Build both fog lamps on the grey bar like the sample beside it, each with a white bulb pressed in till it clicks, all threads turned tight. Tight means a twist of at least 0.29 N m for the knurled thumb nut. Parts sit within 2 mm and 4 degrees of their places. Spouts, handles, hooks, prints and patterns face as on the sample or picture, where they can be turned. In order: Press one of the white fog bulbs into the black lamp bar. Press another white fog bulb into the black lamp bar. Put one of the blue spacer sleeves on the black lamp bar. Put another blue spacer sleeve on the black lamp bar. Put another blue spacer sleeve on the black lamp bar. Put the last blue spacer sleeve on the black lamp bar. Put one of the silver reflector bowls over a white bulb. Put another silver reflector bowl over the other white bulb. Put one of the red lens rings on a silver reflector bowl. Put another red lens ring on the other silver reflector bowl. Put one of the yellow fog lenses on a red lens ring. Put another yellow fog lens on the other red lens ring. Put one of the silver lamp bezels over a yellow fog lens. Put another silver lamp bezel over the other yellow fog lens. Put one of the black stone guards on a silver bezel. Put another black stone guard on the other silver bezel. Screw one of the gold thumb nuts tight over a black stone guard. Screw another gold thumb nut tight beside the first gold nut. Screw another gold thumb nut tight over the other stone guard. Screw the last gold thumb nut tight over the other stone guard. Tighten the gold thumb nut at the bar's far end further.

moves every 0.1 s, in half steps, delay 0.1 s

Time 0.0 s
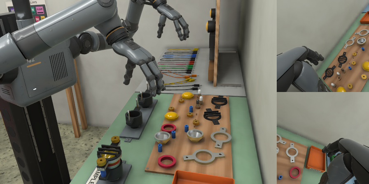C524 R498572428500600500580500440096t517487622i529606624m506607625r482607621e401544399 L530564538500600499420500560096t517513622i529394623m506393625r482393621e474578607

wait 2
Lr501511502
Lr504542495
Lr505563468
Lr504552450
Lr501525456
hold
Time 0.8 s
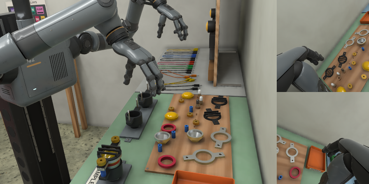C524 R498572428500600500580500440096t517487622i529606624m506607625r482607621e401544399 L530564538500600499420500560096t517513622i529394623m506393625r487459583e474578607

Lr500501493
Lr500500495
R500496500 L500496500r500499496
R500490500e500490500 L500490500e500490500
R500480500e500478500 L500480500e500480500
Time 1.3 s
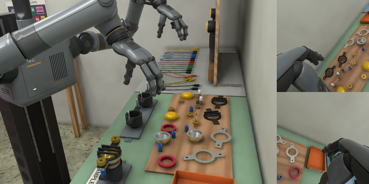C524 R498571428500600500580500440096t517487622i529606624m506607625r482607621e402543400 L530563538500600499420500560096t517513622i529394623m506393625r487460567e474577607

R500468500e500468500 L498468499e500468500
R497460501e500462500 L497460501e500460500
R497452501e500458500 L499452502e503456499
R500450500e500456500 L500450500e503454499
R500454500e502456501 L500454500e503454499
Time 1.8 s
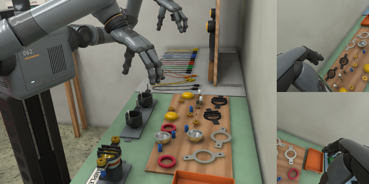C524 R497560428500600500580500440096t517487622i529606624m506607625r482607621e402532400 L530553538500600499420500560096t517513622i529394623m506393625r487460567e474566606

R500462500e500460500 L500462500e500460500
R500464500e500462500 L500462500e500462500
R500460500e500460500 L500458500e500460500
R500460500e500460500 L500460500e500460500
R498460499e500460500 L500460500e500460500
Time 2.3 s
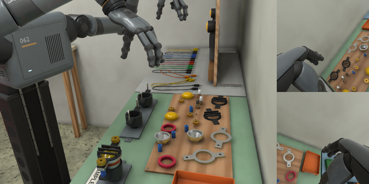C524 R498549428500600500580500440096t517487622i529606624m506607625r482607621e402521400 L530541538500600499420500560096t517513622i529394623m506393625r487460567e474555606

R500460500e500462500 L500462500e500462500
R500462500e500462500 L500462500e500462500
R500464500e500464500 L498464499e500464500
R500464500e500464500 L498464499e500464500
R500464500e500464500 L500464500e500464500
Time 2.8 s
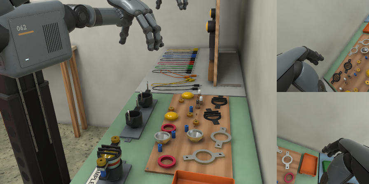C524 R498539428500600500580500440096t517487622i529606624m506607625r482607621e402511400 L530531538500600499420500560096t517513622i529394623m506393625r487460567e474544606

R498462499e500462500 L500462500e500464500
R498462499e500462500 L499462502e500462500
R500464500e500464500 L499464502e500464500
R499466502e500466500 L500466500e500466500
R499466502e500466500 L500466500e500466500
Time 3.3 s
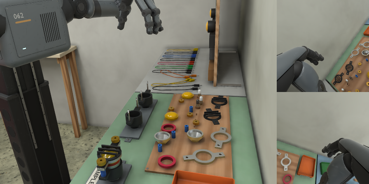C524 R498529428500600500580500440096t517487622i529606624m506607625r482607621e402501400 L530521538500600499420500560096t517513622i529394623m506393625r487460567e474534607

R500464500e500466500 L500464500e500466500
R500466500e500466500 L498466499e500466500
R500468500e500466500 L498468499e500466500
R498468499e498466499 L500470500e498468499
R498476499e499468497 L500476500e496472500
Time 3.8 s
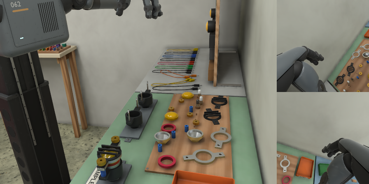C524 R498519428500600500580500440096t517487622i529606624m506607625r482607621e402491400 L530511538500600499420500560096t517513622i529394623m506393625r487460567e474525607

R500486500 L500486500e498482499
Le500494500
hold
hold
hold
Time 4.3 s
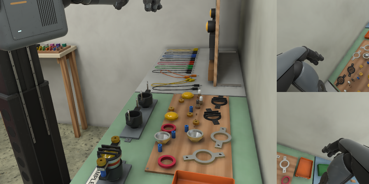C524 R498517428500600500580500440096t517487622i529606623m506607625r482607621e401489400 L530509538500600499420500560096t517513622i529394623m506393625r487460567e474523607

hold
L507518497t500496501i500504501m500504500
L517542492t500490502i499509501m500510500
L524570487t500489501i499511501m500512500
L530592485t500488501i499512500m500512500
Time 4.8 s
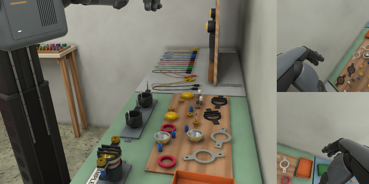C524 R497517428500600500580500440096t517487622i529606623m506607625r482607621e402489400 L533515537500600499420500560089t517506623i528401625m506400625r487460567e472527607

L533602485t500488500i499512500m500512500
L531604484t500488500i499511500m500512500
L530606485501498498500t500488500i499512500m500512500e478526505
L529606487t500489500i499512500m500512500e482520503
L527604486t500490500i499512500m500512500
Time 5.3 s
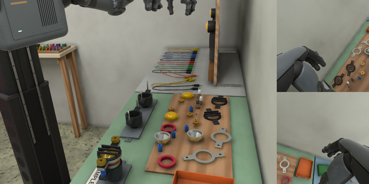C524 R498517428500600500580500440096t517487622i529606624m506607625r482607621e401489399 L541543532500600500420500560053t517489624i527419625m506418625r487460567e467535608

L527604486t500491500i499512500m500512500
L529604487t500491500i499506500m500507500
L530606485t500491500i500505500m500505500
L529606487500498500500t500497499i500504499m500503499r500500499
L529606487t501486496i499510498m500510497r500500497
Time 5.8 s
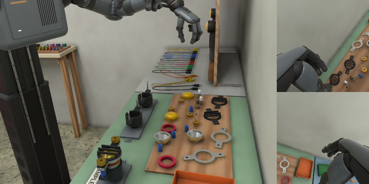C524 R498517428500600500580500440096t517487622i529606623m506607625r482607621e401489399 L549572528499600500420500560026t517475624i525432625m506432625r487460567e466542604

L529606487t500500499i500501500m500501500r500501500
L528604489t501490498i500504499m500504499r500500499
L525604490499498497500t499505502i500496501m500496502r500500501
L525604490t500499500i500501500m500501500
L523600488t499505502i500496501m500497501r500500501
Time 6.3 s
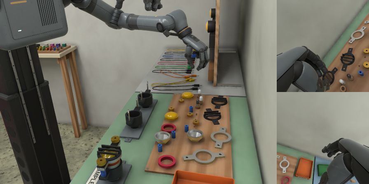C524 R498517428500600500580500440096t517487622i529606624m506607625r482607621e401489399 L556601524499600499419500559016t517469622i525437624m506436624r487460566e468553596

L520594491
L515572495
L508548498t500501500
L503522499
L500506500
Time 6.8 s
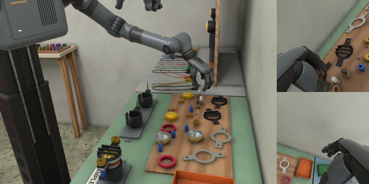C524 R498517428500600500580500440096t517487622i529606623m506607625r482607621e401489399 L560621522499600499419500559022t517472624i525434625m506434624r487460566e468558588

hold
hold
L500492496
L500486493
L501492491
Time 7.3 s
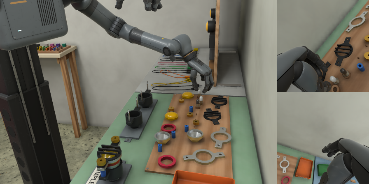C524 R498517428500600500580500440096t517487622i529606623m506607625r482607621e401489399 L560620521500600499419501559022t517473624i525434625m506434624r487460566e468558588

L501502491
L499506495
L499502497
hold
hold
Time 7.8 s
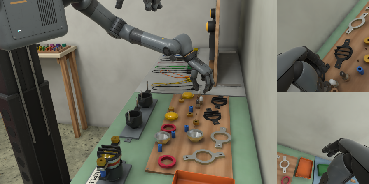C524 R498517428500600500580500440096t517487622i529606624m506607625r482607621e401489399 L560620520500600499419500559022t517473624i525434625m506434624r487460566e469559587

L500516500
L498534499499498502500
L498540499
L499538502500500500500t500497500i500503500m500503500
L499528502t500495500i500505500m500505500
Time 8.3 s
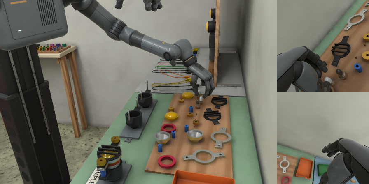C524 R498517428500600500580500440096t517487622i529606623m506607625r482607621e401489399 L560628520499600499419500558021t517472624i525434625m506434625r487460566e468561585

L500512500i499505500
L500504500t500496500i499506500m500505500
Lt500496500i499506500m500505500
Lt500496500i499506500m500505500
Lt500496500i499506500m500505500
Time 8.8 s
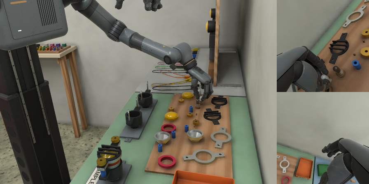C524 R498517428500600500580500440096t517487622i529606623m506607625r482607621e401489399 L560630520499600499419500558008t517466624i524442625m506442625r487460566e468562584

Lt500499500i500502500m500501500
Lt501495498i500503498m500501499
L499498502t501488496i500505497m500504497r500500498
L497482501t503477491i499511495m500510495r500500497
L493462500t505467484i499518492m500515492
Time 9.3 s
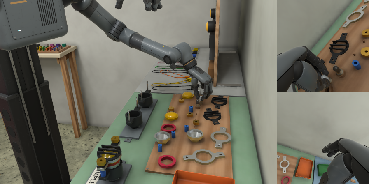C524 R498517428500600500580500440096t517487622i529606623m506607625r482607621e401489399 L560629520499600499419500558004t516465623i524444625m506443624r487460565e468561585

L467450504t505465482i498520491m500517491r500500497
L439448505499500502500r500500497
L419456507498500503500m500517490
L409466508r500500497
L405476510498500503500
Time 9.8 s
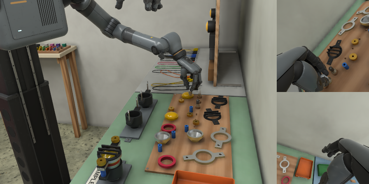C524 R498517428500600500580500440096t517487622i529606623m506607625r482607621e401489400 L543617522498600498418500558002t516463622i524444625m506443624r487460561e458559597

L402480511
L400484510498502503500r500499498
L400488510498502503500
L400492510498500503500
L400496510500500504500m500518490r500499499
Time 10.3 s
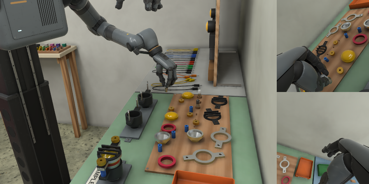C524 R498517428500600500580500440096t517487622i529606623m506607625r482607621e402489400 L517612525497600496419500558002t516463622i524444625m506443624r487459558e438556608

L408500509500500504500
L420504508498500503500
L440512506t505470486i498519492m500517491r500499499
L463516503t505473488i499517493m500515492
L483510501t504477491i499515494m500513493
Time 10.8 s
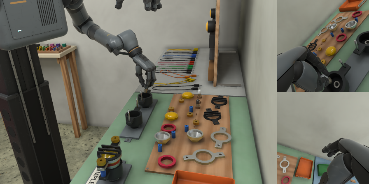C524 R497517428500600500580500440096t517487622i529606623m506607625r482607621e402489400 L498614527495600495418499558002t516463623i524444625m506443624r486457557e422553611

hold
Lt504476490
hold
L500502500
L500506500499500502500
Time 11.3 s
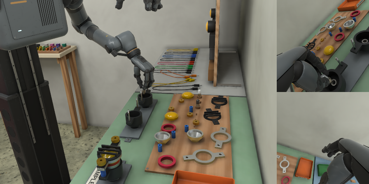C524 R498517428500600500580500440096t517487622i529606623m506607625r482607621e401489399 L497614527494600495418498558003t517463623i524444625m506443624r486457556e421553611

L503508499
L503510499499500502500
L501512498499500502500
L501510498499500502500
L503510499499500502500
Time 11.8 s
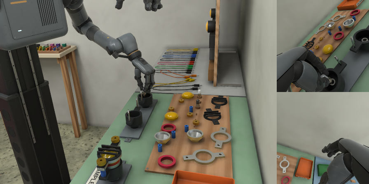C524 R498517428500600500580500440096t517487622i529606623m506607625r482607621e401489399 L498617526493600494418497558003t517463623i524444625m506443624r486457556e422554610

L503510499499500502500
L501512498499500502500
L501512498499500502500
L501510498499500502500
L503508499499500502500
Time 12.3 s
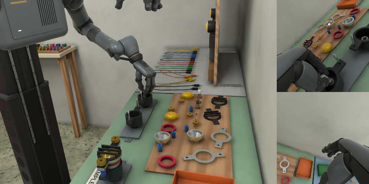C524 R498517428500600500580500440096t517487622i529606623m506607625r482607621e401489399 L498620526491599493418497558003t517463623i524444625m506443624r486457556e423555610

L502508501
L502506501
L504504500
L503506499501500498500
L498506499501500494500t504475489i499516493m500513493
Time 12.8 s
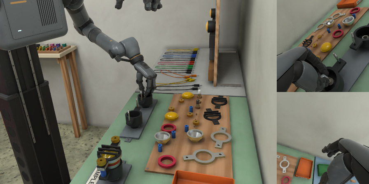C524 R498517428500600500580500440096t517487622i529606623m506607625r482607621e401489399 L499622526491599493419497558003t517463623i524444625m506443624r486457556e424556609

L495504501500500488500
L492506502500500488500
L493506500501500491500
hold
hold
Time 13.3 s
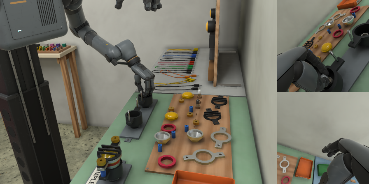C524 R497517428500600500580500440096t517487622i529606623m506607625r482607621e401489399 L498623526499600493418503558003t517463623i524444625m506443624r486457556e418557607

L500500500500500500500
hold
hold
L497508501502500497500
L495514501505500496500
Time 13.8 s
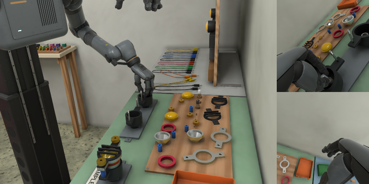C524 R498517428500600500580500440096t517487622i529606624m506607625r482607621e401489399 L498624526500600494418504558003t517463623i524444625m506444624r486457556e417558607

L493518503505500496500t504473488i499516493m500514493
L493522503507500497500t504469485i499518491m500516491
L493522503t505467483i498520491m500517491
Lt505466482i498519491
Lm500517491
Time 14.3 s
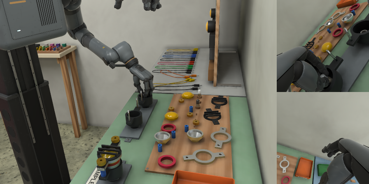C524 R497517428500600500580500440096t517487622i529606623m506607625r482607621e401489399 L498624526505600497419506558002t517463623i524445625m506443624r486457556e415559605

hold
L495520504
L496510502
L500502500t504474488i499515494m500513493
L500498500t501491497i500505498m500505498
Lt500501500i500499500m500499500
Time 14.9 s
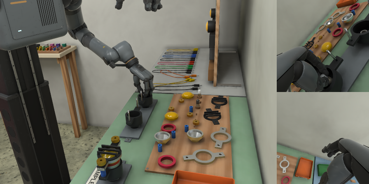C524 R498517428500600500580500440096t517487622i529606624m506607625r482607621e401489399 L497624526503600497419504558003t517463623i524444625m506443624r486457556e415559605

Lt500501500
Lt500501500i500499500m500498500
L500502500t500502500i500499500m500498500
Lt500503499i500497499m500496499
Lt500504499i500497499
L500498500t500502500i500497500m500496500e502496504
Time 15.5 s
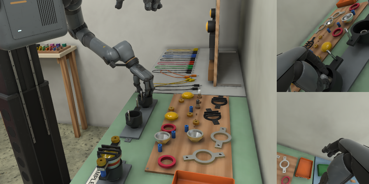C524 R498517428500600500580500440096t517487622i529606623m506607625r482607621e401489399 L497624526503600497419504558010t517467622i525440624m506439624r486457556e416559605

L501482498m500500501e506492509
L507466500t500502501i500499500m500499500r500502507e512490512
L534464506500498500500t500502501i500499500m500499500e532492513
L563472512t500503501i500497500m500498500r500501506
L587482518t500503500i500496500m500497500r500501505
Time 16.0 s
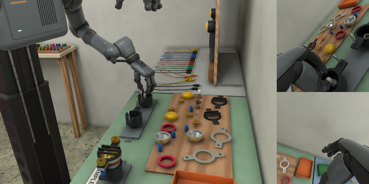C524 R497517428500600500580500440096t517487622i529606623m506607625r482607621e401489399 L502618527503600497418504557016t517470623i525438624m506436624r487459562e423557608

L601488519502498501500t500502500
L602492520m500499500
L604494521499498502500
L600496521499496502500
L601498522
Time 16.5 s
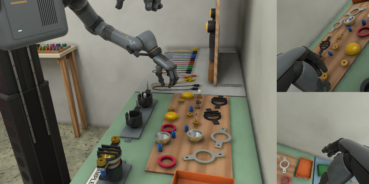C524 R498517428500600500580500440096t517487622i529606623m506607625r482607621e401489399 L529615532501600498417502556021t516472623i525434624m506434624r487460566e445555607

L600502521502498501500
L600504521502498501500
L595510520
L583512518500498500500
L560514513
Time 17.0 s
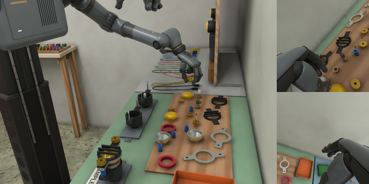C524 R498517428500600500580500440096t517487622i529606624m506607625r482607621e401489399 L556617537499600498416500555021t516472623i525434624m506434624r487460566e463553599

L534516509501498498500
L514512504
L504502500
hold
hold
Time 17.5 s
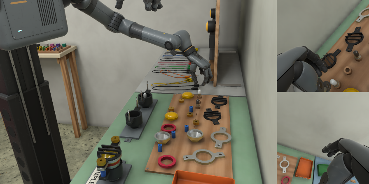C524 R498517428500600500580500440096t517487622i529606623m506607625r482607621e401489399 L563620539499600499416500554021t516472623i525434624m506434624r487460566e466553596

L497518498
L495536497
L497544498
L498540499t500498500i500502500m500502500
L499528502t500495500i500504500m500504500
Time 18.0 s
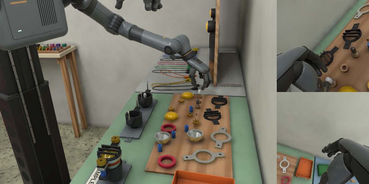C524 R498517428500600500580500440096t517487622i529606624m506607625r482607621e401489400 L562627538499600499416500554021t516472623i525434624m506434624r487460566e466557593

L499516502m500504500
Lt500496500i500504500m500504500
Lt500496500i500504500m500504500
Li500504500m500504500
L500500500t500496500i500505500m500504500
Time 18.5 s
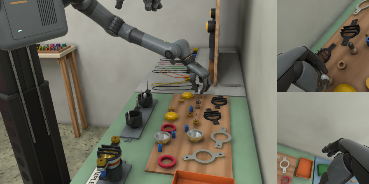C524 R498517428500600500580500440096t517487622i529606623m506607625r482607621e401489400 L562630538500600499416500554009t516466623i525440625m506440624r487460566e466557592

Lt500501500i500505500m500505500
Lt501498500i500501500m500501500
L500498500t501491497i500502498m500502498r500500499
L498480499t503478492i499507496m500506496r500500497
L495460497t504468485i499515494m500513493
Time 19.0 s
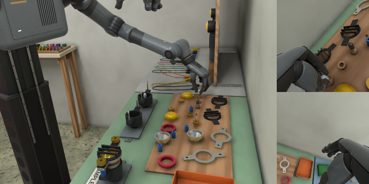C524 R498517428500600500580500440096t517487622i529606623m506607625r482607621e401489399 L562630538499600499416500554006t517465623i525442624m506442624r487460566e466557593

L475454483499500502500t505466482i499518492m500516491r500500497
L452460464t505468483i498519492m500517491r500500497
L432464450499500502500r500500497
L421466441t505469484r500500497
L415468436499500502500r500500497
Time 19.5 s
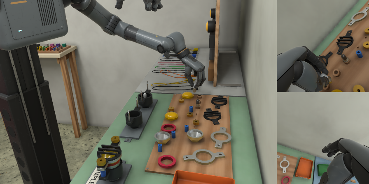C524 R498517428500600500580500440096t517487622i529606623m506607625r482607621e402489400 L551619530499600498416500554002t516461622i525442624m506442624r487460561e459557598

L415472436498500503500
L414476438
L414476438m500518490r500499498
L415476436499500502500
L415478436498500503500
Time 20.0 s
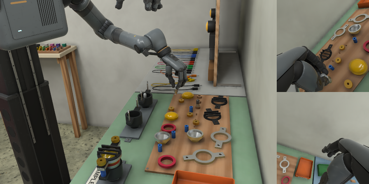C524 R498517428500600500580500440096t517487622i529606623m506607625r482607621e402489400 L527611513498600497416500554002t516461622i525442624m506442624r487459558e449563598

L415478436r500498499
L415480436
L415482436499500502500
L414484438498500503500e489524472
L412486437e491524469
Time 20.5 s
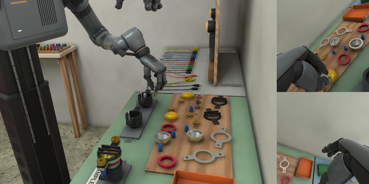C524 R498517428500600500580500440096t517487622i529606623m506607625r482607621e402489400 L503605496496600496415499553002t516461622i525442624m506442624r486457556e444570591

L417490440e487524464
L434504451499500502500
L453524466
L474552484
L492570498499502502500
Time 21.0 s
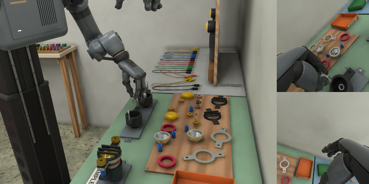C524 R497517428500600500580500440096t517487622i529606624m506607625r482607621e401489399 L486606483495600495415499553002t516461622i525442624m506442624r486457556e439574584

L501566503
L501546503
L499524502
hold
L500500500
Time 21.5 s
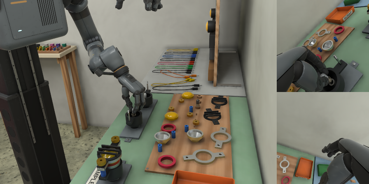C524 R498517428500600500580500440096t517487622i529606623m506607625r482607621e401489399 L485619483495600495416498554002t516461622i525442624m506442624r486457556e437574585

hold
L500500500502500501500
L501504498506500501500
L499510497511500502500
L501510498510500503500
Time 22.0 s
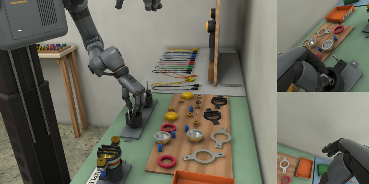C524 R498517428500600500580500440096t517487622i529606623m506607625r482607621e401489399 L485620483494600498416496553002t516461622i525442624m506442624r486457556e439575583

L501506498
L503504499
L504504500
L502506501500500496500
L497506501501500491500
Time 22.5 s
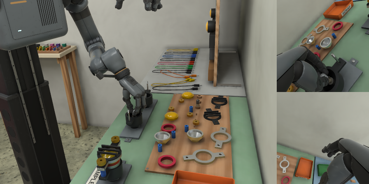C524 R497517428500600500580500440096t517487622i529606624m506607625r482607621e401489399 L486622483493600501416494553002t516461622i525442624m506442624r486457556e439576582

L495506501500500488500t505470485i498520491
L493506500500500488500
L495504501501500491500
hold
L500502500
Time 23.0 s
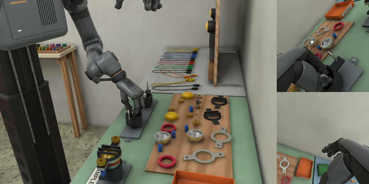C524 R497517428500600500580500440096t517487622i529606623m506607625r482607621e401489399 L485623483502600501415501553002t516462622i524443624m506443624r486457556e437576583

hold
hold
L497506501498500499500
L496512502497500498500
L495518504496502500500e498496511
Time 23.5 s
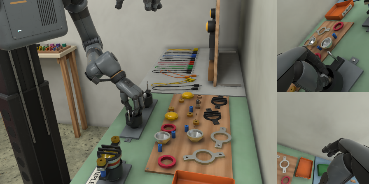C524 R497517428500600500580500440096t517487622i529606623m506607625r482607621e401489399 L485623483503600500415502553002t516462622i524443624m506443624r486457556e436575583

L492522505496502500500e497496512
L493522503e496498507
Lt506467482i499518492m500516491
hold
hold
L497510501
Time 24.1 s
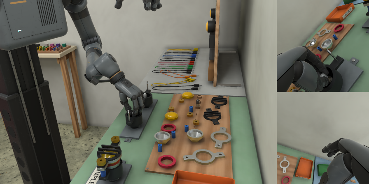C524 R497517428500600500580500440096t517487622i529606624m506607625r482607621e402489399 L485624483505600497416506554002t516461622i524442624m506442624r486457556e436575585

L500500500t504475489i499514495m500513494
L500498500t501491497i500505498m500505498
L500498500t500501500i500500499m500500499
L500500500t500501500i500499500m500499500
Lt500501500i500499500m500498500
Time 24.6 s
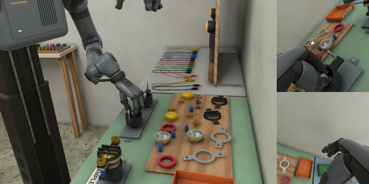C524 R498517428500600500580500440096t517487622i529606623m506607625r482607621e401489400 L485623483504600498416504554006t516463623i525441624m506441624r486457556e436575585

Lt500501500i500498500m500498500
Lt500502500i500498500m500498500
Li500498500m500498500
L500498500t500501499i500498500
L500480500500498500500t500501500i500499500
L506460501500496500500t500505500i500498500m500498500r500501505
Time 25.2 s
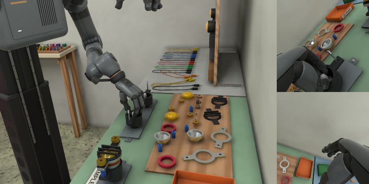C524 R498517428500600500580500440096t517487622i529606623m506607625r482607621e401489400 L485622483504600498415504553011t516466622i525438624m506438624r486457556e436575585

L533454511500492500500t501506501i500496500m500496500r500503506
L562458521499486502500t501506501r500502507
L586472529501482503500r500501505
L597484533501478503500r500500504e536496491
L600494535502478501500r500500503
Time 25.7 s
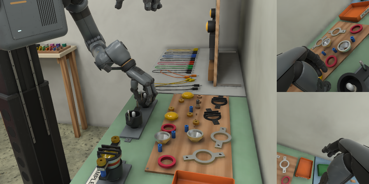C524 R498517428500600500580500440096t517487622i529606623m506607625r482607621e401489399 L502613489502600498409502541022t517472623i525434624m506434624r487460565e442574584

L600498535500478500500
L598504536500478500500
L598510536502478501500
L599516534502478501500
L594522534500478500500e539494479
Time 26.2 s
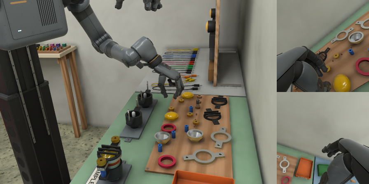C524 R497517428500600500580500440096t517487622i529606623m506607625r482607621e401489399 L529615499500600499402500521022t517473623i525434624m506434624r487460567e452574578

L588530532500480500500
L578534529500482500500
L550534518500486500500
L523530509
L507518504
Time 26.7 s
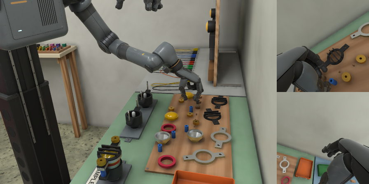C524 R498517428500600500580500440096t517487622i529606624m506607625r482607621e401489399 L547624505499600499400499508022t517473623i525434624m506434624r487460567e459573573

L502506501
L500502500500498500500
L498500499
hold
hold
hold
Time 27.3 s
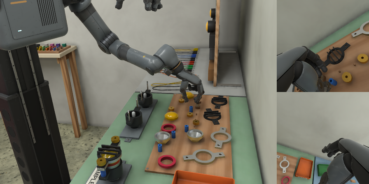C524 R498517428500600500580500440096t517487622i529606624m506607625r482607621e401489399 L547624505499600499400499507022t517473623i525434624m506434624r487460567e458573572

L498516499498502499500
L499534497
L498542499
L500538500t500498500i500501500m500502500
L500528500t500495500i500504500m500504500
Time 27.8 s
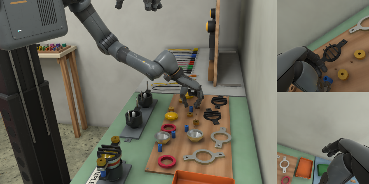C524 R498517428500600500580500440096t517487622i529606623m506607625r482607621e401489399 L547633504499600498400499508022t517472623i525434624m506434624r487460567e457574571

L500512500
L499504502t500496500i500504500m500504500
L499502502t500496500i500504500m500504500
Lt500496500i500504500m500504500
Lt500496500i500504500m500504500
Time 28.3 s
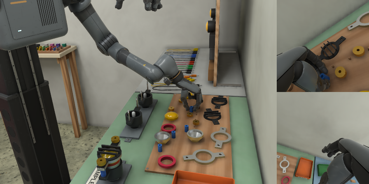C524 R498517428500600500580500440096t517487622i529606623m506607625r482607621e401489399 L547634504500600498400500508009t517466624i525440624m506440624r487460567e457574570

Lt500498500i500504500m500504500
Lt500501500i500499500m500502500
L500496500t500496498i500501499m500501499
L496482502t501491497i500503499m500501499r500500497
L488464509t501489497i500504499m500502499
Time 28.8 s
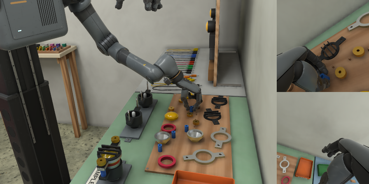C524 R498517428500600500580500440096t517487622i529606623m506607625r482607621e401489399 L546633505500600498400500507007t517465623i525441624m506442624r487460566e457574571

L467450524t501493498r500500497
L446446539r500500497e464492560
L432446550i500505498m500504498r500500497e453488570
L426448556t500493498r500500497e444484569
L423452558t500492498m500505498r500500497e436480567
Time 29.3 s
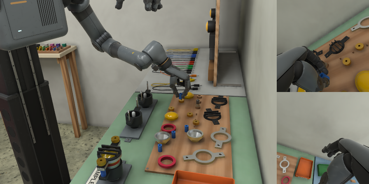C524 R498517428500600500580500440096t517487622i529606623m506607625r482607621e401489400 L532619516500600498400500507005t517464623i525441624m506442624r487460561e446572586

L420454559m500504498e432474566
L418456558r500499497e428468561
L420458559t501491497e424462559
L423464558e423458554
L428474552r500499499e424456545
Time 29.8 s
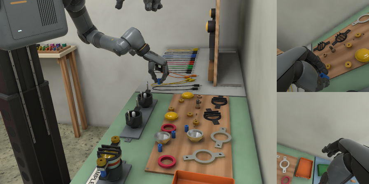C524 R498517428500600500580500440096t517487622i529606623m506607625r482607621e402489400 L511607532500600498400500507005t517463623i525441624m506442624r487459557e425563603

L445488541501498503500e439462531
L466502526
L483504513
L495502504
hold
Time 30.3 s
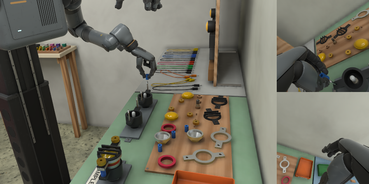C524 R498517428500600500580500440096t517487622i529606623m506607625r482607621e402489400 L502606539499600498400499506005t517463623i525441624m506442624r487458557e415557608

hold
hold
L497504501500500496500
L495510501501500491500
L493512500499500490500
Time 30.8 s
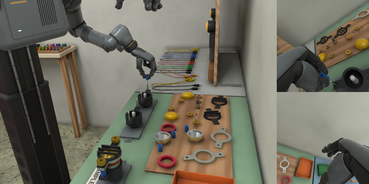C524 R498517428500600500580500440096t517487622i529606624m506607625r482607621e401489399 L502607539502600499400502506005t517463623i525441624m506442624r487458557e413556607

L496510500
L497510501
L500512500
L500512500
L500512500
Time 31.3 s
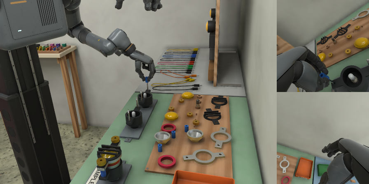C524 R498517428500600500580500440096t517487622i529606624m506607625r482607621e401489399 L501610539505600498400505506005t517463623i525441624m506442624r487458557e411557606

L500510500
L500510500
L500512500
L500512500
L500510500
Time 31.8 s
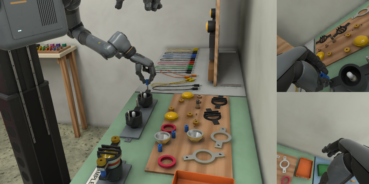C524 R498517428500600500580500440096t517487622i529606623m506607625r482607621e401489399 L501613539505600498400505506005t517463623i525441624m506442624r487458557e411558606

L500510500
L497512501
L497512501
L500512500
L500512500
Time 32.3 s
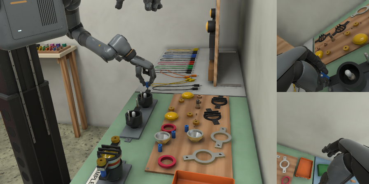C524 R498517428500600500580500440096t517487622i529606623m506607625r482607621e401489399 L501617539505600498400505506005t517463623i525441624m506442624r487458557e410558605

L500510500
L500510500
L499510502
L499512502
L500510500t501493498i500506498r500499500
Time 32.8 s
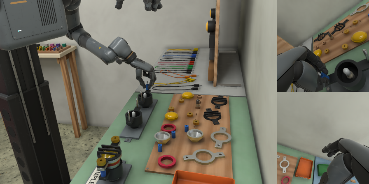C524 R498517428500600500580500440096t517487622i529606623m506607625r482607621e401489399 L501620539505600498400505506005t517463623i525441624m506442624r487458557e410559604

L498506499
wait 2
L500502500t501496499i500503499m500502499
Lt500501500i500501500m500501500
Li500499500m500499500
L499500502t500501500i500498500m500498500
Lt500502500i500497500m500497500
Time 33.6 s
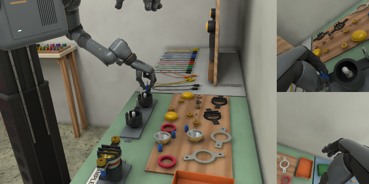C524 R498517428500600500580500440096t517487622i529606623m506607625r482607621e401489399 L501621539505600498400505506008t517465623i525440624m506441624r486457557e410559604

Lt500503500i500497500m500497500
Lt500507500i501494500m500493500r500502504
L501496498m500495500r500502506
L503484490i500498500r500502507e511500505
L510474480t500502500r500501505
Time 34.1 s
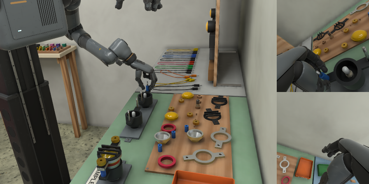C524 R498517428500600500580500440096t517487622i529606623m506607625r482607621e401489399 L501620539505600498400505506021t517471623i525433624m506434624r487459561e411559604

L523474455500496500500r500501504
L535482430501494503500
L543488414501494503500
L544492408501494503500r500500501
L546496409499492502500e573548423
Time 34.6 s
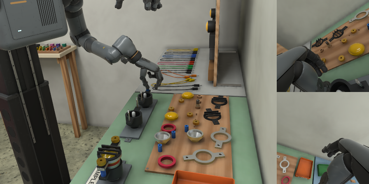C524 R498517428500600500580500440096t517487622i529606624m506607625r482607621e401489400 L509615522503600498400503502021t517472623i525434624m506434624r487460566e426572591

L545498410500492500500e572538420
L543502409500492500500e565530416
L543504409499494502500
L545506410499494502500
L544508412499492502500
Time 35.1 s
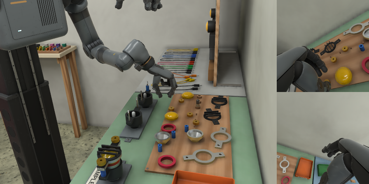C524 R498517428500600500580500440096t517487622i529606623m506607625r482607621e401489400 L521615497502600498400502495021t517472623i525434624m506434624r487460567e444580567

L545512410499492502500
L544516412500494500500
L539524421500494500500
L533530431499494502500
L521530454
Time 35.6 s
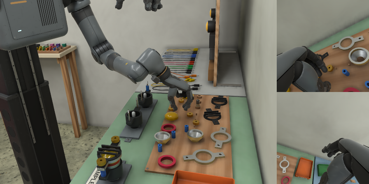C524 R498517428500600500580500440096t517487622i529606624m506607625r482607621e401489399 L533620473500600499401500489021t517472623i525434624m506434624r487460567e456577544

L511528478
L504518493
hold
hold
L499500502500498500500
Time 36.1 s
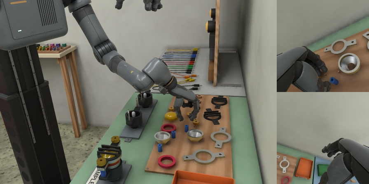C524 R498517428500600500580500440096t517487622i529606624m506607625r482607621e401489399 L535624468500600499401499488021t517472623i525434624m506434624r487460567e457576541

hold
L500500500500500500500
L500498500500498500500e509498505
L499492497500486500500e516492496
L501488494500474500500e520488482
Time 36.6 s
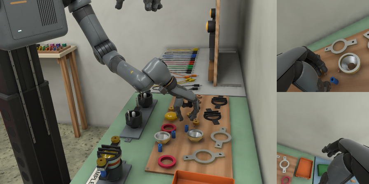C524 R498517428500600500580500440096t517487622i529606624m506607625r482607621e402489400 L535624468500600499401499485021t517472623i525434624m506434624r487460567e459576540

L501496491500468500500e522484476
L501504491500470500500e520486475
L501504494501482498500e512490484
hold
hold
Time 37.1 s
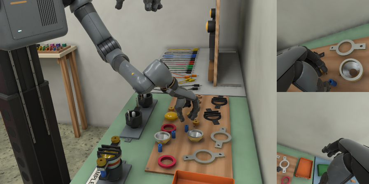C524 R498517428500600500580500440096t517487622i529606623m506607625r482607621e401489399 L535624466500600499407500463021t517472623i525434624m506434624r487460567e463573535

hold
hold
L500518500
L500534500499500502500e506498501
L500540500e513494506
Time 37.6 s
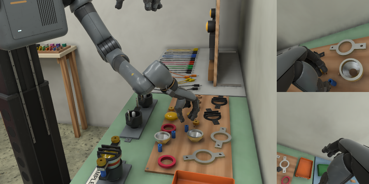C524 R498517428500600500580500440096t517487622i529606623m506607625r482607621e401489399 L535626466500600499407500463021t517472623i525434624m506434624r487460567e463573536

L501538503t500499500i500502500m500502500e509494501
L499528502t500496500i500504500m500504500e501498498
L497514501
L498504499i500504500m500504500
Lt500497500i500504500m500504500
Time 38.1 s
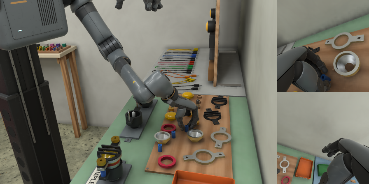C524 R498517428500600500580500440096t517487622i529606624m506607625r482607621e401489399 L535634466500600498407499464015t517469623i525438624m506438624r487460567e465572535

Lt500497500i500504500m500504500
Lt500497500i500504500m500504500
Lt500497500i500504500m500504500
Lt500502500i500499500m500504500
Li500499500m500502500
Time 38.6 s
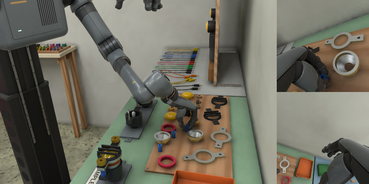C524 R498517428500600500580500440096t517487622i529606624m506607625r482607621e401489399 L535634466500600498407499464008t517467624i524442625m506443625r487460567e465572535

Lt500496499i500503499
Lt501490498i500505499m500501499r500500497
Lt500493499i500503499m500500499
Li500503499m500501499r500500497
Lt500494499i500504499m500503499r500500497
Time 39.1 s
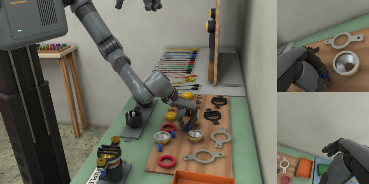C524 R498517428500600500580500440096t517487622i529606623m506607625r482607621e401489399 L535634466500600498407499464006t517466623i524442625m506443624r487460564e465572535

Lt501494498r500500497
L500498500t501492498i500505499m500504499r500500497
L499480502r500500497
L495460509500502500500m500504498
L477446526500508500500i500505498r500499498
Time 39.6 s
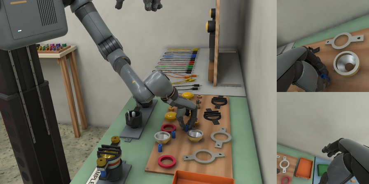C524 R498517428500600500580500440096t517487622i529606623m506607625r482607621e401489399 L535631466500600498407499464005t517465623i524442625m506444625r487460560e464573537

L461442544500512500500
L449444558500514500500t501491497i500506498r500499498
L443450563502516501500t501490497m500504498r500499499e470514587
L439456566502518501500r500499499e469508589
L438460568502518501500r500499499e464502590
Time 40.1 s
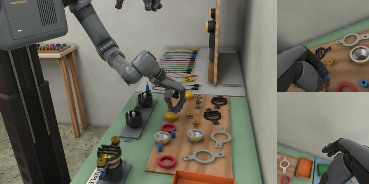C524 R497517428500600500580500440096t517487622i529606624m506607625r482607621e401489399 L523616481500600498403499476005t517465623i524443625m506444624r487459557e457577560

L437464569502516501500r500499499e459496590
L436468571502518501500e457490591
L436472571502518501500e454482591
L436474571501518503500e452474590
L438480568499516502500e452468588
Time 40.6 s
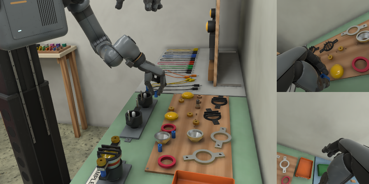C524 R498517428500600500580500440096t517487622i529606623m506607625r482607621e401489399 L506607500500600499400500492005t517465623i524443625m506444624r486457556e444573585

L445488560500514500500e454464580
L459498545502510501500e465466558
L473506528502508501500e475476537
L488506512
L498504503
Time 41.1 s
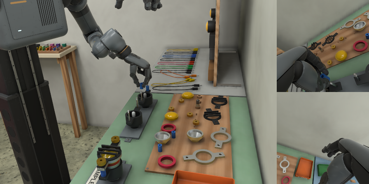C524 R497517428500600500580500440096t517487622i529606623m506607625r482607621e402489400 L494606513499600499400499502005t517465623i524443625m506444624r486457556e436566599

hold
hold
hold
L497504501497500498500
L497510501492500493500
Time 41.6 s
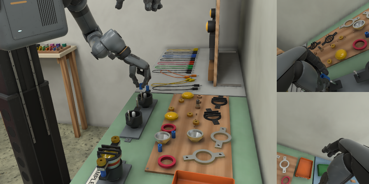C524 R498517428500600500580500440096t517487622i529606623m506607625r482607621e401489400 L494606513499600498400499502005t517465623i524443625m506444624r486457556e435566599

L497512501494500494500
L497510501497500498500
L500512500
L500512500
L500510500
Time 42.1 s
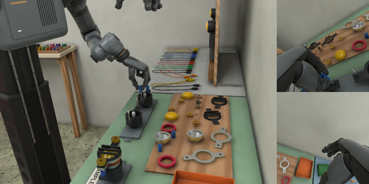C524 R498517428500600500580500440096t517487622i529606623m506607625r482607621e401489400 L494609513502600495400502502005t517465623i524443625m506444624r486457556e433565600

L500510500
L500512500
L500512500
L500510500
L500510500
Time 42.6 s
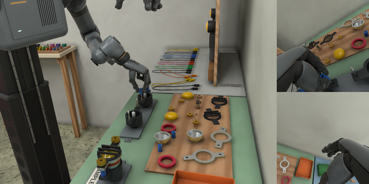C524 R498517428500600500580500440096t517487622i529606624m506607625r482607621e401489400 L494612513502600495400502502005t517465623i524443625m506444624r486457556e432565600

L499512502
L499512502
L500510500
L500510500
L500510500
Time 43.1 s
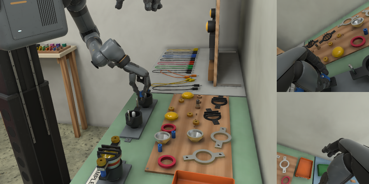C524 R498517428500600500580500440096t517487622i529606623m506607625r482607621e401489400 L494615513502600495400502502005t517465623i524443625m506444624r486457556e432565600

L500512500
L500512500
L500512500
L499510502
L499510502
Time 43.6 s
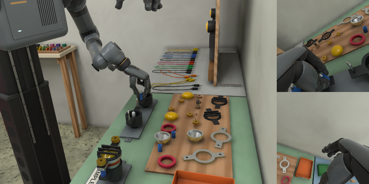C524 R498517428500600500580500440096t517487622i529606624m506607625r482607621e401489400 L494619513502600495400503502005t517465623i524443625m506444624r486457556e431566599

L499508502e505496503
L500504500
hold
hold
Lt502490497i499507498
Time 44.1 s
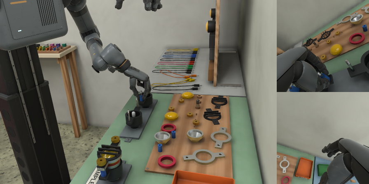C524 R497517428500600500580500440096t517487622i529606623m506607625r482607621e401489399 L494620513502600495400503502006t517466624i524442625m506444624r486457556e432565600

L500502500t501495499i500503499m500502499
Lt500501500i500499500m500499500
hold
Lt500502500i500498500m500498500
Lt500502500i500498500m500498500
Lt500503500i500496500m500496500
Lt500506500i501492500m500491500r500501504
L500496500t500505500r500502506
L500480500t500503500i500496500r500502508
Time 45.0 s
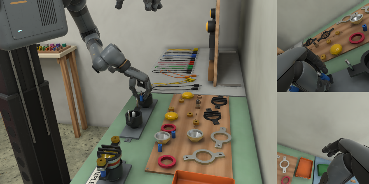C524 R498517428500600500580500440096t517487622i529606623m506607625r482607621e401489400 L494620513502600495400502502021t517472624i525434625m506435624r487459560e432565600

L503464495500502500500
L514460473500510500500r500500504
L527464448502516501500
L536480429502522501500r500500502
L545496415502526501500e571520445
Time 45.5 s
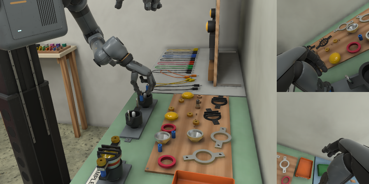C524 R497517428500600500580500440096t517487622i529606624m506607625r482607621e401489400 L499611503502600495401502513023t517473624i525433625m506433624r487460566e441569594

L546506413502526501500e573516441
L547510411500526500500
L543514414500526500500
L542518416500526500500
L542522416502526501500
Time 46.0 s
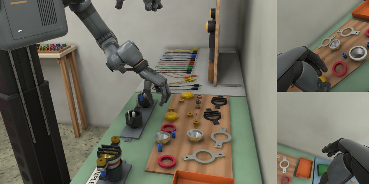C524 R498517428500600500580500440096t517487622i529606623m506607625r482607621e401489400 L511614479500600497408501538023t517473624i525433625m506433624r487460567e458572576

L544526417502526501500
L541530422500524500500
L535530435500522500500e537490447
L524528453498516499500e526490462
L514524473498508499500
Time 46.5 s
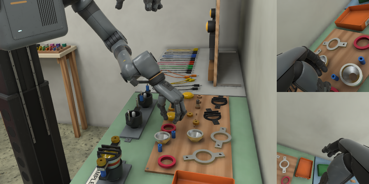C524 R498517428500600500580500440096t517487622i529606623m506607625r482607621e401489399 L521622459500600499418500557023t517473624i525433625m506433624r487460567e469570560

L503516490500504500500
L501504498
hold
hold
L497518501
L496534500
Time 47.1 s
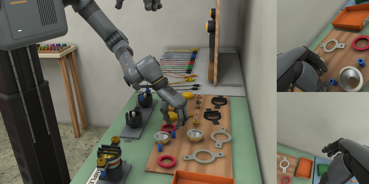C524 R498517428500600500580500440096t517487622i529606624m506607625r482607621e401489399 L522624458500600499419500558023t517473624i525433625m506433624r487460567e470570558

L496542500
L498538499t500497500i500504500m500502500
L498528499t500495500i499506500m500504500
L500514500t500495500i499506500
L499506502t500495500i499506500m500504501
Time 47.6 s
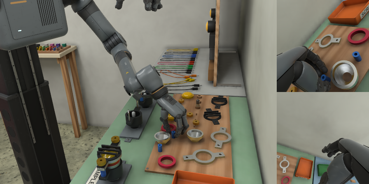C524 R498517428500600500580500440096t517487622i529606623m506607625r482607621e401489399 L521633457500600499419500558016t517470624i525438625m506436624r487460567e468572556

Lt500495500i499506500m500504501
Lt500496500i499507500m500505500
Lt501500500i500502500m500506500
Li500501499m500506500
Lt501497499i500504498m500501499
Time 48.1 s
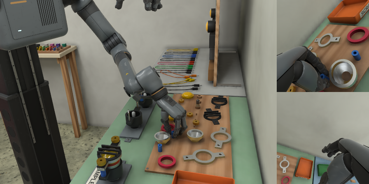C524 R498517428500600500580500440096t517487622i529606623m506607625r482607621e401489399 L521634458500600499419500558008t517467624i524443626m506442625r487460567e467572556

L500496500t500492498i499506498m500501498r500500499
L499478502t500488497i499507498m500501498r500500497
L494460506
L479444523m500503499r500500497
L463436541r500500497
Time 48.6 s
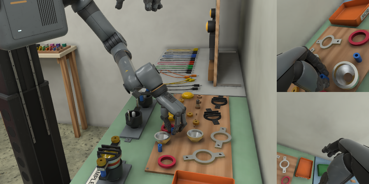C524 R498517428500600500580500440096t517487622i529606624m506607625r482607621e401489399 L520628459500600499419500558005t515465624i524444625m506442624r487460564e467571560

L453438558t502491497i499507498m500504498r500500497e489490573
L447444564t503490497i499508498m500505498r500500497
L443450566t503488497r500500497
L440456569
L439462570r500499497
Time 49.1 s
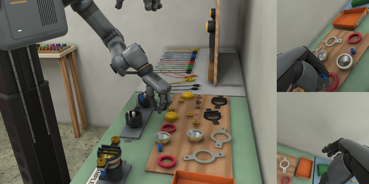C524 R498517428500600500580500440096t517487622i529606623m506607625r482607621e401489399 L506612475500600498418501558005t516465624i524445626m506443624r487460560e461568581

L439466570
L441472570e463470573
L447480564r500499499e464466567
L460494546e470474550
L473506528
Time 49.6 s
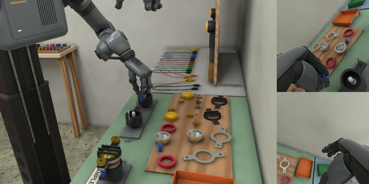C524 R498517428500600500580500440096t517487622i529606623m506607625r482607621e402489399 L491605494500600498418501558005t516465624i524444626m506443624r487458557e451561599

L487508513
hold
hold
L500500500499500502500
hold
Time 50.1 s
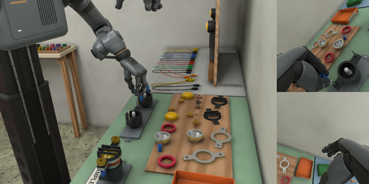C524 R498517428500600500580500440096t517487622i529606623m506607625r482607621e401489399 L489606496499600499418500558005t516465624i524444626m506443624r487458557e449560600

hold
L500502500
L500506500491500504500
L499508502482500506500
L500510504486500503500
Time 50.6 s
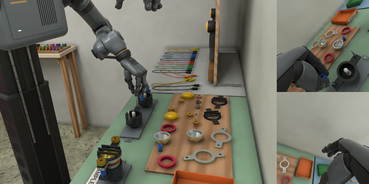C524 R498517428500600500580500440096t517487622i529606623m506607625r482607621e401489399 L489607496497600494418501558005t516465624i524444626m506443624r487458557e447559602

L498512503
L500512500497500501500
L501512498
L500512500
L498510499
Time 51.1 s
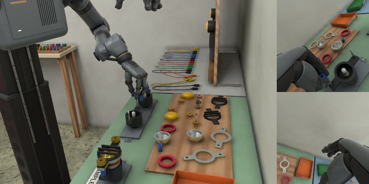C524 R498517428500600500580500440096t517487622i529606623m506607625r482607621e401489399 L489610496496599489418503558005t516465624i524444626m506443624r487458557e445559603

L498510499
L500510500
L499512502
L499512502
L500512500
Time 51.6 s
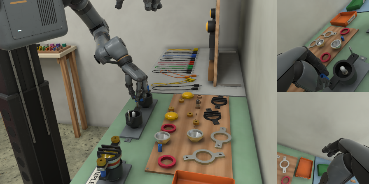C524 R498517428500600500580500440096t517487622i529606623m506607625r482607621e401489399 L489613496496599489418503558005t516465624i524444626m506443625r487458557e444560603

L500512500
L500510500
L500510500
L500510500
L499512502
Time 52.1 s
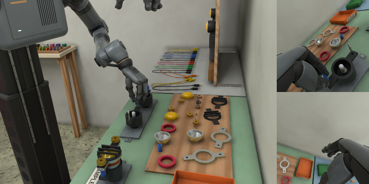C524 R498517428500600500580500440096t517487622i529606623m506607625r482607621e401489399 L489616496496599489418503558005t516465624i524444626m506443625r487458557e443561602

L499512502
L500512500
L500510500
L499510502
L499508502
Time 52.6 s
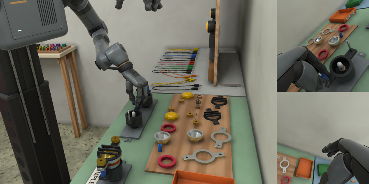C524 R498517428500600500580500440096t517487622i529606623m506607625r482607621e401489399 L489619496496599489418503558005t516465624i524444626m506443625r487458557e442561602

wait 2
L500502500t502493498i500506498m500503499
Lt500498500i500501500m500501500
Lt500501500i500499500m500499500
Lt500501500i500498500m500498500
Lt500502500i500498500m500498500
L500500500t500502500i500497500m500497500
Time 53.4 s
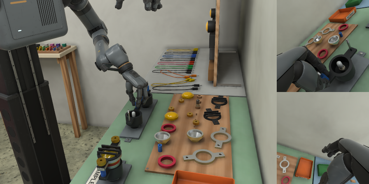C524 R498517428500600500580500440096t517487622i529606624m506607625r482607621e401489399 L489620496496599489418503558008t516467624i524442626m506441625r487458557e442562601

Lt500506500i501489500m500493500r500501502
L500496500t501506500i501489499m500491500r500501505
L500476500i501493499m500495500r500502507
L499454497t501502499i500499499m500499500r500501506
L504444486r500501505e527494498
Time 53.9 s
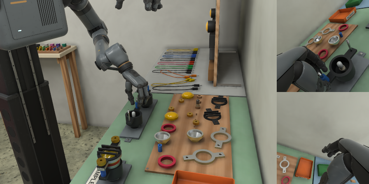C524 R498517428500600500580500440096t517487622i529606623m506607625r482607621e401489399 L489616496496599489418503557024t517473624i525432625m506433625r487460562e443561602

L510444471503500499500r500500503
L520460440505498499500i500501500
L528482412505498499500
L533498399504498498500
L535508397504498498500
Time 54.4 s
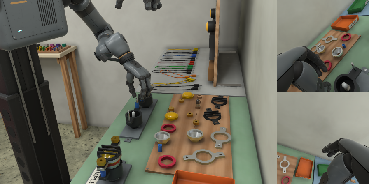C524 R498517428500600500580500440096t517487622i529606624m506607625r482607621e401489400 L493606481497600492418502557023t517473623i525434625m506434625r487460566e456569585

L533518396505498499500
L532524400505498499500
L531530402504498498500e532508398
L530536404502498497500e527500402
L530544413502498497500
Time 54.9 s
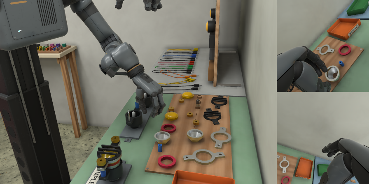C524 R498517428500600500580500440096t517487622i529606623m506607625r482607621e401489400 L502612453499600497417500556023t517473623i525434625m506434625r487460566e466573555

L524548426503498499500
L515546453
L507538476
L503522495498498499500
L502506501
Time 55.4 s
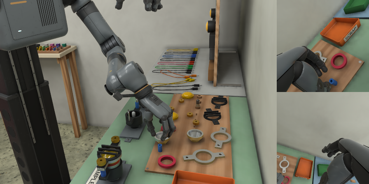C524 R498517428500600500580500440096t517487622i529606623m506607625r482607621e401489400 L507623438499600499416500555023t517473623i525434625m506434625r487460566e466572542

hold
hold
L499518502
L499536502500502500500
L497540501
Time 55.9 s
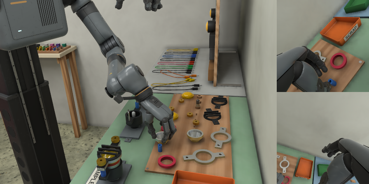C524 R498517428500600500580500440096t517487622i529606623m506607625r482607621e401489400 L507626439499600499416500554023t517473623i525434625m506434625r487460566e465573541

L499536502t500498500i500503500m500503500
L499526502t500496500i499506500m500505500
L500514500m500505500
L500506500t500497501i499506500m500505500
Lt500497501i499506500m500505500
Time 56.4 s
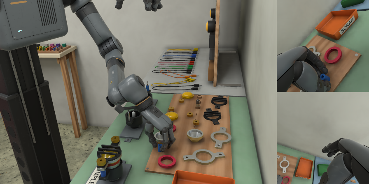C524 R498517428500600500580500440096t517487622i529606624m506607625r482607621e401489400 L507634438499600499416500555014t517470623i525439625m506438625r487460566e464573541

Lt500496500i499506500m500505500
Lt500494500i499507500m500505500
Lt500498499i500501499m500506499
Lt500496499i500504499m500501499
L500496500t501491497i500505498m500502498r500500499
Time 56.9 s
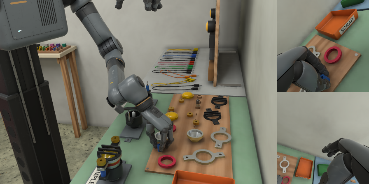C524 R498517428500600500580500440096t517487622i529606624m506607625r482607621e401489400 L507634438499600499416500555008t517469624i524444625m506444625r487460566e464574541

L500476500t501487497i499506498m500503498r500500497
L498454503t501490497m500503498e512494512
L486432515r500500497e511496528
L471420532m500504498r500500497e503502542
L457424551e494508557
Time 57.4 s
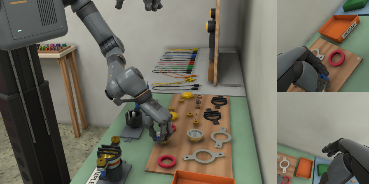C524 R498517428500600500580500440096t517487622i529606624m506607625r482607621e401489399 L505622441500600499416500555006t516467624i524445625m506443624r487460563e465573546

L446436566t501490497m500505498r500500497e484508565
L439448573t502489497i499506498e476508570
L438454575r500499497e474504571
L438466575e471502571
L441476570r500499498e469498566
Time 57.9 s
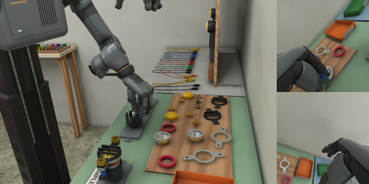C524 R498517428500600500580500440096t517487622i529606623m506607625r482607621e401489399 L490607459500600498416501555006t517467624i524445625m506444624r487459559e459575566

L453494554e473498552
L469506535e482498534
L487508518t501489497r500499499
hold
hold
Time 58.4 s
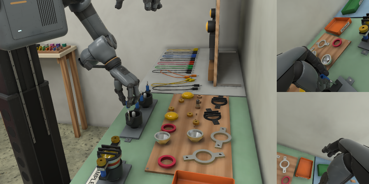C524 R497517428500600500580500440096t517487622i529606623m506607625r482607621e401489400 L481606470499600498416500555006t517467624i524445625m506444624r487458557e455574574

hold
L498500499
L498504499495500501500
L497510501487500502500
L497512501490500501500
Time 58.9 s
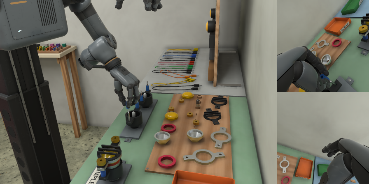C524 R498517428500600500580500440096t517487622i529606623m506607625r482607621e401489400 L481607470499600496416501555006t517467624i524445625m506444624r486458556e454574576

L498510499
L500510500
L500512500
L500512500
L499512502
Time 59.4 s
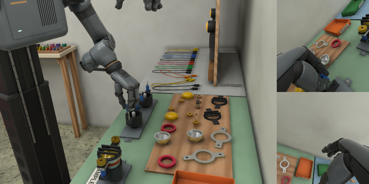C524 R498517428500600500580500440096t517487622i529606624m506607625r482607621e401489400 L481610470498600493416503554006t517466624i524445625m506444624r486458556e453574577

L499512502
L500510500
L500498500
hold
hold
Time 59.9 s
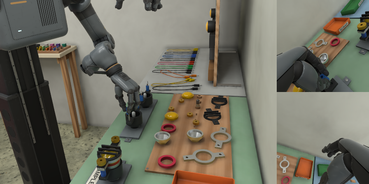C524 R498517428500600500580500440096t517487622i529606623m506607625r482607621e401489400 L481611470498600493416503554006t517466624i524445625m506443624r486458556e452574577

hold
hold
hold
L500512500
L500526500502500501500
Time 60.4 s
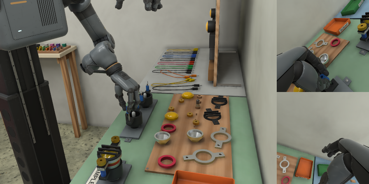C524 R498517428500600500580500440096t517487622i529606623m506607625r482607621e401489400 L481611470498600493416503554006t517466624i524445625m506443624r486458556e452574577

L497530501
L497528501
L499526502
L499518502t500490497i499507497
L499510502
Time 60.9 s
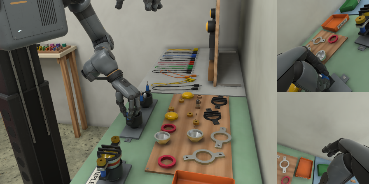C524 R498517428500600500580500440096t517487622i529606624m506607625r482607621e401489400 L481619470498600494416502554006t517466624i524445625m506443624r486458556e451575577

hold
hold
hold
Lt500495499i500504499m500503499
L500502500t500501500i500501500m500501500
L500500500i500499500m500499500
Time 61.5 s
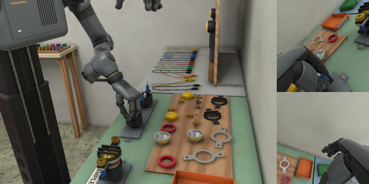C524 R498517428500600500580500440096t517487622i529606623m506607625r482607621e401489400 L481620470498600494416502554007t516467624i524444625m506443625r486458556e451575577

Lt500501500i500499500m500498500
Lt500502500i500498500m500497500
Lt500503500i500497500m500497500
Lt500507500i501488500m500492500r500501504
L500496500t501500500i500496499m500498500r500501505
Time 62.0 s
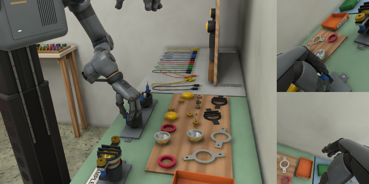C524 R498517428500600500580500440096t517487622i529606623m506607625r482607621e401489400 L481619470498600494416502554016t516471624i525439625m506438625r487458557e451575577

L500478500t500504500i501493499m500494500r500501505
L500460500t500508500i501492500m500491500r500501505
L500444500t500514500i501486500m500485500r500501505
L502438497t500517500i502483500m500483500e518496490
L517454487502500501500t500514500i501486500m500486500
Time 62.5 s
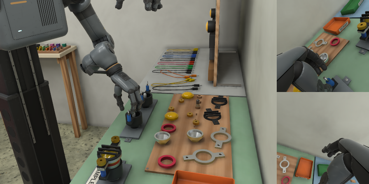C524 R498517428500600500580500440096t517487622i529606624m506607625r482607621e402489400 L481608470498600493416502554045t517484624i526422625m506422625r487460565e453574576

L538478476i501491500r500500501
L560504464503500499500r500500501
L574522456504500498500
L577534453504498498500m500499500
L575540454504500498500
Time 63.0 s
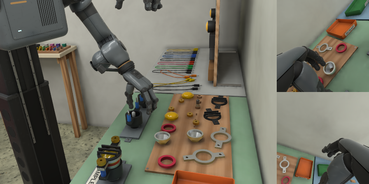C524 R498517428500600500580500440096t517487622i529606623m506607625r482607621e401489400 L497610460498600497416500554063t516493624i527414625m506414625r487460567e461574564

L567544459e532492451
L557544464501500498500e526492457
L540538477
L522530487501500498500
L508516495
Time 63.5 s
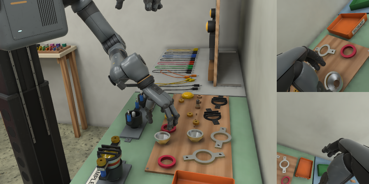C524 R498517428500600500580500440096t517487622i529606623m506607625r482607621e401489400 L510620451499600499416500555063t516493624i527414625m506413625r487460567e467573554

hold
L499500502
hold
L500504500
L500518500
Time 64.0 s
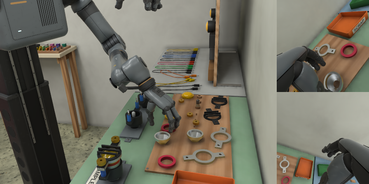C524 R498517428500600500580500440096t517487622i529606623m506607625r482607621e401489400 L510621451500600499416500555063t516493624i527414625m506413625r487460567e467573554

L500534500
L499542502
L499540502t500498500i500502500m500503500
L500528500t500496500i500504500m500505500
L500514500m500505500
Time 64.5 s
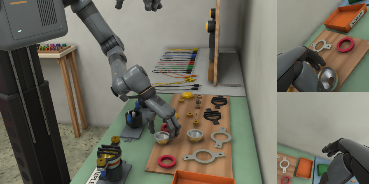C524 R498517428500600500580500440096t517487622i529606623m506607625r482607621e402489400 L510631451500600499416500555060t517492624i527415625m506416625r487460567e465574553

Lt500496500i500504500m500505500
Lt500497500i500505500m500505500
Lt500496500i500505500m500505500
Lt500501500i500505500m500500499
Lt500497499i500501499m500502499
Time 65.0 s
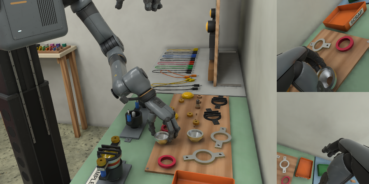C524 R498517428500600500580500440096t517487622i529606623m506607625r482607621e401489400 L510631451500600499416500555052t516490624i527421625m506421625r487460567e464574553

Lt501490499i500503499m500504499r500500498
L499496502t501483498i500505499m500507498r500500497
L498480508t501484499i500507500m500508499
L499462518t501483498i499509499m500509498r500500497
L493450542r500500497e506492548
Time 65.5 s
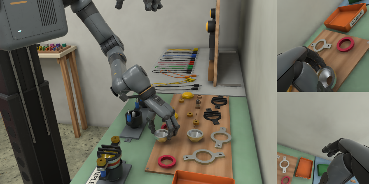C524 R498517428500600500580500440096t517487622i529606624m506607625r482607621e401489400 L510627453500600499416500555050t516488623i527421625m506421624r487460563e465574555

L488444565
L486444581m500509498r500500497
L485448589
L484454591
L484456591r500499498
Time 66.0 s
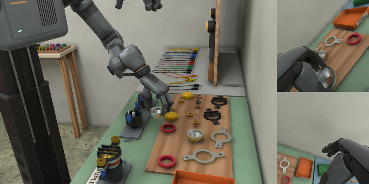C524 R498517428500600500580500440096t517487622i529606623m506607625r482607621e401489400 L507613475500600499416501554050t516488623i526421624m506422624r487460560e462570577

L483460593502498501500
L482464595e474454589
L484466596r500499498
L484468596
L483472597
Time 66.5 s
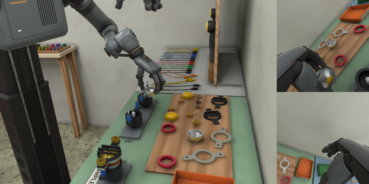C524 R498517428500600500580500440096t517487622i529606623m506607625r482607621e401489399 L502603501500600499416500554050t516488623i526421624m506422624r487458557e453557602

L481478596
L483486593
L485498587
L489522561
L494546536
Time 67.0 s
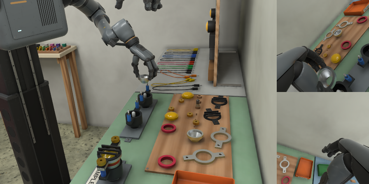C524 R497517428500600500580500440096t517487622i529606624m506607625r482607621e402489399 L498602524500600499415500553050t516488623i526421624m506422624r487458556e437540618

L499564518
L499574506
L500562500
L498542499
L497522501
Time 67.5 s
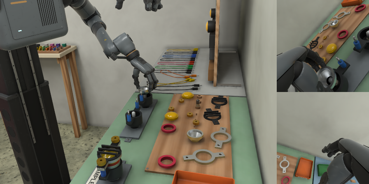C524 R498517428500600500580500440096t517487622i529606623m506607625r482607621e401489399 L498618526499600499415500553050t516488623i526421624m506422624r487458556e433546615

hold
hold
hold
L501502498
L501506498497500501500
L501508498
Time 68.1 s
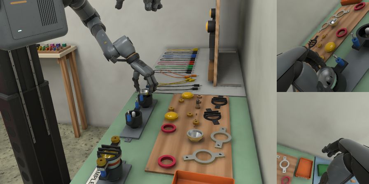C524 R498517428500600500580500440096t517487622i529606624m506607625r482607621e401489399 L498619526499600499415500553050t516488623i526421624m506422624r487458556e432547615

L501510498
L501510498
L500508500
hold
hold
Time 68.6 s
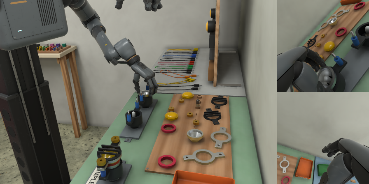C524 R498517428500600500580500440096t517487622i529606623m506607625r482607621e401489399 L498622526499600498415500553050t516488623i526421624m506422624r487458556e432549614

Lt502484498r500499500
L499502502t501493500i500504500m500504500
Lt500501500i500499500m500499500r500501500
L498500499r500501500
Lt500501500i500498500m500498500
Lt500501500i500498500m500498500
Lt500503500i500497500m500497500
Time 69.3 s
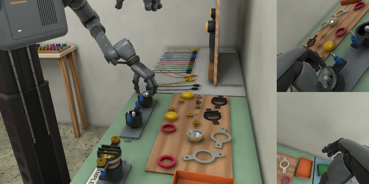C524 R498517428500600500580500440096t517487622i529606623m506607625r482607621e401489399 L498622526499600498415500553054t516490624i527419624m506420624r487458556e432549614

Lt500504500i500495500m500493500r500501504
L500496500t500503500r500502506
L501478498m500496500r500501508e512486507
L505460491m500499500
L519450469r500500504
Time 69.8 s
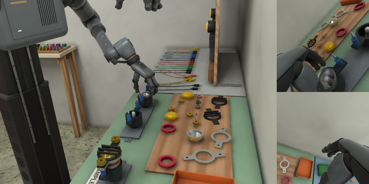C524 R498517428500600500580500440096t517487622i529606623m506607625r482607621e401489400 L498618526499600498415501553063t516494624i527414625m506413624r487460563e434546615

L533446443
L544456424500498500500
L548472417r500500501
L550484413500498500500t501499500
L551492412
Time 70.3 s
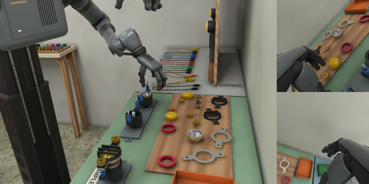C524 R498517428500600500580500440096t517487622i529606623m506607625r482607621e401489400 L508608508499600498415500552064t516494624i527414625m506413624r487460566e452556603

L548498412
L548502412501498498500
L550506413
L551508412498498499500e550518413
L548514412
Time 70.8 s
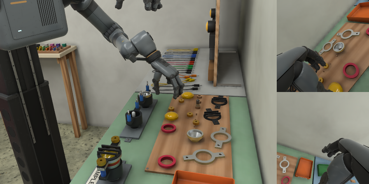C524 R498517428500600500580500440096t517487622i529606624m506607625r482607621e401489400 L522608483499600499414500552063t517493624i527414625m506413624r487460567e468565579

L549518415498498499500
L549522415
L547526419
L543532425
L537538436498498499500
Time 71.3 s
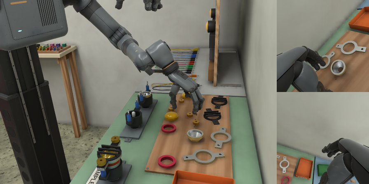C524 R498517428500600500580500440096t517487622i529606624m506607625r482607621e401489400 L535614460499600499414500551063t517493624i527414625m506413624r487460567e476566554

L525536459
L512530479
L506520494
hold
hold
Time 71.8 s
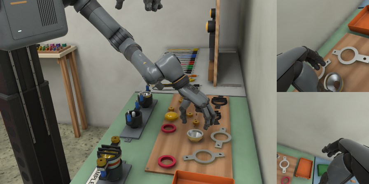C524 R498517428500600500580500440096t517487622i529606623m506607625r482607621e401489400 L540621451499600499414500550063t517493624i527414625m506413624r487460567e477566545

L499500502
L500504500
L500518500
L498532499503500499500
L498540499
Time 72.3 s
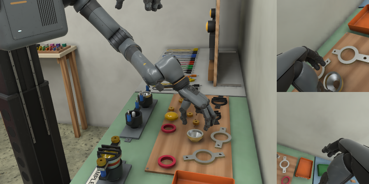C524 R498517428500600500580500440096t517487622i529606623m506607625r482607621e402489400 L540624451499600499413500550063t517493624i527414625m506413624r487460567e476566544

L498538499500500500500t500497500i500503500m500503500
L499528502t500495500i499505500m500505500
L499514502t500495500i499505500m500505500
L500506500t500495500i499505500m500505500
Lt500496500i500505500m500505500
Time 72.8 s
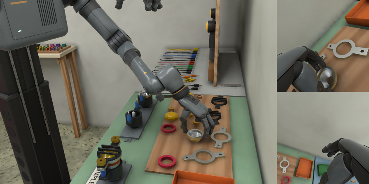C524 R498517428500600500580500440096t517487622i529606623m506607625r482607621e401489400 L540631451499600500413500550054t517489624i527418625m506418625r487460567e474567542

Lt500501500i500500501m500505500
Lt499500500m500501500
Lt500493500i500503500m500502500r500500499
Lt501486499i500507499m500504499r500500497
L497496501t501482498i499508498m500507498
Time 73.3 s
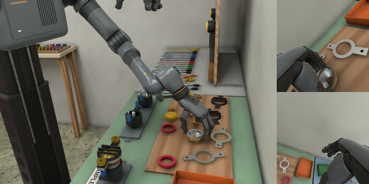C524 R498517428500600500580500440096t517487622i529606624m506607625r482607621e401489400 L540631451500600500414500550052t516488624i527420625m506420625r487460566e474567542

L493482503r500500497e507496516
L486462508t501483498i499509499m500508498r500500497
L466448521r500500497
L445442532r500500497
L431444540
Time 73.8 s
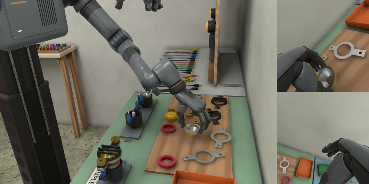C524 R498517428500600500580500440096t517487622i529606623m506607625r482607621e401489400 L534623454500600499413500550050t516487624i527420625m506421624r487460561e474568552

L425448543t502483498r500499497
L421454546
L421458546
L418462546r500499498e472502558
L417464548e472500558
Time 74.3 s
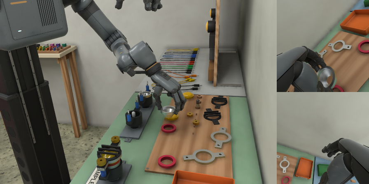C524 R498517428500600500580500440096t517487622i529606623m506607625r482607621e401489400 L514609467500600499413501550050t517487624i527420625m506421624r487459558e466570569

L417468548e467500555
L414472549
L418476546
L427486542
L446510531
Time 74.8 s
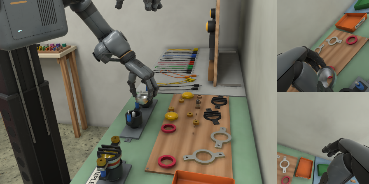C524 R498517428500600500580500440096t517487622i529606623m506607625r482607621e401489400 L492602480500600499413501550050t517487624i527420625m506421624r487458556e455570583

L468534518
L486558508
L498570503e490500508
L500560500e496500502
L499542502
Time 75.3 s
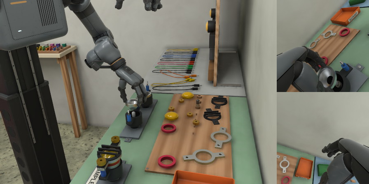C524 R498517428500600500580500440096t517487622i529606624m506607625r482607621e401489400 L486614484499600499413500550050t517487624i527420625m506421624r487458556e451570587

L499520502
hold
L500500500
hold
hold
L499504497502500501500
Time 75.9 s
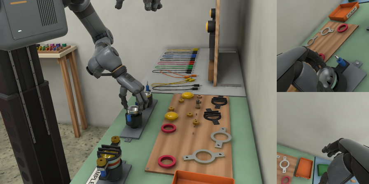C524 R498517428500600500580500440096t517487622i529606624m506607625r482607621e401489400 L486618484499600499413500550050t517487624i527420625m506421624r487458556e450570587

L499508497
L499510497503500499500
L500512500
L500510500
hold
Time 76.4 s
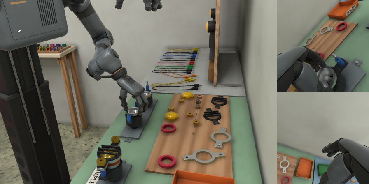C524 R498517428500600500580500440096t517487622i529606623m506607625r482607621e401489400 L486621483499600501413499549050t517487624i527420625m506421624r487458556e450571586

L500500500
L500500500
hold
Lt502488499i499506500m500506499r500499500
L500500500t501497500i500502500m500502500r500499500
L500502500t500501500i500499500m500499500r500501500
L500500500t499501500i500499500m500498500r500501500
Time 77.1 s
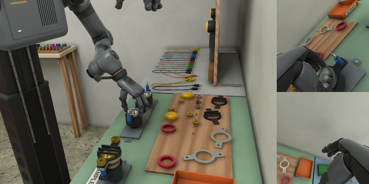C524 R498517428500600500580500440096t517487622i529606623m506607625r482607621e401489400 L486621483499600501413499549051t517488624i527420625m506421624r486457556e450571585

Lt499501500i500498500m500497500
Lt500502500i500497500m500497500
Lt500505500i500495500m500494500r500500502
Lt500504500r500501505
L500496500t500502500r500501507
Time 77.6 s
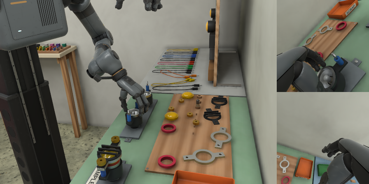C524 R498517428500600500580500440096t517487622i529606623m506607625r482607621e401489400 L486621483499600501413499549060t517492624i527415625m506416624r487458557e450571585

L500480500r500502506
L507466497r500500505
L525466490
L548474482r500500502
L571488475497500501500
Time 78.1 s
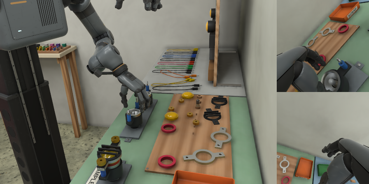C524 R497517428500600500580500440096t517487622i529606623m506607625r482607621e401489400 L489615482499600501413499550063t517493624i527413625m506414624r487459566e454571583

L586500470r500500501e546494467
L589512470
L585520472
L571532475
L555540482498500499500
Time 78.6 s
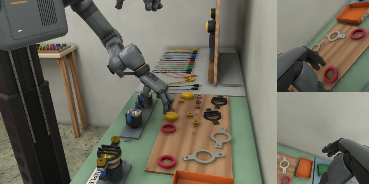C524 R498517428500600500580500440096t517487622i529606624m506607625r482607621e401489400 L512617474499600500413499550063t517493624i527413625m506413624r487460567e464570573

L534540490
L514530497
L503518502
hold
hold
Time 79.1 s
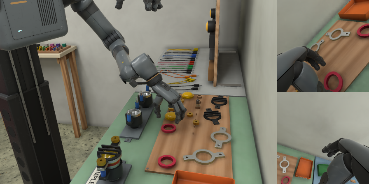C524 R498517428500600500580500440096t517487622i529606623m506607625r482607621e401489400 L518625472499600499413499550063t517493624i527413625m506413624r487460567e465571570

hold
L499518497
L499534497
L498542499
L500538500t500498500i500502500m500503501
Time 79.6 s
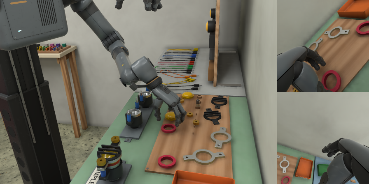C524 R498517428500600500580500440096t517487622i529606623m506607625r482607621e401489400 L518630471499600499413500550063t517493624i527413625m506413624r487460567e464572568

L500528500t500495500i500504500m500505501
L498514499m500505500
L499504502t500496500i500504500m500505500
Lt500496500i500505500m500505500e505496503
L500500500t500501500i500505500m500501500
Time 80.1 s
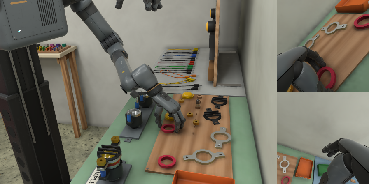C524 R498517428500600500580500440096t517487622i529606624m506607625r482607621e401489400 L518635471499600499413500550054t517489624i527418625m506419625r487460567e463572568

Li500505500m500499500
Lt500496500i500501500m500502499
Lt501488500i500503500m500506499r500500498
L499496502t501482498i500505499m500509498r500500497
L498480508i500507499
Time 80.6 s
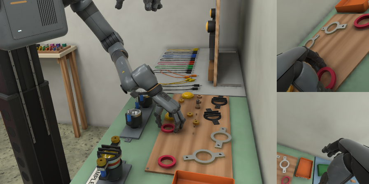C524 R498517428500600500580500440096t517487622i529606623m506607625r482607621e401489399 L518635471499600499413500550051t517488624i527420625m506420625r487460566e463572568

L494458517t501483498i499508499m500509498r500500497
L484442542t501484498r500500497
L475434564
L470434580r500500497
L467434585e480458591
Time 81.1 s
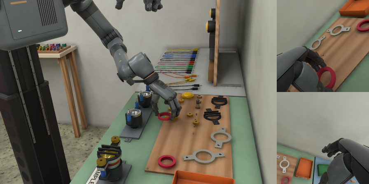C524 R498517428500600500580500440096t517487622i529606623m506607625r482607621e401489399 L514622482499600499413500550050t516487624i526421625m506420624r487460561e460567583

L466438587e477450591
L467444590r500499497e469444589
L465450593e459434590
L463458595e452424588
L461472598
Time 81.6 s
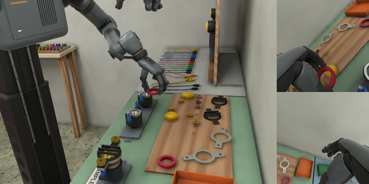C524 R498517428500600500580500440096t517487622i529606623m506607625r482607621e401489399 L505606507500600499413500550050t516487624i526421625m506420624r487459557e450550608

L462492594r500499499
L473528568
L484560542
L496564518
L500550504
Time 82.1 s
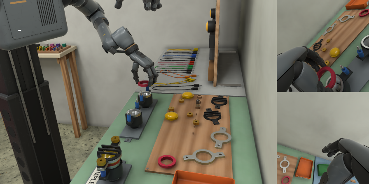C524 R497517428500600500580500440096t517487622i529606623m506607625r482607621e401489399 L498612526499600499413500549050t516487624i526421625m506420624r486458556e437543617

L500526500
hold
hold
hold
hold
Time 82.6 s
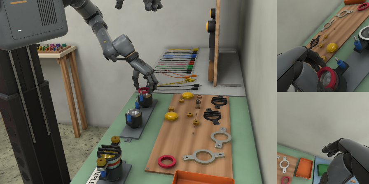C524 R497517428500600500580500440096t517487622i529606623m506607625r482607621e401489399 L498617526499600499413500549050t516487624i526421625m506420624r486458556e436545616

L501504498
L501508498
L500510500499500502500
L499510502
L500510500
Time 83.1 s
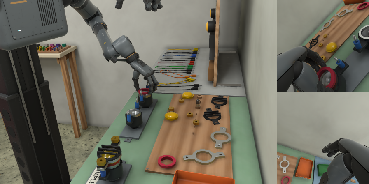C524 R498517428500600500580500440096t517487622i529606624m506607625r482607621e401489399 L498619526499600499413499549050t516487624i526421625m506420624r486458556e436546615

L500510500
hold
hold
Lt502485498
L500502500t501493500i500504500m500504500
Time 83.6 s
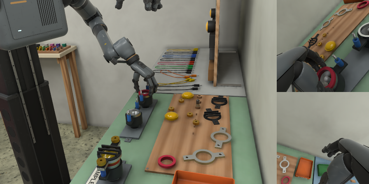C524 R498517428500600500580500440096t517487622i529606624m506607625r482607621e401489399 L498620526499600499413499549050t517487624i526421625m506420624r486458556e435546615

Lt500501500i500499500m500500501
L502500501m500499500
Lt500501500i500498500m500498500
Lt500501500i500498500m500498499
Lt500503500i500497500m500496500
Lt500505500i501495500m500495500r500501504
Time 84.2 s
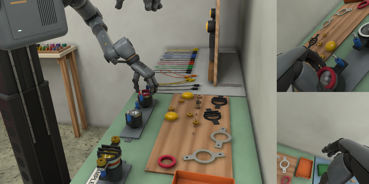C524 R498517428500600500580500440096t517487622i529606624m506607625r482607621e401489399 L498621526498600499413499549056t517490624i527418625m506417624r486458556e436546615

L500496500t500503500r500501505
L499476497r500501505
L500454493r500501506e516476512
L504440470r500501505
L508440444r500501504
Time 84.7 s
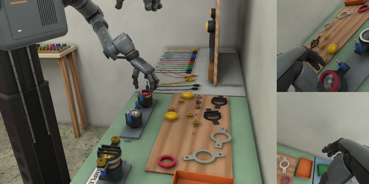C524 R497517428500600500580500440096t517487622i529606623m506607625r482607621e402489400 L499612523499600499413499549063t516493624i527414625m506413625r487460564e439544616

L511458416r500500502
L515478399
L517494391
L514502389
L513508391
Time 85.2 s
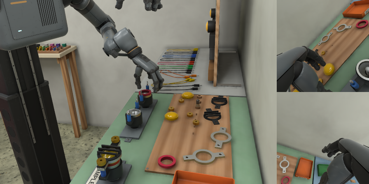C524 R498517428500600500580500440096t517487622i529606623m506607625r482607621e401489400 L502606497498600499413499550063t516493624i527414625m506413625r487460566e455560597

L513512391499500497500
L514514392
L514518392
L514520392e531520399
L515522394
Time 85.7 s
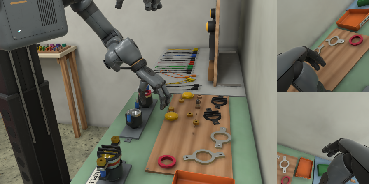C524 R498517428500600500580500440096t517487622i529606623m506607625r482607621e401489400 L506611466499600500413500550063t516493624i527414625m506413625r487460566e465571568

L514524396
L514526396
L514528396
L515532399
L514534403
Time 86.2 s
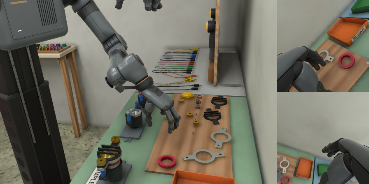C524 R498517428500600500580500440096t517487622i529606623m506607625r482607621e401489400 L509618437499600500413499550063t516493624i527414625m506413625r487460566e469570539

L512534414
L508532437
L507526462
L505516484
hold
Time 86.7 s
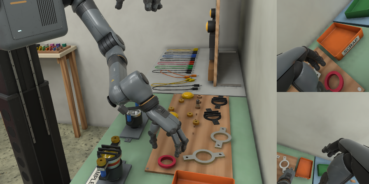C524 R498517428500600500580500440096t517487622i529606623m506607625r482607621e401489400 L511625421500600500414500550063t516493624i527414625m506413625r487460566e467566522

hold
hold
L497520501
L498536499
L498542499
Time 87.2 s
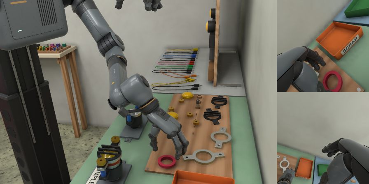C524 R498517428500600500580500440096t517487622i529606623m506607625r482607621e401489400 L511629422500600499413500550063t516493624i527414625m506413625r487460566e466566522

L500538500t500498500i500502500m500503500
L499528502t500496500i500505500m500505500
L499514502t500496500m500505500
Lt500496500i500505500m500505500
Lt500496500i500505500m500505500
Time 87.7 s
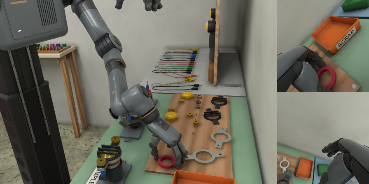C524 R498517428500600500580500440096t517487622i529606624m506607625r482607621e401489399 L511635421500600499413500550055t517490624i527418625m506418625r487460566e465566520

Lt500496500m500505500
Lt500501500i500499500m500502500
Lt501494500i500502500
Lt501488499i500505499m500504499r500500497
L500498500t501483498i499508499m500507498
L502480501r500500497e514498511
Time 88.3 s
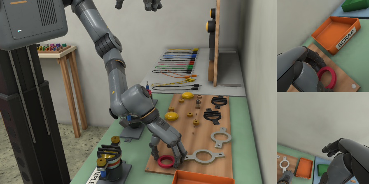C524 R498517428500600500580500440096t517487622i529606624m506607625r482607621e401489399 L511635421500600499413500550051t517488624i527420625m506421625r487460565e465566520

L499456506t501483498i499510499m500509498r500500497e519502523
L489438526t501484498r500500497e515512549
L477432549r500500497
L470434568r500500497
L466442580
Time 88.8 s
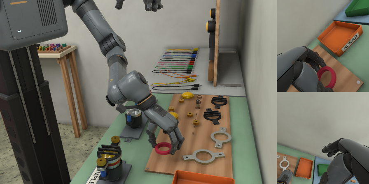C524 R498517428500600500580500440096t517487622i529606623m506607625r482607621e401489400 L508621429500600499413500550050t517487624i527421625m506422624r487460560e468570535

L464450583r500499497
L464454586e492512586
L462458589e490506590
L461464591r500499499
L460470593
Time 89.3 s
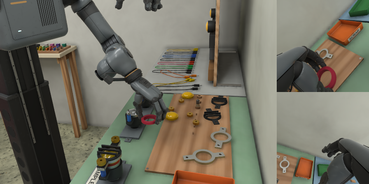C524 R498517428500600500580500440096t517487622i529606623m506607625r482607621e401489399 L498608453500600498413501550050t517488624i527421625m506422624r487459557e465573559

L459478594
L456490595
L460506593e467480597
L469532575
L478554552501502503500
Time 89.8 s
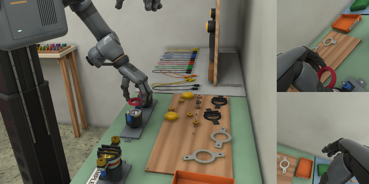C524 R497517428500600500580500440096t517487622i529606624m506607625r482607621e401489399 L488606478500600498413501550050t517488624i527421625m506422624r487458557e456570583

L488554528
L495542509
L498522499
L500508500
hold
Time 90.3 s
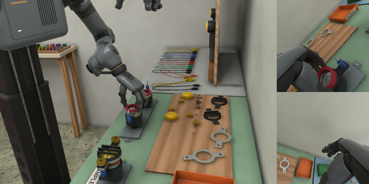C524 R498517428500600500580500440096t517487622i529606623m506607625r482607621e401489399 L485617483499600499414499550050t517488624i527421625m506422624r487458557e452569587

hold
L500502500
L503506499
L503510499
L502512501
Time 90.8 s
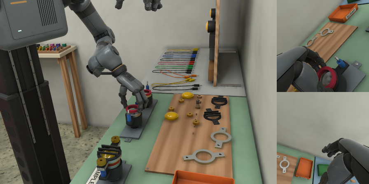C524 R498517428500600500580500440096t517487622i529606624m506607625r482607621e401489400 L486618483499600499414499550050t517488624i527421625m506422624r487458557e452569587

L500512500
L500510500
hold
hold
L500502500t500487499i500507500m500506499
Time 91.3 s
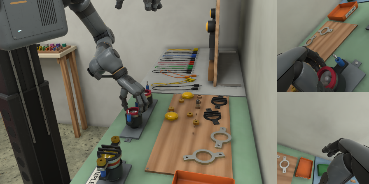C524 R498517428500600500580500440096t517487622i529606623m506607625r482607621e401489400 L486620483499600498414500550050t517488624i526421625m506422624r487458557e452570587

Lt500496500i500502500m500502500
Lt500501500i500499500m500499500
Lt500501500i500499500m500499500
Lt500501500i500498500m500498500
L500500500t500502500i500498500m500498500
Lt501505500i501494500m500493500r500501502
L500496500r500501505
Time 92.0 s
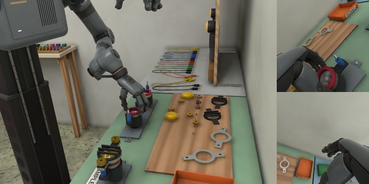C524 R498517428500600500580500440096t517487622i529606624m506607625r482607621e401489400 L486620483499600499414499550056t516491624i527418625m506419625r487458557e452570587

L500480500t500502500r500502506
L503460499i500499500r500501506
L517440503t500499500r500501505e520488505
L536434510r500500504e530480509
L563452520500500500500e532476513
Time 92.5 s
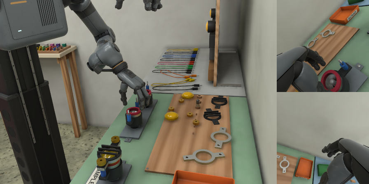C524 R497517428500600500580500440096t517487622i529606623m506607625r482607621e401489399 L488610484499600498414500550063t517493624i527413625m506413624r487460565e455567588

L583480525e530474516
L591504527e525476513
L590522529e522480511
L584538528499498497500e516486508
L576548525
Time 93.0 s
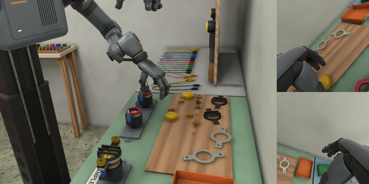C524 R498517428500600500580500440096t517487622i529606623m506607625r482607621e401489400 L511610491499600499414499550063t517493624i527413625m506413624r487460566e462561591

L564556522
L548558517
L525552508
L508538502
L500518500501500498500
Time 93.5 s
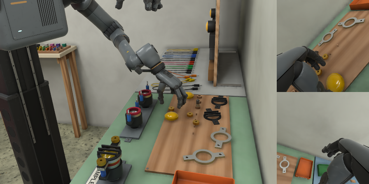C524 R498517428500600500580500440096t517487622i529606623m506607625r482607621e401489400 L524624495499600498413500550063t517493624i527413625m506413624r487460566e463563589

hold
L498500499
hold
L500504500
L500518500
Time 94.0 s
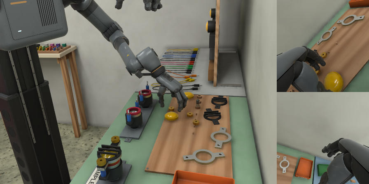C524 R498517428500600500580500440096t517487622i529606623m506607625r482607621e401489400 L524626495500600499413500550063t517493624i527413625m506413624r487460566e463563588

L498534499
L498540499
L500538500t500497500i500502500m500503500
L500528500t500495500i500504500m500505500
L499516502i500505500m500505500
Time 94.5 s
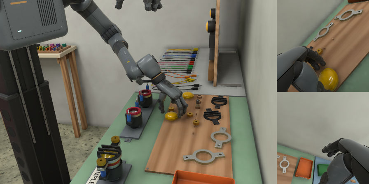C524 R498517428500600500580500440096t517487622i529606624m506607625r482607621e401489400 L524635494500600499413500550061t517492624i527414625m506415625r487460566e461566585

L499506502t500496500i500505500m500505500
Lt500496500i500505500m500505500
Lt500501500i500501500m500505500
Lt500497500i500501500m500501500
Lt501490499i500503499m500503499r500500498
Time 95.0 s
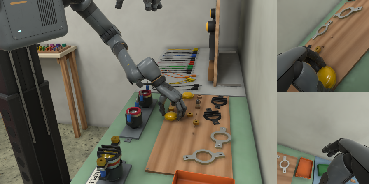C524 R498517428500600500580500440096t517487622i529606624m506607625r482607621e401489400 L524636494500600499413500550053t517490624i527419625m506420625r487460566e460566585

Lt501482498i500507499m500505498r500500497
L500496500m500506498
L499478502t501483498i499509499m500509498r500500497
L494456506t501484498r500500497
L479438523e500470542
L464428544r500500497
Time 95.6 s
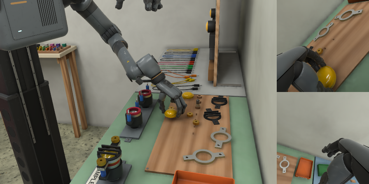C524 R498517428500600500580500440096t517487622i529606623m506607625r482607621e401489400 L523629495500600499413501550050t517487623i527420624m506420624r487460562e460563590

L450432559
L443442566
L439452573m500508499r500499498
L436462574
L438480572
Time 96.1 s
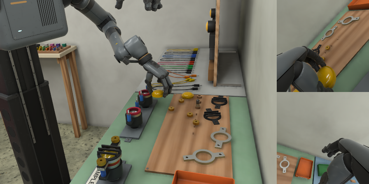C524 R498517428500600500580500440096t517487622i529606623m506607625r482607621e402489400 L509613513500600499413501550050t516487623i527420624m506420624r487459559e449548610

L443496566r500499499e441444551
L460514546
L480524525
L494520510499500502500
hold
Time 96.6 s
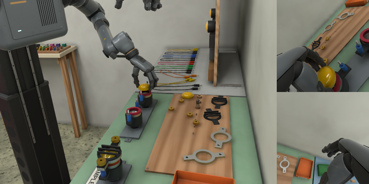C524 R497517428500600500580500440096t517487622i529606623m506607625r482607621e402489400 L498615526500600498413501549050t516487623i527420624m506420625r487458557e438541617

hold
hold
hold
L499504502503500499500
L500510500504500498500
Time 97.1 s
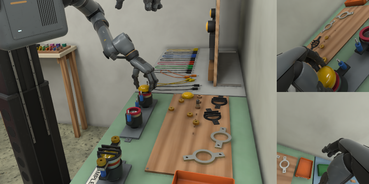C524 R497517428500600500580500440096t517487622i529606623m506607625r482607621e401489400 L498615526500600498413501549050t516487623i527420624m506420625r487458557e438542617

L500512500
L500510500501500498500
L499510502
L499508502
hold
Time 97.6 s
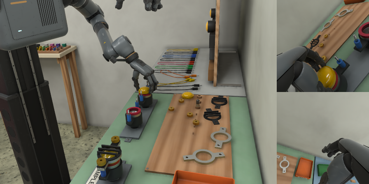C524 R498517428500600500580500440096t517487622i529606623m506607625r482607621e401489400 L498619526501600500413501549050t516487623i527420624m506420625r487458557e437544616

hold
L499500497t502485499i499508500r500499499
Lt501493500i500504500m500504500
L499500497t500501500i500499500m500499500r500501500
Lr500501501
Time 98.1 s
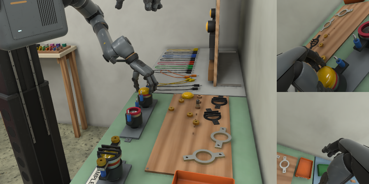C524 R498517428500600500580500440096t517487622i529606623m506607625r482607621e401489400 L498619526501600500413501549052t516488624i527419625m506420625r486457557e438544616

Lt500501500i500498500m500498500
Lt500502500i500498500m500498500
Lt500504500i500496500m500496500
L500496500t500504500i500496500m500495500r500501504
L500476500r500501505
L508454502500502500500r500501505
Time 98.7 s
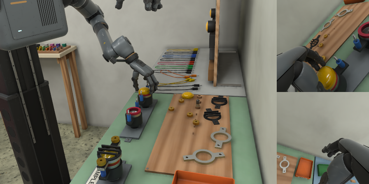C524 R498517428500600500580500440096t517487622i529606623m506607625r482607621e401489400 L498616526501600500413501549062t516493624i527414625m506414625r487459561e438543616

L533442511500510500500r500501505
L561444519500516500500r500501504
L585470526499522502500r500500503e568418508
L598498531499524502500e577424493
L604516533500524500500
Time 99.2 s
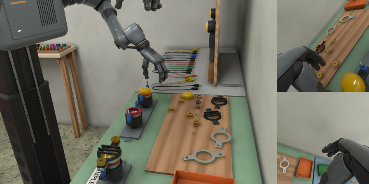C524 R497517428500600500580500440096t517487622i529606623m506607625r482607621e401489399 L515607532500600500422500563063t516494624i527414625m506413625r487460566e453524619

L604526533500524500500
L599534534499524502500
L596538535498522499500e571478456
L584540532499518497500e552506461
L572540527500514500500e540526466
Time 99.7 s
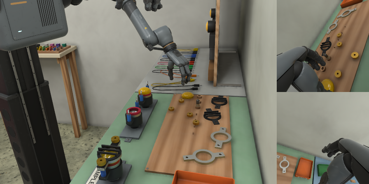C524 R498517428500600500580500440096t517487622i529606624m506607625r482607621e401489399 L541617540500600499438501578063t516494624i527414625m506413625r487460566e473516608

L552540518500512500500e527542472
L525540508500510500500e510548483
L511530505
L502516501
hold
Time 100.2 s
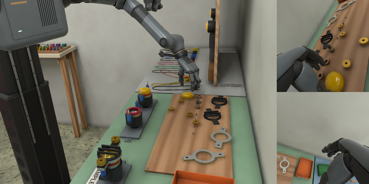C524 R498517428500600500580500440096t517487622i529606623m506607625r482607621e401489400 L549626543499600499443501582063t516494624i527414625m506413625r487460566e476525604

hold
hold
L498518499
L498538496502502501500
L498546496
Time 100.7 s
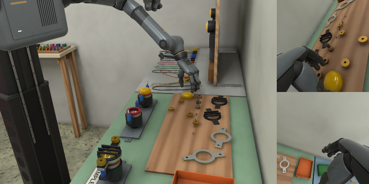C524 R498517428500600500580500440096t517487622i529606623m506607625r482607621e402489400 L549630542499600500444500583063t516494624i527414625m506413625r487460566e476529603

L498542499t501497500i500503500m500503500
L500528500t501495500i499506500m500505500
L500514500m500505500
Lt500495500i499505500m500505500
Lt500496500i500505500m500505500
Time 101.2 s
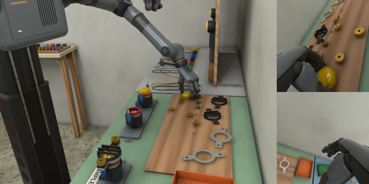C524 R498517428500600500580500440096t517487622i529606623m506607625r482607621e401489400 L549637542499600500444500583054t517489624i527419625m506419625r487460566e476534600

Lt500501500i500500501m500505500
Lt500497500i500501500m500501500
Lt501490500i500503500m500503499r500500499
Lt501483499i499507499m500505499r500500497
L498498499t501483498i499508499m500507498
L494480494t501483498i499509499m500508498r500500497
L485460486500498500500m500509498r500500497
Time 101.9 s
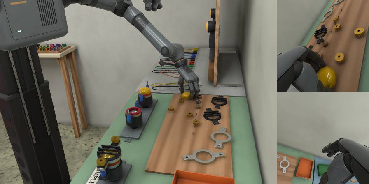C524 R498517428500600500580500440096t517487622i529606623m506607625r482607621e401489400 L548636542499600500444500583050t517487624i527420625m506420625r487460564e476533601

L466448468500496500500
L445442448499496502500r500500497
L432444435499496502500
L430450434500494500500r500499497
L428456433498494499500
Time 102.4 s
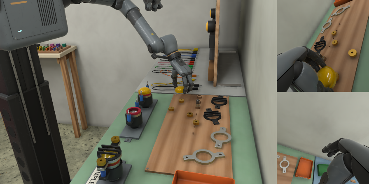C524 R498517428500600500580500440096t517487622i529606623m506607625r482607621e402489400 L536622530499600500441499581050t517487624i527420625m506421625r487460560e470527608

L429460431498494499500
L429462431499492502500r500499498
L429464431499492502500
L426468429500494500500
L425472431500494500500
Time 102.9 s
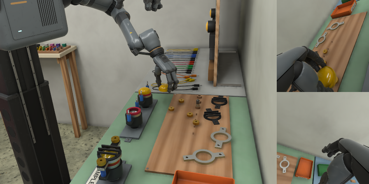C524 R498517428500600500580500440096t517487622i529606623m506607625r482607621e402489400 L516611512499600499435500576050t517487624i527420625m506421625r487458557e463539609

L426476429500494500500
L423480427500494500500
L423488427500494500500
L424500428500494500500
L430520434500496500500
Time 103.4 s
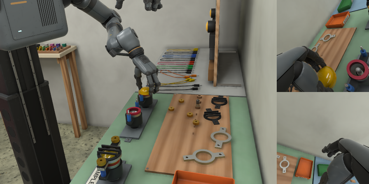C524 R498517428500600500580500440096t517487622i529606623m506607625r482607621e402489400 L495605492500600499431500572050t517487624i527420625m506421625r487458556e460557598

L442536449499496502500
L467542473
L487538490
L498524499500500500500
hold
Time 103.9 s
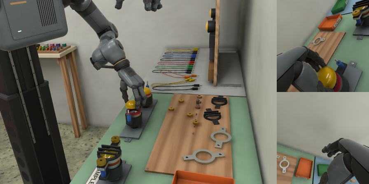C524 R498517428500600500580500440096t517487622i529606623m506607625r482607621e402489400 L485614483499600499429500570050t517487624i527420625m506421625r487458556e456565591

hold
hold
L499500502
L499504502
L501508503498500499500
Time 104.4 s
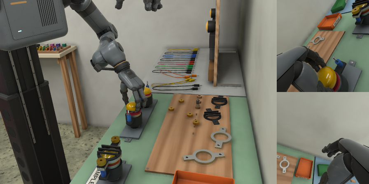C524 R498517428500600500580500440096t517487622i529606623m506607625r482607621e401489400 L485615483499600499429500570050t517487624i527420625m506421625r487458556e455565591

L501512503
L501512503
L500510500
L498506499
hold
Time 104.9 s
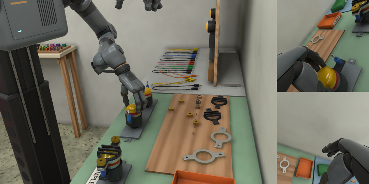C524 R498517428500600500580500440096t517487622i529606623m506607625r482607621e401489400 L486618483500600499429501570050t517487624i527420625m506421625r487458556e454566591

hold
Lt501485498m500507498r500499500
L498500499t500493500i500504500m500503500
Lt500501500i500499500m500499500r500501500
L500500500t500501500r500501500
Lt500501500i500498500m500498500
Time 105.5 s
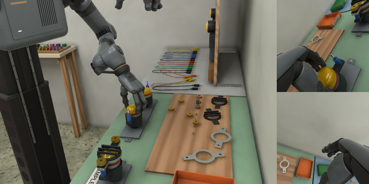C524 R498517428500600500580500440096t517487622i529606623m506607625r482607621e401489400 L485618483500600499429501570054t517489624i527419625m506419625r487458556e454566591

Lt500502500i500498500m500498500
Lt500504500i500496500m500496500
L500496500t500503500i500497500r500501503
L500480500t500507500i501493500m500492500r500501505e510492503
L503462499t500509500i501490500m500490500r500501507e515490502
L520456491500498500500i501492500r500501506e521494492
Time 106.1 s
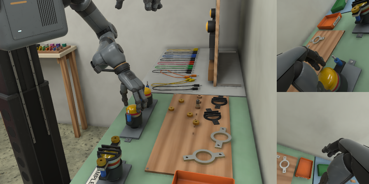C524 R498517428500600500580500440096t517487622i529606623m506607625r482607621e401489400 L486614483500600498429501570070t516497624i527410625m506410625r487459561e456564592

L539460482500494500500r500500505e530498478
L566476472500492500500r500500503
L586492466500490500500r500500502
L596502462500488500500
L596508462500488500500
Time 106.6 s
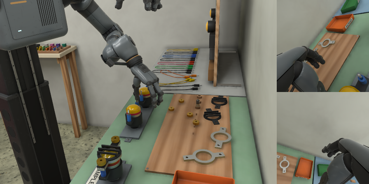C524 R498517428500600500580500440096t517487622i529606623m506607625r482607621e401489399 L504608475500600499423500564078t516501624i528406625m506406625r487460566e465565581

L596512462498490499500
L593516463498490499500
L592518464499488497500
L593520463499488497500e534492436
L593522463499490497500
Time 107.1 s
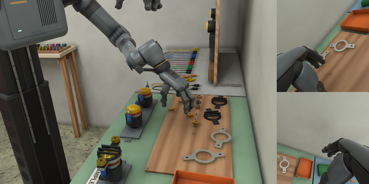C524 R498517428500600500580500440096t517487622i529606623m506607625r482607621e401489400 L530613465500600499417501556078t516501624i528406625m506406625r487460566e475565564

L595524464498490499500
L589528465498488499500
L589530465499488497500
L584532466499490497500
L573532472499492497500
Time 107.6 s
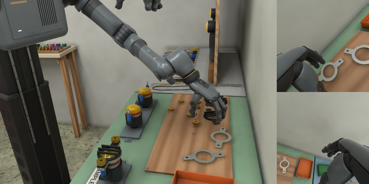C524 R498517428500600500580500440096t517487622i529606623m506607625r482607621e401489399 L555620455500600499412500548078t516501624i528406625m506406625r487460567e482560542

L552530480499494497500
L532524489499496497500
L515514495
hold
hold
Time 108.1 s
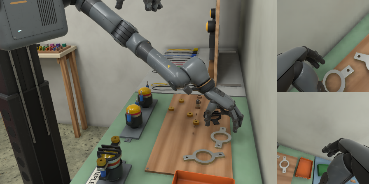C524 R498517428500600500580500440096t517487622i529606623m506607625r482607621e401489399 L563626451501600498411501545078t516501624i528406625m506406625r487460567e482556529

L499500502500500500500
hold
L500502500
L499518497
L499536495
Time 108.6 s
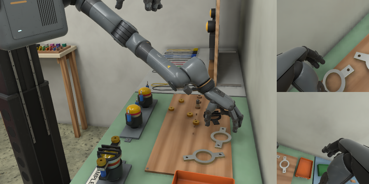C524 R498517428500600500580500440096t517487622i529606623m506607625r482607621e402489399 L563627451501600498411501545078t516501624i528406625m506406625r487460567e482556528

L500546496503502499500
L501544498
L500528500
L499514502
hold
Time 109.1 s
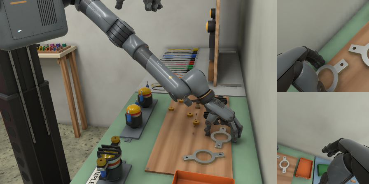C524 R498517428500600500580500440096t517487622i529606623m506607625r482607621e401489400 L563636450501600500411501546079t516502624i528406625m506406625r487460567e479553517

Lt501499500
Lt501499500
Lt501496500i500504500m500505500
hold
Lt500495500m500505500
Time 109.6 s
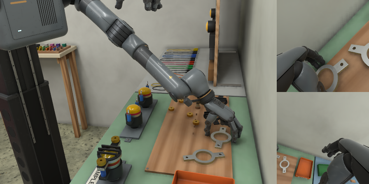C524 R497517428500600500580500440096t517487622i529606623m506607625r482607621e401489399 L563636450501600500411501546075t516501623i528409625m506410625r487460567e479553516

L499504502498498499500t501494500i500504500m500505500
Lm500505500
Lt501493501i500504500m500505500
L502504501i500504500m500505500
Lt501493501i500504500m500501500
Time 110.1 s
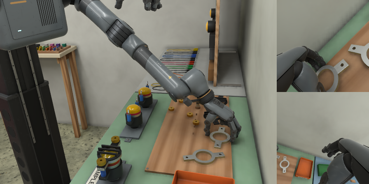C524 R497517428500600500580500440096t517487622i529606623m506607625r482607621e401489399 L563636450501600499411501545068t516499623i527414625m506416625r487460567e479553517

Lt501499500i500504500
Li500504500
Lt501496501i500501500m500502500
Lt501491501i500501500m500504499r500500497
hold
Lr500500497
Li500502500r500500497
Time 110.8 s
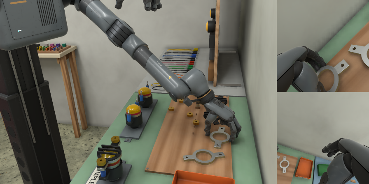C524 R497517428500600500580500440096t517487622i529606623m506607625r482607621e401489399 L563636450501600499411501545066t516499624i527416625m506417624r487460564e479553517

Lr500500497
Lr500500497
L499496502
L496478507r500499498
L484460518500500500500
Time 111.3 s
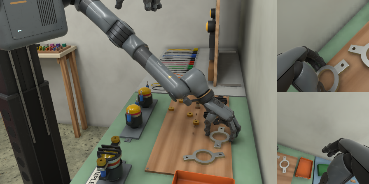C524 R498517428500600500580500440096t517487622i529606623m506607625r482607621e401489399 L562634451501600499411501545065t517498624i527416625m506416624r487460560e480556523

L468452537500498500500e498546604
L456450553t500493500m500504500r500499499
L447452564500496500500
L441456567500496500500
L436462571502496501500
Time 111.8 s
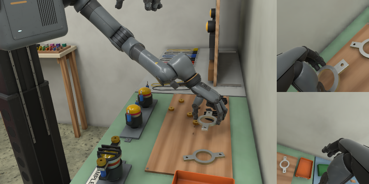C524 R498517428500600500580500440096t517487622i529606623m506607625r482607621e401489400 L550621465502600499409502542065t517498623i527416625m506416625r487458558e476566552

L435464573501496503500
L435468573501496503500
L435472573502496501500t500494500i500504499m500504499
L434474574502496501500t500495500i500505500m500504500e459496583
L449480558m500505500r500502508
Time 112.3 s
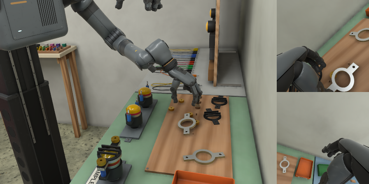C524 R498517428500600500580500440096t517487622i529606623m506607625r482607621e401489400 L533613486501600499408502539051t517489624i527421624m506422624r487458558e465569576

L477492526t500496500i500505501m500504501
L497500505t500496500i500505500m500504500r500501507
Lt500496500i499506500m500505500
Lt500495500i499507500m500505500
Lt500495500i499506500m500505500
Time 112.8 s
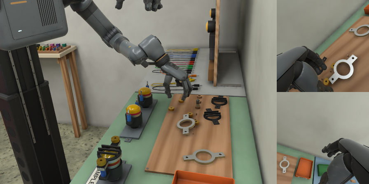C524 R498517428500600500580500440096t517487622i529606623m506607625r482607621e401489400 L530612489501600499408501538038t517483624i526429625m506429624r487460567e463568580

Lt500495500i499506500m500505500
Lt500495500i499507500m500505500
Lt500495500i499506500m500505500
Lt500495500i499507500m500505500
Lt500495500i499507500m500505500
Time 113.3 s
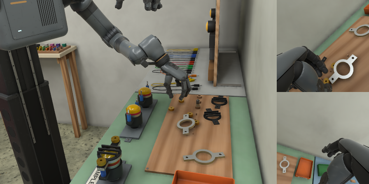C524 R498517428500600500580500440096t517487622i529606623m506607625r482607621e401489400 L530612489501600499408501538022t517476624i525438625m506437625r487460567e463568579

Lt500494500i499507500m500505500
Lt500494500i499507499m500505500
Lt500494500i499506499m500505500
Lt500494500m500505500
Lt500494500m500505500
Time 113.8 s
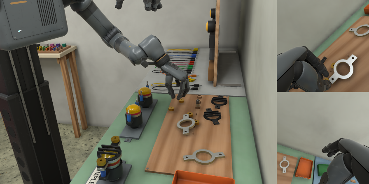C524 R498517428500600500580500440096t517487622i529606623m506607625r482607621e401489400 L530612489501600499408501538005t517468624i524448625m506444625r487460567e463568579

L501500498501502498500t500500499i501491500m500495500
L503506488501508494500t500507500i501487500m500487500
L504514474502514489500t500514500i502481500m500482500
L506526464502520485500t500517500i502481500m500481500
L508534460503524483500t500518500i502480500m500482500
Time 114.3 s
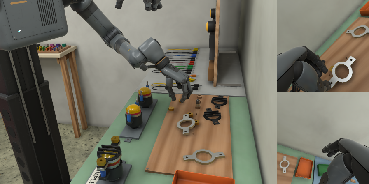C524 R498517428500600500580500440096t517487622i529606623m506607625r482607621e401489400 L531615484508600501412507547031t517477624i526430625m506429625r487460567e464568577

L508538460504524482500t500518500i502481500m500482500
L506538464503522483500t500518500i502482500m500483500
L505532473503516488500t500513500
L503522483501510491500
L501512491
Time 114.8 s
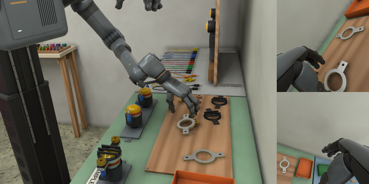C524 R498517428500600500580500440096t517487622i529606623m506607625r482607621e401489400 L533624475522598501423516562077t517500624i528406625m506407625r487460567e465570572

hold
hold
L501502503
L503518502
L506534501
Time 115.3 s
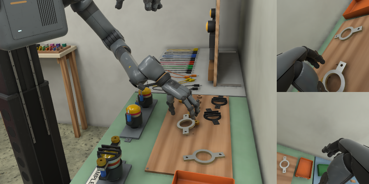C524 R498517428500600500580500440096t517487622i529606623m506607625r482607621e401489400 L533626475522598501423517562078t517501624i528406625m506406625r487460567e464571571

L507542500
L509540501
L504528500
L502514501
L500506500
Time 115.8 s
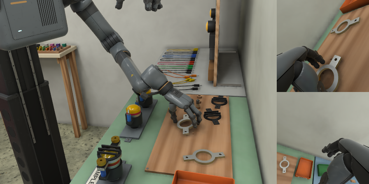C524 R498517428500600500580500440096t517487622i529606623m506607625r482607621e401489400 L535634475522598501423517562079t516501624i528406625m506406625r487460567e463572568

hold
hold
Lt501498500i500503500m500503500
L501506503500502500500t501496500i499505500m500505500
Li499506500
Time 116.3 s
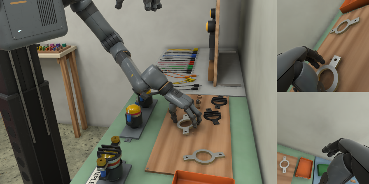C524 R497517428500600500580500440096t517487622i529606623m506607625r482607621e401489400 L535634475522598501424516563076t516501623i528409625m506409625r487460567e464572568

Lt500495500i499505500m500505500
Lt500494500i499505500m500505500
Lt500494500i499505500m500505500
Lt501493500i499505500m500505500
Lt501497501i500505500m500505500
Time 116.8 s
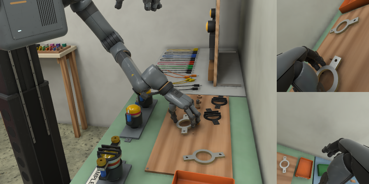C524 R497517428500600500580500440096t517487622i529606623m506607625r482607621e401489400 L535634475521598501424516563067t516499623i527416625m506415625r487460567e464572568

Lt501495501i500501500m500501500
Lt501491501i500502500m500502499r500500498
Lt501490500i500502500r500500497
hold
Li500503500r500500497
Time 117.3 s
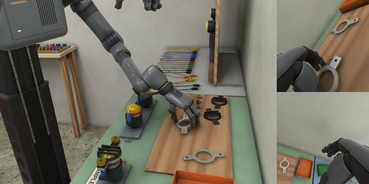C524 R497517428500600500580500440096t517487622i529606623m506607625r482607621e401489400 L535634475521598501424516563065t516498623i527416625m506416624r487460564e464572568

Lt501491501m500503500r500500497
hold
L500500500r500500497
L498484503
L494462510499500502500e508488526
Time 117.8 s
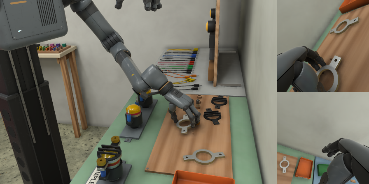C524 R498517428500600500580500440096t517487622i529606623m506607625r482607621e401489400 L535633475522598501424516563065t516497624i527416625m506416625r487460560e464572569

L480444530500500504500r500499498e507478551
L464434548499502506500e498470573
L453436563500504507500
L449444569499506509500
L447452571499504509500
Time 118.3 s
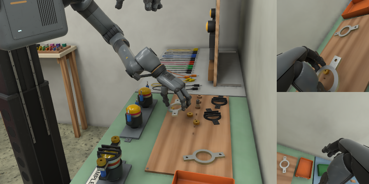C524 R497517428500600500580500440096t517487622i529606623m506607625r482607621e401489400 L525617489516599500425512565065t516497624i527416625m506416625r487459558e462563588

L446456573501504510500
L444460576501504510500
L443464578500504512500
L441468579500504512500
L442474577501506510500e461412572
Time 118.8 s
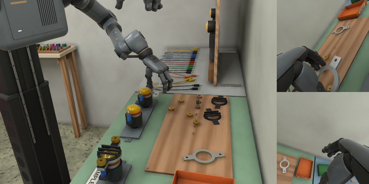C524 R498517428500600500580500440096t517487622i529606623m506607625r482607621e401489400 L510607510507600499426506567065t516497624i527416625m506416625r487459558e452546610

L444484573501506510500
L451496566499504509500
L466510547500502507500
L481520528
L493516512t499492500i500504500r500499500
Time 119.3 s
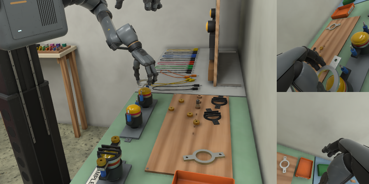C524 R497517428500600500580500440096t517487622i529606623m506607625r482607621e401489400 L498607526500600499428501570065t516497624i527416625m506416625r487459558e442532620

hold
hold
hold
hold
L499504497504496500500
L500508496509490501500t502492500
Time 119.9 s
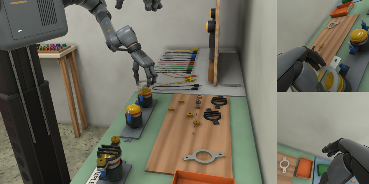C524 R498517428500600500580500440096t517487622i529606623m506607625r482607621e401489400 L498608526500600499428501569065t515497623i527416625m506416625r487458558e442533620

L500510496
L499510497
L500510500
L500506500
hold
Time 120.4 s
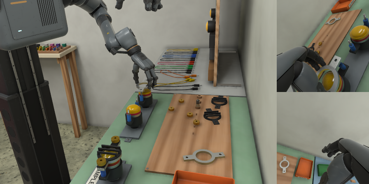C524 R498517428500600500580500440096t517487622i529606623m506607625r482607621e401489400 L498611525500600503425498566065t516497623i527416625m506416625r487458558e442537618

hold
L499512502
L499522502500502500500
L500520500
L500514500
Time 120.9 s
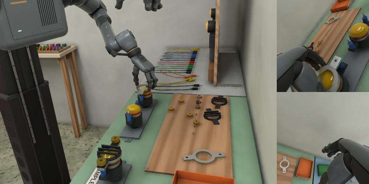C524 R498517428500600500580500440096t517487622i529606623m506607625r482607621e401489400 L498614525500600503426498567065t516497623i527416625m506416625r487458558e442539618

hold
hold
L500500500
Lt500493501
Lt500494501i500503500m500503500
L500500500t500498500i500501500m500501500
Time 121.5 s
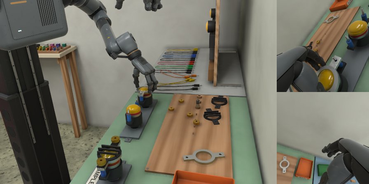C524 R498517428500600500580500440096t517487622i529606623m506607625r482607621e401489400 L498616525500600503426498567065t516497624i527416625m506416625r487458558e441539617

Lt500500499i500499500m500499500
Lt500501500i500498500m500498500
Lt500502500i500498500m500498500
Lt500502500i500497500m500497500
Lt500505500i501493500m500493500r500501501
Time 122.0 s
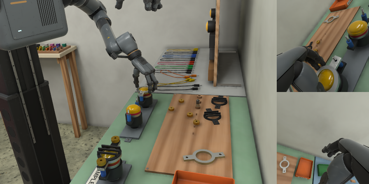C524 R498517428500600500580500440096t517487622i529606623m506607625r482607621e401489400 L498616525500600503426498567070t516500623i527413625m506413625r487458558e441539617

Lt501503500i501493500m500492500r500501505
L500496500t501500501r500501505
L501478498m500498500r500501506
L503462490500502500500t500498500r500501504
L516464463r500501503
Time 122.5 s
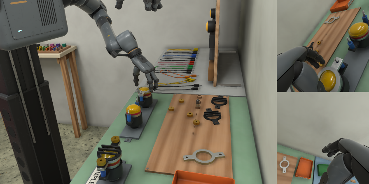C524 R498517428500600500580500440096t517487622i529606623m506607625r482607621e401489400 L498611524500600502426498567078t517501624i528406625m506406625r487460565e443537618

L531474434500504500500
L541486410498504499500r500500501
L546498401498504499500
L546504397497506501500
L544506400497506501500
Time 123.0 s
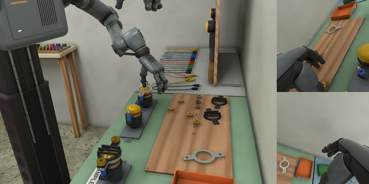C524 R498517428500600500580500440096t517487622i529606623m506607625r482607621e401489400 L509609501500600502429499571078t517501623i528406625m506406625r487460566e461550603

L544510400498506499500
L544512400498506499500
L544514400498504499500e547530407
L544516400498504499500
L544518400496506500500
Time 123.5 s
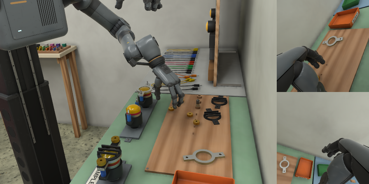C524 R498517428500600500580500440096t517487622i529606623m506607625r482607621e401489400 L521612473500600502433499574078t517501623i528406625m506406625r487460566e475560577

L544518400496506500500
L543520402497504498500
L545522403497504498500
L546524401498506499500
L545526403498506499500
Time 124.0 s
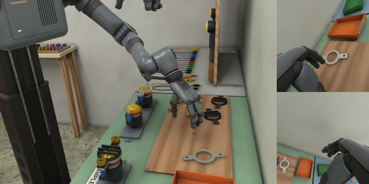C524 R498517428500600500580500440096t517487622i529606623m506607625r482607621e401489400 L533618446500600500438500578078t517501623i528406625m506406625r487460566e482561548

L542530408496504500500
L538530418496504500500
L527528439
L517522464
L508514486
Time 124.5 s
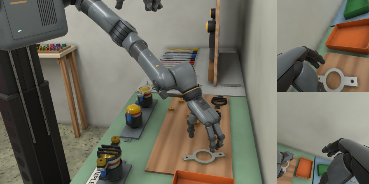C524 R498517428500600500580500440096t517487622i529606623m506607625r482607621e401489400 L541625426499600499441500580078t517501623i528406625m506406625r487460566e480553520

L503506499
L501502503498500499500
hold
L502504501
L498520499
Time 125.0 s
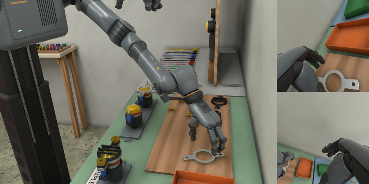C524 R498517428500600500580500440096t517487622i529606623m506607625r482607621e401489400 L542626426500600498440501580078t517501623i528406625m506406625r487460566e480553518

L497536498501502498500
L497544498
L497542501
L496532500e477478449
L500514500e484478460
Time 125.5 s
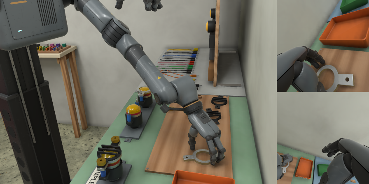C524 R498517428500600500580500440096t517487622i529606623m506607625r482607621e402489399 L541636425501600498441502581077t517501623i528406625m506407624r487460566e474550507

Le491488480
L502504504m500498500
Lm500498500
Lt500496500i500503500m500502500
Lt500493500i500505500m500505500
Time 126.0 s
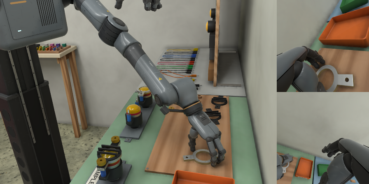C524 R497517428500600500580500440096t517487622i529606623m506607625r482607621e401489399 L541636425501600498441502581077t517501623i528407625m506407624r487460566e473548504

hold
Lt500493500i500505500m500505500
Lt500493500i500505500m500505500
Lt500493500i500505500m500505500
Lt500498500i500500501m500505500
Lt500497500i500501500m500501500
Lt500492501i500503500m500502500r500500499
Lt500490501i500504500m500502500r500500497
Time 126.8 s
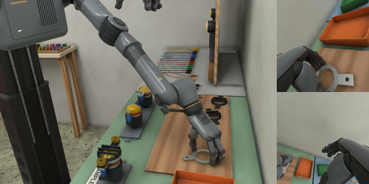C524 R497517428500600500580500440096t517487622i529606623m506607625r482607621e401489400 L541636425501600498441502581066t517496623i527413625m506413624r487460566e473548504

hold
Lm500503500r500500497
Lr500500497
hold
Lr500500497
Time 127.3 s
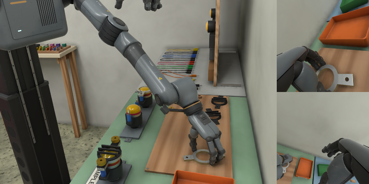C524 R497517428500600500580500440096t517487622i529606623m506607625r482607621e401489400 L541636425501600499441501581065t516495624i527413625m506413624r487460562e473548504

L493508500
L473512495501502505500e500524523
L483494501501498503500t502491500r500499498e504546551
L508480514501492498500e505546557
L516470517499492497500e509530547
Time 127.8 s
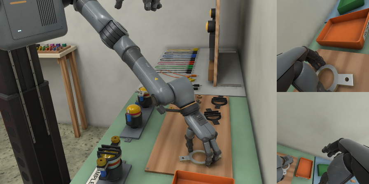C524 R497517428500600500580500440096t517487622i529606623m506607625r482607621e401489400 L540634426500600499439501580064t517494624i527413625m506413625r487459558e474555512

L490468517500490500500e505536561
L469462532500480500500e495552581
L455458543500472500500e483556586
L449458553500468500500
L444462557500464500500
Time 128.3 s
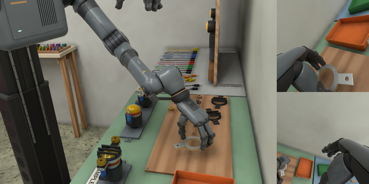C524 R498517428500600500580500440096t517487622i529606623m506607625r482607621e401489400 L531623435501600498425501566064t517494624i527412625m506413625r487459558e471568532

L441466558500462500500
L440468560503462499500
L438470560502462501500
L438472560502462501500
L438476560502462501500t500493500i500505500r500499500
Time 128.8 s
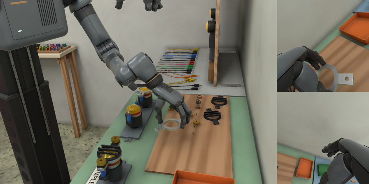C524 R498517428500600500580500440096t517487622i529606623m506607625r482607621e402489400 L516615452501600498406502534064t517494624i527412625m506413625r487459558e457578545

L439478559502462501500e450518528
L438478560502462501500e451516526
L439480559502462501500e452514525
L438482560502462501500e463508527
L438482560502464501500e471504529
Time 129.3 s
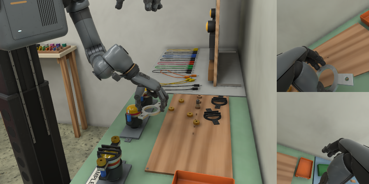C524 R498517428500600500580500440096t517487622i529606623m506607625r482607621e402489400 L499609469501600498400501498065t517494624i527413625m506413625r487458558e444582554

L439486561502464501500e462506524
L442492556502464501500e452506518
L452500544502470501500e458504512
L467506531502480501500
L483506516502490501500
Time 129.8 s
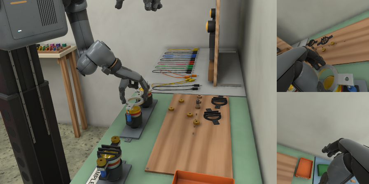C524 R497517428500600500580500440096t517487622i529606623m506607625r482607621e402489400 L486607483501600498405501470065t517494624i527413625m506413625r487458558e433583559

hold
L500502500
hold
L498500499
L498502499
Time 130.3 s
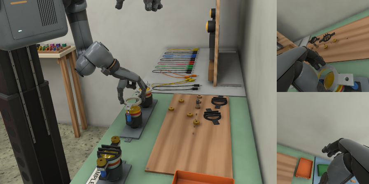C524 R498517428500600500580500440096t517487622i529606623m506607625r482607621e401489400 L486608483501600499405500469065t517494624i527413625m506413625r487458558e433583559

L500506500501500503500
L500508500
L500510500
L499512502
hold
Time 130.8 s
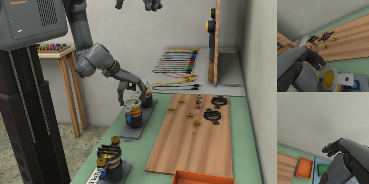C524 R498517428500600500580500440096t517487622i529606623m506607625r482607621e401489400 L485610483500600499405499469065t517494624i527413625m506413625r487458558e432583560

hold
hold
L500510500
L500520500
L500520500
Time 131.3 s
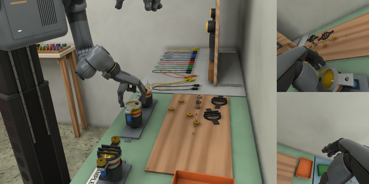C524 R498517428500600500580500440096t517487622i529606623m506607625r482607621e401489400 L485613483500600499405499469065t517494624i527413625m506413625r487458558e432583560

L500514500
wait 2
L500500500
hold
Lt500494500i500503500m500503500
Lt500498500i500501500m500501500
L499500497t500501500i500499500m500499500
Lt500501500i500499500m500498500
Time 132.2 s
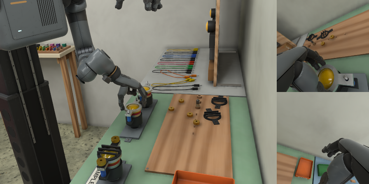C524 R498517428500600500580500440096t517487622i529606623m506607625r482607621e401489400 L485615483500600499405500469066t517495624i527412625m506413625r487458558e432583560

Lt500502500i500498500m500498500
Lt500502500i500497500m500497500
Lt500505500i500495500m500495500r500500501
Lr500501505
L502496501t500502500i500499500m500498500r500501505
L506482501r500501505
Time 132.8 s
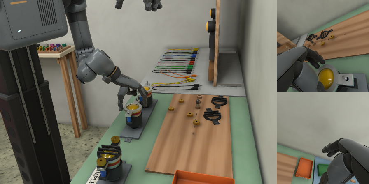C524 R498517428500600500580500440096t517487622i529606623m506607625r482607621e401489400 L486615483500600499405499469077t516500624i528407625m506407625r487459562e432583560

L518466501500502500500r500501504
L549466504500506500500
L581476509500508500500r500500502
L600488512500510500500r500500501e555492505
L604498514500512500500e559488508
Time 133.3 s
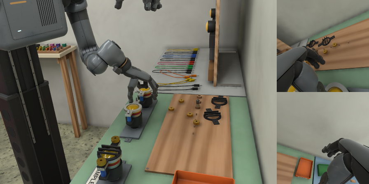C524 R497517428500600500580500440096t517487622i529606623m506607625r482607621e401489399 L501608484499600499403499474076t516500624i528407625m506407625r487460566e440582559

L607502513500512500500e555488505
L604508514498510499500e552486503
L604512514498510499500
L602514513498512499500
L602518513499512497500
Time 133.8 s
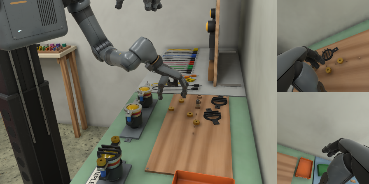C524 R497517428500600500580500440096t517487622i529606623m506607625r482607621e401489399 L530610488499600499401499485076t516500624i528407625m506407625r487460566e455578559

L602522513499510497500
L601528515500510500500
L599532514500510500500
L590536513499510497500
L577540512499508497500
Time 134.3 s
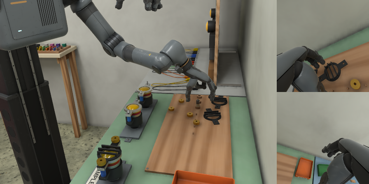C524 R498517428500600500580500440096t517487622i529606623m506607625r482607621e401489399 L557618491499600500400499495076t516500624i528407625m506407625r487460566e469571555

L551540508498506499500
L527532505
L508520502
hold
hold
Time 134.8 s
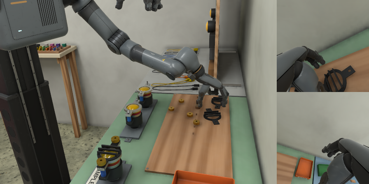C524 R498517428500600500580500440096t517487622i529606623m506607625r482607621e401489400 L565625492499600499400499498076t516500624i528407625m506407625r487460566e472569552

hold
L501518498501502498500
L502536497
L502542497
L499538497t500497500i500502500m500503500
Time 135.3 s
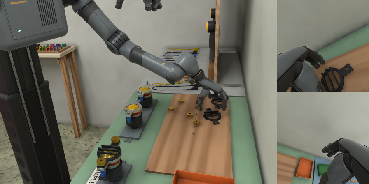C524 R498517428500600500580500440096t517487622i529606623m506607625r482607621e401489400 L565631491500600500400500499076t516500624i528407625m506407625r487460566e472569550

L498526499t500495500i500504500m500505500
L500512500t500495500i500504500m500505500
Lt500495500i500504500m500505500
Lt500495500i500504500m500505500
Lt500495500i500504500m500505500
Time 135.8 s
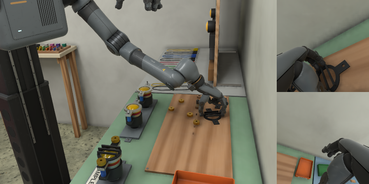C524 R498517428500600500580500440096t517487622i529606623m506607625r482607621e401489400 L565635491500600499400500499063t517493624i527413625m506414625r487460566e472569548

Lt500496500i500504500m500505500
Lt500501500i500504500m500500499
Lt500497500i500501500m500501500
L499496502t501492500i500502500m500503500r500500498
L500476500t501486500i500503500m500506500r500500497
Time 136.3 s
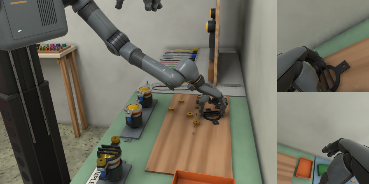C524 R498517428500600500580500440096t517487622i529606623m506607625r482607621e401489400 L565635491500600499400500499060t517492624i527415625m506416625r487460566e472569549

L497454501i500504500m500506499e505496522
L488438504500502500500i500506500m500508499r500500497
L473432514500504500500r500500497
L446438528500508500500t500488499
L422448539499510502500m500506499r500500497
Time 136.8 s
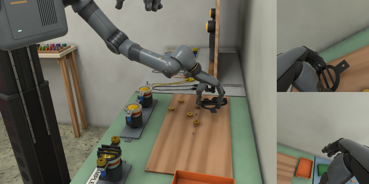C524 R498517428500600500580500440096t517487622i529606623m506607625r482607621e401489399 L559619494501600499400501502058t517491624i527416625m506417625r487460561e469571560

L409458545501510503500
L405466548502512501500
L405472548502512501500t501488499r500499498e439502582
L404476547502512501500e437494581
L401478547501512503500e430488577
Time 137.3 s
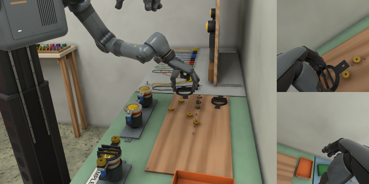C524 R498517428500600500580500440096t517487622i529606623m506607625r482607621e402489400 L534610507501600500401501513058t516490624i527416625m506416625r487459558e452572582

L403482549501512503500r500499499e426482572
L402484550502512501500e421474572
L402488550500512500500e418466570
L405492548499512502500e418460565
L413498543501510503500e422456555
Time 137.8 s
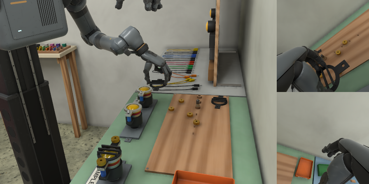C524 R498517428500600500580500440096t517487622i529606623m506607625r482607621e402489400 L507606521501600499403501523058t516490624i527416625m506416625r487458557e429565601

L435506531502508501500e439462538
L458512519502506501500
L480510509
hold
hold
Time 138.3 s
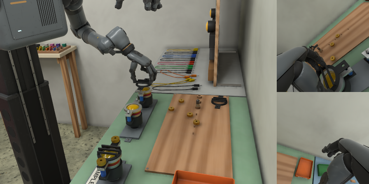C524 R498517428500600500580500440096t517487622i529606623m506607625r482607621e402489400 L497607526500600500404500528058t516490624i527416625m506416625r487458557e420559607

hold
hold
L502504501
L502508501501502498500
L502510501
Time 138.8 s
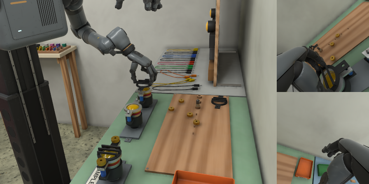C524 R497517428500600500580500440096t517487622i529606623m506607625r482607621e401489400 L498608526501600500404501528058t516490624i527416625m506416625r487458557e420559607

L500510500
L500510500
L500506500
hold
hold
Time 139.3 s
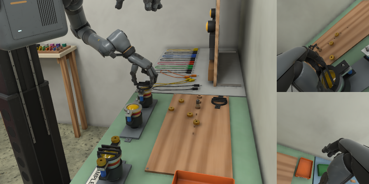C524 R498517428500600500580500440096t517487622i529606623m506607625r482607621e401489400 L498610526501600501404501528058t516490624i527416625m506416625r487458557e420559606

L500506500498500499500
L500512500
L498512499
L498508499
L500504500
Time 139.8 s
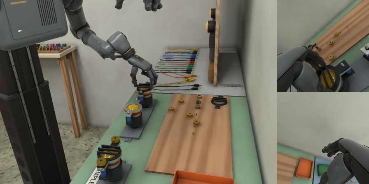C524 R498517428500600500580500440096t517487622i529606623m506607625r482607621e401489400 L498612526502600500404502528058t516490624i527416625m506416625r487458557e419559606

L500502500
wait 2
L500502500t501494500i500503500m500503500
Lt500501500i500501500m500501500
Li500499500m500499500
Lt500501500i500498500m500498500
Lt500501500i500497500m500497500
Lt500502500i500497500m500497500
Lt500508500i501493500m500492500r500501503
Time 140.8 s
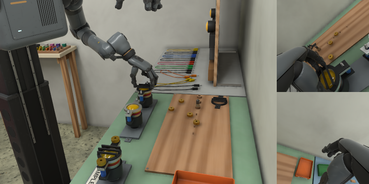C524 R498517428500600500580500440096t517487622i529606623m506607625r482607621e401489400 L498613526502600500404501528063t516493624i527413625m506414625r487458557e419559606

Lt500507500r500501505
Lr500501505
L500496500t501501500r500501506
L500480500r500501505
L505464499
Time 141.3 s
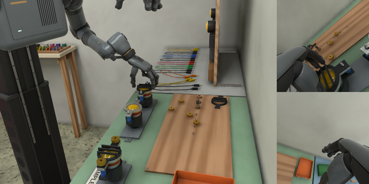C524 R498517428500600500580500440096t517487622i529606623m506607625r482607621e401489400 L498612526501600500404501528076t517500624i528407625m506407625r487460564e419559606

L532462498500502500500
L562468498
L585482498500502500500e575508492
L600494497500504500500
L604502498500504500500
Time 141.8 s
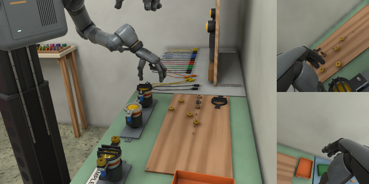C524 R497517428500600500580500440096t517487622i529606623m506607625r482607621e401489400 L512605526501600500405501530076t517500624i528407625m506407625r487460566e434561605

L602508498500504500500
L600510497
L600514497498502499500
L599518499498504499500
L600522500500504500500
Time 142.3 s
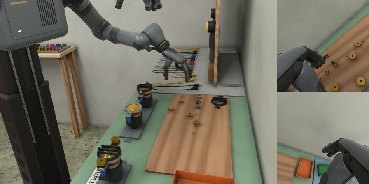C524 R497517428500600500580500440096t517487622i529606623m506607625r482607621e401489400 L540608525500600499406500534076t517500624i528407625m506407625r487460566e454562597

L599524499500504500500
L597526498
L596532500498502499500
L593536498498504499500
L583540499
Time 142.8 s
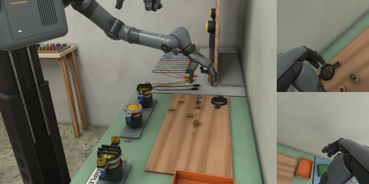C524 R498517428500600500580500440096t517487622i529606623m506607625r482607621e401489400 L567615524499600499407500537076t517500624i528407625m506407625r487460566e472560583

L571544499501502498500
L547542500501502498500
L525534501
L507520500
hold
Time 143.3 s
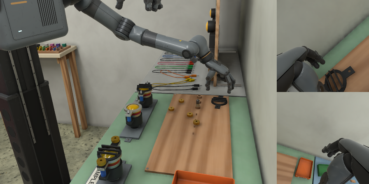C524 R498517428500600500580500440096t517487622i529606623m506607625r482607621e401489400 L581625523499600499408500539076t517500624i528407625m506407625r487460566e480559571

L497502501
hold
hold
hold
L499518497500502500500
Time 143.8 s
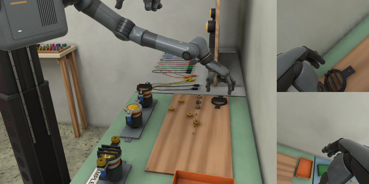C524 R498517428500600500580500440096t517487622i529606623m506607625r482607621e401489400 L581625523500600499408500539076t517500624i528407625m506407625r487460566e479559572

L499536495
L500542496
L501538498t500497500i500502500m500503500
L500526500t500495500i500504500m500505500
L500514500
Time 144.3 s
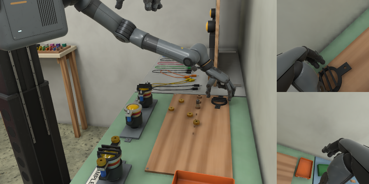C524 R498517428500600500580500440096t517487622i529606623m506607625r482607621e401489400 L581634523499600499408500540074t517498624i528408625m506408625r487460566e480560566

L500504500t500495500i500504500m500505500
Lt500496500i500504500m500505500
Lt500496500i500504500m500505500
Lt500496500i500504500m500505500
Lt499500500i500504500m500505500
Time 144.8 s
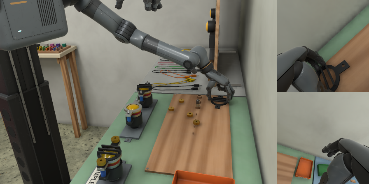C524 R498517428500600500580500440096t517487622i529606623m506607625r482607621e401489400 L581635523500600499408500540061t517492624i527414625m506415625r487460566e480560565

Lt500501500i500504500m500500499
L498496499t500496500i500501500m500501500
L497478498t501489500i500501500m500503500r500499498
L490456497t501485500i500503500m500505500r500500497
L466440486500498500500m500506499
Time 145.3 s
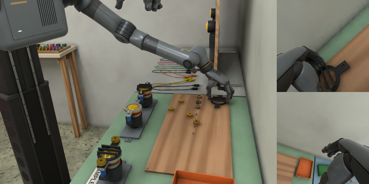C524 R498517428500600500580500440096t517487622i529606623m506607625r482607621e401489400 L581632522500600499408500540059t517491624i527415625m506416625r487459565e479560569

L438434474t500488499i500506499m500508498r500500497
L420442466500498500500i500506500r500500497
L412452460500496500500e457510544
L406462459t501488499r500500497
L406468459501498503500
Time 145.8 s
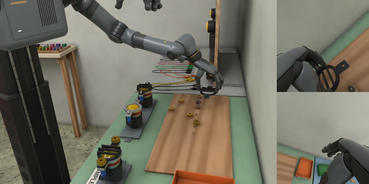C524 R497517428500600500580500440096t517487622i529606623m506607625r482607621e402489400 L562617515501600499407501537058t517491624i527416625m506417624r487460561e467563582

L404474458501496503500
L402476457499496502500r500499498
L399480458
L399482458499498502500
L399484458501496503500r500499499
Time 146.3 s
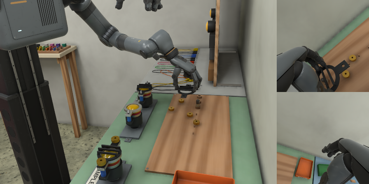C524 R498517428500600500580500440096t517487622i529606623m506607625r482607621e402489400 L535609504500600499406501534058t517491624i527416625m506417624r487459558e455569585

L399486458502496501500
L401488459e469518493
L401490459499498502500e471516490
L399492458499496502500e468518483
L399494458
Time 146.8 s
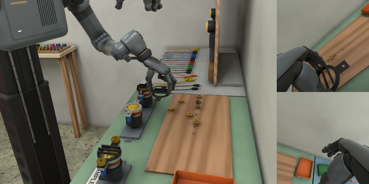C524 R498517428500600500580500440096t517487622i529606623m506607625r482607621e402489400 L508606493500600498405501530058t517491624i527416625m506417624r487458557e445574582

L405498461502498501500
L414504464502496501500
L437508473
L461512483
L481508493
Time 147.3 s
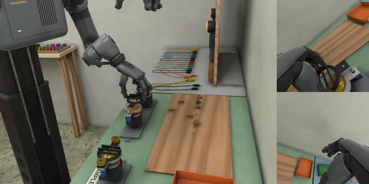C524 R497517428500600500580500440096t517487622i529606623m506607625r482607621e402489400 L486606484500600499404501528058t517491624i527416625m506417624r487458557e438578577

hold
L500500500
hold
hold
L500504500
L502508501497502501500
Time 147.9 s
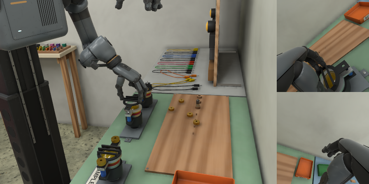C524 R498517428500600500580500440096t517487622i529606623m506607625r482607621e401489400 L485607483500600499404500528058t517491624i527416625m506417624r487458557e438578577

L502512501
L502512501
L500512500
hold
hold
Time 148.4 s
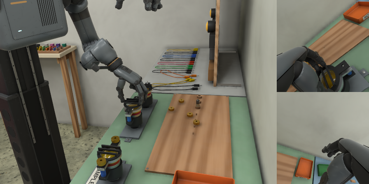C524 R498517428500600500580500440096t517487622i529606623m506607625r482607621e401489400 L485610483500600498404500529058t517491624i527416625m506417624r487458557e437578578

hold
L500506500
L500512500
L500512500e506496506
L500508500e506496506
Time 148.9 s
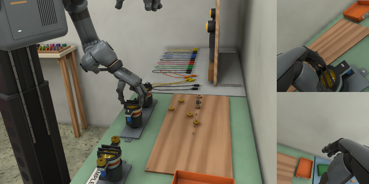C524 R498517428500600500580500440096t517487622i529606623m506607625r482607621e401489400 L485612483500600498404500529058t517491624i527416625m506417624r487458557e437577578

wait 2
L499502502t502491500i500504500m500504500r500499499
L499504502t501497500i500501500m500501500r500499500
L499502502t500501500i500499500m500499500r500501500
L499502502500500500500t499501500i500499500m500498500r500501501
Lt499502500i500498500m500498500
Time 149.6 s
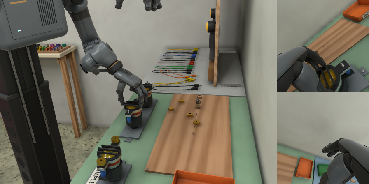C524 R497517428500600500580500440096t517487622i529606623m506607625r482607621e401489399 L485612483500600498404501529060t517492624i527415625m506416624r487458557e437577579

Lt500502500i500497500m500497500
Lt500506500i501494500m500494500r500500501
Lt500507500i501494500m500492500r500501505
Lt500505500r500501505
L500494500t500496500i500502500m500504501r500501508
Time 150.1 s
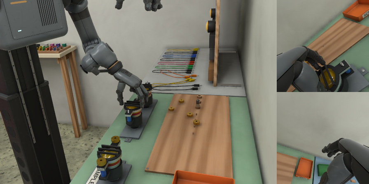C524 R498517428500600500580500440096t517487622i529606623m506607625r482607621e401489399 L485613483500600498404501529073t517498624i528408625m506408624r487459560e437577579

L503478499t500489500i499509500m500512501
L508460502t500488500i499511500m500512500
L529454518t500489500i499511500m500512500
L551462536500502500500t500490500i499511500m500512500
L569486549t500491500i499511500m500505500
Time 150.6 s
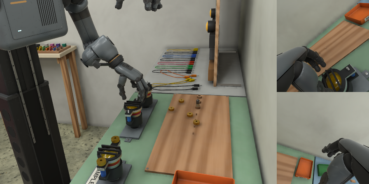C524 R497517428500600500580500440096t517487622i529606623m506607625r482607621e401489399 L489604486500600498404501529048t517486624i527420625m506422625r487459567e440576581

L579514555t500493500i499506500m500505500
L582532557502502501500t500498500i500504500e519478537
L577540554t500501500m500501500e519478535
L574548552t500497499i500503499m500503499r500500499e514480527
L570552550501500498500t500498500i500500499m500501500r500501500
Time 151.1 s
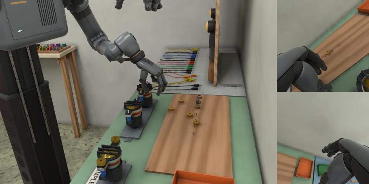C524 R498517428500600500580500440096t517487622i529606623m506607625r482607621e401489399 L510611500499600498405499531034t517480624i526429625m506428625r487459567e444570590

L565554547501502498500
L557554541i500499500
L539544528
L523532516r500499500
L509516505
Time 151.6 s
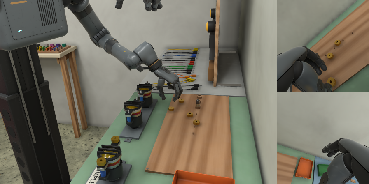C524 R498517428500600500580500440096t517487622i529606623m506607625r482607621e401489399 L525625511499600499405499532031t517477624i526429624m506429625r487460567e447569591

hold
L497500501
hold
hold
hold
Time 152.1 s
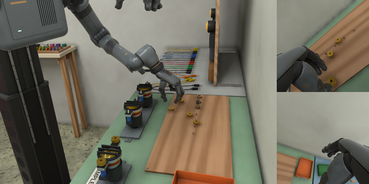C524 R498517428500600500580500440096t517487622i529606623m506607625r482607621e401489400 L526626511499600499405500532031t517477624i526429624m506429625r487459567e447569591

L501518498
L502534497
L501540498
L500538500t500496500i500501501m500503500
L500526500t500494500i500504501m500505500
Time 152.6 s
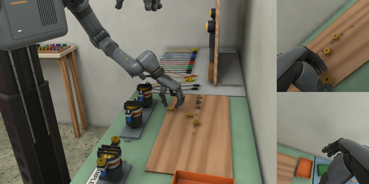C524 R498517428500600500580500440096t517487622i529606623m506607625r482607621e401489400 L526634511499600499405500532030t517477624i526429625m506430625r487459567e446571588

L500514500i500504500m500505500
Lt500495500i499507500m500506500
Lt500495500i499507500m500506500
Lt500495500m500506500
Lt500497499i500502499m500502499
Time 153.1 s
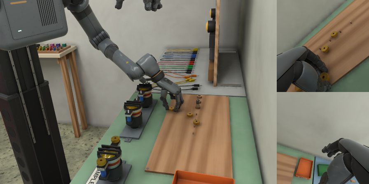C524 R498517428500600500580500440096t517487622i529606623m506607625r482607621e401489400 L526636511500600499405500532018t517472625i525437626m506437626r487459567e445571588

Lt501492497i500503498m500502498r500500498
Lt501487496i500505498m500504497r500500497
L500496500t501487496m500505497
L498478499i499506498m500506498r500500497
L497456501500496500500r500500497
L491434511500490500500t501489497e496488521
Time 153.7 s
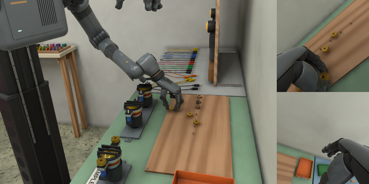C524 R498517428500600500580500440096t517487622i529606623m506607625r482607621e401489400 L526633511499600499405500531016t517470623i525436625m506437624r487459563e445570589

L480418521500482500500r500500497e486488527
L469416532500474500500e471492525
L461422544500468500500e459494522
L454434552500466500500r500499497e451494519
L451446554502466501500e447496517
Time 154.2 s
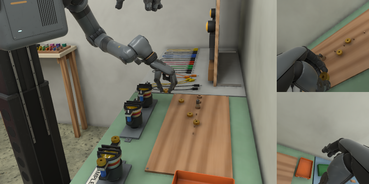C524 R498517428500600500580500440096t517487622i529606623m506607625r482607621e401489400 L519612519500600498400500510016t517470623i525436624m506437625r487459559e436568596

L450456556502464501500e445496513
L451468557502464501500e443494512
L451484557502466501500r500499499e440492510
L454502552502468501500e441490509
L468516537502476501500
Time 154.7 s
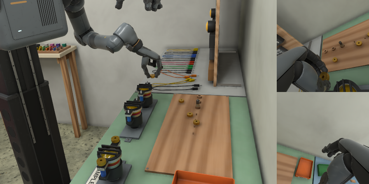C524 R498517428500600500580500440096t517487622i529606623m506607625r482607621e402489400 L505603535500600498403499477016t517470623i525436624m506437625r487458557e420566599

L483524520502486501500
L493520508
hold
hold
hold
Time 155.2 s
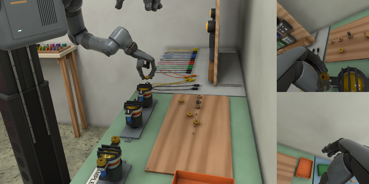C524 R498517428500600500580500440096t517487622i529606623m506607625r482607621e401489399 L502607539499600499405499468016t517470623i525436624m506437625r486457556e417565599

hold
L500504500498500496500
L498508499496500495500
L497510498496500495500
L497512501
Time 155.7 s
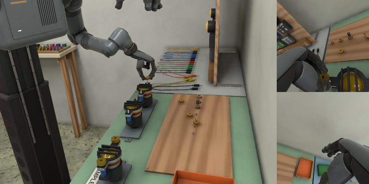C524 R498517428500600500580500440096t517487622i529606623m506607625r482607621e401489399 L502609539502600497405501468016t517470623i525436624m506437625r486457556e415565599

L499512502
L500510500
L500510500
L498508499
hold
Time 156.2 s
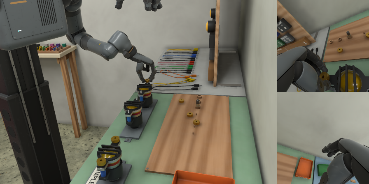C524 R498517428500600500580500440096t517487622i529606623m506607625r482607621e401489399 L502612539503600496405501468016t517470623i525436624m506437625r486457556e414565599

hold
L500500500500534500500t501494498i500504499m500504498
L500500500501566498500t500499500i500501500m500501500e516432573
L500500500501578498500t500501500i500499500m500499500
L500498500501574498500t500501500i500498500m500498500
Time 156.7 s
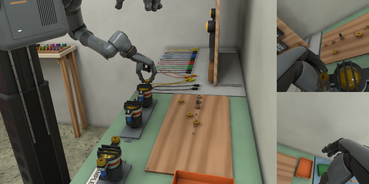C524 R497517428500600500580500440096t517487622i529606623m506607625r482607621e402489400 L502612539503600497400503499018t517471623i525436625m506436625r486457556e418553611

L504500498502546501500t500502500i500498500m500498500
L509500496504514505500t500502500i500497500m500497500
L513500498t500508500i501493500m500492500r500501503
L513500498t500510500i501492500m500490500r500501505
L513500498500500500500t500509500m500493500r500501505
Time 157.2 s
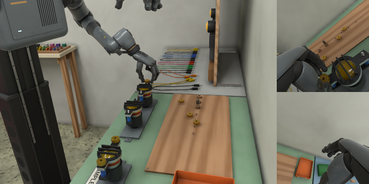C524 R497517428500600500580500440096t517487622i529606623m506607625r482607621e401489400 L503612538500600499404501527032t517478624i526430625m506430625r487458558e424547616

L514500499r500501506
L520500510r500501505
L528500519t499500499r500501504e515486507
L535500512t498496499e524492503
L537500497t499493499r500500501e531506495
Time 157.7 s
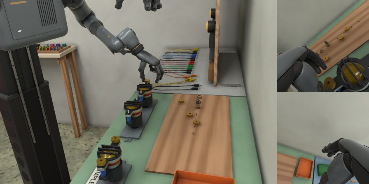C524 R497517428500600500580500440096t517487622i529606623m506607625r482607621e401489399 L508612541500600499404500527048t517490623i526425625m506425625r487460566e429545616

L530500478t500491500r500500501e531516488
L516498463t503489500e527522483
L493498461t504491500e512522484
L474500466t506494500e496518491
L463500484t505499501
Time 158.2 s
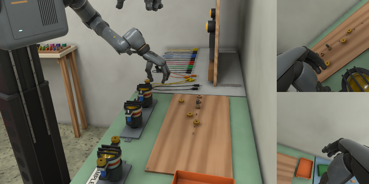C524 R498517428500600500580500440096t517487622i529606623m506607625r482607621e402489399 L513612534500600499404500528035t515477622i526425625m506425625r487460567e434550613

L458500503t503503501
L471502525t501505501
L486502538t499507501
L507502539t496507501
R502500504 L525502536t494506500
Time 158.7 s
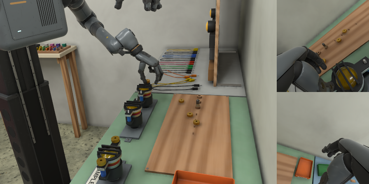C524 R497517428500600500580500440096t517487622i529606623m506607625r482607621e401489399 L505611537500600498404500527039t525481624i526425625m506425625r487460567e427546616

L539502521t493499500
L544502501t493493499
R505502499 L533502476t495490499
L518500462t498488499
L496498460t502491500e517516487
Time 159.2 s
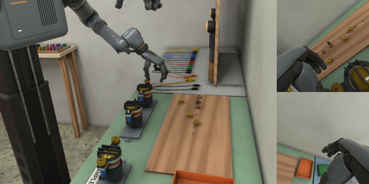C524 R498517429500600500580500441096t517487622i529606623m506607625r482607621e402489400 L513612539500600499404500527044t511486623i526425625m506425625r487460567e433548614

R494500494 L474498466t505494500
L463500484t505499501
R496498502 L460500504t504503501
R500498504 L470502526t502506501
L484502537t500509501
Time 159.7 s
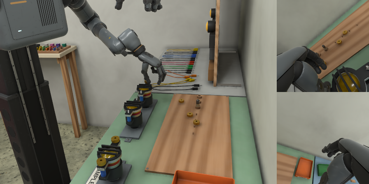C524 R497517428500600500580500440096t517487622i529606623m506607625r482607621e401489399 L507611533500600498404501527030t520472623i526425625m506425625r487460567e429548614

L506502541t496510501
R501498505 L523502540t493510501
L538502526
L546504502t493495499
R505502499 L535502477t495493499
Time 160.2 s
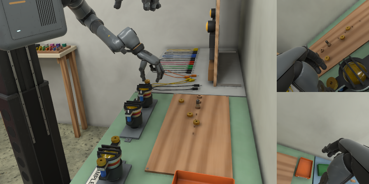C524 R497516429500600500580500440096t517487622i529606623m506607625r482607621e402489400 L510612541500600499404500527049t517491624i526425625m506425625r487460567e430545616

L518500462t498490499e532520486
L494498459t502491500e517518487
R494500494 L475498464t505493500e500516488
L463498480t507499501e483508497
L458500503t506503501
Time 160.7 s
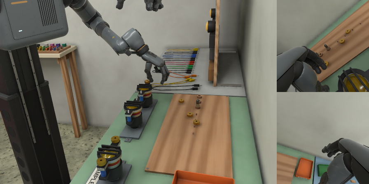C524 R498517428500600500580500440096t517487622i529606623m506607625r482607621e401489399 L511612533500600499404500528033t513475622i526425625m506425625r487460567e433549614

R498498503 L463502527t504507501
L472502539t501511502
R501498505 L485502533t497512502
Lt494510501
R504500505 L501502505t496504500
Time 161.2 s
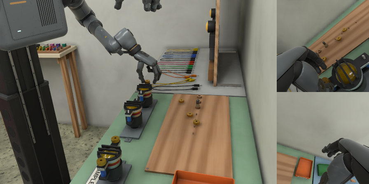C524 R497517428500600500580500440096t517487622i529606623m506607625r482607621e401489400 L504612538500600499404501527040t520482624i526425625m506425625r487460567e426545617

Lt498499500
R499500495 L500500496t499497500
L503500495
L508500498
L519500511
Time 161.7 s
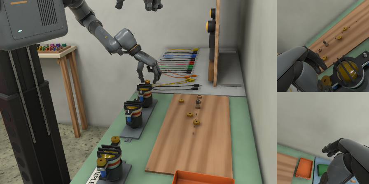C524 R497517428500600500580500440096t517487622i529606623m506607625r482607621e402489400 L504612538500600499404500527041t517483624i526425625m506425625r487460567e427545616

L529500522t500498499
R502502501 L538500514
L543500495t500493499
L533500476t501492499
L517498461t502491499e533520485
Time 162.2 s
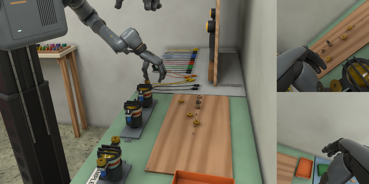C524 R497517429500600500580500440096t517487622i529606623m506607625r482607621e401489399 L512612540500600499404500527043t515485623i526425625m506425625r487460567e433546616

L493498458t503493500e518518485
L473500467t502498500
L463500487t501502501
L461500507t500504501
L470500526
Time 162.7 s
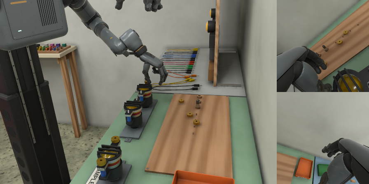C524 R497517428500600500580500440096t517487622i529606623m506607625r482607621e401489399 L508612533500600499404501527035t518477623i526425625m506425625r487460567e431549614

L486500538t498506500
L507502542t496506500
R502498504 L527502537t494503500
L540502519t494498500
R503502502 L544500496t496495499
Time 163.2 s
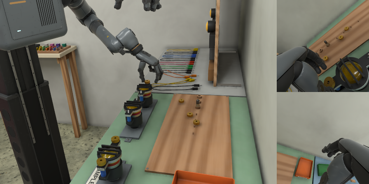C524 R497517428500600500580500440096t517487622i529606623m506607625r482607621e402489400 L508612541500600499404500527045t517487624i526425625m506425625r487460567e429544617

L533500476t498494499e542512488
L514500462t501494499
L491498462t502495500
R497498498 L474498470t504498500
L462500489
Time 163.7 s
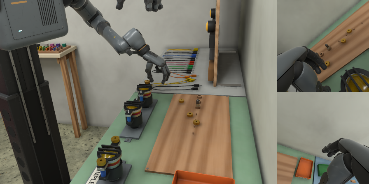C524 R498517428500600500580500440096t517487622i529606623m506607625r482607621e402489399 L512612534500600499404500527036t514478623i526425625m506425625r487460567e435548614

L461502507t503503501
L468502525t501507502
L482502538t499509502
L504502544t496512502
R500498504 L522502544t492513501
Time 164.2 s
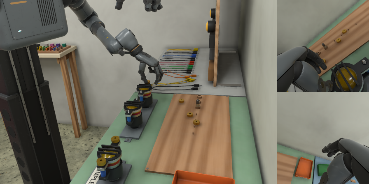C524 R497517427500600500580500440096t517487622i529606623m506607625r482607621e401489399 L505611536500600497404501527032t525474623i526425625m506425625r487460567e429545616

R502498508 L537506532t487513501
L544510520504500500500t482510500
R509500512 L537512504t480503499e536508491
R510500511 L527512491t479495499e531512488
L508512484t479488499e516516489
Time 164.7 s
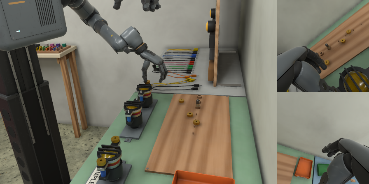C524 R497517428500600500580500440096t517487622i529606623m506607625r482607621e402489400 L512611535499600497403499526056t526498624i526425625m506425625r487460567e436546615

L490510482t482482499e498516492
R502500501 L472510492t486478498e481506500
L463508510t491479498
R502500501 L471506532t496483498
L484506546t498490499
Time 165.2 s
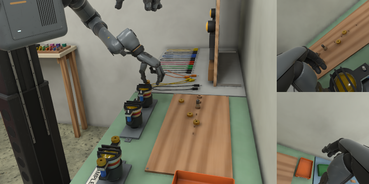C524 R497517428500600500580500441096t517487622i529606623m506607625r482607621e402489400 L505611533499600498403500526036t511478622i526425625m506425625r487460567e431547615

R501500503 L495506539t497497499
L502506527t494502500
R505500508 Lt493505501
L507510516t493507501
L504510512t493508501
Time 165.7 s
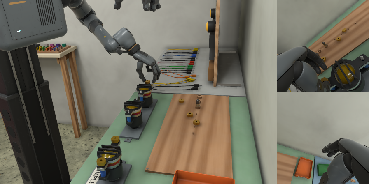C524 R497517428500600500580500440096t517487622i529606623m506607625r482607621e401489399 L503611537500600498404501527030t516472622i526425625m506425625r487460567e428544617

R503500502 L500510504t494510501
L498508496t494511501
L498498496t496512501
L498486503t498511501
L498480511t504502501
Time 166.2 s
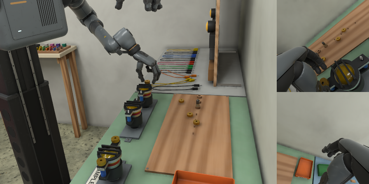C524 R498517428500600500580500440096t517487622i529606623m506607625r482607621e402489400 L503610536500600499404500527041t511483623i526425625m506425625r487460567e428544617

L495482516t506498500
L497488510t505496500
R498500499
hold
hold
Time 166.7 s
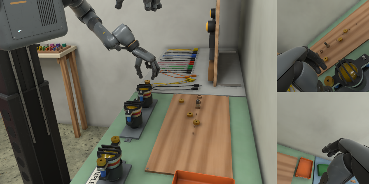C524 R497517428500600500580500440096t517487622i529606623m506607625r482607621e401489399 L502607539500600499404500527040t516482624i526425625m506425625r487460567e426542618

R502500501 L499514502
L498526503
L499524502e499506497
L500516500e503502499
L500508500
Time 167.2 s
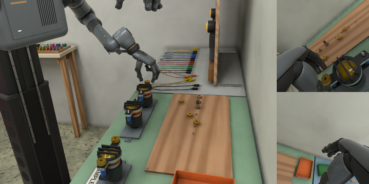C524 R498517428500600500580500440096t517487622i529606623m506607625r482607621e401489400 L502611539500600499404500527040t516482624i526425625m506425625r487460567e426543618

hold
hold
hold
L499500502500484500500t501495500i500505500m500505500
L499498502500464500500
L500498500500438500500t500495500i500505500m500505500
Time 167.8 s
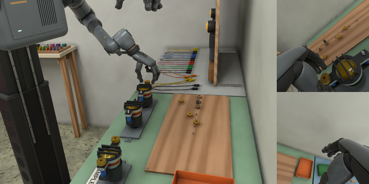C524 R498517428500600500580500440096t517487622i529606623m506607625r482607621e401489400 L502612539500600499402500518036t517480624i526428625m506428625r487460567e424548615

L500500500501418498500t500499500i500501500m500501500e480592429
L500500500501410498500t500495499i500503499m500503499r500500499
L500500500502408501500t500499500i500501500m500501500r500500501
L500500500502406501500t500496499i500503499m500503499r500500499e509582393
L500500500502406501500t501492499i500504500m500504499r500500497
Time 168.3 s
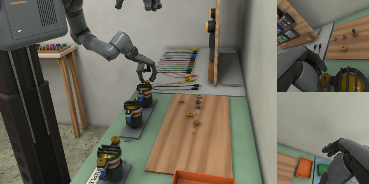C524 R498517428500600500580500440096t517487622i529606623m506607625r482607621e402489400 L502612539500600498417499444027t517475623i525432624m506432624r487460567e421572591

L500500500503406499500t500500501i500499500m500499500r500499500
L500500500503412499500t500502501r500500501e498550361
L500500500500446500500
L498502499t501501500e494508459
L501500503502496501500t501500499e498502487
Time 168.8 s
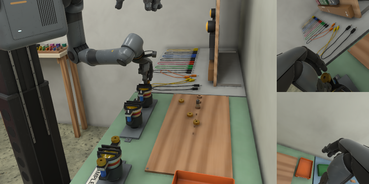C524 R498517428500600500580500440096t517487622i529606623m506607625r482607621e402489400 L502612539500600498471498404028t516476624i526431624m506431624r487460566e421582566

hold
hold
Lt500497500i500502500m500502500
L502500501501502498500i500504500m500504500
Lt500497500m500505500
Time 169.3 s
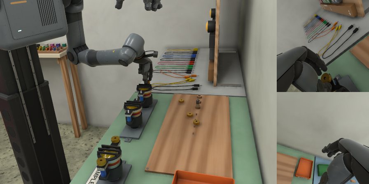C524 R498517428500600500580500440096t517487622i529606623m506607625r482607621e402489400 L502612539500600499472499404026t517475623i525432624m506432624r487460566e421582565

L501500503t500501500i500504500m500505500
Li500504500m500505500
Li500504500m500505500
Li500504500m500505500
Li500504500m500505500
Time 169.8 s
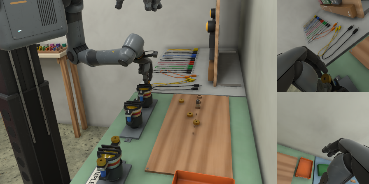C524 R498517428500600500580500440096t517487622i529606623m506607625r482607621e401489400 L502612540501600499471499404020t517476623i525438624m506440624r487460566e421582566

Li500504500m500501500
Lt501491499i500503499m500503498
Lt502476493i499509496m500509495r500500498
Lt504465487i499515494m500515492r500500497
Lt503472490i499512495m500512494
Li499513495m500513494r500500497
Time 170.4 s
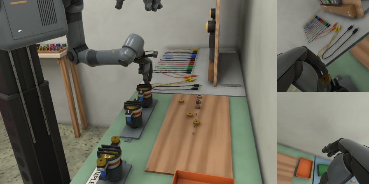C524 R498517428500600500580500440096t517487622i529606623m506607625r482607621e402489400 L502612540501600499471499404015t516473623i525440624m506442624r487460564e421582566

Lr500500497
L501500503500504500500
L501500505500508500500r500500497
L503500507500514500500t504471489i499514494m500514493
L505500508500518500500t504467487i499516494m500515492r500499497
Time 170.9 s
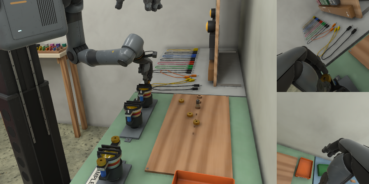C524 R498517428500600500580500440096t517487622i529606623m506607625r482607621e401489400 L502612540501600499467499406015t517474623i525441624m506443624r487460560e420581568

L504500509498520499500t504463484i499517493m500516491
L505500510498522499500t504461483i499518493m500516491r500499498
L506500509500524500500r500499498
L508500507502524501500i499517493m500515492r500499499
L508500507501524498500
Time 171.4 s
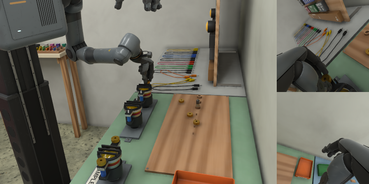C524 R497517428500600500580500440096t517487622i529606623m506607625r482607621e401489400 L503612540500600498449499414015t518475624i524442624m506444624r487458557e418579574

L508500507501524498500e499488537
L508500507500518500500
L508500507500512500500
L508500507501508498500
L508500507501508498500
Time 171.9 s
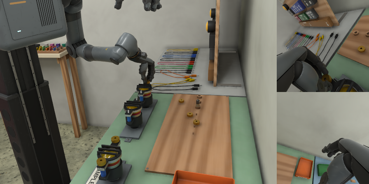C524 R497517428500600500580500440096t517487622i529606623m506607625r482607621e402489400 L503612540500600498436499423015t519475624i524442624m506445624r486458557e418577580

L508500507500508500500
L508500507500508500500
L508500507501510498500t501460482
L508500507501512498500
L509500505501512498500
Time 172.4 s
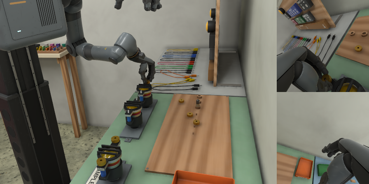C524 R497517428500600500580500440096t517487622i529606623m506607625r482607621e402489400 L503612540500600499430499429015t519475624i524442624m506445624r486458557e417576583

L509500505501512498500
L509500505498512499500
L509500505498512499500
L509500505501520498500
L510500503501528498500
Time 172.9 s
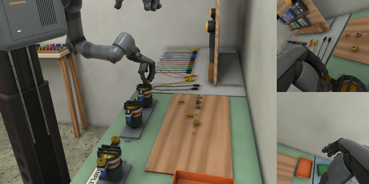C524 R497517428500600500580500440096t517487622i529606623m506607625r482607621e402489400 L503612540500600498422499437015t519475624i524442624m506445624r486458557e416574587

L510500503500524500500t500460483i499516493m500513493
L510500503500518500500e503484525
L510500503499514497500e503486523
L510500503499512497500
L510500503500512500500
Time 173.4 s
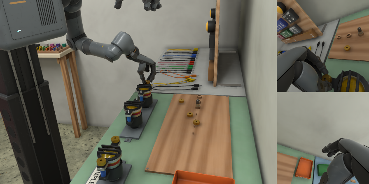C524 R497517428500600500580500440096t517487622i529606623m506607625r482607621e402489400 L503612540500600499412500452015t519475624i525442624m506445624r486458557e416570593

L510500503500514500500
L508500502501522498500
L509500501499530497500
L509500501498534499500t499460482
L509500501500532500500
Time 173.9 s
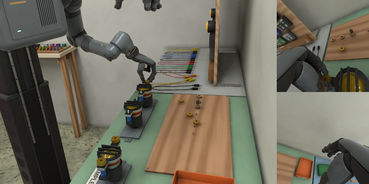C524 R497517428500600500580500440096t517487622i529606623m506607625r482607621e402489400 L503612540500600499405500469015t518475624i525442624m506445624r486458557e416565599

L509500501500526500500
L509500501498518499500
L509500501499514497500e507482519
L509500501501514498500
L509500501500512500500
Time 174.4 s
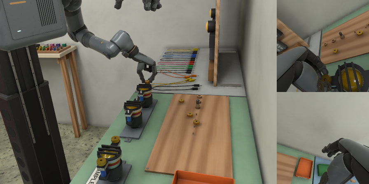C524 R497517428500600500580500440096t517487622i529606623m506607625r482607621e402489400 L503612539501600499401500487015t517475623i525442624m506444624r486458557e417561604

L509500501498512499500
L503502499500498500500
hold
L504502500
hold
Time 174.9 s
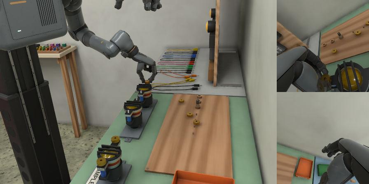C524 R497517428500600500580500440096t517487622i529606623m506607625r482607621e402489400 L503612539500600499401500488015t517474623i525441624m506444624r486458557e417561604

hold
L504502500500508500500
L504502500500516500500
L504502500499520502500
L505502499497518501500
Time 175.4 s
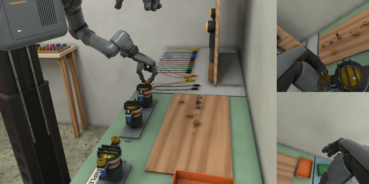C524 R497517428500600500580500440096t517487622i529606623m506607625r482607621e402489400 L503612539500600500400500496015t517474623i525441624m506444624r486458557e418558606

L505502499498514499500
L504502498500512500500
L504500498500510500500
hold
L504500498499508502500
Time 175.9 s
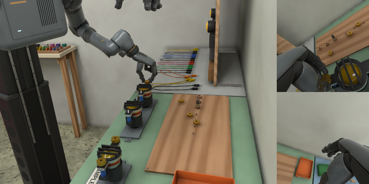C524 R497517428500600500580500440096t517487622i529606623m506607625r482607621e402489400 L503612539500600500400500504014t516473623i525440624m506445624r486458557e418556609

L505500496499510502500
L505500496498512499500i499519492
L505500496498516499500
hold
L501500498500496500500
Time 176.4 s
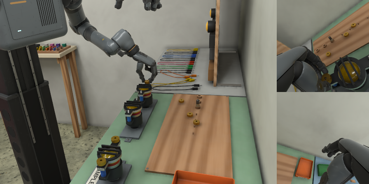C524 R497517428500600500580500440096t517487622i529606623m506607625r482607621e402489400 L503612540500600499401500513014t516473623i525440624m506445624r486458557e419553611

hold
hold
hold
hold
L505500496497492501500t500472490i499514495m500509495
L505498496497482501500t500492498i500504499m500503499
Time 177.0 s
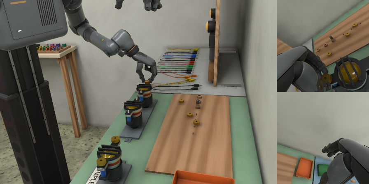C524 R497517428500600500580500440096t517487622i529606623m506607625r482607621e401489400 L503612540501600499400501508014t516473623i525440624m506445624r486458557e417556609

L500498496498480499500t500501500i500499500m500499500
L499498495500480500500i500498500m500499500
L498500496t500501500i500498500m500498500
L498500496499496502500t500501500i500498500m500498500
Lt500504500i501494500m500491500r500501502
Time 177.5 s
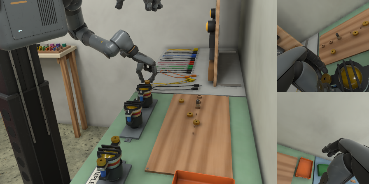C524 R498517428500600500580500440096t517487622i529606623m506607625r482607621e402489400 L503612539500600499400500492020t516476623i525438625m506442624r486458557e416560605

L499496497t501505500i501492500m500485500r500501505
L502478497t501502500m500484499r500501505
L508460498500502500500t501499500m500493500r500501506
L531464491500508500500m500500501r500501505e538498507
L560482485500514500500t500498500m500503501
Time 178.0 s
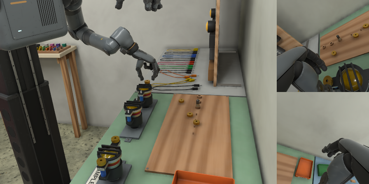C524 R498517428500600500580500440096t517487622i529606623m506607625r482607621e402489400 L504606539500600498400500493034t517479623i526429625m506427624r487459563e420560606

L584508481500520500500m500502500r500500502
L595530478500522500500
L596544477500522500500r500500501
L591550478498520499500
L581556482498518499500
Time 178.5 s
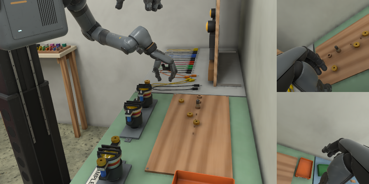C524 R498517428500600500580500440096t517487622i529606623m506607625r482607621e401489399 L527612533499600499401499513032t517477623i526429625m506429625r487460566e441563601

L568558485500516500500e557504476
L543552491501512498500
L519542495499506497500
L503524499
hold
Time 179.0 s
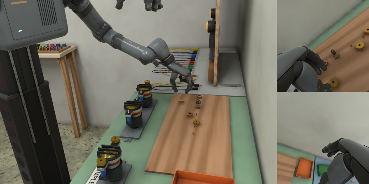C524 R498517428500600500580500440096t517487622i529606623m506607625r482607621e401489400 L540626529499600499403500523032t517477623i526429625m506429625r487460567e449564596

L497500501500500500500
hold
hold
L499518497
L499536497
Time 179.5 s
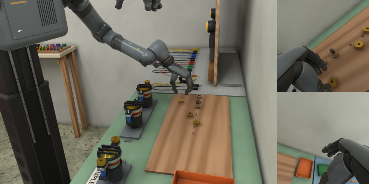C524 R498517428500600500580500440096t517487622i529606623m506607625r482607621e402489400 L540626529500600499403500523032t517477623i526429625m506429625r487460567e449565595

L498542499500498500500
L498540499t500498500i500503500m500503500
L500528500t500496500i500505500m500505500
L500514500i500505500m500505500
Lt500496500i499505500m500505500
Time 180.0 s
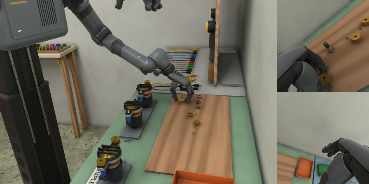C524 R498517428500600500580500440096t517487622i529606623m506607625r482607621e402489400 L540636529499600499403500523026t517475623i525433625m506433625r487460567e448568592

L499500502t500497500i499505500m500505500
Lt500497500i499505500m500505500
Lt500501500i499506500m500505500
Lt500498499i500502499m500501499
Lt501492498i500503498m500502498r500500498
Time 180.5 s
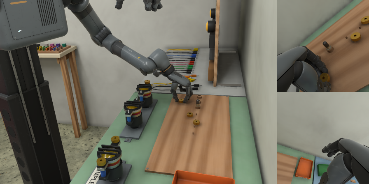C524 R498517428500600500580500440096t517487622i529606623m506607625r482607621e402489400 L540636529500600499403500523019t516474624i525439625m506439625r487460567e448568592

L500498500t502486497i500503498m500503498r500500497
L497478498500498500500
L493454496500496500500i500505499r500500497
L476432490500490500500i499506498m500505498r500500497
L457420483500484500500t500490498
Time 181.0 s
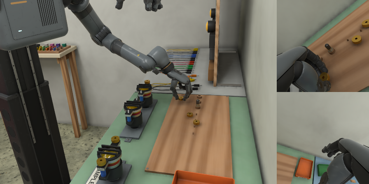C524 R498517428500600500580500440096t517487622i529606623m506607625r482607621e402489400 L539629529500600499402500520017t517471623i525437625m506438624r487460563e446567594

L439422477500478500500r500500497e470504507
L428428473500476500500
L419438467500474500500
L415448467502472501500r500499498
L409456466502470501500
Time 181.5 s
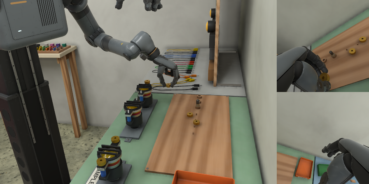C524 R498517428500600500580500440096t517487622i529606623m506607625r482607621e402489400 L520610522500600498400500498017t516471623i525438624m506438624r487460559e436570592

L405466463501470503500e466524468
L409482466499470502500r500499498e469522467
L416496468500474500500
L441514478502482501500
L468524487501490503500
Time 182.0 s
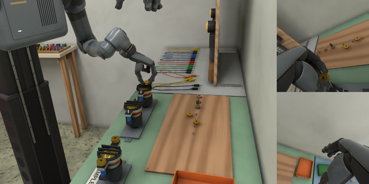C524 R498517428500600500580500440096t517487622i529606623m506607625r482607621e402489400 L497604514500600498404500472017t516471623i525438624m506438624r487458557e427576584

L489518495501496503500
hold
L500502500
hold
hold
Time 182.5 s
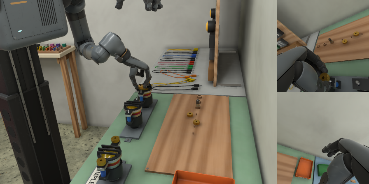C524 R498517428500600500580500440096t517487622i529606623m506607625r482607621e402489400 L495607513499600499405499469017t516471623i525438624m506438624r487458556e426576584

L498504499503500499500
L499508497505500499500
L499510497504500500500
L501510498
L500512500
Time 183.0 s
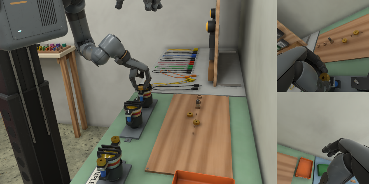C524 R498517428500600500580500440096t517487622i529606623m506607625r482607621e402489400 L494609512499600501405500469017t516471623i525438624m506438624r487458556e427577583

L499512502t502489497i500505499r500499500
L499510502
hold
hold
L500502500500534500500t501493498i500504499m500503499
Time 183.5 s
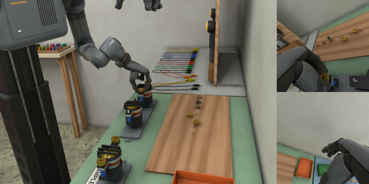C524 R497517428500600500580500440096t517487622i529606623m506607625r482607621e402489400 L494611512499600501405500469017t517471623i525438625m506438624r486457556e426577583

L501502498501566503500t500499500i500501500m500501500e523456577
L500500500499578502500t500501500i500499500m500499500
L500500500496572502500t500501500i500498500m500498500
L503502499495544501500t500501500i500498500m500497500
L504502500494516499500t500502500i500497500m500497500
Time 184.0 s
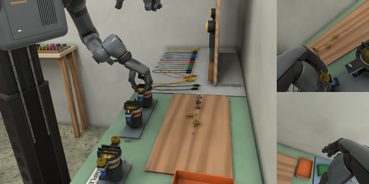C524 R498517429500600500580500440096t517487622i529606623m506607625r482607621e402489400 L494611513499600501403499525020t517473623i525436625m506436624r486457556e432564601

L507500500t499507500i501492500m500492500r500501502
L510500499t499510500i501490500m500490500r500501505
L513502498t499510500r500501505
L516502500t500506500r500501505
L522500511t500499500r500501505
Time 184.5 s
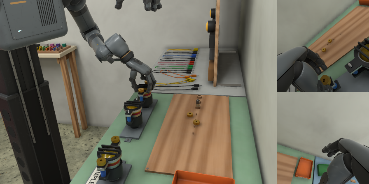C524 R498517428500600500580500440096t517487622i529606623m506607625r482607621e401489400 L497612512500600499404500528042t516484624i526426625m506426624r487458561e433564601

L526498518r500501505e512486512
L533498511t499493500e520492505
L538498495498500499500t500491499e526504492
L532500478t501489499
L517500464t504489499
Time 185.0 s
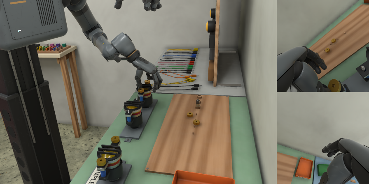C524 R497517429500600500580500440096t517487622i529606623m506607625r482607621e402489400 L504612514500600499404501528044t514486623i526425625m506425625r487459567e438563601

L494498459t505492500
L474500466
L463500484t503500501
L461498507t500504501
L473500526t499505500
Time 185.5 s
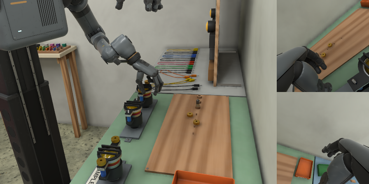C524 R497517428500600500580500440096t517487622i529606623m506607625r482607621e401489400 L500612506500600498404501528033t519475623i526425625m506425625r487459567e437566598

L487500537t497507500
L507502539t495508500
R502500504 L525500536t492505500
L540500519t493499500e522490506
L545502499500500500500t495495500e533502492
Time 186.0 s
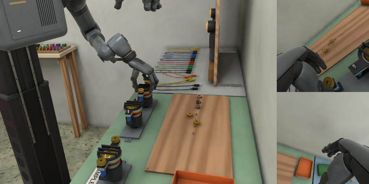C524 R497517428500600500580500440096t517487622i529606623m506607625r482607621e402489400 L500612514500600498404501527047t517488624i526425625m506425625r487459567e435562603

L534500479t498493500
R499500495 L516498463t501492500
L493498461t503493499
L475500468t505495500
L463500484t505500500
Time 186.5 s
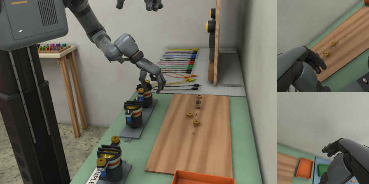C524 R498517428500600500580500441096t517487622i529606623m506607625r482607621e402489400 L505612508500600498404501528035t513477623i526425625m506425625r487459567e440566597

L460502504t504504501
R499500502 L468502525t502507501
L482502538t500510501
L504502540t497511501
R501498505 L524502541t493510501e504476524
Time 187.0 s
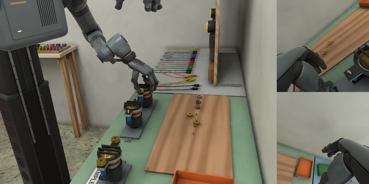C524 R497517427500600500580500440096t517487622i529606623m506607625r482607621e401489399 L497611510500600498404501527038t524480623i526425625m506425625r487459567e434563602

L539502524t493502500
L544504501t493495500
L534502479t496492500
L518500462t499490500
L494498459t502490500
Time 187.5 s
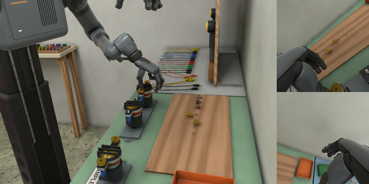C524 R498517429500600500580500441096t517487622i529606623m506607625r482607621e402489400 L506612512500600498404500527046t511488624i526425625m506425625r487459567e440564600

L474500466t506492500
R495498497 L462500482t507498500
L458500503t506503500
L461502526t503506501
R500500504 L472502539t500510501e472472534
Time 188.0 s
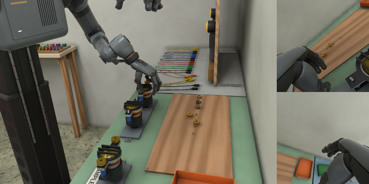C524 R498517427500600500580500440096t517487622i529606623m506607625r482607621e401489399 L499611507500600498404501528031t520473622i526425625m506425625r487459567e436565599

L485502533t497510501
R501500505 Lt495509501
L501502505t496505500
R503500499 Lt498500500
Lt499498500
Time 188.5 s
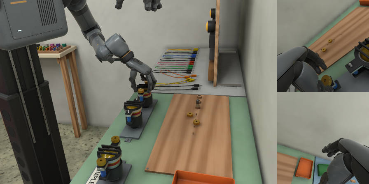C524 R498517429500600500580500440096t517487622i529606623m506607625r482607621e402489400 L496612512500600498404501527043t517485624i526425625m506425625r487459567e434562603

R497500498 L502500497t500497500
L509500501502500501500
L519500514
L529500522
R503500499 L539500512t499496500
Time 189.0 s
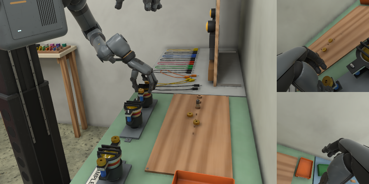C524 R497517428500600500580500440096t517487622i529606623m506607625r482607621e402489400 L499612514499600499404500527044t517485624i526425625m506425625r487459567e435561604

L541500494
L532498475t500493499
L517498461t502493499
L494500459t503494499
L473500467t503498500
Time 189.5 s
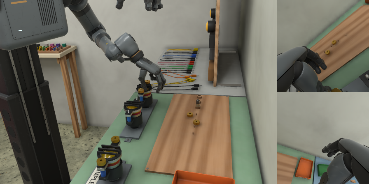C524 R498517428500600500580500440096t517487622i529606623m506607625r482607621e402489400 L506612510499600499404500528037t516479623i526425625m506425625r487459567e441565598

L461500488t501501501e488504500
L460500508t500503501e481492516
L472500527t499505501
L486500538t498507501
L506502544t495508500
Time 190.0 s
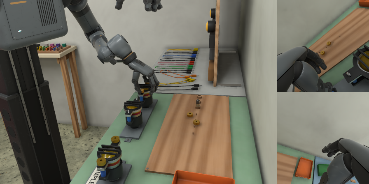C524 R498517428500600500580500440096t517487622i529606623m506607625r482607621e401489400 L497612509500600498404500528036t522477624i526425625m506425625r487459567e436563601

R501498505 L527502540t492505500
L541502520
L546500498t495496499
R502502497 L533500476t498496499
L514500462t500496500
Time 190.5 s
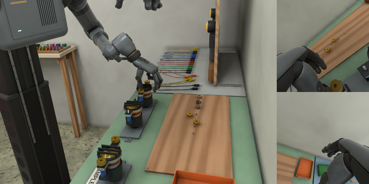C524 R498517429500600500580500440096t517487622i529606623m506607625r482607621e402489400 L505612514500600499404500527043t514485623i526425625m506425625r487459567e440563601

R496500495 L491498462t502497500
L472498469t505499501e503514483
L459500487e488504500
L458502507t504505501e476494513
L467502527t501508501e471484525
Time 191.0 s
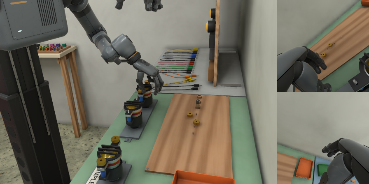C524 R498517428500600500580500440096t517487622i529606623m506607625r482607621e402489400 L501612506500600499404500528033t518475623i526425625m506425625r487459567e439565598

L481502540t498509501e476476532
L502502543t495511501
L523502542t493512501
R502498508 L540502531t491508500
R506500509 L547502512t489500499
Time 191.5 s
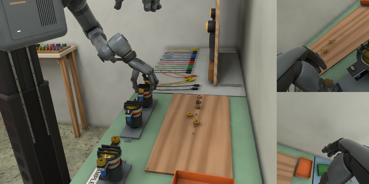C524 R497517427500600500580500440096t517487622i529606623m506607625r482607621e401489400 L499611513499600498404500527049t527491624i526425625m506425625r487459567e437561603

L542504493501500498500t487492499
L531504479t485483500
L514502473t486475499
L499500471t489469499
R508504498 L484500483t492465497
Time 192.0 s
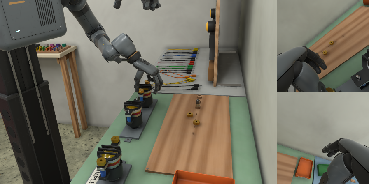C524 R497516429501600500580500441096t517487622i529606623m506607625r482607621e402489400 L502612508499600498403499526061t515503623i526425625m506425625r487459567e440566598

L474500501t497464496e486492512
L476500520501502498500t502466495
R499500497 L485498536t505471495
L498496529t505478496
Lt502484497
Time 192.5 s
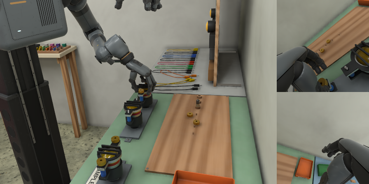C524 R497517428500600500580500440096t517487622i529606623m506607625r482607621e401489399 L495612511499600499404499527032t515474622i526425625m506425625r487459567e435562603

R507502504 L513498510t500488497
Lt499490498
R507500504 L510496506t498492498
R505500503 L503496502t497493499
L499494497t497494499
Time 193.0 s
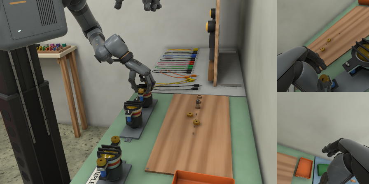C524 R497517428500600500580500440096t517487622i529606623m506607625r482607621e402489400 L495612511499600499404500527032t518473622i526425625m506425625r487459567e435562603

L499486497t497496499
L502478501t498499500
R498500499 L503476507t498501500
L501480510t500507501
L500488507t502509501
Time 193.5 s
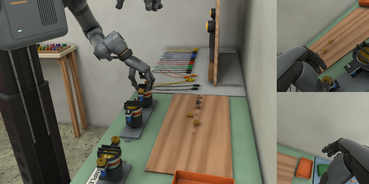C524 R498517428500600500580500440096t517487622i529606623m506607625r482607621e402489400 L495608512500600499404500527030t515472622i526425625m506425625r487459567e435561604

Lt502508501
hold
hold
L500514500
L499526502
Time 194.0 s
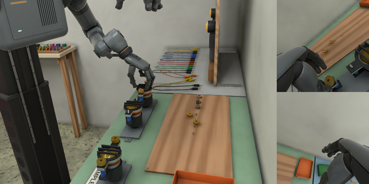C524 R498517428500600500580500440096t517487622i529606623m506607625r482607621e402489400 L495607513500600499404500527039t516481623i526425625m506425625r487459567e435561604

L497524501
L498514499
L500506500
L500502500
hold
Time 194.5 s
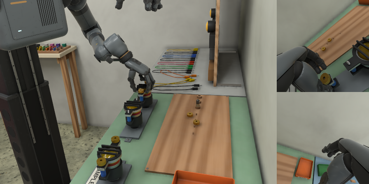C524 R498517428500600500580500440096t517487622i529606623m506607625r482607621e402489400 L494612513500600499404500527039t516481623i526425625m506425625r487459567e434561604

hold
L500500500500468500500t500497500i500503500m500503500e488526474
L502500501500436500500t500495500i500505500m500505500
L500500500500426500500i500505500m500505500
L498498499501426498500t500498500i500501500m500501500
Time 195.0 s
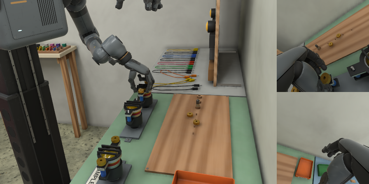C524 R498517428500600500580500440096t517487622i529606623m506607625r482607621e402489400 L495612513499600498400499491031t517477623i526429625m506429625r487459567e429570593

L498498499501424498500t501494499i500503499m500502499r500500499e482552410
L500500500500428500500t501500500i500501500m500501500r500501500
L500500500502456501500t500496499i500503499m500503499r500500499
Lt501493498i500504499m500504499r500500497
Lt501490498i500506499m500505499
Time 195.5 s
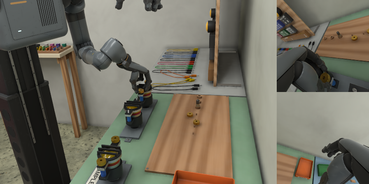C524 R498517428500600500580500440096t517487622i529606623m506607625r482607621e402489400 L495612513500600499416499446024t517473623i525433624m506432624r487460565e426579576

Lt501492499i500504500r500500497
Lt499505501i500498501m500500501r500500503
L503498502t499505501i500496501m500502501
L505500503498500499500
L503500502m500504500
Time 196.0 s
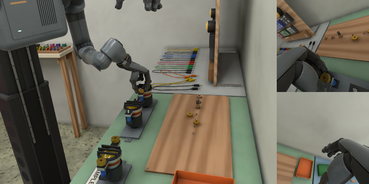C524 R498517428500600500580500440096t517487622i529606623m506607625r482607621e402489400 L495612513500600498416499446024t517475623i525432625m506436624r487460566e426579577

Lm500504500
Lm500504500
Lm500504500
Lm500502500
Lt501488498i500505499m500504498r500500499
Lt502480495i499509498m500507496r500500497
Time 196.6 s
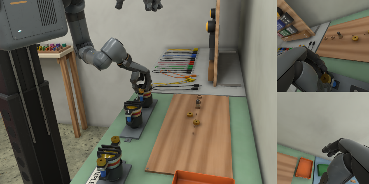C524 R498517428500600500580500440096t517487622i529606623m506607625r482607621e402489400 L495612513500600498416499446022t517475623i525432624m506441624r487460567e426579577

hold
Lt502480494i499507498m500509496r500500497
Lt502478493i499507498m500512495r500500497
Lt502474491i499509497m500514494r500500497
Lt503470489i499510497m500515493r500500497
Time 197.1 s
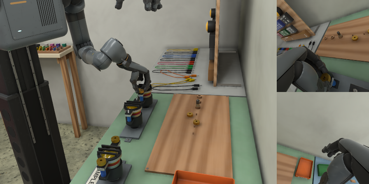C524 R498517428500600500580500440096t517487622i529606623m506607625r482607621e402489400 L495612513500600498416499446016t517472623i525439623m506441624r487459562e426579577

Lt504465485i499512495m500517491r500500497
L503500502500504500500t504463484i499513495m500518490
L505500503500508500500r500499497
L510498503501512498500
L510498503501518498500
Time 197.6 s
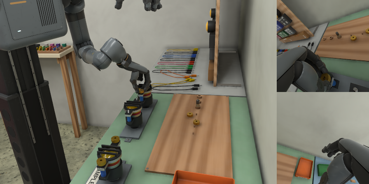C524 R497517428500600500580500440096t517487622i529606623m506607625r482607621e402489400 L495612513500600498413499451015t517472623i525439623m506442624r487459557e426578579

L512498503500522500500r500499499
L514498504498522499500
L515498502499524497500
L513498501501524498500e515482533
L513498501501524498500t501462483m500515492r500499500e516482531
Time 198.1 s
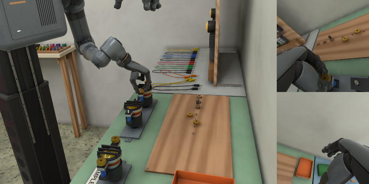C524 R497517428500600500580500440096t517487622i529606623m506607625r482607621e401489400 L495612513499600498405499470015t519473624i525440623m506443624r486458557e428575586

L514498499499524497500
L514498499499518497500
L513498501499512497500
L512498500499510497500
L513498498501510498500
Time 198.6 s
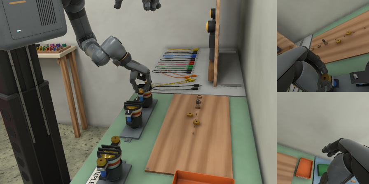C524 R497517428500600500580500440096t517487622i529606623m506607625r482607621e402489400 L495612513499600498401499484015t519473624i525440623m506443624r486457557e429572591

L514498499501510498500
L513498498499508497500t500462483i499511496
L513498498499510497500
L513498498499512497500
L513498498499512497500
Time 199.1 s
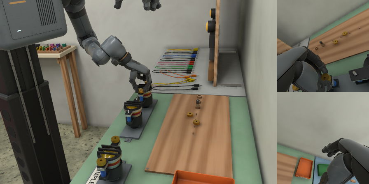C524 R497517428500600500580500440096t517487622i529606623m506607625r482607621e402489400 L495612513499600498400499492015t519473624i525440623m506443624r486457557e430570593

L513498498499512497500t499462483
L513498498498512499500
L513498498498512499500
L514498497499512497500
L512498496499514497500
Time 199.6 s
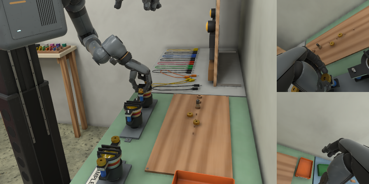C524 R497517428500600500580500440096t517487622i529606623m506607625r482607621e402489400 L495612513499600498400499502015t517473624i525440623m506444624r486457557e431568596

L512498496499514497500
L512498496501512498500
L512498496501512498500
L512498496498514499500
L513498494498522499500
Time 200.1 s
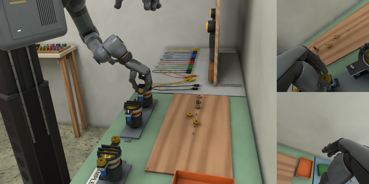C524 R497517428500600500580500440096t517487622i529606623m506607625r482607621e402489400 L495612513499600499401499513015t517473623i525439623m506444624r486457557e432565599

L511498493499528497500e524474526
L511498493499526497500
L511498493498518499500
L511498493498514499500
L511498493499512497500
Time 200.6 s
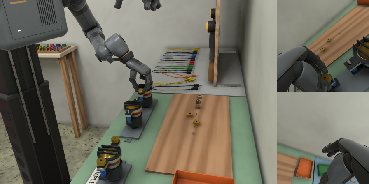C524 R497517429500600500580500440096t517487622i529606623m506607625r482607621e402489400 L495612513499600499405500531015t518473624i525439623m506444624r486457557e435560604

L510496492499512497500
L510496492498514499500
L511498490498514499500t499462482m500513492
L510496492499514497500
L510496492499514497500
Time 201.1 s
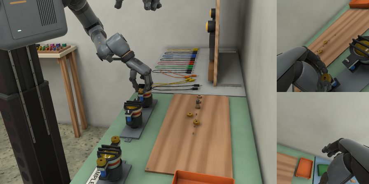C524 R497517429500600500580500440096t517487622i529606623m506607625r482607621e402489400 L495612513499600499409500541014t518473623i525439623m506444624r486457557e437557607

L511496490498514499500
L511496490498514499500
L511496490497512498500
L511496490498512496500
L509496489499514497500
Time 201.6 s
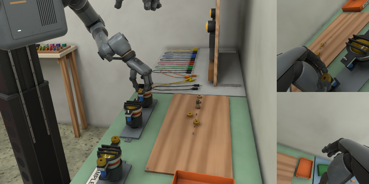C524 R497517429500600500580500440096t517487622i529606623m506607625r482607621e402489400 L495612513500600499413500549014t518473623i525439623m506444624r486457557e439554609

L509496489498514499500
L509496489498514499500
L509496489498514499500
L509496489498514499500
L509496489498514499500
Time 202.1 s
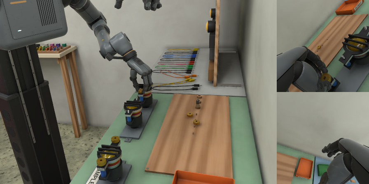C524 R497517429500600500580500440096t517487622i529606624m506607625r482607621e402489400 L495612513499600499419500558014t518473623i525439623m506444623r486457557e442551611

L509496489499514497500
L507496488498514499500
L507496488498514499500
L502502497500498500500
Lt498462483i499512495m500512493
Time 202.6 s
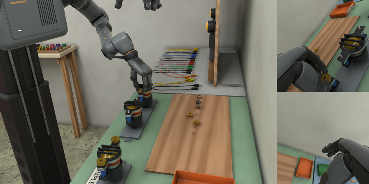C524 R497517429500600500580500440096t517487622i529606623m506607625r482607621e402489400 L495612513499600499423500563014t518472623i525439623m506444624r486457557e443549612

hold
hold
hold
L505500496500510500500
L503500495500516500500
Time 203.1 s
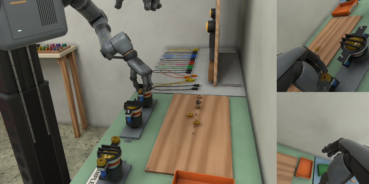C524 R497517429500600500580500440096t517487622i529606623m506607625r482607621e401489400 L495612513499600499423500564014t517471623i525438623m506443624r486457557e443548612

L504500493500518500500
L504500493500518500500
L503500495498514499500
Lt498464484i499514495
hold
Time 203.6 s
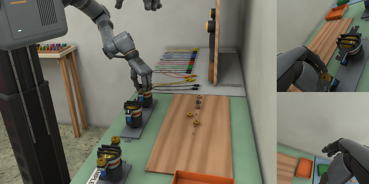C524 R497517429500600500580500440096t517487622i529606623m506607625r482607621e402489400 L495612513500600499430500572014t517471623i525438623m506443623r486457557e446545613

L504500493500502500500
hold
hold
L505498496498490499500t498473490i499511496m500510495
L505496496498478499500t499490498i500504499m500504499
L502496497499474497500t500501500i500499500m500499500
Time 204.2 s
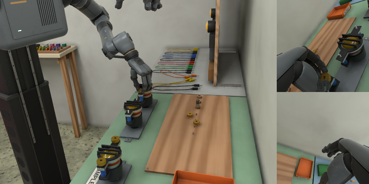C524 R497517428500600500580500440096t517487622i529606623m506607625r482607621e401489400 L495612513500600499424501565015t517472623i525438623m506443624r486457557e443548612

L498496499499476497500
L498498499500486500500t500500499i500498500m500498499
L498498499t500501499i500497500m500498499
Lt500504500i501494501m500493500r500501502
R500500500 L500494500i501493501m500487500r500501505
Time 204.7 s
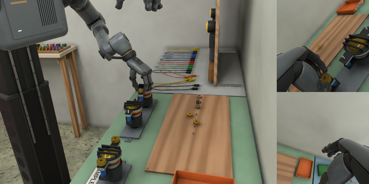C524 R498517428500600500580500440096t517487622i529606623m506607625r482607621e401489400 L495612513500600499417501556023t517476623i525434624m506439623r486457557e439552610

L500478500t500502501m500488501r500501505
L507464497i500499501m500494501r500501505
L531466488t500499500r500501505
L560480478500502500500m500501500r500501504e555502482
L582502473500504500500i500500499r500501503e568508469
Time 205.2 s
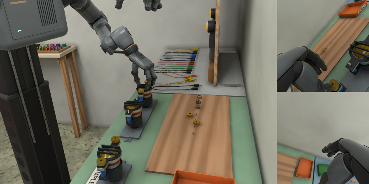C524 R497517428500600500580500440096t517487622i529606623m506607625r482607621e402489400 L501605510500600499418501557032t517477623i526430625m506428625r487459565e446551609

R501502498 L594520468500504500500i500499500e567514459
L595530467500504500500i500499500
L592536467500506500500
L591542469
L588544471498504499500
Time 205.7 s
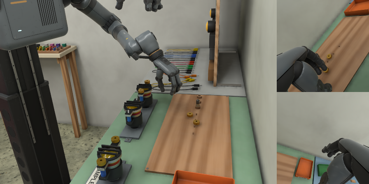C524 R498517428500600500580500440096t517487622i529606623m506607625r482607621e401489399 L527613501499600499420500560031t517477623i526429625m506429624r487460566e463556596

L580548472498504499500
L571550475498504499500
L548544482
L527534491501502498500
L511518497
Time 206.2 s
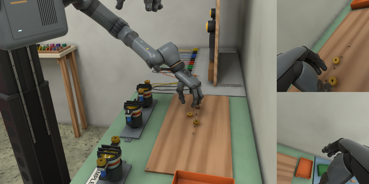C524 R498517428500600500580500440096t517487622i529606623m506607625r482607621e401489399 L543625495499600499422500563031t517477623i526429625m506429624r487460566e471559583

hold
hold
hold
L498520496
L497538493
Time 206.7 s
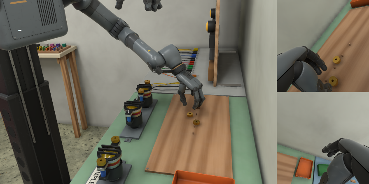C524 R498517428500600500580500440096t517487622i529606623m506607625r482607621e401489399 L543627495500600499423500563031t517477623i526429625m506429624r487460566e471560582

L498542496500498500500
L498538499t500498500i500503500m500502500
L497528501t500496500i499506500m500505500
L498514499
L502506501t500497500i499506500m500505500
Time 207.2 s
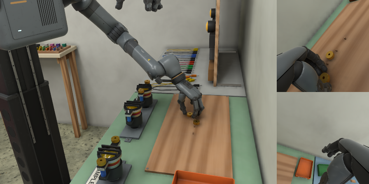C524 R498517428500600500580500440096t517487622i529606623m506607625r482607621e401489399 L543636494500600499422500563024t517474623i525434625m506433624r487460566e470564579

Lt500497500i499506500m500505500
Li499506500m500505500
Lt500502500i500502499m500505500
Lt500499500i500503499m500501500
Lt500494499i500504499m500501499r500500499
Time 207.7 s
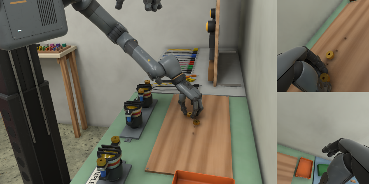C524 R498517428500600500580500440096t517487622i529606623m506607625r482607621e401489399 L543636494500600499422501563020t517475624i525438625m506438625r487460566e470564578

Lt501488498i500506499m500502499r500500497
Lt501487497i499507498m500504498
L493492500500496500500r500500497
L481474500500490500500t501488497i499508498m500506498r500500497
L463456499500480500500
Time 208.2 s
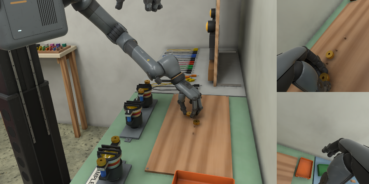C524 R498517428500600500580500440096t517487622i529606623m506607625r482607621e401489399 L541634494500600499420501560017t517472623i525439625m506438624r487460562e468564580

L443450501500470500500r500500497
L432452501500466500500e455520517
L430454500500464500500r500499497e454522510
L428458499500462500500e453526500
L430460500500462500500e453526493
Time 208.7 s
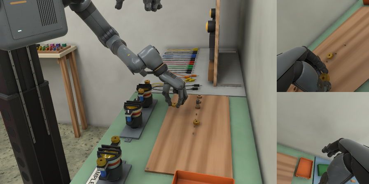C524 R498517428500600500580500440096t517487622i529606623m506607625r482607621e402489400 L524621495500600498405501531017t517472623i525439625m506438624r487459558e455570583

L430462500502462501500r500499498e454524486
L429464501502462501500e458522481
L427466500500462500500
L427466500500462500500
L426470499502462501500
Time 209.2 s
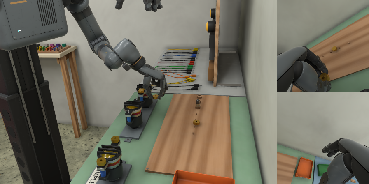C524 R498517428500600500580500440096t517487622i529606623m506607625r482607621e402489400 L505611496501600497400500495017t517472623i525439625m506438624r487458556e443576579

L426474499502464501500
L434482500502468501500
L449494499502474501500
L468502499502484501500
L487504499
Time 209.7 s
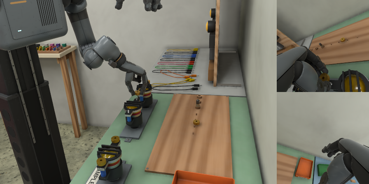C524 R497517428500600500580500440096t517487622i529606623m506607625r482607621e402489400 L490607496501600498405500469017t517472623i525439625m506438624r487458556e433580572

L498502499500498500500
hold
hold
L498502499501500498500
L498506499501500494500
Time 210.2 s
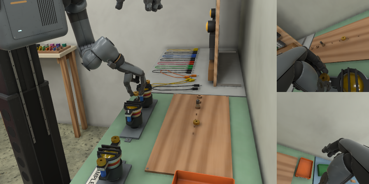C524 R498517428500600500580500440096t517487622i529606623m506607625r482607621e401489400 L489607496501600498405501468017t517472623i525439625m506438624r487458556e433580571

L500510500502500489500
L500512500e506498509
L500512500
L500512500
L497512501
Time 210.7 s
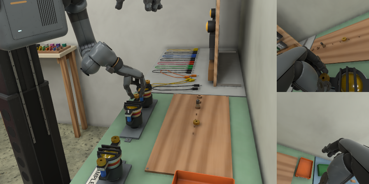C524 R498517428500600500580500440096t517487622i529606623m506607625r482607621e401489400 L490610496506600499406505468017t517472623i525439625m506438624r487458556e433580573

hold
L500502500
L500500500
hold
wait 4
L500500500501516498500t500493499i500505499m500503499
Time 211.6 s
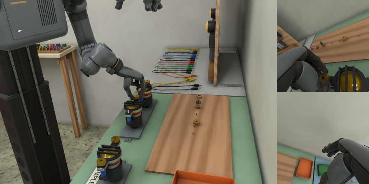C524 R498517428500600500580500440096t517487622i529606623m506607625r482607621e401489400 L490611496506600499406505468017t517472623i525439625m506438625r487458556e433580573

L500500500503534499500t500499500i500501500m500501500
L500500500503548499500t500501500i500499500m500499500
L500500500502556501500t500501500i500499500m500498500
L500500500503560502500t500502500i500498500m500498500e535460566
L502500501503556502500t500502500i500497500m500497500
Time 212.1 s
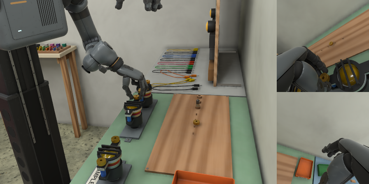C524 R498517428500600500580500440096t517487622i529606623m506607625r482607621e401489400 L489611496506600499401506512021t517474624i525437626m506436625r487458556e439573587

L503500502500534507500t500508500i501491499m500492500r500501503
L506500501498510511500t500510500i501488499m500489500r500501505
L507500500498500508500t500508500r500500506
L508502498t500502500i500495500r500501506
L511502497i500499500r500501505
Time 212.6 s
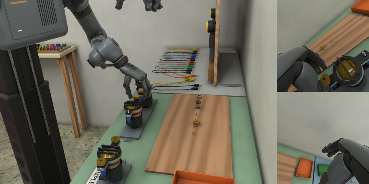C524 R498517428500600500580500440096t517487622i529606623m506607625r482607621e401489399 L491611496500600498404501527042t517483624i526425625m506425625r487459563e443569591

L514500499t500498500r500501504
L519498511
L528498519
L537500513t499495500
L542500497t499493499e525498494
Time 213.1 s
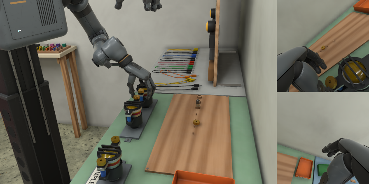C524 R497517428500600500580500440096t517487622i529606623m506607625r482607621e401489400 L496611498500600499404500527046t516487624i526425625m506424625r487460567e445568593

L531500476t501491499e530506478
L517500461t502491499
L494498459t504493500
L473500467t504497500
L463500487t503501500
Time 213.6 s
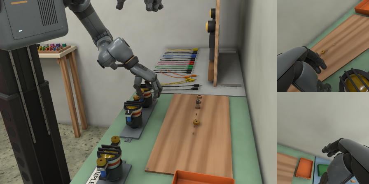C524 R498517428500600500580500440096t517487622i529606623m506607625r482607621e402489400 L499611490500600499404500527034t517475623i526425625m506424625r487460567e449571586

L461500507t501504501
L471500525t500506501
L486502538t498508501
L507502542t496508501
L527500537t493505500
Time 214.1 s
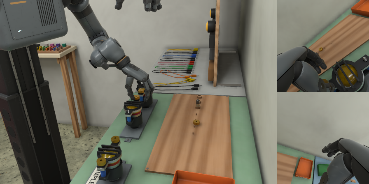C524 R497517428500600500580500440096t517487622i529606623m506607625r482607621e401489399 L493611495500600498404501527044t522485624i526425625m506424625r487460567e444569591

L540500519t493499500
L543502498t495495499
L533500476t497493499e528506477
L516500463t500492499
L493498461
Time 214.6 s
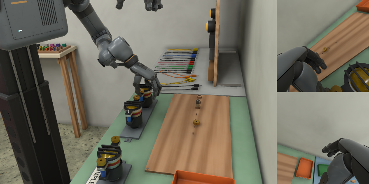C524 R498517429500600500580500440096t517487622i529606623m506607625r482607621e402489400 L501612494500600499404501527041t511482623i526425625m506424625r487460567e449569589

L473500467t505496500
R496498500 L462500486t505500501
L457502505t505504501
R499498502 L468502525t502508502
L483502539t499511502
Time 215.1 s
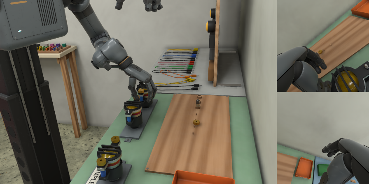C524 R498517428500600500580500440096t517487622i529606623m506607625r482607621e401489399 L493611491500600498404501527033t521474623i526425625m506424625r487460567e446571588

L505502543t496511501
L523504540t493508500
R504500505 L538502523t493500499e517486515
R505502503 L544502501t494495499
R504502498 L533502476t496493500
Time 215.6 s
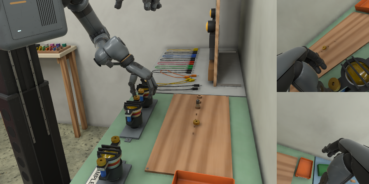C524 R498517429500600500580500440096t517487622i529606623m506607625r482607621e402489400 L499611498500600498404501527048t515489624i526425625m506424625r487460567e447568592

L516500463t499492500
L493498461t502492500
R495500497 L473500467t505495500
L460500485t505499500
L456502504t504503501
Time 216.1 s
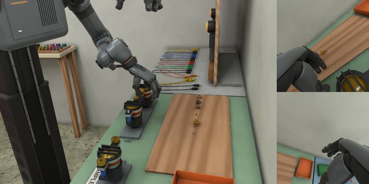C524 R498517428500600500580500440096t517487622i529606623m506607625r482607621e401489399 L497611490500600498404501527033t516474623i526425625m506424625r487460567e449571586

R499498502 L463502527t502507501
L471502541t500510501
L485502533t497510501
L496502518t495508501
R504500505 Lt497503500
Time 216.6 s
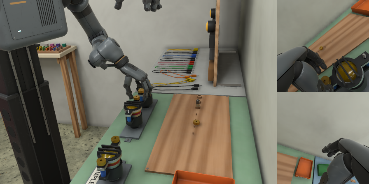C524 R497517428500600500580500440096t517487622i529606623m506607625r482607621e401489399 L491611496500600498404501527042t518484624i526425625m506424625r487460567e444569592

R503502499 Lt499499500
Lt499497500
R497500498 Lt500497500
R497498501
hold
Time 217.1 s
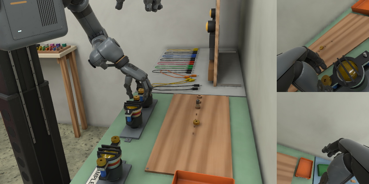C524 R498517428500600500580500440096t517487622i529606623m506607625r482607621e402489400 L491611496500600498404501527041t517482624i526425625m506424625r487460567e444569592

L500500500
hold
hold
hold
L501500498
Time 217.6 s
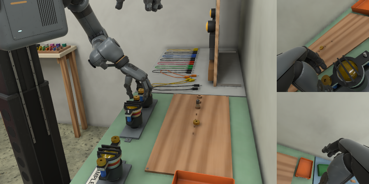C524 R498517428500600500580500440096t517487622i529606623m506607625r482607621e401489400 L491611496500600498404501527040t517482624i526425625m506424625r487460567e444569592

L507500500
L519500511e513488510
L530500520
L538498514
L542500497t499494499
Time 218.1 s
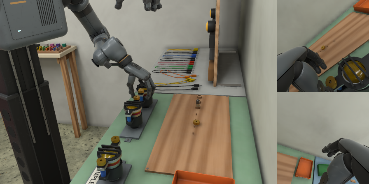C524 R497517428500600500580500440096t517487622i529606623m506607625r482607621e401489400 L496612498500600499404500527046t516487624i526425625m506424625r487460567e446567593

L534500474t501492499
L518500459t502492499
L493498458
L471498466t503498500
L462500489500500500500t502501501
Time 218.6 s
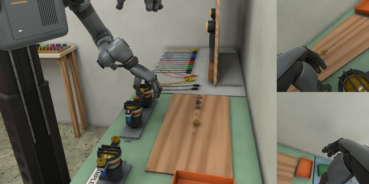C524 R498517428500600500580500440096t517487622i529606623m506607625r482607621e402489400 L498611490500600499404501527037t517478623i526425625m506424625r487460567e450571586

L460500508t501502501
L470500526t499503501
L486502538t498505501e489480538
L508500540t496505500
L528500535t495503500
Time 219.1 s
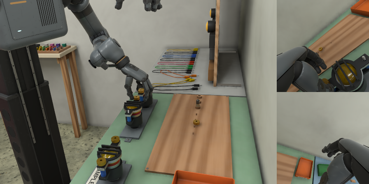C524 R497517428500600500580500440096t517487622i529606623m506607625r482607621e401489399 L492611496500600498404500527043t519484624i526425625m506424625r487460567e446568592

L541500518t495499499
L544500496t497497499
L534500474t499495499
L515500460
L492500460t503495500
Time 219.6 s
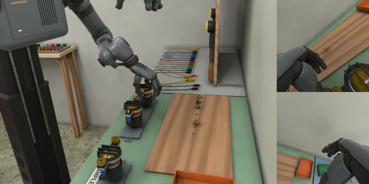C524 R498517429500600500580500440096t517487622i529606623m506607625r482607621e402489400 L501611494500600499404500527041t512482623i526425625m506424625r487460567e450569589

L471500466t505498500
L460500485
L456500506t503503501
L469500528t501505501e484488530
L485500540
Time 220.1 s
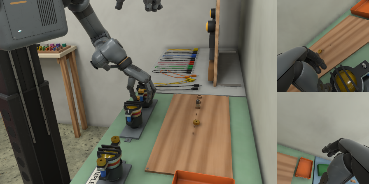C524 R497517428500600500580500440096t517487622i529606623m506607625r482607621e401489400 L493611491500600498404501527036t520478623i526425625m506424625r487460567e447570588

L507502542t497506501
L527502537t495505501
L541502520t493502500
R504500505 L546502505t492496500
L541500483t492490499
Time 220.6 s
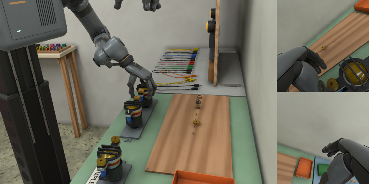C524 R497517428500600500580500440096t517487622i529606623m506607625r482607621e401489400 L497612497499600498404500527056t520497624i526425625m506424625r487460567e448567592

L530500467t493482499
R505504496 L509498459t495473499
L493498461t501467499
L482498472t508463498e498508487
R507504492 L472498488t513462497e491500504
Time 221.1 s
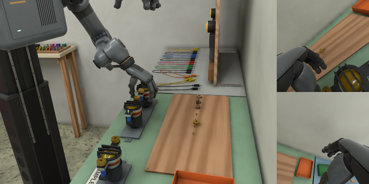C524 R497517429500600500580500441096t517487622i529606623m506607625r482607621e402489400 L495612492499600499404500527055t502496622i526425625m506424625r487460567e449571587

L473496509t515463496
R500502493 L486496527498500499500t514469495
L499496525t509478495
Lt506485496
R508500507 L509496508t502489497
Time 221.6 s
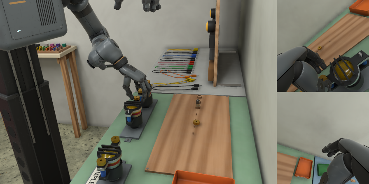C524 R497517427500600500580500440096t517487622i529606623m506607625r482607621e401489399 L489612495499600498404500528029t522470621i526425625m506424625r487460567e445568592

R507500504 Lt499492498
R503500502 L511496502t497494499
L509496501t496496499
L502494501t495497500
L497494501t494499500
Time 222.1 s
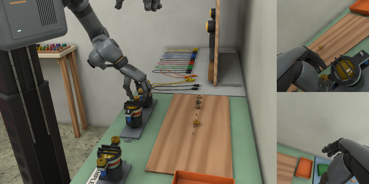C524 R497517428500600500580500440096t517487622i529606623m506607625r482607621e402489400 L489612495500600498404500528030t522471622i526425625m506424625r487460567e445568592

R502500501 L497486501t494501500
L500478500t494503500
R498500499 L502476501t496505500
L502482504t500508501
L501490503t502507501
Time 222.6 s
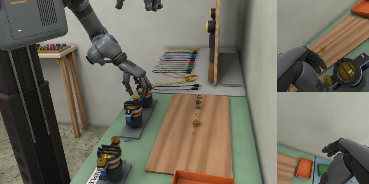C524 R498517428500600500580500440096t517487622i529606623m506607625r482607621e402489400 L489607496500600498404500528035t515476623i526425625m506424625r487460567e445568592

Lt502505501
hold
Lt500502500
L500502500
L499512502
L501524503
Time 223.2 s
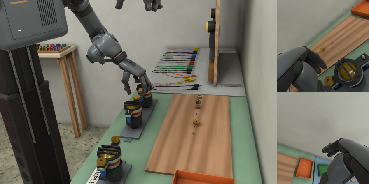C524 R498517428500600500580500440096t517487622i529606623m506607625r482607621e402489400 L489608496500600498404500528041t516482623i526425625m506424625r487460567e445568593

L502522501
L500516500
hold
hold
hold
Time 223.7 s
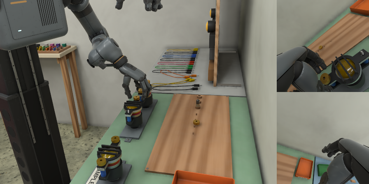C524 R498517428500600500580500440096t517487622i529606623m506607625r482607621e401489400 L489611496500600498404500528041t516482623i526425625m506424625r487460567e444568593

hold
hold
L501500503
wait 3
L500500500502454501500t500495500i499506500m500506500e483534455
L502500501502410501500
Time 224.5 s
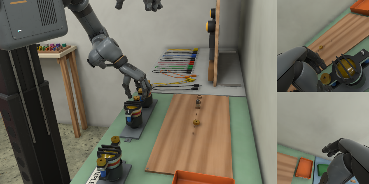C524 R498517428500600500580500440096t517487622i529606623m506607625r482607621e402489400 L490612497500600499403500523040t516482623i526425625m506425625r487460567e443571589

L499500497501394498500m500506500
L497500498503394499500t500499500m500502500e460550377
L497498498502408501500t501495499i500503499m500503499r500500499
L498498499500426500500t501500500i500501500m500501500r500500501e451522395
L499500502500434500500t500496499i500503499m500502499r500500499e419512383
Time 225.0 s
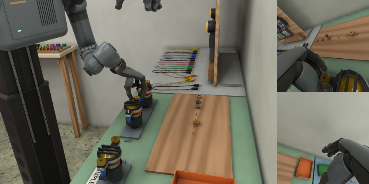C524 R498517428500600500580500440096t517487622i529606623m506607625r482607621e402489400 L490611496500600498422498438027t517475623i525432624m506432625r487460566e430583559

L496502502502456501500t500500501i500499500m500499500r500500501e435502411
L496502500503482499500
L500500500
hold
hold
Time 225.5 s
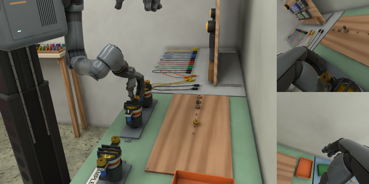C524 R497517428500600500580500440096t517487622i529606623m506607625r482607621e402489400 L489611496500600498441499419027t517475624i526431624m506431624r487460567e422583548

hold
L500500500t500494499i500503500m500504500
L502500501i500504500m500505500
L503500502t500499500m500505500
Li500504500m500505500
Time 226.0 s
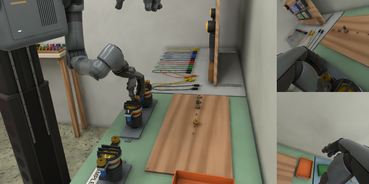C524 R497517428500600500580500440096t517487622i529606623m506607625r482607621e402489400 L490611496500600498441499419022t517473624i525434624m506435625r487460567e422583548

Li500504500m500505500
Li500504500m500505500
Li500504500m500505500
Li500504500m500501500
Lt501490498i500502499m500503498r500500499
Lt503475493i499509497m500510495r500500497
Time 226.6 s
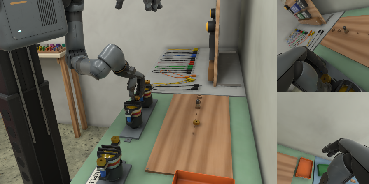C524 R498517428500600500580500440096t517487622i529606623m506607625r482607621e402489400 L490611497500600498441499419019t516476624i525439625m506441625r487460567e422583548

Lt505462484i499515493m500517491
Lt506459482i499518492m500518490r500500497
Li498519492m500518490r500500497
Lr500500497
Lr500500497
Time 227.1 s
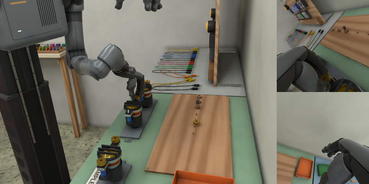C524 R498517428500600500580500440096t517487622i529606623m506607625r482607621e402489400 L490612497500600498441499420015t516472623i525439624m506442624r487460562e422583548

L503498502500504500500r500500497
L504498505500510500500
L506498506500514500500r500499497
L508498507501516498500
L509498508501520498500
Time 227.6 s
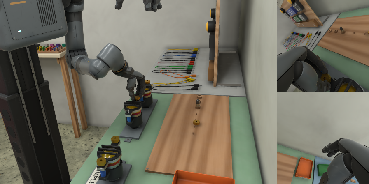C524 R497517428500600500580500440096t517487622i529606623m506607625r482607621e401489400 L490612497500600498433499426015t516473624i525440624m506443624r487459558e423583551

L512498507500522500500m500517491r500499499
L512498507500524500500
L510498506499524497500
L511498505499524497500
L511498505501522498500e514496532
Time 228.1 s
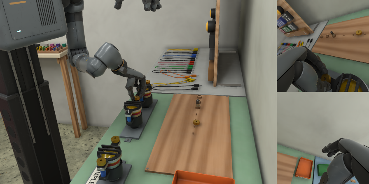C524 R497517428500600500580500440096t517487622i529606623m506607625r482607621e401489400 L490612497499600498418498442015t516474624i525441624m506444624r487458557e423583559

L511498505501524498500
L512498503501524498500
L511498502501528498500
L511498502499530497500t507458481i499516493m500514492r500499499
L511498502499532497500
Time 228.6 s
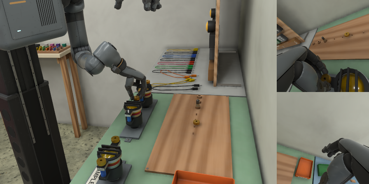C524 R497517428500600500580500440096t517487622i529606623m506607625r482607621e402489400 L490612497500600498407499464015t516474624i525441624m506444624r486458557e425581567

L512498500501534498500
L512498500501534498500
L510498499498532499500
L511498497498532499500e521486539
L511498497501534498500
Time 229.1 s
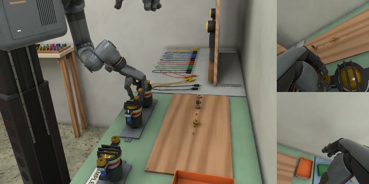C524 R497517428500600500580500440096t517487622i529606623m506607625r482607621e402489400 L490612496499600498400499494015t516474624i525441624m506444624r486457556e429579578

L509498496501534498500
L509498496499534497500
L509498496498534499500
L510498495498532499500
L509498494499532497500
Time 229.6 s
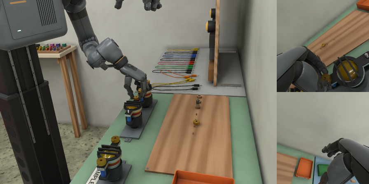C524 R497517429500600500580500440096t517487622i529606623m506607625r482607621e402489400 L490612496499600499403500525015t518474624i525441624m506444624r486457556e433574587

L509498494499534497500
L509498494498534499500
L508498491498534499500
L508498491498534499500
L508496491498534499500e536474526
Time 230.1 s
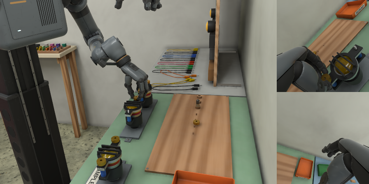C524 R497517429500600500580500440096t517487622i529606623m506607625r482607621e402489400 L490612496500600499416500554014t519474624i525441624m506444624r486457556e439568595

L506496490499534497500t502459481e538472526
L506496490499534497500
L506496490498534499500
L505496489498534499500
L505496489497534498500
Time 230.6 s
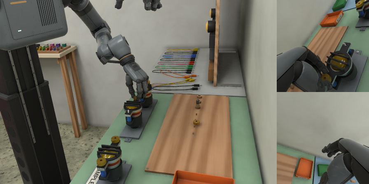C524 R497517429500600500580500440096t517487622i529606623m506607625r482607621e402489400 L490612495500600500436500577014t519474624i525441624m506444624r486457556e448560601

L505496489497532498500
L505496489498526499500
L505496489498518499500t500459481m500513493
L505496489498514499500
L505494489498512499500
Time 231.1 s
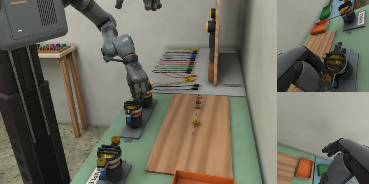C524 R497517429500600500580500440096t517487622i529606623m506607625r482607621e402489400 L490612495500600500453500588014t520474624i525441624m506445624r486457556e455554603

L505496489498512499500
L505496489497512498500
L505494489497514498500
L503494488498514499500t499459481
L503496488498512499500
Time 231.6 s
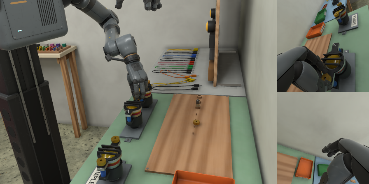C524 R497517429500600500580500440096t517487622i529606623m506607625r482607621e402489400 L490612495500600500462500593014t519474624i525441624m506445624r486457556e458550604

L503496488498512499500
L503494488498514499500
L503496488498514499500
hold
hold
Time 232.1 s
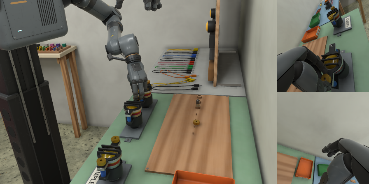C524 R497517429500600500580500440096t517487622i529606623m506607625r482607621e402489400 L489612495500600500471500596015t517474624i525441624m506444624r486457556e462547604

L504494493498498499500t499468489i499512496m500511495
L505494499498494499500t499489497i500504498m500504498
L504496500498492499500t500501500i500500499m500500499
L503496502498492499500t500502500i500499500m500499500
Lt500501500i500499500m500498500
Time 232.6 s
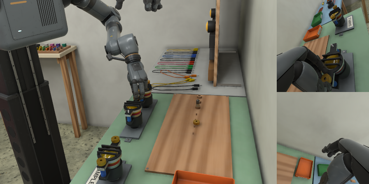C524 R498517428500600500580500440096t517487622i529606623m506607625r482607621e401489400 L490612495500600499465501594019t517476624i525439624m506442624r486457556e459548605

L502496504t499501500i500498500m500498500
R501500503 L501498503t499504500i500495500m500493500r500501502
L499500502500492500500t499501499i501495500m500493500r500502504
L497502501500460500500i501493500m500492500r500501505
L497502501500426500500t500498500i500497501m500495500r500501505
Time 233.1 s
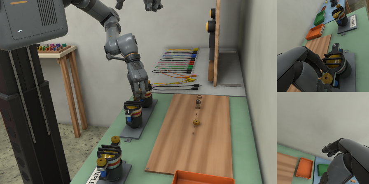C524 R498517428500600500580500440096t517487622i529606623m506607625r482607621e402489400 L490612496500600499453501588028t516478623i525433624m506434624r487459560e454553605

L498500499500408500500t500498500r500501506
R497498498 L498500499500404500500r500501505e410588429
L498502499503404499500t500498500m500499500
L500502500503406499500r500500502
L500500500500406500500
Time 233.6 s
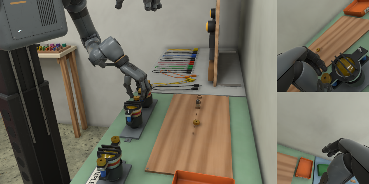C524 R498517428500600500580500440096t517487622i529606623m506607625r482607621e402489400 L490612496500600499402500520028t516476623i525431625m506431624r487460566e431575586

L498498499500412500500e462540400
L497498498501444498500t501499500
hold
hold
hold
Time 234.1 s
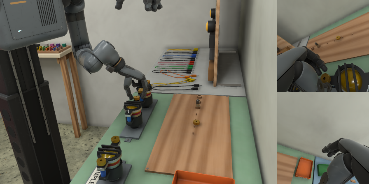C524 R498517428500600500580500440096t517487622i529606623m506607625r482607621e402489400 L490611496501600498402500478028t517475624i525431625m506431624r487460567e425580572

L501502503t500497500i500504500m500503500
L503502502t500495500i499507500m500505500
R498500499 L502502501t499500500
Lt500500499i499507500m500505500
Li499507499m500505500
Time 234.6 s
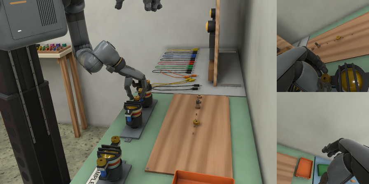C524 R497517428500600500580500440096t517487622i529606623m506607625r482607621e401489400 L490611496501600498402500478022t517475624i525438625m506436624r487460567e425580572

Li500502499m500505500
Lm500505500
Lt500500501m500505500
Lm500505500
Lt500493499i500504499m500503498
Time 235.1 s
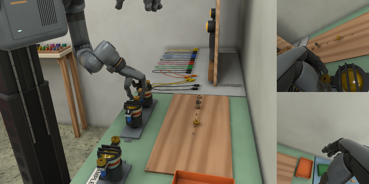C524 R498517428500600500580500440096t517487622i529606623m506607625r482607621e401489400 L490612497501600498402500478019t517477624i525439625m506442625r487460567e425580572

Lt502478494i499511497m500509495r500500497
Lt503469489i499515494m500513492
Lt503472491i499513495m500512494r500500497
Lt503471490i499515494m500514494r500500497
Lt503470489i499516494m500514493r500500497
L502500501500504500500r500500497
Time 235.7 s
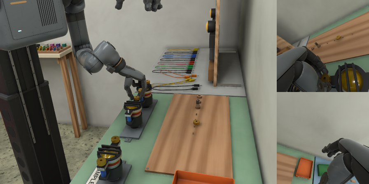C524 R498517428500600500580500440096t517487622i529606623m506607625r482607621e401489400 L490612496501600498402500478015t517474623i525441624m506443624r487459563e425580572

L504500500500508500500t503469488m500514492r500500497
L507498500500512500500t504466487i499517493m500515492
L509498501500518500500t504462484i498519492m500516491r500499497
L510500499500522500500t504460483m500517491
L512500500500522500500t503460482m500516491
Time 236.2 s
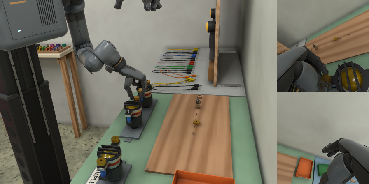C524 R497517428500600500580500440096t517487622i529606623m506607625r482607621e401489400 L491612496500600499401500490015t518475624i524442624m506445624r487459558e427579576

L510498499500524500500m500515492r500499499
L509498496498524499500
L509498496498524499500
L509498496498524499500
L509498494499518497500m500512493
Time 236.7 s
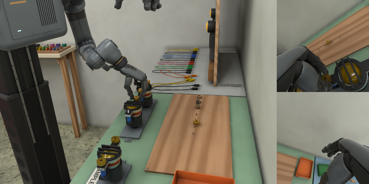C524 R497517429500600500580500440096t517487622i529606623m506607625r482607621e402489400 L491612497499600499401499511014t519475624i525442624m506447623r487458557e429576583

L509498494499512497500
L509498494500510500500
L509498494500510500500t499460482i498520491
L509498494498510499500
L509498494498512499500e515492514
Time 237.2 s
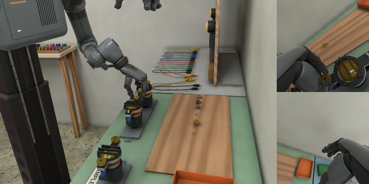C524 R497517429500600500580500440096t517487622i529606623m506607625r482607621e402489400 L491612496499600499402500521014t520475624i525441625m506448623r487458557e431575585

L507498492498518499500
L507498492499524497500
L508498491499522497500
L508498491498516499500t497460482m500510494
L507498492498514499500
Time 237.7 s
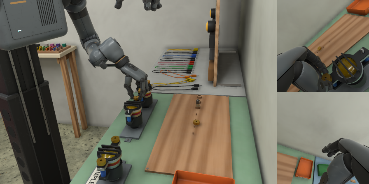C524 R497517429500600500580500440096t517487622i529606623m506607625r482607621e402489400 L491612496500600499407500535013t521475623i525441625m506448623r487458557e434572590

L508498491498512499500
L508498491498512499500
L507498492498512499500
L508498491498512499500t495460482
L502502497500498500500
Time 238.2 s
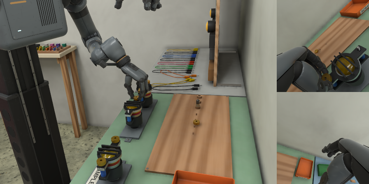C524 R497517429500600500580500440096t517487622i529606623m506607625r482607621e401489400 L491612496500600499410500544013t521475623i525441625m506448623r487458557e436570592

hold
hold
hold
hold
L502500497500490500500t496471490i499515494m500508496
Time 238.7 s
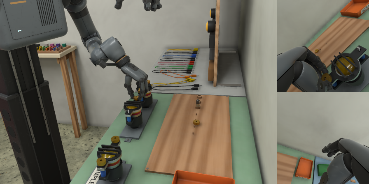C524 R497517428500600500580500440096t517487622i529606623m506607625r482607621e401489399 L491612496500600499409500542013t519474623i525441625m506447624r487458557e435571591

L501496498500478500500t498491498i500504499m500502499
L498496499498474499500t500501500i500499500m500499500
L494498499498476499500t500501500i500499500
L494498499500484500500t500501499i500498499m500499499
Lt500502499m500499499
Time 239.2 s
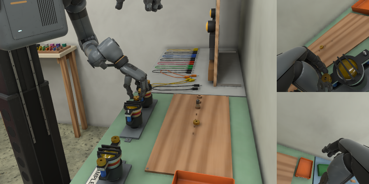C524 R498517428500600500580500440096t517487622i529606623m506607625r482607621e401489400 L490612496500600498403501523019t519476624i525438625m506444625r487458557e430575586

Lt500505499i501494499m500493499r500501502
L497496498t499505501i501490500m500484500r500501505
L499480497t498501501m500483500r500501505
L507466497500502500500t498498500i500496500m500490500r500501506
L529464492500504500500t499496500m500499500r500501505
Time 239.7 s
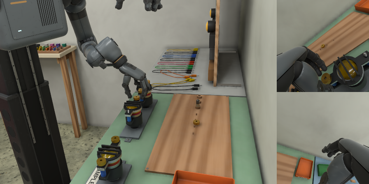C524 R498517428500600500580500440096t517487622i529606623m506607625r482607621e401489400 L490609496500600498402501522036t518481624i526428624m506428624r487459562e431575585

L554476484500506500500i500501500
L577494477500506500500r500500502e560506471
L589510472500508500500r500500501e567502471
L594522473500510500500
L594528473500510500500t499500500
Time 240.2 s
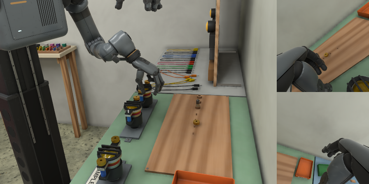C524 R498517428500600500580500440096t517487622i529606623m506607625r482607621e401489400 L508606490500600498404500529032t517477624i526429624m506429624r487460566e446576578

L590532475500510500500
L590534475498510499500
L590540475499508497500
L587542476501508498500
L579544478500508500500
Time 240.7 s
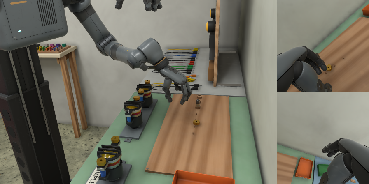C524 R498517428500600500580500440096t517487622i529606623m506607625r482607621e401489400 L533616483499600499407500537032t517477623i526429624m506429624r487460566e461574567

L568542480498508499500
L546538486
L526530492499504497500
L510518499
hold
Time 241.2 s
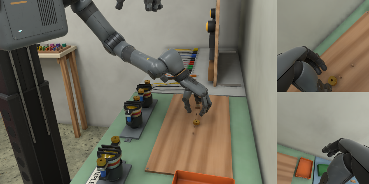C524 R498517428500600500580500440096t517487622i529606623m506607625r482607621e401489400 L547626479500600499410500543032t517477623i526429624m506429624r487460566e467572560

hold
L500500500
L500502500
L499516497500498500500
L498532496
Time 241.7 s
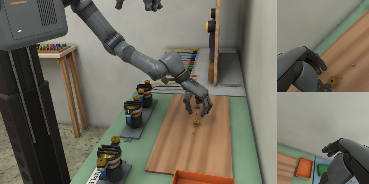C524 R498517428500600500580500440096t517487622i529606623m506607625r482607621e401489400 L547627479500600499409500542032t517477623i526429624m506429624r487460566e466572559

L498540496
L499538497t500498500i500502500m500502500
L500526500t500495500i500504500m500504500
L500512500i500504500
L500504500t500496500i500504500m500504500
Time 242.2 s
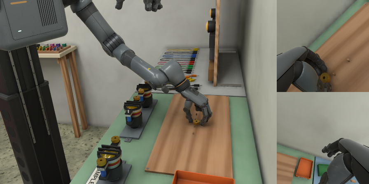C524 R498517428500600500580500440096t517487622i529606623m506607625r482607621e401489400 L547635478500600499409500542025t517474623i525432624m506432624r487460566e466573557

Lt500496500i500504500m500504500
Li500504500m500504500
Lt500496500i500504500m500504500
Lt500499500i500501500m500499500
Lt501495498i500502499m500501499r500500499
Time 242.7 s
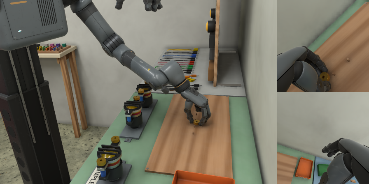C524 R498517428500600500580500440096t517487622i529606623m506607625r482607621e401489400 L547635478500600499409500542019t517471624i525435625m506436625r487460566e466573556

L497498501500498500500t501490497i500504498m500503498r500500497
L488484500500494500500t501488496i500505498m500505498e498500511
L474466496500490500500t501490498r500500497
L450452493500484500500i500506499r500500497
L427446489500478500500t501491498
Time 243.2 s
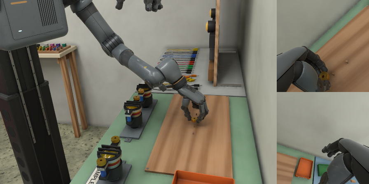C524 R498517428500600500580500440096t517487622i529606623m506607625r482607621e401489400 L541629477500600499406500535017t517469623i525435624m506436624r487460562e463575559

L414444488500472500500r500500497
L410446487502470501500
L408450486502470501500r500499497
L408454486502470501500
L408456486500470500500
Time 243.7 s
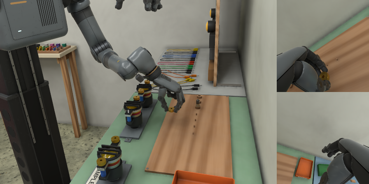C524 R498517428500600500580500440096t517487622i529606623m506607625r482607621e402489400 L517615474500600498400500507017t517469623i525435625m506436624r487459558e448580557

L406458485499470502500r500499498e470508480
L403462486501468503500e487502483
L402464487502468501500e496500479
L405474487502470501500e485504475
L412486486502472501500
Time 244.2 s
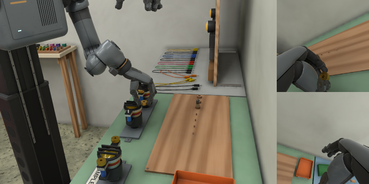C524 R498517428500600500580500440096t517487622i529606623m506607625r482607621e401489400 L491605471500600497402500478017t517469623i525435625m506436624r487458556e442582551

L438504490502480501500
L464516494502488501500
L482514499
hold
hold
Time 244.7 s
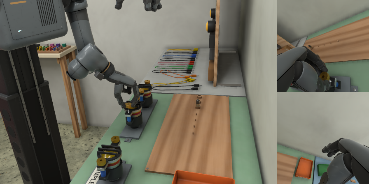C524 R498517428500600500580500440096t517487622i529606623m506607625r482607621e401489400 L482607470500600498405499468017t517469623i525435625m506436624r487458556e437583548

hold
hold
L498504499
L497508498501500498500
L497510498
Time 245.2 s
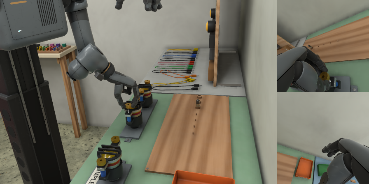C524 R498517428500600500580500440096t517487622i529606623m506607625r482607621e401489400 L481608470500600499405500468017t517469623i525435625m506436624r487458556e437583548

L498510499501500498500
L499512502
L499512502
L499510502
L500506500
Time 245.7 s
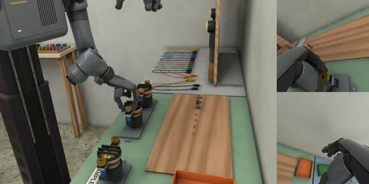C524 R498517428500600500580500440096t517487622i529606623m506607625r482607621e401489400 L481611470501600499405501468017t517469623i525435625m506436624r487458556e436583549

L500502500
hold
hold
L500500500500534500500t500495499i500503500m500502500
L500500500500568500500t500499500i500500501m500501500e538492572
L501500503500578500500t500501500i500499500m500499500
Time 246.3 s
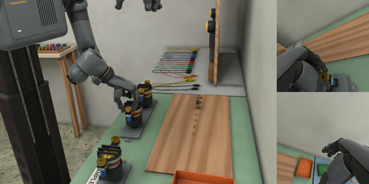C524 R497517428500600500580500440096t517487622i529606623m506607625r482607621e401489400 L481611470501600499400501493018t517470623i525435625m506435624r487458556e440582556

L502500501500572500500t500502500i500498500m500498500
L505502499499546502500t500502500i500498499m500497500
L508502498498516503500t500502500i500497500m500497500
L510502499t500509500i501492500m500491500r500501504
L512502500t499510499i501492500m500493500r500502506
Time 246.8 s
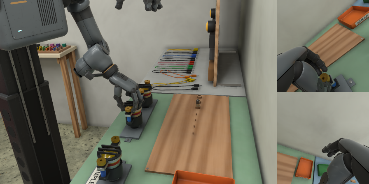C524 R497517428500600500580500440096t517487622i529606623m506607625r482607621e401489399 L482611469500600498404501528028t517476624i526431625m506431624r487458557e446579567

L513502498t499509499m500494500r500502506
L514500499t500504500r500501506
L520500510t500499500e513494510
L528500519r500499503
L537498513t499494500
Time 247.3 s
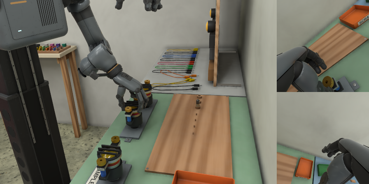C524 R497517428500600500580500440096t517487622i529606623m506607625r482607621e401489400 L487611471500600498404500528046t517488624i526425625m506425624r487460565e448578568

L540500496t500492500r500500501
L532500475t501491500
L517498461t503491500
L493500461t504493500
L473500467t504497500
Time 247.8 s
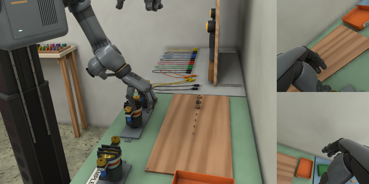C524 R498517428500600500580500440096t517487622i529606623m506607625r482607621e402489400 L493611466500600498404500528035t516477623i526425625m506425624r487460566e451579562

L462498486t502502500
L461498507t501504500
L473500526t499506500
L487502537t497508501e494496536
L506502541t495508501
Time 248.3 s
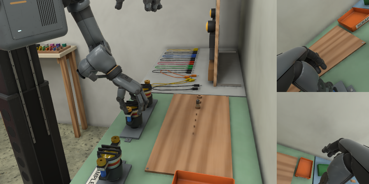C524 R497517428500600500580500440096t517487622i529606623m506607625r482607621e401489399 L485611467500600498404501528038t523479623i526425625m506425624r487460566e448579565

L526500539t492505500
R504500505 L540500522t493499499
L545502499t495495499
L533502476t498494499
R499500495 L514500462t500494500
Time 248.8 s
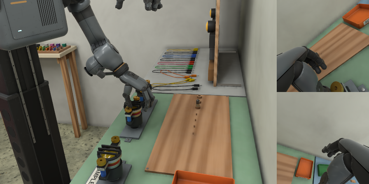C524 R498517429500600500580500440096t517487622i529606623m506607625r482607621e402489400 L493611470500600498404500527043t513485623i526425625m506425624r487460566e451578566

R496500495 L491498462t502495500
L472500469t504497501
L462500486t505501501
L459502506
L467502524t502508501e489500526
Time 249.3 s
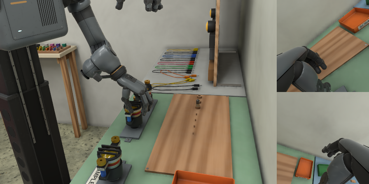C524 R498517428500600500580500440096t517487622i529606623m506607625r482607621e401489400 L487611464500600498404501528032t519473623i526425625m506425624r487460566e449579561

L481502540t499510501
L504502544t497510501
R501498505 L524502541t493508500
L540502522t493501500
L544502501t494496499
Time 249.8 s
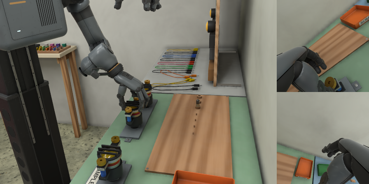C524 R497517429500600500580500440096t517487622i529606623m506607625r482607621e401489400 L489611472500600498404501527048t517490624i526425625m506425624r487460566e449578568

L532502478t497493499
L514500462t500491499
L492498460t503492500
L472500469t505495500
R496498500 L462500486t505499501
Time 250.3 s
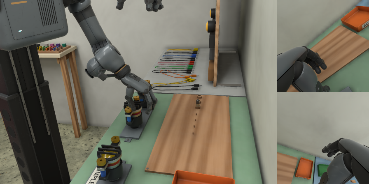C524 R498517428500600500580500440096t517487622i529606623m506607625r482607621e402489400 L491611464500600498404501528035t514477622i526425625m506425624r487460566e451579561

R496498500 L457502505t504503501
L463502527t503506501e485498528
L471502541t500510502e488496539
L483502532t497510501
Lt495508501
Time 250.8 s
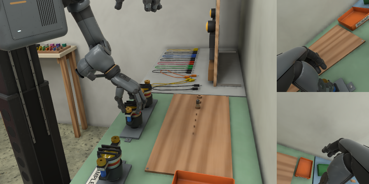C524 R497517428500600500580500440096t517487622i529606623m506607625r482607621e401489399 L483611469500600498404501527040t520481624i526425625m506425624r487460566e448579566

R504500505 L501500505t496503500
Lt498499500
R500500496
L501500498t500498500
R497498501 L507500500502500501500
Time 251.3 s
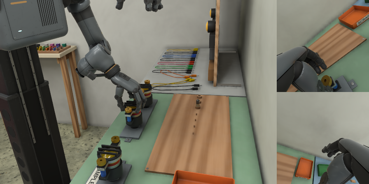C524 R498517428500600500580500440096t517487622i529606623m506607625r482607621e402489400 L484611469500600498404501527041t516483624i526425625m506425624r487460566e448579567

L519500511
L529500522t500498499
L538500514
L543500495t500494499
L532500475t501493499
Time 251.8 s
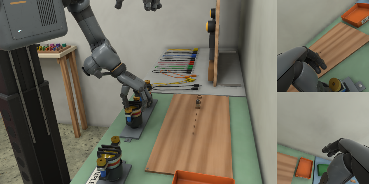C524 R497517429500600500580500440096t517487622i529606623m506607625r482607621e402489400 L491611472500600499404500527044t515485623i526425625m506425624r487460566e450578568

L515500460t502493500
L492500460t503494500
L473500467t502498500
L463500487t501501500e492502493
L460500508t500503500e488502512
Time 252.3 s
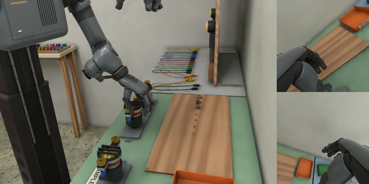C524 R498517428500600500580500440096t517487622i529606623m506607625r482607621e401489400 L488611463500600499404500528036t518477623i526425625m506425624r487460566e451579560

L471500529t499504501
L486500538t498506501
L507500542t495506501
R501500503 L528500538t494503500
L541502520t495499499
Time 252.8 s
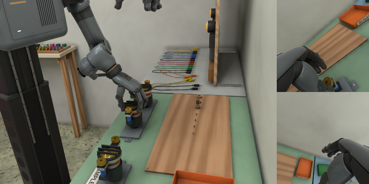C524 R497517428500600500580500440096t517487622i529606623m506607625r482607621e401489400 L486611471500600499404500527045t518487624i526425625m506425624r487460566e449578568

L546502498t496496499
L532500475t499495499
L515498460t500496500
L492498460t502497500
L472500469t503499501e501504475
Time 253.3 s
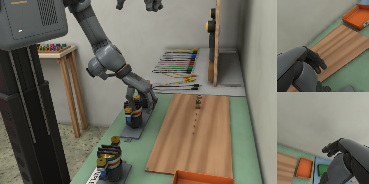C524 R498517428500600500580500440096t517487622i529606623m506607625r482607621e402489400 L493611465500600499404500527038t514480623i526425625m506425624r487460566e452579562

L461500488t503502501
L460502508t502504501
L469500528t501506501
L482502541t498508500
L504502544t496508500
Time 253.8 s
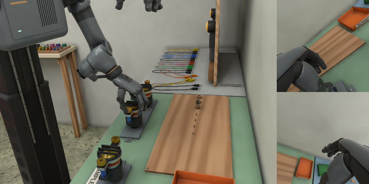C524 R498517428500600500580500440096t517487622i529606623m506607625r482607621e401489400 L484611467500600498404500528036t523478624i526425625m506425624r487460566e449579564

L526500542t493508500
R503500507 L541500525t492503500
R506500506 L548502506t492497500
L539500482t493491499e524496480
L523500462t497488499
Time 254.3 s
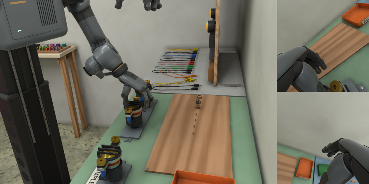C524 R498517429500600500580500440096t517487622i529606623m506607625r482607621e402489400 L492611471499600499404500527050t512492624i526425625m506425624r487460566e452578566

R499502495 L498498454t501487499
L474498461t505491500
R493498496 L457500479t507496501
L451500503t506501501
L462500528t504504501
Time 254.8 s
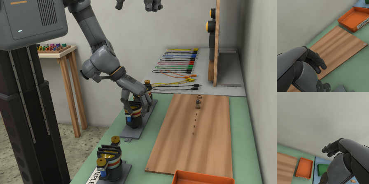C524 R497517428500600500580500440096t517487622i529606623m506607625r482607621e401489399 L486611463500600499404500528034t517475623i526425625m506425624r487460566e450579561

R501500505 L480500544t502505501
L494500534t499505501
Lt497505500
hold
Lt499501500
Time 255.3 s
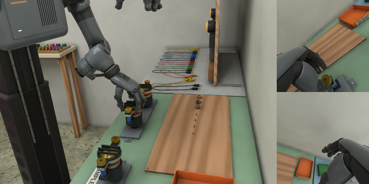C524 R498517428500600500580500440096t517487622i529606623m506607625r482607621e401489399 L483611470500600499404500527040t518482624i526425625m506425624r487460566e448579566

hold
hold
L496500502500484500500t500495500i500505500m500504500e494504487
L491500504500464500500t500494500
L492500502500440500500i500505500m500504501
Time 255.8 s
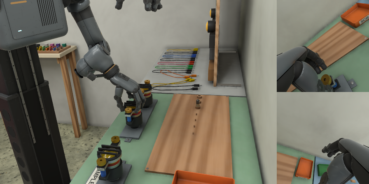C524 R498517429500600500580500440096t517487622i529606623m506607625r482607621e401489399 L482611470500600498401500515034t517479624i526428625m506428624r487460566e446580563

L496500500500418500500t500499500i500501500m500500501
L498498499501408498500t500495499i500503500m500502500r500500499e458510404
L497500501503414499500t500499500i500501500r500499500
L499500502502446501500t500494499i500503499m500504499r500500499
Lt499501500i500499500m500501500r500500501
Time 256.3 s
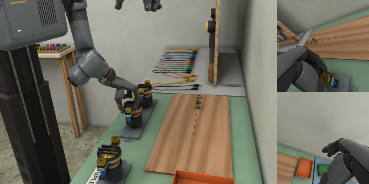C524 R497517428500600500580500440096t517487622i529606623m506607625r482607621e401489399 L482611470499600498415499447026t517474623i525432625m506431624r487460566e435582543

R501498503 Li500499500
L499500502
Lt500498500i500502500m500502500
L503500499t500496500i500504500m500505500
L504500500499500497500t500496500i500504500
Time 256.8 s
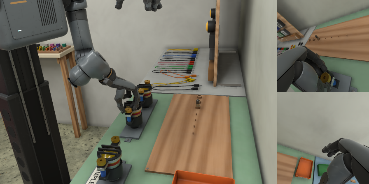C524 R497517428500600500580500440096t517487622i529606623m506607625r482607621e401489399 L482611470499600499416499446024t517474623i525433625m506433624r487460567e435582542

L503500502t500501500i500505500m500505500
Li500505500m500505500
Li500505500m500505500
Li500505500m500505500
Li500503500m500505500
Lt501492499i500503499m500503499
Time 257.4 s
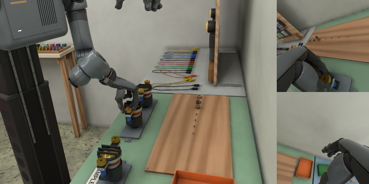C524 R498517428500600500580500440096t517487622i529606623m506607625r482607621e401489399 L483611470501600498416500446018t516476624i525440625m506442625r487460567e435582543

Lt503476493i499510496m500509495r500500497
Lt504463486i499516493m500515491
Lt505461483i499518492m500517490r500500497
Lt505461483i498519492m500518490r500500497
Lr500500497
Lr500500497
Lr500500497
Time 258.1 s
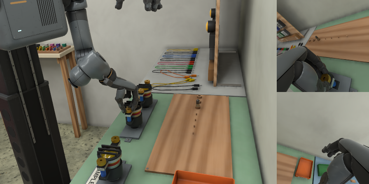C524 R498517428500600500580500440096t517487622i529606623m506607625r482607621e401489399 L482611470501600498416500446015t516473623i525441624m506442624r487460562e435582543

L503500502500504500500
L505500503500508500500r500499497
L507500504500514500500
L509500505500518500500
L511500505500520500500t506461483r500499499
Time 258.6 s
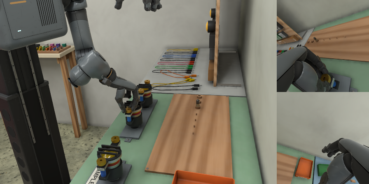C524 R497517428500600500580500440096t517487622i529606623m506607625r482607621e401489400 L482611470500600498412499453015t516473623i525441624m506443624r487459558e436583546

L512500503500522500500
L512500503500524500500
R505502503 L512498503501524498500t504460482m500515491r500499499
R506502501 L512498500501524498500
L512498500501524498500e521496527
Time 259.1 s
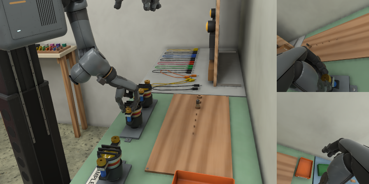C524 R497517428500600500580500440096t517487622i529606623m506607625r482607621e401489400 L483611470500600498404499473014t518474624i525442624m506444624r486457556e439582552

L512498500499524497500e523496528
L512498500499526497500
L513498498500528500500
L511498497500532500500
L511498497499534497500
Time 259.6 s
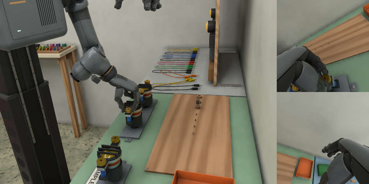C524 R497517428500600500580500440096t517487622i529606623m506607625r482607621e402489400 L483611470499600498400499497014t518474624i525442624m506444624r486457556e443581559

L511498497499534497500
L510498495499534497500
L510498495499532497500
R504502498 L510498495498524499500t502460482m500514492
L510498495498516499500
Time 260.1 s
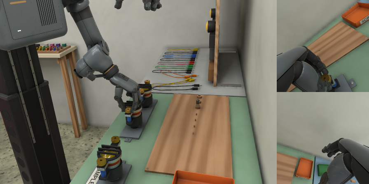C524 R497517429500600500580500440096t517487622i529606623m506607625r482607621e402489400 L483611470500600498403500526014t519474624i525442624m506445624r486457556e447579567

L510498495501514498500
L510498495501512498500e520492510
L510498495499512497500
L510498495498512499500t500459482
L510498495498512499500
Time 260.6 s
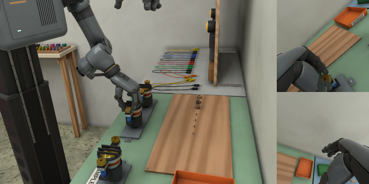C524 R497517429500600500580500440096t517487622i529606623m506607625r482607621e402489400 L483611470499600499407500537014t519474624i525442624m506445624r486457556e450577569

L510498495499512497500
L509498494499514497500
L509498494498514499500
L510498495498512499500
L509498494499512497500
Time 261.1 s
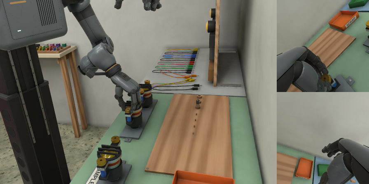C524 R497517429500600500580500440096t517487622i529606623m506607625r482607621e401489400 L482611469499600499411500546014t518474624i525442624m506445624r486457556e452576572

L510498492499512497500
L510498492498514499500
L510498492498514499500
L510498492499512497500
L510498492499512497500
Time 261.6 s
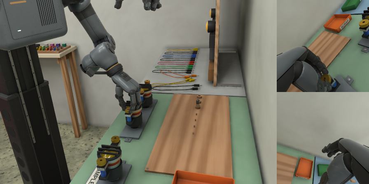C524 R497517429500600500580500440096t517487622i529606623m506607625r482607621e401489400 L482611469499600499416500555014t518474624i525442624m506445624r486457556e454575574

L510498492498514499500
L510498492498514499500
L510498492498512499500
L510498492498512499500t500459482i499517493m500513493
L508498491499514497500
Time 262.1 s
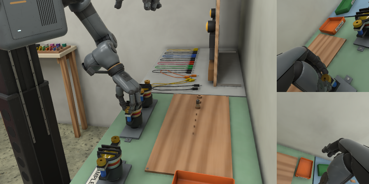C524 R497517429500600500580500440096t517487622i529606623m506607625r482607621e401489400 L482611469499600499422500563014t518474624i525442624m506445624r486457556e456573576

L508498491499514497500
L510498492498514499500
L508498491498522499500
L508498491498530499500
L508498491498526499500
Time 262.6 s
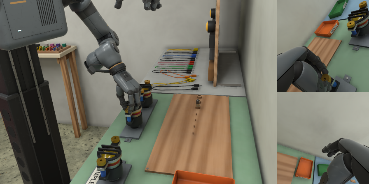C524 R497517429500600500580500440096t517487622i529606623m506607625r482607621e401489400 L482612469499600499433500574014t518474624i525442624m506445624r486457556e460570579

L508498491498518499500
L508498491499514497500t499459482
L508498491499514497500
L502502497500498500500
hold
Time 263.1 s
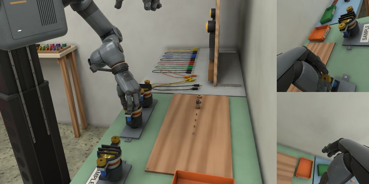C524 R497517429500600500580500440096t517487622i529606623m506607625r482607621e401489400 L482612469500600499443500582015t518474624i525442624m506444624r486457556e462568580

hold
hold
hold
L503502495500510500500
L503502495500518500500
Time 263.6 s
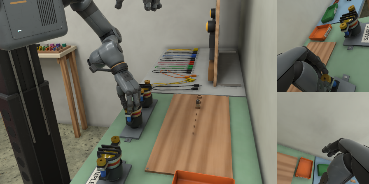C524 R497517429500600500580500440096t517487622i529606623m506607625r482607621e401489399 L482612469499600499442500581015t517474624i525441624m506444624r486457556e462568580

L502502497500520500500
L502500497500520500500
L502500497500520500500
L502500497498518499500
L502500497498514499500
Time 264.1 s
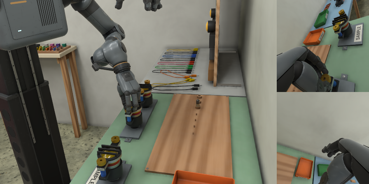C524 R497517428500600500580500440096t517487622i529606623m506607625r482607621e401489400 L482612469499600500455500589015t517474624i525441624m506444624r486457556e466565582

L502500497500512500500
L502500497500510500500
L503500495500508500500
L502500497500508500500t499460482
L502500497500508500500
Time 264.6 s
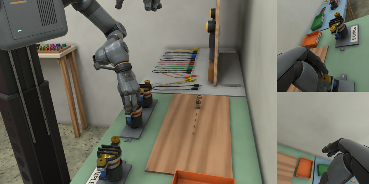C524 R497517428500600500580500440096t517487622i529606623m506607625r482607621e401489400 L481612469499600500460500592015t517474623i525441625m506444624r486457556e467563582

L501500498500500500500
hold
hold
hold
hold
L504500498498490499500t500464485i499517493m500513493
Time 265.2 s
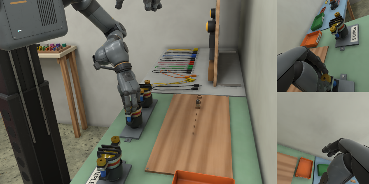C524 R497517428500600500580500440096t517487622i529606623m506607625r482607621e401489400 L481612469499600500459500591015t517473623i525441625m506443624r486457556e467564583

L505498499497478498500t498483495i500508497m500506497
L504498500499474497500t501500500i500499500m500499500
L502498504501476498500t500501500i500499500
L501498503500484500500t500501500i500498500m500499500
Lt500501500i500498500m500499500
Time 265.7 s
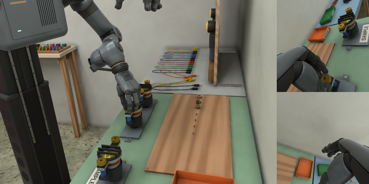C524 R498517428500600500580500440096t517487622i529606623m506607625r482607621e401489400 L482611469500600498441501581019t517476624i525439625m506441625r486457556e461568581

L501500503t500503499i500497499m500497499
L501496503i500495500m500493500r500501503
L500480500500498500500t500505500i501491500m500488500r500501505
L499464497500494500500t500509500i501487500m500485500r500501505
L502456497500482500500t500513501i502484500m500483500r500501505
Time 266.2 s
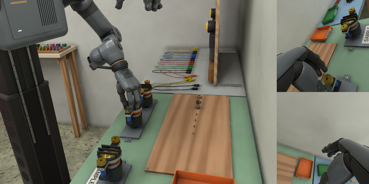C524 R498517428500600500580500440096t517487622i529606623m506607625r482607621e401489400 L482607470500600498439501580036t517481623i526429625m506429625r487458560e461568581

L507454497501472498500t500516500i502483500m500482500r500501505
L508458498503466499500t500517500i502482500m500482500r500501505
L508462495502466501500i501487500m500487500
L508466495500466500500t500506500
L509468496501466498500
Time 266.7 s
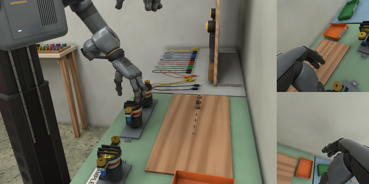C524 R498517428500600500580500440096t517487622i529606623m506607625r482607621e401489400 L484596469500600499418501558079t516502623i528406625m506406625r487460566e458573572

L509468496503466499500e501512456
L508468498503466499500e502510454
L509470496501466498500e500510453
L509472496500466500500
L509476496502468501500
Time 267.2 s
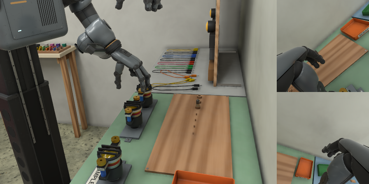C524 R498517428500600500580500440096t517487622i529606623m506607625r482607621e401489400 L487588468500600499404500528080t516502624i528405625m506405625r487460567e458576559

L509480496502470501500
L505490499501482498500
hold
L499500502500500500500
hold
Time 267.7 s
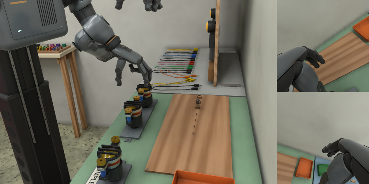C524 R498517428500600500580500440096t517487622i529606623m506607625r482607621e401489400 L488585468500600500401500514080t516502624i528405625m506405625r487460567e457577553

L501500503t500497500i500503500m500503500
L503496518500496500500t500492500i499508500m500508500
L508494540500490500500t500488500i499512500m500512500
L514502569500484500500t500489500i499512500m500512500
L517512592500480500500t500489500i499512500m500512500
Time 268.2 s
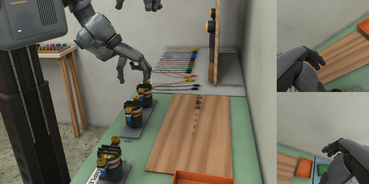C524 R498517428500600500580500440096t517487622i529606623m506607625r482607621e401489400 L490585476500600500400500507058t517491624i527417625m506417625r487460567e455578560

L518518602500478500500t500490500i499512500m500512500e471494586
L519522603500478500500t500490500i499511500m500511500
L520526599501478498500t500491500i499505500m500505500
L518528598501478498500t500498499i500502499m500502499
L518530598500478500500t501486497i499509498m500509497r500500498
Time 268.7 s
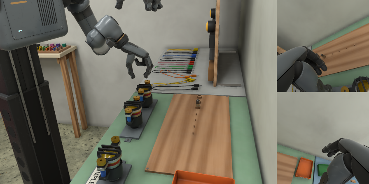C524 R498517428500600500580500440096t517487622i529606623m506607625r482607621e401489400 L495591504500600499401500486032t517478624i526430625m506429625r487460567e444574583

L519532600500478500500t500498500i500501500m500502500r500501500e449468572
L518532598500478500500t501492499i500503500m500503500r500500499e451466566
L518534598501478498500t502483495i499507498m500507498r500500498
L518536590501480498500t500502501i500498501m500498501r500500501
L515538579502482501500t499507502m500496501
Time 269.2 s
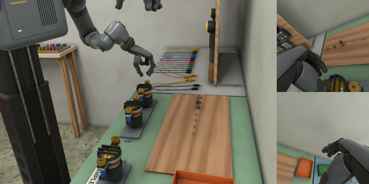C524 R498517428500600500580500440096t517487622i529606623m506607625r482607621e401489400 L501601531500600498406499466009t518463620i525437623m506437623r487460565e429566600

L510534557502486501500r500500502
L507526535501492498500i500498500
L505514515501496498500
hold
L500500500
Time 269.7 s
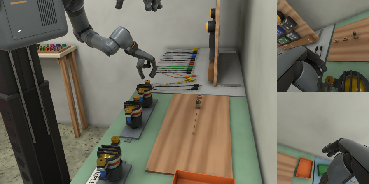C524 R498517428500600500580500440096t517487622i529606623m506607625r482607621e401489400 L503607539500600499409499459027t517475624i525431625m506431624r487460567e424563602

hold
L498502499
L500514500
L500526500498500499500t500496500i500503500m500503500e501496503
L500526500t500494500i500505500m500505500
L500518500t500494500
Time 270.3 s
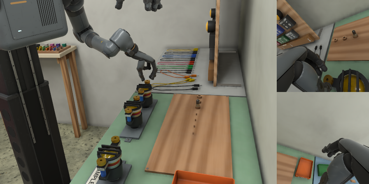C524 R498517428500600500580500440096t517487622i529606623m506607625r482607621e401489400 L502610539500600498409499459024t517473624i525433625m506433624r487460567e424563603

Lt500499500i500505500m500505500
Li500505500m500505500
Li500501500m500505500
Lt501492498i500504499m500502499
Lt503475492i499510496m500507496r500500498
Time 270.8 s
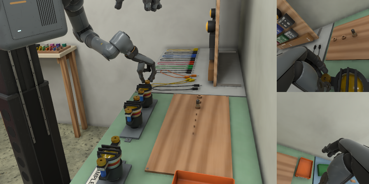C524 R498517428500600500580500440096t517487622i529606623m506607625r482607621e401489400 L503611539500600498409500459019t516474624i525438625m506439625r487460567e423563602

L499504502t505462484i499516493m500513492r500500497
Lt506460482i499518493m500516492
Li498519492r500500497
Lt507464484i499518493r500500497
Lt506470487i499516494m500515493r500500497
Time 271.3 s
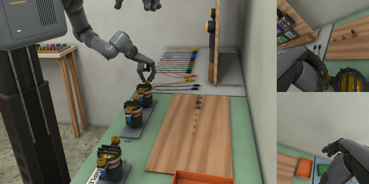C524 R497517428500600500580500440096t517487622i529606623m506607625r482607621e401489400 L502611539501600498409500459006t515463621i525442623m506440624r487460563e423563602

Lr500500497
hold
Lt506471486i499514494m500515492r500499498
L503510502502504501500
L505510503502510501500t506470485i499515494m500516492r500499498
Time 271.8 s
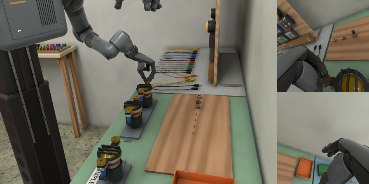C524 R497517428500600500580500440096t517487622i529606623m506607625r482607621e401489400 L502611539501600498408500460005t515464622i524443623m506441624r487459559e423563603

L507510504502514501500t506469484m500516491r500499498
L510510503500518500500
L511512505500522500500
L512512503502524501500
L512512503503524499500t504466483i499514494r500499499
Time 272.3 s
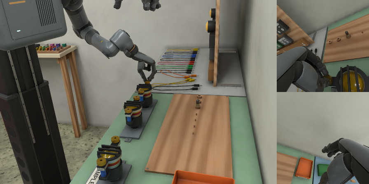C524 R496517428501600500580500440096t517487622i529606623m506607625r482607621e402489400 L503611539500600498403499476005t518465622i524444623m506443623r487458557e424558607

L512512500501524498500
L512512500501520498500
L512512500501514498500
L510512499501510498500
L510512499501508498500
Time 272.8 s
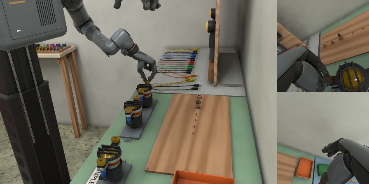C524 R497517428501600500580500440096t517487622i529606623m506607625r482607621e402489400 L503611540500600498400499490005t520466623i524444623m506444623r486457556e425554611

L510512499501510498500e508490507
L511512497501510498500e509488508
L511512497501510498500
L511512497501510498500
L511512497501510498500
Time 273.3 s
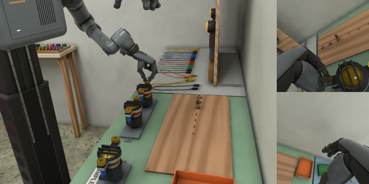C524 R497516429501600500580500440096t517487622i529606623m506607625r482607621e402489400 L503611540499600498400499498005t521466623i524445623m506445623r486457556e426551613

L511512497501510498500
L509512496499510497500
L509512496499510497500
L510512495501510498500
L510512495501512498500
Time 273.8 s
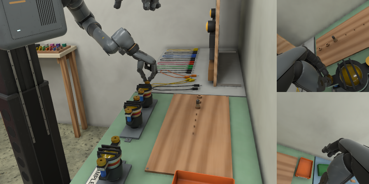C524 R497516429500600500580500440096t517487622i529606623m506607625r482607621e402489400 L503611540499600498400500505004t522466623i524445623m506445623r486457556e426548615

L510512495501512498500
L510512495501512498500
L509512494499512497500
L509512494499512497500
L510512492501520498500
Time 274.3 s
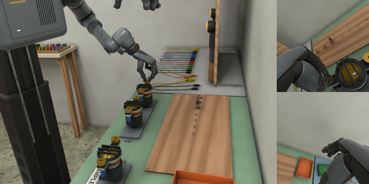C524 R497516429500600500580500440096t517487622i529606623m506607625r482607621e402489400 L503610540500600498401500515004t523466623i524445623m506446622r486457556e427545617

L510512492501526498500
L508512491499524497500
L508512491499518497500
L508512491500514500500
L507502497500496500500
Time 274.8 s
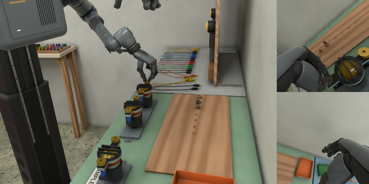C524 R497516429500600500580500440096t517487622i529606623m506607625r482607621e402489399 L503611540499600499405500530004t524466623i524445623m506447622r486457556e430539619

hold
L505502496501498498500
hold
hold
R504502500 L505502496501508498500
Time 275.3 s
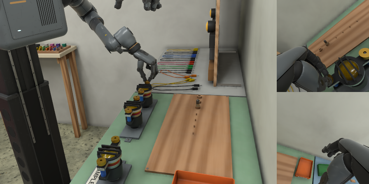C524 R497517428500600500580500440096t517487622i529606623m506607625r482607621e401489399 L503610540499600499403499526004t523466623i524445623m506446622r486457556e429540619

L505502496501516498500
L505502496498520499500
L505502496498518499500
L503500499500498500500
hold
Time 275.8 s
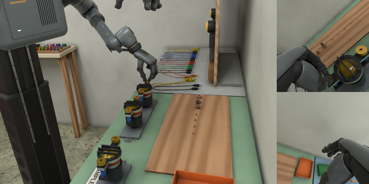C524 R497517429500600500580500440096t517487622i529606623m506607625r482607621e402489400 L503610540499600498406500534004t524465623i524444623m506446622r486457556e430537620

L503502499503498499500
hold
hold
L504502498500508500500
L504500498500516500500
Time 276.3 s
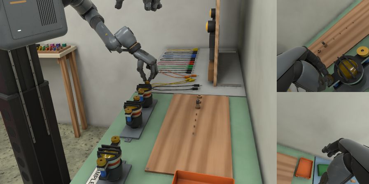C524 R497517429500600500580500440096t517487622i529606623m506607625r482607621e402489400 L503610540499600498406500534004t524465623i524444623m506446622r486457556e430537620

L504500498500520500500
L504500498501518498500
L501500498500498500500
hold
hold
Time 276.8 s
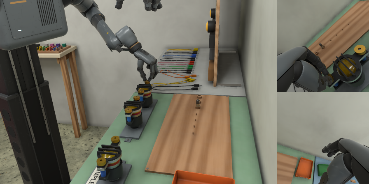C524 R498517428500600500580500440096t517487622i529606623m506607625r482607621e402489400 L503610540498600497407500538004t524465623i524443623m506446622r486457556e430536621

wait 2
L500506500t498467483m500510494
L500508500t499475488i499509495m500505496r500501502
L500510500t496493497i500498499m500495500r500501505
L500510500t494508501i501489501m500487503r500503507
Lt493512501i501488501m500485503r500502507
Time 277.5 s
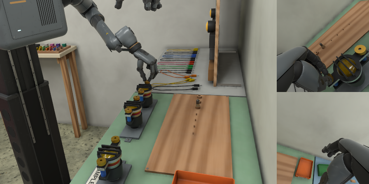C524 R497517429500600500580500440096t517487622i529606623m506607625r482607621e402489400 L503611540499600497408500538005t524464622i525441623m506444621r487458559e430536621

Lt491514502i501487503m500488503r500500506
Lt492514502i500495501m500496501r500500504
L499506506t492514501
R501498505 L497498510t492514501i500502499
L498490508t493512501
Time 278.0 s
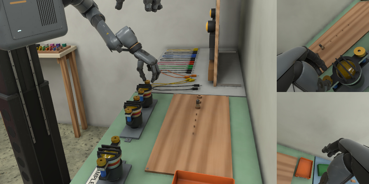C524 R498517428500600500580500440096t517487622i529606623m506607625r482607621e402489400 L503611539498600498408499539029t516476623i526430625m506431625r487460567e430535621

L499480497501500498500t501500501i500501500
L496482491502496497500t504494500
R498500496 L496488491502478497500
L499496497501458498500t502495500e479554478
R498500499 L500500500500446500500t501498500
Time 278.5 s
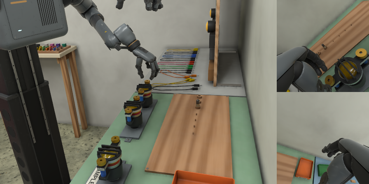C524 R498517428500600500580500440096t517487622i529606623m506607625r482607621e402489400 L502607539500600499404501527029t516477624i526431625m506431625r487460567e427541619

L499500502500450500500
L500500500500470500500
L500500500502490501500
hold
hold
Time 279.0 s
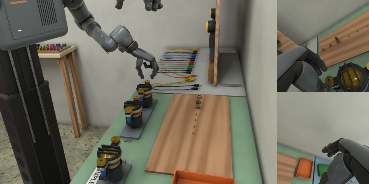C524 R498517428500600500580500440096t517487622i529606623m506607625r482607621e402489400 L502607539500600499400500498028t517476624i526431625m506431625r487460567e425550614

L500514500
L502526501t500497500i500503500m500504500
L502524501t500495500i500505500m500506500
L502516501t500495500i500505500m500506500
L500510500t500501500i500505500m500506500
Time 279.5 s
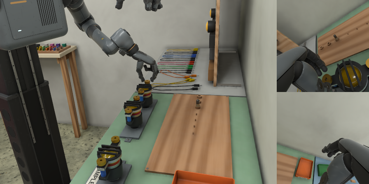C524 R498517428500600500580500440096t517487622i529606623m506607625r482607621e402489400 L503611539500600499400500499022t516474624i525434625m506435625r487460567e425551613

Li500505500m500506500e504498500
Li500505500m500506500
Lt501491498i500503499m500503498r500500499
Lt503474492i499509496m500508495r500500497
Lt505461484i499514494m500513492
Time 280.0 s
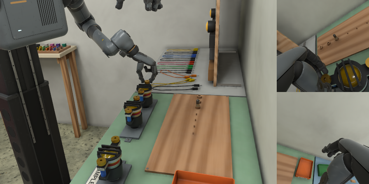C524 R498517428500600500580500440096t517487622i529606623m506607625r482607621e402489400 L503612539500600499400500499018t517475624i525440625m506441625r487460566e425551613

Lt505460482i499517493m500516492r500500497
Li499518493r500500497
Lt504462483m500517491r500500497
Lr500500497
Lr500500497
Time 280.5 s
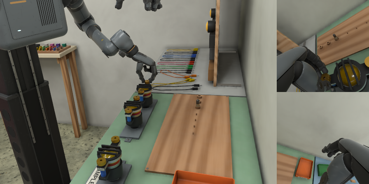C524 R498517428500600500580500440096t517487622i529606623m506607625r482607621e402489400 L502612539500600499400500498015t517472623i525439624m506441624r487460561e425551613

hold
Lr500499497
L504500500500504500500
L507500500500510500500
L510500499500514500500r500499499
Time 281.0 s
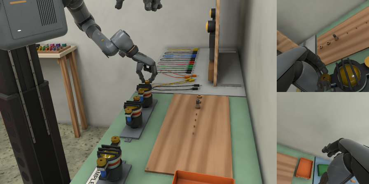C524 R497517428500600500580500440096t517487622i529606623m506607625r482607621e402489400 L502612539500600499400500500015t517472623i525439624m506441624r487459557e426550613

L510500499500518500500
L513500498500522500500
L514500497498524499500
L513500494498524499500m500514492r500499500
L513498494499526497500
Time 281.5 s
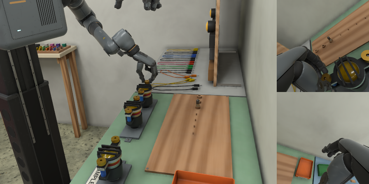C524 R497517429500600500580500440096t517487622i529606623m506607625r482607621e402489400 L503612539499600499402500518015t518473624i525440624m506443623r487458557e428544617

L511498493499526497500
L511498490500526500500
L511498490498526499500t500460482m500511494e528466512
L509498489499526497500
L508498486499528497500
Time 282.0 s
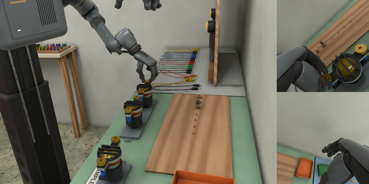C524 R497517429500600500580500441096t517487622i529606623m506607625r482607621e402489400 L503612539499600499408500539014t521473624i525439624m506445623r486457557e433535621

L508498486498530499500
L508498486498524499500t496460482m500509495
L507498485498516499500
L507496485497514498500
L507496485497514498500t493461482m500507496
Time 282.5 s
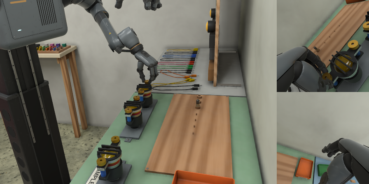C524 R497517429500600500580500440096t517487622i529606623m506607625r482607621e402489400 L503612540500600500417500555013t523473624i525439624m506447623r486457557e438529622

L508498484498514499500
L507498485498514499500
L502500497500496500500t499461482m500511492
hold
hold
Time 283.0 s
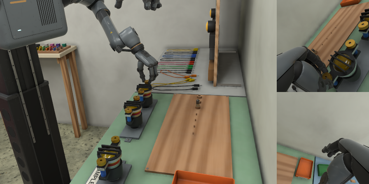C524 R497517429500600500580500440096t517487622i529606623m506607625r482607621e401489400 L503612540499600500418499557013t524472623i525439624m506446623r486457557e438528622

R503502499
L503500495
R504502500 L503500495498506499500
L504500493500512500500t497462483i498519492
L504500493500518500500
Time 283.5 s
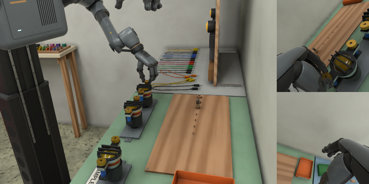C524 R498517429500600500580500440096t517487622i529606623m506607625r482607621e402489400 L503612540500600500419500559013t525472623i525439624m506446623r486457557e439526622

L504500493500520500500
L502500492500520500500
L502500492498518499500
R500502496 L502500492498516499500
R499500495 L502498492500514500500t493463483i498520491
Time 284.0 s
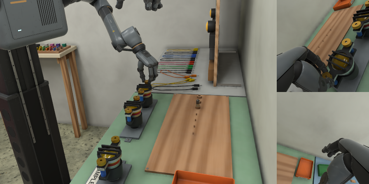C524 R498517429500600500580500440096t517487622i529606623m506607625r482607621e402489400 L503613540500600500429500570011t527471623i525438624m506447622r486457557e444520623

L502498492500510500500
L502500492500508500500
R502502497 L501498491500508500500
R501502498 L501500498500498500500
Lt491464484i498521492m500510494
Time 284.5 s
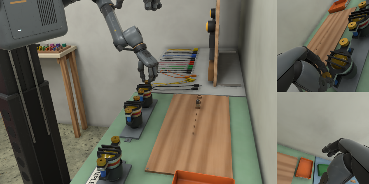C524 R498517429500600500580500440096t517487622i529606623m506607625r482607621e402489400 L503613540499600501433499574011t528471623i525438624m506448622r486457557e446518622

R499500497
hold
hold
L500498493497492498500t497478492i499513495m500506496
L499496490495480497500t498496499i500502499m500501499
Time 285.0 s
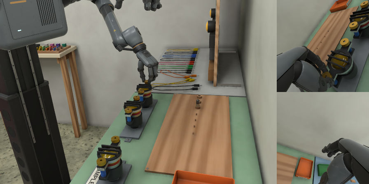C524 R497517429500600500580500440096t517487622i529606623m506607625r482607621e401488400 L503613540499600500430499572011t527471623i525438624m506447622r486457557e443520623

R501500498 L495496492497476498500t500501500i500499500m500499500
R499500497 L494496494498478499500t500501500i500498500m500498500
L494496494500486500500t500501500i500498500m500498500
Lt500502500i500498500
Lt497506500i501493500m500489500r500501503
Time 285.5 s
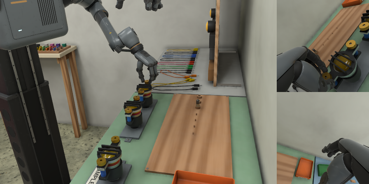C524 R498517429500600500580500440096t517487622i529606623m506607625r482607621e402488400 L503612540501600499418501558018t528474623i525435624m506443623r486457557e435528622

Lt493506500m500485500r500501505
Lt492503500i500496500m500483500r500501505e480520497
Lt493500500m500493501r500501505e459542491
R500500500 L499500502m500500501r500501505e450552486
Lr500501504e449554481
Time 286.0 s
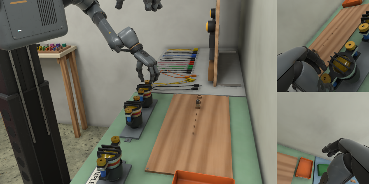C524 R498517428500600500580500440096t517487622i529606623m506607625r482607621e402488400 L502612539501600499419501558033t519478623i526429624m506427624r487459563e428536621

Lt499499500e447556475
L500500500e449554469
R500500500 Le449554464
Lt499500500e450556458
R498500499 Le455556451
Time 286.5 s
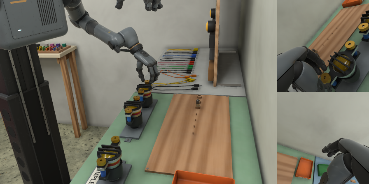C524 R498517429500600500580500440096t517487622i529606623m506607625r482607621e402488400 L502612539501600498419502558031t517477623i526429624m506429624r487460566e414551612

Le454554444
Le457552439
Le461550434
Le464548429
L498490499500498500500t500506500i501494500m500493500e474534442
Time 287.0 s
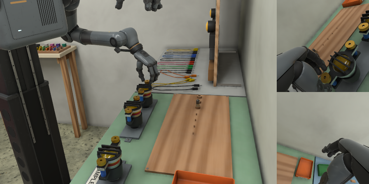C524 R498517428500600500580500440096t517487622i529606623m506607625r482607621e402489400 L502612539501600498419502558031t517477623i526429624m506429624r487460566e403565595

L499474497500496500500t500512500i501488500m500488500e489516472
L503458499502490501500t500517500i502484500m500484500e501508487
L508450498502478501500t500518500i502482500m500483500
L509450496500470500500t500514500i501487500m500486500e506516478
L510452495500466500500m500492500e510514483
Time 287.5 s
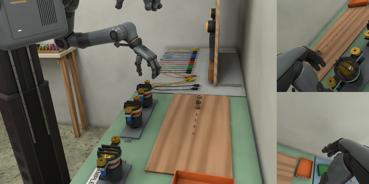C524 R498517429500600500580500440096t517487622i529606623m506607625r482607621e402489400 L503602539501600499412501548069t517496624i528410625m506410624r487460566e402569588

L512456496501466498500e505532438
L514458497503468499500i500499500e494556351
L510462495502468501500e499548321
L508466491502468501500e511526378
L510470492502470501500e525512459
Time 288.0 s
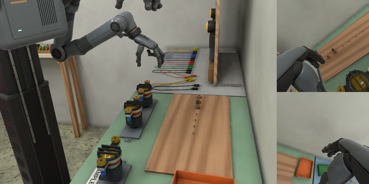C524 R498517428500600500580500440096t517487622i529606623m506607625r482607621e402489400 L506591538501600499402501518080t517502623i528405625m506405624r487460566e403579558

L511472497502470501500e533510499
L511482502503478499500e527506509
L506494501501490498500e512504507
hold
hold
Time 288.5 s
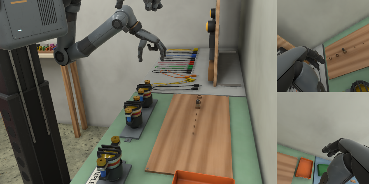C524 R498517429500600500580500440096t517487622i529606623m506607625r482607621e402489400 L508586537501600500400501499080t517502623i528405625m506405624r487460566e408580558

hold
hold
hold
L499502502
L499500502
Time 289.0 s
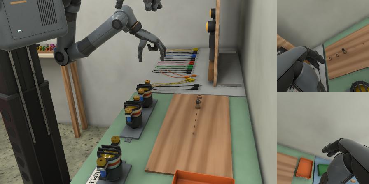C524 R498517429500600500580500440096t517487622i529606623m506607625r482607621e402489400 L508586537501600500400501499080t517502623i528405625m506405624r487460566e408580558

hold
L500500500
hold
hold
hold
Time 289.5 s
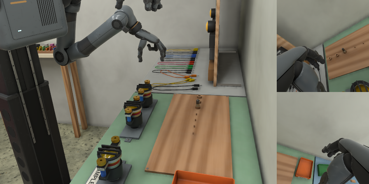C524 R498517428500600500580500440096t517487622i529606623m506607625r482607621e402489400 L508586537501600500400501499080t517502623i528405625m506405624r487460566e408580558

hold
hold
hold
hold
hold
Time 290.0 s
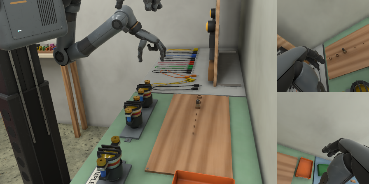C524 R498517428500600500580500440096t517487622i529606623m506607625r482607621e402489400 L508586537501600500400501499080t517502623i528405625m506405624r487460566e408580558

hold
hold
hold
hold
hold
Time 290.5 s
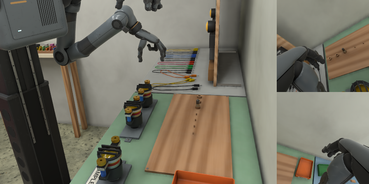C524 R498517428500600500580500440096t517487622i529606623m506607625r482607621e402489400 L508586537501600500400501499080t517502623i528405625m506405624r487460566e408580558

done
